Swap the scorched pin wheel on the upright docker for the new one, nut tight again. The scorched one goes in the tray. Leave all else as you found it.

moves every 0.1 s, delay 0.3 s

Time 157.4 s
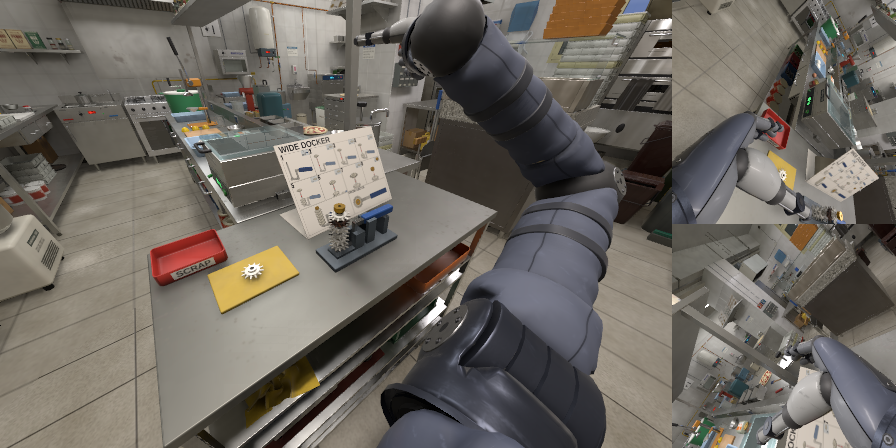C535 R523492386441502581581502558096t515488623i521606624m504606625r487607622l472604602e593540329 L402534289561516578575459449096t515512623i521394624m504394625r487393622l472396602e379586199 E454535

hold
R500498500 L500498500
R500494500e500494500 L500494500e500494500
R500488500e500488501 L500488500e500488499
R500482499e500483501 L500482499e500482499
R500477499e500478499 L500477499e499478501
R501476500e501475498 L500476500e499477503
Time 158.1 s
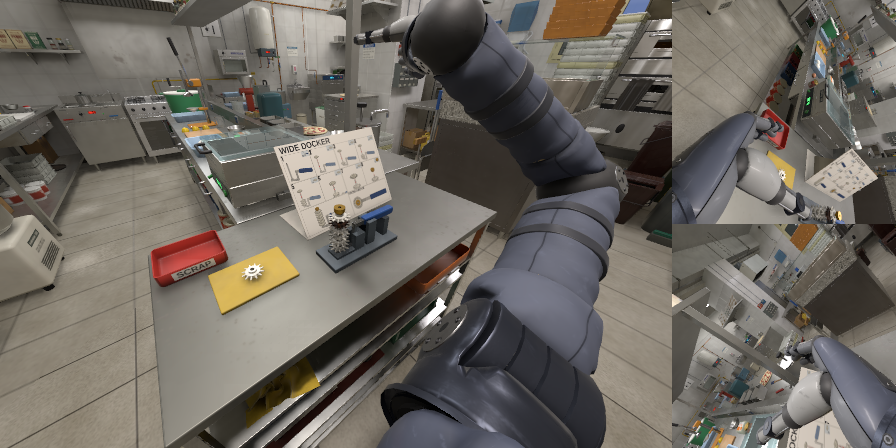C535 R523491386442502581581502558096t515488623i521606624m504606625r487607622l472604602e593539329 L402534289561516578575459449096t515512623i521394624m504394625r487393622l472396602e379585199 E454535

R500477500e501477498 L500478500e500478502
R500479500e500479500 L500479500e500479500
R500479500e500479500 L500478500e500478500
R500478499e500479500 L500478500e500478500
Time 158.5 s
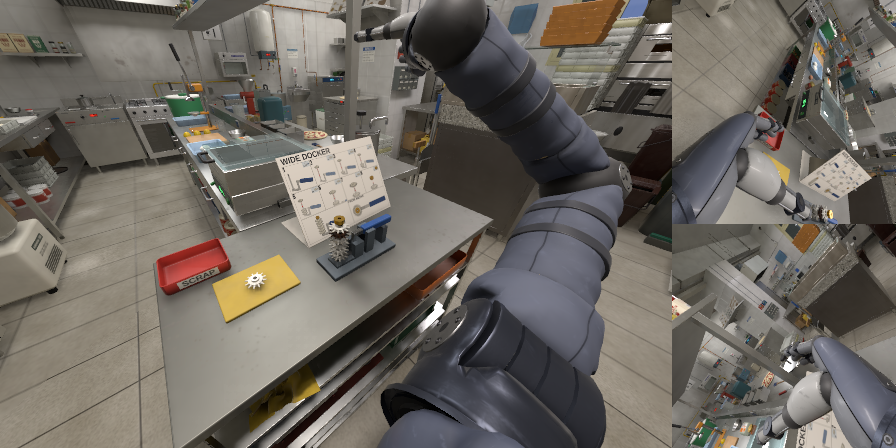C535 R523490386442502581581502558096t515488623i521606624m504606625r487607622l472604602e593538328 L402532289561516578575459449096t515512623i521394624m504394625r487393622l472396602e379584200 E454535

R500479499e500479500 L500479500e500480500
R500479500e500480500 L500480500e500480499
R500479500e500480500 L500480500e500480499
R500481500e500481500 L500481499e500481500
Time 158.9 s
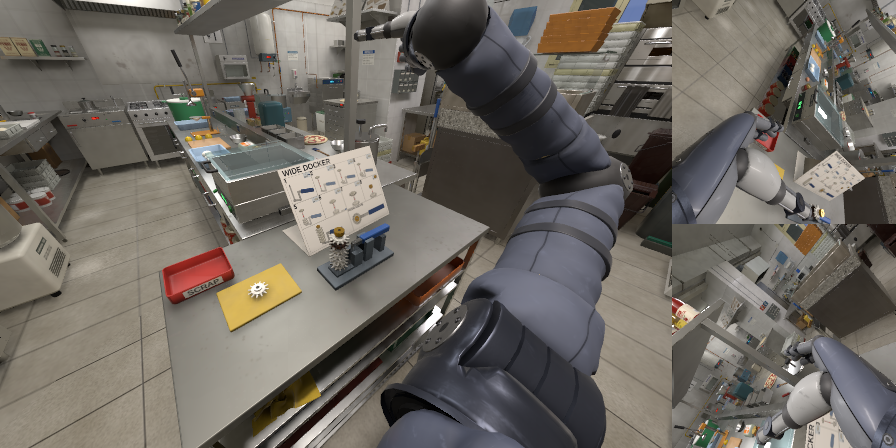C535 R523490386442502581581502558096t515488623i521606624m504606625r487607622l472604602e593538328 L402532289561516578575459449096t515512623i521394624m504394625r487393622l472396602e379584200 E454535

R500481500e500481500 L500481499e500482500
R500481500e500481500 L501481500e500481500
R500481499e500482501 L500481500e500481500
R500481499e500482501 L500482500e500482500
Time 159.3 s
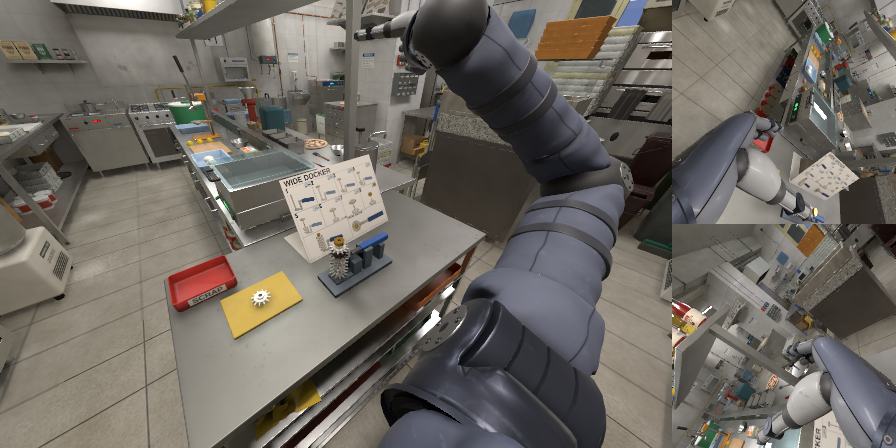C535 R523490386442502581581502558096t515488623i521606624m504606625r487607622l472604602e593537328 L402532289561516578575459449096t515512623i521394624m504394625r487393622l472396602e379584200 E454535

R500482500e500482500 L500482500e500482499
R500486500e500486502 L500486500e501485498
R500492500e500493503 L500492500e502491497
L500497500
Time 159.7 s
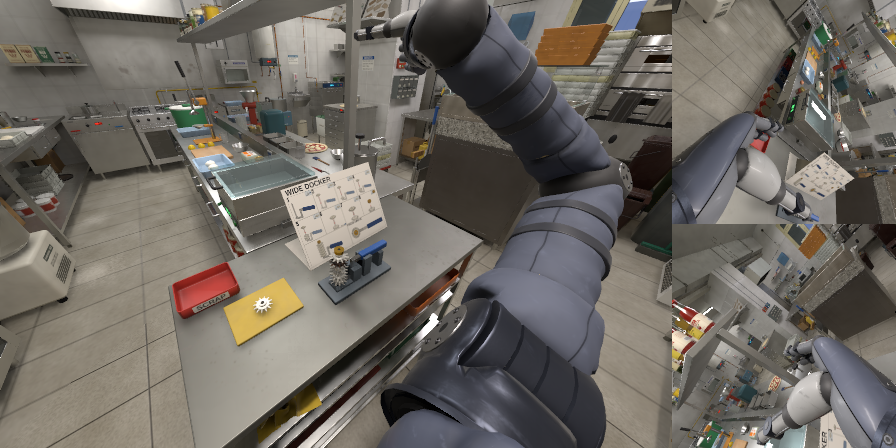C535 R523490386442502581581502558096t515488623i521606624m504606625r487607622l472604602e593538328 L402532289561516578575459449096t515512623i521394624m504394625r487393622l472396602e379584200 E454535

hold
hold
hold
hold
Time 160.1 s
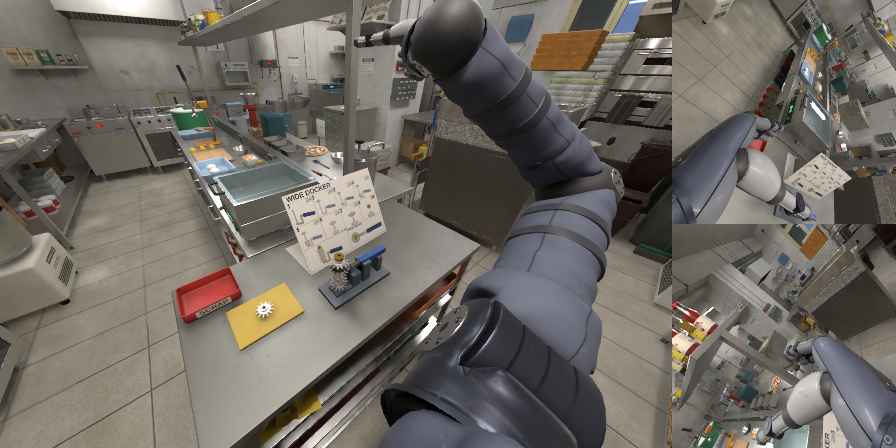C535 R523492386441502581581502559096t515488623i521606624m504606625r487607622l472604602e593540329 L402534289561516578575459449096t515512623i521394624m504394625r487393622l472396602e379586199 E454535

B500500497
B500500485
B500500467
R503500500 L502500501 B500500452
L503499502 B500500443
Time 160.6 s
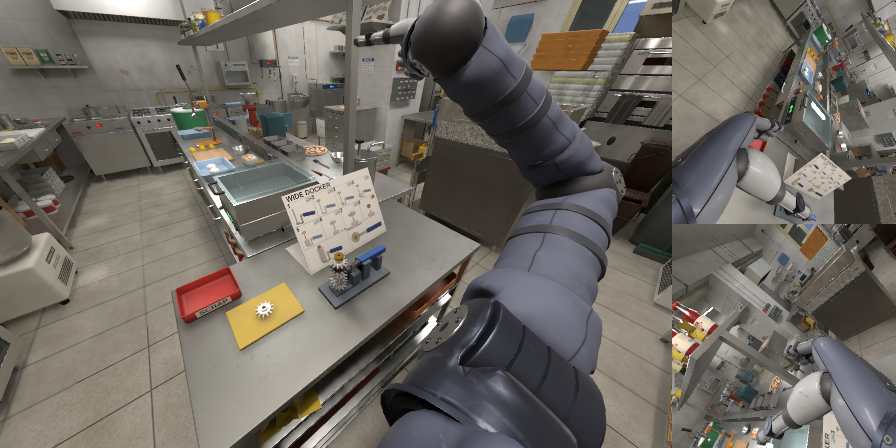C535 R523492386442502581581502558096t515488623i521606624m504606625r487607622l472604602e594540328 L402534289561516578575459449096t515512623i521394624m504394625r487393622l472396602e379586201 E454535

B500500441
B500500446
R499499499 L499500499 B500500459
B500500477
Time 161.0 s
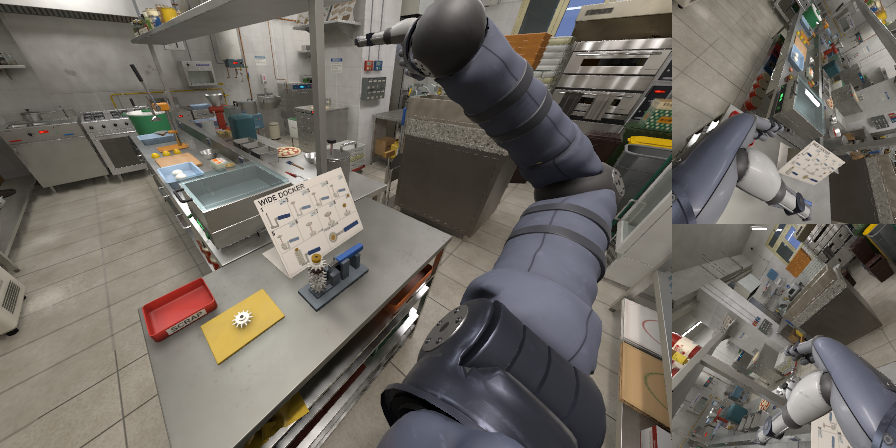C535 R523492386442502581581502558096t515488623i521606624m504606625r487607622l472604602e595540327 L402534289561516578575459449096t515512623i521394624m504394625r487393622l472396602e379586202 E454535

R497499499 L498500498
L498500498
hold
hold
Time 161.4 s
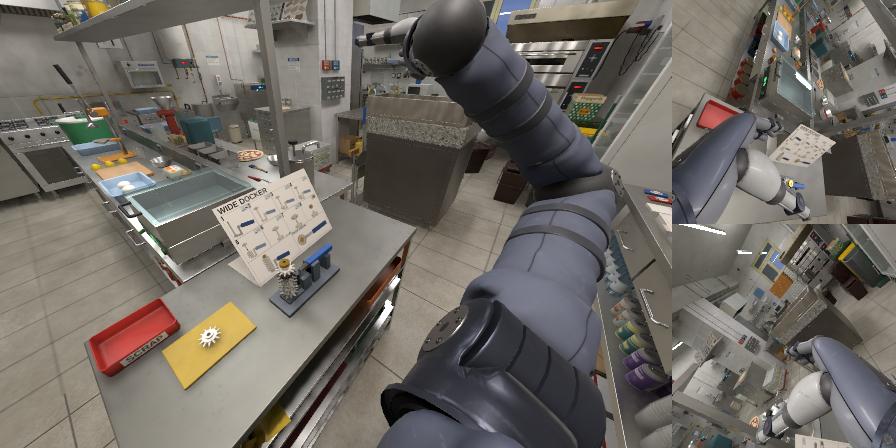C535 R523492386441502581581502559096t515488623i521606624m504606625r487607622l472604602e593540329 L402534289561516578575459449096t515512623i521394624m504394625r487393622l472396602e379586199 E454535

hold
E501501
E516509
E540524
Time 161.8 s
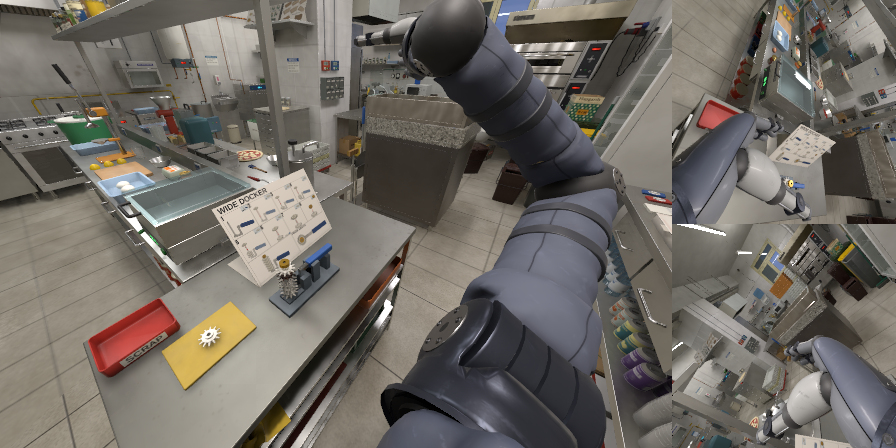C535 R523492386442502581581502558096t515488623i521606624m504606625r487607622l472604602e593540329 L402534289561516578575459449096t515512623i521394624m504394625r487393622l472396602e379586199 E454535

E562537
E567539
E550529
hold
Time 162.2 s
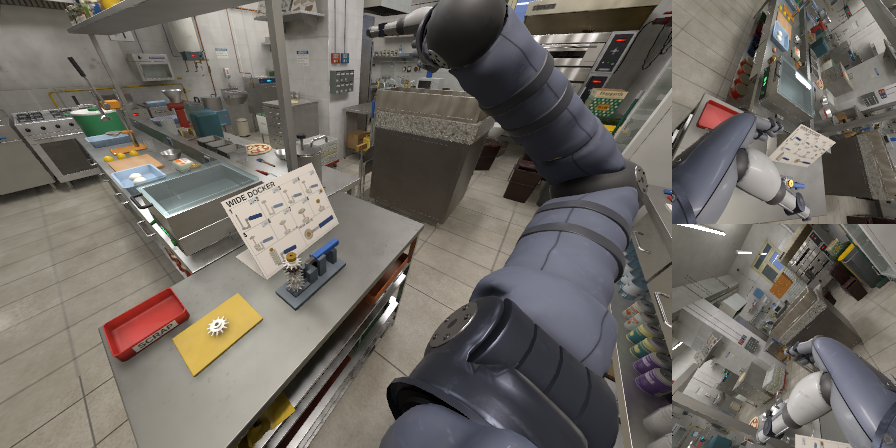C538 R538491384450502586586502550096t515488623i521606624m504606625r487607622l472604602e602539320 L408533299568516571570459442096t515512623i521394624m504394625r487393622l472396602e377585212 E460539

hold
hold
hold
hold
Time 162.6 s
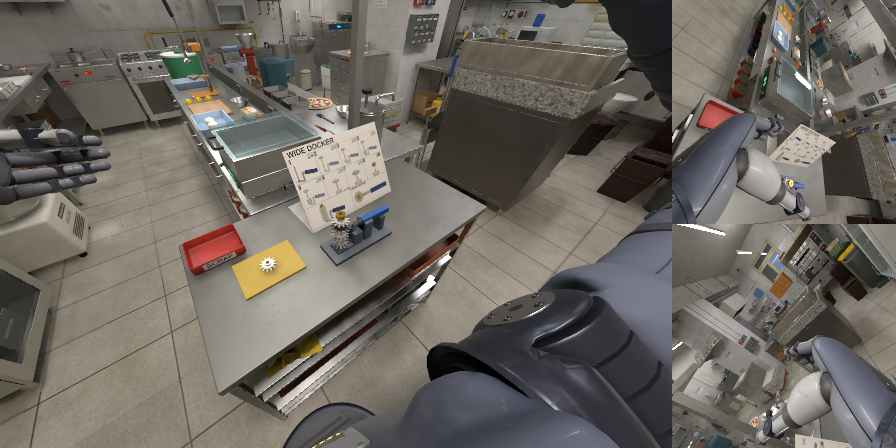C545 R569488374468502595595502532096t515488623i521606624m504606625r487607622l472604602e619536298 L424530317582516556557459429096t515512623i521394624m504394625r487393622l472396602e376582238 E472545

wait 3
Ri501500500m501500500r500484501l500495502
Ri502500500r500456492l502471507
Rm502500500r502438465l506442491
Ri502500500r503452448l507441463
Rr502478457l505467455
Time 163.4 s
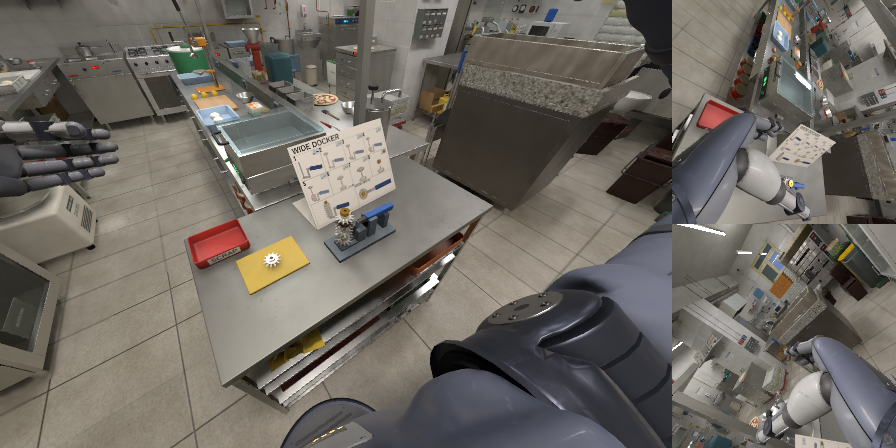C545 R570488373469502595595502531096t515488623i522605624m504606625r487597623l472601604e619536298 L425530317582516555556459428096t515512623i521394624m504394625r487393622l472396602e376582239 E472546

Rl501493468
Rr500500495l500501489
Rr500500498
Rr500500498l500500498 Li499500500m500504500
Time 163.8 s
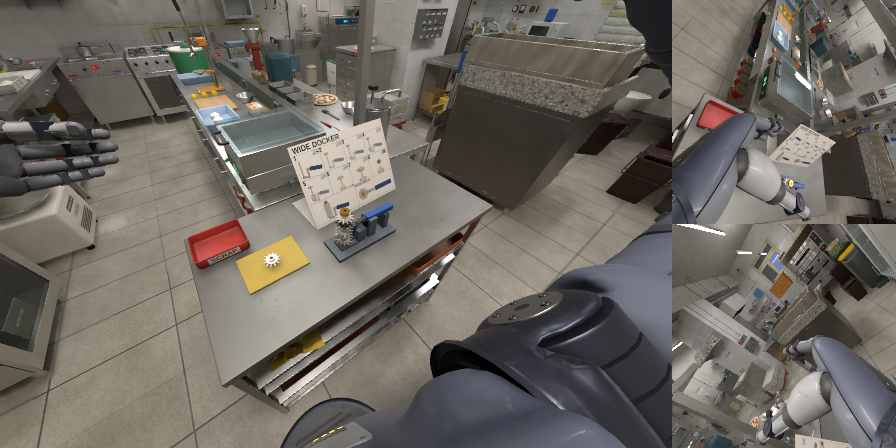C545 R570488373469502595595502531096t515488623i524605624m506606625r490540571l479538568e619536298 L425530317582516555556459428096t515512623i521394624m504394625r487393622l472396602e376582239 E472546

Rl500500498 Li498500500m500524497r500516501l500505502
Rr500500498 Li496500500m501551480r500543492l502529507
Rl501500498 Li495500500m502555456r502562465l506558491
Rr500501499 Lm502534456r503548448l507559463
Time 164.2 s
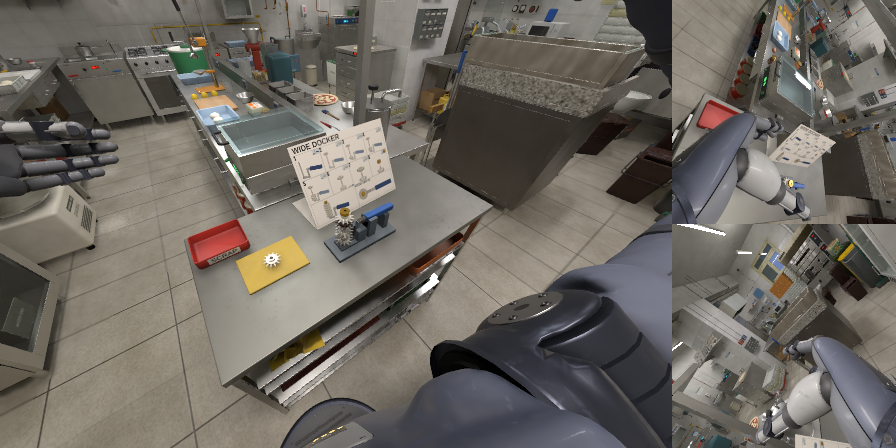C545 R570488373469502595595502531096t515488623i524605624m506606625r490539568l478539561e619536298 L425530317582516555556459428096t515512623i520394624m504401625r487397622l472397603e376582239 E472546

Lm501512473l505533455
Lr501504480l501507466
Lm500501495l500500489
Rt500502501i500496501m500498500 Lt500498501i500502501r500500495l500500495
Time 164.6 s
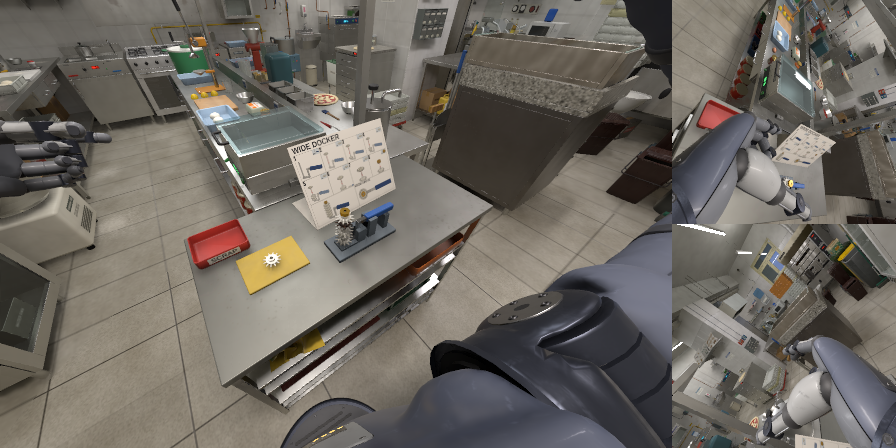C545 R570488373469502595595502531096t515488623i524605624m506606625r490540566l479539560e619536298 L425530317582516555556459428071t515512623i515396624m506455579r490460574l479462574e376582239 E472546

R497505500498500500500t500510501i500486501m500489500 L502504501500500501500t500490501i500511501
R492512499496500499500t500511501i500486501m500488500 L504510502500500503500t500488501i500512501
R486521499494500499500t500513501i500489500m500488500 L508518504499500506500t500487501i500512496
R480529499490499498500t500512500i500490500m500488500 L511525506498501508500i500510489
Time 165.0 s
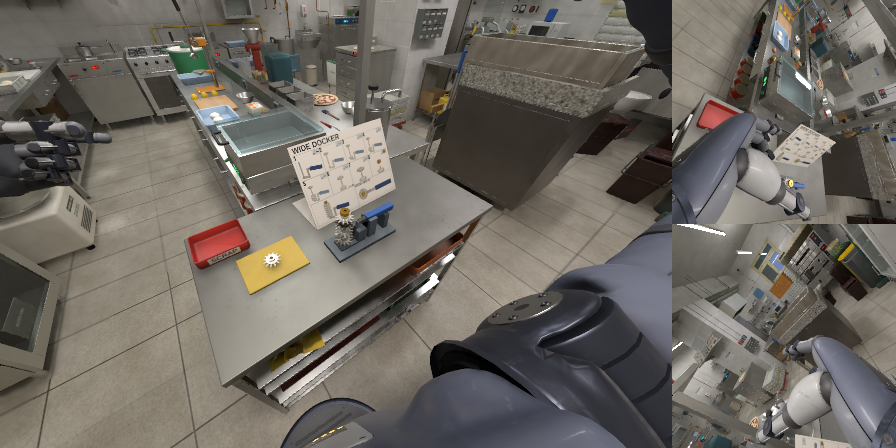C545 R570489373469503595595502531095t515491624i524600626m506603625r490540566l479539560e619536298 L425531318582516555557459428067t515510624i515400626m506456574r490460567l478461560e376582239 E472546

R477536499486499497500t500512500i500489500m500488500 L514531507498501511500t500496499i501512483
R475539499483499497500t500512500i500489500m500488500 L516534508498501514500t500499497i501510486
R473540499482500497500t500511500i500491500m500488500 L516536509498502515500t500495493i501510492
R473540499481500497500t500509500m500495500 L517536509498503515500t500490486i500503498
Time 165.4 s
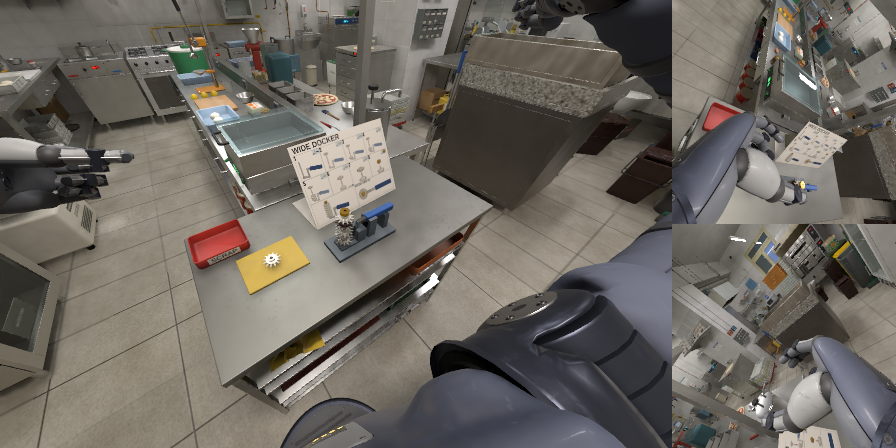C545 R562502373469518593595504531063t515507625i524584626m506586625r490540566l479539560e618531297 L430542320580528554561465429044t515496625i516418615m506456574r490460566l478461560e377585239 E472546

R473539500481499497500t500502500m500495500 L517537509497502514500t500489484i500504500
R474539501481499497500t500503500 L517537509497502514500t500490488
R474540501481499496500t500503499i500496499m500496499r500500499 L517537509497503515500t501493495i500501500
R474541500481500496500t500501500i500499500m500499500r500500499 L517537509497504515500t500496500i501507498m500500499r500499499l501500499
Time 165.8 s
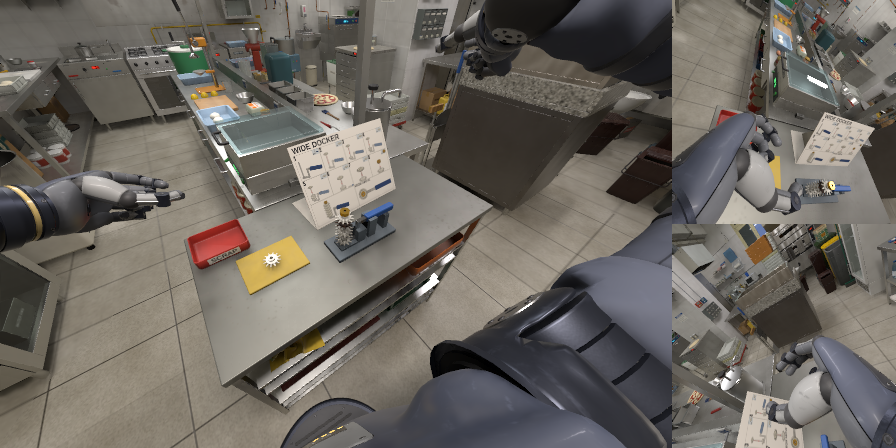C545 R550521372470544584595508529043t515518625i524575626m506577625r490540566l479539560e612517298 L437559324573547550565477427030t516486612i516426608m506456574r490460566l478461560e379588240 E472546

R473541500482500497500t500501500r501500500 L517537510496504515500t500501500i500501500m500501500r500499500l501500500
R473540500482499497500t500499500r500500501 L517537510496503514500t500497498i500503499
R474540501481500497500 L518536509497504514500t501489495i501508497m500500498r500500498l500499498
R474541501481500497500 L518536509496504514500t501498499i500499500m500499500r500500501l500500501
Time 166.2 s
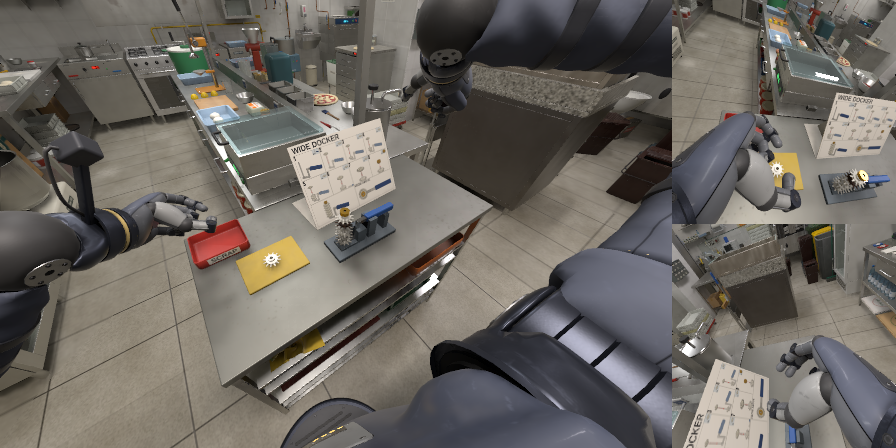C545 R538540372473568569596511526040t515519624i524574626m506574625r490540566l479539559e600506304 L445576328563565543565488425021t516480608i517431607m506456574r490460565l479461559e383591244 E472546

R473541501482500496500 L516534509496504512500t500501501i499496502m500500501r500500501l500500501
R473541501482500496500e463501526 L514530507497503510500t500504502i499493502e508503510
R473541501482500497500e464507528 L510523505498502507500
R473541501482500497500e466517531 L507515504499502505500i500499500
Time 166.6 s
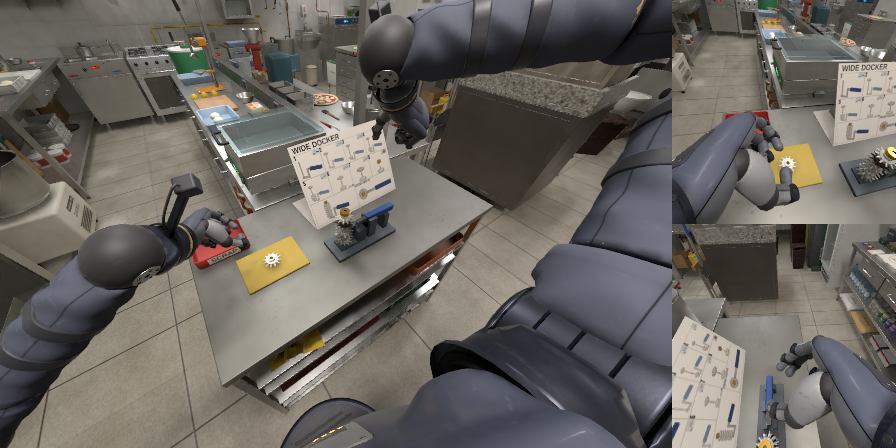C545 R526559372478586547597513522040t515519624i524574626m506574625r490540566l479539559e584501313 L452593332550579536561497421017t517476606i517431607m506456574r490460566l479461560e388594250 E472546

R474542501482500496500e465522530 L504509502
R475543501482500496500e462521526
R476540501484500497500e464521522
R479538501487500498500e473529522
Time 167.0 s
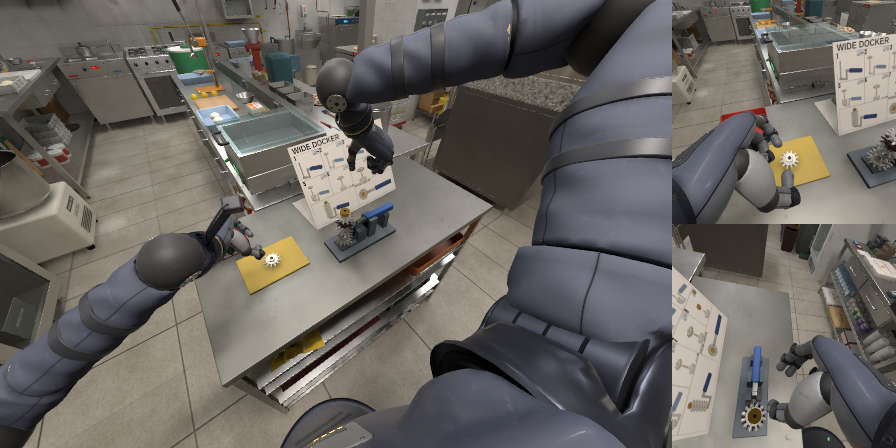C545 R515579371484596521598513518040t515519624i524574626m506574625r490540567l479539559e567507327 L455601333545583533559500419020t516477607i517428608m506457575r490460566l479461560e390595252 E472546

R487531500491500498500e485530518
R495521500495500499500e493522511
R500511501498500500500e498511505
R501503500499500500500
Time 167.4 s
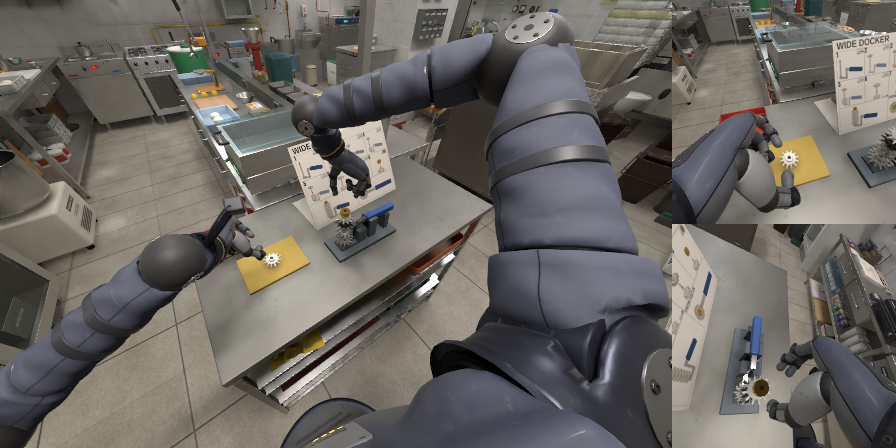C545 R506596371488599501598512515040t515519624i524574626m506574625r490540567l479539559e555519336 L455601333545583533559500419020t517477607i517428608m506457575r490460566l479461560e390595252 E472546

hold
hold
L500500500
R502499501
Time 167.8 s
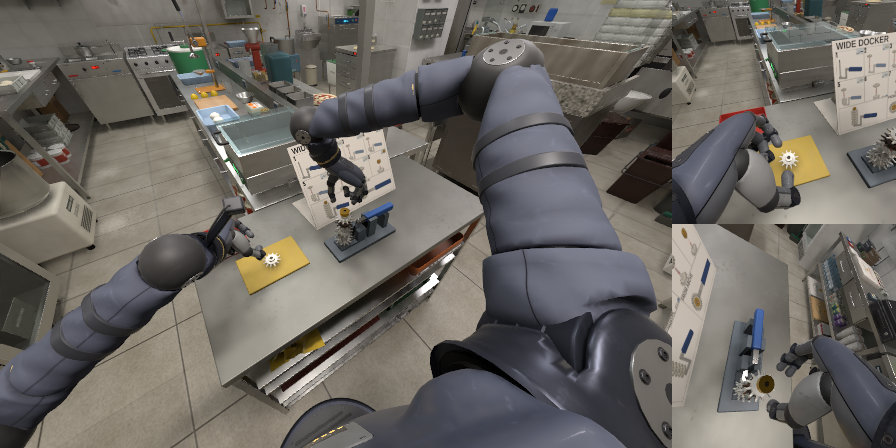C545 R506598371488599498598512514040t515519624i524574626m506574625r490540567l479539559e554522337 L455601333545583533559500419020t517477607i517428608m506457575r490460566l479461560e390595252 E472546

R505496502501500500500
R510492504502500500500
R515488507503501499500
R521484509504501499500
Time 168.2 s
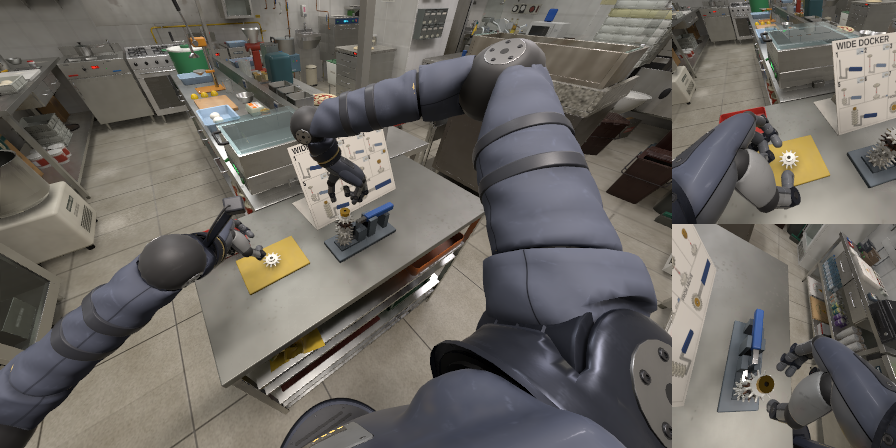C545 R506598371488599499598512515040t515519624i524574626m506574625r490540567l479539559e555521337 L455601333545583533559500419020t517477607i517428608m506457575r490460566l479461560e390595252 E472546

R526481510505501499500e521488490
R531478510505501499500e524486488
R535475509506501499500e529487485
R539474508506501500500e533488483
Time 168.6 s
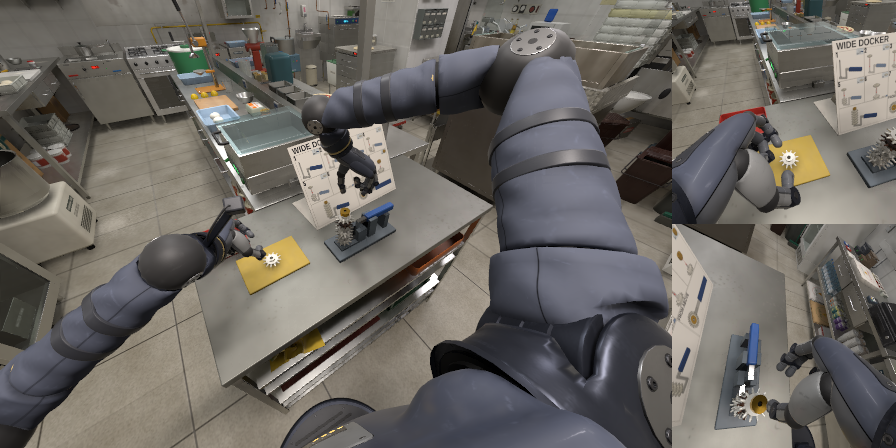C545 R515591375490599505599510514040t515519624i524574626m506574625r490540567l479539559e563517334 L455601333545583533559500419020t517477607i517428608m506457575r490460566l479461560e390595252 E472546

R543474506506501500500e535491481
R545476503505501500500e537493478
R545478500505501500500e538498477
R543481497505500500500e539502476
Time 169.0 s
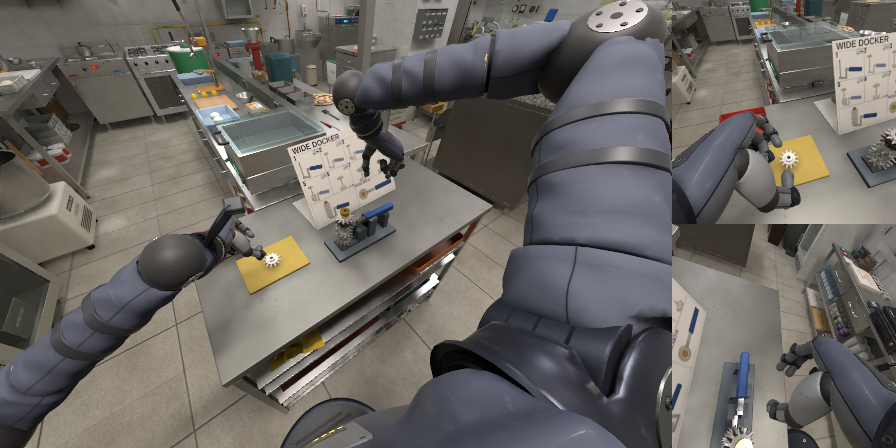C545 R533580379490598514599508513040t515519624i524574626m506574625r490540567l479539559e577512326 L455601333545583533559500419020t517477607i517428608m506457575r490460566l479461560e390595252 E472546

R541486494504499501500e539507475
R538490491504499503500e538512475
R534495490503498504500e537518476
R528501491502497505500e533524479
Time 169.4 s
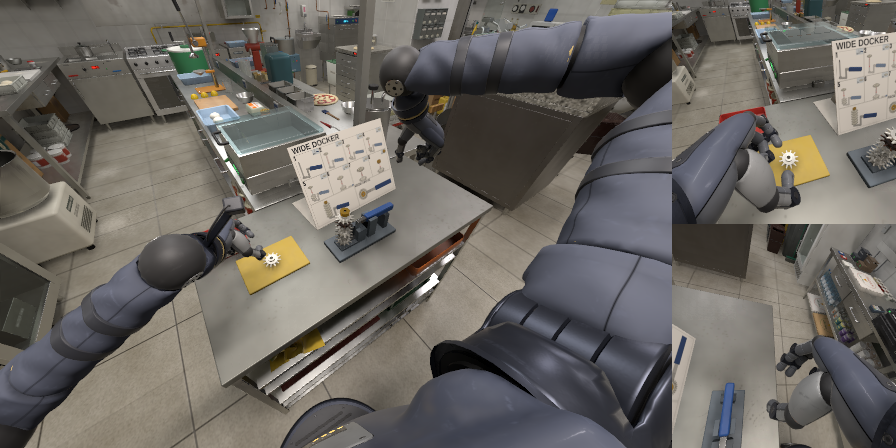C545 R552571378488597521599509514040t515519624i524574626m506574625r490540567l479539559e595513315 L455601333545583533559500419020t517477607i517428608m506457575r490460566l479461560e390595252 E472546

R521508493501496506500e529529482
R513513494501494508500e525533485
R505516495501493509500e521536489
R497517496501492509500e515537494
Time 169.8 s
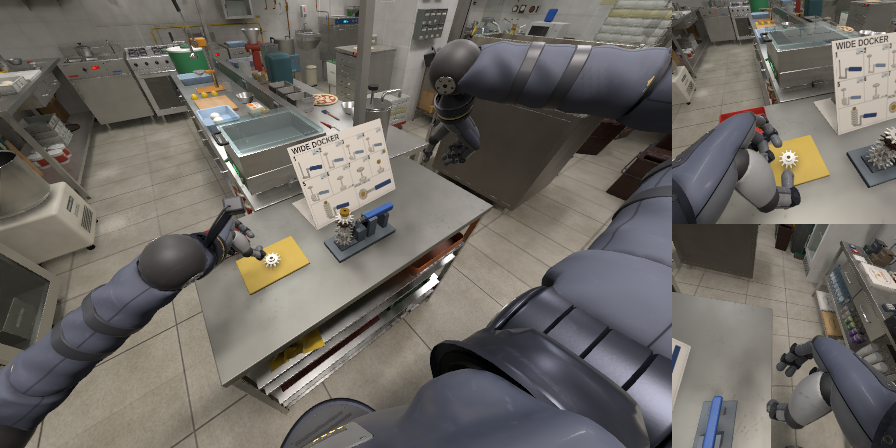C545 R564571375478595524597517520040t515519624i524574626m506574625r490540567l479539559e610524306 L455601333545583533559500419020t517477607i517428608m506457575r490460566l479461560e390595252 E472546

R489516498501490509500e510538498
R481514499501488509500e505537502
R474512499502487509500e501535507
R471510499502487508500e497534508
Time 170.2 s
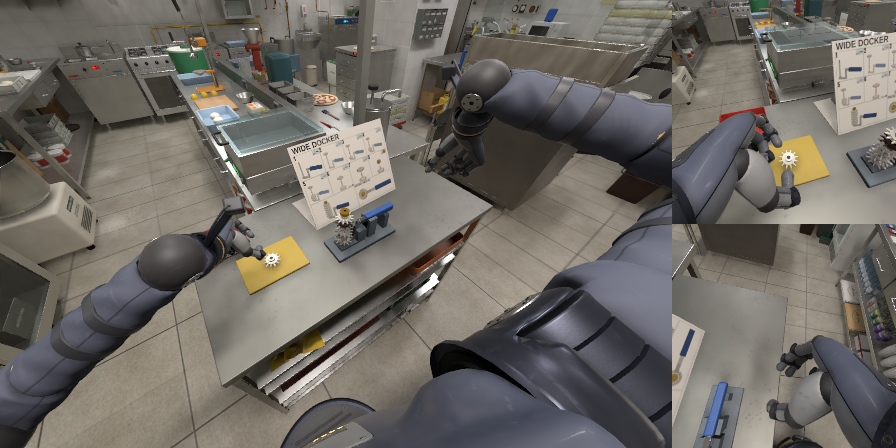C545 R563578373462590521590530532040t515519624i524574626m506574625r490540567l479539559e618541302 L455601333545583533559500419020t517477607i517428608m506457575r490460566l479461560e390595252 E472546

R468506499503487507500e494531512
R467503499504487506500e490526513
R466500499504487505500e491521512
R468499498504488505500e489517512
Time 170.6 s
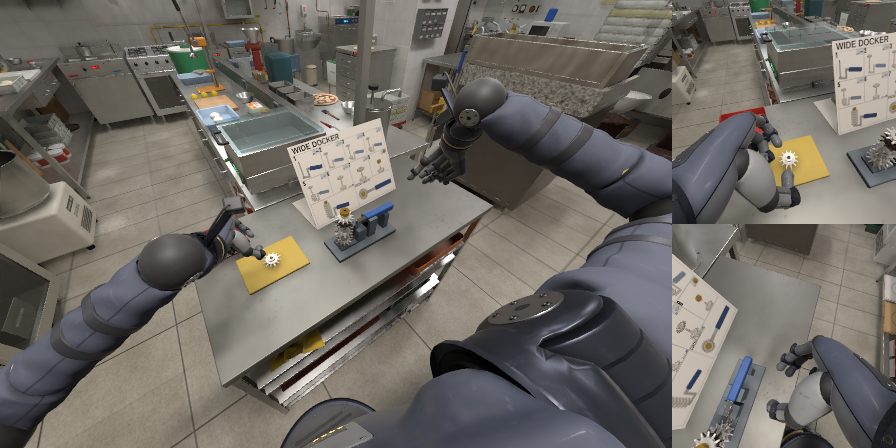C545 R550582372448584515577539550040t515519624i524574626m506574625r490540567l479539559e617556306 L455601333545583533559500419020t517477607i517428608m506457575r490460566l479461560e390595252 E472546

R472497498504490504500e491514510
R476496497503491503500e489511511
R480496497503493502500e491508509
R484497498503495502500e494505506
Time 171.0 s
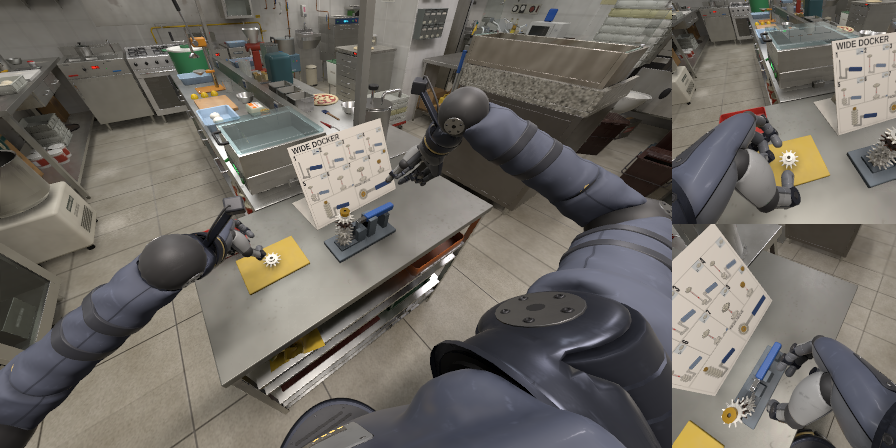C545 R536582371440579509564540566040t515519624i524574626m506574625r490540567l479539559e612565311 L455601333545583533559500419020t517477607i517428608m506457575r490460566l479461560e390595252 E472546

R490498499502496502500e498503502
R496498499e497501502
Re500500500
R500500500
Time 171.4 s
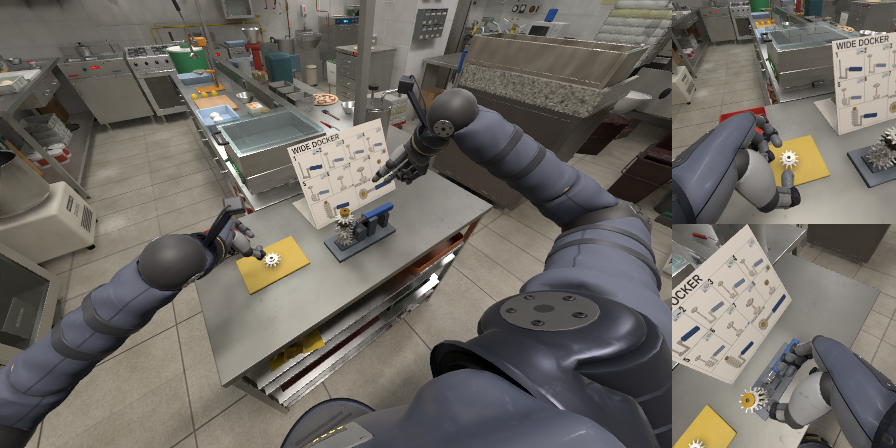C545 R528580371437577507556539573040t515519624i524574626m506574625r490540567l479539559e609568314 L455601333545583533559500419020t517477607i517428608m506457575r490460566l479461560e390595252 E472546

hold
hold
R496503500
R492507500500500499500
R489510500498501497500
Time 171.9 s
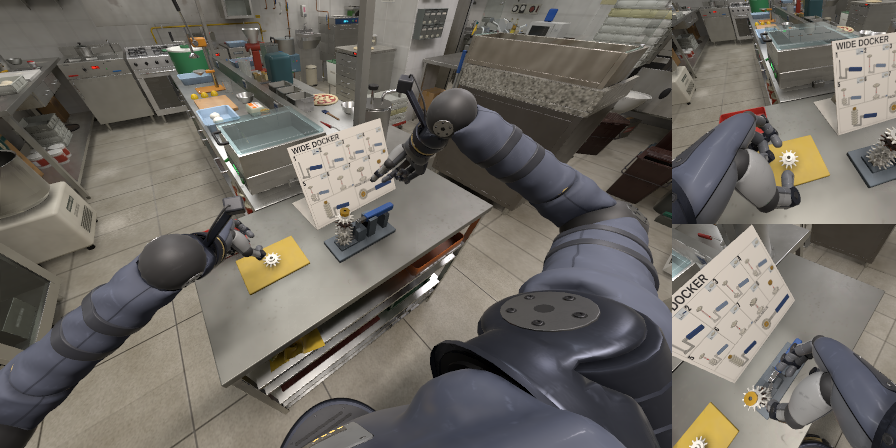C545 R528580370437577507556539573040t515519624i524574626m506574625r490540567l479539559e609568314 L455601333545583533559500419020t517477607i517428608m506457575r490460566l479461560e390595252 E472546

R485513501497503496500
R481515502495506492500
R479516501493508488500e458511530
R480513500493509487500e463500527
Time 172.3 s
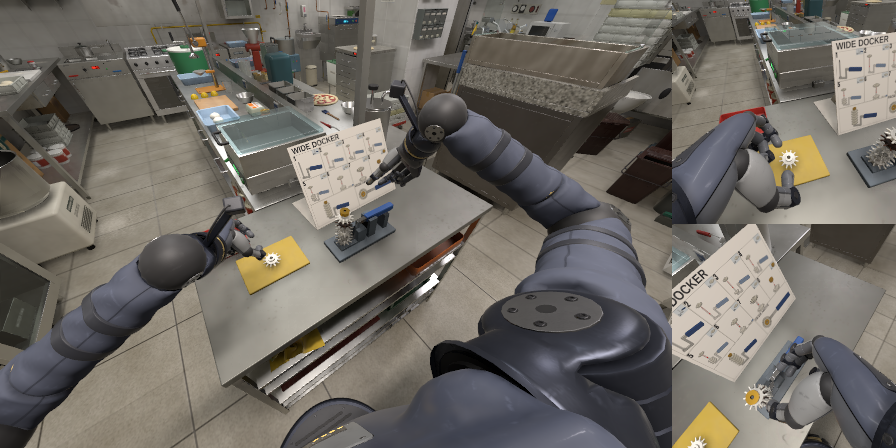C545 R524584371439579506558539571040t515519624i524574626m506574625r490540567l479539559e603573319 L455601333545583533559500419020t517477607i517428608m506457575r490460566l479461560e390595252 E472546

R483511500494509487500e471485523
R485510500494509487500e477469521
R486510500494509487500e479461519
R487511500494510486500e473458518
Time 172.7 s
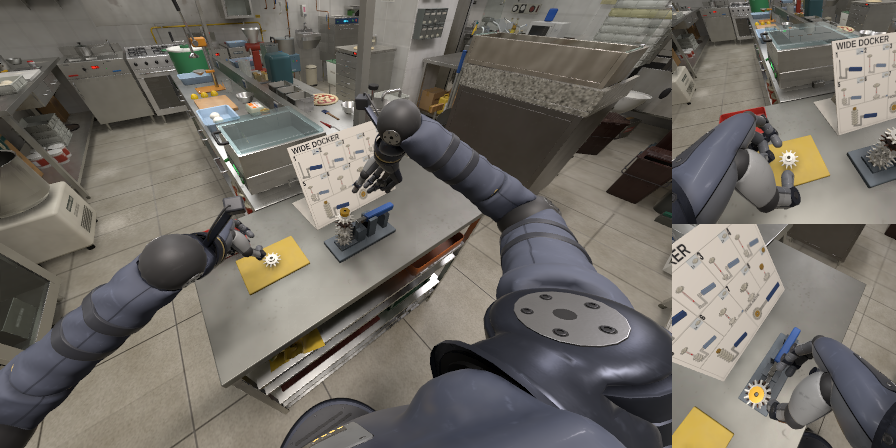C545 R517591371454589504572535560040t515519624i524574626m506574625r490540567l479539559e587573331 L455601333545583533559500420020t517477607i517428608m506457575r490460566l479461560e390595252 E472546

R486512501494511485500e469461516
R486513501495511485500e464465513 Le500498500
R486515500496510486500e460472511
R490514500497509488500e466480507
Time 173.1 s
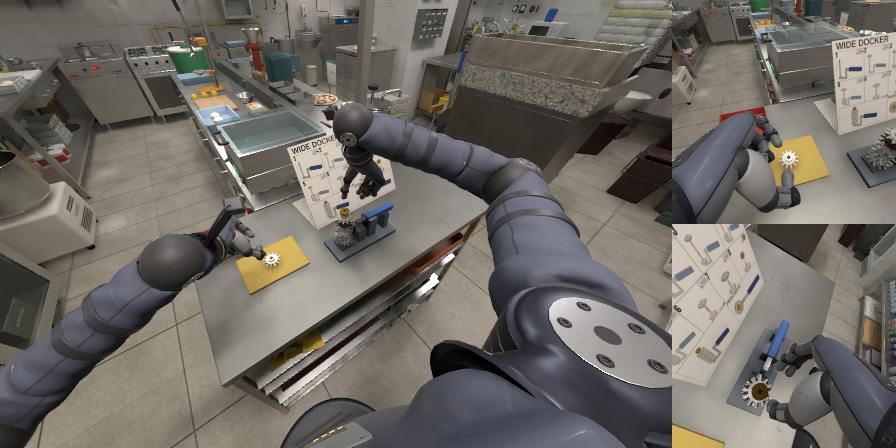C545 R511596371474597501586523545040t515519624i524574626m506574625r490540567l479539559e575556339 L455601333545583533559500420020t517477607i517428608m506457575r490460566l479461560e390595252 E472546

R495512501499506492500e476489504
R499513500500503496500e487497502
R500515499e493498501
R501515500e498497500
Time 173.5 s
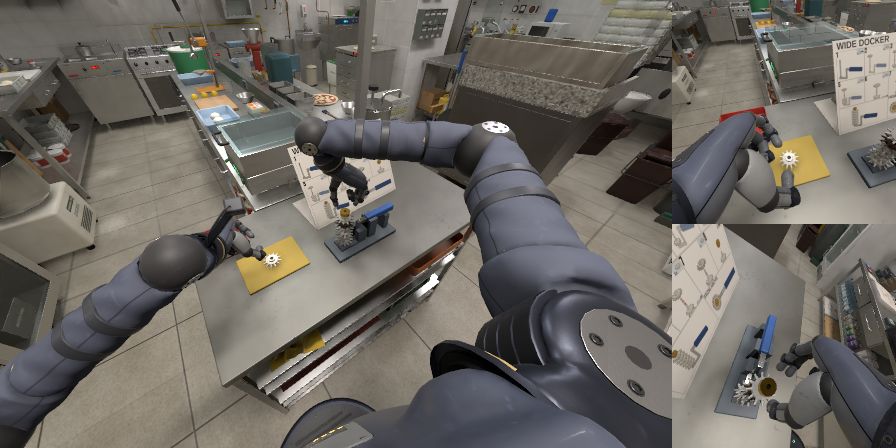C545 R507602372493600498595507531040t515519624i524574626m506574625r490540567l479539559e561547343 L455601333545583533559500420020t517477607i517428608m506457575r490460566l479461560e390595252 E472546

R500513500e498497500
R499510499e498497500
R500506500e498497500
R500503500e498497500
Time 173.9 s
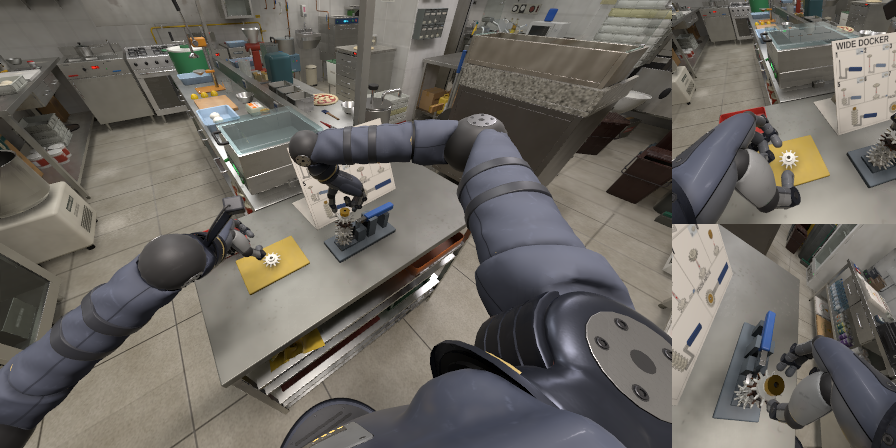C545 R507608372495600499596505529040t515519624i524574626m506574625r490540567l479539559e559545343 L455601333545583533559500419020t517477607i517428608m506457575r490460566l479461560e390595252 E472546

hold
hold
R501500500499501500500t500501500i500498500m500499500
R501500500499504500500t500505500i500494500m500495500e497496500
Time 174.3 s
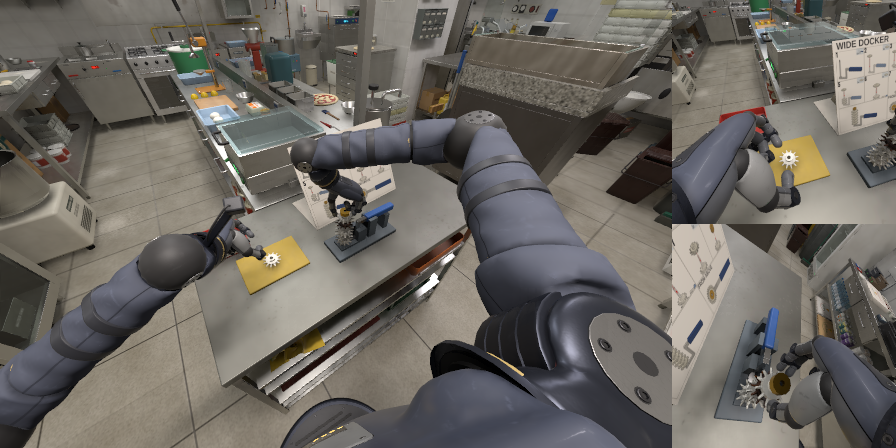C545 R506611372495600499596505529040t515519624i524574626m506574625r490540567l479539559e558544343 L455601333545583533559500419020t517477607i517428608m506457575r490460566l479461560e390595252 E472546

R501500500500508500500e493492500
R500499500501509500500i500494500m500495500e492492500
R500499499500507500500t500504500i500494500m500495500
R500499499500504500500i500494500m500495500e497493499
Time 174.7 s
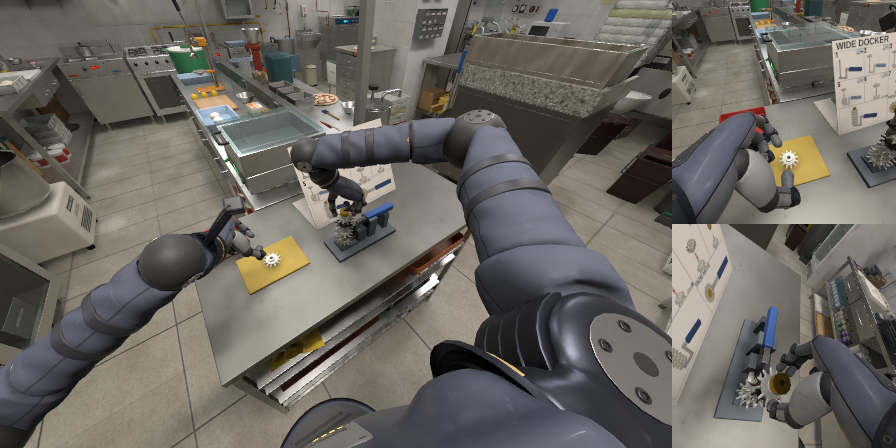C545 R507611372495600498597505525034t515521624i524570626m506571625r490540567l479539559e557543343 L455601333545583533559500419020t517477607i517428608m506457575r490460566l479461560e390595252 E472546

R500500500500503500500t500503500i500499499m500495500e495491499
Rt500504500m500495500e497497500
R499499500500499500500t500499500i499498499m500499500
R500500500500495500500t501512497i498489498m500494497r500500498l500500499
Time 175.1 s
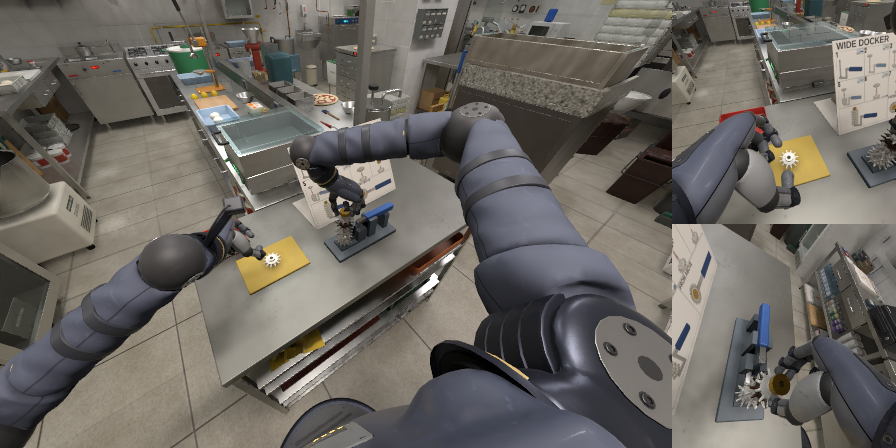C545 R507611372495600499599505516025t515525624i524566626m506565625r490540567l479539559e555539342 L455601333545583533559500419020t517477607i517428608m506457575r490460566l479461560e390595252 E472546

R500500500500492500500t501521493i498485496m500490495r500500497l500500497
R500500499500488500500t502524492i498485496m500489495
R500499499500485500500t502526491i498484495m500489495r500500497l501500497
R500499500500484500500t501528490i497482494m500488495r500500497l501501498
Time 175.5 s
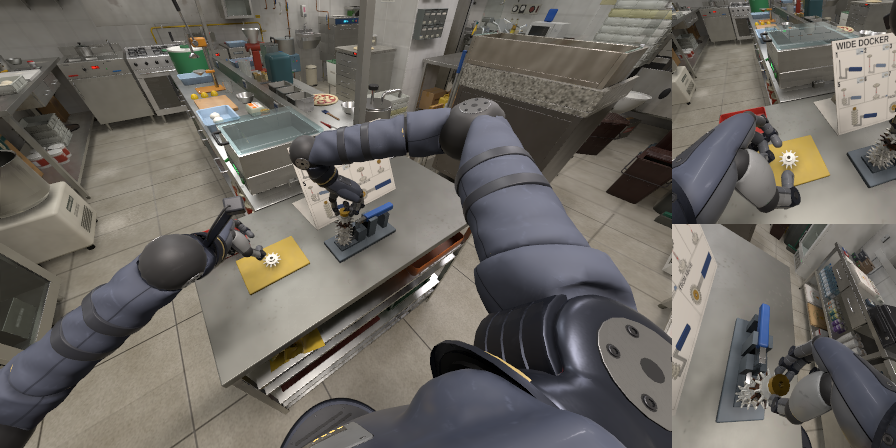C545 R507611372495600499598505519022t516527624i524565626m506563625r490540566l479539559e556540342 L455601333545583533559500419020t517477607i517428608m506457575r490460566l479461560e390595252 E472546

R499500500500484500500t500531487i497480493m499487494r500500497l501501498
R500500500500485500500t498534485i496479492m499486493r500500497l500500498e507495498
R500499500500486500500r500500497l500500498
R500499500500486500500t495533486m501488494l500500498
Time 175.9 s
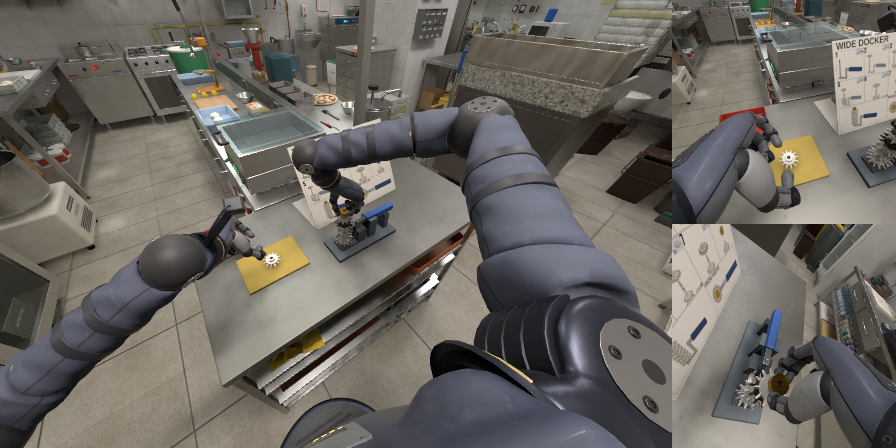C545 R507611372496600498591505540020t520528624i524565626m506561624r490540562l479540555e559539342 L455601333545583533559500419020t517477607i517428608m506457575r490460566l479461560e390595252 E472546

R500499500500486501500i498478492r500501498l500501498
R500499500500486501500t492532485r500501498
R499499500500486500500
R499499500500484500500t490533485r500501499l500501499
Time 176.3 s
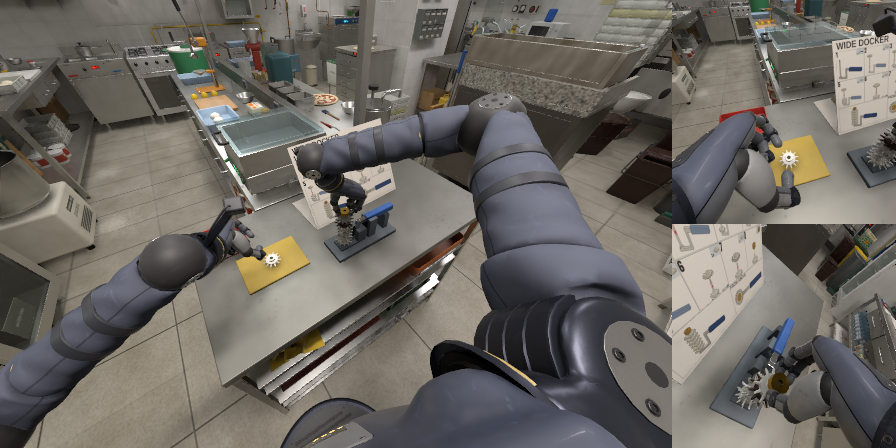C545 R507611371497600497581505559018t523529624i523565626m505560624r490540559l479540553e563538341 L455601333545583533559500419020t517477607i517428608m506457575r490460566l479461560e390595252 E472546

R499499500500481500500
R500500500500479500500
R501499500500479500500t504532487i495483493m499482492r499501499
R502499499499482500500
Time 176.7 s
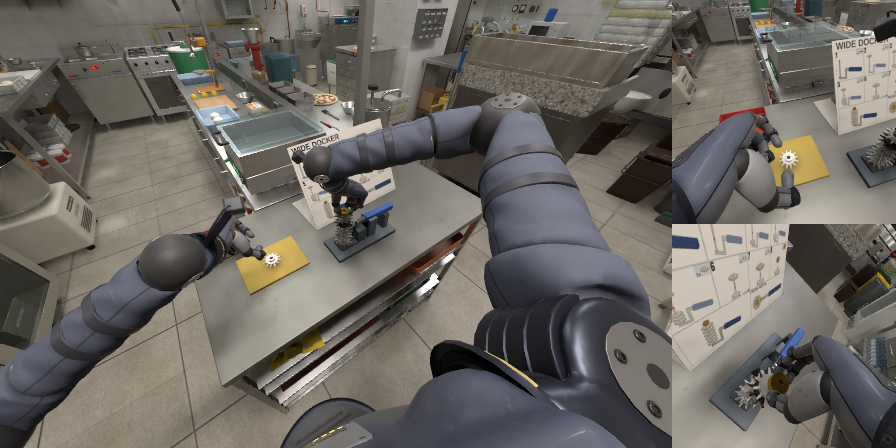C545 R507611371497600496565505576019t514529623i526563625m506563625r490541557l478541551e568537340 L455601333545583533559500419020t517477607i517428608m506457575r490460566l479461560e390595252 E472546

R501500499499486501500t510532487i495485494r499501499
R501500500500492501500
Rt510533486r500501499
hold
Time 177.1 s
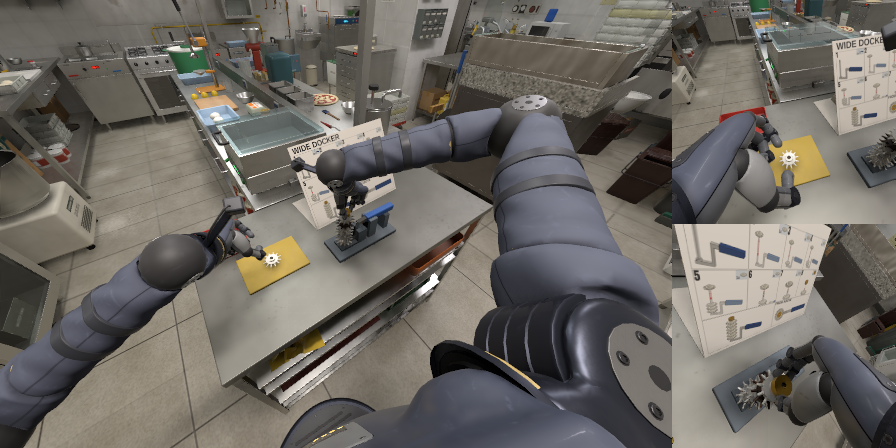C545 R507611372499600495541505591018t508529623i526560625m505563625r490542556l478542551e574538338 L455601333545583533559500419020t517477607i517428608m506457575r490460566l479461560e390595252 E472546

hold
hold
Rt509534485i496483493m501484492
R501499499
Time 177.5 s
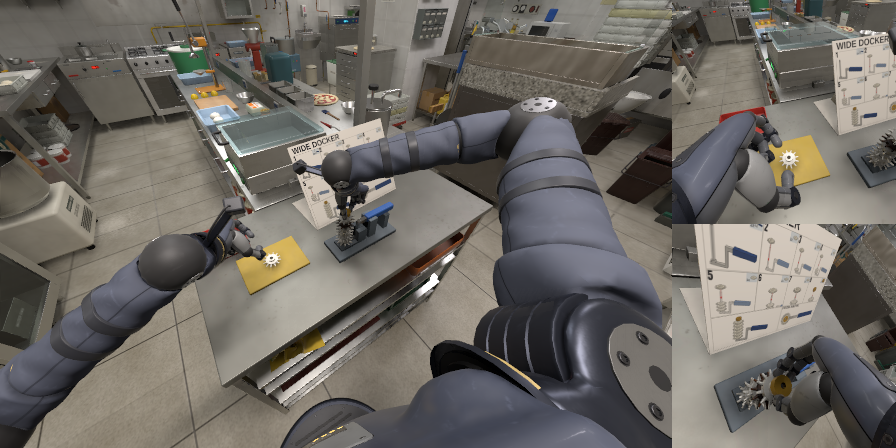C545 R507611372498600496536505593018t510529623i525561625m505563625r490543556l478542551e575538337 L455601333545583533559500419020t517477607i517428608m506457575r490460566l479461560e390595252 E472546

hold
Rt509534485
R500499499
hold
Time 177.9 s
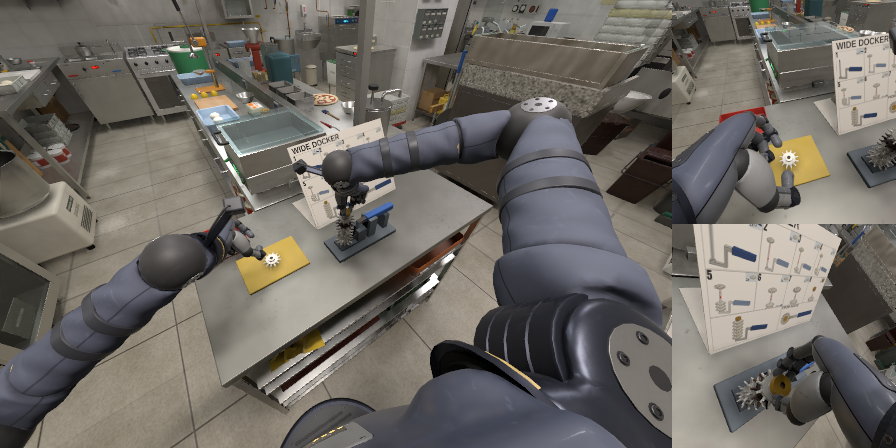C545 R507611372498600495536505593019t512528623i526562625m507563625r490543556l478542551e576538337 L455601333545583533559500419020t517477607i517428608m506457575r490460566l479461560e390595252 E472546

R500499499499499500500t508531487m499486493
R499499499500494500500t507526490i495485494m499488495
R498499500500486500500t506522492i495487495m499490496
R499499500500475500500t505520494i496488496m499492497
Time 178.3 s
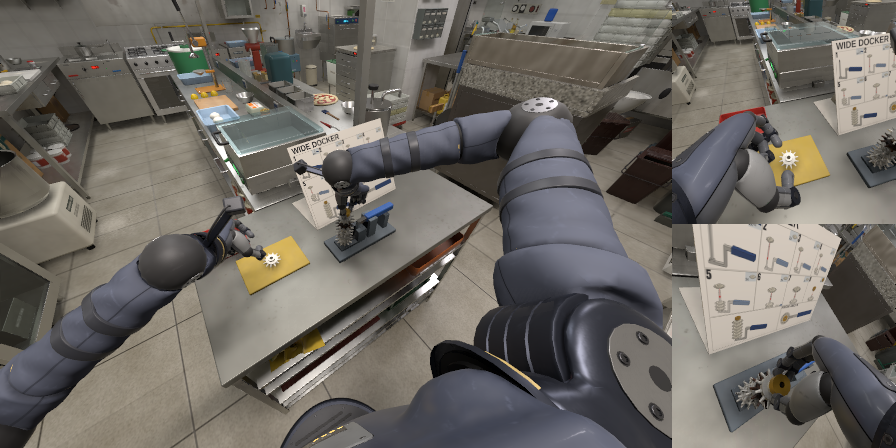C545 R507611371498600495536505593019t514528624i526562625m507563625r490543556l478542551e576538337 L455601333545583533559500419020t517477607i517428608m506457575r490460566l479461560e390595252 E472546

R500499499500465500500t503517495i497488496m500493497
R500499498499457500500t501515496m501494498e533503484
R500499499499452500500t500514496i498489497m501495498
R500499499500454501500t500514496
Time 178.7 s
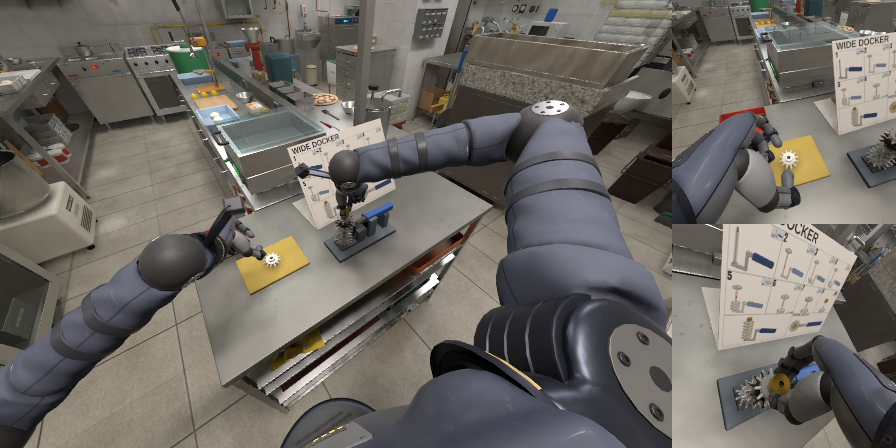C545 R507611372500600495508505600020t518528624i524565626m505562624r490543556l478542551e584540334 L455601333545583533559500419020t517477607i517428608m506457575r490460566l479461560e390595252 E472546

R500499499500459501500t499513496
R500499499500462501500m500496499e510502493
R500499499500463500500
R500499500500464500500
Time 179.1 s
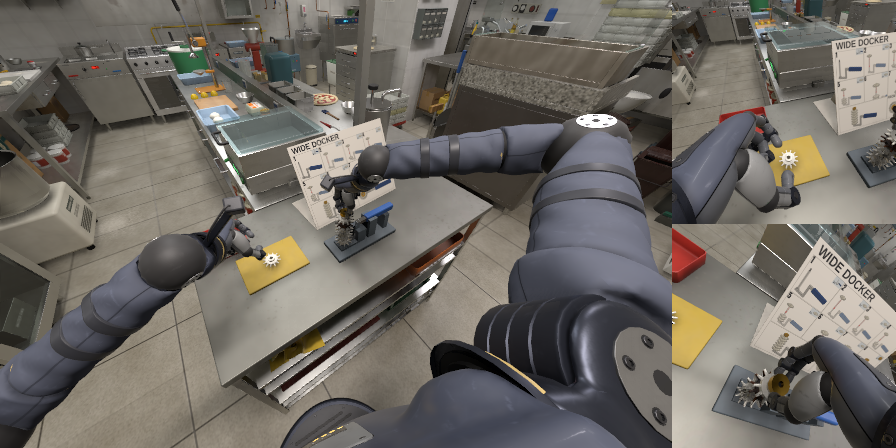C545 R507611371503600495443506582021t518528624i524564626m506562624r490543556l478542551e595543328 L455601333545583533559500419020t517477607i517428608m506457575r490460566l479461560e390595252 E472546

R500499500500464500500t499513497
R501500500500462500500
R501500500500460500500
R501500500500457500500t499512497i498490497
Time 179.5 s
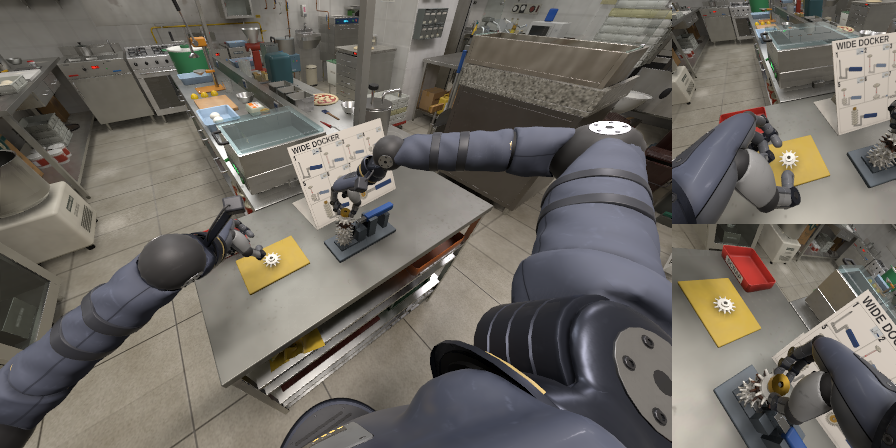C545 R507611372505600498408506539021t517528624i524564626m505562625r490543556l478542551e595544328 L455601333545583533559500419020t517477607i517428608m506457575r490460566l479461560e390595252 E472546

R501500500500452499500
R501500500499447499500e461505521
R501500500499444499500
R501500500500444500500
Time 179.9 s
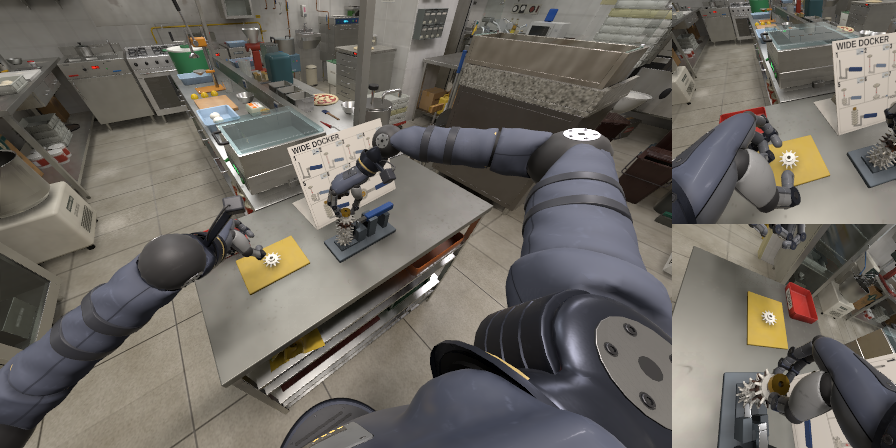C545 R507611372505600501403505477021t517528624i525565626m505563625r490543556l478542551e587548334 L455601333545583533559500419020t517477607i517428608m506457575r490460566l479461560e390595252 E472546

R501500500500444499500e454500514
R502500500500444498500
R502500500500444498500t498511497m501495498e458498508
R501500500500444499500
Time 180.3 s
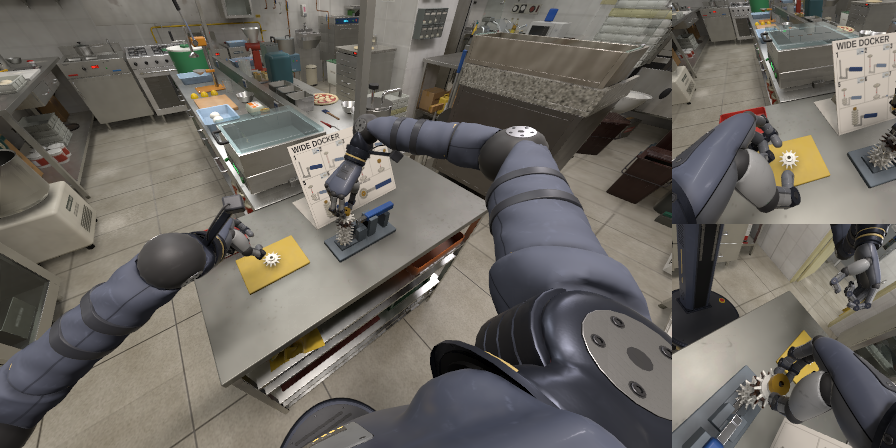C545 R507610372501600504452504413021t516528624i525565626m505563625r490543556l478542551e568549341 L455600333545583533559500419020t517477607i517428608m506457575r490460566l479461560e390594252 E472546

R501499501500444499500e473492502
R501499501500450499500
R500499500500471499500
R500499500500491500500t502512497
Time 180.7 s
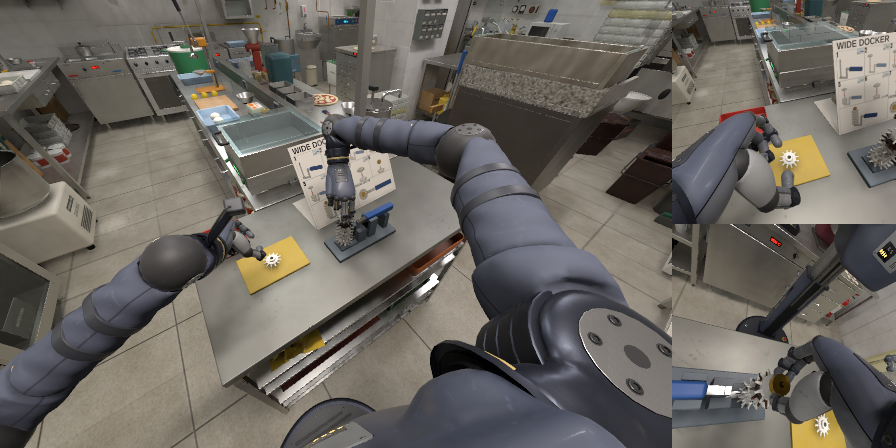C545 R507611372498600504534505406021t515528624i525564626m506563625r490543556l478542551e553549344 L455601333545583533559500420020t517477607i517428608m506457575r490460566l479461560e390595252 E472546

hold
hold
R500499500500501500500t501509498i498493498m500496499
R500500500500504500500t500503500i499498500m500499500
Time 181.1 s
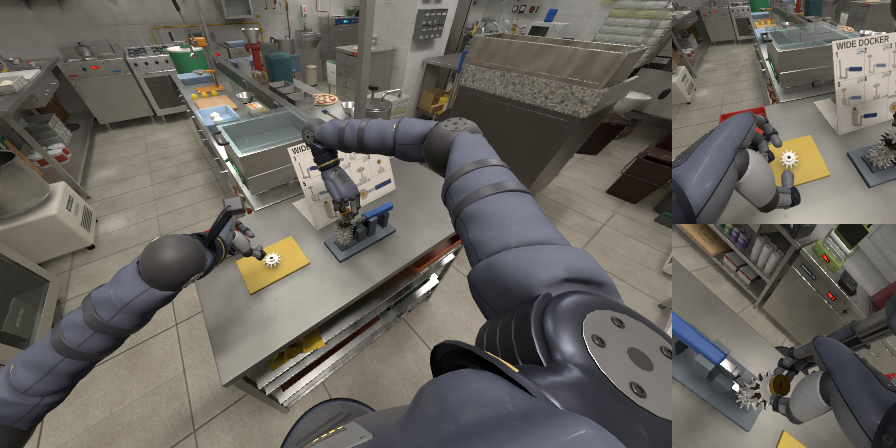C545 R507611372497600503566504425021t514528624i525564626m506563625r490543556l478542551e551548344 L455601333545583533559500419020t517477607i517428608m506457575r490460566l479461560e390595252 E472546

R500500500500513500500t500499500i500501500m500501500
R500500499500524500500t500498500i500502500m500502500
R501500499501538500500t501497500i500503500m500503500e512501500
R501500500501550500500t501496500i500505500m500505500r500500501
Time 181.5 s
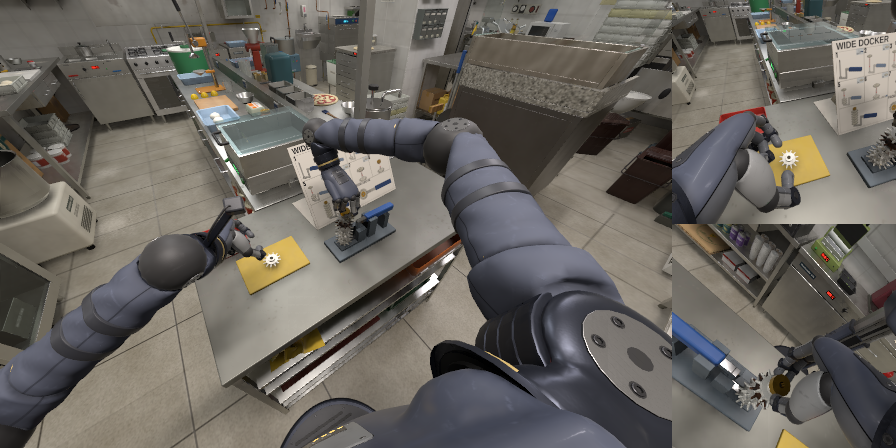C545 R507611372497600503562504422022t514527624i525564626m506564625r490543556l478542551e552548344 L455601333545583533559500419020t517477607i517428608m506457575r490460566l479461560e390595252 E472546

R501499500500555500500t501495500i500506500m500506500r500497503l501498503
R501500500500556500500t501498500i499504499r500498506l500498505e537503494
R501500500500557500500m501502500r500499504l500499504
R500499499500557501500m501501500r500500506l500500502e548499486
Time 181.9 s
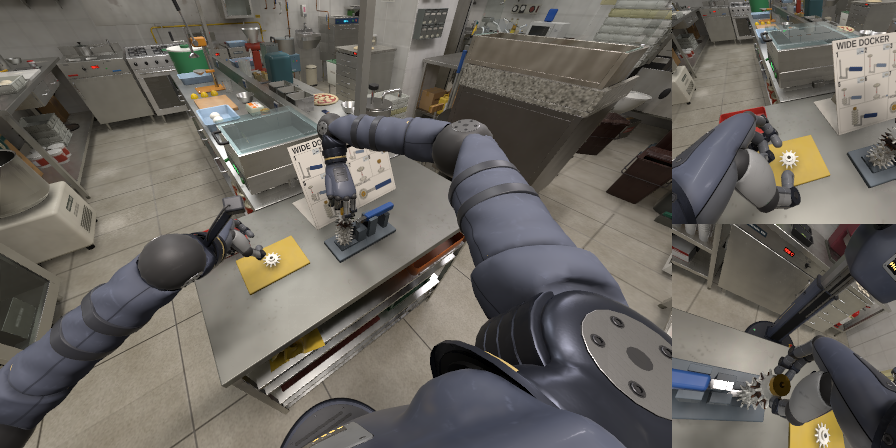C545 R507610372501600505504505400030t514523624i525569626m506568625r490542556l478542551e561550343 L455601333545583533559500419020t517477607i517428608m506457575r490460566l479461560e390595252 E472546

R500499499500557501500l500500502
R500499499501556501500r500500504e545494480
R500500499501552501500
R500499499501547501500l501500502e530490482
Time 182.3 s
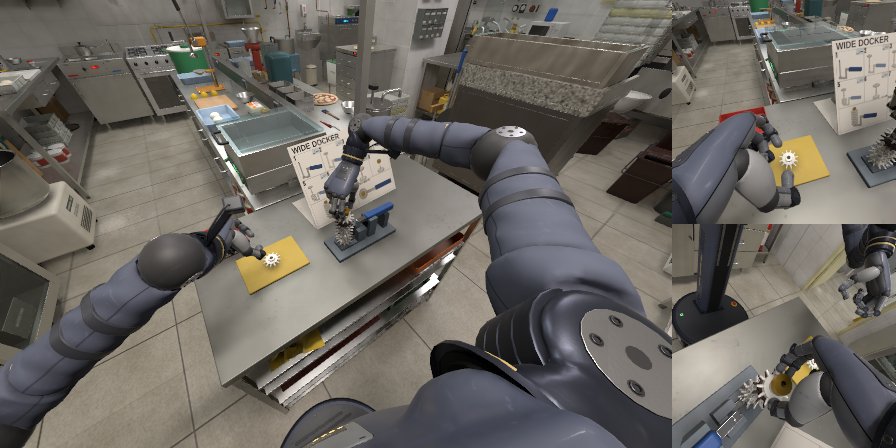C545 R507611372505600503426506433035t515522624i524572625m506572625r490540563l478540556e580550337 L455601333545583533559500419020t517477607i517428608m506457575r490460566l479461560e390595252 E472546

R500499499500543501500r500500501
R499499499500539501500
R499500499501536500500l500500501e509489492
R500500499501535500500
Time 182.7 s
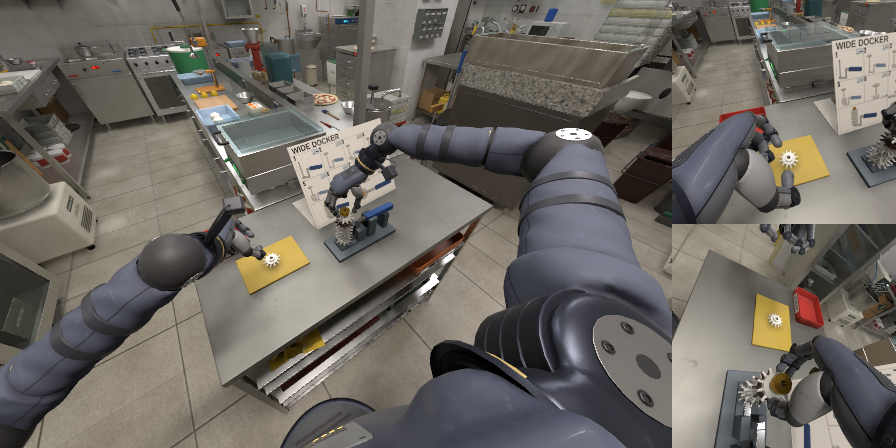C545 R507611372506600499400506503035t515522624i524572625m507572625r490540566l478540558e593546329 L455601333545583533559500419020t517477607i517428608m506457575r490460566l479461560e390595252 E472546

R500500499500535500500e503502498
R500500500500535500500e501510501
R500500501500537500500
R499500501500541500500
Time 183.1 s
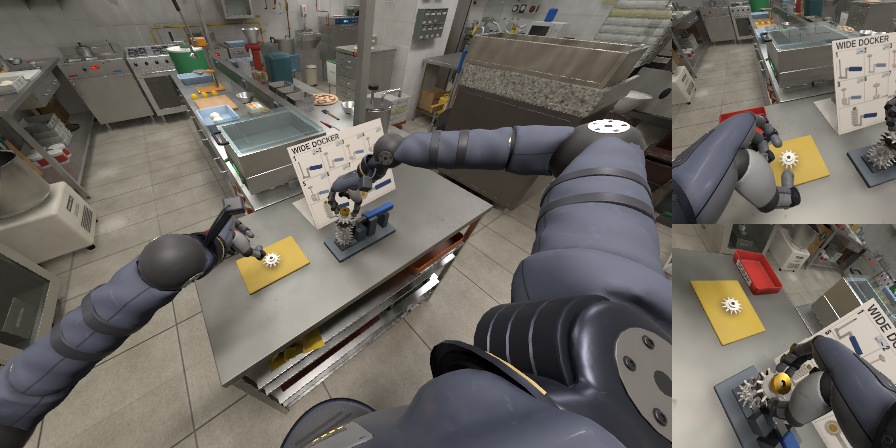C545 R507610371505600497417506555035t515522624i524572625m507572625r490540566l478539559e596543327 L455601333545583533559500419020t517477607i517428608m506457575r490460566l479461560e390595252 E472546

R498500500500545500500
R499500500500550499500e468492518
R499500500500554499500
R499499501501556499500
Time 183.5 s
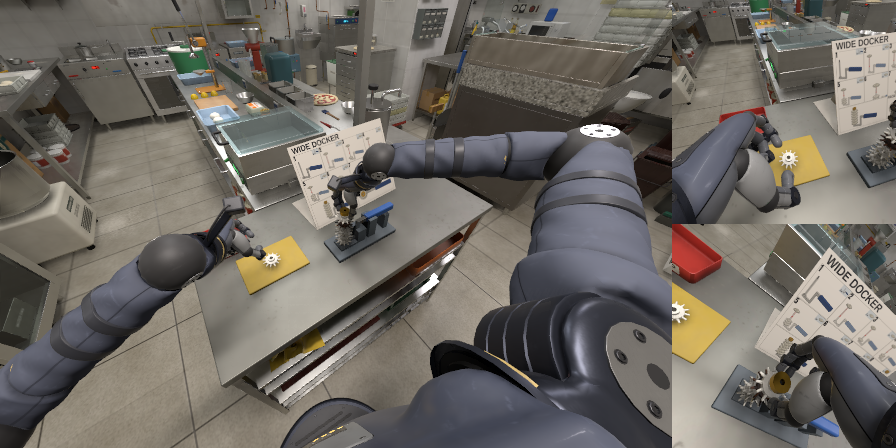C545 R507611371502600494462506592035t515522624i524572625m507572625r490540566l478540559e591544331 L455601333545583533559500419020t517477607i517428608m506457575r490460566l479461560e390595252 E472546

R500500500500557499500e452496518
R500501500499557499500
R500500499499557499500e459503511
R500501498499557499500e461496507
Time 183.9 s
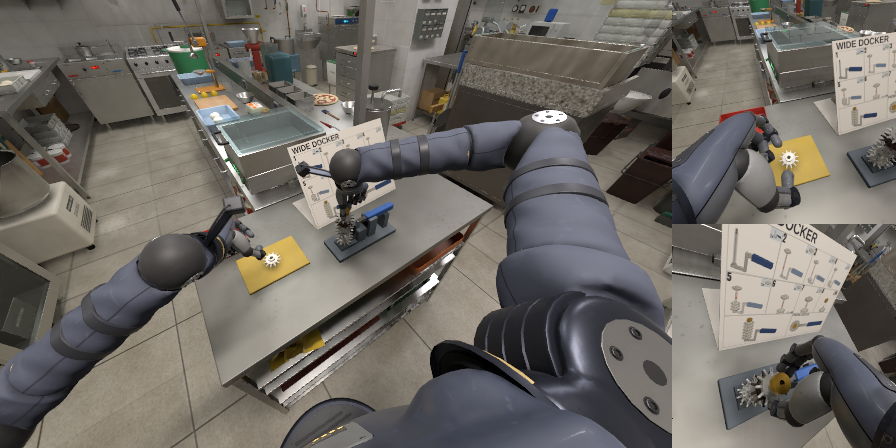C545 R507610372497600495542505591035t515522624i524572625m507572625r490540566l478540559e573542339 L455601333545583533559500420020t517477607i517428608m506457575r490460566l479461560e390595252 E472546

R500500499499556499500e462484503
R500498500500539499500
R499498500500516499500
Re496498500
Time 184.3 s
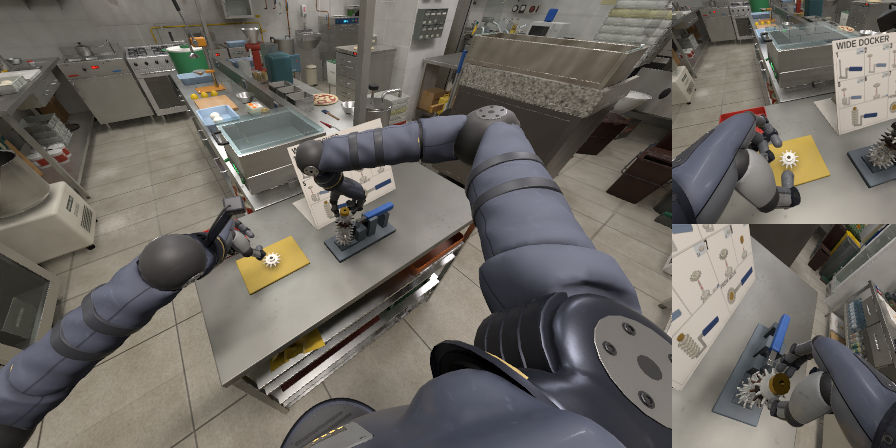C545 R507611372495600498596505526035t515522624i524572625m507572625r490540566l478540559e556539342 L455601333545583533559500420020t517477607i517428608m506457575r490460566l479461560e390595252 E472546

R501500500
hold
hold
hold
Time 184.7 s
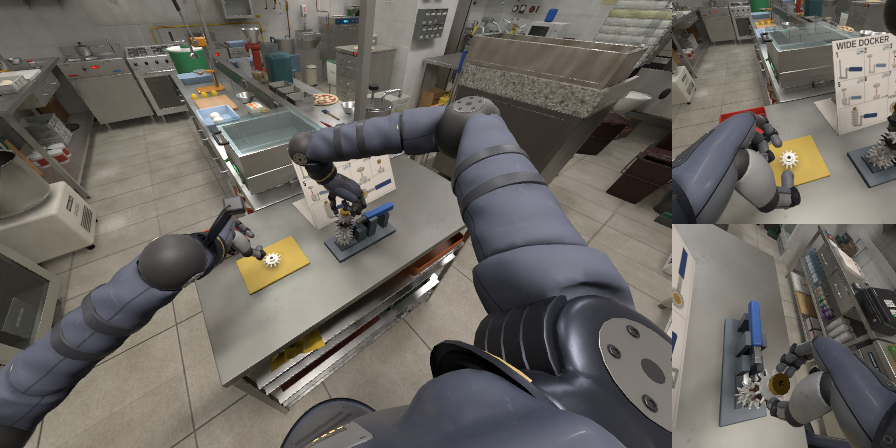C545 R507611372496600500600504502035t515522624i524572625m507572625r490540566l478540559e553539342 L455601333545583533559500419020t517477607i517428608m506457575r490460566l479461560e390595252 E472546

hold
R500500500
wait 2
R499501500500507500500t500505500i500496500m500495500
R499501501500513500500e493499500
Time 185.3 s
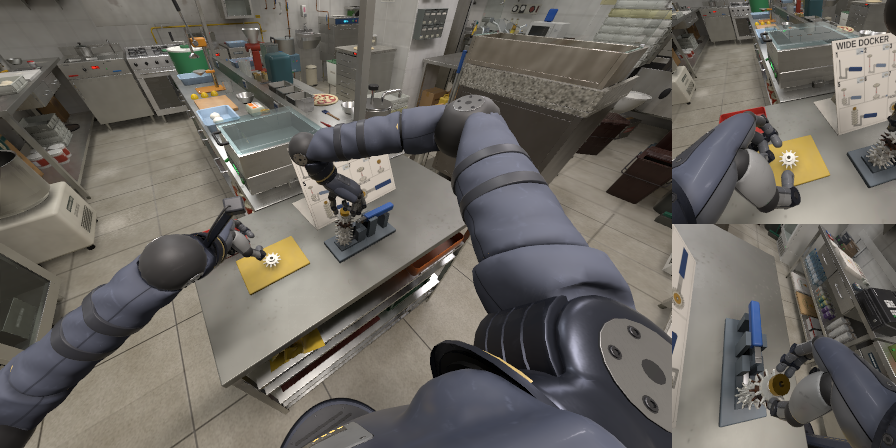C545 R507611372496600500600504502035t515522624i524572625m507572625r490540566l478540559e553539342 L455601333545583533559500419020t517477607i517428608m506457575r490460566l479461560e390595252 E472546

R499500501500510500500t500505500i500496500m500495500e493494499
R500499501500505500500t500504500i500496500m500494500
R500499500500497501500t500504500i500496500m500499499
R500500499500488501500t500499500i500496500m500500499e503495499
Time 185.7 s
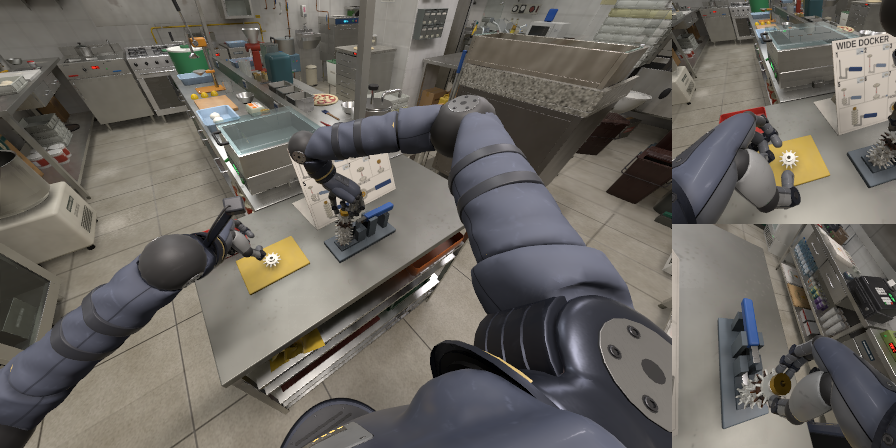C545 R506611372496600500599504489027t515526624i524568625m507568626r490540566l478540559e551538342 L455601333545583533559500419020t517477607i517428608m506457575r490460566l479461560e390595252 E472546

R500500500500476500500t500504499i500499500m500497499
R500499500500465500500t500509498i499497499m499493499r500500497l501500498
R500500499500455500500t500511497i499497499m499492498
R500499499500448500500t499509498m500494498r500500497l501500497
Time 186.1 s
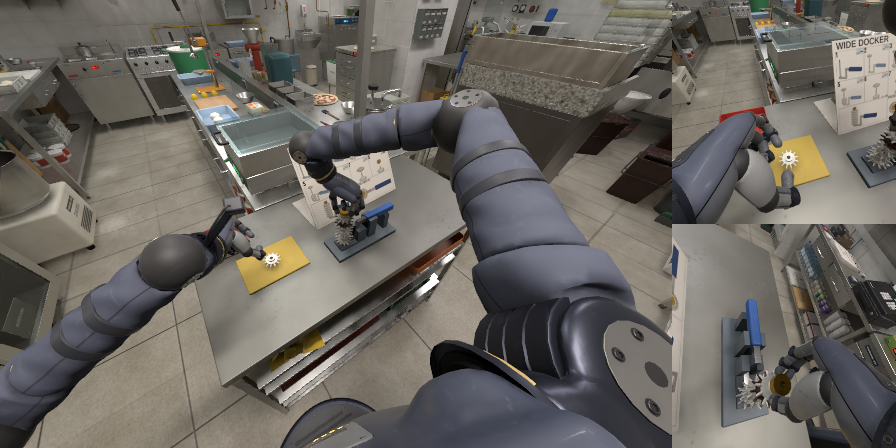C545 R506611372495600499600505508024t515527624i524566626m507567625r490540566l478540559e552536342 L455601333545583533559500419020t517477607i517428608m506457575r490460566l479461560e390595252 E472546

R500499499500445500500t499509498m500494498r500500497
R500499500500444501500t499511497i500496499m500493498r500500497l500500498e542497489
R500500500500444501500t499512496m500493497r500500497l500500498
R501500499500445501500t499513496i499495498m500492497r500500497l500500498
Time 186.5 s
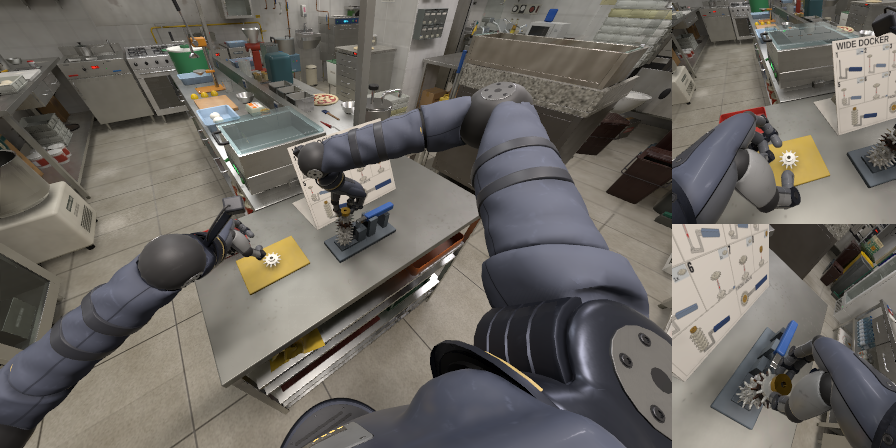C545 R507611372497600496567505574022t516529624i523565625m506566626r490540563l479540556e565534340 L455601333545583533559500419020t517477607i517428608m506457575r490460566l479461560e390595252 E472546

R501499499500446500500l500501498
R501499500500447500500i499496499r500501497l500501498
R501499501500453501500l500501498
R501499501500459502500e520505488
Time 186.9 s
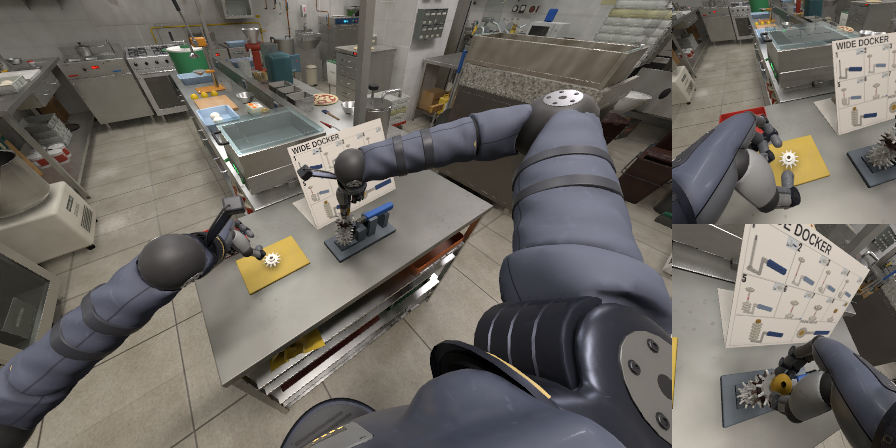C545 R507611372502600494488506599021t516529624i523565625m506566625r490540559l479540554e585536333 L455601333545583533559500419020t517477607i517428608m506457575r490460566l479461560e390595252 E472546

R500499501500463501500t498512497r500501499l500501499
R500499501500465501500
R501499501499465501500
R501499501499465500500t498513496r499501499
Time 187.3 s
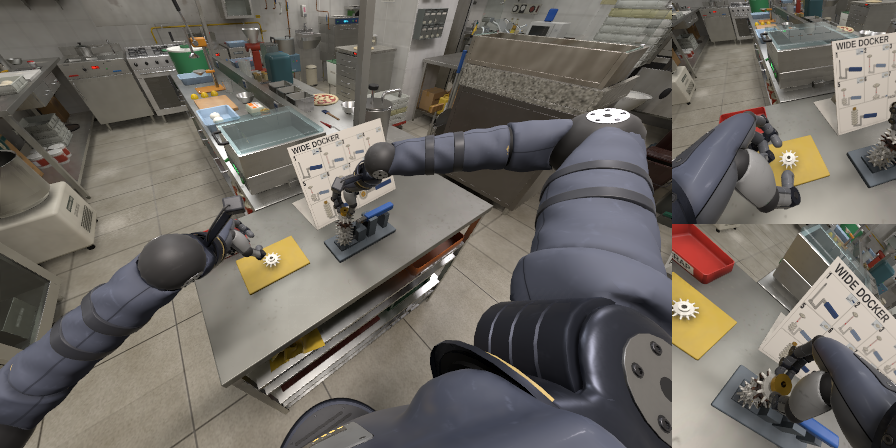C545 R507611372505600497429506570021t516529624i523565625m506566625r490541557l478541552e594539328 L455601333545583533559500419020t517477607i517428608m506457575r490460566l479461560e390595252 E472546

R500499502499464500500
R500500502499463501500
R501500501499462501500
R501499501499456500500t497512496r500501499
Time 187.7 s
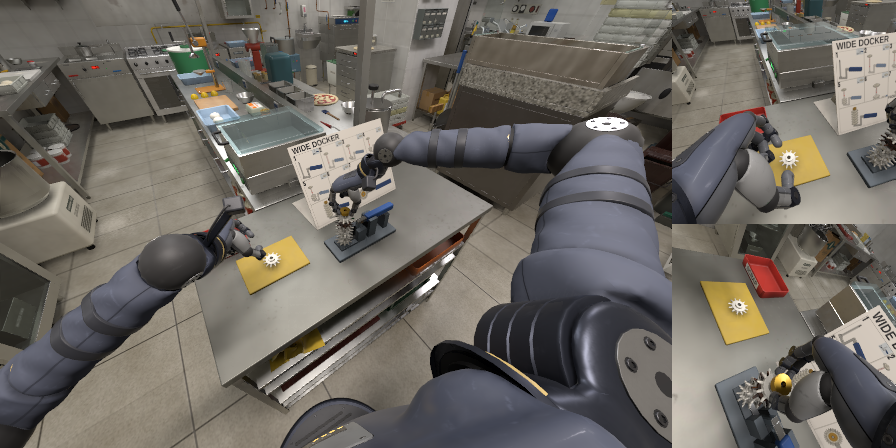C545 R507611372506600499403506523021t516529624i523565625m506566626r490542556l478542551e594543329 L455601333545583533559500419020t517477607i517428608m506457575r490460566l479461560e390595252 E472546

R500499501499448500500e465507520
R500500501499444500500
R500500500499444500500e454504519
R499499500499444499500
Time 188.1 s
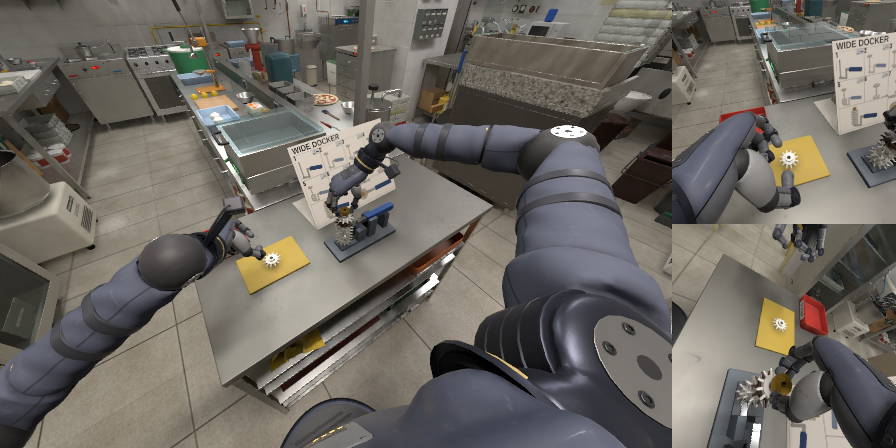C545 R507611372505600503410505457021t516530624i523566625m506566626r490543556l478542551e584547335 L455601333545583533559500420020t517477607i517428608m506457575r490460566l479461560e390595252 E472546

R499499500499444499500e452500512
R499499499499444499500
R499499499500444499500e461496506
R499499499500444499500
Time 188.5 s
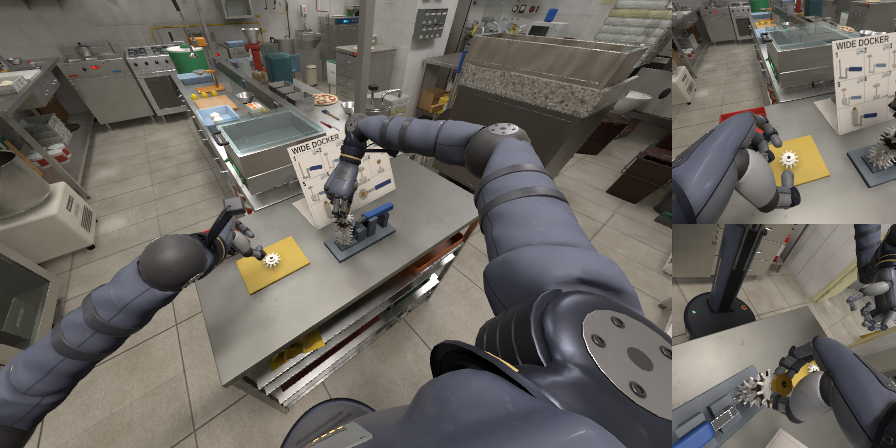C545 R507611373500600505474505404021t515529624i523565625m506566626r490543556l478542551e564549342 L455601333545583533559500420020t517477607i517428608m506457575r490460566l479461560e390595252 E472546

R499499499500445499500e478493501
R499499499500463498500
R499499499500486498500
Rt498510497i500497499m500493498
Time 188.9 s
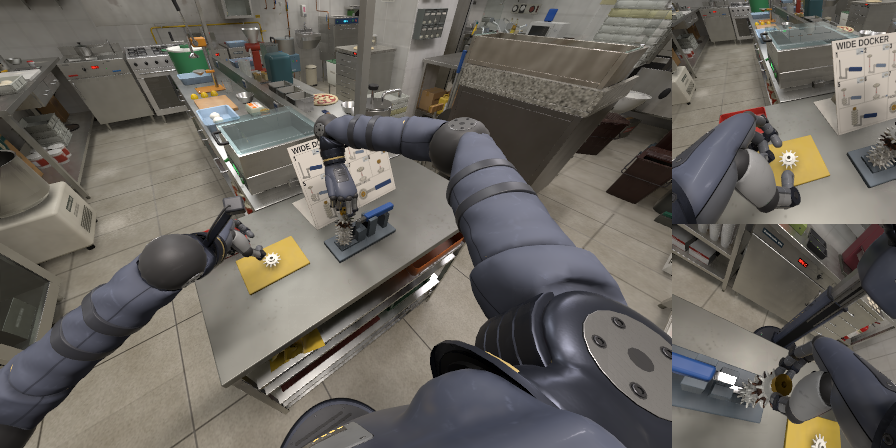C545 R507611373496600504555506417021t515529624i523565625m506566625r490543556l478542551e552547344 L455601333545583533559500419020t517477607i517428608m506457575r490460566l479461560e390595252 E472546

Rt498508498m500494498
R500499500500500500500i500498499
hold
Rt499505499i500499500m500496499
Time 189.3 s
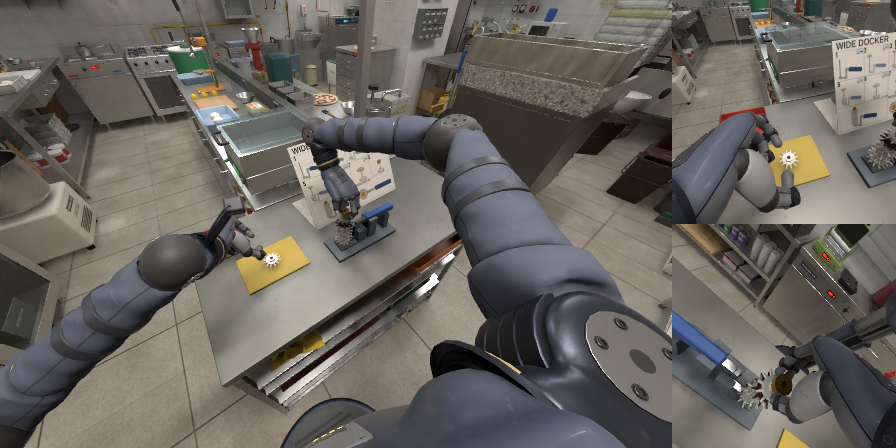C545 R507611372497600504565505424021t514529624i524565625m506566626r490543556l478542551e550546344 L455601333545583533559500419020t517477607i517428608m506457575r490460566l479461560e390595252 E472546

R500499499500501500500t500501500m500499500
R500499499500506500500t500499500i500501500m500501500
R500499500500516500500t500498500i500503500m500503500
R500500500500528500500t500497500i500504500m500504500
R500500500500542500500t500496500i500504500m500504500e513504500
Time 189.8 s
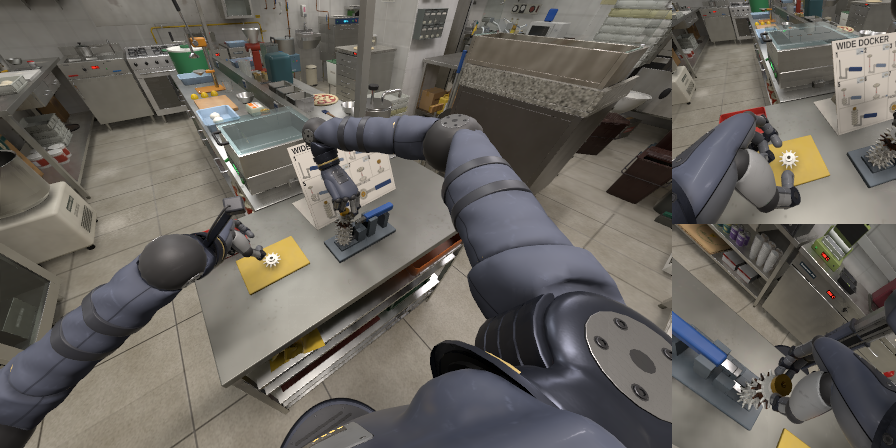C545 R507611372497600504562505422024t515527624i524565625m506567626r490543556l478542551e551546344 L455601333545583533559500419020t517477607i517428608m506457575r490460566l479461560e390595252 E472546

R500500500500552500500
R501500500500556500500r500499502l500499502e535502495
R501500499500556501500t500498500i500501500r500497503l500500503
R501499499501556501500i500501500m500500499r500498506l500499504e548498488
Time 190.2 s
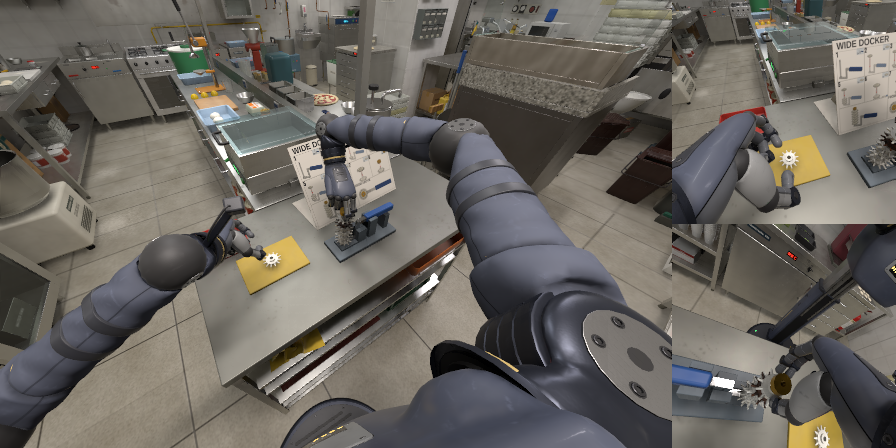C545 R507610373500600505507505400032t514524624i524570625m506572626r490543556l478542551e557548343 L455601333545583533559500419020t517477607i517428608m506457575r490460566l479461560e390595252 E472546

R500500499500557500500r500499504
R500500499500557501500l501497504e547497482
R500499499501554501500t501500500r500500502l501498503
R500499499501550501500i500501500r500500502l501499503e535492481
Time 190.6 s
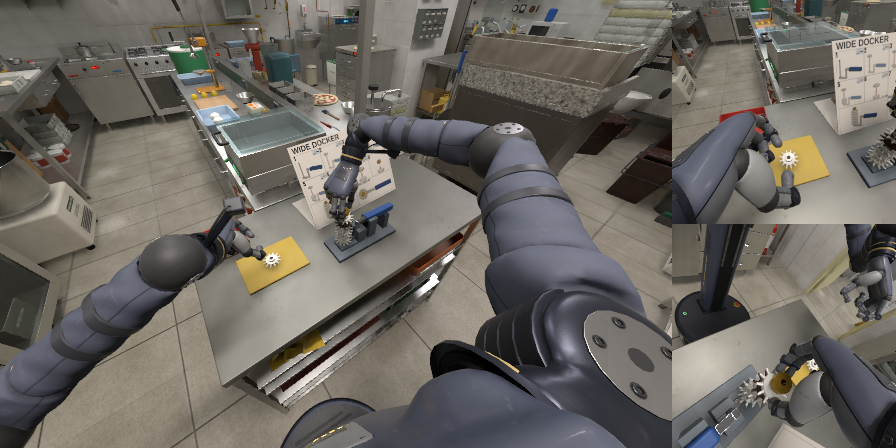C545 R507611372505600503429506430034t514522624i524571625m506572625r490540561l478541555e576548339 L455601333545583533559500419020t517477607i517428608m506457575r490460566l479461560e390595252 E472546

R500499499501546501500r500500502
R499499499500542501500r500500502
R499500499500538501500r500500502l500500501
R500500500500535500500r500500502e508490493
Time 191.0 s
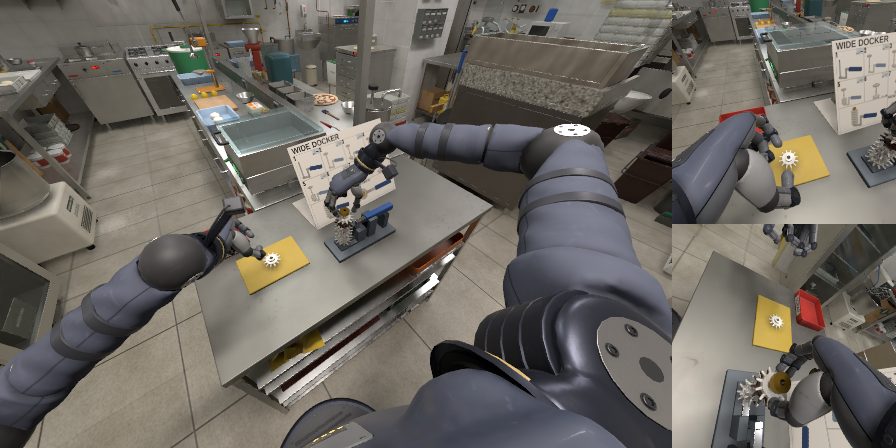C545 R507610372506600500400506500035t515522624i524572625m506572625r490540563l479539559e591545331 L455601333545583533559500419020t517477607i517428608m506457575r490460566l479461560e390595252 E472546

R500500499500535500500
R499500499500535500500e503506499
R499500500500535500500
R500500501500538500500
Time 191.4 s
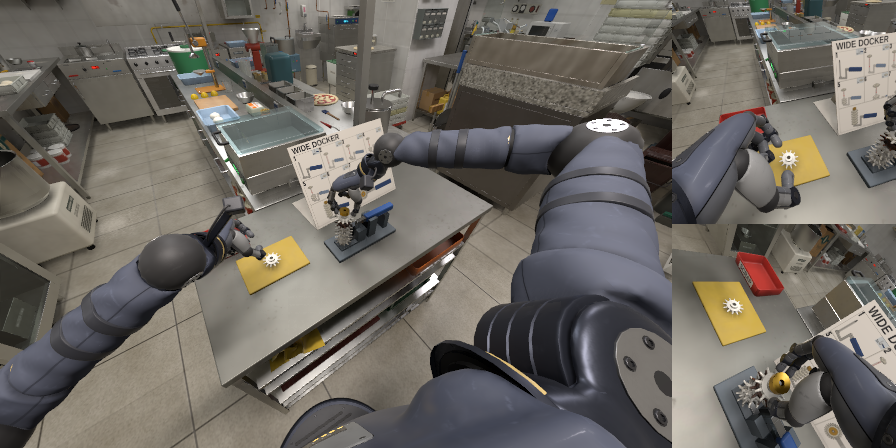C545 R507611372505600497416506553035t515522624i524572625m506572625r490540566l478539560e595541327 L455601333545583533559500419020t517477607i517428608m506457575r490460566l479461560e390595252 E472546

R499499501500543500500
R499500500500547499500
R499500500500551499500
R499500500500555499500
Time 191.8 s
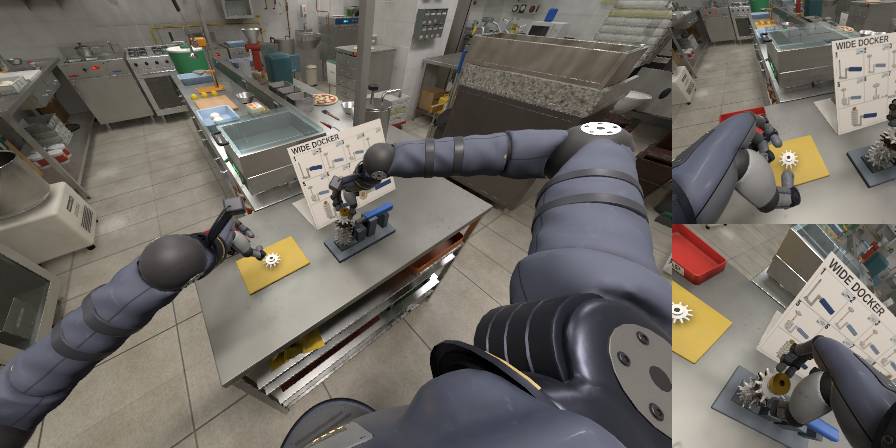C545 R507611372502600495459506591035t515522624i524572625m506572625r490540566l478539560e592543330 L455601333545583533559500419020t517477607i517428608m506457575r490460566l479461560e390595252 E472546

R500501500500556499500e454494519
R500500500500556499500
R500499500500557499500
R500501499499557499500e459502510
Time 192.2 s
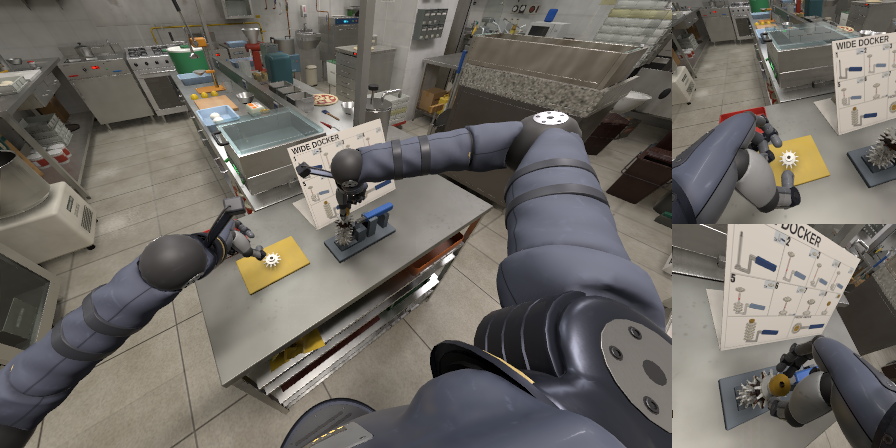C545 R507611372497600495538506592035t515522624i524572625m506572625r490540566l478539560e576542338 L455601333545583533559500420020t517477607i517428608m506457575r490460566l479461560e390595252 E472546

R500501499498557499500e459492506
R500500499499553499500e465485502
R499499499500532499500
R499498500500511500500
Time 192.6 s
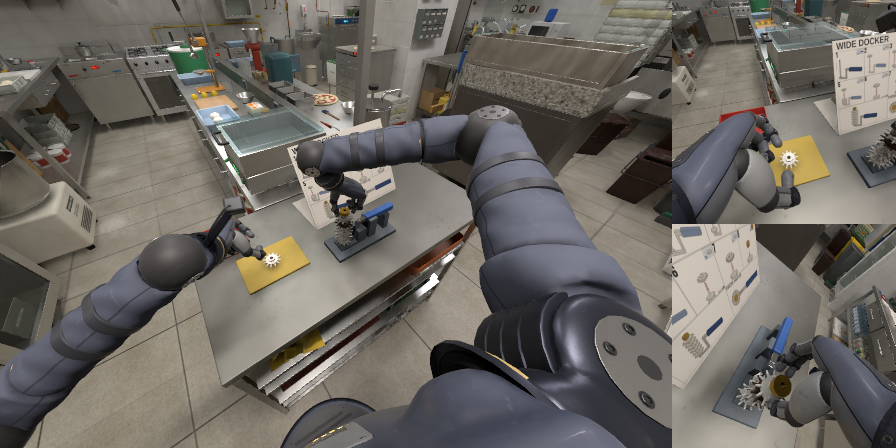C545 R507611372495600498595505530035t515522624i524572625m506572625r490540566l478539560e558541342 L455601333545583533559500420020t517477607i517428608m506457575r490460566l479461560e390595252 E472546

hold
hold
R501500499499506500500t500503500i500497500m500496500e496498500
R500500499499512500500t500504500
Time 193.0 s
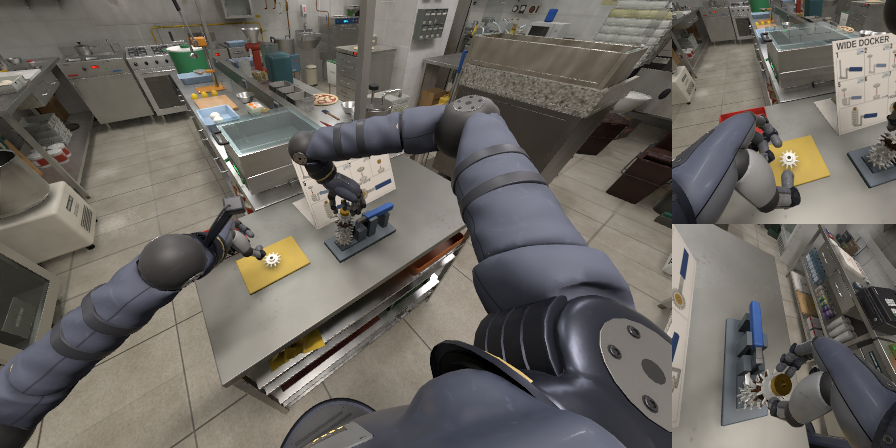C545 R506610372495600500600505501035t515522624i524572625m506572625r490540566l478539560e553539343 L455601333545583533559500419020t517477607i517428608m506457575r490460566l479461560e390595252 E472546

R499500499500510500500t500504500i500496500m500495500e493496500
R500501499500505500500t500504500i500497500m500495500
R501500500500497500500t500503500i500496500m500495500e498494499
R501500500500488500500t500503500m501500500
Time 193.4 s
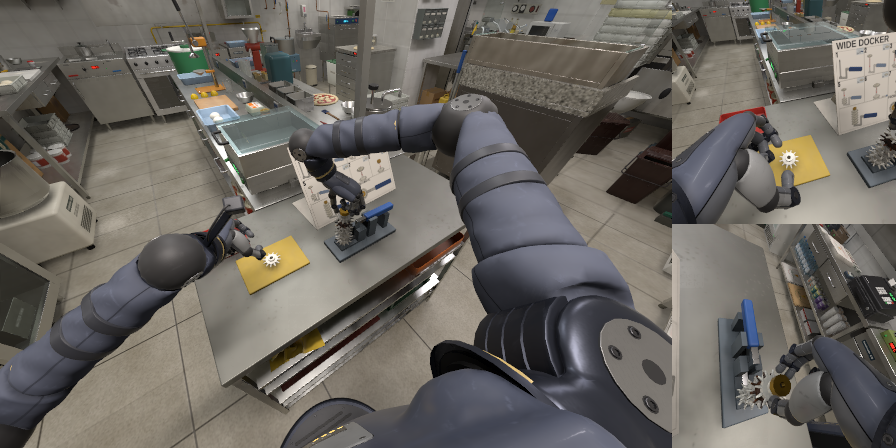C545 R507610372495600500599505489028t515526624i524569625m506568625r490540566l478539560e551538342 L455601333545583533559500419020t517477607i517428608m506457575r490460566l479461560e390595252 E472546

R500499500500476500500t500499500i500496500m500501500
R500500500500465500500
R500500500500455500500t499501499i500501500m500498499
R500500499500448500500t500509499i499499500m500496499r500500499l501500499
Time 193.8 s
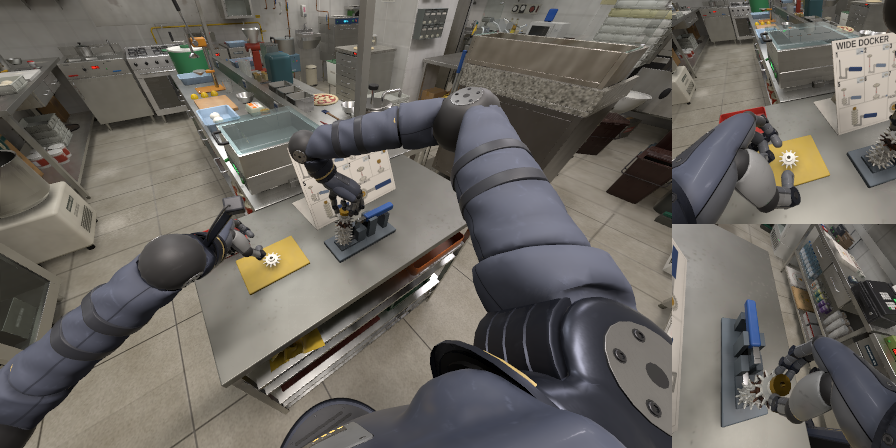C545 R507610372495600499600505508024t516527624i524565625m507567626r490540566l478539560e553535342 L455601333545583533559500419020t517477607i517428608m506457575r490460566l479461560e390595252 E472546

R500499499500445501500t500514497i499495499m500494498r500500497l501500497
R500499500500444501500t501515496i499494498m500493497e543498489
R501500500500444500500t500513496i499494498r500500497
R501499499500445500500t499514496i499494498m500492497r500500497l501501497
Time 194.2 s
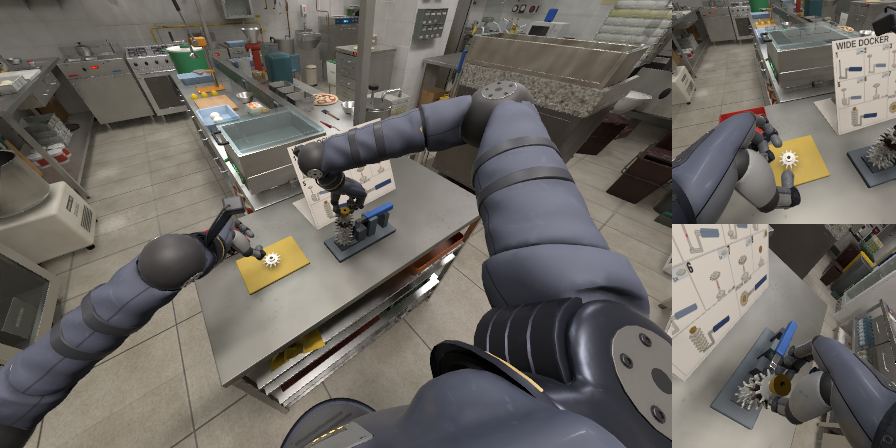C545 R507610372497600495567506574022t516528624i524565625m506566625r490540565l479539559e565534339 L455601333545583533559500419020t517477607i517428608m506457575r490460566l479461560e390595252 E472546

R501499500500446501500
R501499500500447501500r500500497
R501499500500453501500r500501497l500500498e530508484
R501499501500459501500
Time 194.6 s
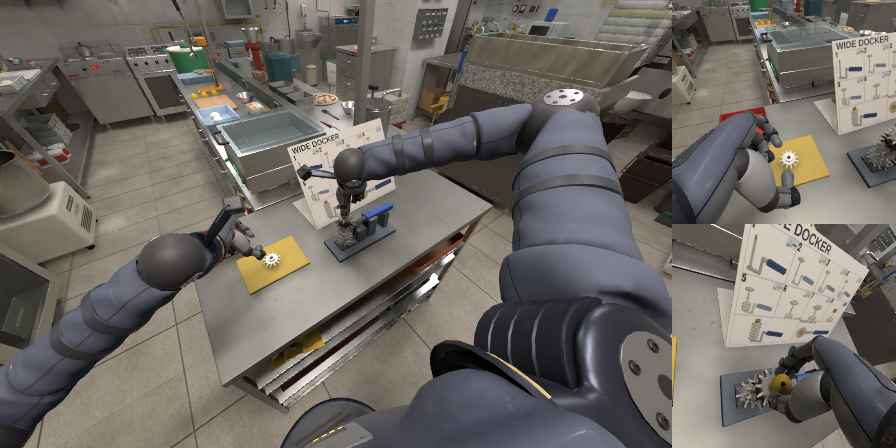C545 R507610371502600494488506599021t517529624i524564625m507565625r490540561l479540555e585536333 L455601333545583533559500419020t517477607i517428608m506457575r490460566l479461560e390595252 E472546

R500499501500462501500r500501497l500500498
R500499501499464501500
R501499501499465501500
R501499501500465501500r499501499l500501499
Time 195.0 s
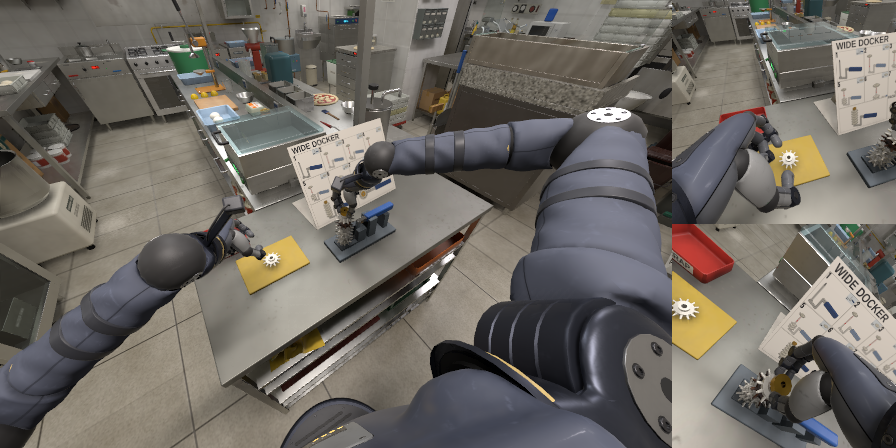C545 R507610371505600496429506570021t517529624i524564625m507565625r490541558l479540553e594540328 L455601333545583533559500419020t517477607i517428608m506457575r490460566l479461560e390595252 E472546

R501499501500465501500
R500499501499463500500
R500499501499461500500
R500500501499455500500e475507516
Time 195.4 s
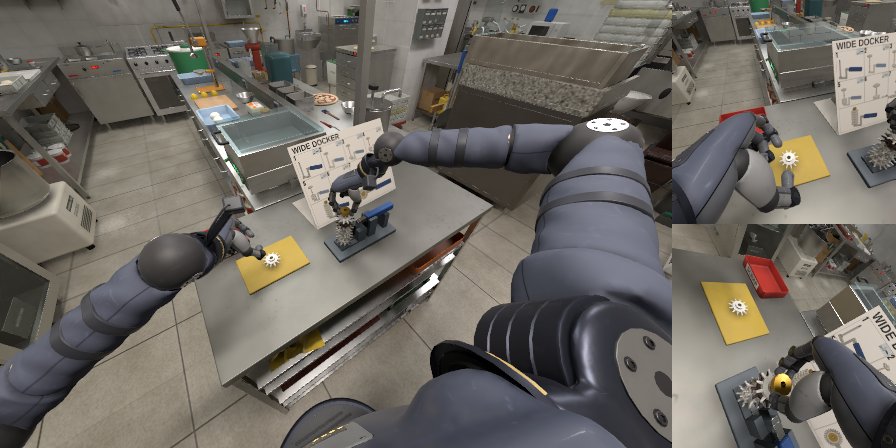C545 R507610372505600499403505524021t517529624i524564625m507566625r490542556l478541551e594543328 L455600333545583533559500419020t517477607i517428608m506457575r490460566l479461560e390595252 E472546

R500499501499448500500
R500499501499445500500t498513497r500501499l500501500
R500500500499444500500e455503518
R500499500499444500500
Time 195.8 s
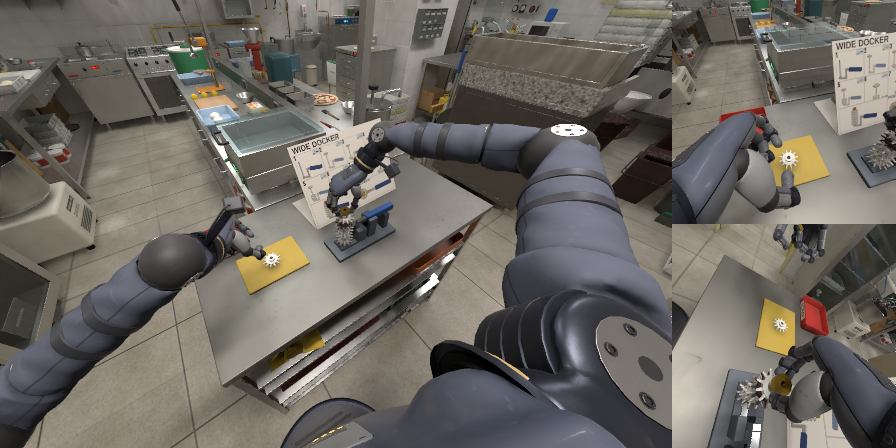C545 R507610372505600502410506457021t517529624i524565625m507566625r490542556l478541551e584547335 L455601333545583533559500419020t517477607i517428608m506457575r490460566l479461560e390595252 E472546

R500499500499443500500e451499513
R500499500500443499500
R499499499500444499500
R499499499500444499500e470496503
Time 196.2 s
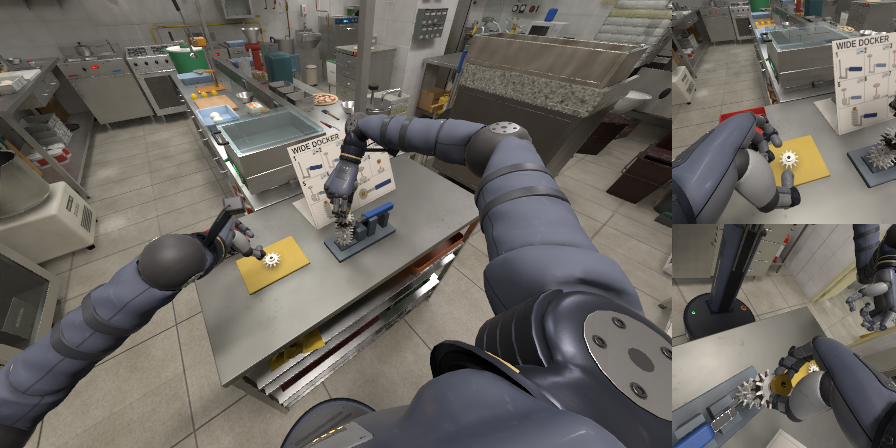C545 R507610372500600505474505404021t516529624i524564625m507566625r490543556l478542551e564548342 L455601333545583533559500420020t517477607i517428608m506457575r490460566l479461560e390595252 E472546

R500499499500445499500
R500499499500463498500
R499499499500486498500
R500499500500497499500
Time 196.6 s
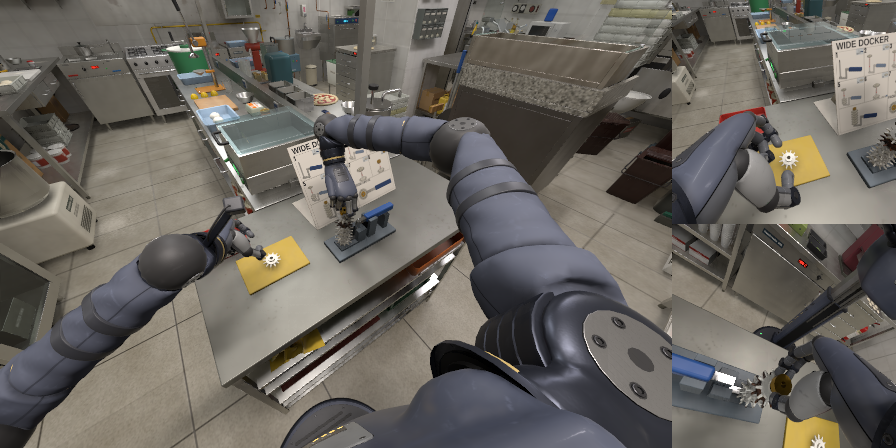C545 R507611372496600504555506417021t516529625i524564625m507566625r490543556l478542551e552547344 L455601333545583533559500419020t517477607i517428608m506457575r490460566l479461560e390595252 E472546

R500499500
hold
Rt499511497i499496499m499493498
R500499500500501500500t500505499i500498500m500497500
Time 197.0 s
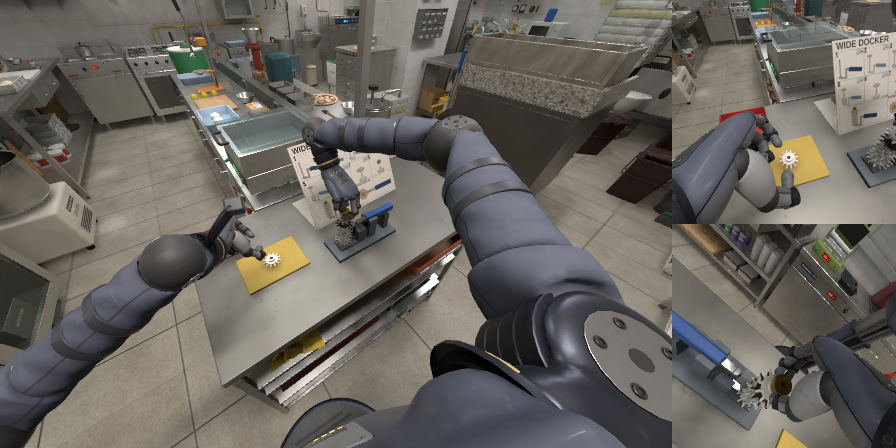C545 R507610372497600503566505425021t515529625i524564625m507566625r490543556l478542551e551547344 L455601333545583533559500419020t517477607i517428608m506457575r490460566l479461560e390595252 E472546

R500499500500503500500t500499500i500501500m500501500
R500500499500511500500t500498500i500502500m501502500e501499500
R500500499500521500500t500497500i500503500m500503500
R500500500500535500500t500496500i500504500m500504500
R500500500500548500500t500495500i500505500m500504500r500499504l501498502e519504499
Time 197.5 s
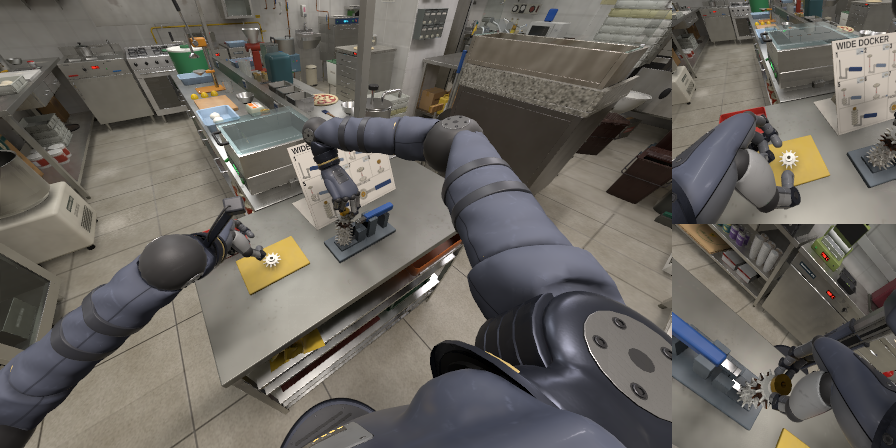C545 R507610372497600503562505422024t515528625i524565625m506567626r490543556l478542551e551547344 L455601333545583533559500419020t517477607i517428608m506457575r490460566l479461560e390595252 E472546

R501500500500555500500i500504500m500502500l500499503
R501500500500556500500i500502500r500498507l501498506e537500494
R501500499500556500500
R501499499500556500500r500500503l500500503
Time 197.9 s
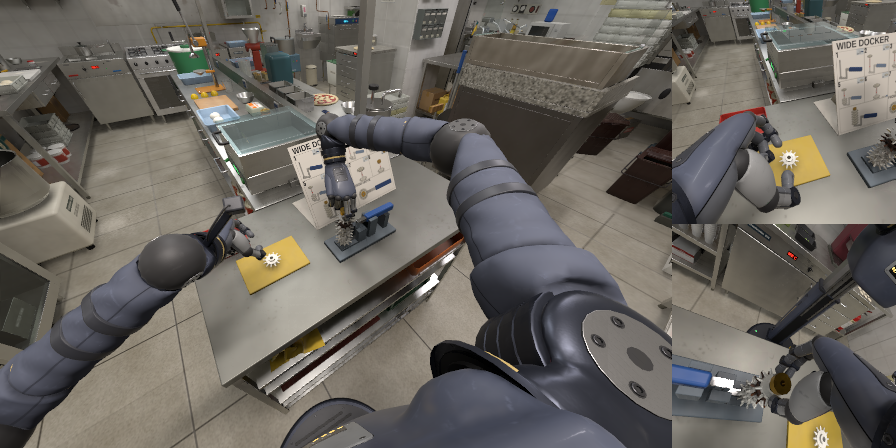C545 R507610372500600505507505400033t515523625i524570625m507572626r490542558l478541552e559548343 L455601333545583533559500419020t517477607i517428608m506457575r490460566l479461560e390595252 E472546

R500499499500557501500r500500502l500500502e550497482
R500499500501556501500r500500502
R500499499501552501500
R500499499501548501500r500500502l501500501e531491482
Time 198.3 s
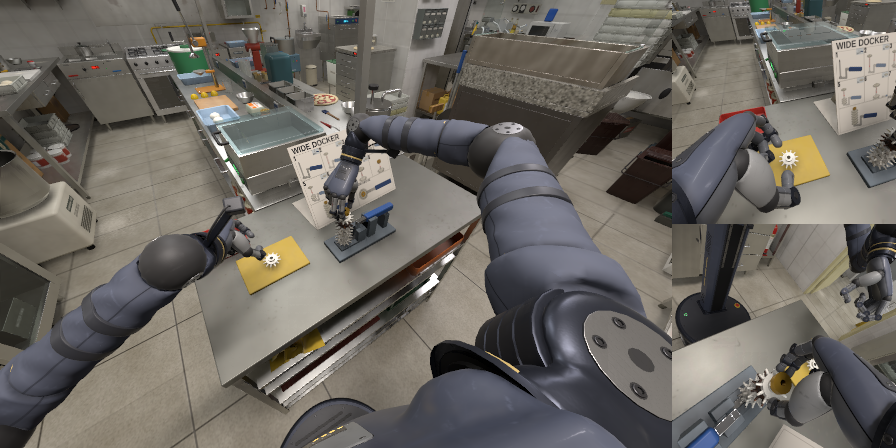C545 R507610372505600503429506430035t515522625i524572625m507572626r490541563l478540557e578548338 L455601333545583533559500419020t517477607i517428608m506457575r490460566l479461560e390595252 E472546

R500500499501544501500
R499500499500539501500
R499500499500536500500
R500499500500535500500
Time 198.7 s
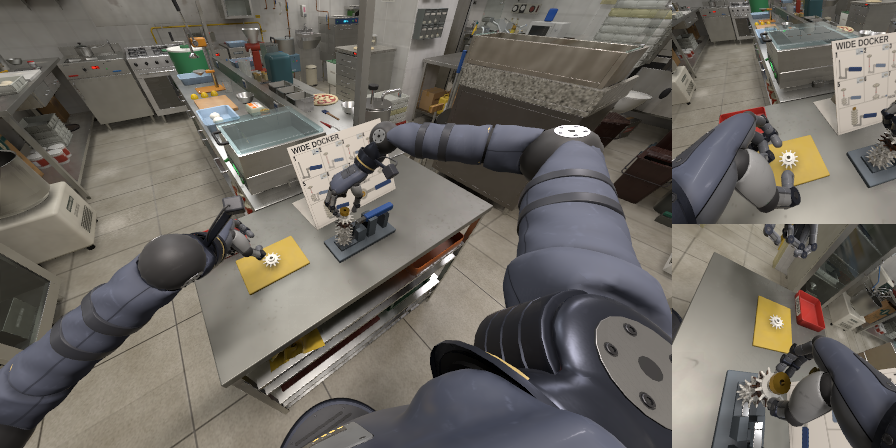C545 R507610372506600500400506500035t515522625i524572625m507572626r490541566l479539559e592544330 L455601333545583533559500419020t517477607i517428608m506457575r490460566l479461560e390595252 E472546

R500499499500535500500e504500497
R499500499500536500500e500509501
R499500500500536500500
R500500501500540500500
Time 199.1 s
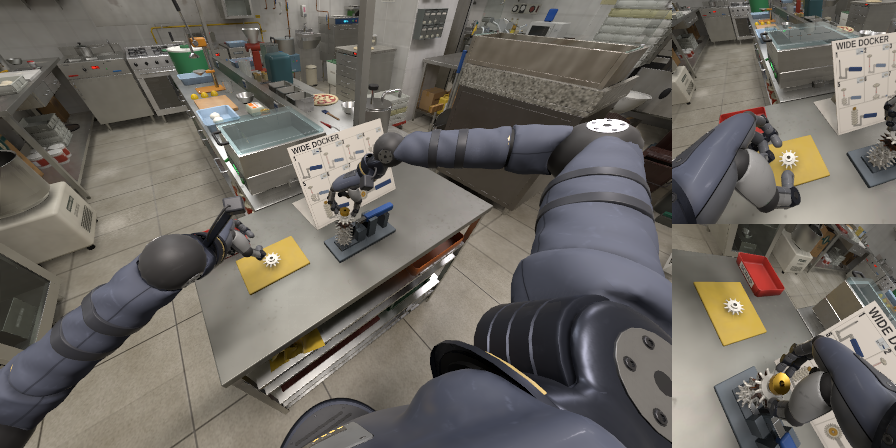C545 R507610372505600497415506553035t515522625i524572625m507572626r490541566l479539559e596542327 L455601333545583533559500419020t517477607i517428608m506457575r490460566l479461560e390595252 E472546

R499500501500545499500
R499500500500549499500
R499500500500553499500
R499500500500556499500e456492520
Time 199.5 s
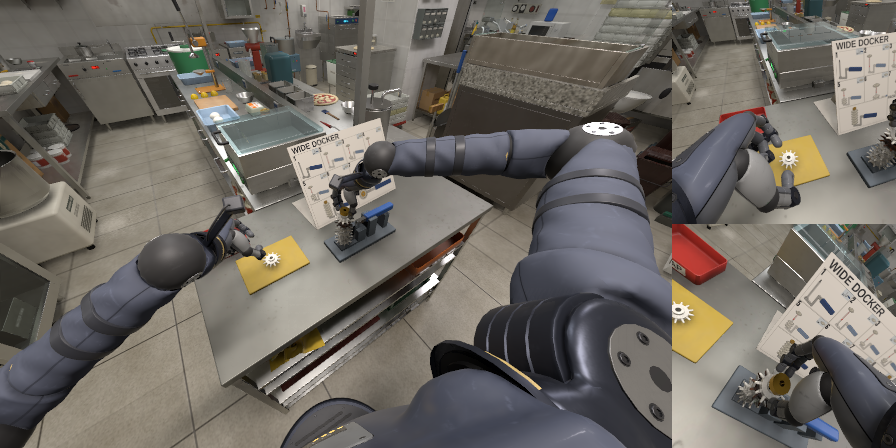C545 R507610372502600494459506591035t515522625i524572625m507572626r490541566l479539559e591543330 L455600333545583533559500419020t517477607i517428608m506457575r490460566l479461560e390595252 E472546

R500500500500557499500
R500500500500557499500
R500501499499556499500e457504512
R500501499499556499500e459496508
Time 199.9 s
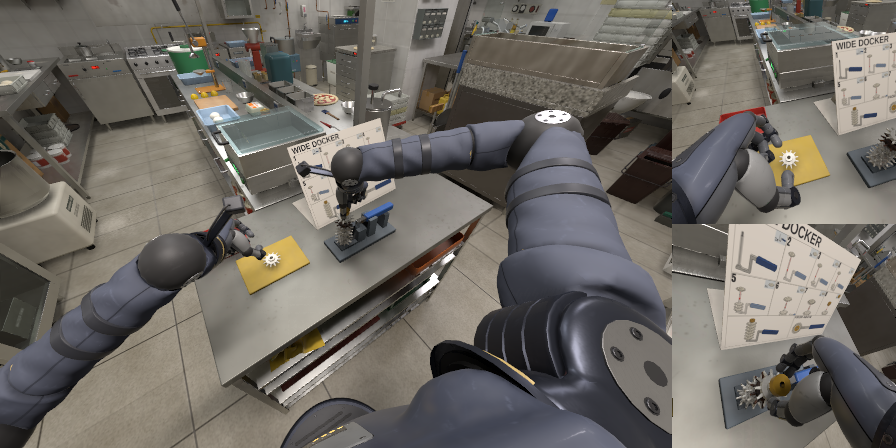C545 R507610372497600495538506592035t515522625i524572625m507572626r490541566l479539559e574541339 L455601333545583533559500420020t517477607i517428608m506457575r490460566l479461560e390595252 E472546

R500500499499557499500e461487504
R499499500499544499500e471487501
R499499500500520499500
R501499499500505500500
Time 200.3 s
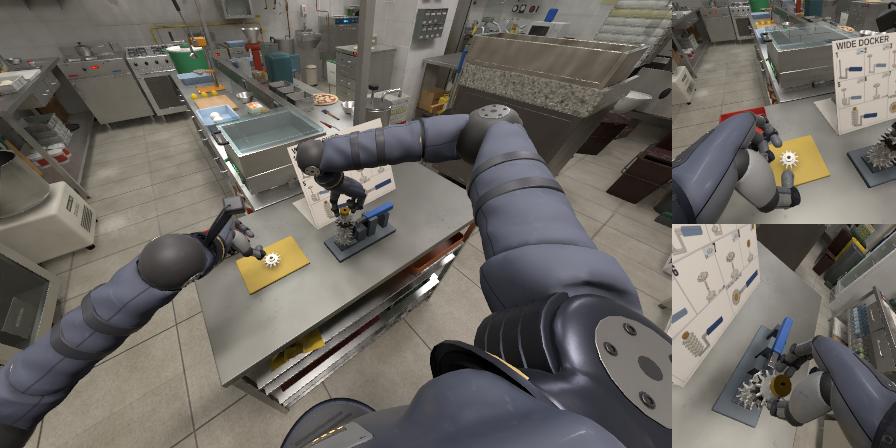C545 R507610372495600498595506531035t515522625i524572625m507572626r490541566l479539559e556540342 L455601333545583533559500420020t517477607i517428608m506457575r490460566l479461560e390595252 E472546

hold
R501500500
hold
R499500500500501500500t500505500i500496500m500495500
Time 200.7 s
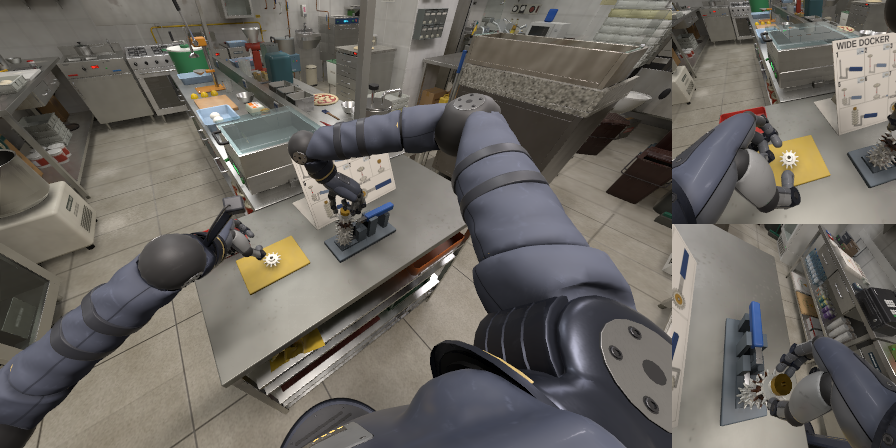C545 R507610372495600500600505502035t515522625i524572625m507572626r490541566l479539559e553538342 L455601333545583533559500419020t517477607i517428608m506457575r490460566l479461560e390595252 E472546

R499500500500506500500t500506500m500494500
R500500499500511500500i500496500m500494500e493497500
R500500499500510500500t500505500i500496500m500494500
R500500500500505500500t500500499i500496500m500499499e495493499
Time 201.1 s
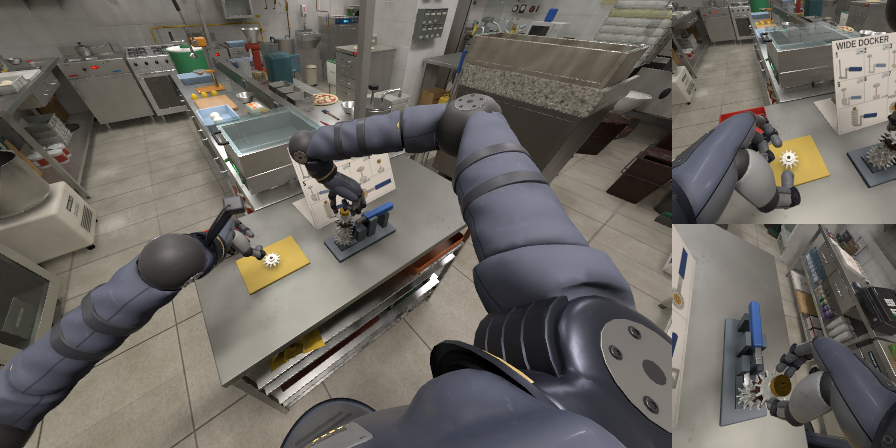C545 R507610372495600500600505500031t515524625i524570625m507569626r490541566l479539559e553539342 L455601333545583533559500419020t517477607i517428608m506457575r490460566l479461560e390595252 E472546

R500500500500497500500i500496500
R499500500500489500500i500495500
R500500500500477500500t500504500i499499500m500497500
R500500500500465500500t500510499i499497499m499495499r500500498l500500499
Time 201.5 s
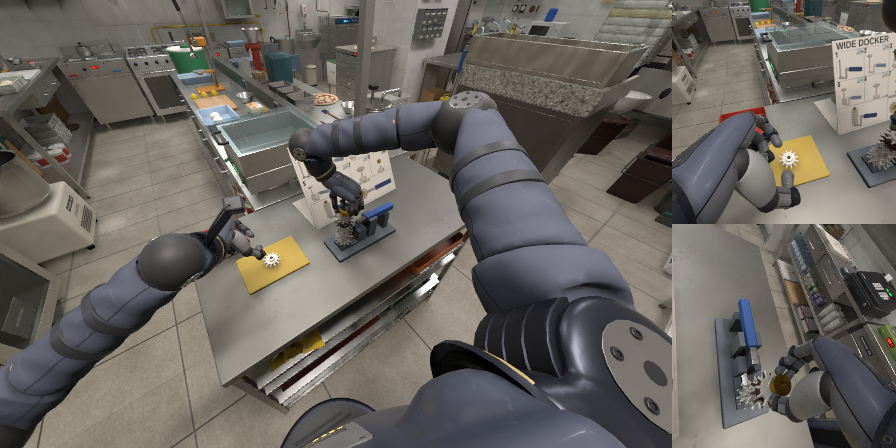C545 R507610372495600500599505489024t515526625i524565625m507566626r490541566l479539559e551536342 L455601333545583533559500419020t517477607i517428608m506457575r490460566l479461560e390595252 E472546

R500500499500454500500t500514497i499495498m499493498r500500497l500500497
R500500499500447500500i499494498
R500499499500445500500t500514496i499493498m500492497r500500497
R501499500500444501500t499514496i499492498r500500497l501501498e542498489
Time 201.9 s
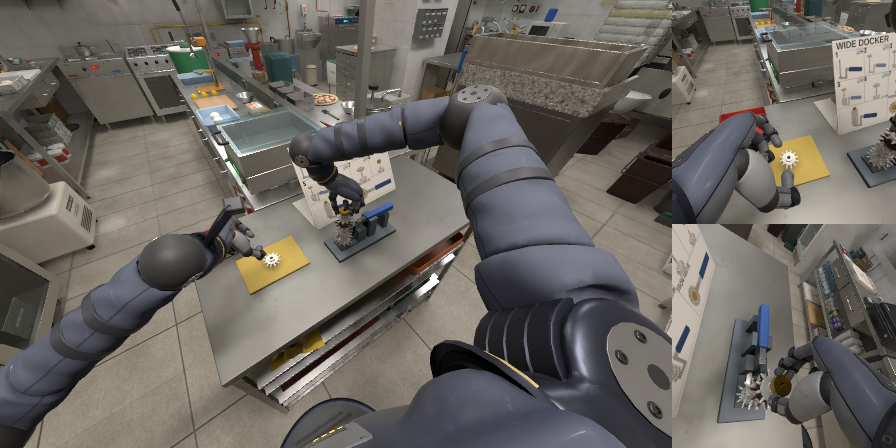C545 R506610372495600498595505531023t516527625i524565626m506565626r490541565l479539559e557534341 L455601333545583533559500419020t517477607i517428608m506457575r490460566l479461560e390595252 E472546

R501500500500444501500l501501498
R501500499500445500500i499493498m500492497r500500497l501501498
R501499499500447500500l500500498
R501500500500449501500
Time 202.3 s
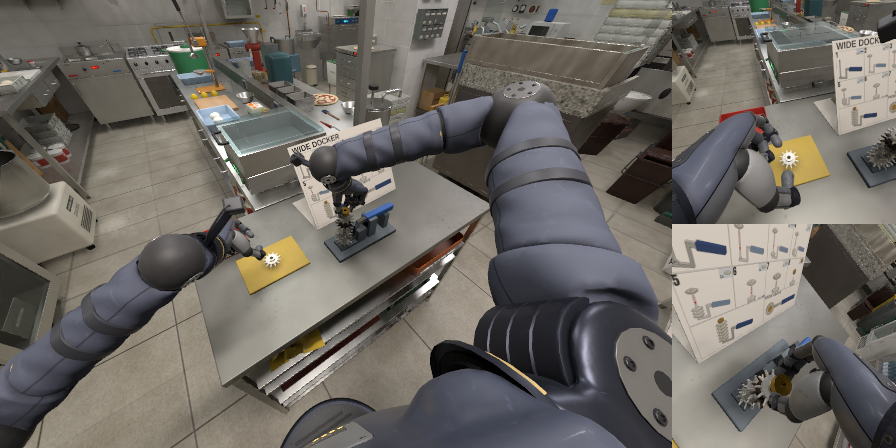C545 R507610372498600495539506592021t516528624i524564625m506565625r490541561l479540556e575534336 L455601333545583533559500419020t517477607i517428608m506457575r490460566l479461560e390595252 E472546

R501500501500453501500r500501497l500500498
R501499501500459501500e520505488
R501499501500463501500
R501500501499464501500t499514496r500501499l500501499
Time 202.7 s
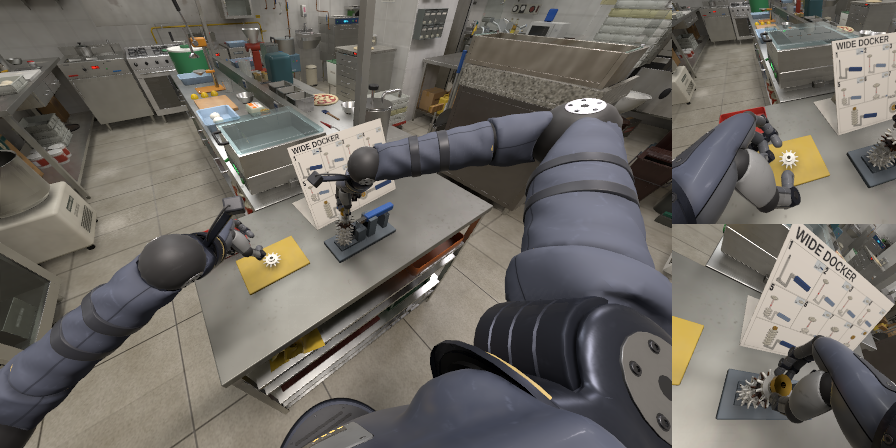C545 R507610371503600495461506592021t516528624i524564625m506565625r490541559l479540553e592539329 L455601333545583533559500419020t517477607i517428608m506457575r490460566l479461560e390595252 E472546

R501499501499465501500
R501499501499466501500
R500500502499465501500r500501499
R500500502499463500500
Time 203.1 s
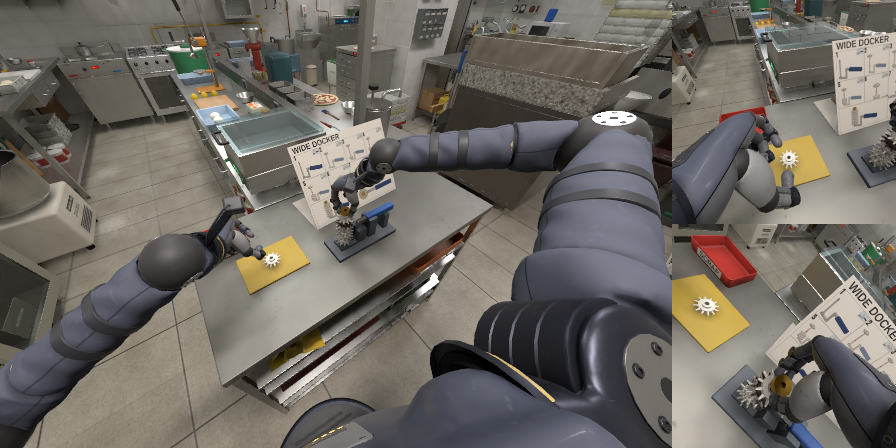C545 R507610371505600497417506555021t516528624i524564625m506565625r490542557l478541552e595541327 L455601333545583533559500419020t517477607i517428608m506457575r490460566l479461560e390595252 E472546

R501499501499461500500
R501500501499456500500
R500500501499449500500e468506518
R500499501499445500500
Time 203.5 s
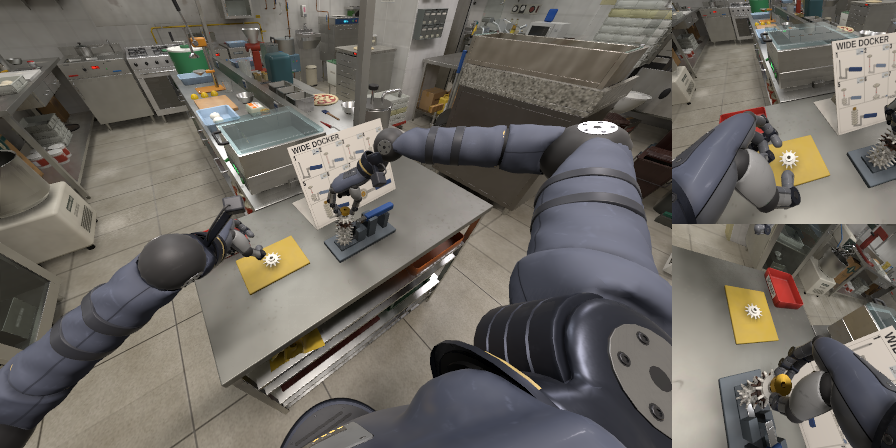C545 R507610372506600500400506503021t516528624i524564625m506565625r490543556l478541551e591545331 L455601333545583533559500419020t517477607i517428608m506457575r490460566l479461560e390595252 E472546

R500499501499444500500e455505519
R500500501498444500500
R499500500498444499500e450499513
R499499500499444499500
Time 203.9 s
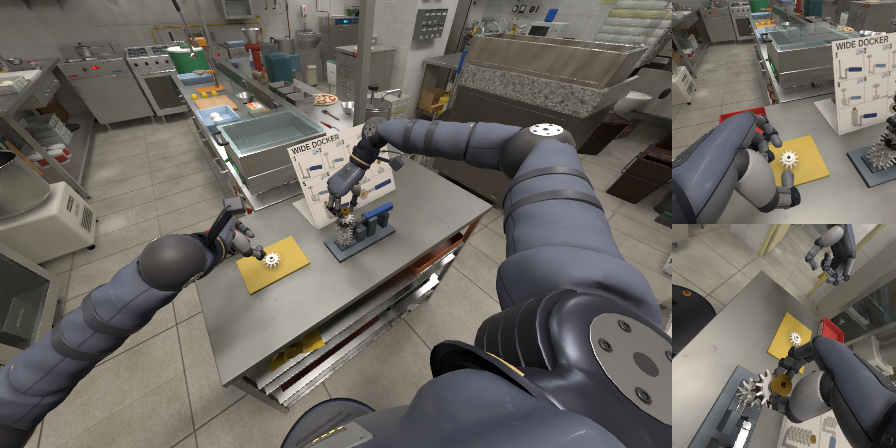C545 R507610372504600505428506431021t515528624i524564625m506565625r490543556l478541551e575548339 L455601333545583533559500420020t517477607i517428608m506457575r490460566l479461560e390595252 E472546

R499499500500444499500
R499499499499444499500e468494503
R499499499499445499500t498514496m500491497
R499499499500461499500
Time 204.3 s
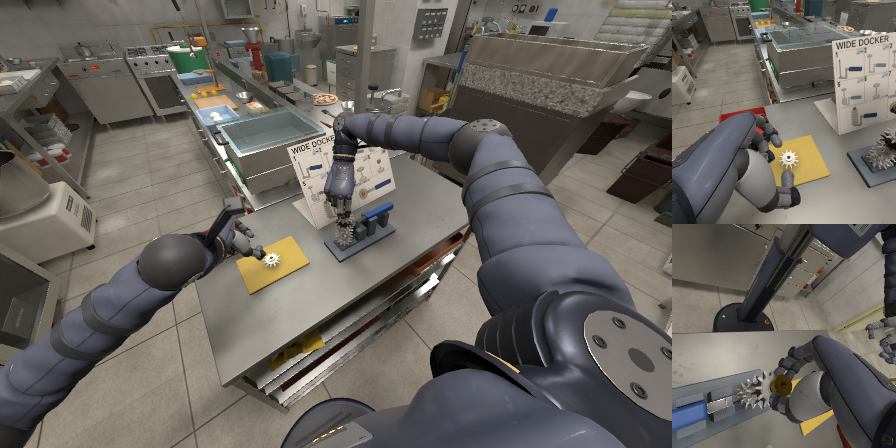C545 R507610372499600505505505400021t515528624i524564625m506565625r490543556l478541551e557548343 L455601333545583533559500420020t517477607i517428608m506457575r490460566l479461560e390595252 E472546

R499499499500484499500
R499499499
hold
R499499499500500500500t500512497i499494498m499492497
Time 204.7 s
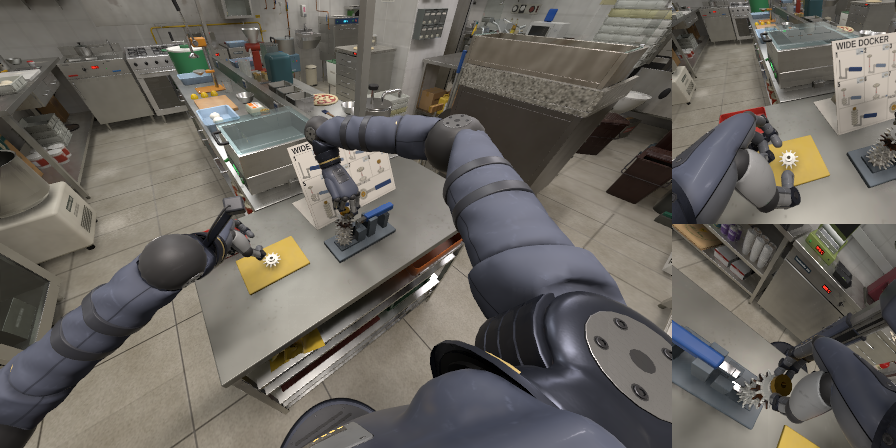C545 R507610372497600504565505424021t514528624i524564625m507565625r490543556l478541551e551546344 L455601333545583533559500419020t517477607i517428608m506457575r490460566l479461560e390595252 E472546

Rt500505499i500497499m500496499
R499499499500502500500t500499500i500501500m500501500
R499499499500510500500t500498500i500502500m500502500
R500500500500520500500t500497500i500503500m500503500
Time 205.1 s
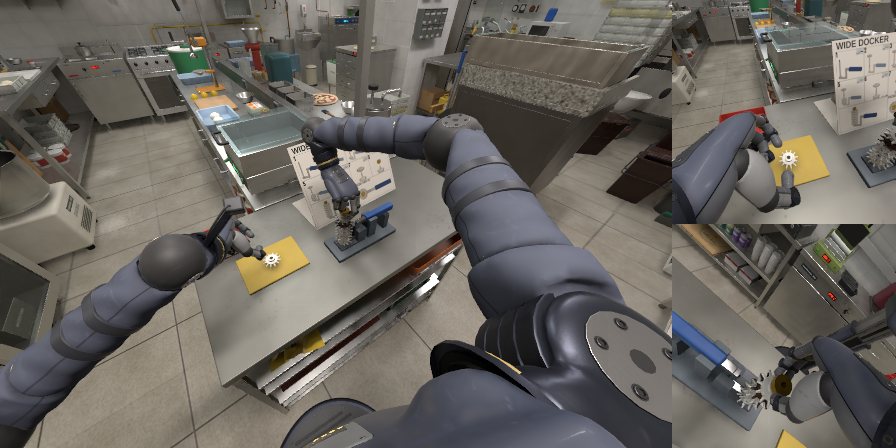C545 R507610372497600504566505425022t514528624i524564625m506566625r490543556l478541551e551546344 L455601333545583533559500419020t517477607i517428608m506457575r490460566l479461560e390595252 E472546

R500500500500533500500t500497500i500504500m500504500e508503500
R500500500500545500500t500496500i500506500m500504500r500498502l500499502
R501500500500552500500r500497504l500499503e527502497
R502500500500554500500r500498506l501497504
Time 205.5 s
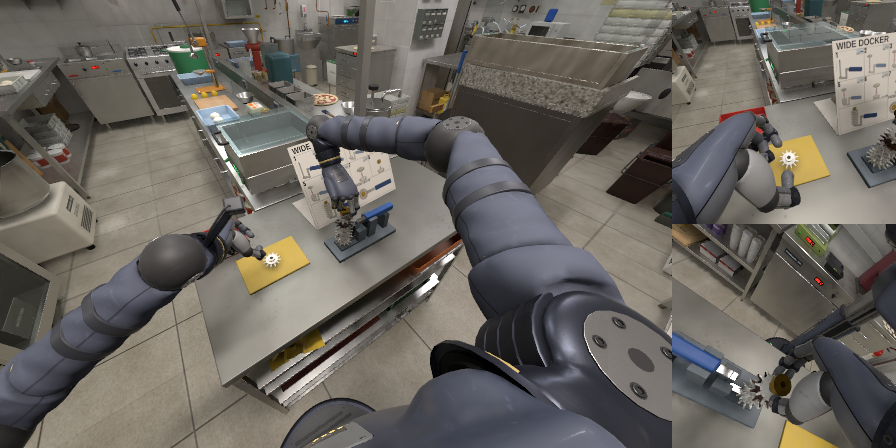C545 R507610372498600504540505409028t514525624i524567625m507569626r490543556l478541551e553547344 L455601333545583533559500419020t517477607i517428608m506457575r490460566l479461560e390595252 E472546

R501499499500553501500l501499505
R501499499500553501500t501500500r500500503e544498489
R501500500500554500500r500500502l500500503
R500500500501554500500r500500502
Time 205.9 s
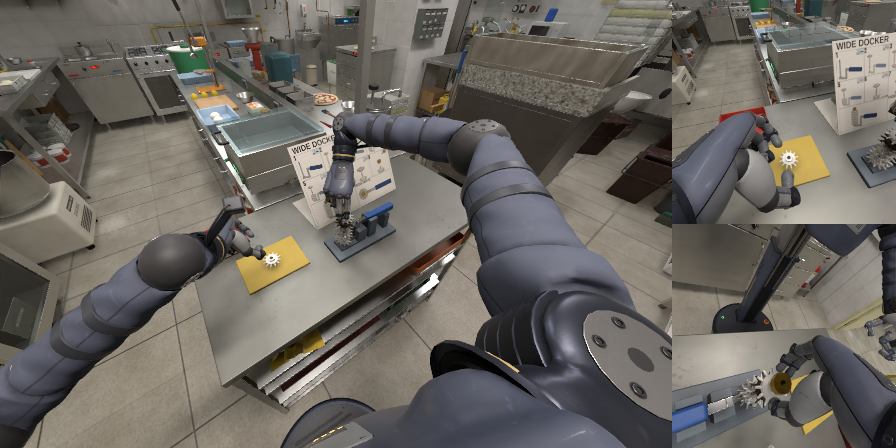C545 R507610372503600504462505408035t514522624i524572625m506572626r490540562l479539556e567549341 L455601333545583533559500419020t517477607i517428608m506457575r490460566l479461560e390595252 E472546

R500499499501552501500r500500502l500500502e543496480
R500499499501551501500r500500502
R500500499501547501500e527488483
R500500499501541501500
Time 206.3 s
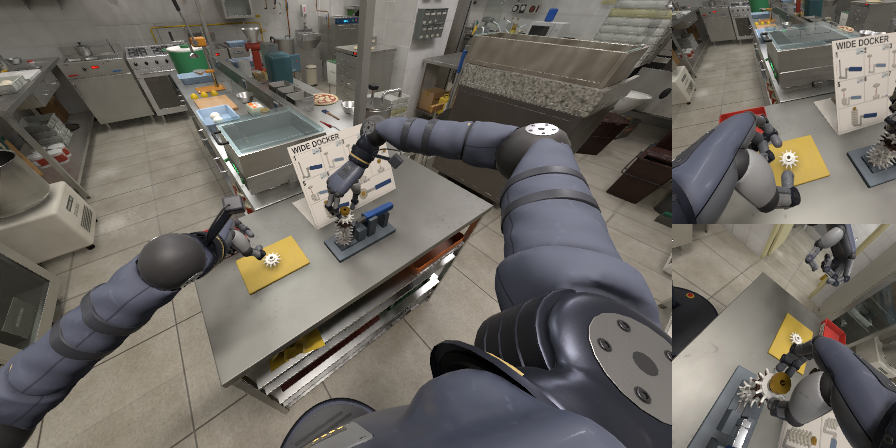C545 R507610372506600501407506465035t515522624i524572625m506572626r490540564l479539559e585547334 L455601333545583533559500419020t517477607i517428608m506457575r490460566l479461560e390595252 E472546

R499499499500538500500
R499500499500536500500
R499500499500535500500e505497496
R500500499500535500500e503506499
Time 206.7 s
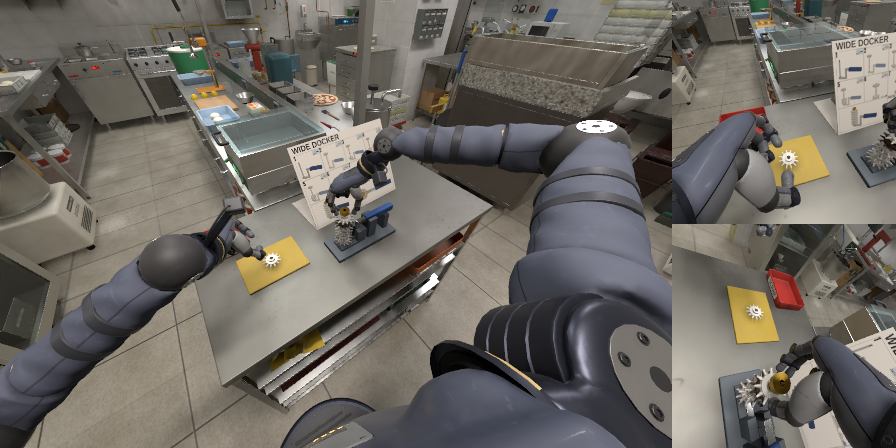C545 R507610372505600498405506529035t515522624i524572625m506572626r490540565l479539560e594542328 L455601333545583533559500419020t517477607i517428608m506457575r490460566l479461560e390595252 E472546

R500500500500537500500e500511502
R500500501500540500500
R499500501500543500500
R499499501500548499500
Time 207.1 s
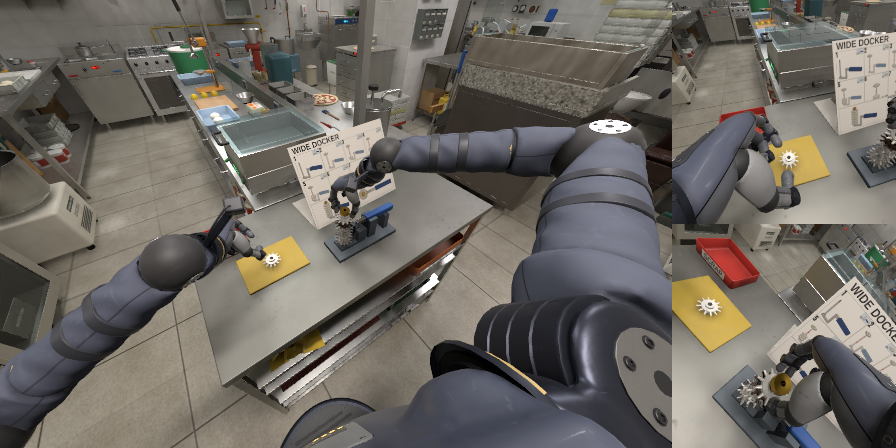C545 R507610371504600495434506575035t515522624i524572625m506572626r490540566l479539560e595544328 L455601333545583533559500419020t517477607i517428608m506457575r490460566l479461560e390595252 E472546

R499500500500552499500e464490519
R499500500501554499500
R500500500500554499500
R500500500499554499500e455498516
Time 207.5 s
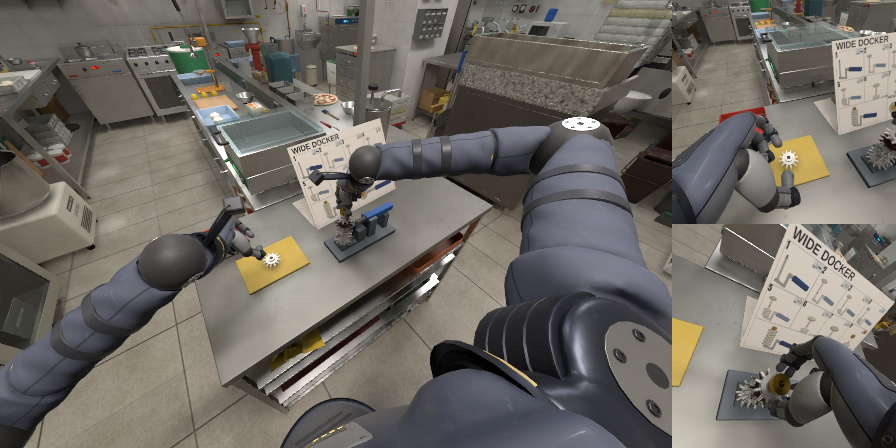C545 R507610372499600494499506600035t515522624i524572625m506572626r490540566l479539560e585542334 L455601333545583533559500419020t517477607i517428608m506457575r490460566l479461560e390595252 E472546

R500500500499554499500
R500500499499554499500e459502510
R500501499499548498500e464496506
R499500499500528499500
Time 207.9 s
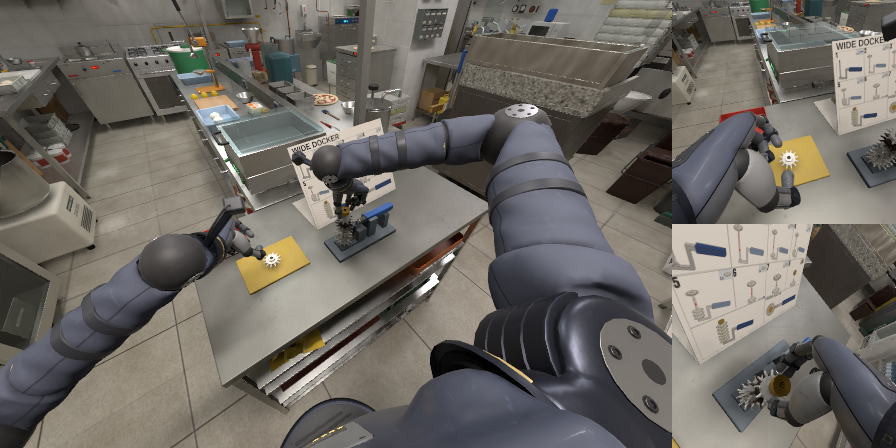C545 R507610372495600497573506568035t515522624i524572625m506572626r490540566l479539560e567542341 L455601333545583533559500419020t517477607i517428608m506457575r490460566l479461560e390595252 E472546

R500499499500509500500
hold
hold
hold
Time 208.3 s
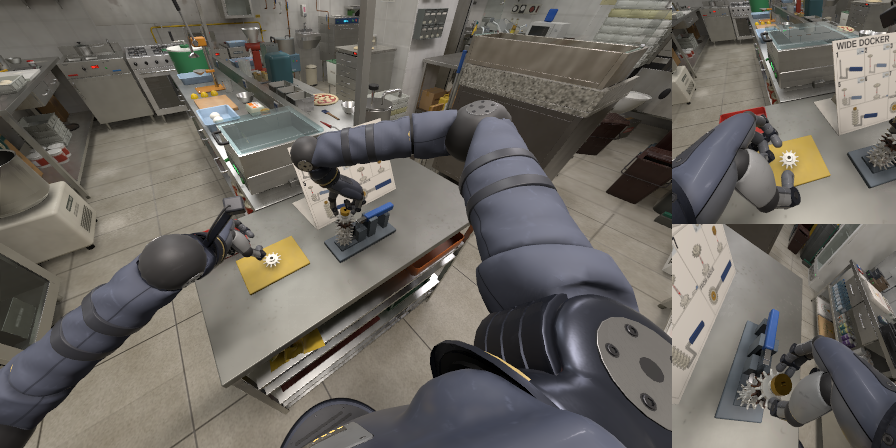C545 R507610372495600499596505529035t515522624i524572625m506572626r490540566l479539560e558541342 L455601333545583533559500419020t517477607i517428608m506457575r490460566l479461560e390595252 E472546

R499500501500501499500t500501500i500499500m500498500
R499500500500507499500t500505500i500495500m500494500e495497500
R499500499500512500500e491495500
R500500500500510500500t500504500i500495500m500494500
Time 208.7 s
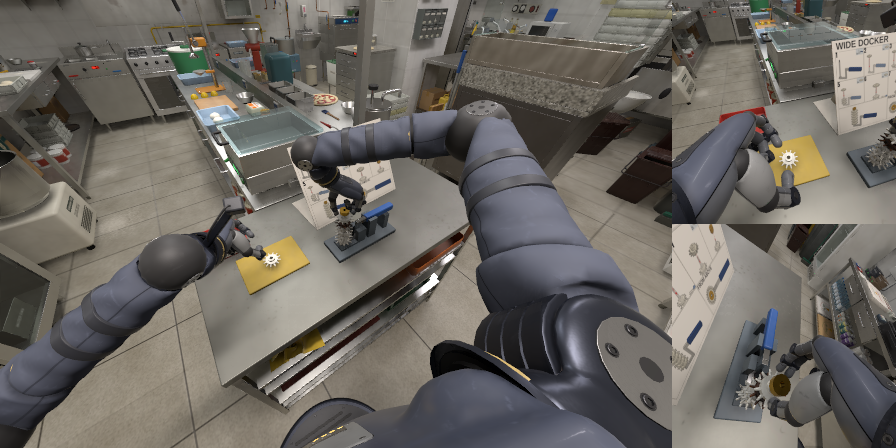C545 R507610372496600499596505528034t515522624i524572625m506571626r490540566l479539560e557541342 L455601333545583533559500419020t517477607i517428608m506457575r490460566l479461560e390595252 E472546

R500499500500505500500t500504500i500495500m500494499e496493499
R500499500500497500500t500499500i500495500m500499499
R500500500500488500500i500497500
R500500500500476500500t500506499i499498499m500496499l500500499
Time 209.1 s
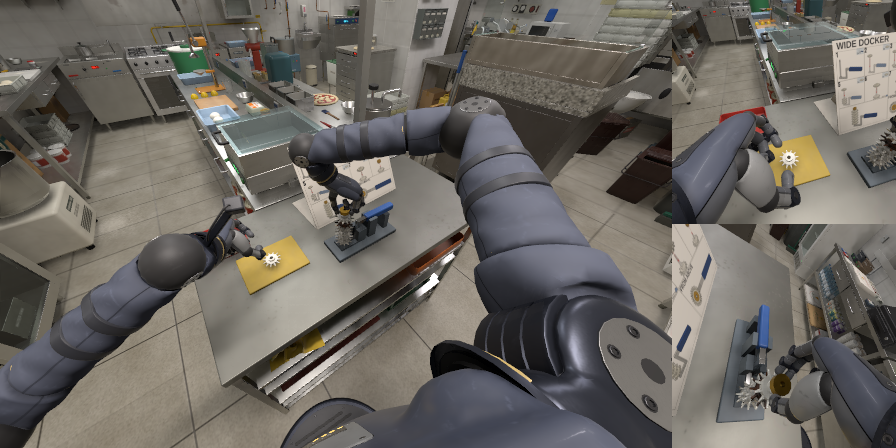C545 R507610372496600499599505515025t515526625i524566625m507565626r490540566l479539560e555538342 L455601333545583533559500419020t517477607i517428608m506457575r490460566l479461560e390595252 E472546

R500499500500465500500t501511497i499496498m500494498r500500497l500500497
R500500500499455501500t500507499i499497499m500496499l501500497
R500500499499449501500t500507498i499495499m500496499r500500497
R500499499500446500500t500508498i499494499r500500497l501501498
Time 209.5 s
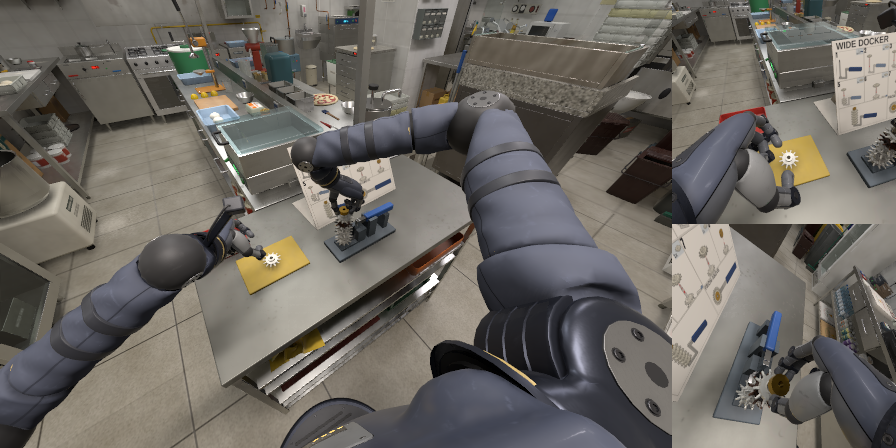C545 R507610372496600498588505548023t516527624i524566625m507564625r490540565l478539559e560537341 L455601333545583533559500419020t517477607i517428608m506457575r490460566l479461560e390595252 E472546

R499500499500445500500t500510497i499493498m499495498l500500498e544502486
R499500499500445501500t500511497i499493498m499494498r500500497l500500498
R499499498500446501500t500512497i499492498m500493497r500500497l500500498e542507481
R500499498500450501500t501513497l500501498
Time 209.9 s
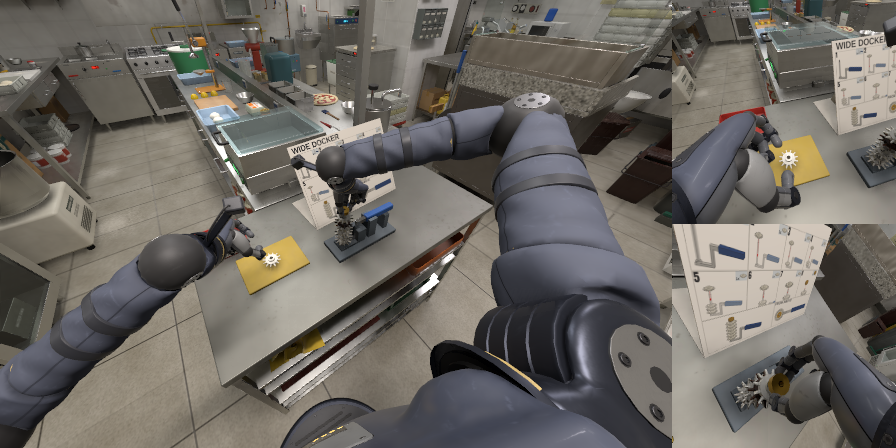C545 R507610372500600494525506597022t515528624i524566626m506564625r490540561l479540555e577537337 L455601333545583533559500419020t517477607i517428608m506457575r490460566l479461560e390595252 E472546

R500500499500454501500r500501498l500501498
R500499500500458501500l500501498
R499499500500462501500r499501499e510501493
R499499500500464500500
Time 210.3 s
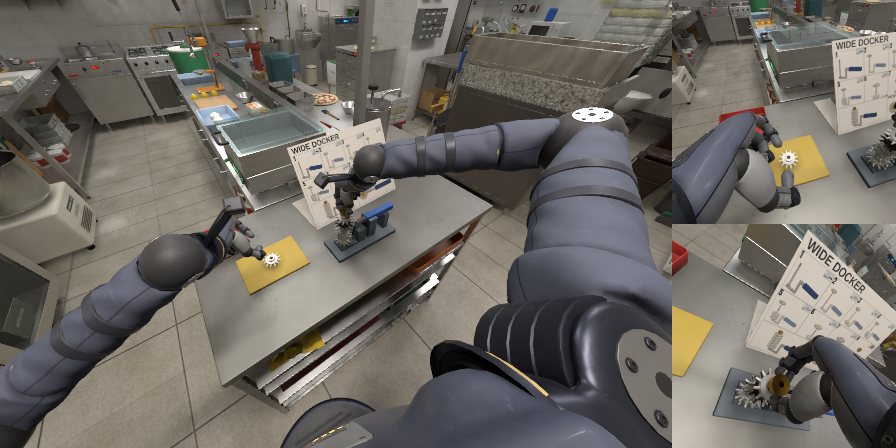C545 R507610372503600495451506587022t515527624i524565625m507563625r491540558l479540553e592541329 L455601333545583533559500419020t517477607i517428608m506457575r490460566l479461560e390595252 E472546

R500499500500464500500t501514496m499494498r499501499l500501499
R500499500500464500500
R500499499500465500500e493506506
R500500499500463500500t501512497i499494498m500495498r500502499
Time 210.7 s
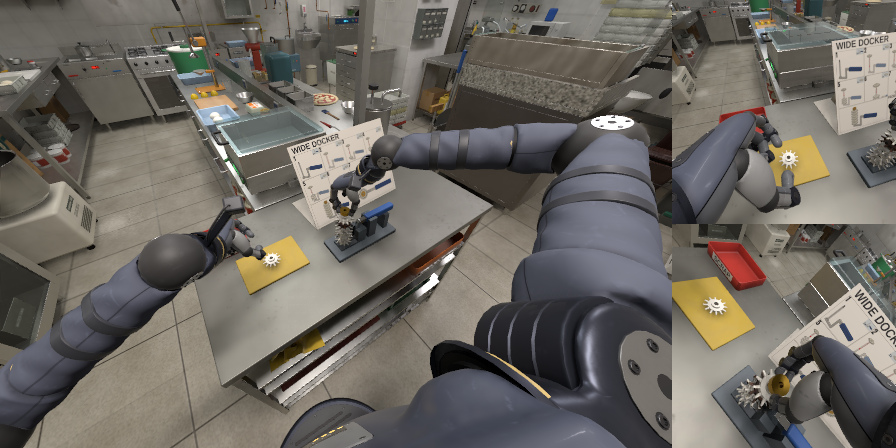C545 R507610372505600497412506547022t515527624i524565625m507563625r490541557l478541552e595542327 L455601333545583533559500419020t517477607i517428608m506457575r490460566l479461560e390595252 E472546

R500500500500459500500t500509498i500495499m500496499
R501500500500455500500t500510497i499494498e476506515
R500500500499450500500t500512497i499493498m500495498
R500500500500446500500t500513497i499492498m500494498
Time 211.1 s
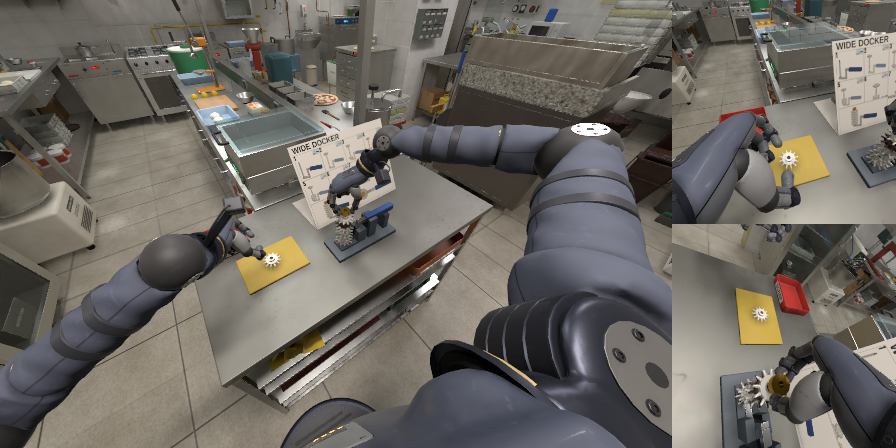C545 R507610372506600500401506491021t515528624i524566625m506563625r490543556l478542551e590546331 L455601333545583533559500419020t517477607i517428608m506457575r490460566l479461560e390595252 E472546

R500500500500445500500e455502518
R501500500500445499500
R501499500500445499500
R501500501500445499500e456498509
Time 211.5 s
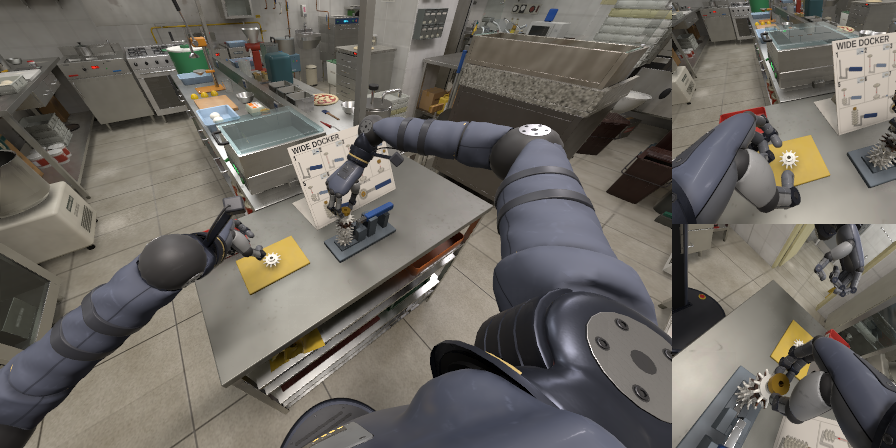C545 R507610372503600504437504423021t515528624i524566625m506563625r490543556l478542551e574547339 L455601333545583533559500420020t517477607i517428608m506457575r490460566l479461560e390595252 E472546

R501500501501445499500
R501499501501448499500
R501498501500466499500e483495501
R500497500
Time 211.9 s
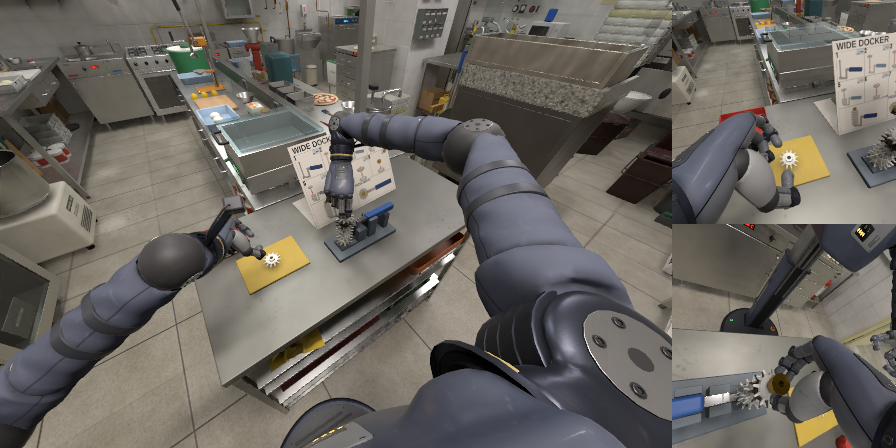C545 R507610372499600505515505401021t514528624i524566626m506563625r490543556l478542551e556547343 L455601333545583533559500419020t517477607i517428608m506457575r490460566l479461560e390595252 E472546

R501496500500498500500
R501495500
hold
Rt503513497m500493497
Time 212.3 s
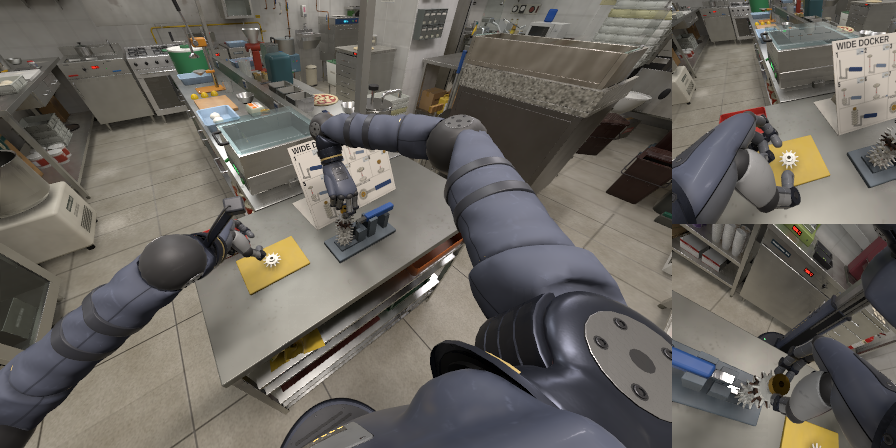C545 R507609372498600504544504410021t513528624i524565625m506563625r490543556l478542551e552546344 L455601333545583533559500419020t517477607i517428608m506457575r490460566l479461560e390595252 E472546

hold
Rt503508498i499495499m500495498
hold
R500497499
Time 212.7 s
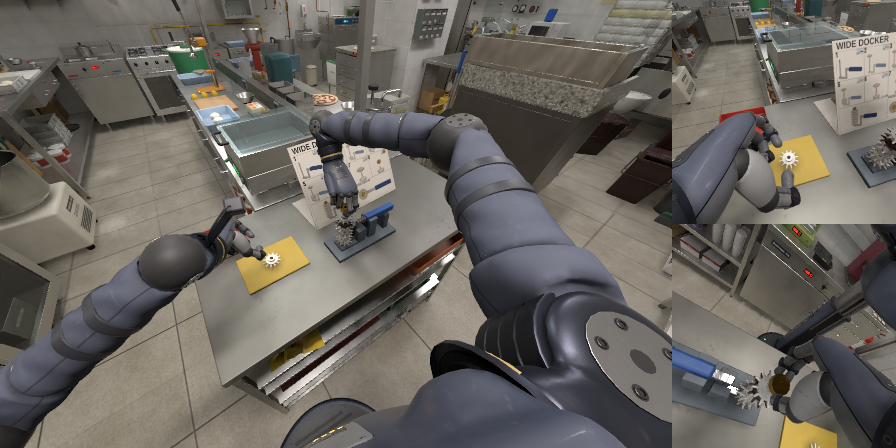C545 R507608372498600504544504410021t514528624i524565625m506563625r490543556l478542551e552546344 L455601333545583533559500419020t517477607i517428608m506457575r490460566l479461560e390595252 E472546

R500494499t501509498
R500492500
R500492500
R501490501500504500500
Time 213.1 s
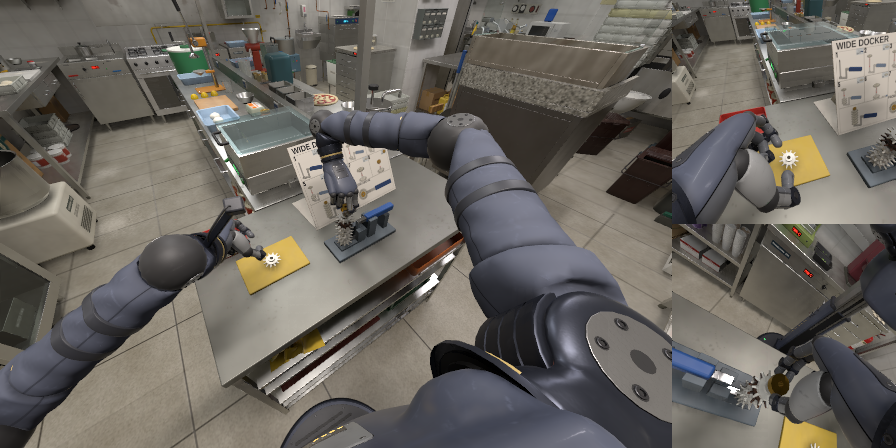C545 R507607372498600504544504410022t516527624i524566626m506563625r490543556l478542551e552545343 L455601333545583533559500419020t517477607i517428608m506457575r490460566l479461560e390595252 E472546

R503489502500509501500t500512497i499494498m500495498 L501500500
R506487504500515503500t501513497i499493498m500494498 L506501504500501500500
R508486505500522505500t501514496m499494497e520496497 L513502510500502500500
R509487506500530506500e527496495 L524503519500504500500
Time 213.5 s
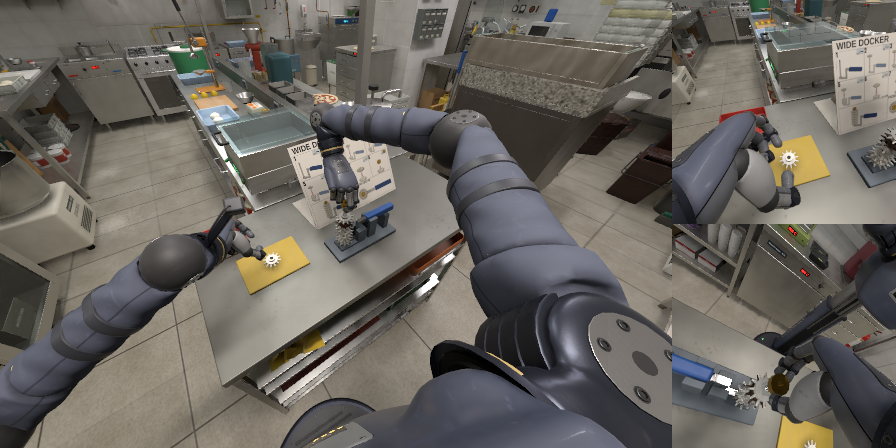C545 R507603373498600504538505408022t515527624i524565626m506563625r490543556l478542551e554544343 L455601333545583533559500419020t517477607i517428608m506457575r490460566l479461560e390595252 E472546

R510488507499536507500e533500494 L535504527500506500500
R514492509497539508500i499493498m500494498e538504492 L543505535500507499500
R517498511496540509500e541506489 L549506539501508499500
R518501512496539509500e542507486 L551506540501509499500
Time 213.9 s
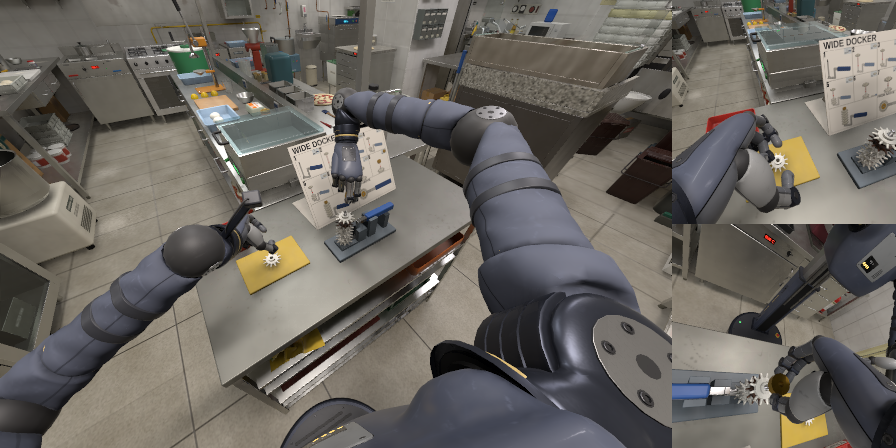C545 R511596375491599506495506400021t515528624i524565626m505562624r490543556l478542551e565543341 L465602341547583530554500416020t516478607i517428608m506457575r490460566l479461560e397595260 E472546

R518501512495539509500e542508483 L550506540501509499500
R518501511494539509500 L544505535501508499500e535486526
R518502511494538509500 L537505529501508500500e524476523
R518502512494538509500 L531508523501506500500e518473520
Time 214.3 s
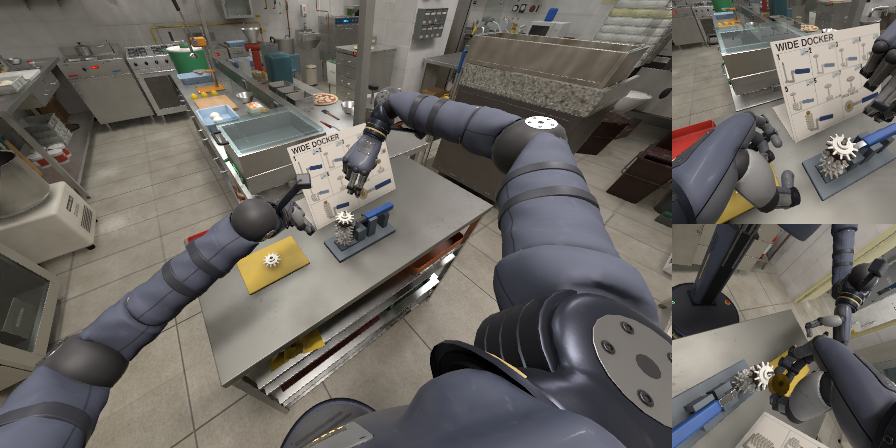C545 R518596380483598508438495422021t515528624i524565626m506562625r490543556l478542551e583546335 L487605359552582524542499409020t516478607i517428608m506457575r490460566l479461560e415592274 E472546

R517503512492538509500 L527513519501503499500e518477516
R517503511491538510500 L520515513e515484511
R518503512491537510500 L512514507e509490506
R518504511490537510500 L505509503e504495503
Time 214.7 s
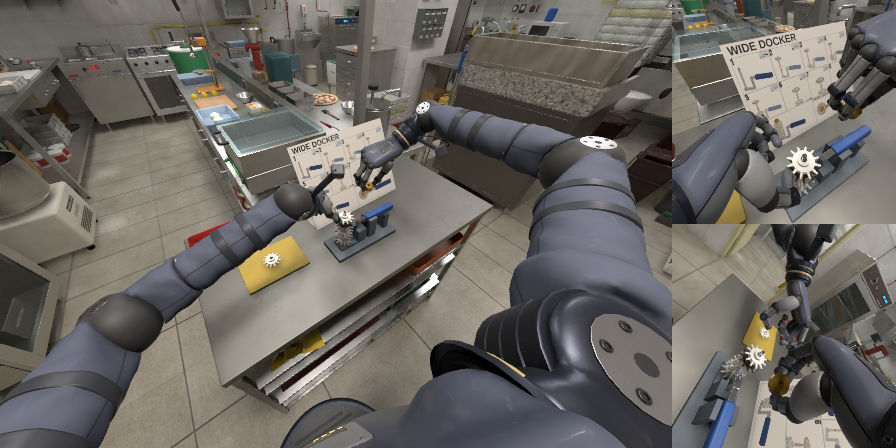C545 R525597386475596510407478471021t515528624i524565626m506562625r490543556l478542551e599550325 L502609370554582519534500406020t517478607i517428608m506457575r490460566l479461560e425582283 E472546

R517504511489537510500
R517503512488537510500 L499500499
R517503512488536510500
R514503510489532510500
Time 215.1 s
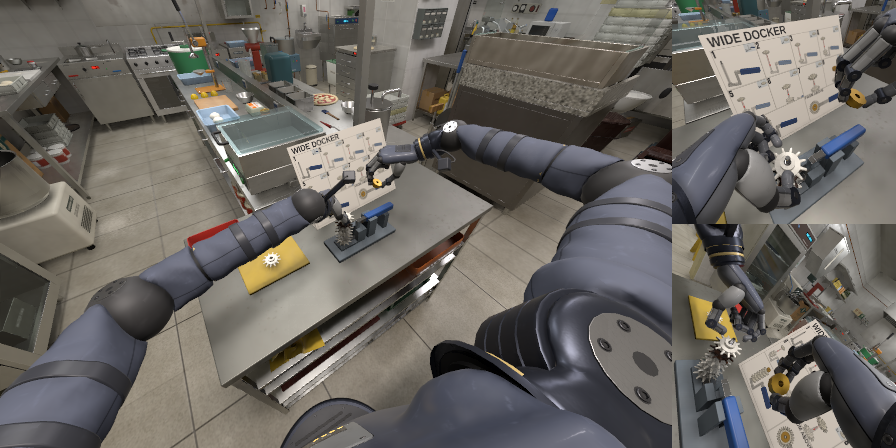C545 R533599392466593512412464530021t515528624i524565626m506562625r490543556l478542551e610553314 L506613372554582519534500406020t516478607i517428608m506457575r490460566l479461560e427579285 E472546

R511502508490527509500
R510502507490525507500
R510501506489524507500
R509501506489524508500t501511497m500495498
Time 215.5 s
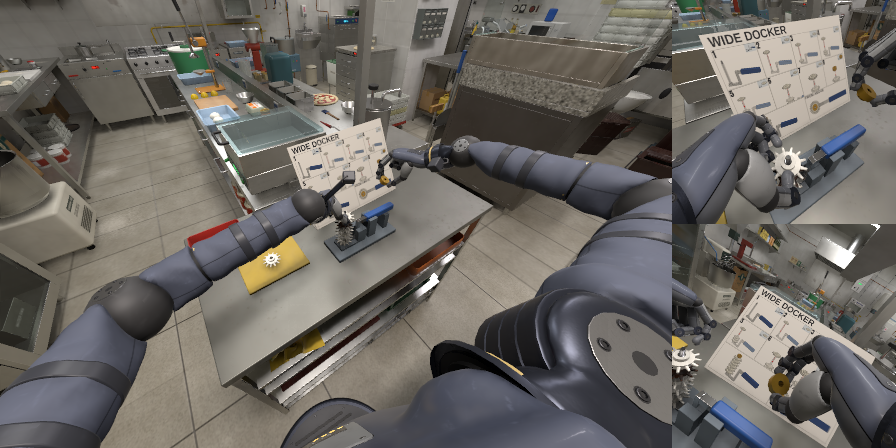C545 R539600396459590514443462573021t515528624i524565626m506562625r490543556l478542551e616554307 L506613372554582520534500406020t517478607i517428608m506457575r490460566l479461560e427579285 E472546

R510502507489524508500t501513497i498492498m500494498
R510502507488525508500
R509501506486526509500t501508498i499494498m500496498
R508501505486525509500t502511497m500495498
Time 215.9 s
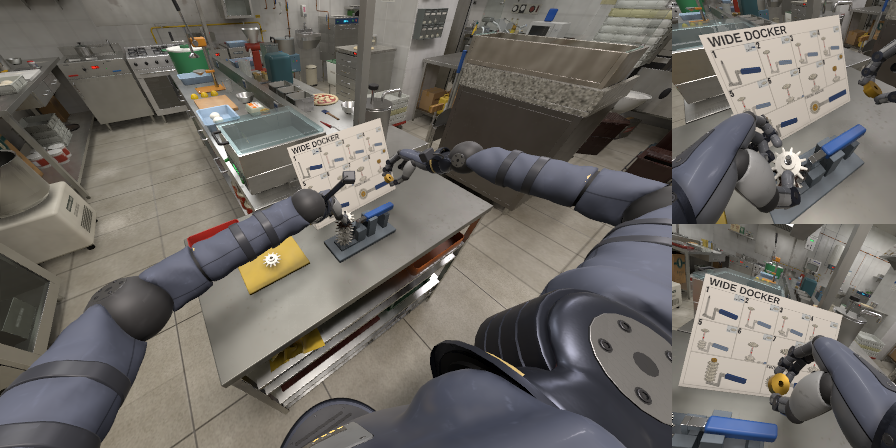C545 R544601399454587515478472593021t515528624i524565625m506562625r490543556l478542551e617554305 L506613372554582520534500406020t516478607i517428608m506457575r490460566l479461560e427579285 E472546

R507501505487524508500t502513497i499493498
R506501505489520506500t502514496m500495498
R505501504493514505500
R504500503496508503500t501509498i499495499m500496499
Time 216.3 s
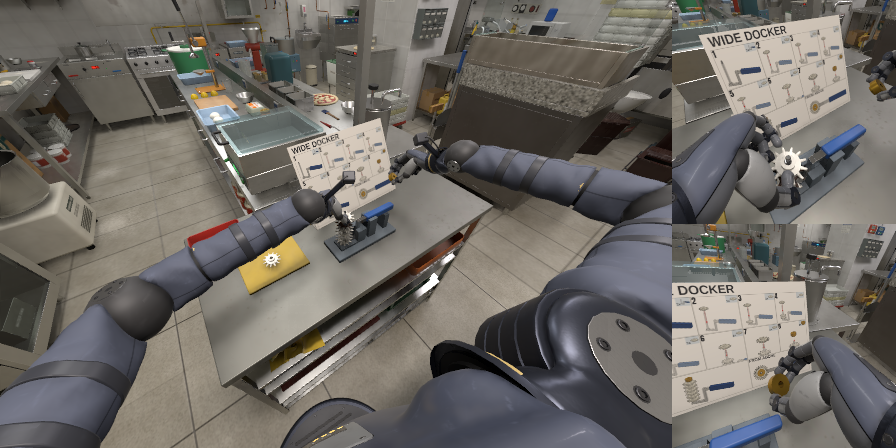C545 R547601402448584516517492598021t515528624i524565625m506562625r490543556l478542551e617554306 L506613372554582520534500406020t516478607i517428608m506457575r490460566l479461560e427579285 E472546

Rt501508498
Rm500496498
Ri499494498
hold
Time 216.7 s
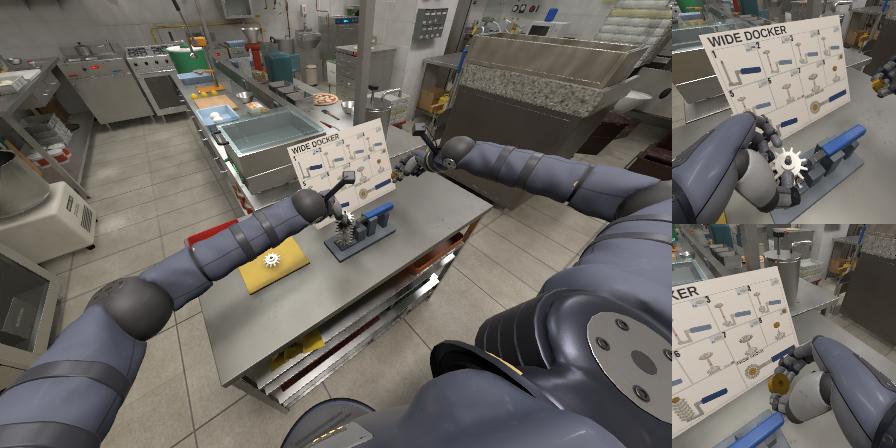C545 R549602403447583517531500595021t515528624i524566626m506563625r490543556l478542551e616554307 L506613372554582520534500406020t517478607i517428608m506457575r490460566l479461560e427579285 E472546

L501501501t501495500i501505500
L503504502e503498501
L503506502i501505500e503495502
L501507502i500505500e501495502
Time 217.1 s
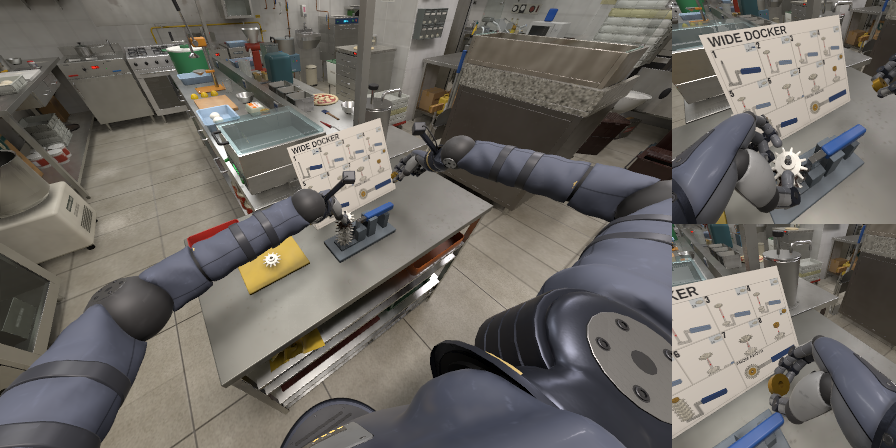C545 R549602403447583517531500595021t515527624i524565625m506562624r490543556l478542551e616554307 L506613372554582520534500406019t517477607i517429608m506457575r490460566l479461560e428579285 E472546

L500506500t500499500i500505500e500497501
L500504499t500498500i500505500e500499500
L499502500t500497500i501505500
Lt500496500i501505500
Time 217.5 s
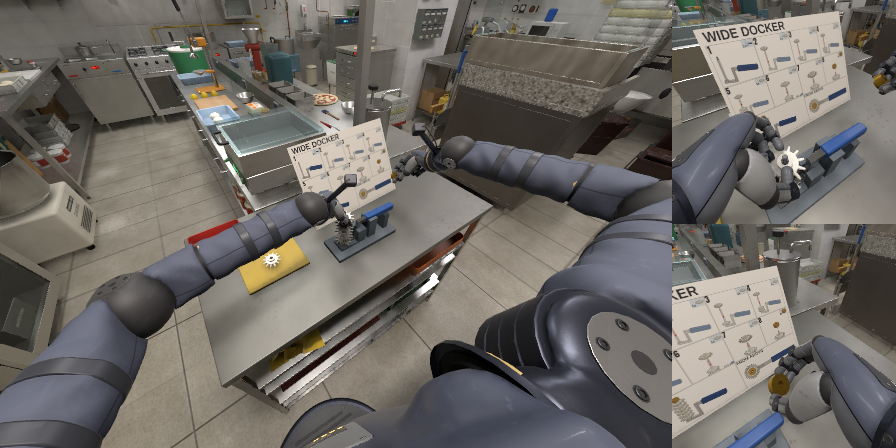C545 R549602403447583517531500595021t515527624i524565625m506562624r490543556l478542551e616554307 L507616373554582520534500406011t517472607i518436608m506457574r490460566l479461560e428577286 E472546

Lt500500499i500501499
Lt500498498i500503498m500500498r500500498l500500499
Lt500497498m500500497r500500497l500500497
Lt501495498i501504498m500500497
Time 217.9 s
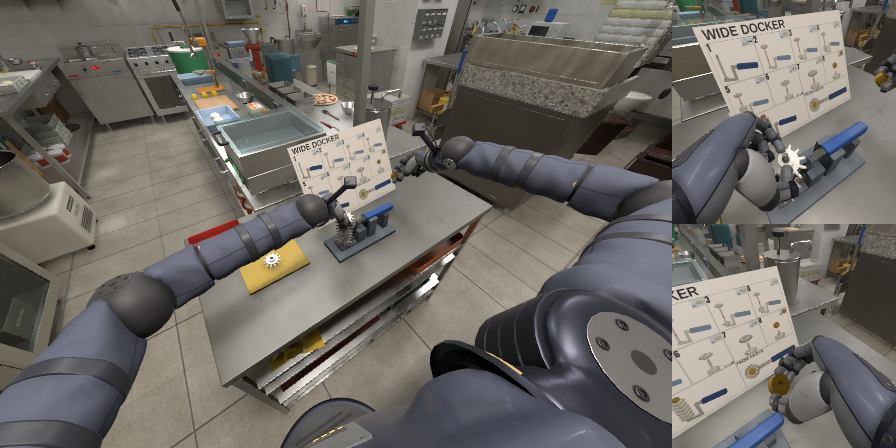C545 R549602403447583517531500595021t515527624i524565625m506562624r490543556l478542551e616554307 L507617373554582520534500406008t518471607i518439609m506457574r490460566l479461560e428578286 E472546

L500497499t500496498i501505498m500500497r500500497l501500497
L500489499t500496498i501507498m500500497r500500497l501499498
L500479500t500495498i501507497m500500497l501499498
L499469500t500495497i501508496m500500497r500500497l500500498e495476505
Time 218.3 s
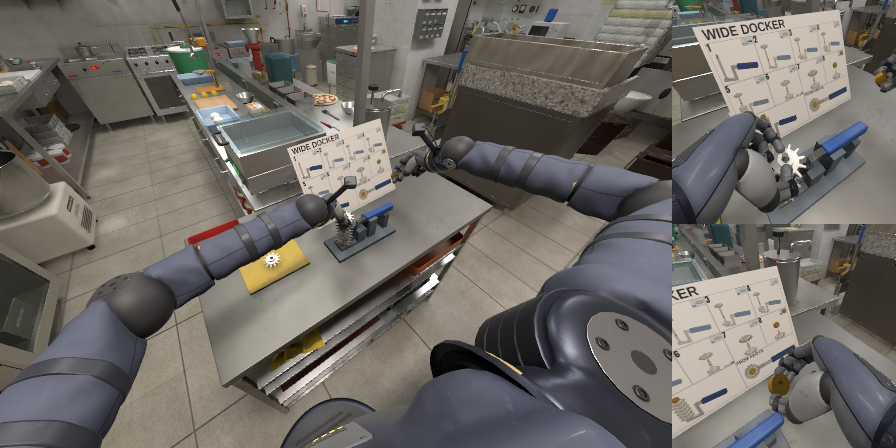C545 R549602403447583517531500595021t515527624i524565625m506562624r490543556l478542551e616554307 L507617373554582520534500406007t518470607i518438608m506457571r490460563l479461557e428577286 E472546

L489476500500499500500m500500497l500500498e488474503
L472500500500498500500e478492495
L460521501500498500500m500500497r500499497l500499498
L455529501500498500500
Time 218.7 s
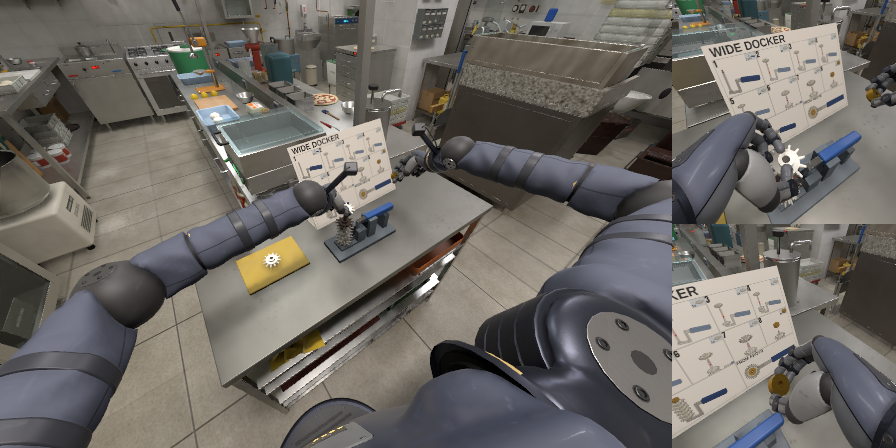C545 R549602403447583517531500595021t515527624i524565625m506562624r490543556l478542551e615554307 L505607373554582520535500406007t518470607i518438608m506457567r491460560l479460554e425569287 E472546

L455531501500498500500
L456531501500498500500m500499498r499499499l500499499
L457531500500498500500
L457531500500498500500
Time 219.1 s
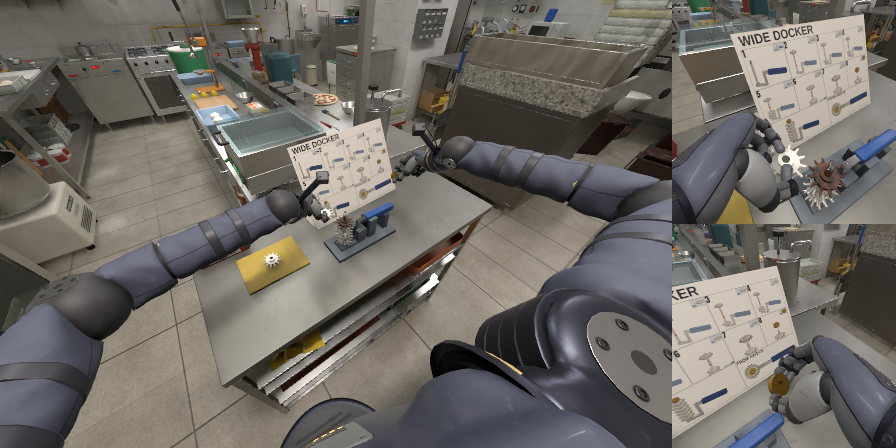C545 R549602403447583517531500595021t515527624i524565625m506562624r490543556l478542551e616554307 L486618373553582522538500408007t518470607i518438608m506457564r491459557l479459552e414575281 E472546

L457532501500498500500m500499500r500499499
L459533501500497500500
L468533501
L482531500e500511495
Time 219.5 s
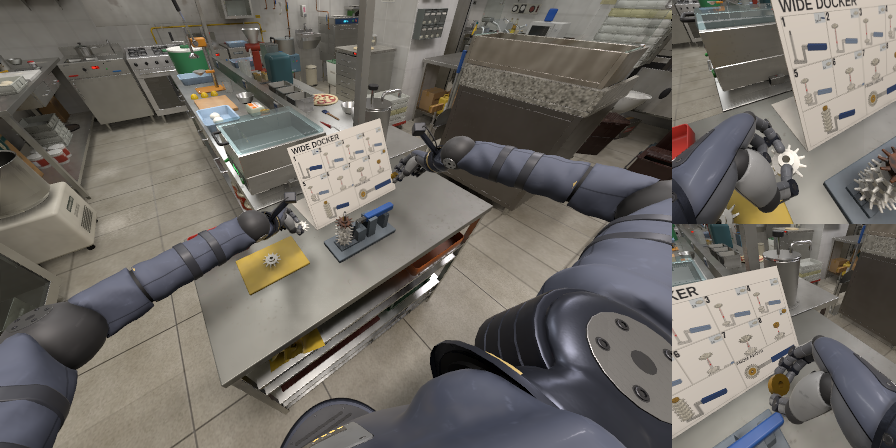C545 R549602403447583517531500595021t515527624i524565625m506562624r490543556l478542551e616554307 L467632374553582523541500409008t518470607i518438608m506456563r490458557l478458552e405582274 E472546

L493526500e504509498
L499519500e506509499
L500511500e504506499
Le502503500
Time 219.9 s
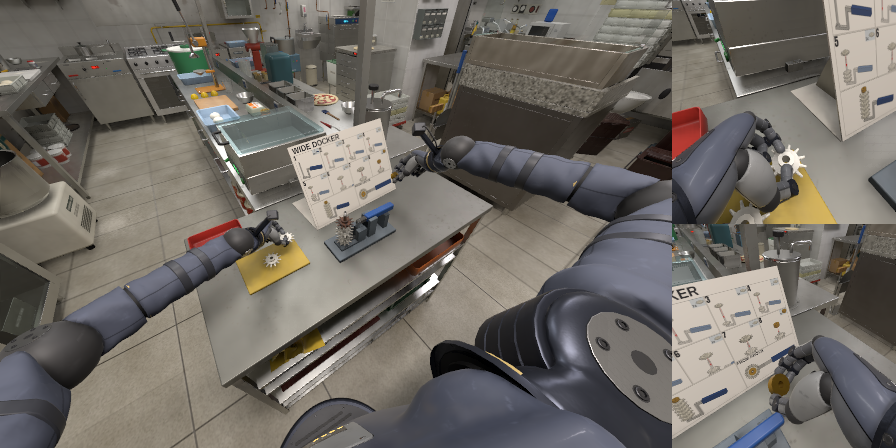C545 R549602403447583517531500595021t515527624i524565625m506562624r490543556l478542551e616554307 L458645374552582524542500409008t518470607i518438608m506455563r490458556l478458551e405587271 E472546

L500502499
hold
hold
Lt500497498i501504498
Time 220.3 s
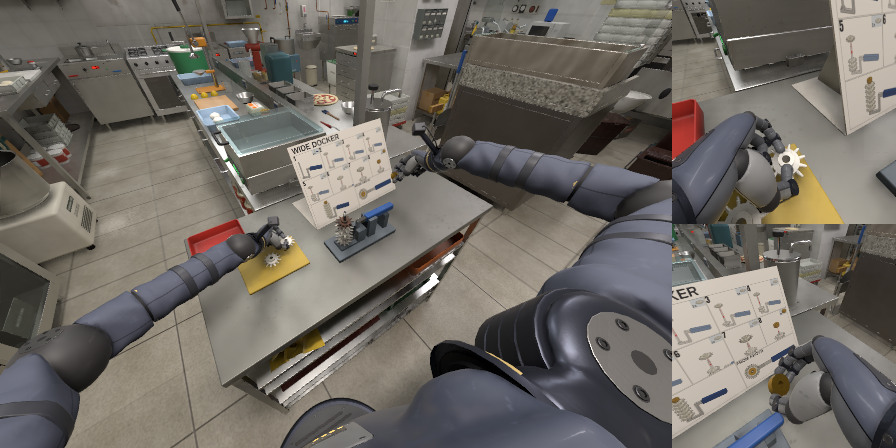C545 R549602403447583517531500595021t515527624i524565625m506562624r490543556l478542551e616554307 L458648374552582525542500409008t518470607i518438608m506455563r490458556l478458551e406589271 E472546

L500501500t500499500i500501500
Lt500502500i500499500
Lt500503500i500497500
Lt499505501i499496500
Lt499507501i499491500m500501502r500501502l500501501
Lt498508500i498490500m500501506r500501504
Lt498507499i499491499r500501503l501502505
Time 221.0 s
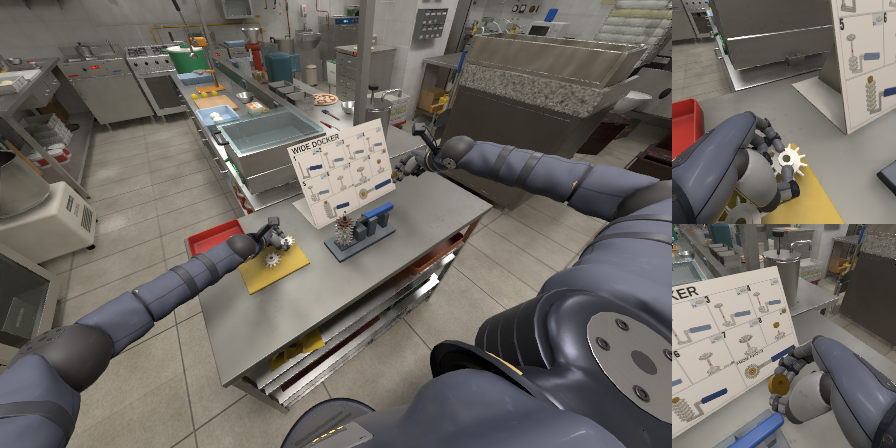C545 R549602403447583517531500595021t515527624i524565625m506562624r490543556l478542551e616554307 L458648374552582524542500409012t518473607i518436608m506455563r490458556l478458551e406589271 E472546

Lt499503499i500497500m500500506r500501506l500500504
Lt500498500i500501500m500500506l500501503
Lt500497500r500501505l500500502
L500498499i500502500r500500502
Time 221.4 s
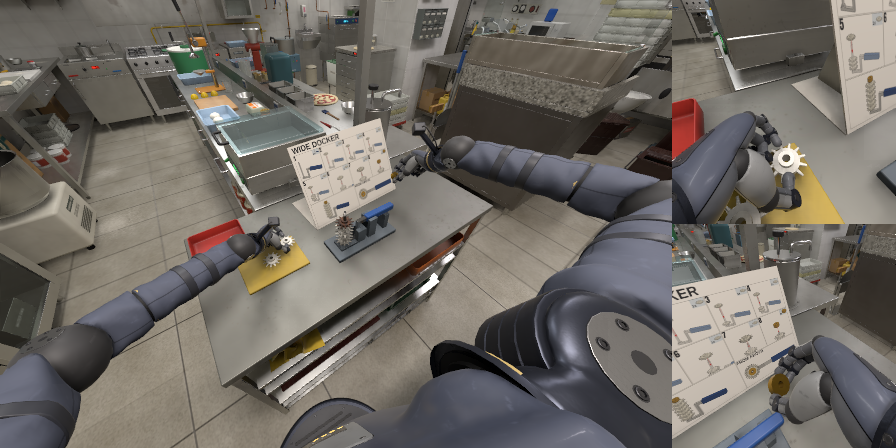C545 R549602403447583517531500595021t515527624i524565625m506562624r490543556l478542551e616554307 L458648374552582524542500409025t516481607i516426607m506456569r490459561l479460555e406589271 E472546

L499495499r500500502l501500502
L498490499
L502482498l500500502
L510474497
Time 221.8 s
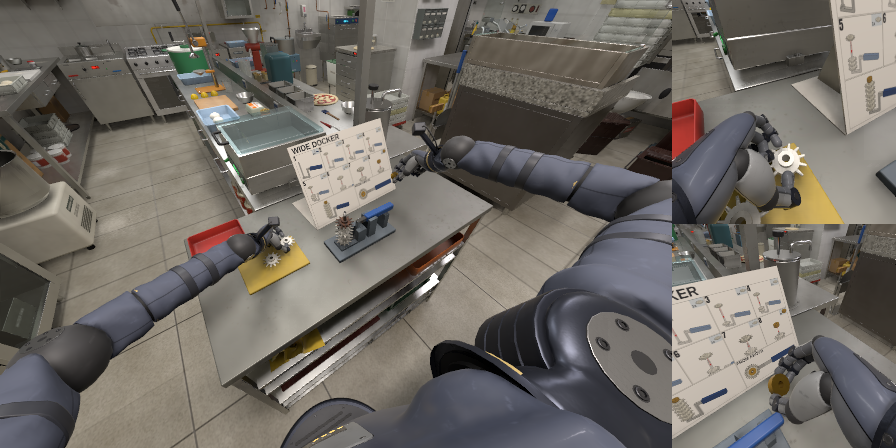C545 R549602403447583517531500595021t515527624i524565625m506562624r490543556l478542551e616554307 L457647374552582524542500409020t517478607i517428608m506456574r490460565l478460557e405589271 E472546

L523469497500502500500e500486507
L538468497500503500500e508485513
L548468497500503500500e516488516
L552468497500503500500e520489517
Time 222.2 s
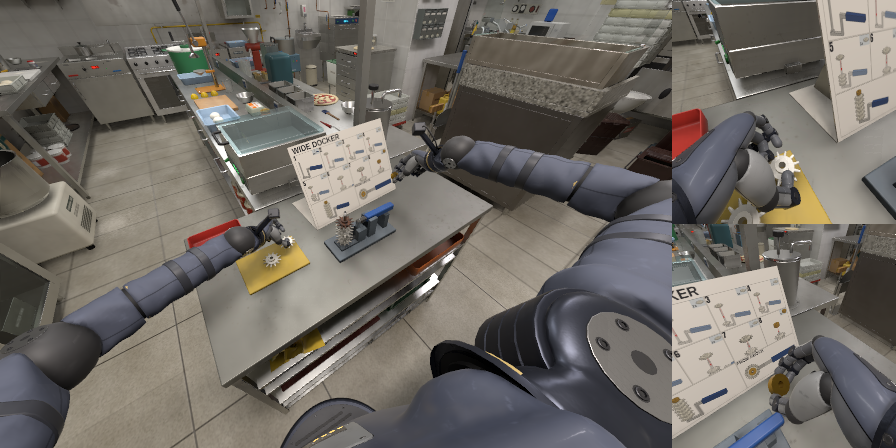C545 R549602403447583517531500595021t515527624i524565625m506562624r490543556l478542551e616554307 L463637373552582524541500409020t516478607i517429608m506456574r490460566l478460559e404585272 E472546

L551467497500503500500e523487518
L550468497500503500500e525487517
L547474498500502500500e528488516
L542487499500502500500e529493514
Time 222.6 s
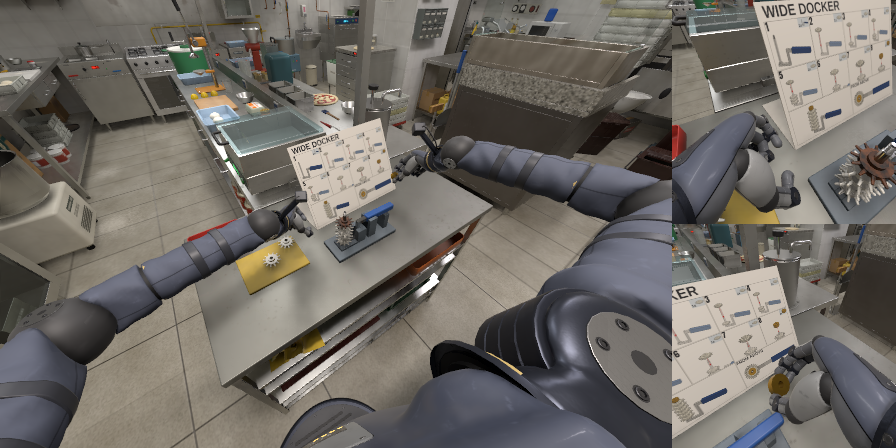C545 R549602403447583517531500595021t515527624i524565625m506562624r490543556l478542551e616554307 L484623372553582522537500407020t516478607i517429608m506456574r490460566l478460559e412579279 E472546

L533497501
R500500500 L520507503
L509509502
Rt501510498i499495499m500497499 L502505500
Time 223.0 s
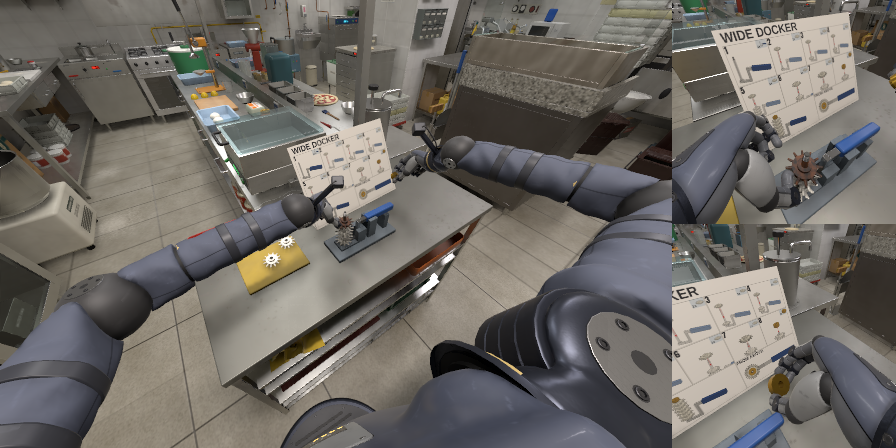C545 R549602403447583517531500595021t515527624i524565625m506562624r490543556l478542551e616554307 L503616371554582520535500406020t516478607i517429608m506456574r490460566l478460559e424576285 E472546

hold
hold
L500500500
L501502501t501495500i501505500
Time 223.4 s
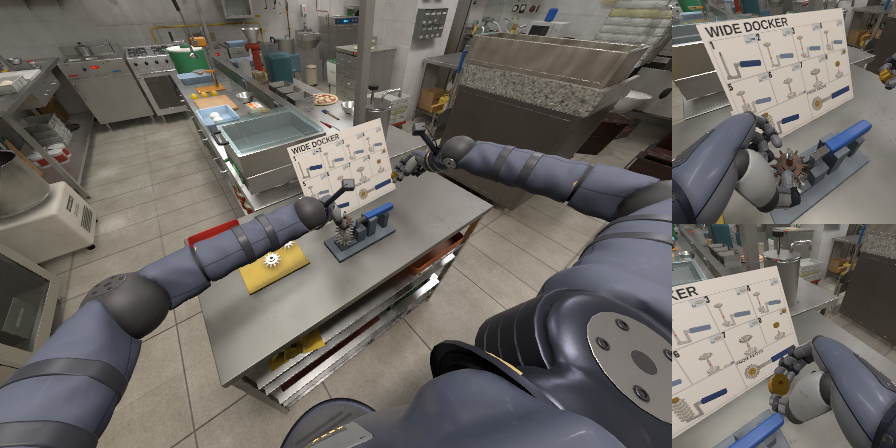C545 R549602403447583517531500595021t515528624i524565625m506562625r490543556l478542551e616554307 L505618372554582520535500406020t516478607i517429608m506456574r490460566l478460559e427577285 E472546

L504505502500501500500
L505507502i501505500
L503507500i500505500
L500506500t500499500i500505500
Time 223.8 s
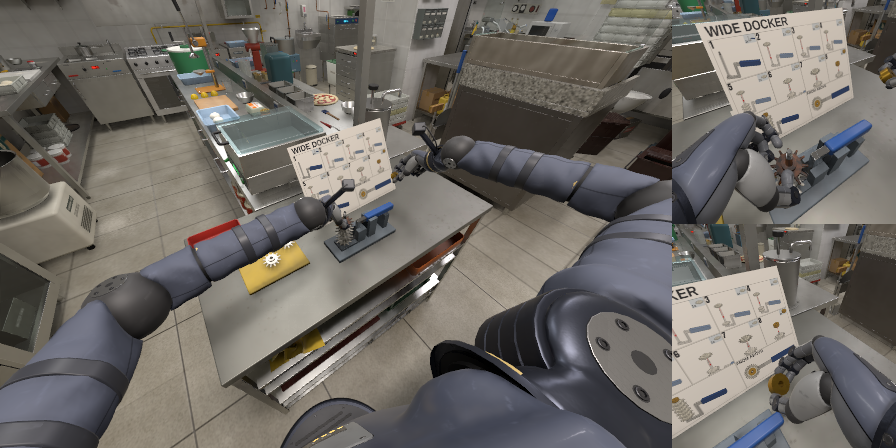C545 R549602403447583517531500595021t515528624i524566625m506563625r490543556l478542551e616554307 L506619372554582520534500406015t517474607i517432608m506456574r490460566l478460559e428578286 E472546

L499504500t500498500i500505500
L499502500t500497500i501505500
Lt500496500i501505500
Lt500500499i500501499
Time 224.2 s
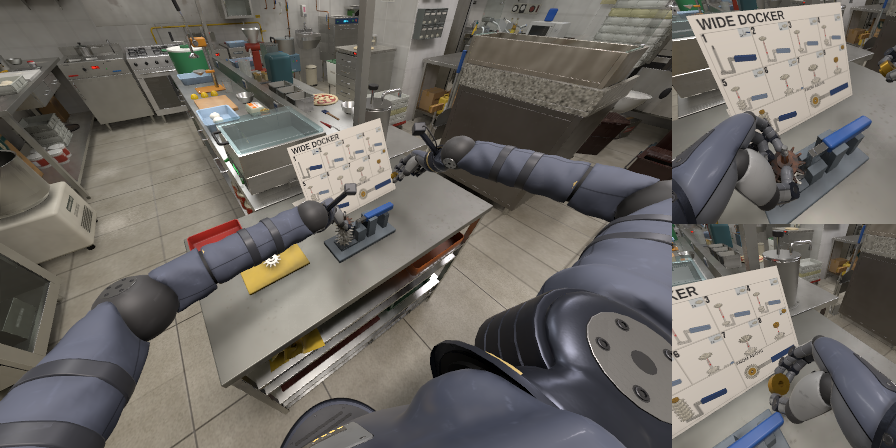C545 R549602403447583517531500595021t515528624i524566625m506563625r490543556l478542551e616554307 L507622373554582520534500406010t517472607i518438608m506456574r490460566l478460559e429579285 E472546

Lt500498498i500503498m500500499r500500499l501500499
Lt500495497i500505497m500500497r500500497l501500497
hold
L500497499t500497499i501504498m500500497r500500497
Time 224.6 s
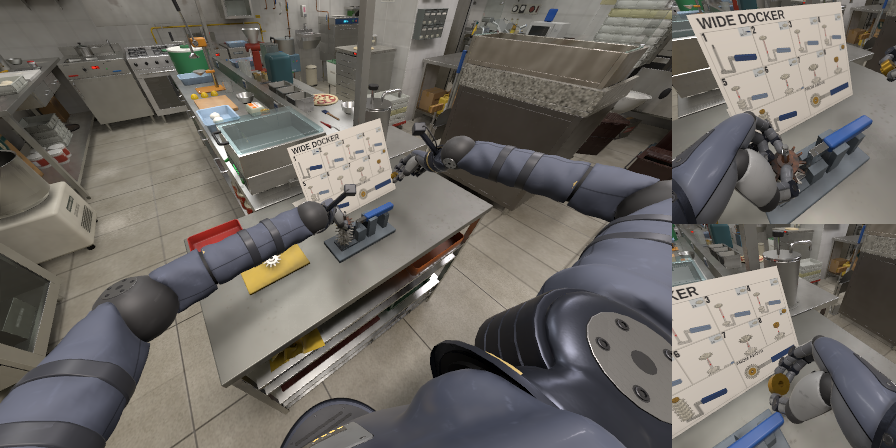C545 R549602403447583517531500595021t515528624i524566625m506563625r490543556l478542551e616554307 L507622373554582520534500406008t518471606i518439608m506456574r490460566l478460559e429579285 E472546

L500490499t500499499i501504498m500500497r500500497l500500498
L500480500t500500499i501503498m500500497l500500498
L500471500m500500497r500500497l500500498e496482504
L497466500499500499500r500499498l500499498
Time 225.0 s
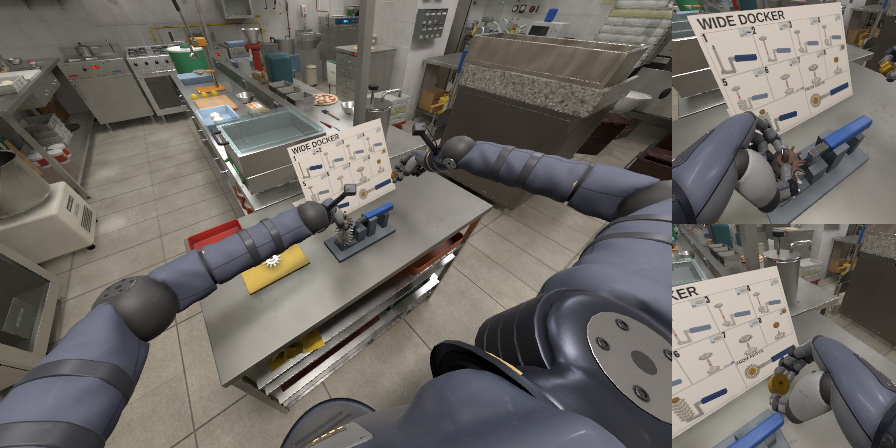C545 R549602403447583517531500595021t515528624i524566625m506563625r490543556l478542551e616554307 L507620373554582520534500406007t518470607i518439608m506456570r490460562l479460556e429579286 E472546

L492467500l500499499
L483477500500498500500e485479500
L470493500500495500500e478482497
L459506501500492500500
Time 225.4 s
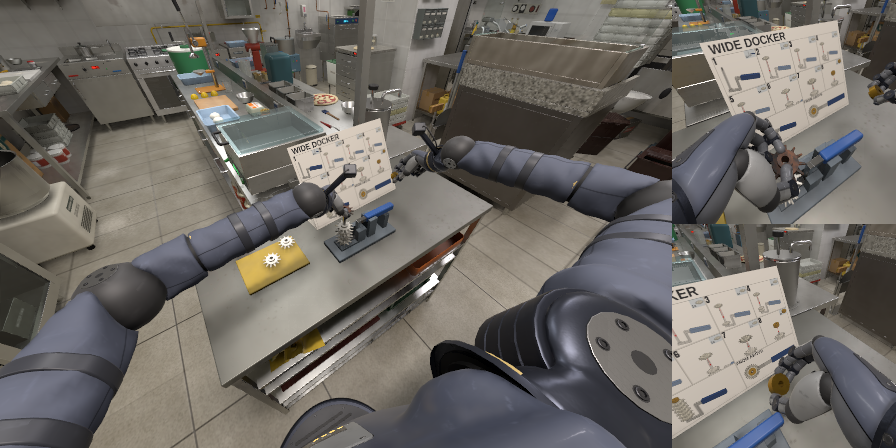C545 R549602403447583517531500595021t515528624i524566625m506563625r490543556l478542551e616554307 L505607373555581519534499406008t518470606i518439607m506456567r490459559l479459554e426571287 E472546

L453511501500492500500
L450512502500492500500
L449512501500491500500
L449511501500491500500
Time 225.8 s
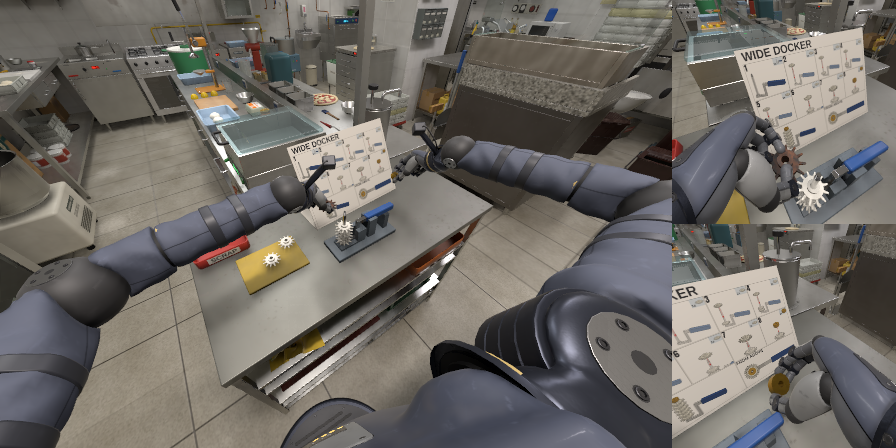C545 R549602403447583517531500595021t515528624i524566625m506563625r490543556l478542551e616554307 L489607373552582525544500410008t518470606i518439607m506456567r490459559l478459554e415568284 E472546

L449511502500492500500
L449512502500492500500
L449512501500491500500e480503485
L450512501500491500500
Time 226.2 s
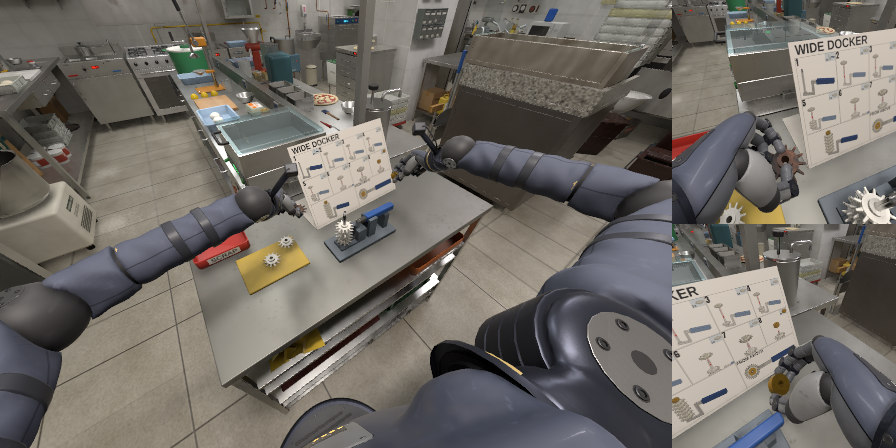C545 R549602403447583517531500595021t515528624i524566625m506563625r490543556l478542551e616554307 L466612375548581532555500417008t518470606i518439607m506456567r490459559l478459554e404572277 E472546

L450511501500491500500
L449511501500491500500
L449511502500491501500e488503488
L450512502500492500500e489501489
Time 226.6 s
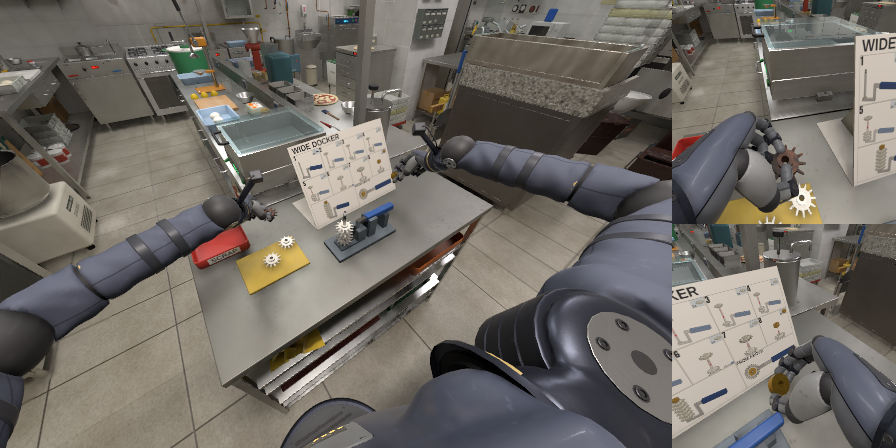C545 R549602403447583517531500595021t515528624i524566625m506563625r490543556l478542551e616554307 L443618376544581538566500425008t518470606i518439607m506456567r490459559l478459554e395575270 E472546

L452511501500492500500e491502491
L456510501500491500500e493502492
L465509501500491500500
L472513501500493500500
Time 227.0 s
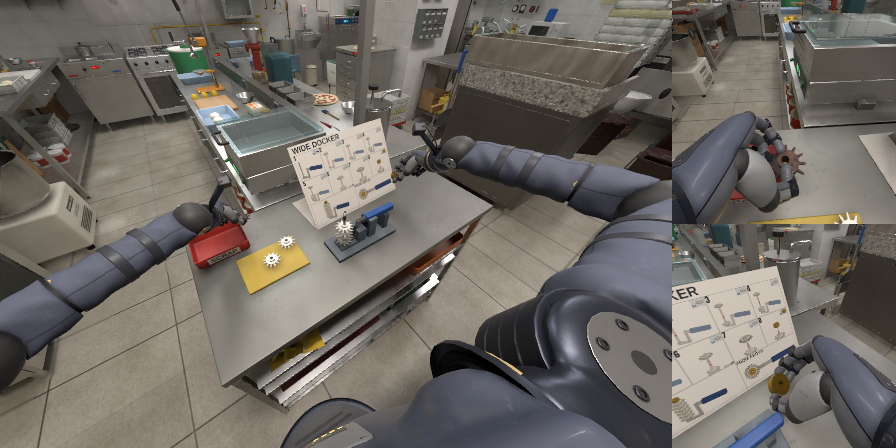C545 R549602403447583517531500595021t515528624i524566625m506563625r490543556l478542551e616554307 L421623377538582543575500434008t518470606i518439607m506456567r490459559l478459554e390576265 E472546

L476521501
L481526500500499501500
L490523500
L497515500
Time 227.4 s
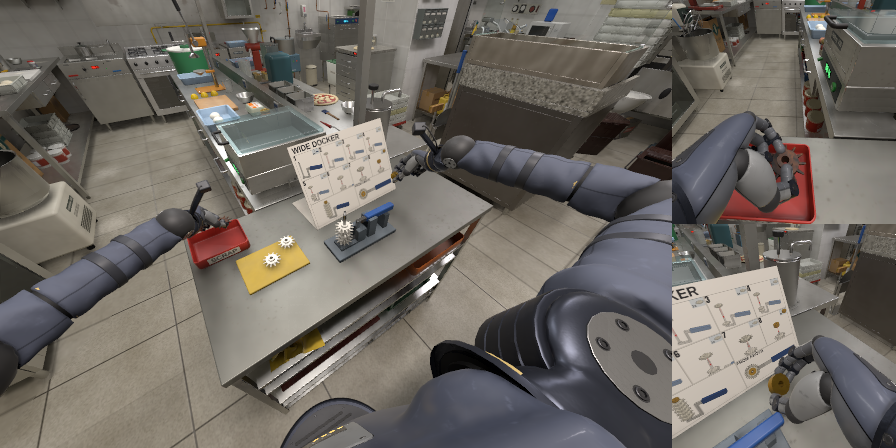C545 R549602403447583517531500595021t515528624i524566625m506563625r490543556l478542551e616554307 L407629377534582547581499441008t518470606i518439607m506456567r490459559l478459554e390578263 E472546

L499506500
hold
hold
hold
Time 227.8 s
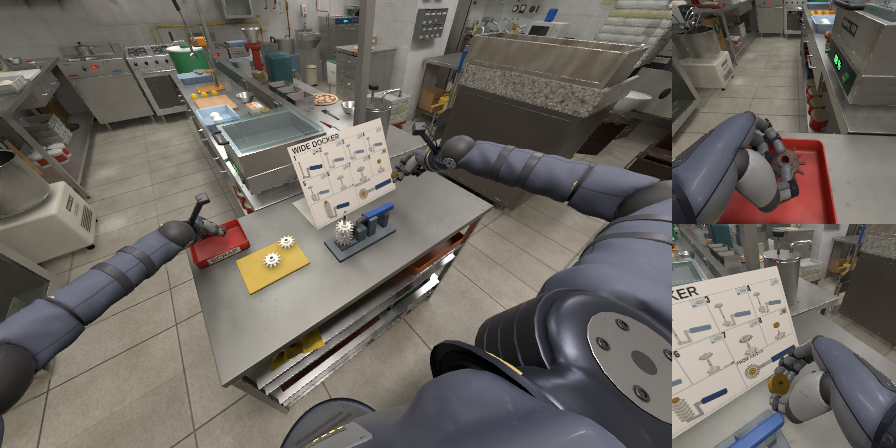C545 R549602403447583517531500595021t515528624i524566625m506563625r490543556l478542551e616554307 L404636378534582547581500442008t518470606i518439607m506456567r490459559l478459554e391582263 E472546

L501507502
L502515504e508504506
L502522503e510508505
L500525501e510511503
L500522499
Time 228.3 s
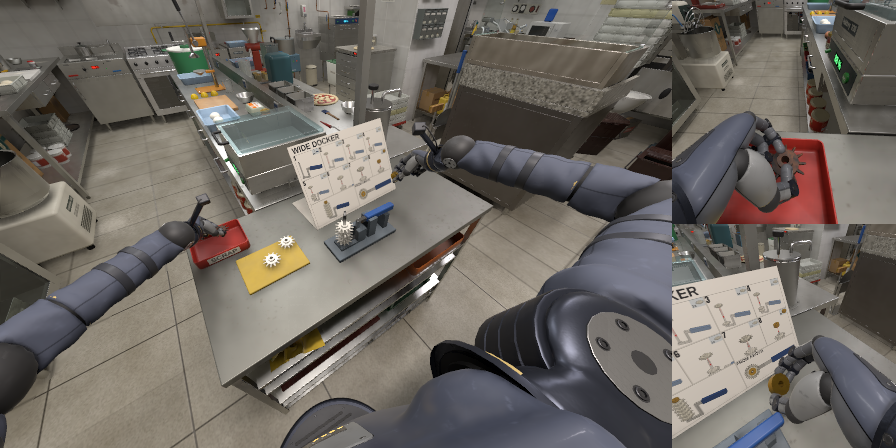C545 R549602403447583517531500595021t515528624i524566625m506563625r490543556l478542551e616554307 L404639378534582547581500442008t518470606i518439607m506456567r490459559l478459554e393583264 E472546

L500515499
hold
L501502500
hold
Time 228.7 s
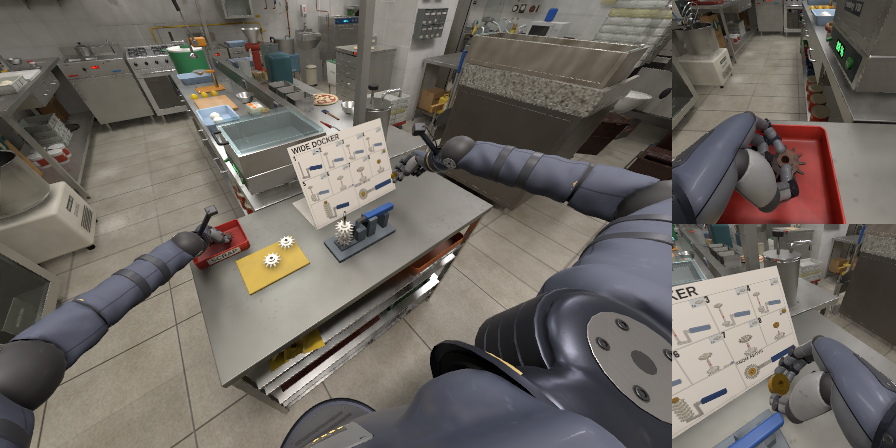C545 R549602403447583517531500595021t515528624i524566625m506563625r490543556l478542551e616554307 L405649379534582547581500442008t518470606i518439607m506456567r490459559l478459554e397587265 E472546

hold
Li500501500
L499500500
Lt500501500i500499500
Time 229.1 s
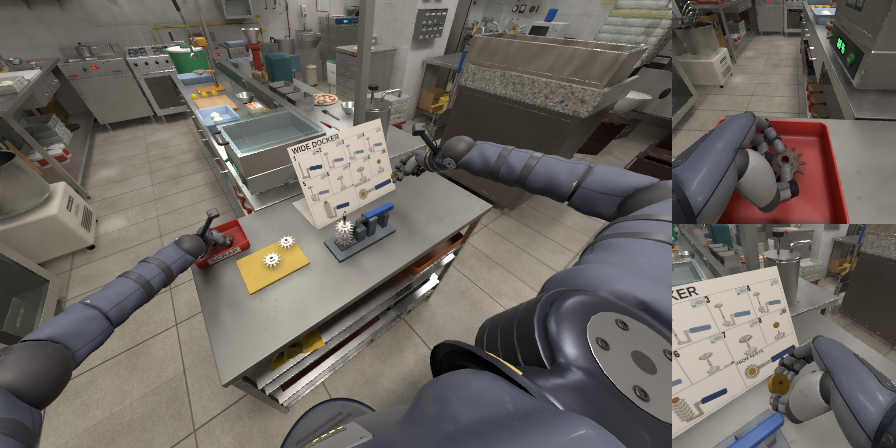C545 R549602403447583517531500595021t515528624i524566625m506563625r490543556l478542551e616554307 L405649379533582547581500442008t518470606i518439607m506456567r490459559l478459554e397588265 E472546

Lt500503500i500498500
Lt500504500i500496500
Lt499505500i499494500
Lt499505500i499492500m500500504r500500502l500500502
Li499494500m500500505r500502503
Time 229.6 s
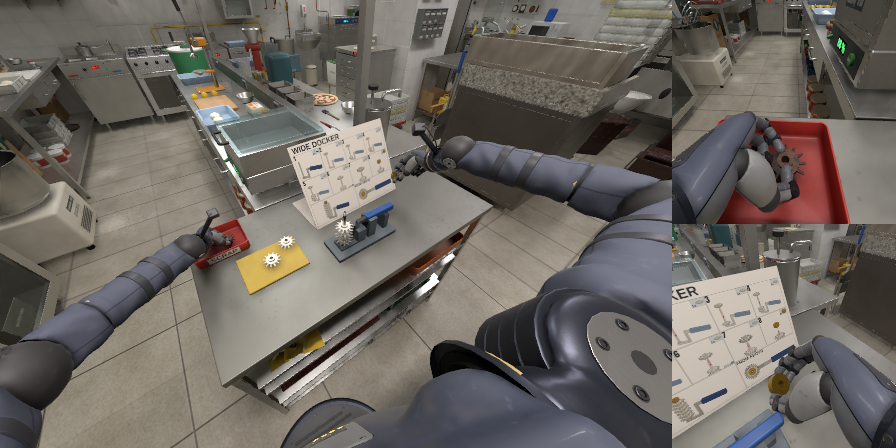C545 R549602403447583517531500595021t515528624i524566625m506563625r490543556l478542551e616554307 L404650379533582547581500442011t518473606i518437607m506456567r490459559l478459554e397587265 E472546

Li499496500m500500506r500502503
Rt500509498 Lr500501503l500500502
hold
L500499499m500500501r500500502l500500502
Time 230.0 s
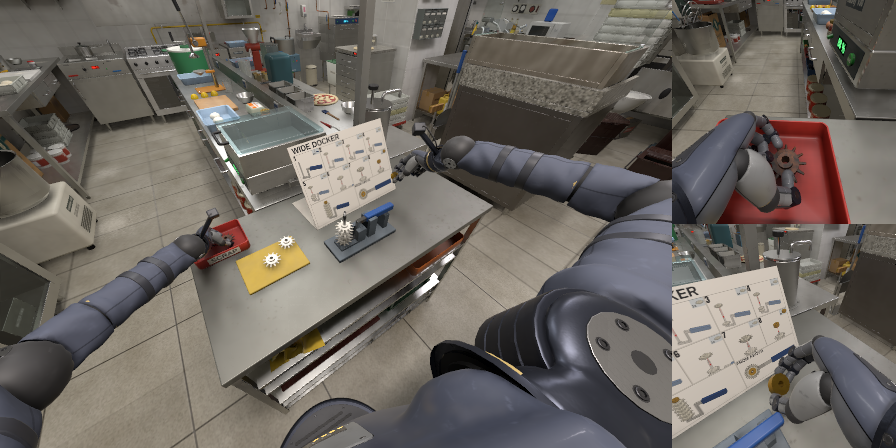C545 R549602403447583517531500595021t515528624i524566625m506563625r490543556l478542551e616554307 L404650379533582547581500442020t517478606i517429607m506456572r490461562l478459556e397587265 E472546

L500497499r500500502
L500492500r500499502l501502502
L500485500
L501475499l500501501
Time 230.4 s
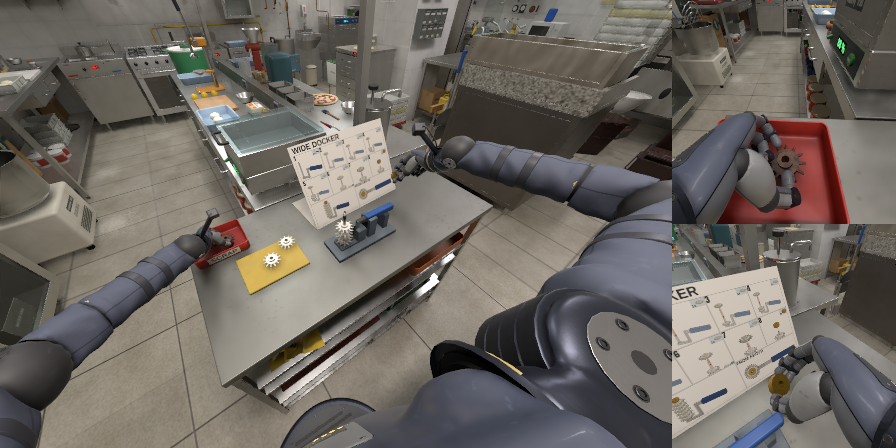C545 R549602403447583517531500595021t514528624i524565625m506563625r490543556l478542551e616554307 L404649379533582547581500442020t517478606i517429607m506456574r490461565l478459558e397587265 E472546

L504469497l500500501e487484496
L515474490500503500500
L528484481500506500500
L539495474500508499500
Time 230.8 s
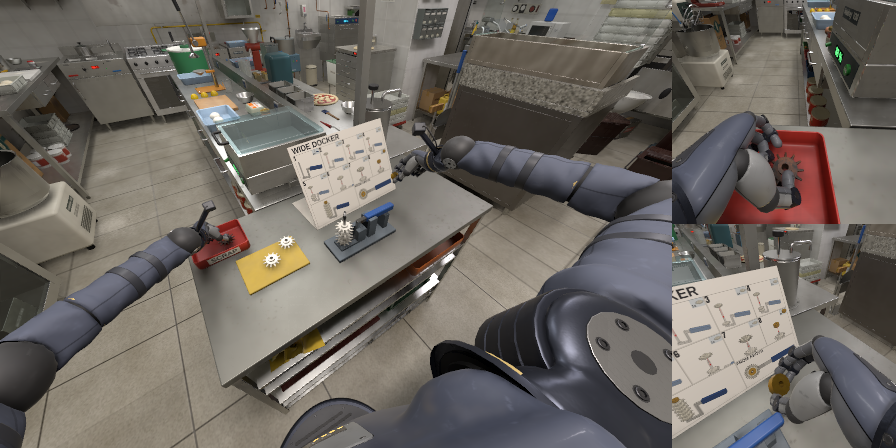C545 R549602403447583517531500595021t514528624i524565625m506563625r490543556l478542551e616554307 L405639378533582547581500442020t517478606i517429607m506456574r490460566l479461559e393583264 E472546

L546502470499509499500e491505487
L548504470499509500500e494505489
L546504471500509500500e497507492
L540504475500509500500e498506493
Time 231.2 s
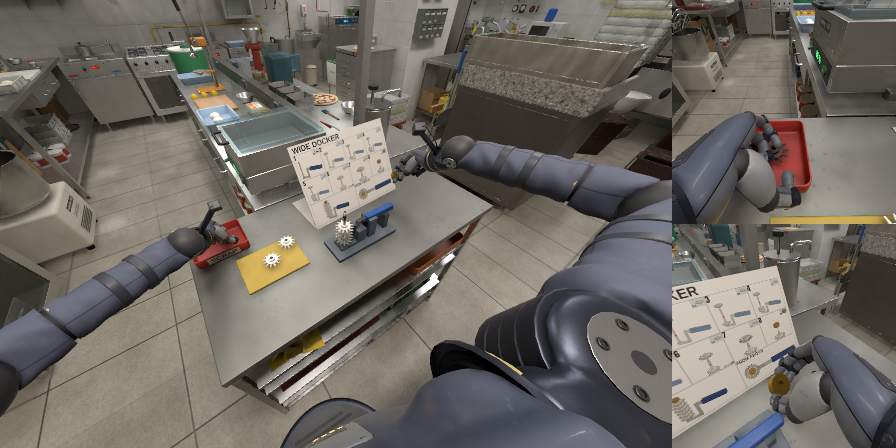C545 R549602403447583517531500595021t514528624i524565625m506563625r490543556l478542551e616554307 L422635367539582543575500433020t517478606i517429607m506456574r490460566l479461560e388583258 E472546

L532505480500508500500e500505496
L528510487500506500500
Rt502510498m501496499 L525515493
L518515499
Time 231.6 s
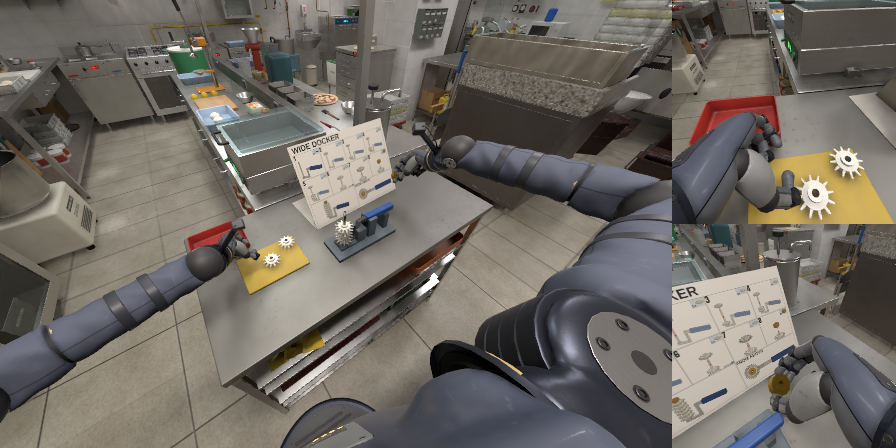C545 R549602403447583517531500595021t514528624i524565625m506563625r490543556l478542551e616554307 L439637356543582538566500425020t517478606i517429607m506456574r490460566l479461560e387586255 E472546

L510513502
L504507502
hold
hold
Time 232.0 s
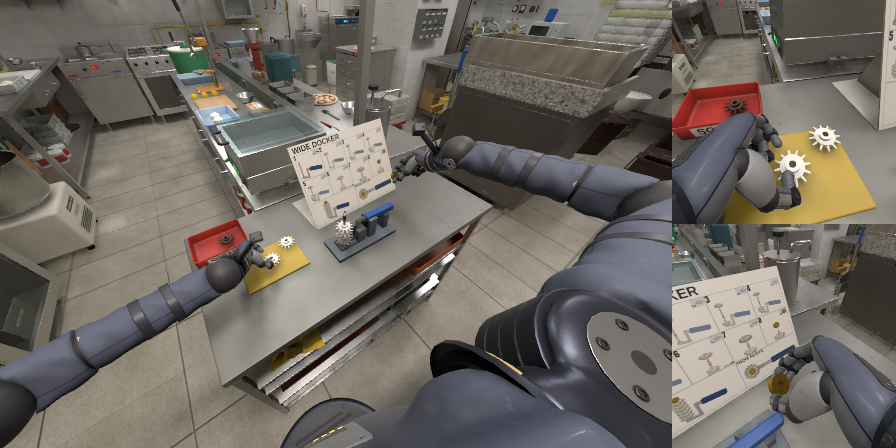C545 R549602403447583517531500595021t515528624i524565625m507563625r490543556l478542551e616554307 L447644355544582537564500423020t517478606i517429607m506456574r490460566l479461560e391591257 E472546

hold
L502504503499500500500t500496500i500504500
L503507505t500495500i500505500
L503508503
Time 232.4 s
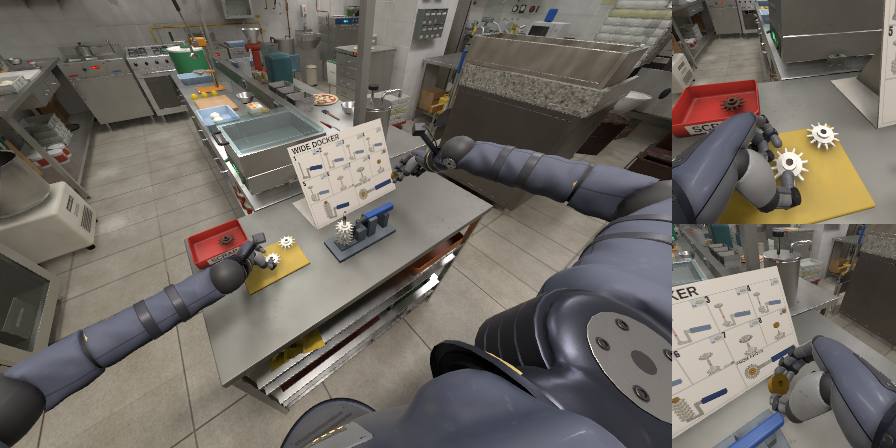C545 R549602403447583517531500595021t515528624i524565625m507563625r490543556l478542551e616554307 L448644355544582537564500423020t517478606i517429607m506456574r490460566l479461560e392591257 E472546

L501507501i500505500
L500505499t500498500i500505500
L500503499
Lt501497500i501505500
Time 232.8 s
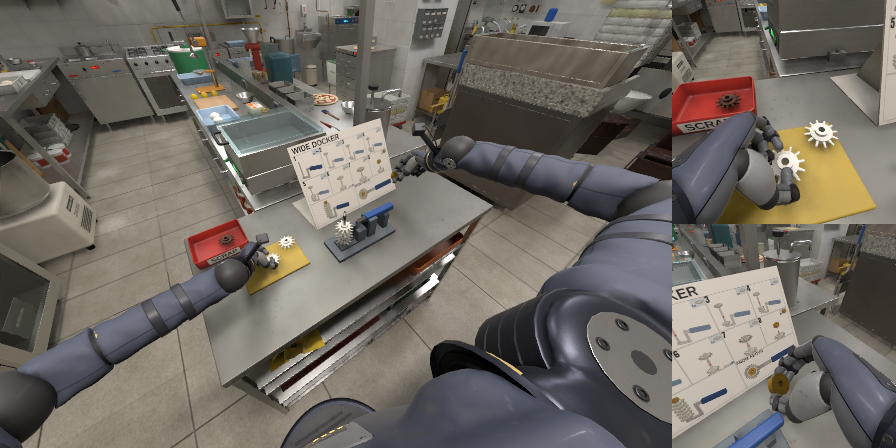C545 R549602403447583517531500595021t515528624i524565625m507563625r490543556l478542551e616554307 L449647356544582536564499423013t517473606i517434608m506456574r490460566l479461560e393593258 E472546

Lt501497500i501505500
Lt500497500i500505500
Lt500500499i500501499
Lt500497498i501503497m500500498r500500498l500500498
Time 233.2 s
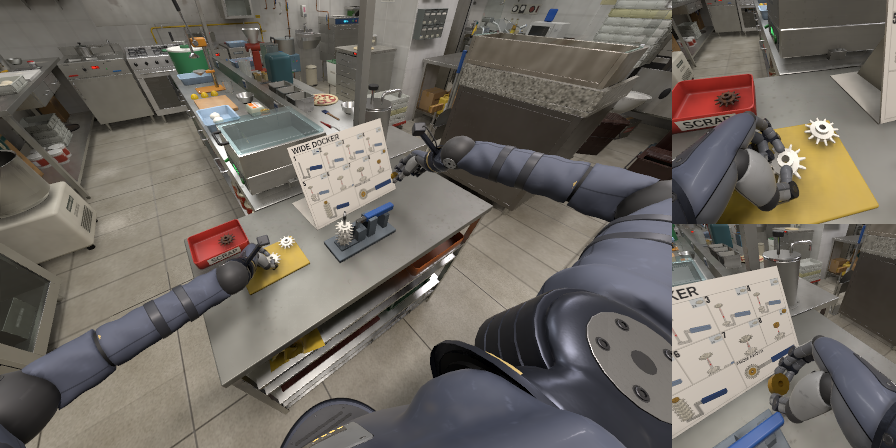C545 R549602403447583517531500595021t515528624i524565625m507563625r490543556l478542551e616554307 L449648356544582536564499423008t518471607i518439608m506456574r490460566l479461560e394593258 E472546

Lt500495497i501504496m500500497r500500497l501500497
L500493500i501505497m500500497
L501485500t500495498i501508497m500500497r500500497l501499497e495490503
L505478502500502500500m500500497r500500497
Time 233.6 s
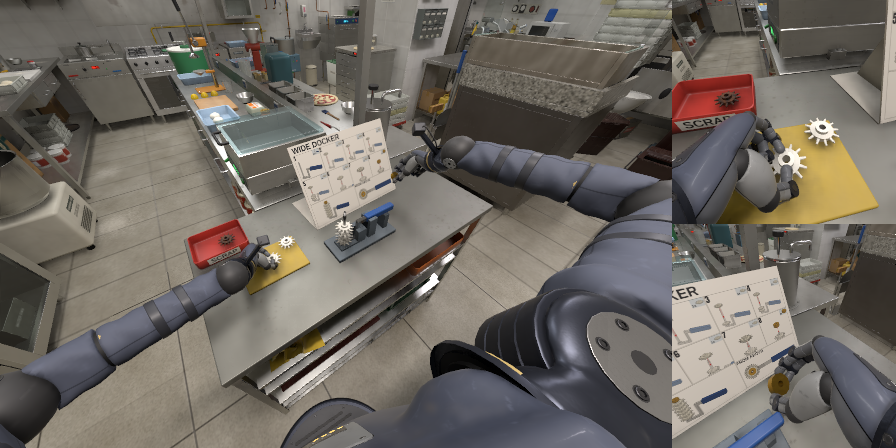C545 R549602403447583517531500595021t515528624i524565625m507563625r490543556l478542551e616554307 L449648356544582536564499423008t518470606i518438608m506456572r491460564l479461558e394593258 E472546

L510474504500503500500m500500497l500500498
Rt503510498m499495498 L519473506500506500500m500500497r499500497l500500498
L526474509500510500500
L531471511500512500500t500495497m500500497r500499497l500499498e509479520
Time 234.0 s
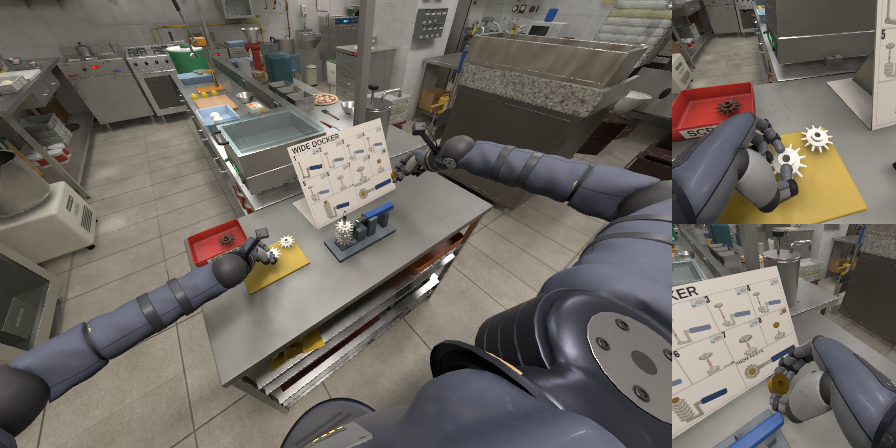C545 R549602403447583517531500595021t515528624i524565625m507563625r490543556l478542551e616554307 L451639357545582535562499422007t518470607i518438608m506456568r491460561l479460555e393588260 E472546

L534469512500513500500e511476522
L536468513500513500500m500500497r500499498l500499498e514477522
Rt500510497m500496498 L536468513500513500500e516478521
L536467512500513500500e518477521
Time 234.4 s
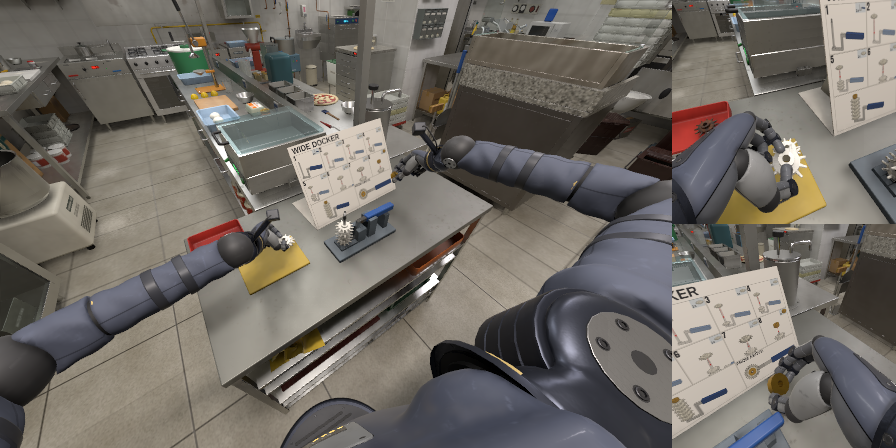C545 R549602403447583517531500595021t516528625i524566625m506562625r490543556l478542551e616554307 L465627361550582527548500412007t518470607i518438608m506456565r490459558l479459553e396580268 E472546

L535468512500512500500m500499499r500499499l500499499e519478519
L530472511500512500500e519483516
L526477509500511499500e517485513
L525484508500508499500r499498499e518489512
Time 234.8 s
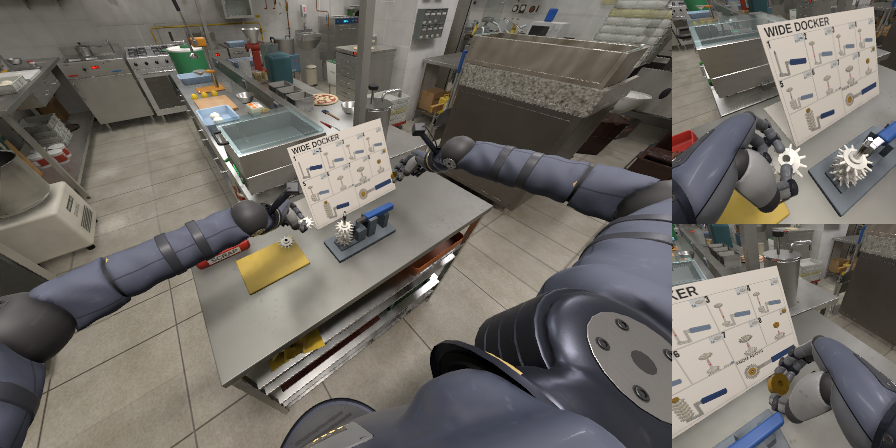C545 R549602403447583517531500595021t515528624i524566625m506562625r490543556l478542551e616554307 L481613367554582516530499405007t518470607i518438608m506456563r490459557l478459551e405570278 E472546

L526490507501504500500e520494511
L523496505
L516500503500500500500
L508502501
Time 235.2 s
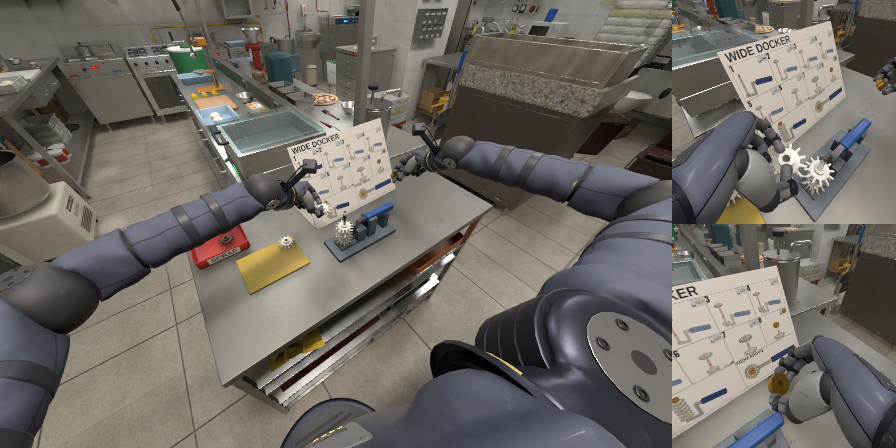C545 R549602403447583517531500595021t515528624i524566625m506562625r490543556l478542551e616554307 L493605370556582509517499402008t518470607i518438608m506455563r490457556l478458551e413565283 E472546

hold
hold
hold
L504500501
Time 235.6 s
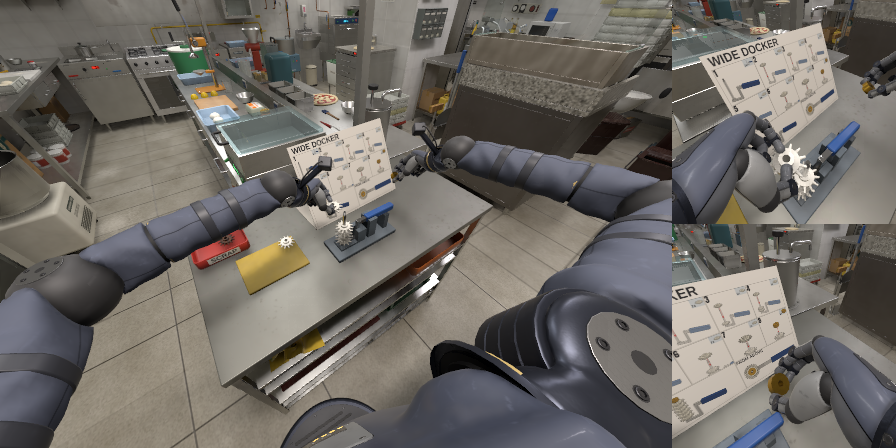C545 R549602403447583517531500595021t515528624i524566625m506562625r490543556l478542551e616554307 L498606371556582509517499402008t518470607i518438608m506455563r490457556l478458551e417566285 E472546

L510500502500502500500
L516500503500503500500
L519501503500503500500
L515504502500503500500
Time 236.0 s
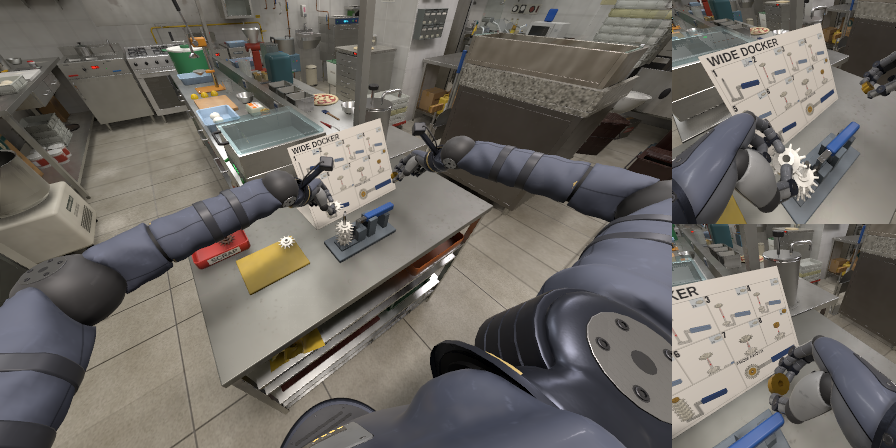C545 R549602403447583517531500595021t515528624i524566625m506562625r490543556l478542551e616554307 L499606372556582509516499401008t518470607i518438608m506455563r490457556l478458551e419566286 E472546

L508506501
L503508500
L500510500
L499515500
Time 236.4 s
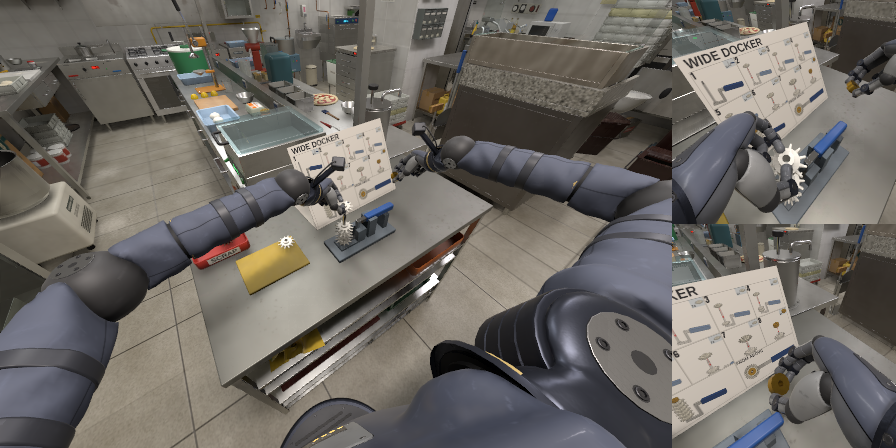C545 R549602403447583517531500595021t515528624i524566625m506562625r490543556l478542551e616554307 L506607372557582506512499401008t518470607i518438608m506455563r490457556l478458551e424567287 E472546

L500519500e502507499
L500521499
L500522499t500496499i500504499
L499518500t500497500i500503500
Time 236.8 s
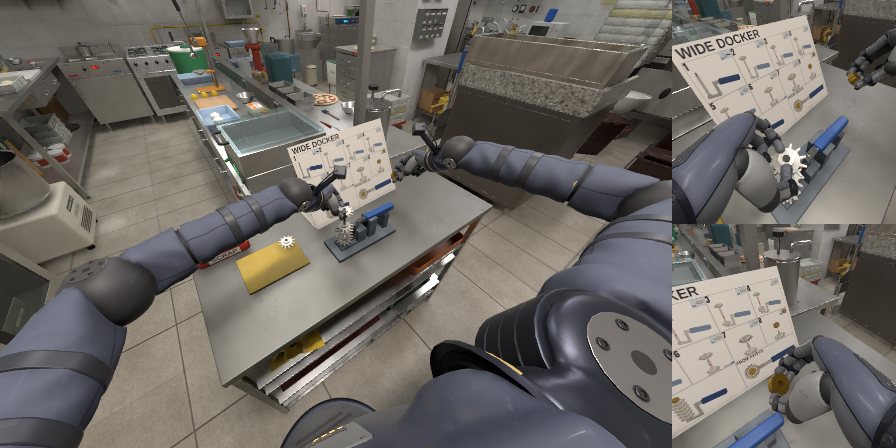C545 R549602403447583517531500595021t515528624i524566625m506562625r490543556l478542551e616554307 L506614373557582506512499401002t518467605i519444606m506455563r490457556l478458551e425570287 E472546

L500516499t500499502i500500502r500500501
L502510501t500498501i500501501m500500502r500501502l501501501
Li500502501
Li500502500l501501501
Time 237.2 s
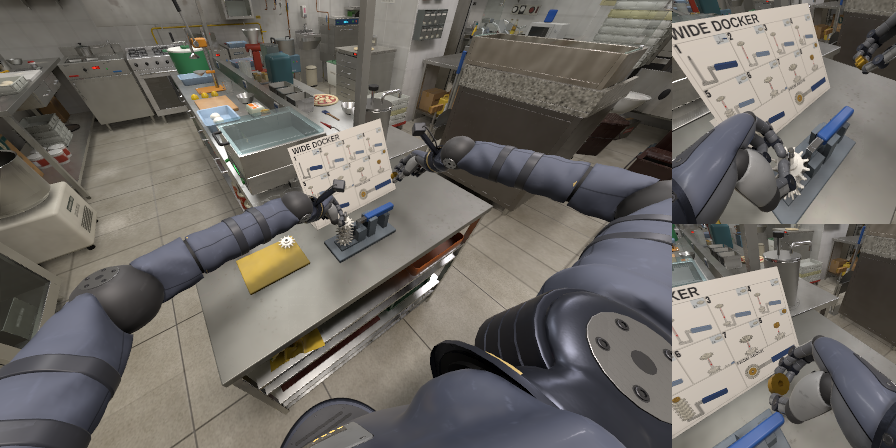C545 R549602403447583518531500595021t515528624i524566625m506562625r490543556l478542551e616554308 L506622373557582506512499401000t517464605i519447606m506455563r490457556l478458551e426575286 E472546

L503502500t500497500i500502500m500501502r500500501l500500501
Rt500510498i499495499 Lt501497500l500500502
R501501501 L503502501m500500501l500500501
Lt500499500i500501500m500499499
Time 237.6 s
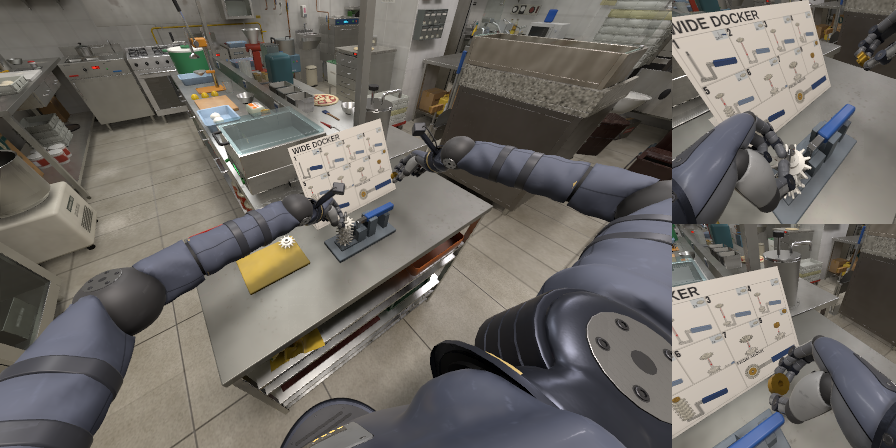C545 R549602403447583518531500595021t515528624i524566625m506562625r490543556l478542551e616554308 L506622373557582507512499401000t517464605i519447606m507455565r490458558l479459552e426575286 E472546

R501500501 Lt500501500i500499500r500500499l500500499
Lt500503500i500498500
L503501501t500504501i499496500
Lt500505502i499495501
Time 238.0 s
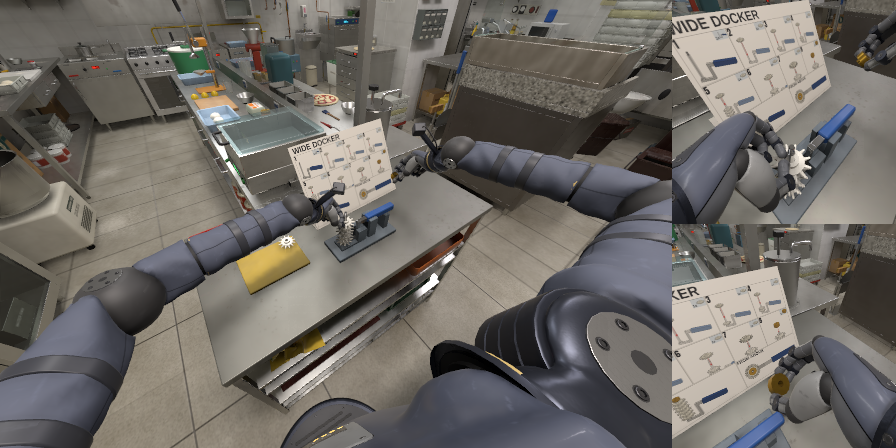C545 R549602403447583517531500595021t515528624i524566626m506563625r490543556l478542551e616554308 L506622373557582507512499401000t517464604i519447606m507455565r490458558l478459553e426575286 E472546

Lt500514502i498483501m500500502r500502503l500500502
Lt500516503i498480501m500501507r500503504l501503503
Lt499516503i498488501m500501508r500501507l501502504
Lt500503501m500501506r500500505l501500502
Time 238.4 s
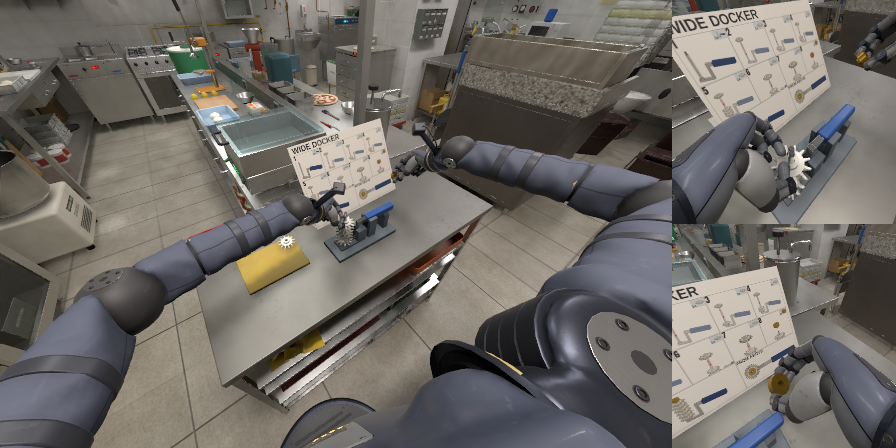C545 R549602403447583517531500595021t515528624i524566626m506563625r490543556l478542551e616554307 L506622373557582506512499401007t517470604i518440607m507455565r490458558l478459553e427575286 E472546

Lt500497500i500502501m500500503l501500502
L499499499t500495499m500500502r500500502l500500502
Li500501500l500501502
Lt500498500l500500502
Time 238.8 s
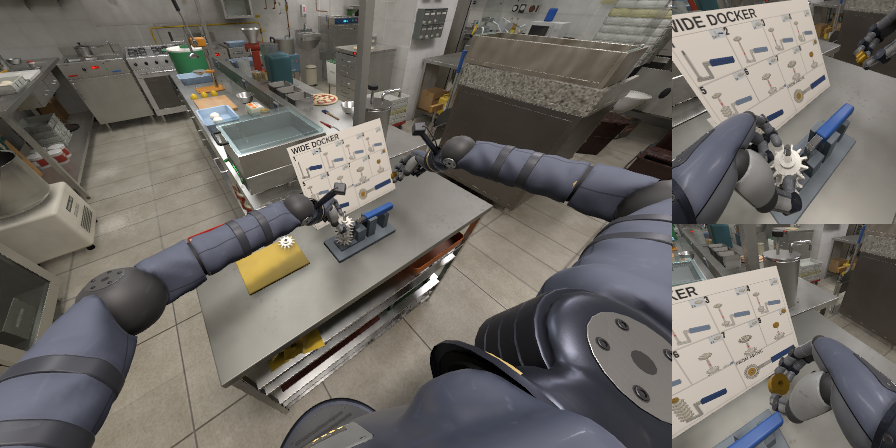C545 R549602403447583517531500595021t515528624i524566626m506563625r490543556l478542551e616554307 L506622373557582506512499401024t517481607i517428608m507456573r490460565l479460556e427575286 E472546

hold
hold
L499498500
L498492500
L495486499
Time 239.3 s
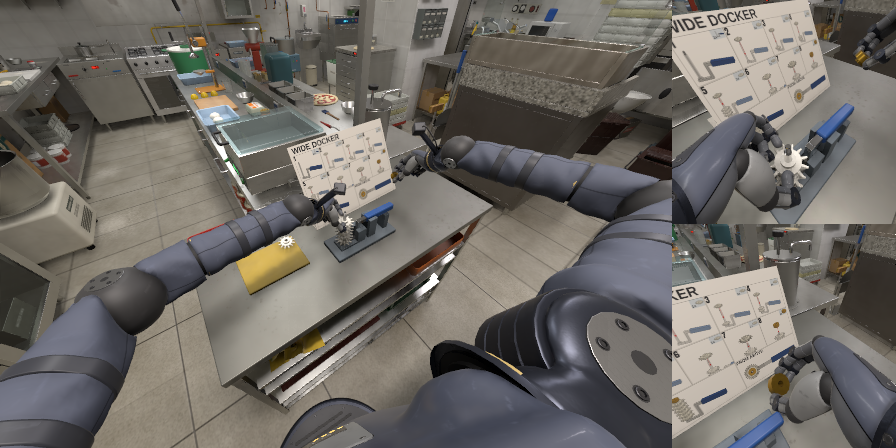C545 R549602403447583517531500595021t515528624i524566626m506563625r490543556l478542551e616554307 L506622372557582506512499401020t517478607i517429608m507456574r490460566l479461559e426575286 E472546

L487487498500498500500
L479492498500495500500e483495496
L469503498500491500500e478500492
L461514498500489500500e475507488
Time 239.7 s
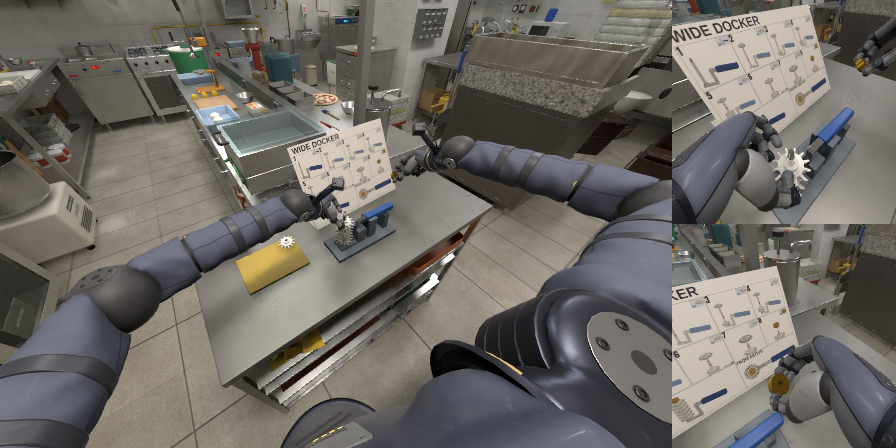C545 R549602403447583517531500595021t514528624i524566626m506563625r490543556l478542551e616554307 L503618372557582507514499401020t517477607i517429608m507456574r490460566l479461559e423573286 E472546

L453522498501487499500e473515484
L447525497501485499500e473517482
L445526496500484500500
L447525497500484500500
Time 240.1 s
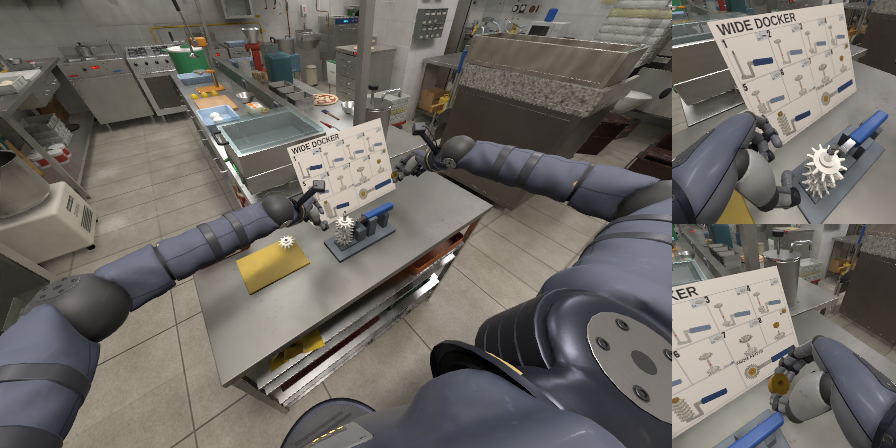C545 R549602403447583517531500595021t514528624i524566626m506563625r490543556l478542551e616554307 L486622372555582517530500405020t517477607i517429608m507456574r490460566l479461559e413575281 E472546

L456521498500485500500
L466518498500487500500
L476519501500491500500e497510493
L483522504500495500500e502508497
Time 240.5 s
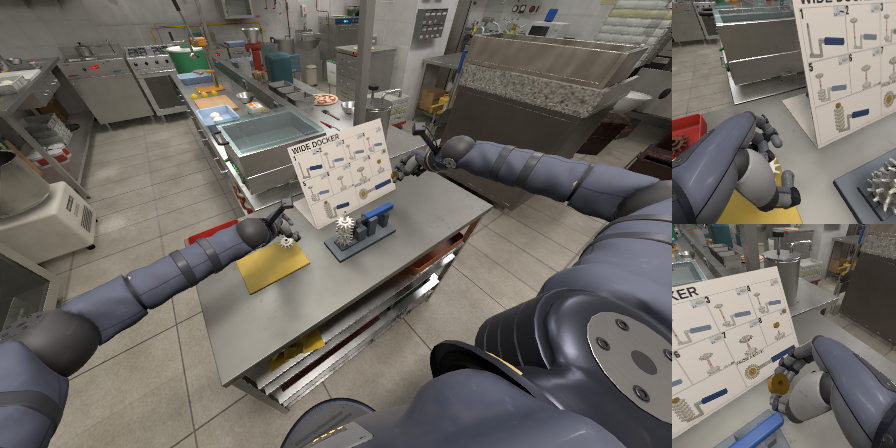C545 R549602403447583517531500595021t514528624i524566626m506563625r490543556l478542551e616554307 L464633372549582530552500414020t517477607i517429608m507456574r490460566l479461559e404584272 E472546

L493521504
L502516504
L504508503
L501502501
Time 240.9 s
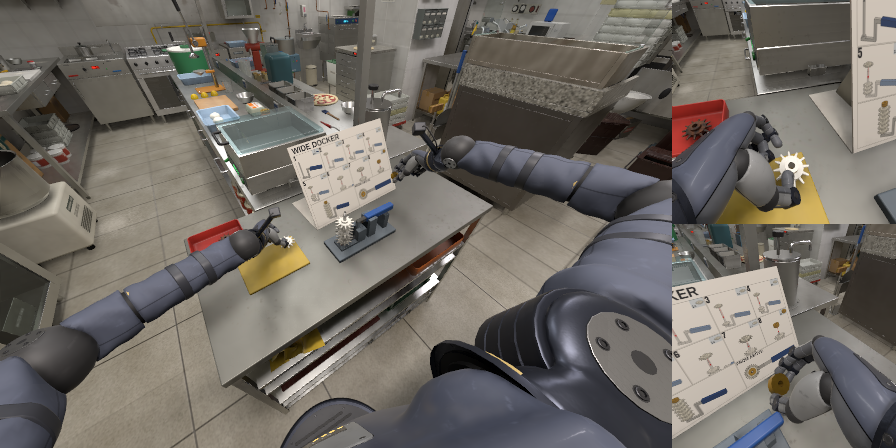C545 R549602403447583517531500595021t514528624i524566626m506563625r490543556l478542551e616554307 L456642373547581534559500419020t517477607i517429608m507456574r490460566l479461559e404588270 E472546

hold
hold
hold
L503503501500499500500t501497500i501504500
L505507503t501496500i501505500
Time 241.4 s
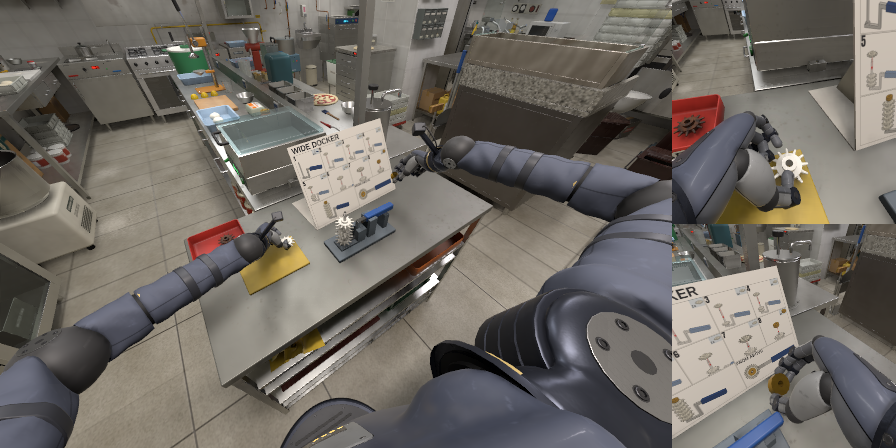C545 R549602403447583517531500595021t514528624i524566626m506563625r490543556l478542551e616554307 L456644374547582534559500419020t517477607i517429608m507456574r490460566l479461559e405589271 E472546

L504508502i501505500
L500507500t500497500i500505500
L500505500i500505500
L500503500t500498500i500505500
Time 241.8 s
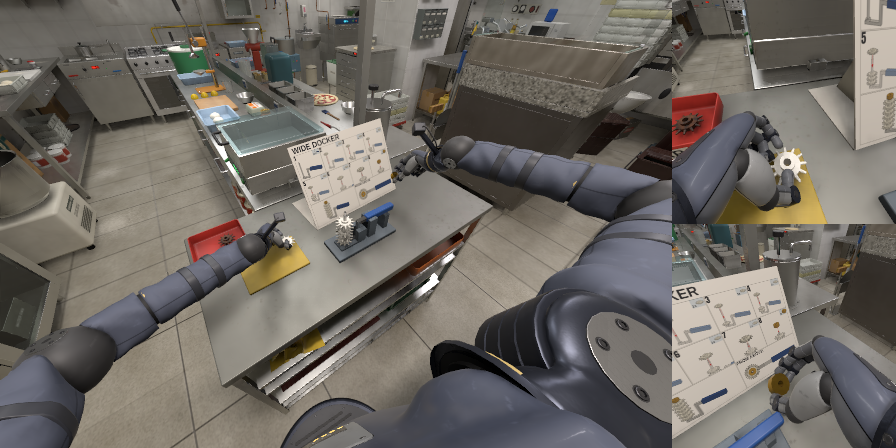C545 R549602403447583517531500595021t514528624i524566626m506563625r490543556l478542551e616554307 L458646374546582535560500420015t517475607i518433608m507456574r490460566l479461559e408591271 E472546

Lt500497500i500505500
Lt500496500i500505500
Lt500500499i500501499
Lt500499498i501503498m500500499r500500499
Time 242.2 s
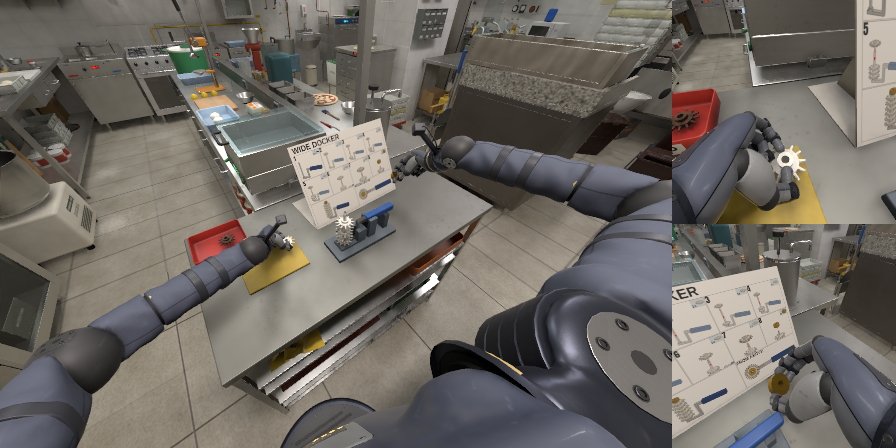C545 R549602403447583517531500595021t514528624i524566626m506563625r490543556l478542551e616554307 L458648375546582535560500420009t517472607i518438608m507456574r490460566l479461559e408592271 E472546

Lt500497498i501504497m500500497r500500497l500499498
L500499500t500497499i500503499l501500497
L500492499m500500497r500500497l501500497
L501483499i501504498m500500497r500500497l501500498
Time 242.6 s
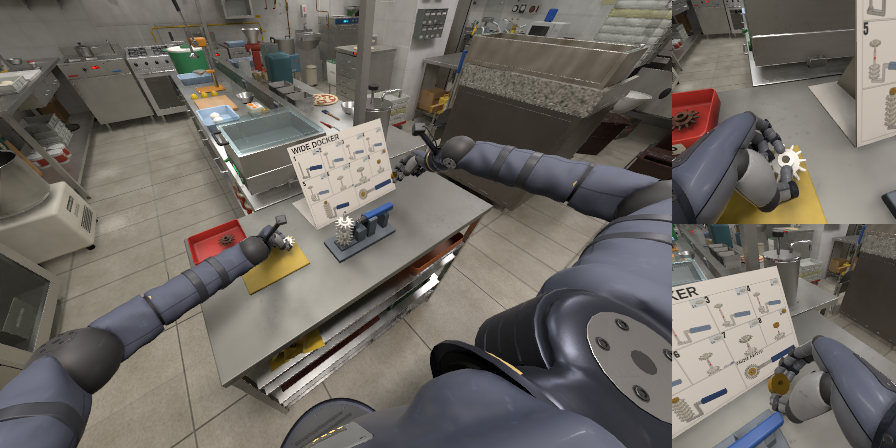C545 R549602403447583517531500595021t514528624i524566626m506563625r490543556l478542551e616554307 L458648375546582535560500420008t517471606i518439608m507456574r490460566l479461559e408592271 E472546

L509473498500501501500m500500497l500499498e494485505
L518465495500502501500m500500497r500499498e496482508
L527461493500503500500e499483508
L534462491500504499500e503484509
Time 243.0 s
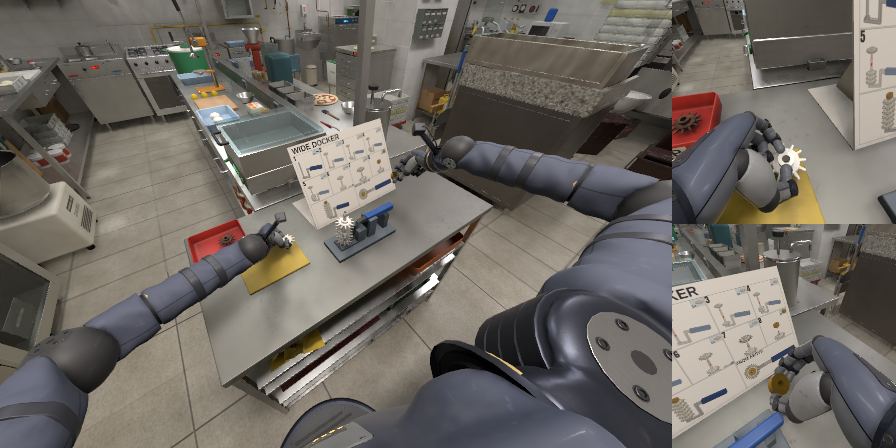C545 R549602403447583517531500595021t514528624i524566626m506563625r490543556l478542551e616554307 L458643374546582535560500420007t517470607i518439608m507456570r490460562l479461556e407588272 E472546

L536462491500504500500r500499499l500500499
L536462491499504500500
L536462491499505500500
L536463492500505500500e512480513
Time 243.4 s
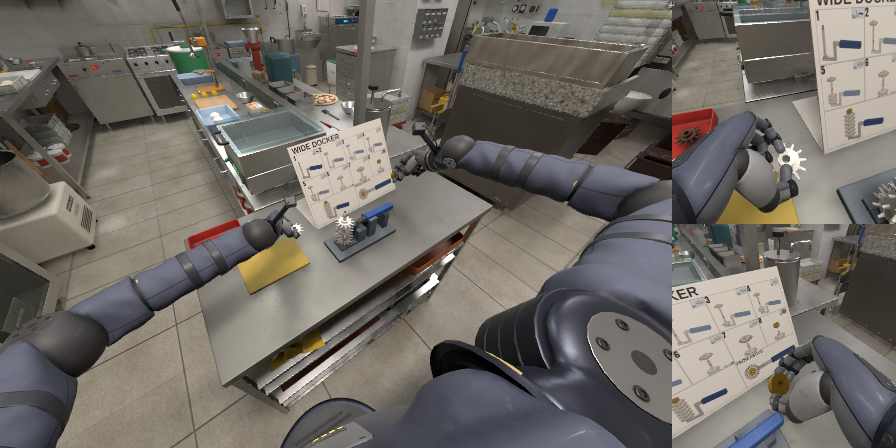C545 R549602403447583517531500595021t514528624i524566626m506563625r490543556l478542551e616554307 L471626371548582533556500417007t517470607i518439608m507456567r490459560l479460555e407581276 E472546

L536468494500504500500
L534475498500503500500
L527488503
L518498505
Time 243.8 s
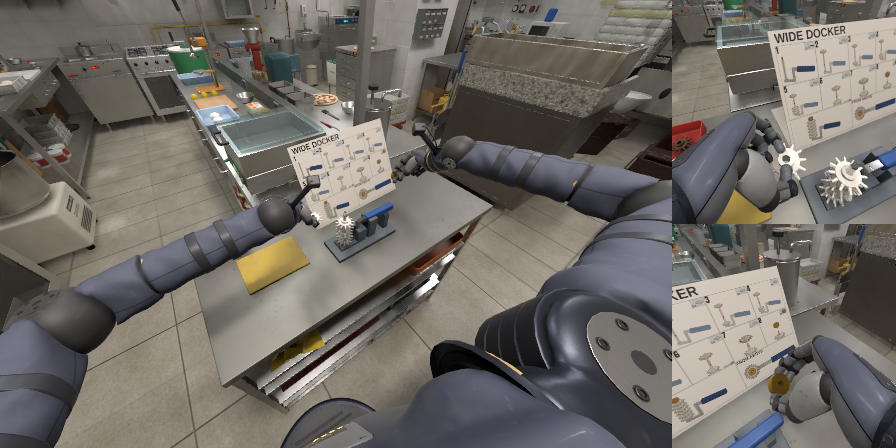C545 R549602403447583517531500595021t514528624i524566626m506563625r490543556l478542551e616554307 L487610367550582529550500414007t517470607i518439608m507456567r490458560l478460554e414573282 E472546

L509501504
Rt502510497m500497499
hold
L499500499
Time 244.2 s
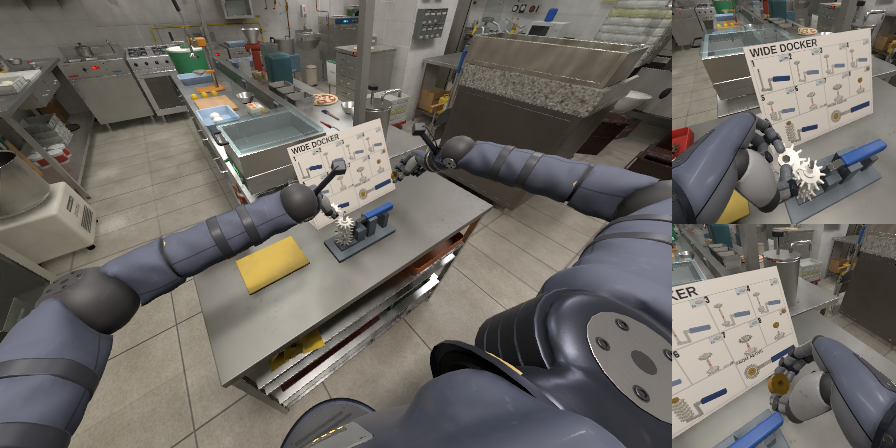C545 R549602403447583517531500595021t514528624i524566626m506563625r490543556l478542551e615554307 L498606368550582528549500413007t517470607i518439608m507456567r490458560l478460554e421572285 E472546

L500500500
L504500502
L509501504
L515501506
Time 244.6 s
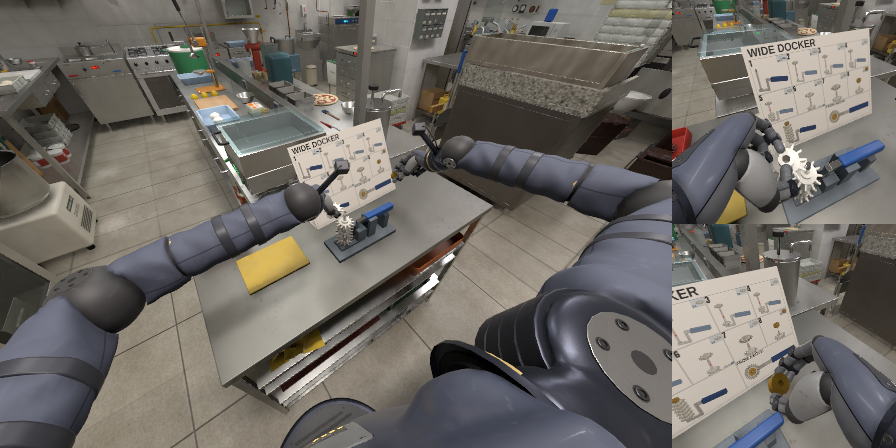C545 R549602403447583517531500595021t515528624i524566626m506563625r490543556l478542551e616554307 L498606368550582528549500413007t517470607i518439608m507456567r490458560l478460554e421572285 E472546

L518501508e520496507
L514503506
L508506503
L503509501
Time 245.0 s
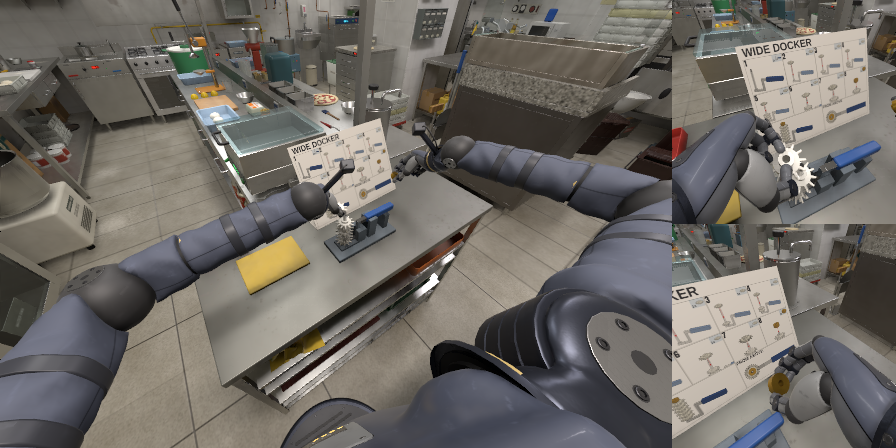C545 R549602403447583517531500595021t515528624i524566626m506563625r490543556l478542551e616554307 L503606371550582528549500413007t517470607i518439608m507456567r490458560l478460554e427572287 E472546

L500511500
L499515499
L499518499
L499516500
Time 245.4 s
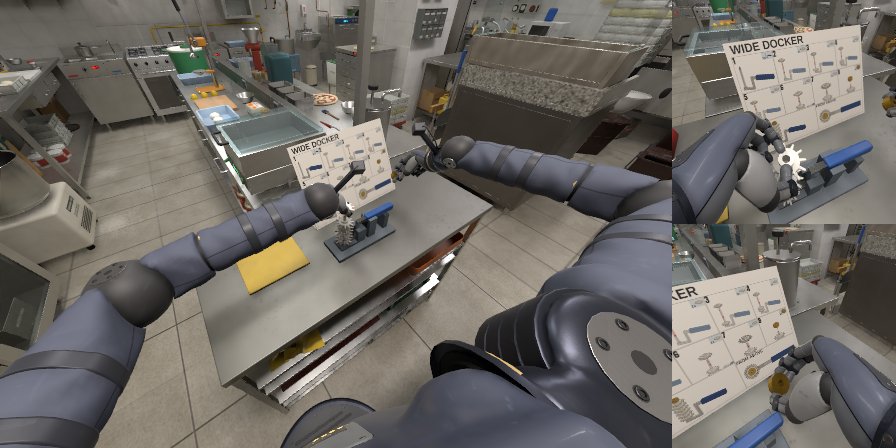C545 R549602403447583517531500595021t515528624i524566626m506563625r490543556l478542551e616554307 L506609372550582528549500413007t517470607i518439608m507456567r490458560l478460554e430574287 E472546

L500512500
L500506500
hold
Lt501498499m500500499
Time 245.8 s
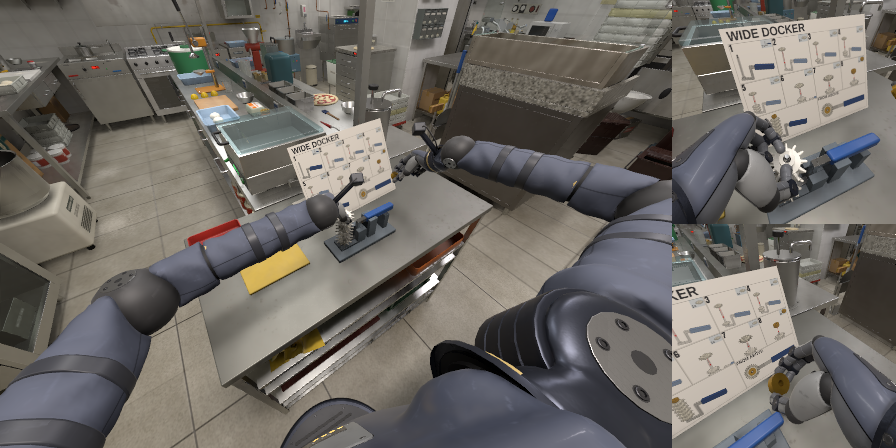C545 R549602403447583517531500595021t515528624i524566626m506563625r490543556l478542551e616554307 L506616372550582528549500413007t517470607i518439608m507456567r490458560l478460554e431578286 E472546

Li501505498r500500499
R499500500t501509498i499494498m500496498 Li500504498l500499499
R497500498502497499500 Lt499500499i500502499l500500499
R495499496504492497500 L500500500t499501500i500499500m500500501r500500501l500500501
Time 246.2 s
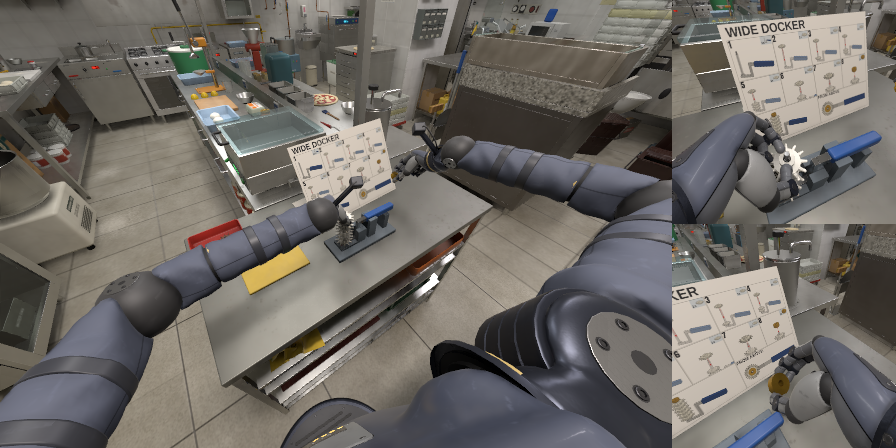C545 R549602403447583517531500595021t515528624i524566626m506563625r490543556l478542551e616554307 L506617372550582528549500413007t518470606i518439608m507456567r490458559l478460554e431578286 E472546

R494498496508485495500 Lt499503500i500498500r500500501l500501501
R493498495512480493500 L500498500t499504501i500496500
R492498494513477492500 L499494499t499505500i499495500
R490498492513475492500 L498490498t499506500i499492500m500500503r500500502l501500502e497492502
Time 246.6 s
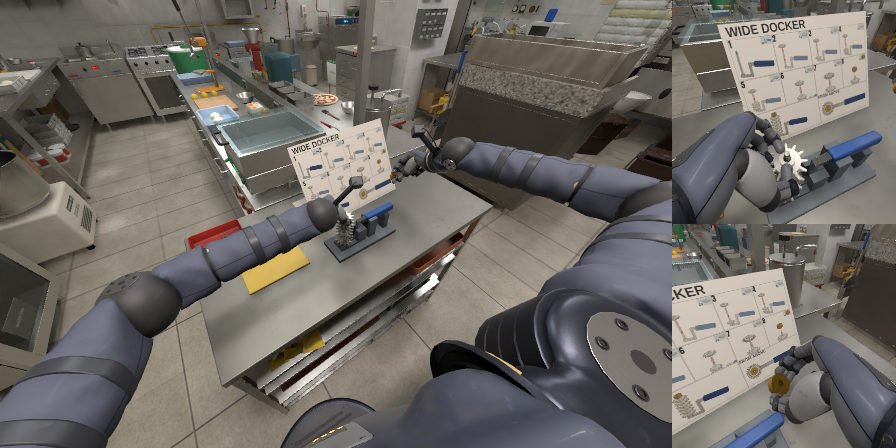C545 R548602402448584517522495597021t515528624i524566625m506563624r490543556l478542551e616554306 L506617372550582528549500413008t518470606i518439608m507456567r490458559l478460554e431578286 E472546

R489498492513475492500 L496488497m500500505r500501504l500500503
R490498493512476492500t501511497m500496499 L491487493500499500500t500502500m500500505r500501505l500500503
R490498493512476492500t501512497i499494499m500495499 L487487490m500500504r500501503
R489498492511476493500t501514496i499493498m500494498 L483487489500499500500r500500502l501500502
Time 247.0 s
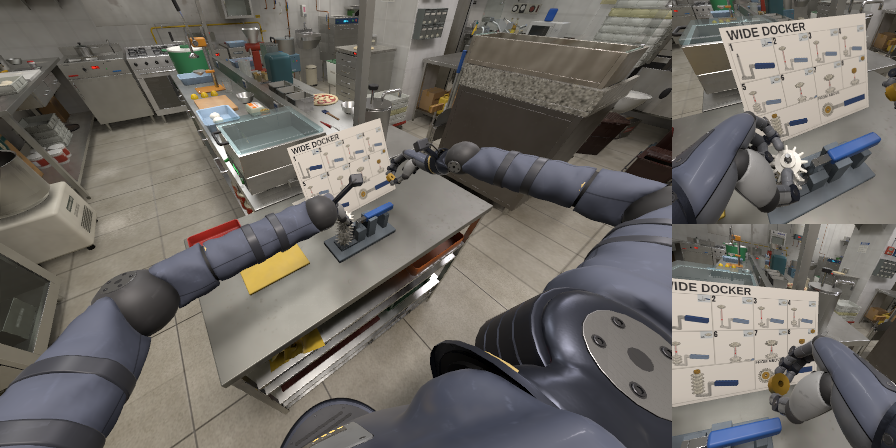C545 R544601399452587515485475596021t515528624i524566625m506563624r490543556l478542551e617554305 L506614372550582528549500413018t517477607i517431608m507456569r490459561l478460555e429575287 E472546

R488497491511475492500 L478490484500499500500
R486496491512473492500 L474493480500498500500r500500501e470496490
R484497489513470492500 L470494477499498500500l500501501
R482497488513466491500e487495517 L465494474499498501500e480499492
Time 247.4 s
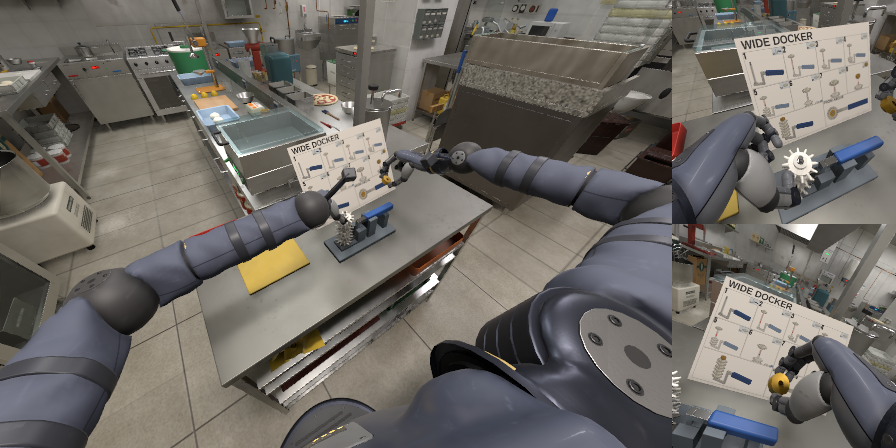C545 R539601396457589514449464578021t515528624i524566625m506563625r490543556l478542551e616554307 L499609367550582529550500413020t517478607i517429608m507457574r490460565l478460558e420574284 E472546

R480496487514462490500e483492522 L462495471499498501500e462498479
R480495487514461489500 L460495470500498500500e460496475
R480497485512461489500 L460494470500498500500e462496473
R480496486511460490500 L461493470499498500500e464495471
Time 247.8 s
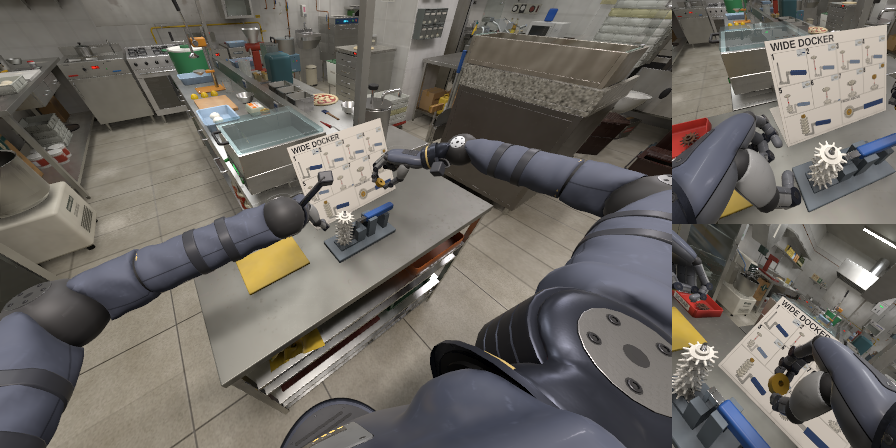C545 R532599391464592512415462537021t515528624i524566625m506563625r490543556l478542551e611552314 L485606357547583530553500415020t517478607i517429608m507456574r490460566l479461559e404573277 E472546

R481496487511460490500 L463494471499497500500
R481497487510460490500 L466495474
R480498486509460490500 L471496478499498500500
R480498486508460490500 L478496484
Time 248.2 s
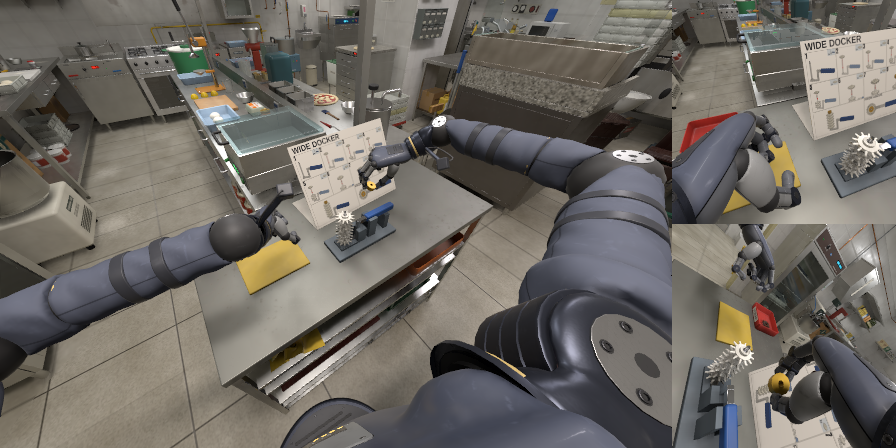C545 R524598385471595510407475474021t515528624i524566625m506563625r490543556l478542551e599549325 L468603344546582532557500418020t517478607i517429608m507456574r490460566l478461559e389571264 E472546

R481498487507459491500e457489522 L487498490e490495488
R482500488506459491500e455488519 L495500496
R483502489506460491500e456491516 L499500500500500501500
R486507491505459491500e457496513
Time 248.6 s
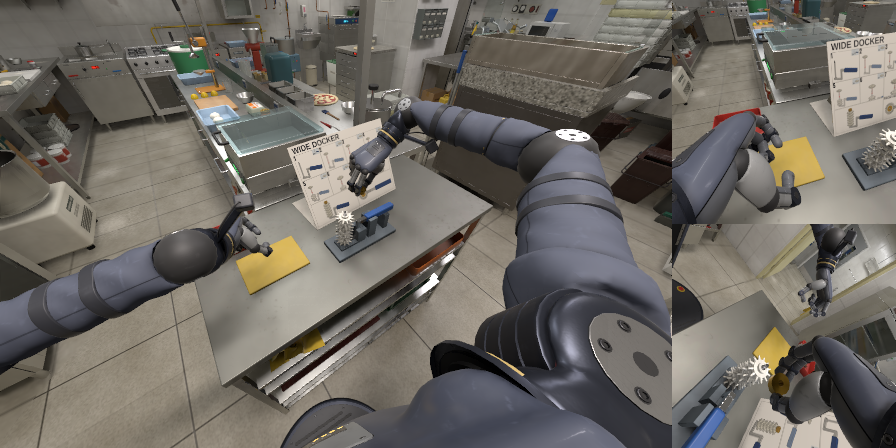C545 R516597379479597508438494422021t515528624i524566625m506563625r490543556l478542551e582546336 L456601335546583533559500419020t517478607i517429608m507456574r490460566l478461559e381570255 E472546

R488510492504459491500e458496510
R489511492503459492500e462498507
R491510494502461492500e467499504 L500500499
R495509497502467493500e474499503
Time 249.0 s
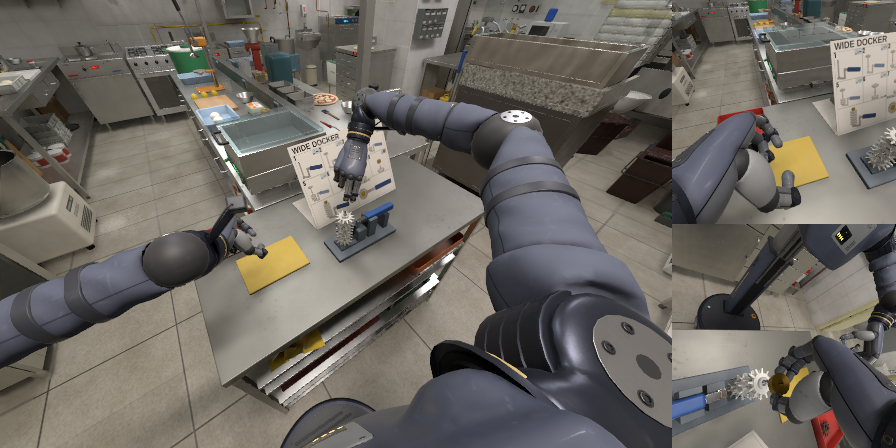C545 R509599375487599506497505400021t515528624i524566625m506563625r490543556l478542551e563543342 L456601335545583533559500419020t517478607i517429608m507456574r490460566l478461559e381570255 E472546

R498507499501475495500e483499501
R500507499500483497500e491501500
R500506499500490498500e494500500
R500503500500496499500e497500500
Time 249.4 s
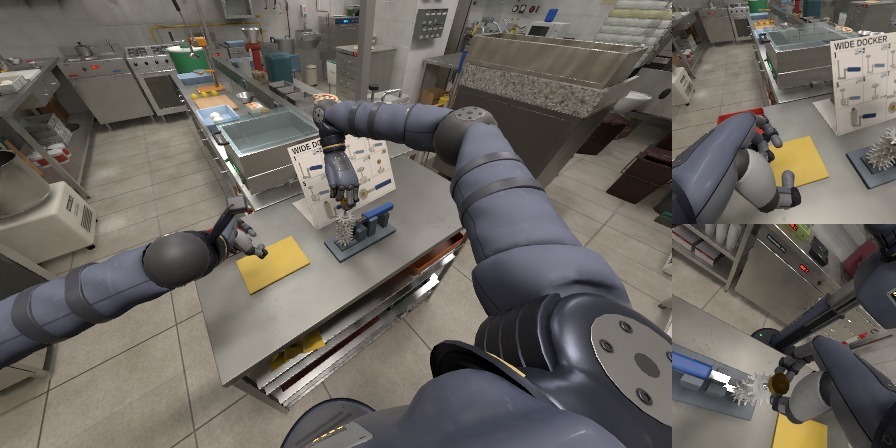C545 R506603373496600504550506414021t515528624i524566625m506563625r490543556l478542551e552543343 L456601335545583533559500419020t517478607i517429608m507456574r490460566l478461559e381570255 E472546

hold
R500500500500500500500
R500500499
R500500499t502510498i499495499
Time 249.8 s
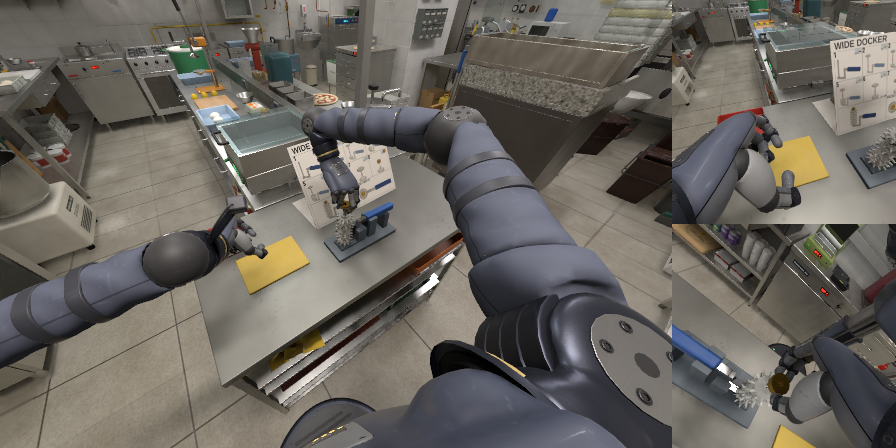C545 R506605373497600503561504421021t515528624i524566625m506563625r490543556l478542551e550543343 L456601335545583533559500419020t517478607i517429608m507456574r490460566l478461559e381570255 E472546

R500502498500500498500t501509498i500496499m500496498
R500504497500500497500t501507498i500497499
R500504498i499496499m500497499
R500505499t501506499i499496499
R500506499r500500501l500500501
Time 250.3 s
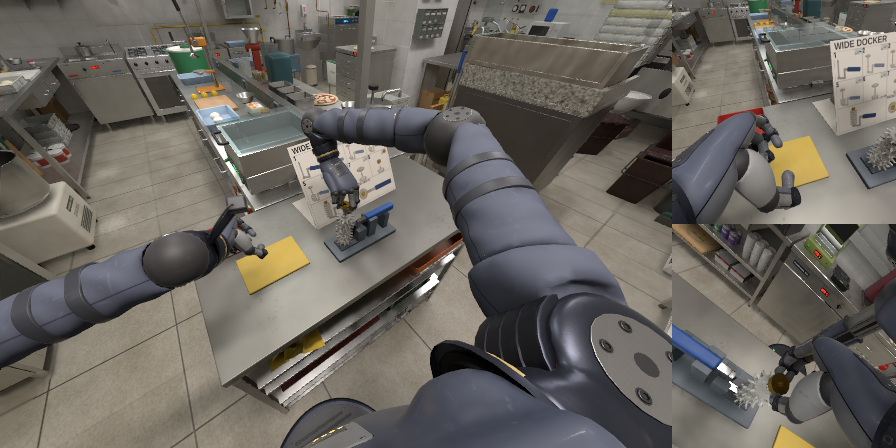C545 R506606372499600503561503421021t515528624i524566625m506563625r490543556l478542551e549544343 L456601335545583533559500419020t517478607i517429608m507456574r490460566l478461559e381570255 E472546

R500506500
R500505500t500506499m500497499r500499501l501499501
R500504500i500497499r500499501l501499501
R500502500500501500500
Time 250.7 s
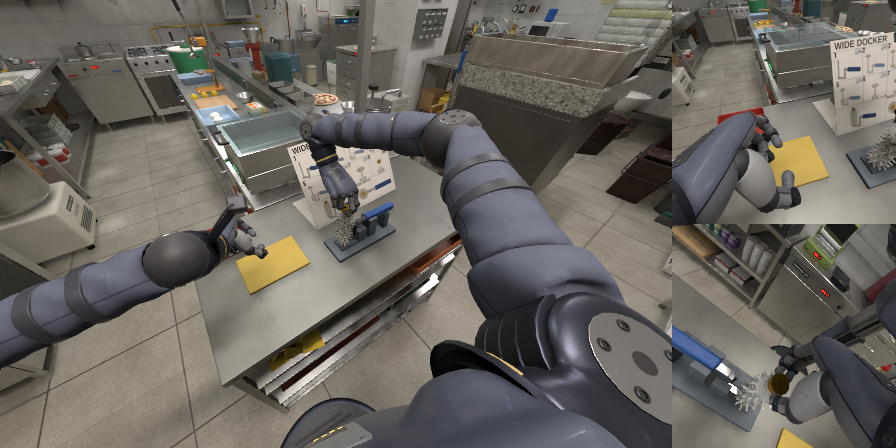C545 R506608372500600503561503421022t515527624i524566625m506563625r490543556l478542551e549545344 L456601335545583533559500419020t517478607i517429608m507456574r490460566l478461559e381570255 E472546

R500502500500505500500m500498499r500500501
R500502500500510500500
R500501501500517500500
R500501501500527500500e507502500
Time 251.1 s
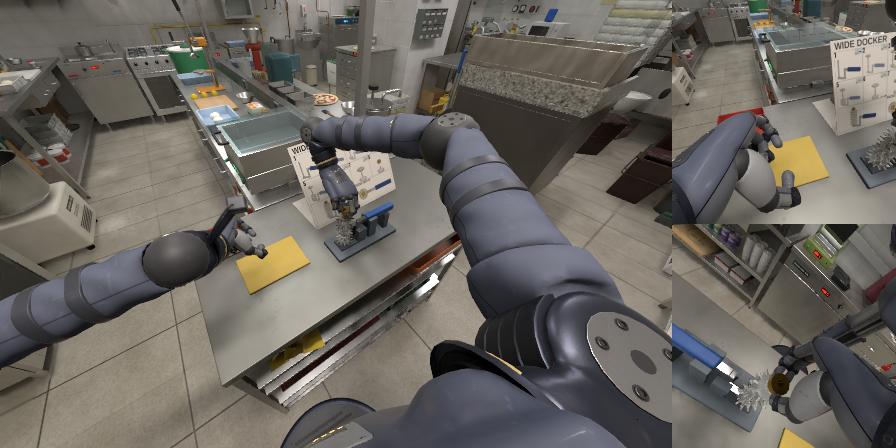C545 R506610372500600503560503420022t515527624i524566625m507563625r490542558l478541552e549546344 L456601335545583533559500419020t517478607i517429608m507456574r490460566l478461559e381570255 E472546

R500501501500537500500
R501501502500546500500t503505499i499497500m499497499l500500501
R501501502500552501500e534504496
R502501501500555501500
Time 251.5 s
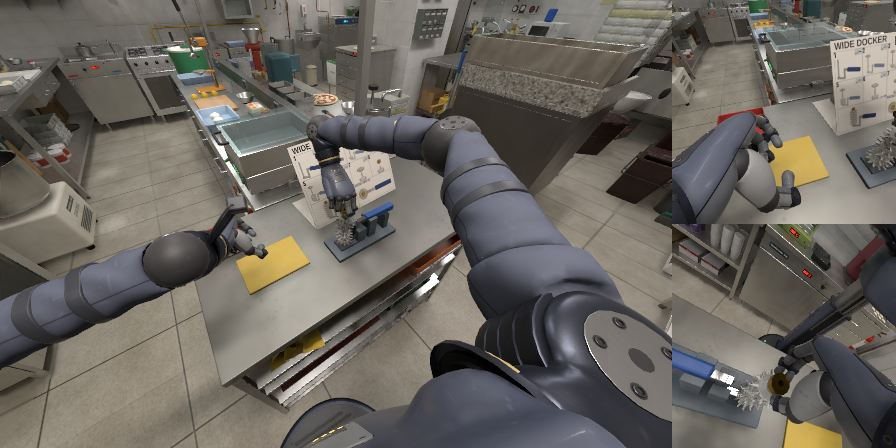C545 R506610372501600503531503405021t514528624i525566625m507563625r490542558l478541552e553548344 L456601335545583533559500419020t517478607i517429608m507456574r490460566l478461559e381570255 E472546

R502501501500555500500e547499489
R502501501500555500500
R502501501500555501500e549495482
R503501501500555501500
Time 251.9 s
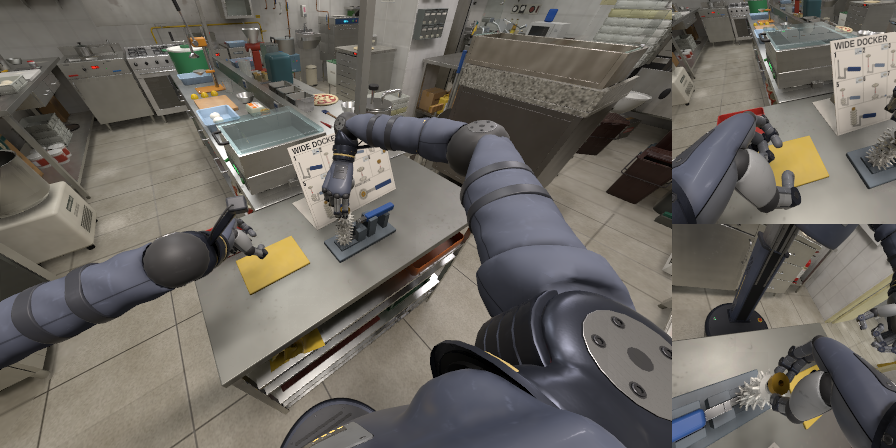C545 R506610372504600502454503411021t514528624i524566626m506563625r490542558l478541553e569548341 L456601335545583533559500419020t517478607i517429608m507456574r490460566l478461559e381570255 E472546

R503501500500553501500
R502501500501546501500e531490481
R502501500501541501500
R501501499501538500500e514485488
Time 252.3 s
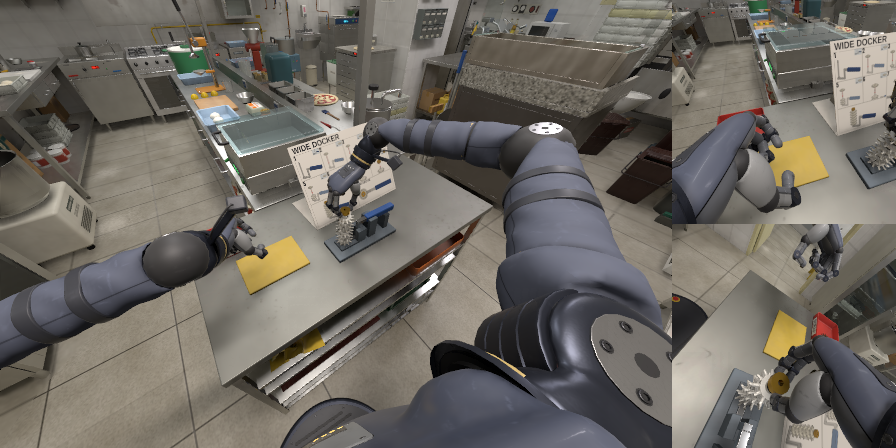C545 R507610373504600498403504475021t515528624i524566626m506563625r490542558l478541553e589546333 L456601335545583533559500419020t517478607i517429608m507456574r490460566l478461559e381570255 E472546

R501501499500534500500i499496499
R501501499500532500500e505494495
R501501499500533500500e505503497
R500501499500535500500e504513500
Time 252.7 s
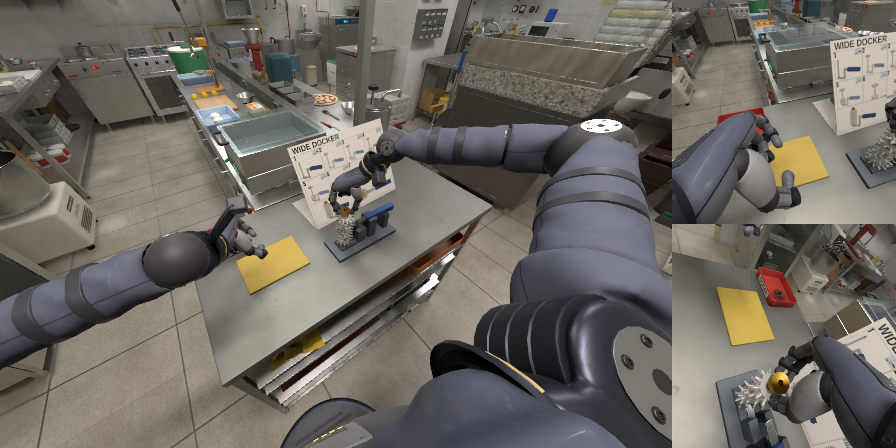C545 R507610373502600497407503536021t515528624i524566626m506563624r490542558l478541553e595540327 L456601335545583533559500419020t517478607i517429608m507456574r490460566l478461559e381570255 E472546

R500501499500536500500e498515504
R500500499500538500500
R500500499500543500500
R499501499500548500500
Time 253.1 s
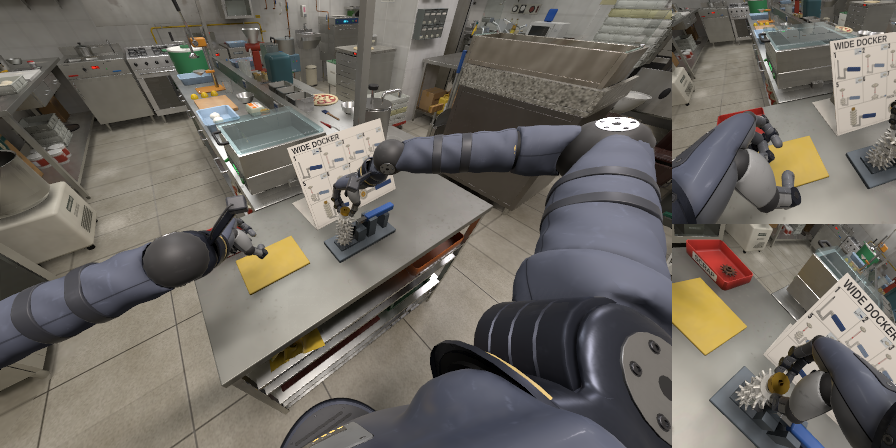C545 R508610372500600496436503577021t515528624i524566626m506562624r490542558l478541553e596544327 L456601335545583533559500419020t517478607i517429608m507456574r490460566l478461559e381570255 E472546

R499501499500552500500
R499501498500554499500
R499500498499555499500e452496520
R499501498499555499500
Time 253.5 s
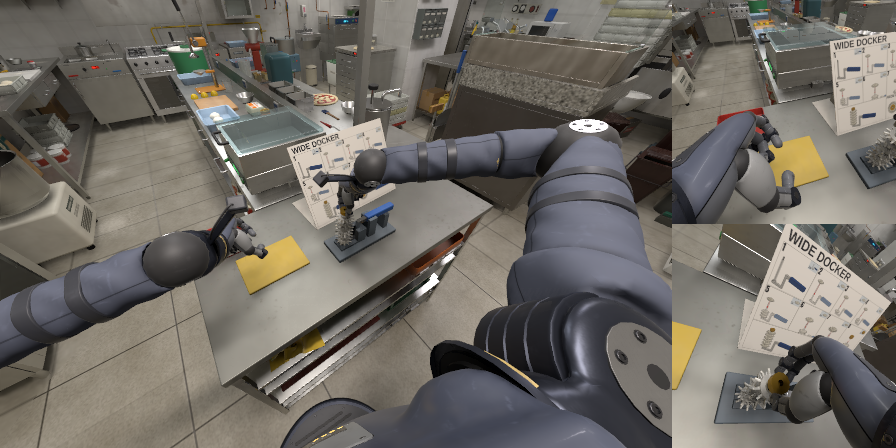C545 R508610372497600497498503600021t515528624i524566626m506562624r490542558l478541553e585543334 L456601335545583533559500419020t517478607i517429608m507456574r490460566l478461559e381570255 E472546

R499501499499555499500
R499501498499555499500e457495509
R499501498499555499500e455482505
R498500499499553499500e463486502
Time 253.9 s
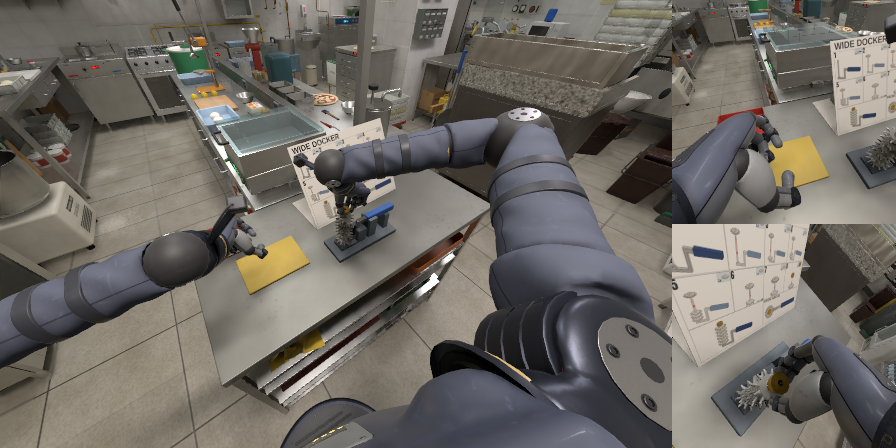C545 R507610372495600501573503569021t515528624i524566626m506562624r490542558l478541553e566544341 L456601335545583533559500419020t517478607i517429608m507456574r490460566l478461559e381570255 E472546

R499500499499534499500t501506499m501499500
R500500500499513500500
Rt501505499i499498499
R501500499499500500500t502505499i499497499r500499501
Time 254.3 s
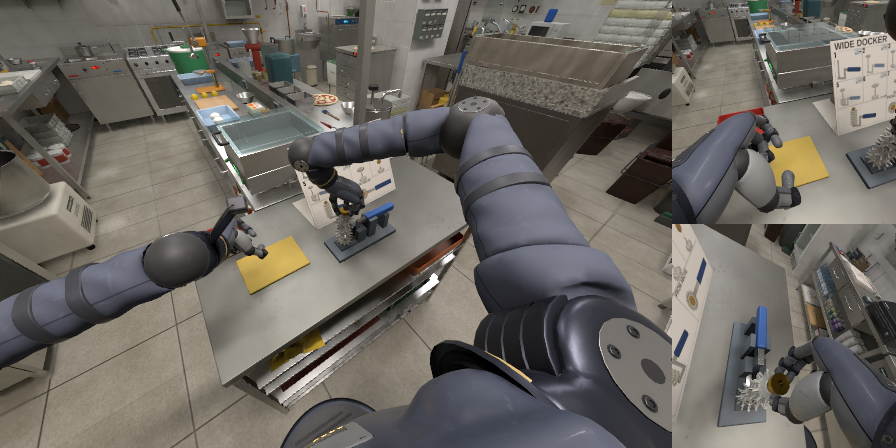C545 R507610372498600504600502498021t515527624i524565626m506562624r490542558l478541553e552539343 L456601335545583533559500419020t517478607i517429608m507456574r490460566l478461559e381570255 E472546

Rt502505499i500498500
R500500500500499500500t501502500i500499500m500499500r500501500
R500500500500497500500t500499500i500501500m500501500r500501499
R500500501499488500500t500498500i500502500m500502500e502495499
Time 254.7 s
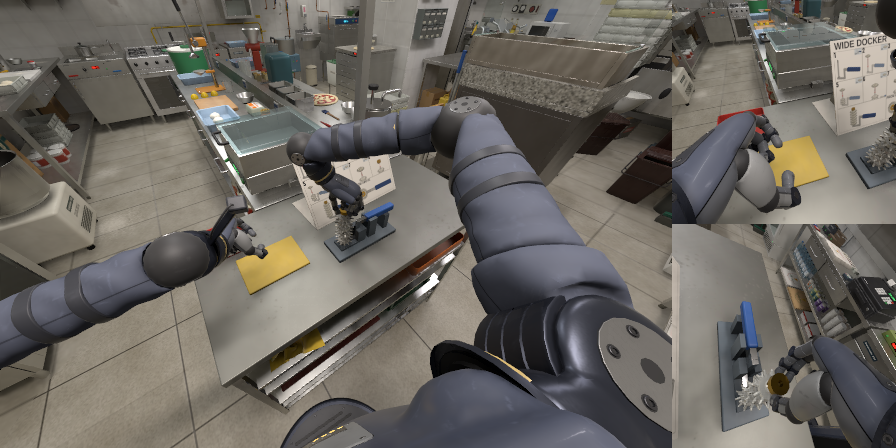C545 R507610371498600503600503493022t514527624i523565625m507562625r490542559l478541553e552539343 L456601335545583533559500419020t517478607i517429608m507456574r490460566l478461559e381570255 E472546

R500500501499478500500t500497500i500503500m500504500
R500499501500464500500t500496500i500504500m500505500
R500499500500451501500i500504500m500507500r500500502l500499502e525490495
R500498500500446501500i500503500l501498503
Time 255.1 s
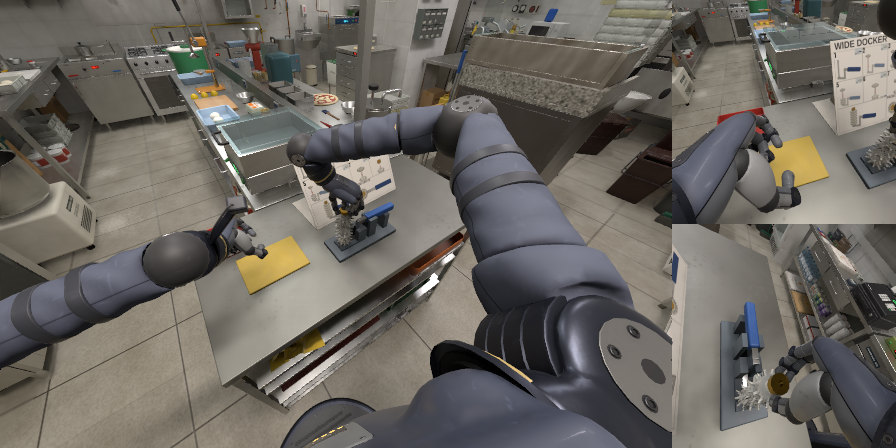C545 R507610372497600502600503506025t514525624i524567626m507564625r490542558l478541553e553538342 L456601335545583533559500419020t517478607i517429608m507456574r490460566l478461559e381570255 E472546

R501498500500445500500r500497504e539494490
R501499500500444500500t501500500r500498504l501499503
R500500500500444500500r500499504l500500502e546504485
R500501500499445500500r500500502l500500502e548515483
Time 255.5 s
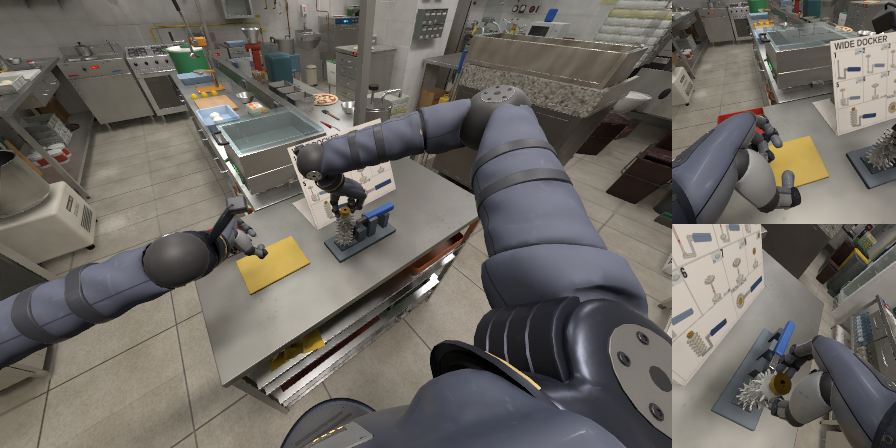C545 R507610372496600499570503572034t514522624i524571626m507571625r490542560l479539556e568534339 L456601335545583533559500419020t517478607i517429608m507456574r490460566l478461559e381570255 E472546

R501500500500446500500r500500502l500500502
R502500500500450500500
R501499500500456500500
R500499501500460501500r500500501e517504489
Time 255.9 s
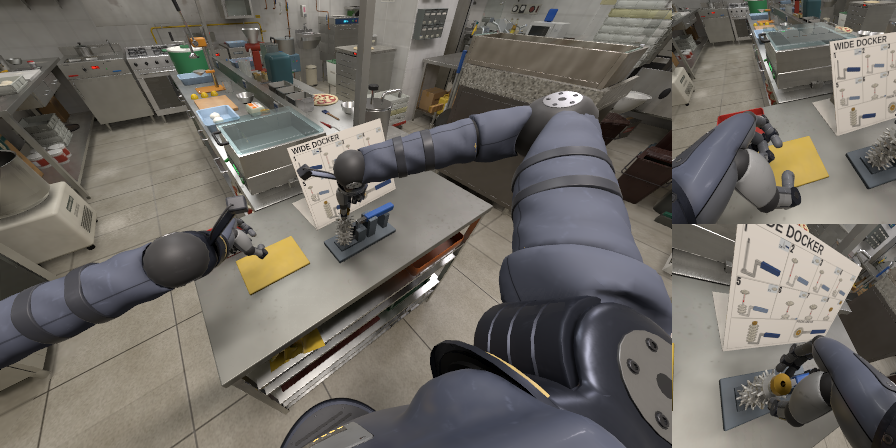C545 R507610372499600496492504600034t515522624i524572626m507571625r490540564l479539558e588539332 L456601335545583533559500419020t517478607i517429608m507456574r490460566l478461559e381570255 E472546

R499500501500463501500
R500500501500465501500
R501500501499465500500
R501500501500465500500
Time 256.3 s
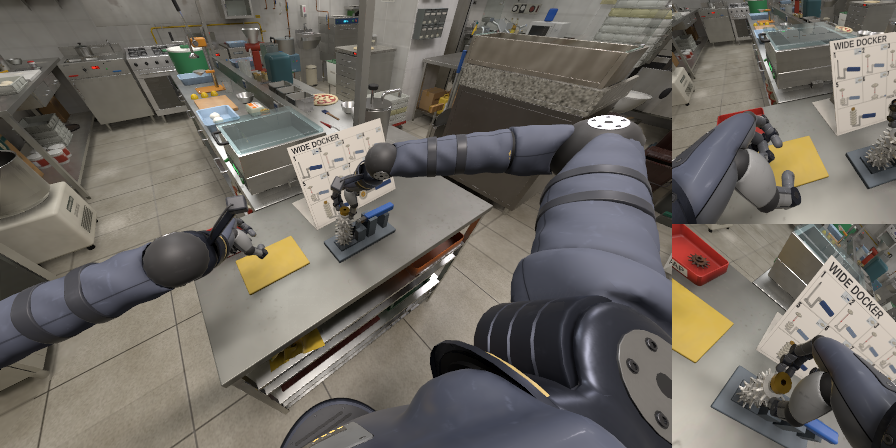C545 R507610372502600497431504573034t515522624i524572626m507571625r490540566l479539560e596541327 L456601335545583533559500419020t517478607i517429608m507456574r490460566l478461559e381570255 E472546

R500500501500464500500
R500500500500463500500
R499500500500458500500
R499500500500452499500
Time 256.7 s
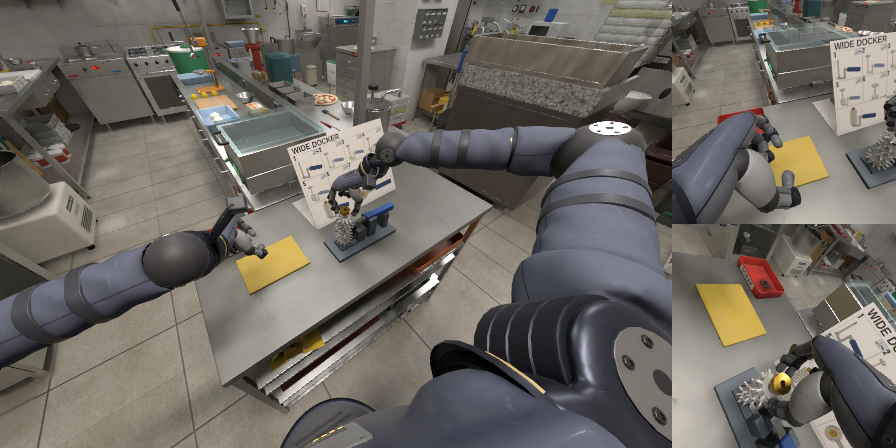C545 R507610372504600498404504527034t515522624i524572626m507571625r490540566l479539560e594545328 L456601335545583533559500419020t517478607i517429608m507456574r490460566l478461559e381570255 E472546

R500500500501448500500e464503520
R500500500501446500500
R499500500501445499500
R499500500500444499500e451502516
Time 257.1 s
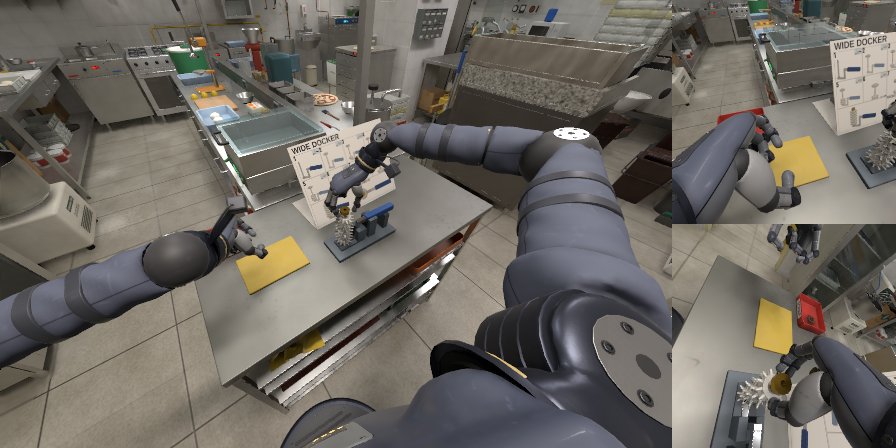C545 R507610372505600501408505461034t515522624i524572626m507571625r490540566l479539560e583548335 L456601335545583533559500419020t517478607i517429608m507456574r490460566l478461559e381570255 E472546

R500500500500444499500
R500500500501445499500e459497508
R500500500501461499500
R501499501501484499500
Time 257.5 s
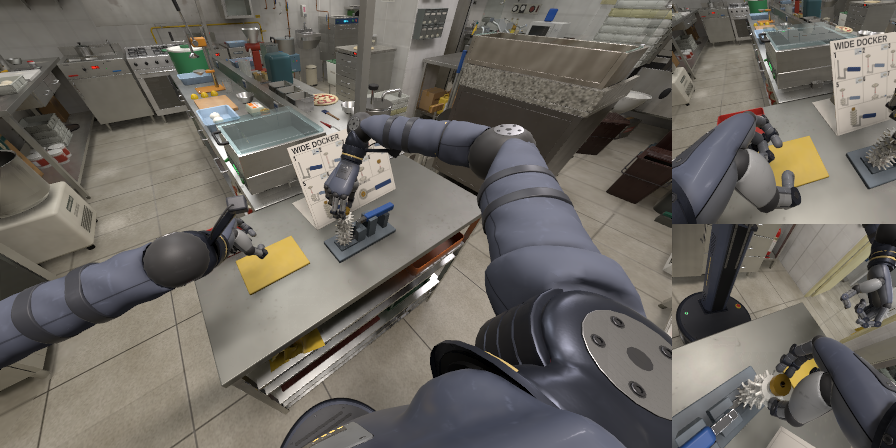C545 R507610372501600504468504405034t515522624i524572626m507571625r490540566l479539560e564549342 L456601335545583533559500419020t517478607i517429608m507456574r490460566l478461559e381570255 E472546

hold
hold
R501500500500500499500
hold
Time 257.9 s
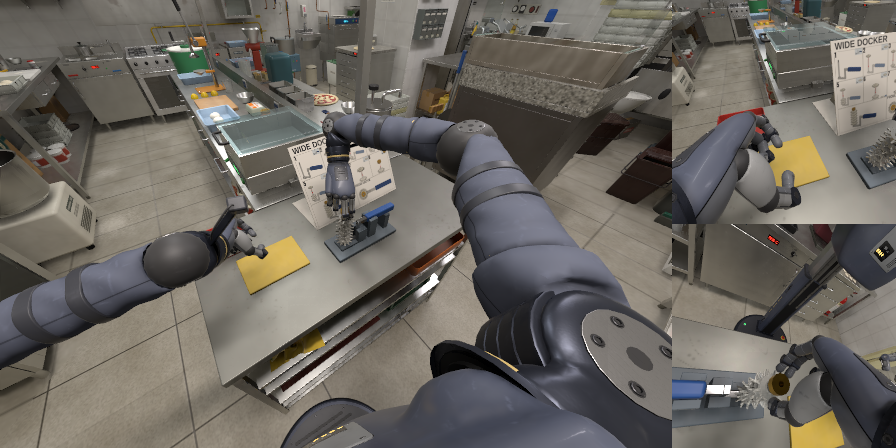C545 R507610372498600505513505401034t515522624i524572626m507571625r490540566l479539560e557548343 L456601335545583533559500419020t517478607i517429608m507456574r490460566l478461559e381570255 E472546

R499500500500498500500t500505500i500494500m500496501
R500500500500492500500
R500500500500488499500t500505500i500494500m500495500
R500500500500491499500t500504500i500494500m500494500
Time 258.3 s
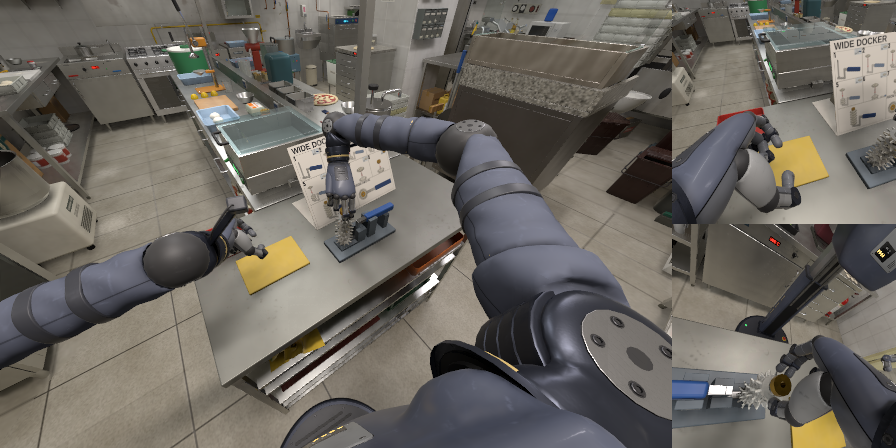C545 R507610372499600505513505401034t515522624i524572626m507571625r490540566l479539560e557548343 L456601335545583533559500419020t517478607i517429608m507456574r490460566l478461559e381570255 E472546

Rt500499500i500494500m500494500
R500501500501504500500t500503499i499498499m500498499
R500501500501514500500t501510498i499497499m499497498r500500498l500501498
R501500500500526501500t501517496i499496498m499496497r500500497l501500497e514499499
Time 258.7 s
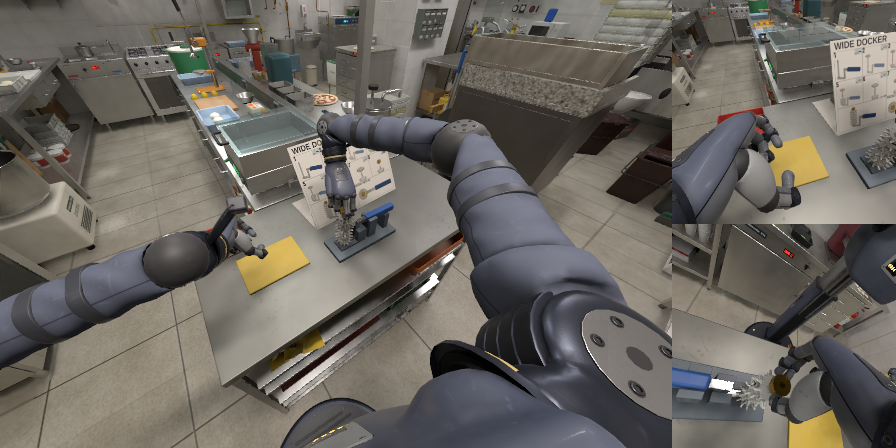C545 R507610372499600504526505404024t515527625i524564626m507566626r490540566l479539560e555548344 L456601335545583533559500419020t517478607i517429608m507456574r490460566l478461559e381570255 E472546

R500500501500537501500i499495498m500494498l501500497
R500500500500547500500t502515496i499493498m500492497r500500497l501501497
R501500499500553500500r500500497l501500497e542500490
R501500500500555501500l500500498
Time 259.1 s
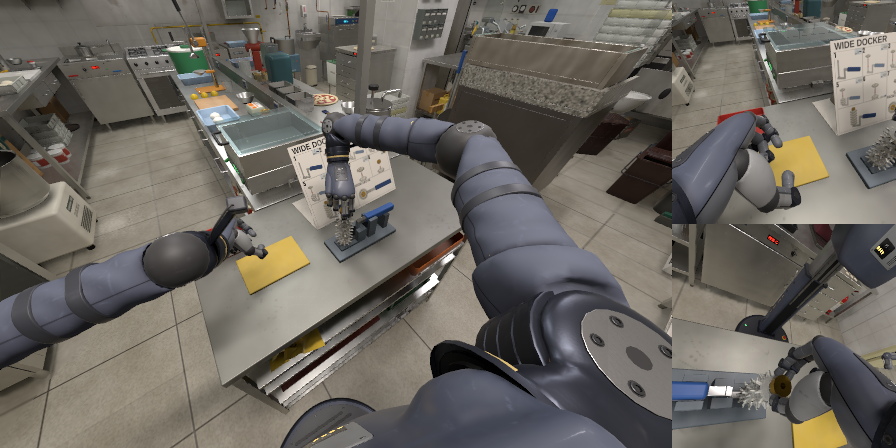C545 R507610372500600505497505400022t515528624i524564625m506566625r490540564l479539557e561548343 L456601335545583533559500419020t517478607i517429608m507456574r490460566l478461559e381570255 E472546

R501500500501555501500r500500497l500500498
R501500500501556501500e545493480
R501500500500554501500i499492498r500501497l500501498
R502500500500548501500
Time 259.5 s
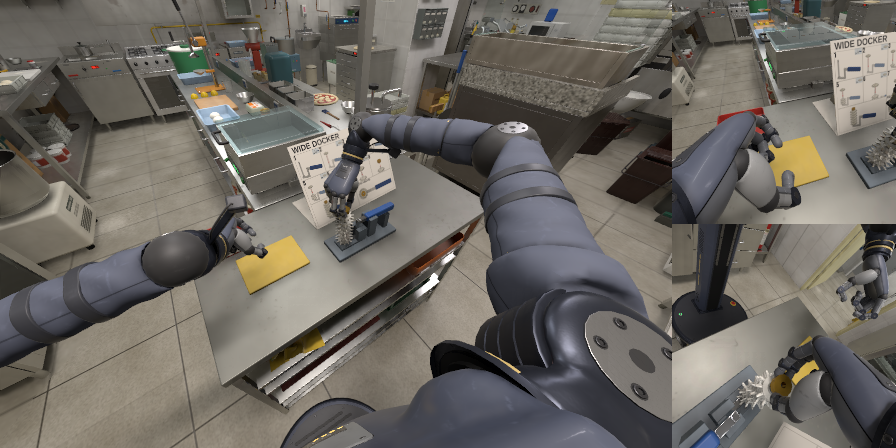C545 R507610372505600503426506433021t515529624i524564625m506566625r490540561l479539554e580548337 L456601335545583533559500419020t517478607i517429608m507456574r490460566l478461559e381569255 E472546

R501500501501543500500
R501500501501540500500r499501498l500501499
R501500501501538500500e511489491
R501500500501536500500
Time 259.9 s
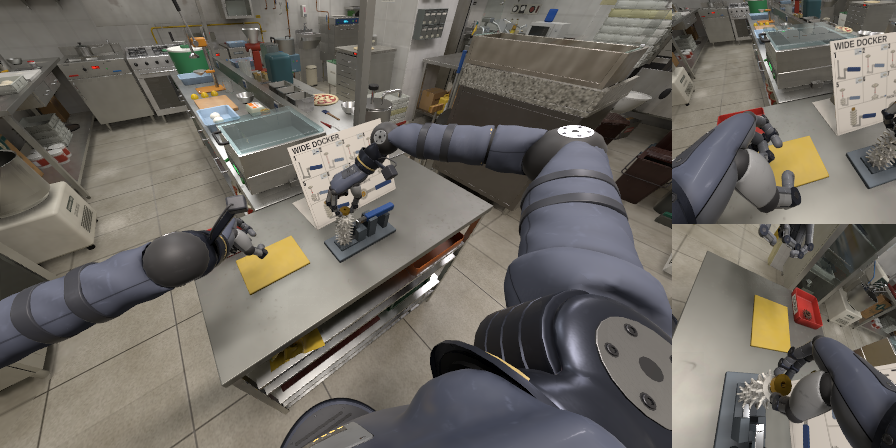C545 R507610372506600499400506503021t515529624i524564626m506567625r491541558l479540552e593545330 L456601335545583533559500419020t517478607i517429608m507456574r490460566l478461559e381570255 E472546

R501500500500536500500r500502499l500501499e504504498
R501500500500538500500e500514502
R501500501500540500500
R501500501500543500500
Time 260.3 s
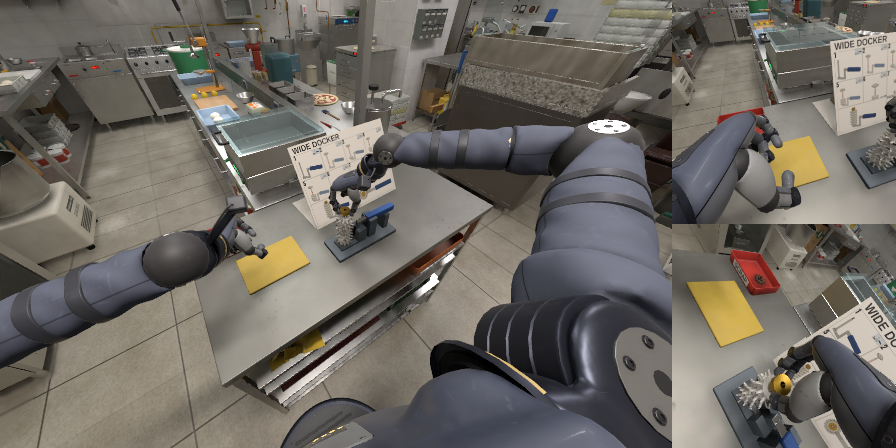C545 R507610372505600497418505557021t516529624i525564626m506566625r490542556l478541551e596544327 L456601335545583533559500419020t517478607i517429608m507456574r490460566l478461559e381570255 E472546

R500500501501547500500
R500501501501551500500e465492519
R500501501500553500500
R500500501499555499500
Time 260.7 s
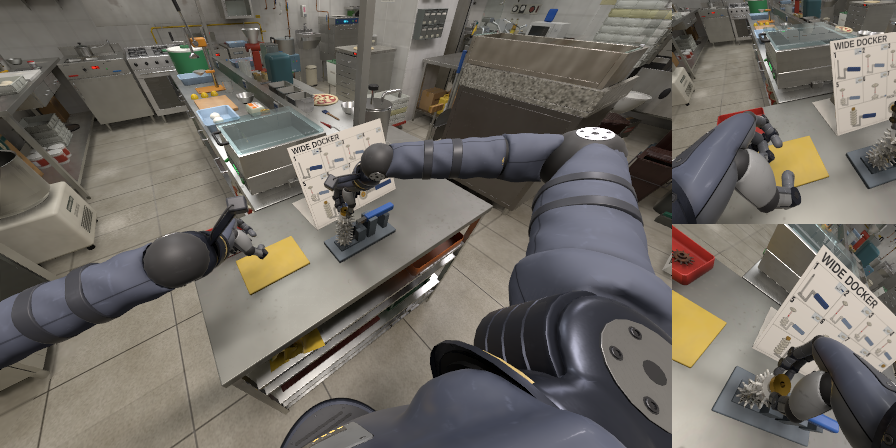C545 R507610372502600495468505594021t516529624i525564626m506566625r490543556l478542551e590546332 L456601335545583533559500419020t517478607i517429608m507456574r490460566l478461559e381570255 E472546

R500500500499556499500e454499517
R500501500500556500500
R500501499500555500500e458499510
R500501499499555500500e459487506
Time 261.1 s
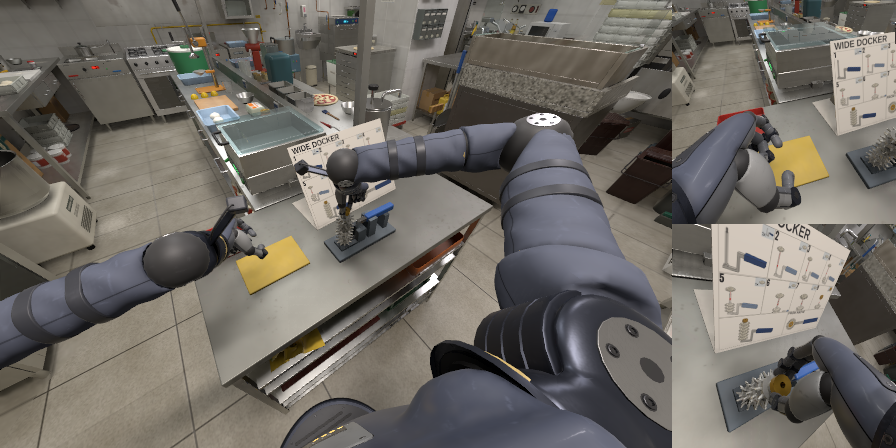C545 R507610372497600496547505588021t516528624i524563626m506566625r490543556l478542551e572543340 L456601335545583533559500419020t517478607i517429608m507456574r490460566l478461559e381570255 E472546

R500501500499555500500e463480502
R500500500500545500500e473485500
R500500500500523500500
R500500500
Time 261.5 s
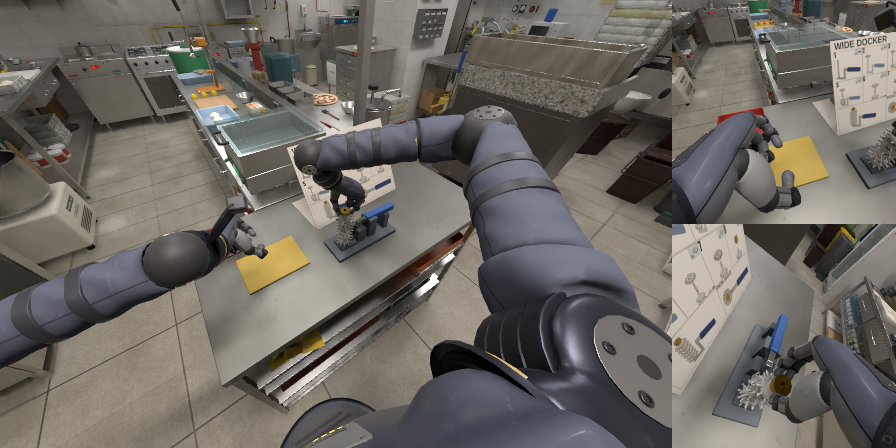C545 R507610372495600499597505523021t515528624i524563626m506566625r490543556l478542551e555539342 L456601335545583533559501419020t517478607i517429608m507456574r490460566l478461559e381570255 E472546

hold
hold
hold
R500500500500499500500t500508498i499496499m500496499
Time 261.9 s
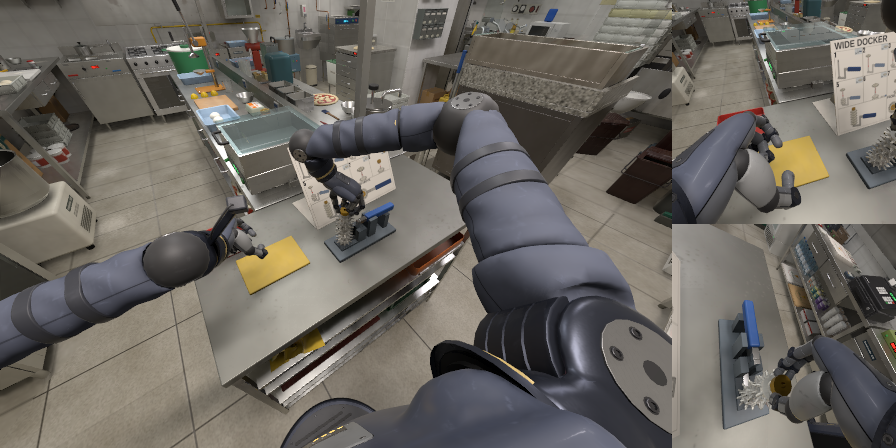C545 R507610372495600501600505492021t515528624i524563626m506566625r490543556l478542551e552538342 L456601335545583533559500419020t517478607i517429608m507456574r490460566l478461559e381570255 E472546

R500500500500496500500t500501500i500499500m500499500
R500500500500487500500t500499500i500501500m500501500
R500500500500477500500t500497500i500503500m500503500
R500500499500463500500t500496500i500504500m500504500
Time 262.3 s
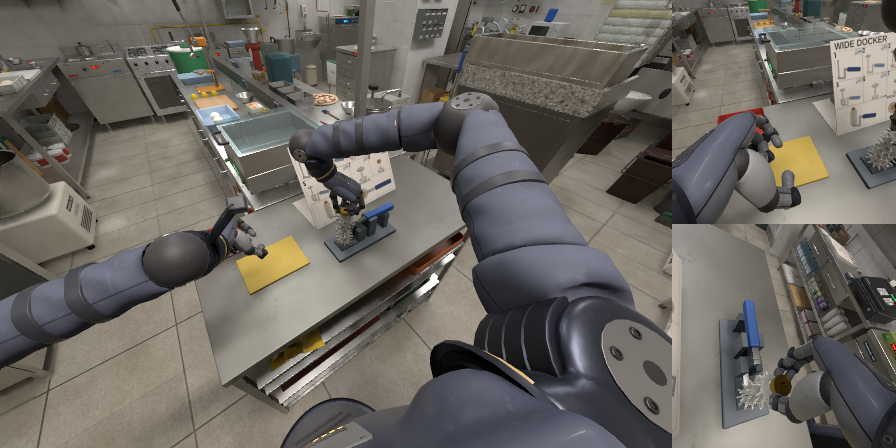C545 R507610372495600501600505495022t515528624i524564626m506566625r490543556l478542551e552538342 L456601335545583533559500419020t517478607i517429608m507456574r490460566l478461559e381570255 E472546

R500500500500452500500t500494500i500508500m500506500r500499502l500499501e523490495
R500500499500448500500t500497500i500506500m500503500r500498504l500499503
R500499499500447500500r500497505l501498506
R501499500500447500500i499501500r500499506l501499504e539498489
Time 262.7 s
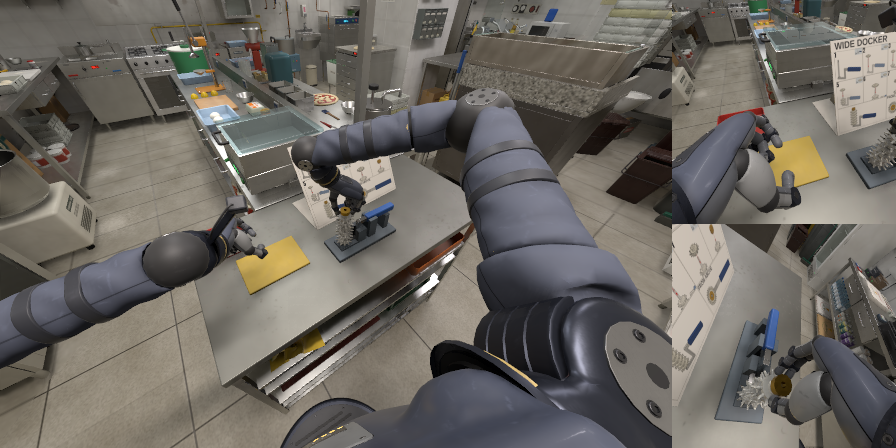C545 R507610372496600498588505547031t516523624i524568626m506570626r490543556l478542551e559535341 L456601335545583533559500419020t517478607i517429608m507456574r490460566l478461559e381570255 E472546

R501500500500447500500
R500500499500447500500r500500503l500500502e549514484
R500500499500448501500r500500502
R501500500500451501500t499500500r500500502
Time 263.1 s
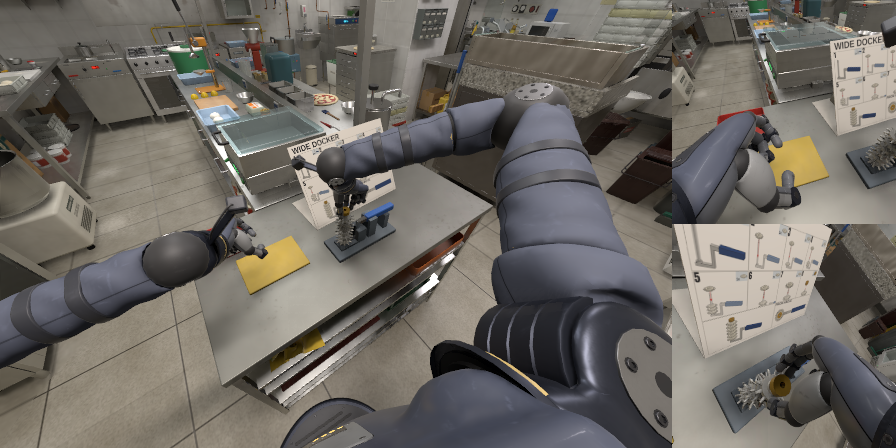C545 R507610372499600495526505596035t516522624i524572626m506572625r490541563l479540556e576534336 L456601335545583533559500419020t517478607i517429608m507456574r490460566l478461559e381570255 E472546

R501499501500454500500r500500502l500500502
R501499501500458501500e519504488
R500500501500463501500
R500500501500465501500l501499501
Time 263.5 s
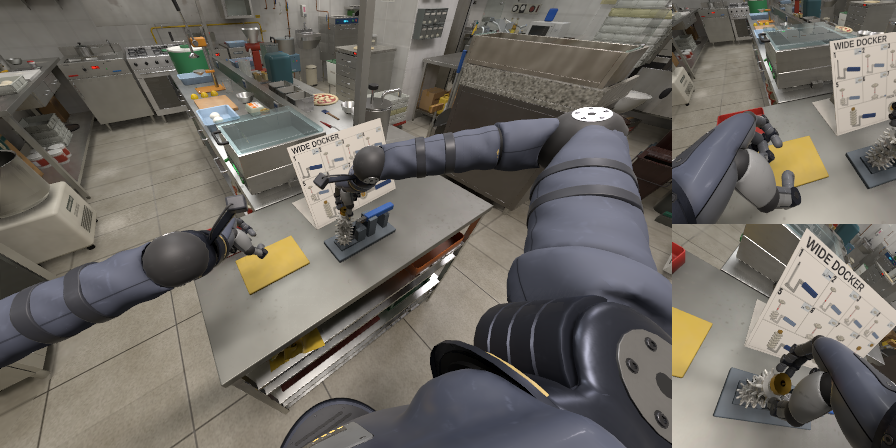C545 R507610372504600496452506587035t515522624i523572626m506572625r490541565l478540558e592540329 L456601335545583533559500419020t517478607i517429608m507456574r490460566l478461559e380570255 E472546

R500500501499465500500
R501500501499465500500
R501500501500464500500
R500500500500462500500
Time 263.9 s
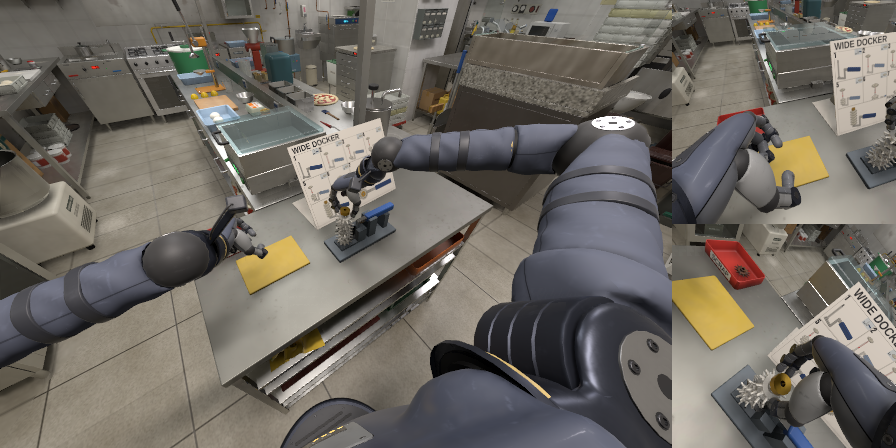C545 R507610372505600498413506548035t515522624i523572626m506572625r490541566l479539560e595542327 L456601335545583533559500419020t517478607i517429608m507456574r490460566l478461559e381570255 E472546

R500500500500458500500
R499500500500455500500
R499500500500451500500e468505518
R500500500500448500500
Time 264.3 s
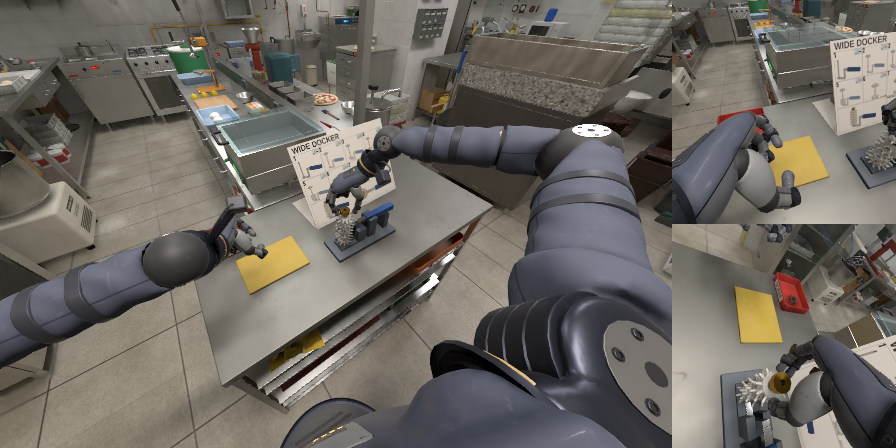C545 R507610372506600501401506492035t515522624i523572626m506572625r490541566l479539560e591546331 L456601335545583533559500419020t517478607i517429608m507456574r490460566l478461559e381570255 E472546

R500500500500446500500
R499500500500446499500e453500516
R499500500500447499500
R500500500500447499500
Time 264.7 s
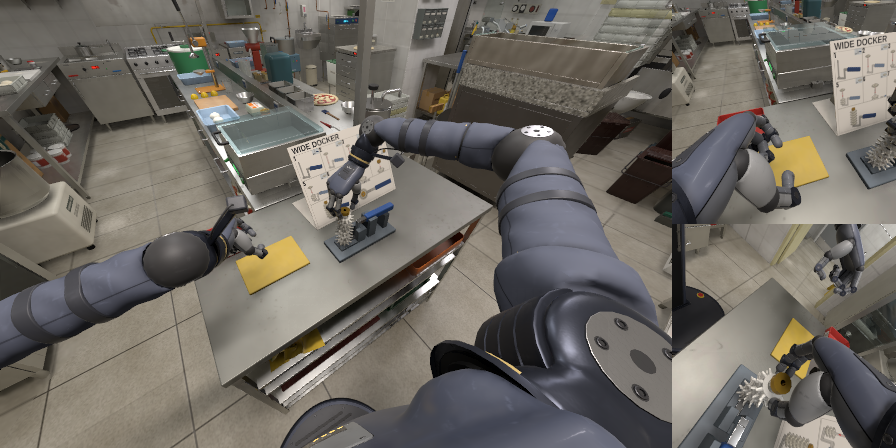C545 R507610372503600504435505424035t515522624i523572626m506572625r490541566l479539560e575549339 L456601335545583533559500419020t517478607i517429608m507456574r490460566l478461559e381570255 E472546

R501500500500446499500e463498506
R501500501501453499500
R500500501501474498500
R501500500501492498500
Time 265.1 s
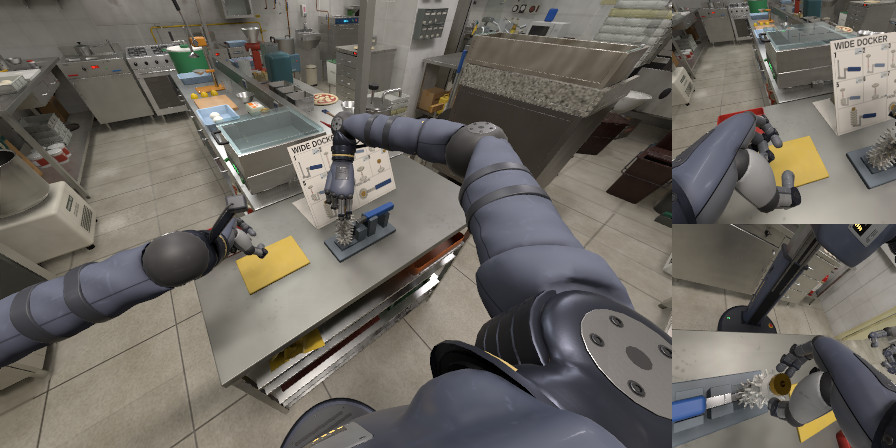C545 R507610372498600504511504401035t515522624i523572626m506572625r490541566l479539560e558549343 L456601335545583533559500419020t517478607i517429608m507456574r490460566l478461559e381570255 E472546

hold
hold
R500500500500500500500
Rt500502500i500497500m500498500
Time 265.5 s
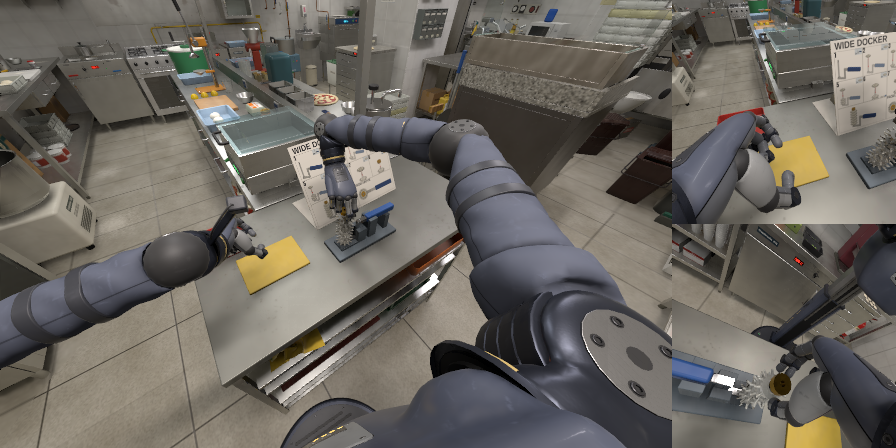C545 R507610372498600505534505406035t515522624i523572626m506572625r490541566l479539560e554548344 L456601335545583533559500419020t517478607i517429608m507456574r490460566l478461559e381570255 E472546

R499500500500495500500t500505500i500494500m500495500
R500500500500489500500i500493500m500495500
R500499499500489500500t500505500i500493500m500495500e494495501
R500499500500493500500t500504500i500493500m500494500
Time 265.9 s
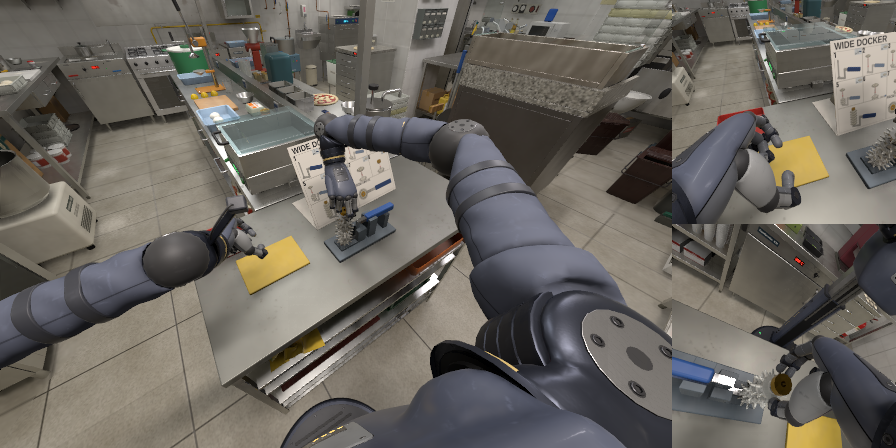C545 R507610372498600505537505407031t515524624i523570626m506570626r490541566l479539560e553548344 L456601335545583533559500419020t517478607i517429608m507456574r490460566l478461559e381570255 E472546

R500499500500501500500t500502499i500497499m500499499
R500500500500509500500t501508498i499496498m500498498r500500499l500500499
R500500500500520500500t501514496i499494497m500496497r500500497l500500497
R500500500500532500500t502515496i499493498m500495498
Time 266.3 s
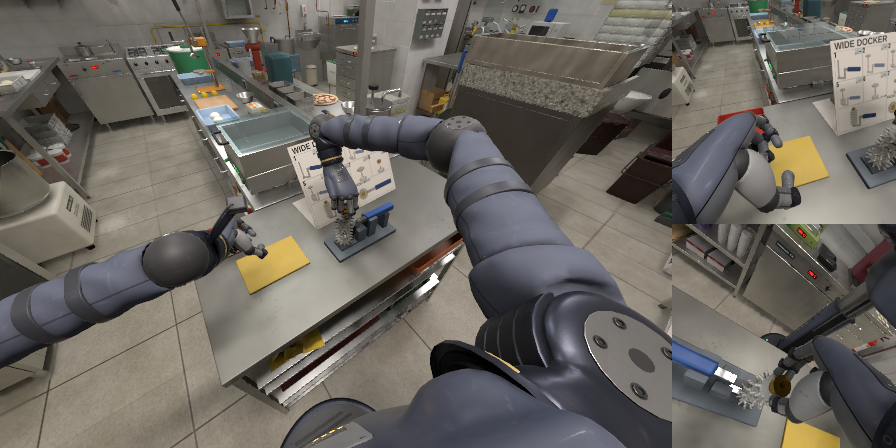C545 R507610372498600504545505411024t515525625i524564626m506565626r490541566l479539560e552547344 L456601335545583533559500419020t517478607i517429608m507456574r490460566l478461559e381570255 E472546

R501500500501542500500i499492498m500494498r500500497l501500497e523502498
R501499500501549500500r500500497l501501498
R501499500500552501500l501501498e540501492
R501500500500553501500r500500497l500500498
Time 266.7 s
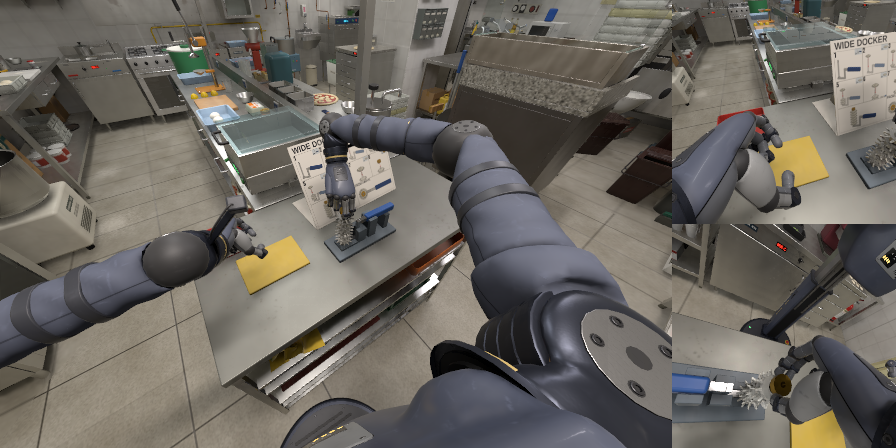C545 R507610372501600505501505400022t514528624i524565625m506565625r490540563l479539557e559549343 L456601335545583533559500419020t517478607i517429608m507456574r490460566l478461559e381570255 E472546

R501500500500553501500e546498485
R501499500500553501500t504513497r500500497l500500498
R501500500501552500500e542494480
R501500500501551500500
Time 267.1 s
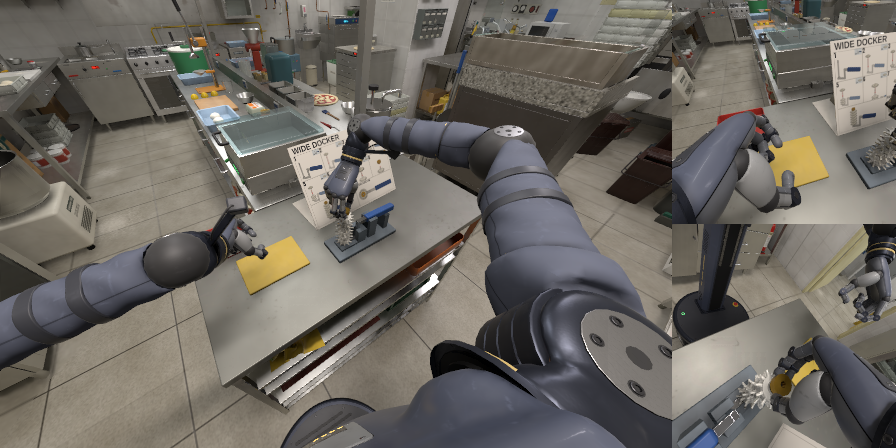C545 R507611372504600503429505430022t514528624i524565626m507565625r490540560l479540554e576549339 L456602335545583533559500419020t517478607i517429608m507456574r490460566l478461559e381570255 E472546

R501499500501547501500i498491497r499501498l500501498e527488483
R501499500501541501500
R501500500501538501500
R501500500500536500500r500502499l500501499
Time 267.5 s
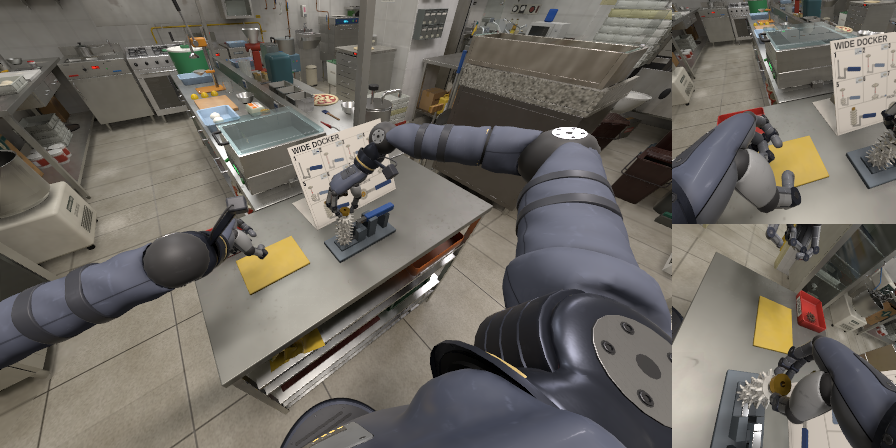C545 R507610372506600500400506499022t515528624i524565626m507565625r490540558l479540552e591545331 L456601335545583533559500419020t517478607i517429608m507456574r490460566l478461559e381570255 E472546

R501499499500535500500
R500500499500534500500e504503498
R500500500500536500500e500512502
R500500500500540500500
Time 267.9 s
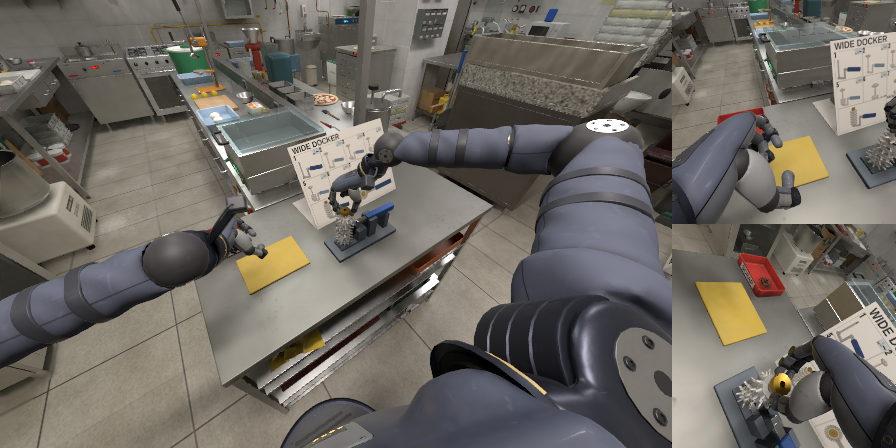C545 R507610372505600497415505552022t516528624i524565625m507565625r490542556l478542551e596542327 L456601335545583533559500419020t517478607i517429608m507456574r490460566l478461559e381570255 E472546

R500500500501544500500
R499500501500548500500
R499500501500551500500
R499500500500553499500e460493520
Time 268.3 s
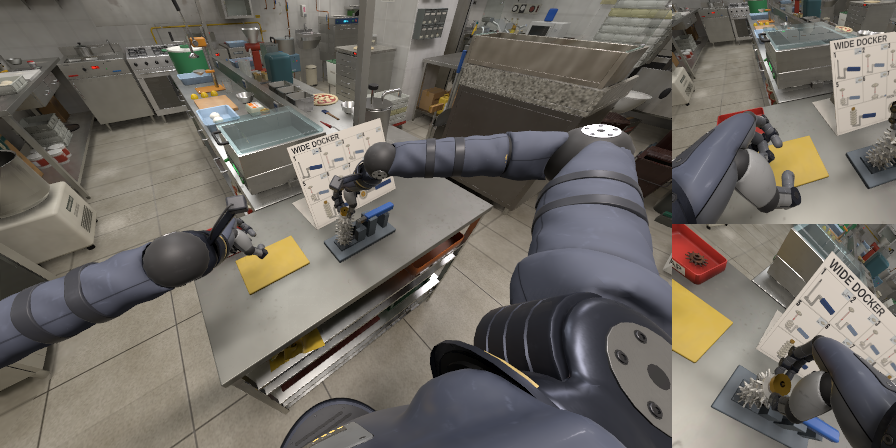C545 R507610372502600495459505591022t516528624i524565625m507565625r490543556l478542550e593544330 L456601335545583533559500419020t517478607i517429608m507456574r490460566l478461559e381570255 E472546

R500500500500554499500
R500500500500554500500
R500500500499553500500t501513496i499491498m499495499e459500513
R500500500499553500500
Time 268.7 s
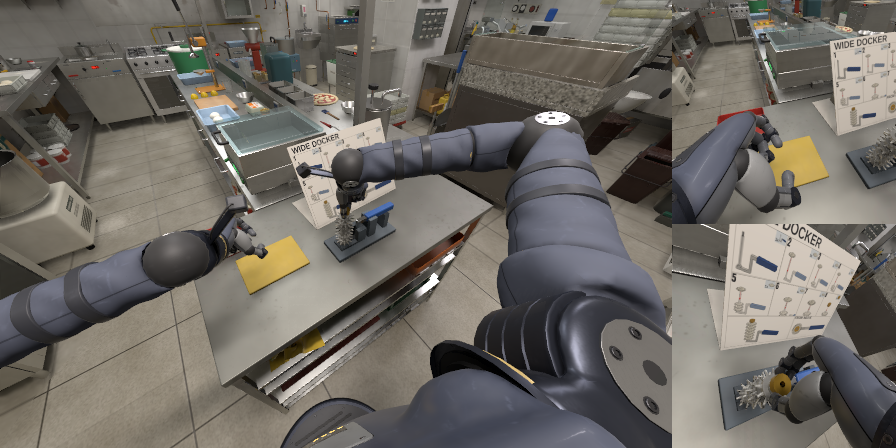C545 R507610372498600496537505593022t516528624i524565625m507565625r490543556l478542550e577542338 L456601335545583533559500419020t517478607i517429608m507456574r490460566l478461559e381570255 E472546

R500500500499553499500e460493507
R500500499499553499500e463484503
R499500500500548500500e469482500
R499499500500529500500
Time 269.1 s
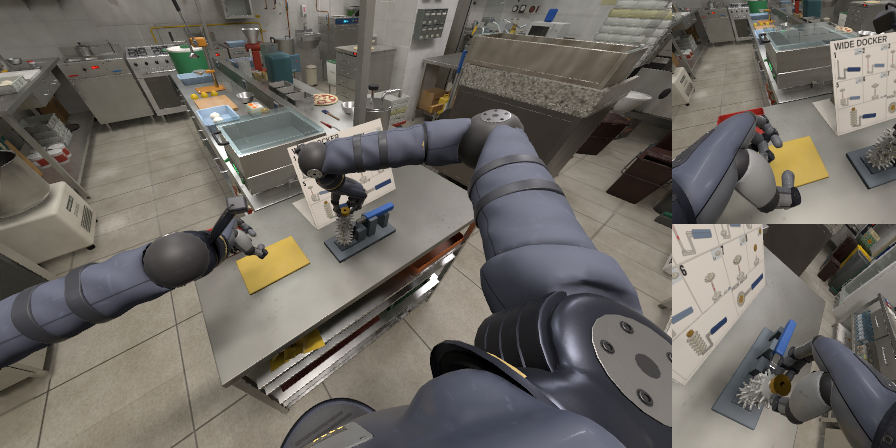C545 R507611372495600498593505537022t514527624i524564626m506564625r490543556l478542550e560542342 L456601335545583533559500419020t517478607i517429608m507456574r490460566l478461559e381570255 E472546

R500499500
hold
hold
hold
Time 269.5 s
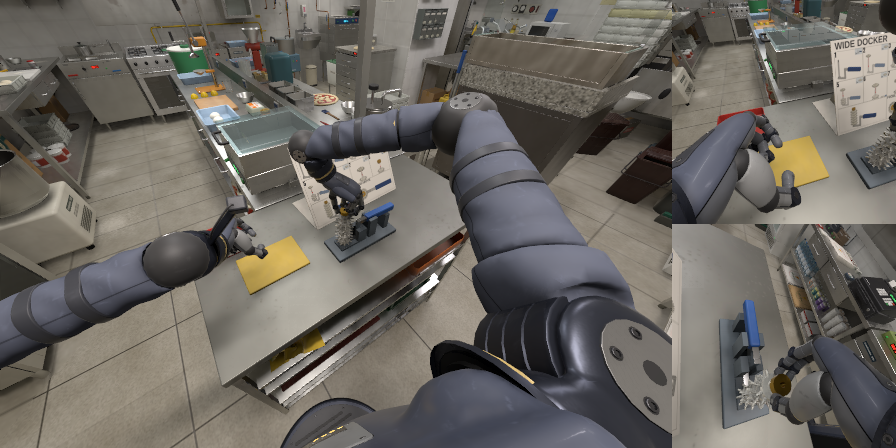C545 R507610372496600501600504492022t514528624i524564626m506565625r490543556l478542550e551538342 L456601335545583533559500419020t517478607i517429608m507456574r490460566l478461559e381570255 E472546

R500500500500499500500t502510498i499494498m500497499
R500500500500496500500t501503500i500498500m500499500
R500499500500487500500t500499500i500501500m500501500
R500500500500477500500t500498500i500502500m500503500e508493498
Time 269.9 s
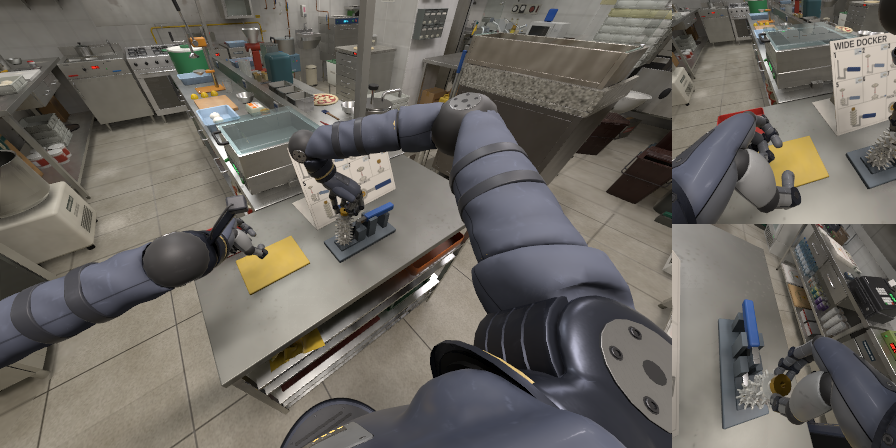C545 R507611372496600500600504493022t514528624i524564626m506565625r490543556l478542550e552538342 L456601335545583533559500419020t517478607i517429608m507456574r490460566l478461559e381570255 E472546

R500500500500463501500t499497500i500503500m500504500
R500500500500452501500t499496500i500505500m500505500e524490495
R501500499500447500500t500497500i500506500m500504500r500497503l500499501
R501499499500446500500i499504500r500498506l501498505e536493491
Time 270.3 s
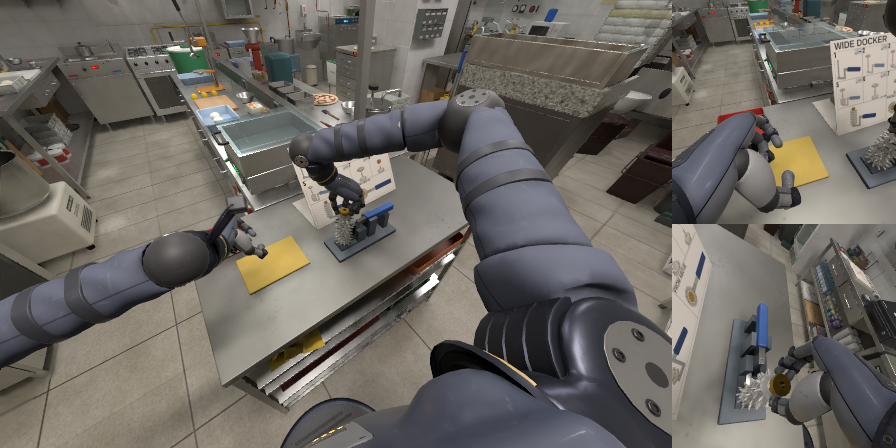C545 R507611372495600498596505529027t515525624i524567626m506567625r490543556l478542550e556536342 L456601335545583533559500419020t517478607i517429608m507456574r490460566l478461559e381570255 E472546

R500499499500447500500m501502500r500499505l500498504
R500500499500447500500r500500503l501499506e548511487
R500500500500447500500r500500502
R501500500500447501500i500499499r500500502l501500504
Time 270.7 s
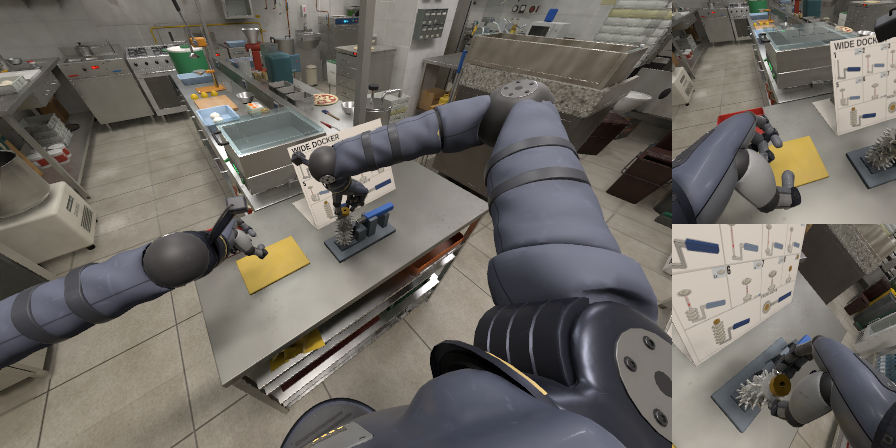C545 R507611372498600495544505589034t515522624i524572626m506571625r490541561l478540554e571533338 L456601335545583533559500419020t517478607i517429608m507456574r490460566l478461559e381570255 E472546

R501499500500450501500r500500502l500500502
R501500500500454501500r500500502e527507485
R500500501500458501500r500500502
R500500501500463501500r500500502
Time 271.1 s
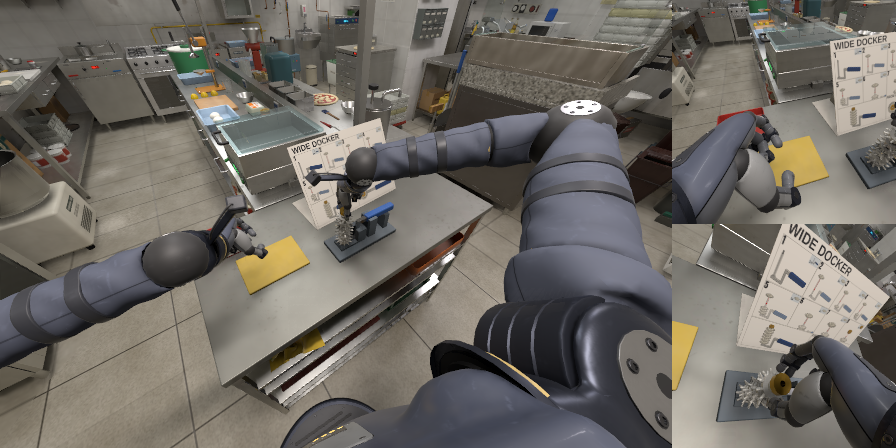C545 R507610372503600495466506594034t515522624i523571625m507572625r490541563l479539559e590539331 L456601335545583533559500419020t517478607i517429608m507456574r490460566l478461559e380570255 E472546

R500500501500465501500
R500499501500466501500
R501500501500466500500
R501500501500465500500
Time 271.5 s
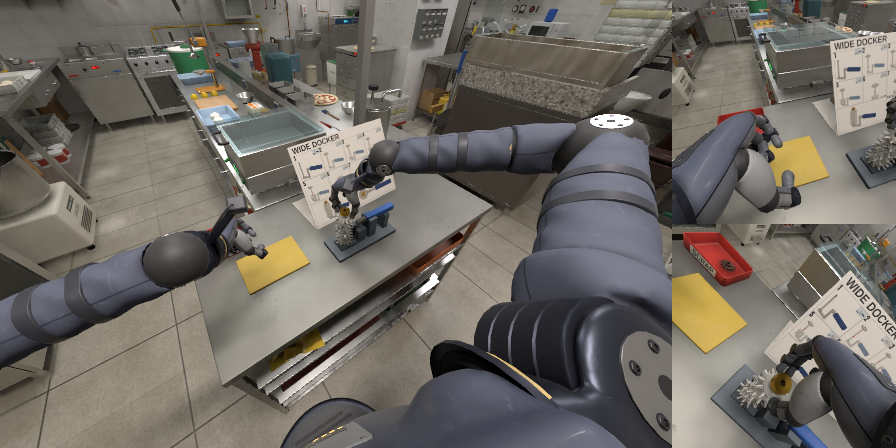C545 R507611372504600497419505559034t515522624i523571625m507572625r490540566l479539559e595541327 L456601335545583533559500419020t517478607i517429608m507456574r490460566l478461559e381570255 E472546

R500500500500463500500
R500500500500459500500
R500500500500455500500
R499500500500451500500e468505518
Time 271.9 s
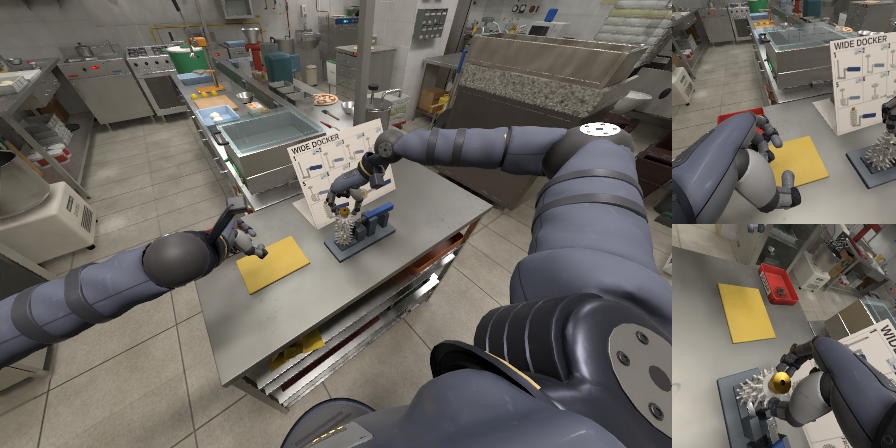C545 R507611372505600500401505509034t515522624i523571625m507572625r490540566l479539559e593545329 L456601335545583533559500419020t517478607i517429608m507456574r490460566l478461559e381570255 E472546

R499500500500448500500
R499500500500446499500e455503519
R500501500500446499500
R500500500500446499500e454501513
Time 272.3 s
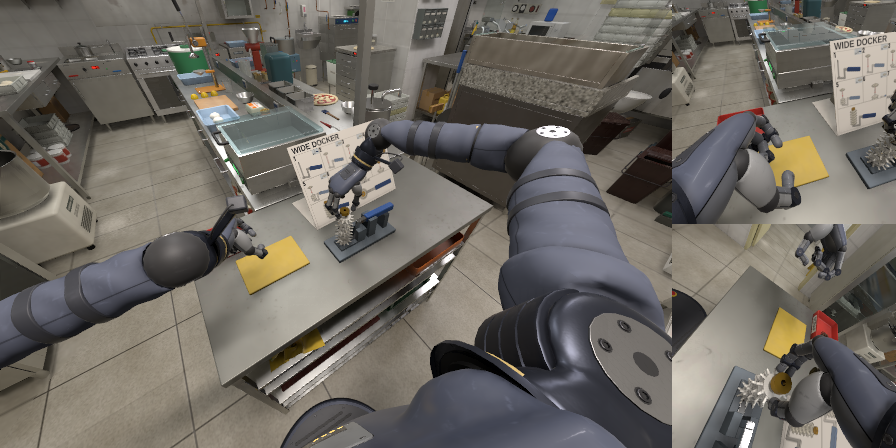C545 R507610372503600503420505440034t515522624i523571625m507572625r490540566l479539559e580548337 L456601335545583533559500419020t517478607i517429608m507456574r490460566l478461559e381570255 E472546

R500500500500446499500
R500500500501446499500e462494506
R500500500501450499500
R501499501501469499500
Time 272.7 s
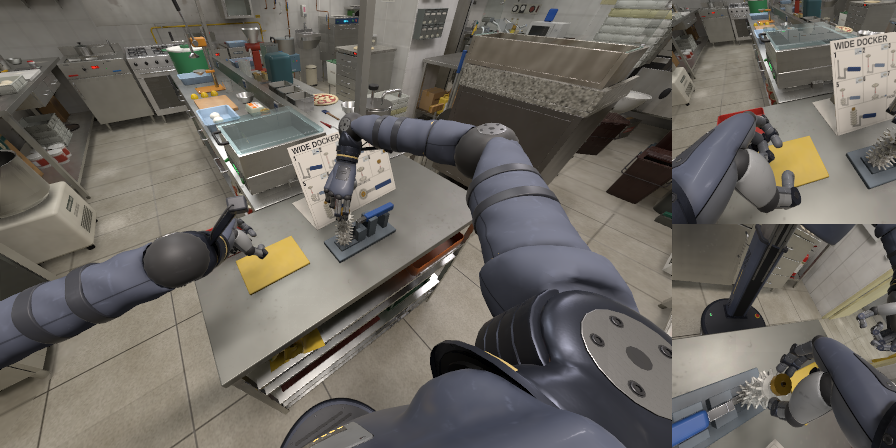C545 R507610372499600504490504401034t515522624i523571625m507572625r490540566l479539559e561549343 L456601335545583533559500419020t517478607i517429608m507456574r490460566l478461559e381570255 E472546

R501500501501489499500
R501500501
hold
R500500500500500499500
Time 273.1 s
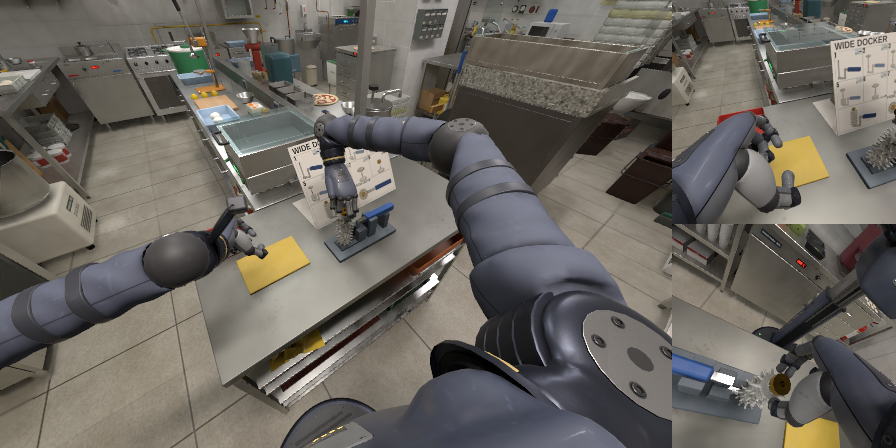C545 R507611372497600504538505408034t515522624i523571625m507572625r490540566l479539559e554548344 L456601335545583533559500419020t517478607i517429608m507456574r490460566l478461559e381570255 E472546

hold
R500500500500497500500t500504500i500496500m500495500
R500499500500490500500
R500499500500488500500t500504500m500495500
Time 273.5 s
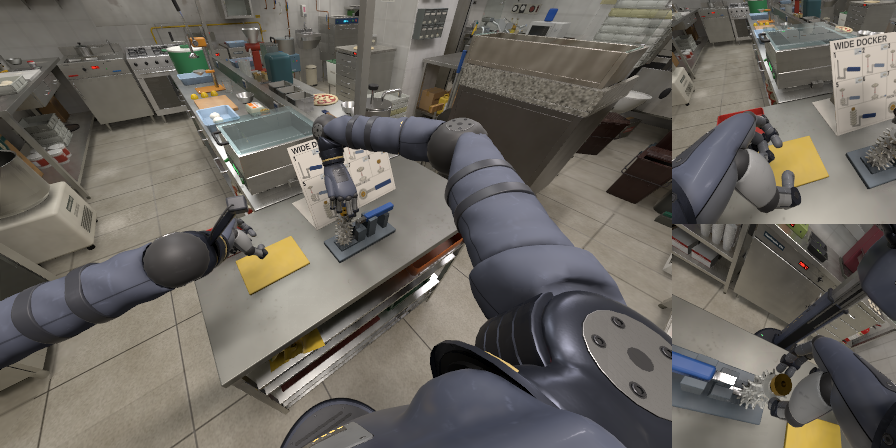C545 R507611372498600504538505408034t515522624i523571625m507572625r490540566l479539559e553548344 L456601335545583533559500419020t517478607i517429608m507456574r490460566l478461559e381570255 E472546

R500499500501492500500t500504500i500496500m500495500
R500500499501499500500m500495500
R500500500500507500500t500499500i500496500m500500499
R500500500500518500500i500496500m500501499
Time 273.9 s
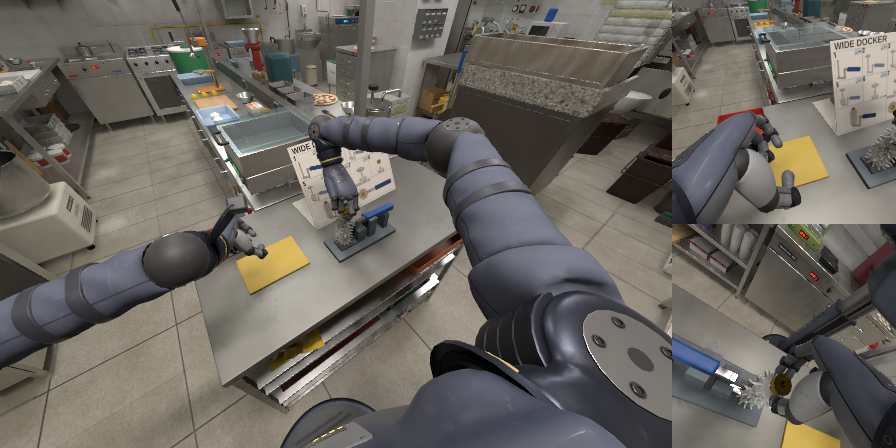C545 R507610372497600504551505414025t515526624i523567625m507567626r490540566l479539559e552547344 L456601335545583533559500419020t517478607i517429608m507456574r490460566l478461559e381570255 E472546

R500500500500530500500t500504499i500501500m500497499e510502500
R500500500500540500500t501510498i500498499m500494499r500500498l500500499
R500500500500548500500r500500497l501500497e528500496
R501500500500552500500t501509498i499496499m499493498
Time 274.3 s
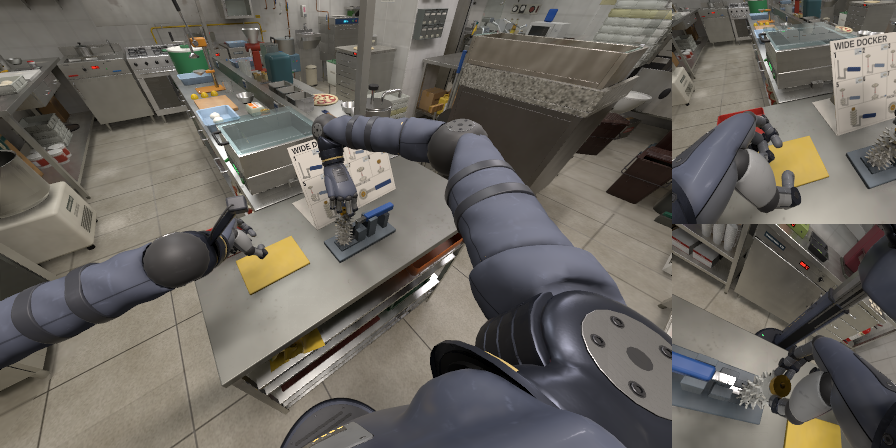C545 R507610372499600505526505404025t515526624i524564625m507567625r490540566l479539559e555548343 L456601335545583533559500419020t517478607i517429608m507456574r490460566l478461559e381570255 E472546

R501500500500553501500t501510498i499496499m499492498r500500497
R501500500500554501500t501511497i499495499m499491497r500500497l500500498e547499486
R501500500501554500500t501513497l500500498
R501500500501553500500m500490497r500500497l500501498e543494481
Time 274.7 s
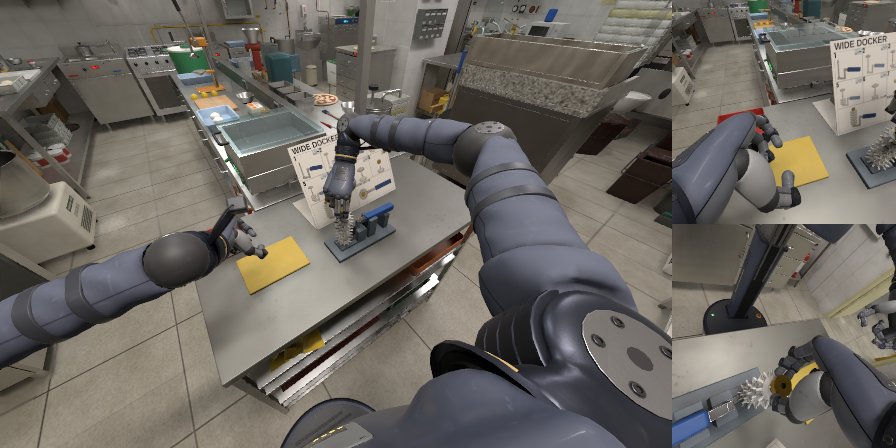C545 R507611372503600504452505413022t515528624i523564625m506566626r490540563l479539556e569549341 L456601335545583533559500419020t517478607i517429608m507456574r490460566l478461559e381570255 E472546

R502501500501553501500i499495498m500490496l500501498
R502500500501550501500r500501497l500501498e532490481
R502500500501543501500l500501498
R501500501501538501500e514488489
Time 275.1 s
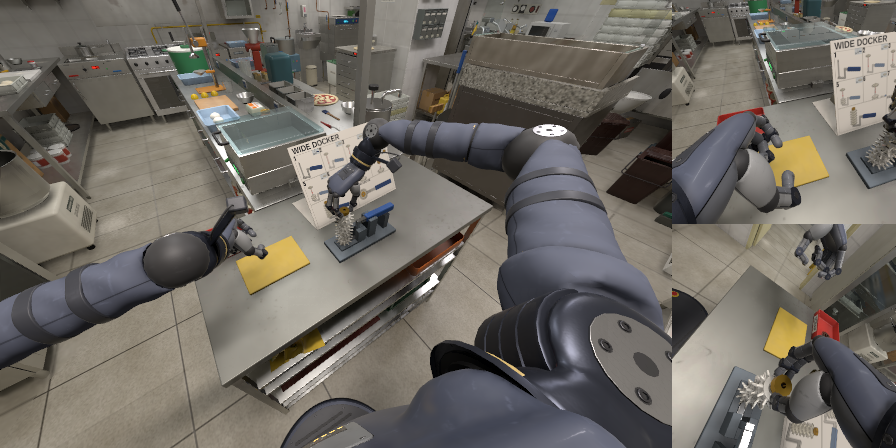C545 R507610372506600501403506476021t515529624i523564625m507566626r490540559l479540554e588547333 L456601335545583533559500419020t517478607i517429608m507456574r490460566l478461559e381570255 E472546

R501501501500536500500r499501499l500501498
R501500500500535500500
R501501500501535499500e504504498
R501501500501536499500r500501499e502514501
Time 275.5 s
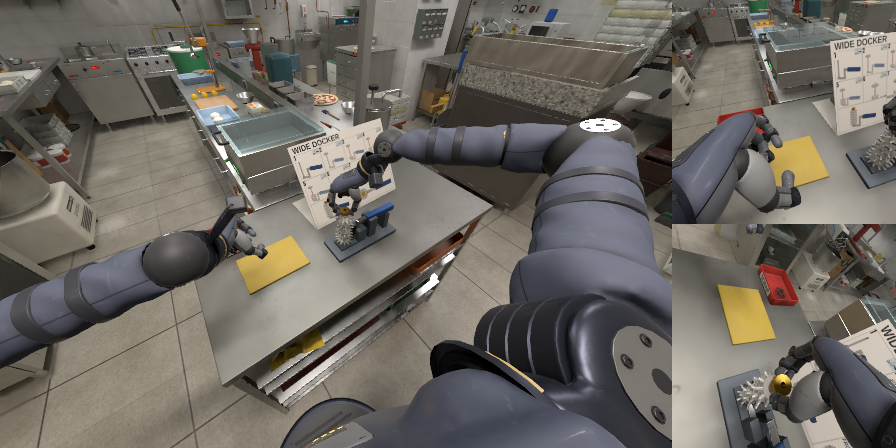C545 R507610372505600498407505536021t516529624i523564625m507566626r490541557l478541552e594541328 L456601335545583533559500419020t517478607i517429608m507456574r490460566l478461559e381570255 E472546

R502500501500539500500
R501500501500542500500
R500500501500546500500
R500500501500551500500t498512496
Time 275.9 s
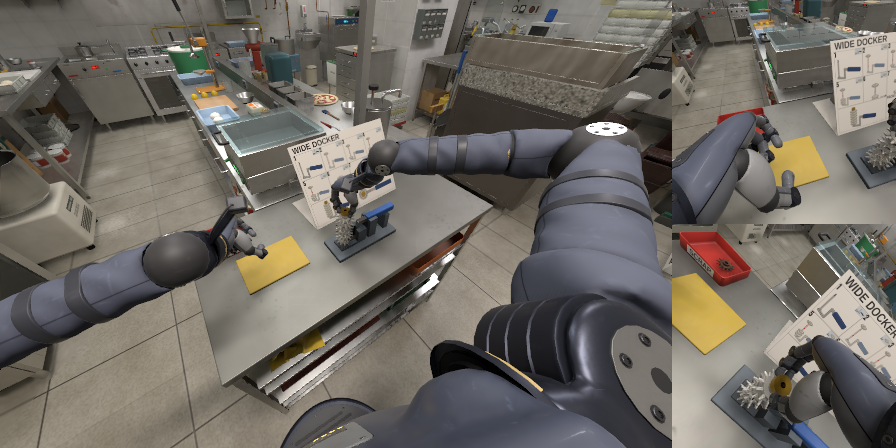C545 R507610372504600496440506580021t516528624i523564625m507566625r490542556l478542551e595544328 L456601335545583533559500419020t517478607i517429608m507456574r490460566l478461559e381570255 E472546

R500500501501553500500
R500500501501554500500e457495519
R501500500500554500500
R500500500500554499500t500514497i500497500e457500514
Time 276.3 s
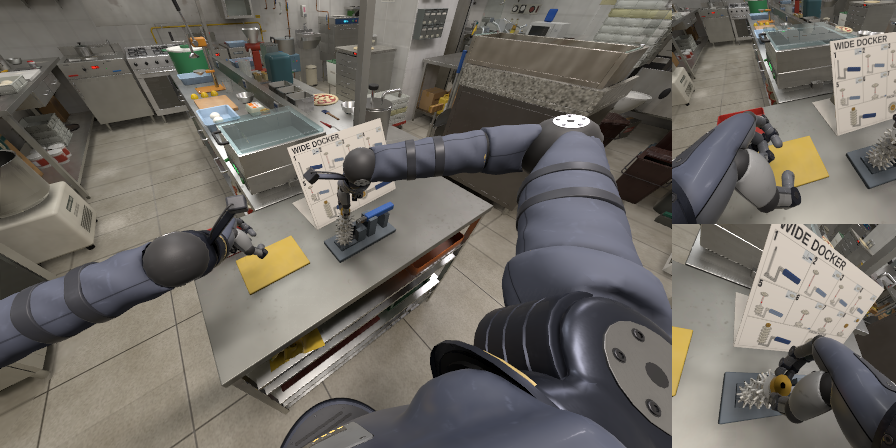C545 R507610372499600495511505599022t515528624i523563624m507565625r490542556l478542550e582543335 L456601335545583533559500419020t517478607i517429608m507456574r490460566l478461559e381570255 E472546

R500500500499554499500
R500500499499553500500e463497507
R500501499500553500500e464489504
R500500499500551499500e469486501
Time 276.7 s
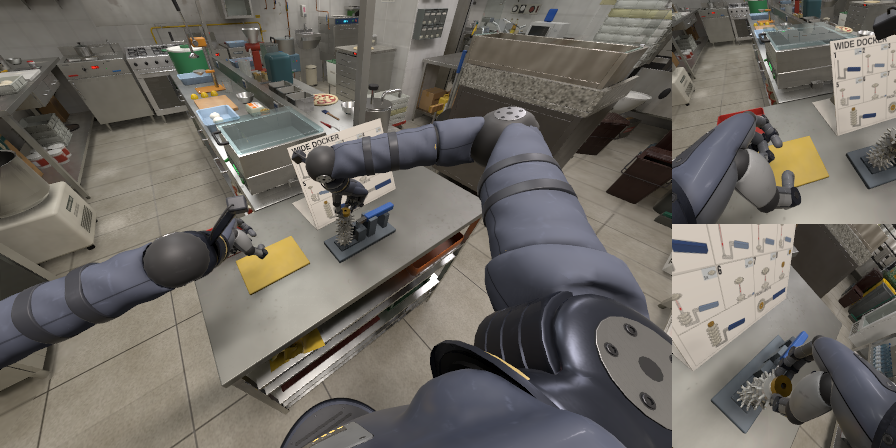C545 R507611372496600497581505559021t514528624i524563625m507565625r490542556l478542550e564543342 L456601335545583533559500419020t517478607i517429608m507456574r490460566l478461559e381570255 E472546

R499500499500533500500e480490500
R499500500
hold
R500500499500500500500
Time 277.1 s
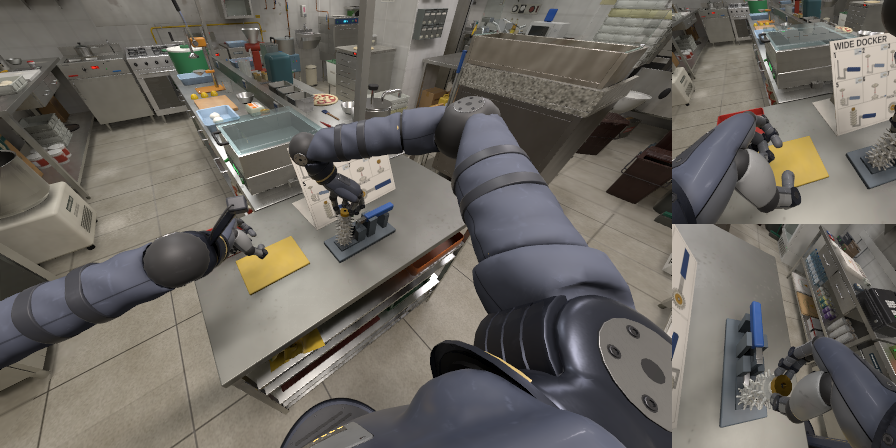C545 R507611372495600501600505494021t514528624i524564625m507566626r490542556l478542550e552538342 L456601335545583533559500419020t517478607i517429608m507456574r490460566l478461559e381570255 E472546

hold
hold
R500500500500499500500t501510498m499491497
R500500500500496500500t500504499i500499500m500497499
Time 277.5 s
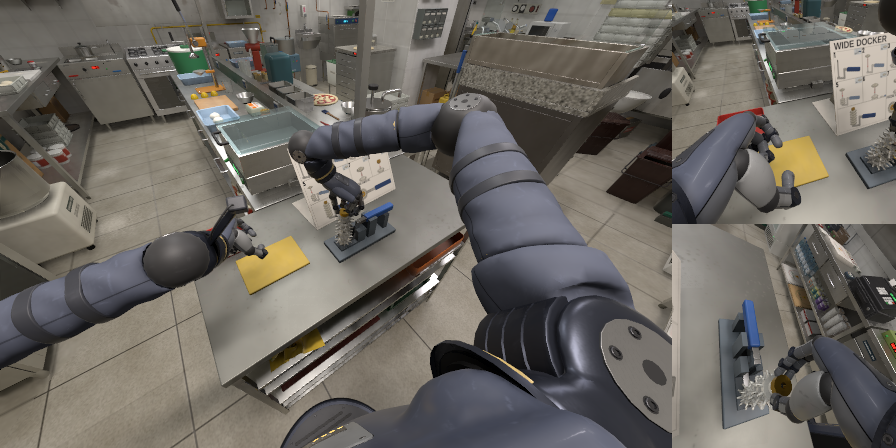C545 R507611372495600501600505492021t514528624i524564625m507566626r490542556l478542550e551538342 L456601335545583533559500419020t517478607i517429608m507456574r490460566l478461559e381570255 E472546

R500500500500487500500t500499500i500501500m500501500
R500500500500476500500t500498500i500502500m500502500
R500500500500463500500t499497500i500503500m500503500e515492497
R500500500500451500500t499496500i500504500m500504500
R501500499500446500500t500495500i500506500m500504500r500498503l500499501e532491493
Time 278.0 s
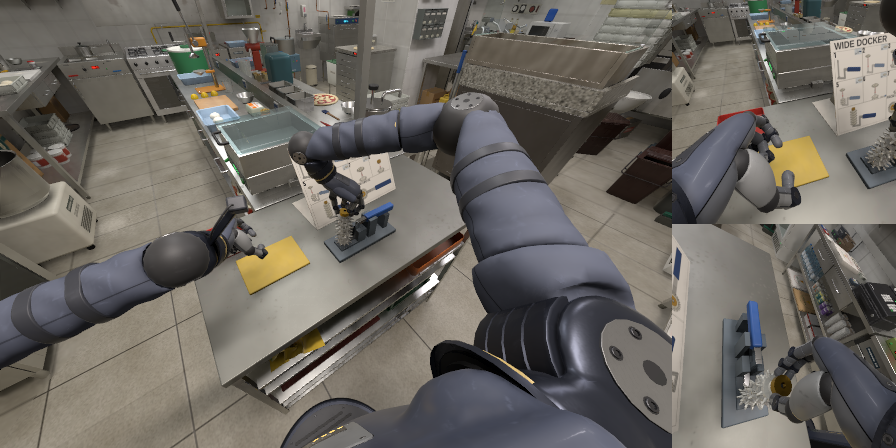C545 R507611372495600500600505507024t515527624i524564625m506567626r490542556l478542550e554537342 L456601335545583533559500419020t517478607i517429608m507456574r490460566l478461559e381570255 E472546

R501499499500445500500t500497500r500498506l501498505
R500499499500445500500r500498506l500498504e542497488
R500500499500445500500r500500503l501499506e547508486
R500500500499445500500r500500502
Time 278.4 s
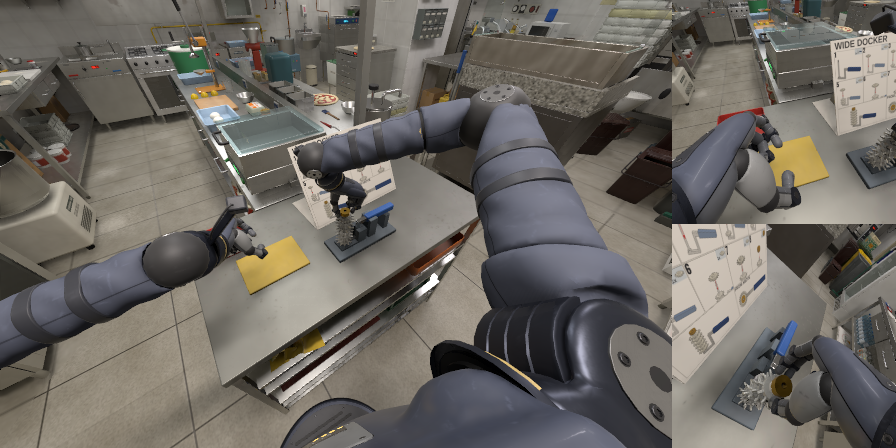C545 R507611372497600496568505573033t514522624i524570625m506571626r490541557l478541551e567534339 L456601335545583533559500419020t517478607i517429608m507456574r490460566l478461559e381570255 E472546

R501500501500447500500r500500502l501500504
R501499501500451501500r500500502l500500502
R501500500500455501500r500500502
R500500501500459501500r500500502
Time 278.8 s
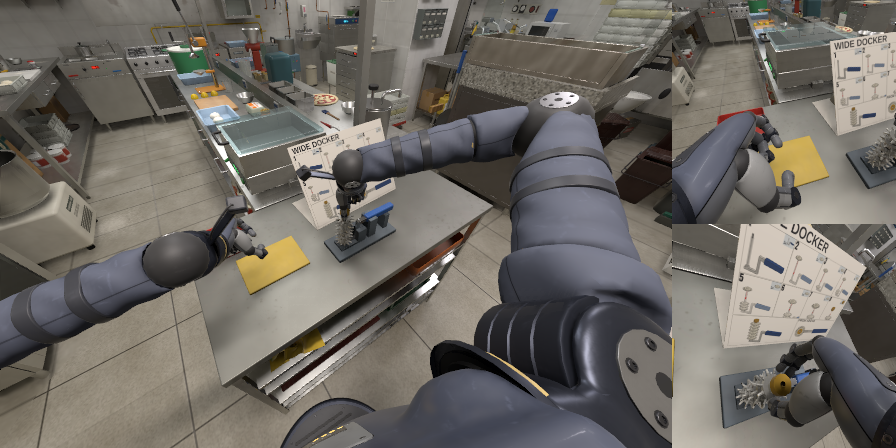C545 R507611372502600494491506599035t514522624i524572625m506572626r490540563l479539558e586538332 L456601335545583533559500419020t517478607i517429608m507456574r490460566l478461559e381570255 E472546

R500500501499463501500
R500499501499466501500
R501499501500466501500
R501500501500465501500
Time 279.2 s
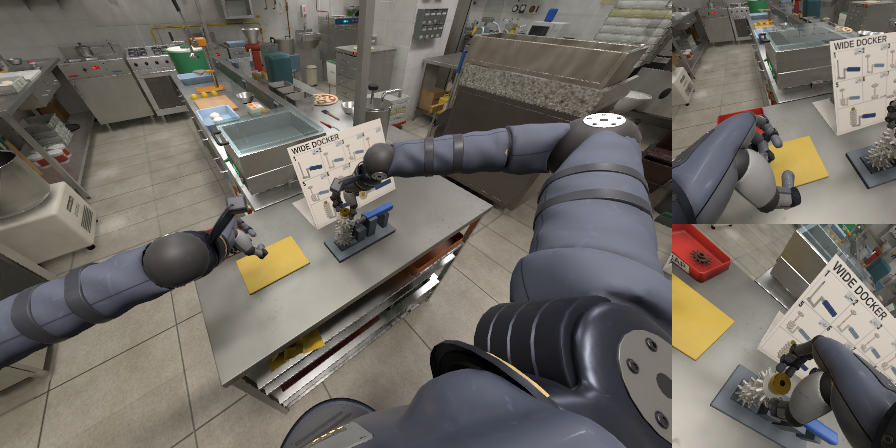C545 R507611372505600497430506572035t514522624i524572625m506572626r490540565l478539559e595542328 L456601335545583533559500419020t517478607i517429608m507456574r490460566l478461559e381570255 E472546

R500500501500465500500
R500500501500463500500
R500500500500458500500
R500500500500454500500e474505516
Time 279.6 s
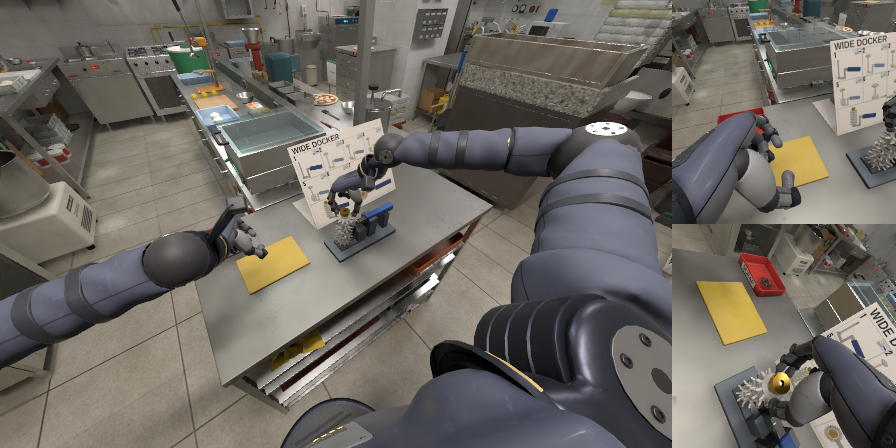C545 R507611372505600499404505527035t514522624i524572625m506572626r490540566l478539559e594545329 L456601335545583533559500419020t517478607i517429608m507456574r490460566l478461559e381570255 E472546

R500500500500450500500
R499500500500446500500
R499501500500444499500e454503518
R499501500500444499500
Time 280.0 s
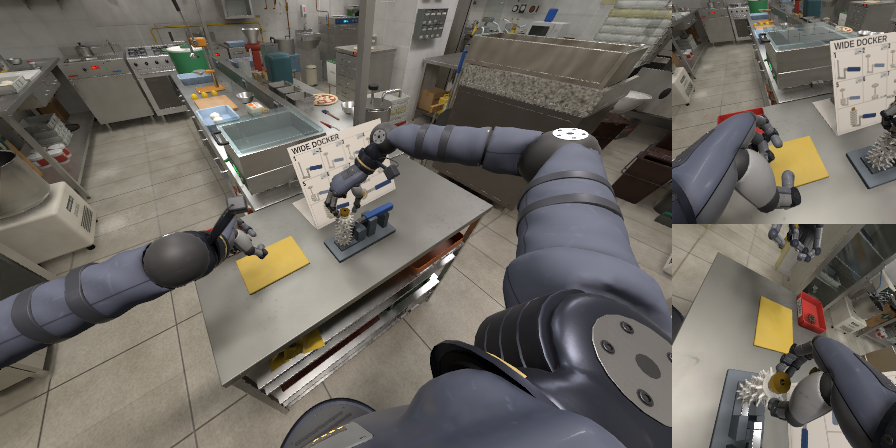C545 R507611372505600502407505462035t514522624i524572625m506572626r490540566l478539559e583548335 L456601335545583533559500419020t517478607i517429608m507456574r490460566l478461559e381570255 E472546

R500500500500445499500e454500512
R500500500500446499500
R500499500500464499500
R501500500501486499500
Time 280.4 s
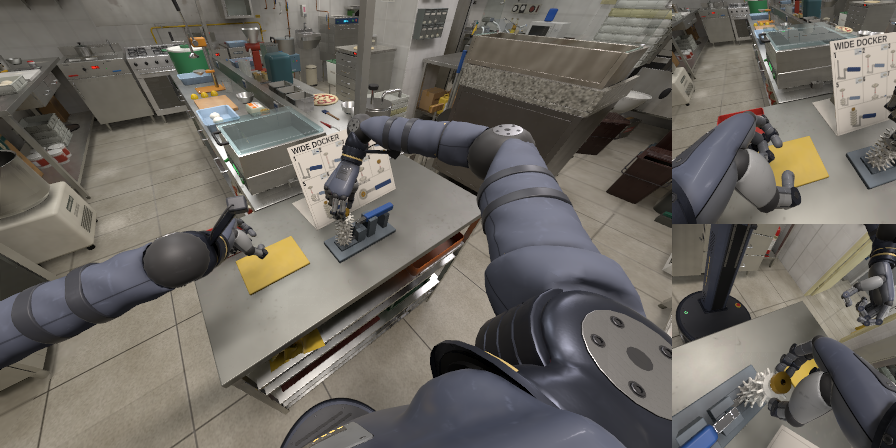C545 R507611372501600505467505406035t514522624i524572625m506572626r490540566l478539559e564550342 L456601335545583533559500419020t517478607i517429608m507456574r490460566l478461559e381570255 E472546

hold
hold
R500500500500500499500
hold
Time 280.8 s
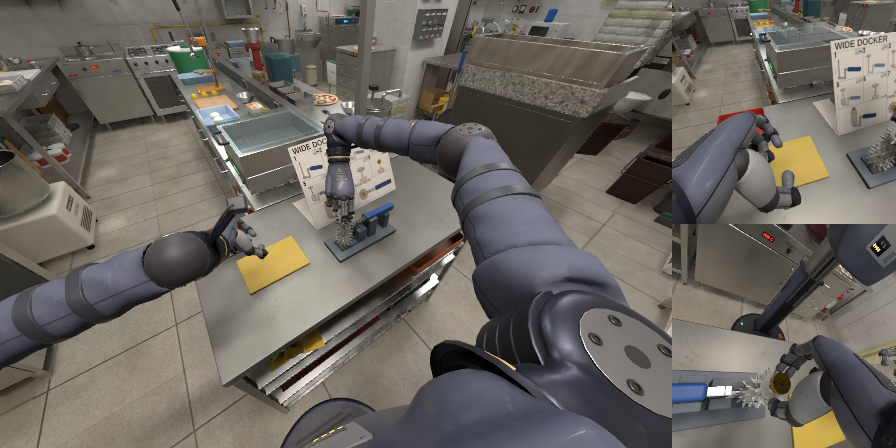C545 R507611372499600505509505401035t514522624i524572625m506572626r490540566l478539559e558550343 L456601335545583533559500419020t517478607i517429608m507456574r490460566l478461559e381570255 E472546

R499500500500498499500t501505500i500495500m500494500
R500499500500492500500e495496500
R501499499500488500500t500505500i500495500m500494500
R500499499500491500500t500504500i500495500m500499499
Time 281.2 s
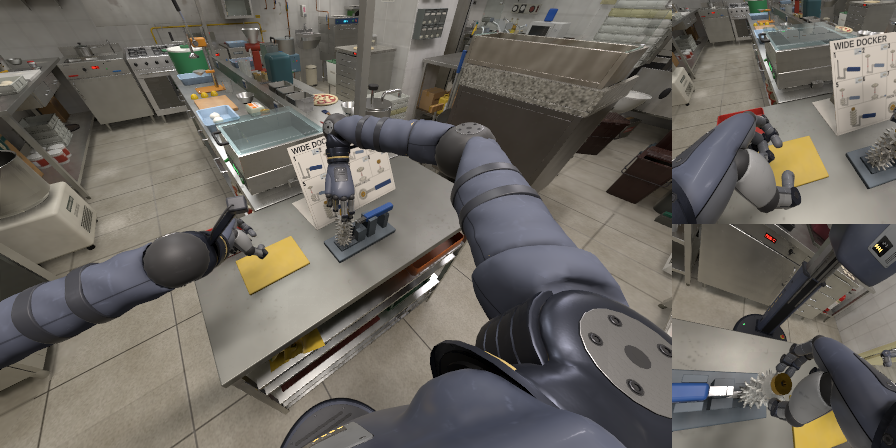C545 R507611372500600505510505401035t514522624i524572625m506572626r490540566l478539559e557550343 L456601335545583533559500419020t517478607i517429608m507456574r490460566l478461559e381570255 E472546

R500500500500498500500t500504500i500495500
R500500500500506500500t500499500i500495500
R500500500500515500500t500504499i499498499m500496499
R500501500500527500500t501510497i499497498m500494498r500500498l501500498
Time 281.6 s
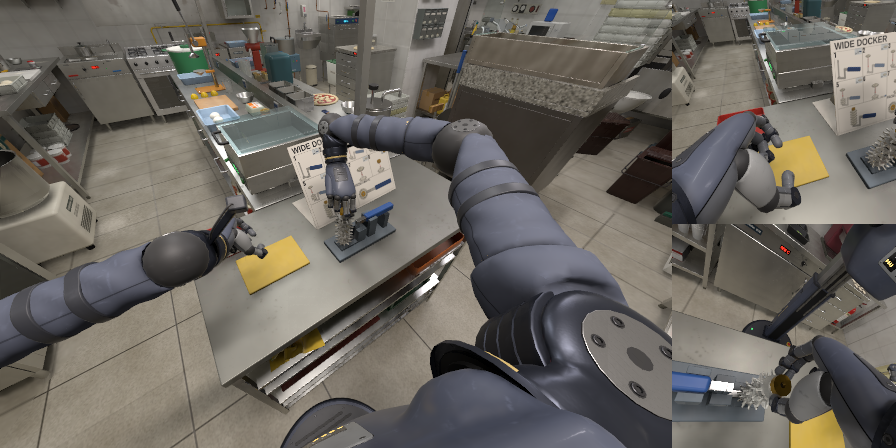C545 R507610372499600505523505403024t515527625i524565625m506567626r490540566l478539559e555548344 L456601335545583533559500419020t517478607i517429608m507456574r490460566l478461559e381570255 E472546

R500501500501538500500t501512497m500494499r500500497e526501496
R500500500501548500500l501500497
R501500500500555500500t501511497i499496499r500500497e543496489
R501500500500557501500t501512497i499495499m499493498r500500497l500500498
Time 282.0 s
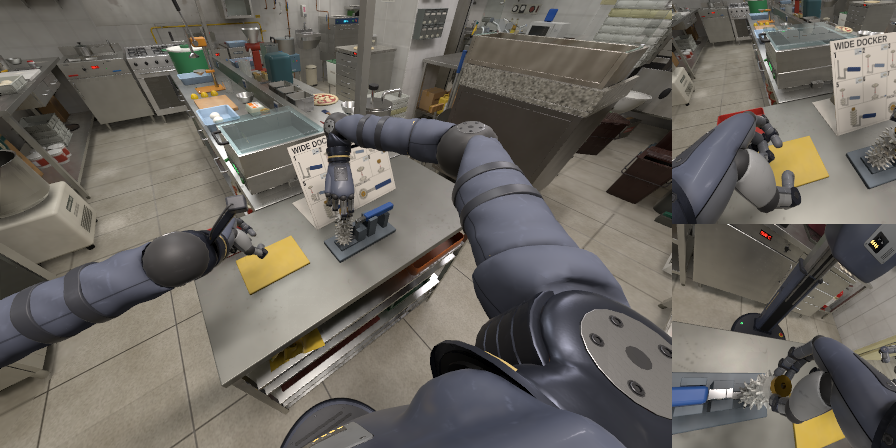C545 R507611372501600505491505400022t515528624i524563625m506566625r490540565l479539558e562549343 L456601335545583533559500419020t517478607i517429608m507456574r490460566l478461559e381570255 E472546

R501500500501557501500t502513497m499492497l500500498
R501500500501556500500r500500497l500500498e544494479
R501500500500553500500l500501498
R501500500501545501500i499494498r500501497l500501498e527490483
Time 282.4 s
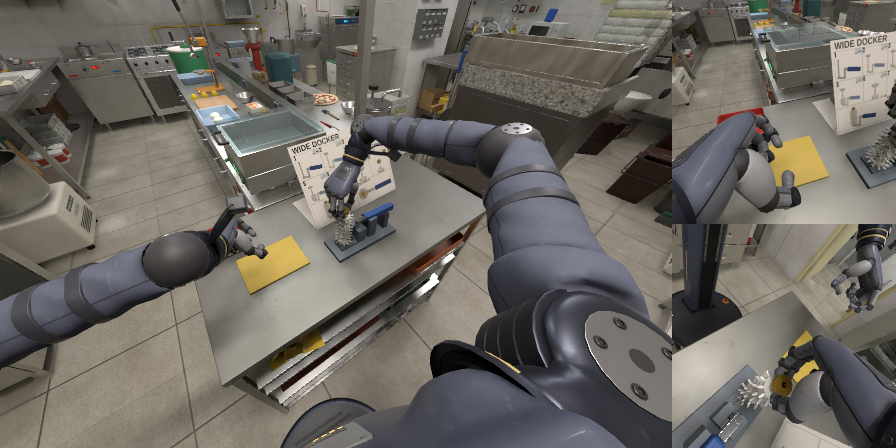C545 R507611372505600503421506439021t515529624i524564625m506566625r490540561l479540555e582548336 L456601335545583533559500419020t517478607i517429608m507456574r490460566l478461559e381570255 E472546

R501500500501539501500
R501500500501537500500t500512496l500501498e512487490
R501500500501536500500r500501499
R501500500500535500500e506501496
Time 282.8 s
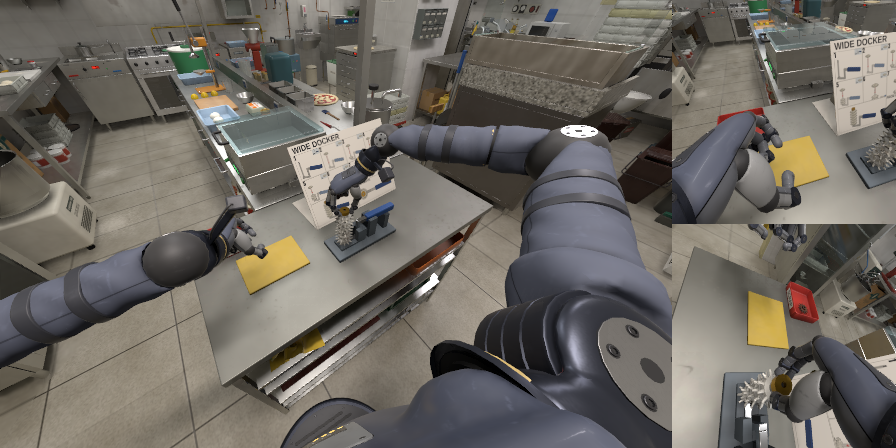C545 R507611372506600499401506509021t516530624i524564625m506566625r490540558l479541553e593544329 L456601335545583533559500419020t517478607i517429608m507456574r490460566l478461559e381570255 E472546

R501500501500535500500e504510499
R501500501500538500500i499494499r499501499e499516503
R501500501501542500500
R501500501501546500500
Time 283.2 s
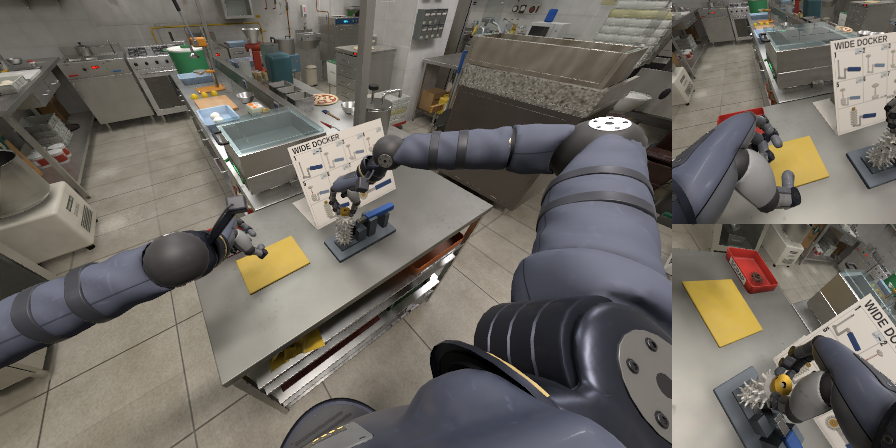C545 R507611372505600496420506560021t515529624i524564625m506566625r490541557l478541551e596544328 L456601335545583533559500419020t517478607i517429608m507456574r490460566l478461559e381570255 E472546

R501500501500551499500
R501500501500556500500
R501501501500557500500e455497521
R501500500500550499500
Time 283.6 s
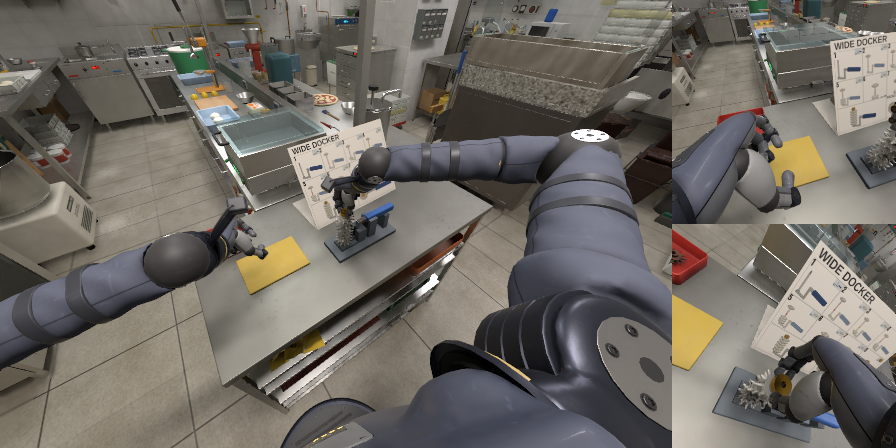C545 R507611372501600495473505596021t516529624i524564625m506566625r490542556l478541551e589547333 L456602335545583533559500419020t517478607i517429608m507456574r490460566l478461559e381570255 E472546

R501500500500528499500
R501500500500509499500
hold
hold
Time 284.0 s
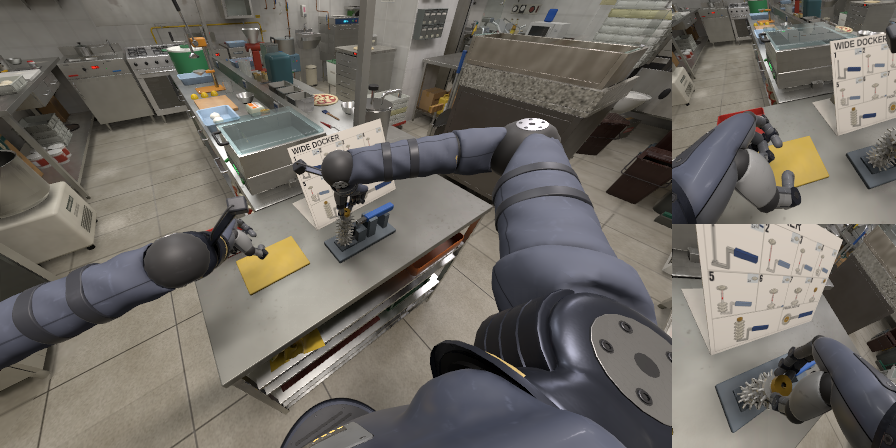C545 R507611372498600496548505588021t515529624i524563625m506566625r490542556l478541551e574546339 L456602335545583533559500419020t517478607i517429608m507456574r490460566l478461559e381570255 E472546

R501500500500498500500t500509498i500497499m500495498
R500500500500496500500t500502500i500499500m500499500
R501500500500487500500t500499500i500501500m500501500
R501500499500476500500t500498500i500503500m500503500
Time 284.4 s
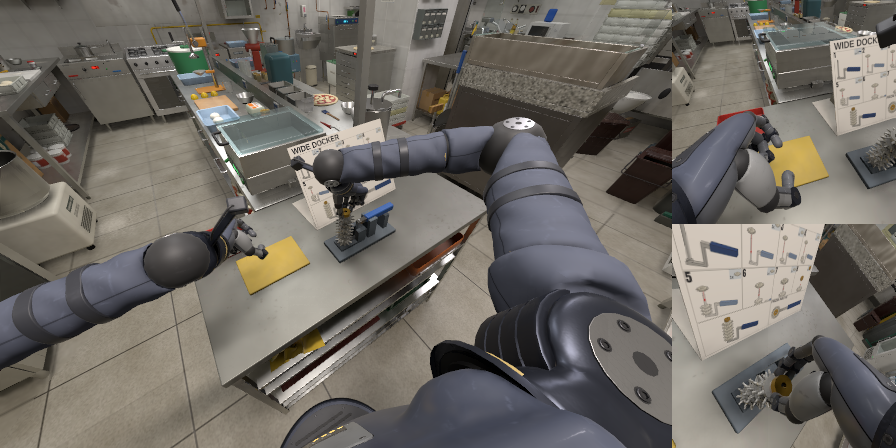C545 R507611372498600496550504586021t515528624i524563625m506565625r490542556l478541551e573546339 L456602335545583533559500419020t517478607i517429608m507456574r490460566l478461559e381570255 E472546

R500500499501464500500t499497500i500504500m500504500e528499488
R500500499501454500500t499496500i500507500m500505500r500500501l500500501
R501499499501450501500t499496500r500500503
R501499499501450501500t500497500r500499503l501498505e536503479
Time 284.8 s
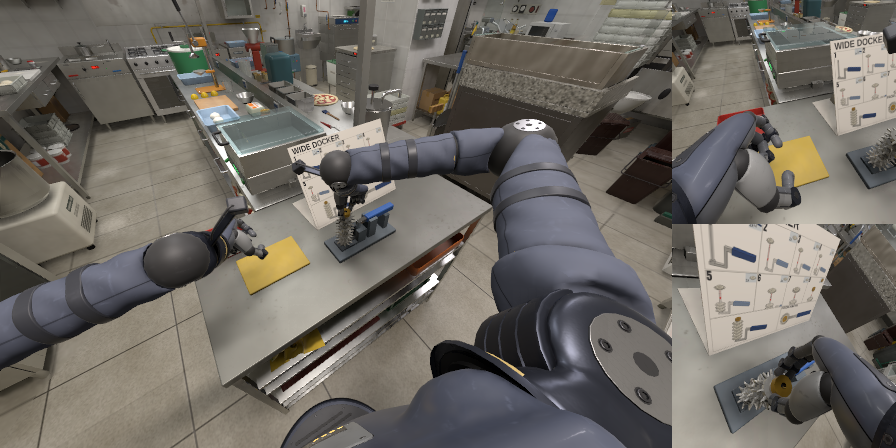C545 R507611372500600496525504597026t516526624i524565625m506567625r490542556l478541551e581546336 L456602335545583533559500419020t517478607i517429608m507456574r490460566l478461559e381570255 E472546

R501499500501454501500t500499500r500498507l500499503
R500499500501459501500r500499505l501497504e516498488
R499500500500462501500l501498503
R499499501500463502500r500500502l501499503
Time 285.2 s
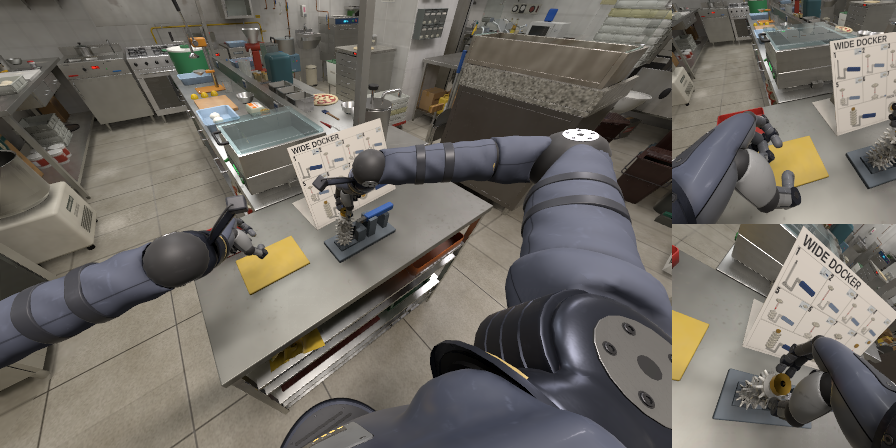C545 R507611372503600498454503589035t515522624i524571625m506572625r490541559l478540554e595547328 L456601335545583533559500419020t517478607i517429608m507456574r490460566l478461559e380570255 E472546

R500499501500464502500r500500502
R501499501500464502500r500500502
R500499500500463502500l500500501e493516507
R500500500500463501500e489521510
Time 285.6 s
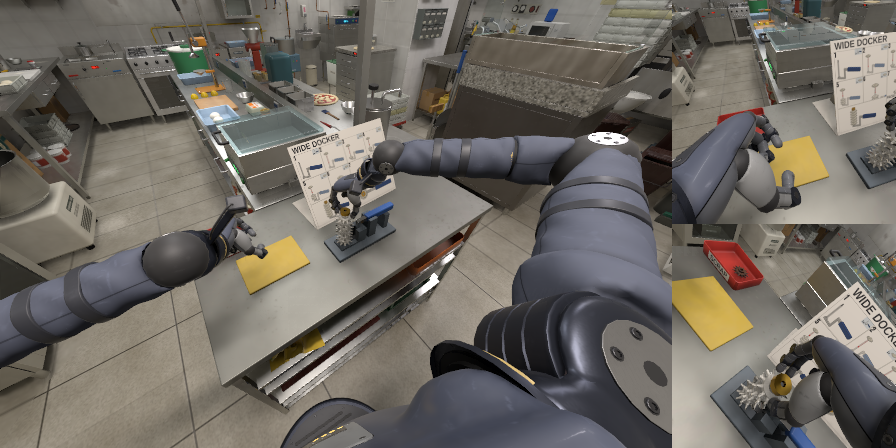C545 R507611372502600499413502549035t515522624i524571625m506572625r490540564l479538558e598547327 L456601335545583533559500419020t517478607i517429608m507456574r490460566l478461559e381570255 E472546

R500501500500474501500
R499500500500489501500
hold
hold
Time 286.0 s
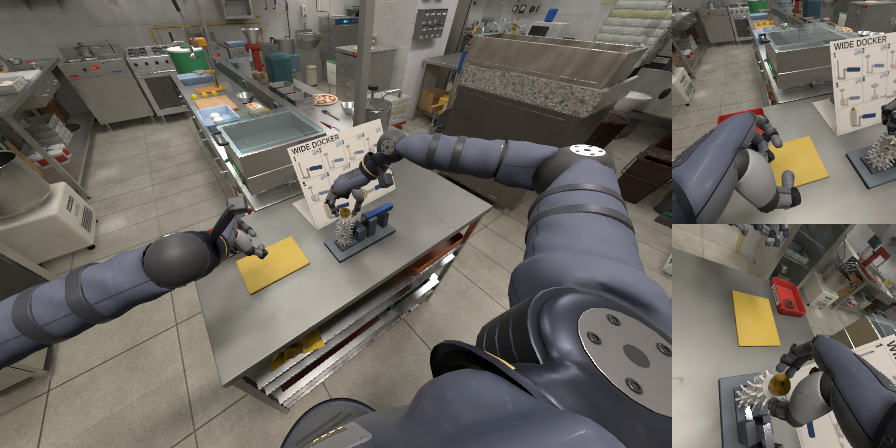C545 R507611372501600500400501497035t515522624i524571625m506572625r490540566l478538559e594554330 L456601335545583533559500419020t517478607i517429608m507456574r490460566l478461559e381570255 E472546

hold
hold
R500500500500495500500t500505500i500495500m501496500
R501500499501491500500
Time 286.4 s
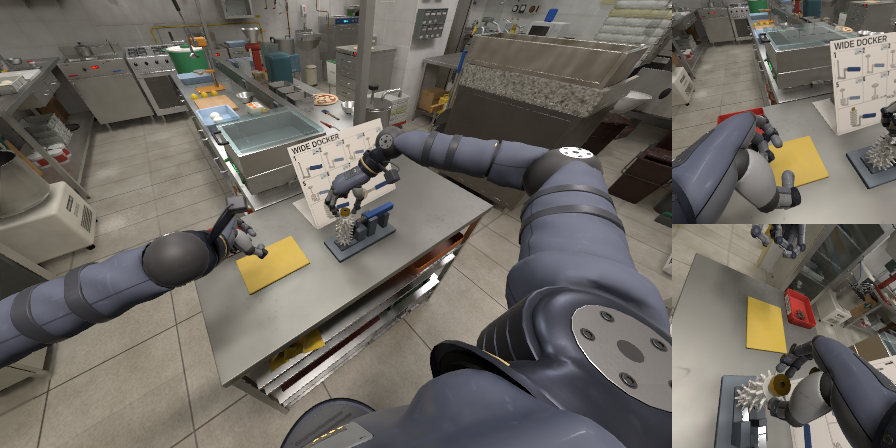C545 R507611372500600500400500492035t515522624i524571625m506572625r490540566l478538559e593554330 L456601335545583533559500419020t517478607i517429608m507456574r490460566l478461559e381570255 E472546

R501500499501492500500m500496500
R500500500500495499500t500504500i500495500m500495500
Rt500504500i500495500
Rt500501500i499500500m500501500
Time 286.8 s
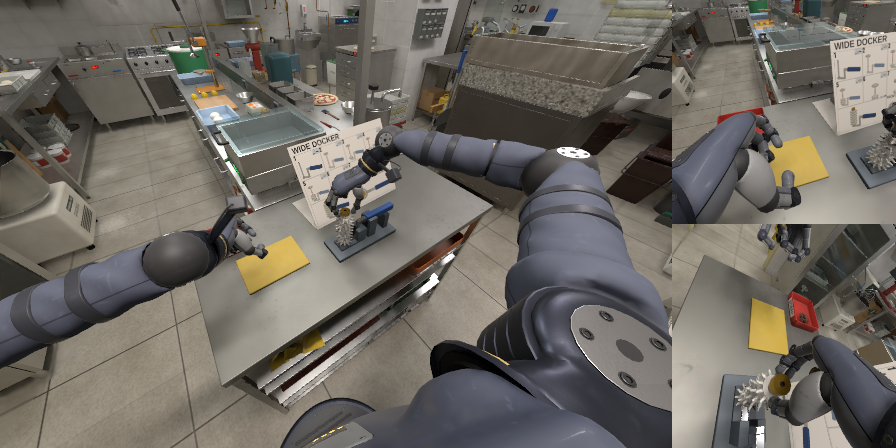C545 R507611372500600501401500484027t515526624i524568625m507568625r490540566l478538559e592554330 L456601335545583533559500419020t517478607i517429608m507456574r490460566l478461559e381570255 E472546

R501500500t501513496i499494498m499495497r500500499l501501500
R501500500500502500500t503527491i498487496m499488495r500500497l501501498
R501500500500505500500t504535484i498481493m499482492
R500500499500510500500r500500497l501500497
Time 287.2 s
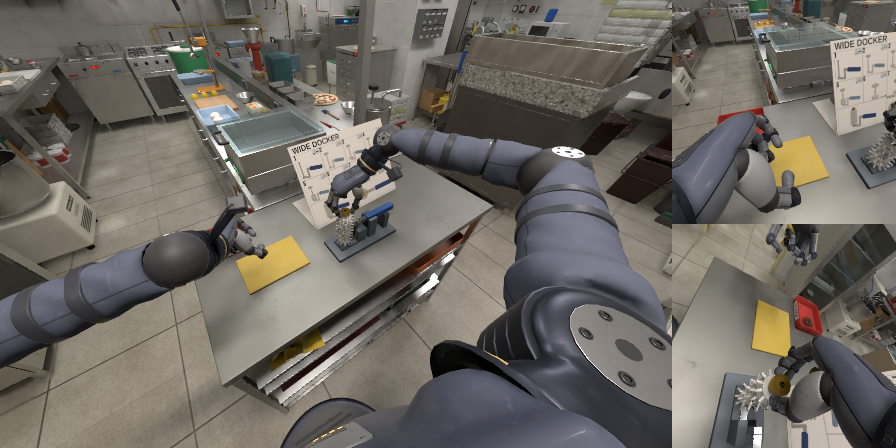C545 R507611372501600500402501481025t515527625i524566626m506567625r490540566l478538559e592554331 L456601335545583533559500419020t517478607i517429608m507456574r490460566l478461559e381570255 E472546

R500500499500519500500t504534485i497481493m500481492r500500497
R500499499500526500500l501500498
R500499499500529500500t504527489i496485495m500485494r500500497l500500498
R500499499501528501500t505525491i496486496m499486495l500500498
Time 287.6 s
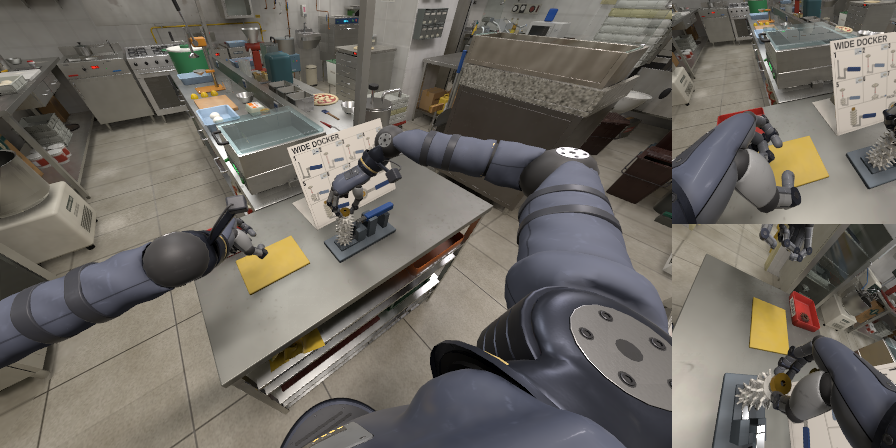C545 R507611372501600500400501493019t514531623i525564625m505566624r490540563l479539556e594554329 L456601335545583533559500419020t517478607i517429608m507456574r490460566l478461559e381570255 E472546

R499499500501522501500t505524491i496487496r500501497l500500498
R500499500500516500500r500501497l500501498e503494497
R500500500499514500500t505524491
R500500500500514500500t506525490i497485495m500485494r500501498l500501499
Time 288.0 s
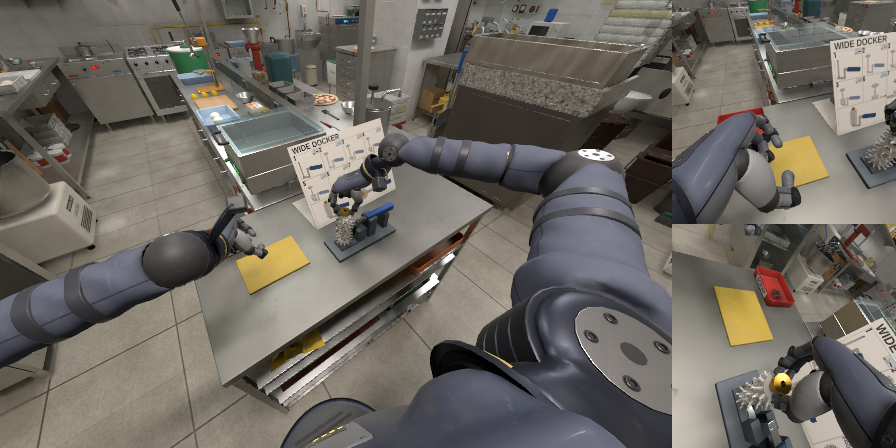C545 R507611372500600501406500534020t514530624i524565625m506566625r490540560l479539554e599553326 L456601335545583533559500419020t517478607i517429608m507456574r490460566l478461559e381570255 E472546

R500500499500513500500t506529488i497483494m500484493l500501499
R500500499500513500500t507532486i497481493m500482492r500501499
R500499500500513500500t508534485m500481492r500501499l500501499
R500499500500513499500t509534485
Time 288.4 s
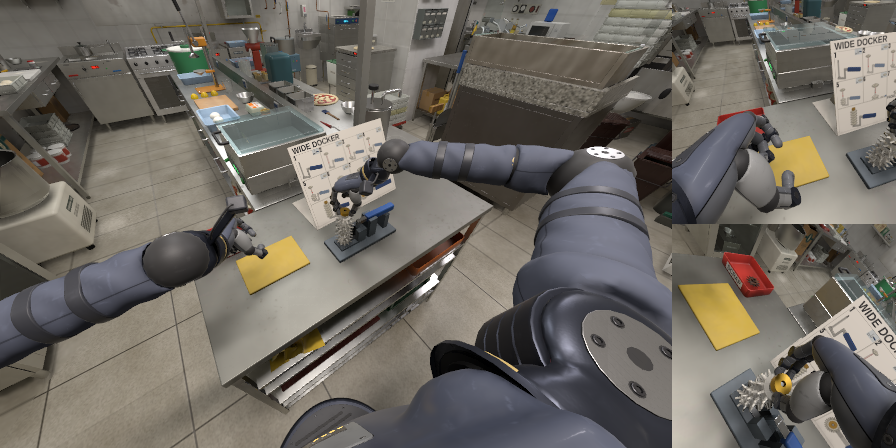C545 R507611372500600500415500553020t513530624i524565625m506566625r490542557l478540552e600552325 L456601335545583533559500419020t517478607i517429608m507456574r490460566l478461559e381570255 E472546

R501499500500514500500t510534485
R501500500500514500500
R501500500500513500500
R501500500500513500500t513534484i496482493m498480491
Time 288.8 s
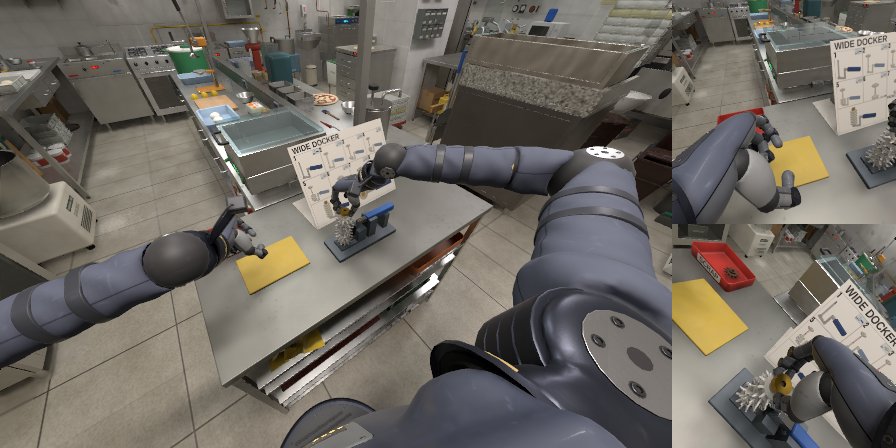C545 R507611371500600500427500569019t511531623i525563625m507566625r490543556l478542551e599552326 L456601335545583533559500419020t517478607i517429608m507456574r490460566l478461559e381570255 E472546

R501500501500514499500
R501499501500514499500
R501499500500514500500
R501499500500514500500t515533484i495481492
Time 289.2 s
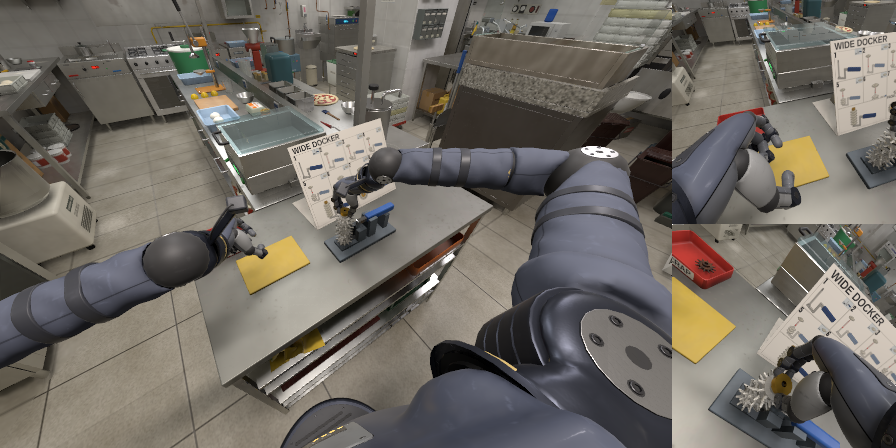C545 R507611372500600500442500582018t510531623i525563625m505566625r490543556l478542551e597552327 L456601335545583533559500419020t517478607i517429608m507456574r490460566l478461559e381570255 E472546

R501500500500514500500e493496505
R501500500500513500500
R502499500500508499500t517533484
hold
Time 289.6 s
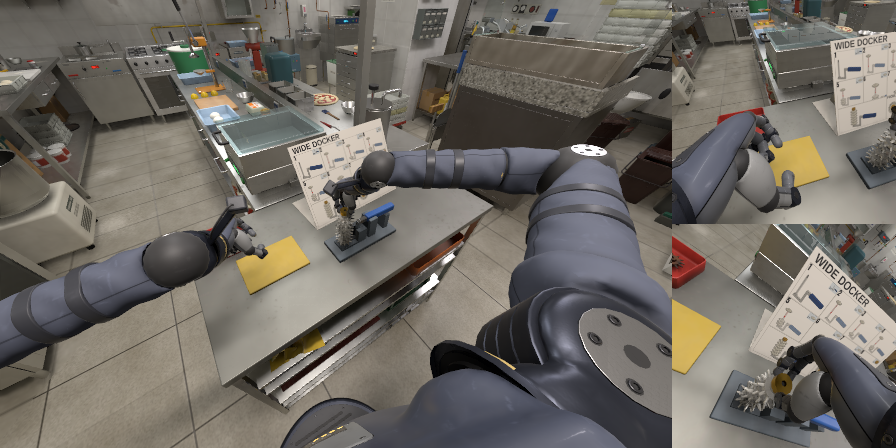C545 R507611371500600500460500592017t509532623i526563625m504566625r490543556l478542551e595551329 L456601335545583533559500419020t517478607i517429608m507456574r490460566l478461559e381570255 E472546

Rt519534484i495481492m501481491
hold
Rt515526490i496484495m501486494
R501500500500496500500t505509498i498494499m500495499
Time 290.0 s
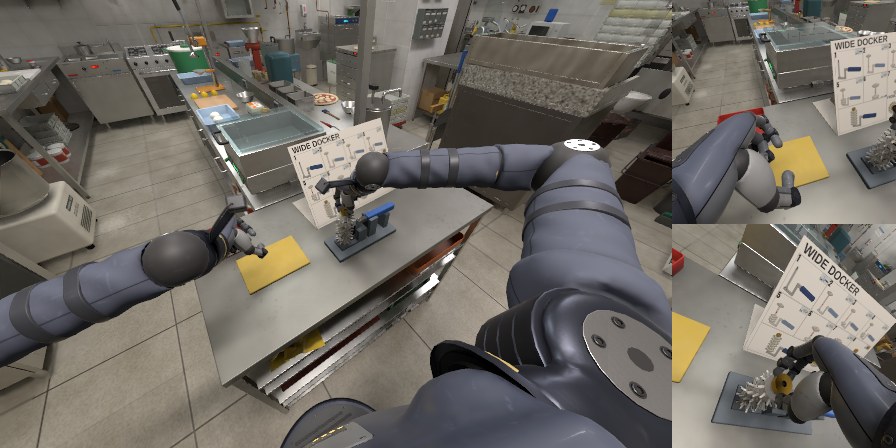C545 R507611371500600500468500595018t509532623i526563625m504565625r490543556l478542551e594551330 L456601335545583533559500419020t517478607i517429608m507456574r490460566l478461559e381569255 E472546

R500499499500490500500t498500500i500500499m499502501
R500499499499489500500t498498499i500501499m499503500
R500500500499490500500t498498499i500502499m499504500
R500499500500492500500t499497499i500503500m499505500
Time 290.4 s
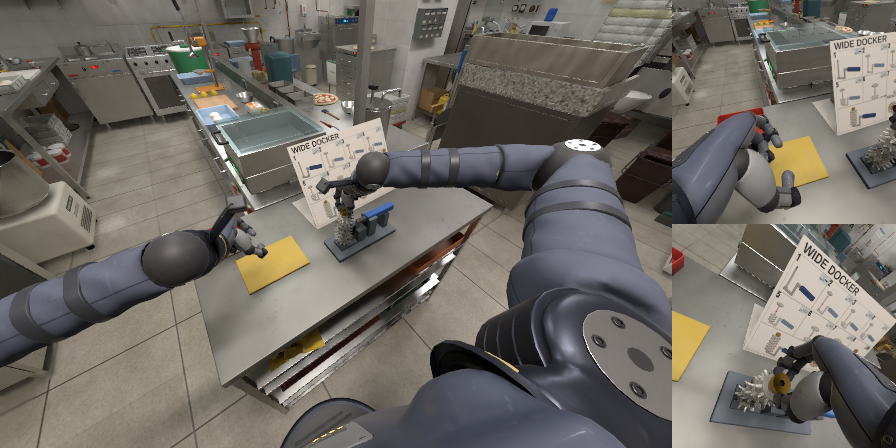C545 R507610372500600501463499593020t511530624i526565626m505565625r490543556l478542551e595551329 L456601335545583533559500419020t517478607i517429608m507456574r490460566l478461559e381570255 E472546

R500497500501495500500t502487500i500512500m500512500r500500503l500499504
R500492499501500502500t504480501i498519500m501519500r500499504l500499503
R501486499501505504500t505479501i498519500m502519500r500498507l501498506
R505476501502510506500m502511500r500499504l500500503
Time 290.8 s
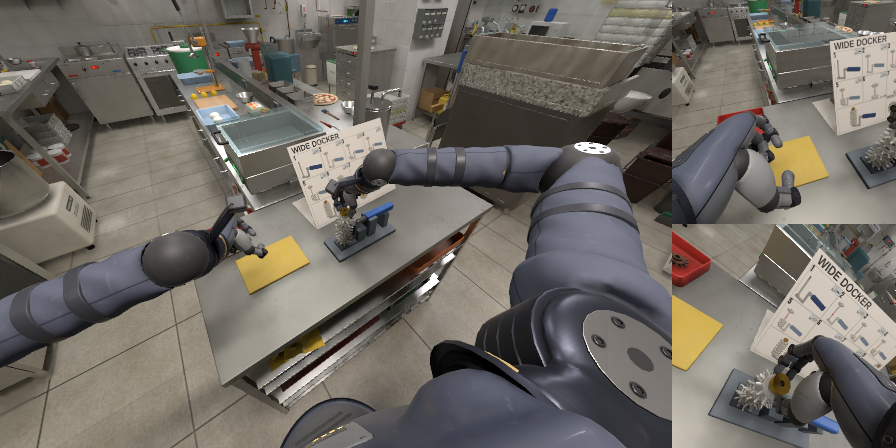C545 R507610372501600500450500587027t509527623i526568625m504570625r490543556l478542551e596551327 L456601335545583533559500419020t517478607i517429608m507456574r490460566l478461559e381570255 E472546

R511468504502515509500t502494500i499505500r500500504l500500503
R523470509502520513500r500500502l500500502
R534475515502523515500r500500502
R540481518501524517500r500500502
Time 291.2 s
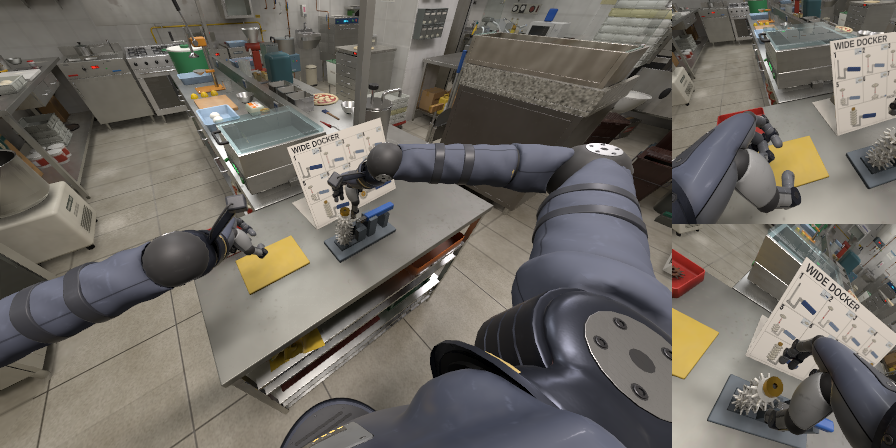C545 R508602372493600503460494591069t514505624i524589625m506589625r490541562l478540556e601550324 L456601335545583533559500419020t517478607i517429608m507456574r490460566l478461559e381570255 E472546

R543486519500524518500r500500502l501500501
R543488519498524518500r500499501
R542488519497522518500
R539489518497519516500l500499501
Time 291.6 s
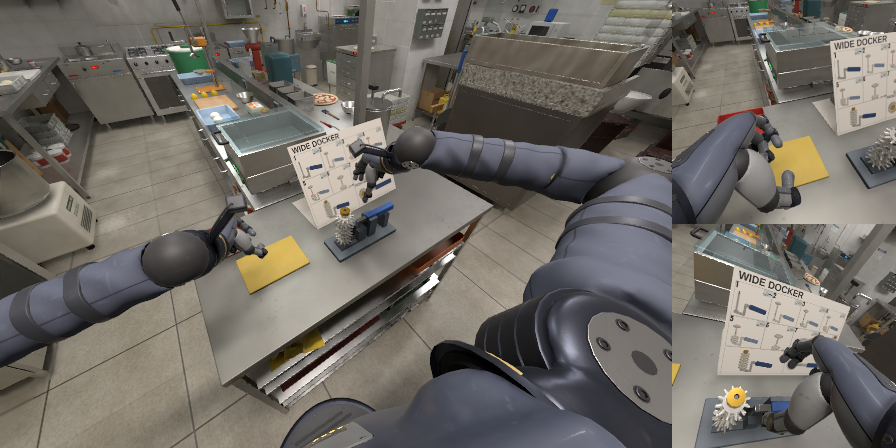C545 R523591379472595512497487599070t514504624i524589625m506590625r490541565l478540558e612552312 L456601335545583533559500419020t517478607i517429608m507456574r490460566l478461559e381570255 E472546

R534490516497515513500
R525493511497510509500
R516495507498506505500
R507497504499503502500
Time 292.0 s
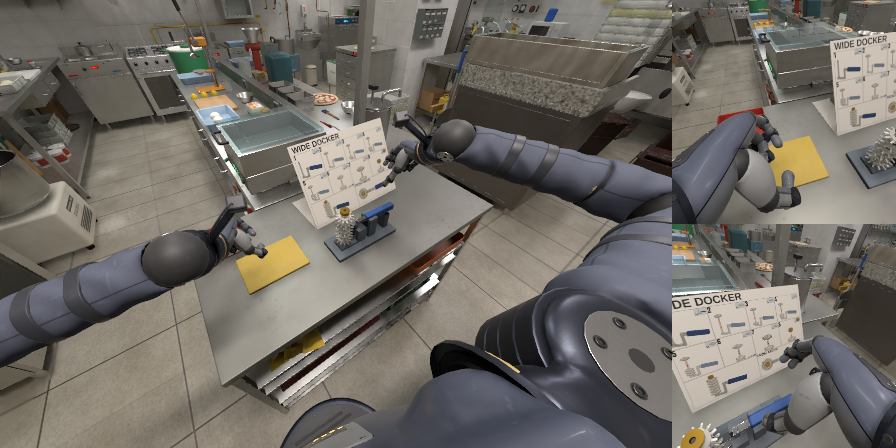C545 R540586388453586520530495595070t514504624i524589625m506590625r490540566l479539559e619554303 L456601335545583533559500419020t517478607i517429608m507456574r490460566l478461559e381570255 E472546

hold
hold
hold
hold
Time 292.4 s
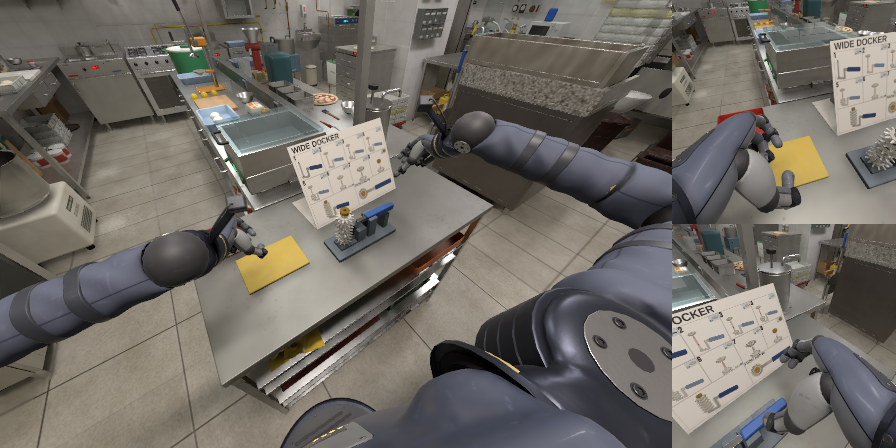C545 R546584391448583521538500592070t514504624i524589625m506590625r490540566l479539560e619554301 L456601335545583533559500419020t517478607i517429608m507456574r490460566l478461559e381570255 E472546

hold
hold
hold
hold
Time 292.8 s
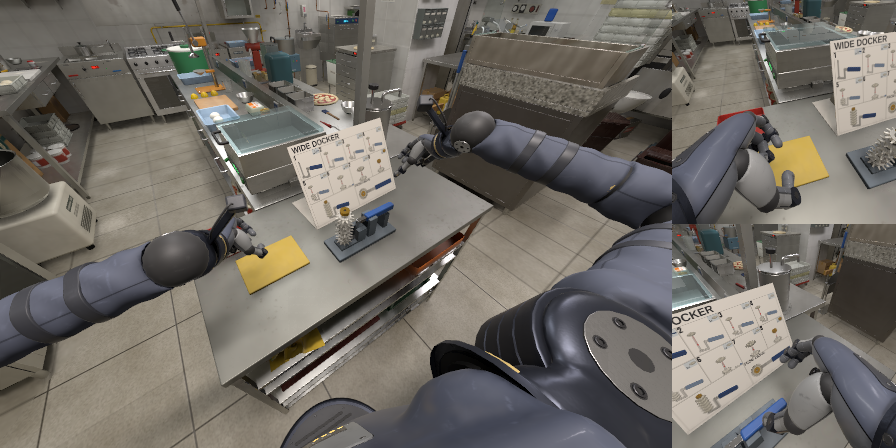C545 R546584390448583522538500592070t514504624i524589625m506590625r490540566l479539560e619554301 L456601335545583533559500419020t517478607i517429608m507456574r490460566l478461559e381570255 E472546

hold
hold
hold
hold
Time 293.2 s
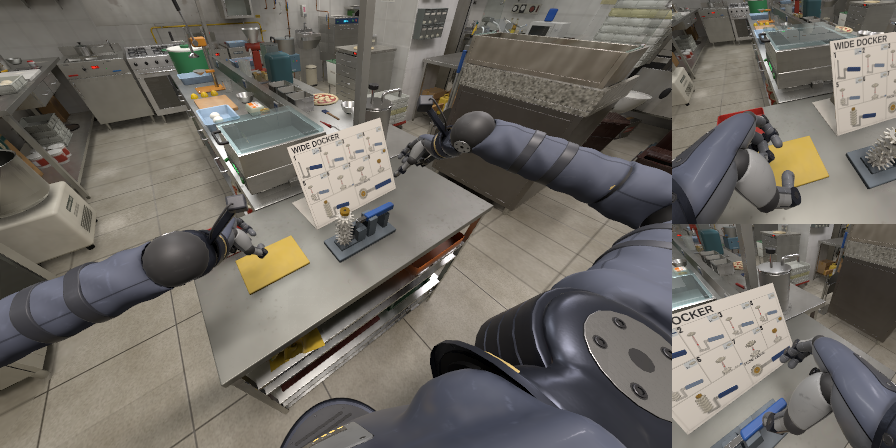C545 R546584390449583522538500592070t514504624i524589625m506590625r490540566l479539560e619554301 L456601335545583533559500419020t517478607i517429608m507456574r490460566l478461559e381570255 E472546

done
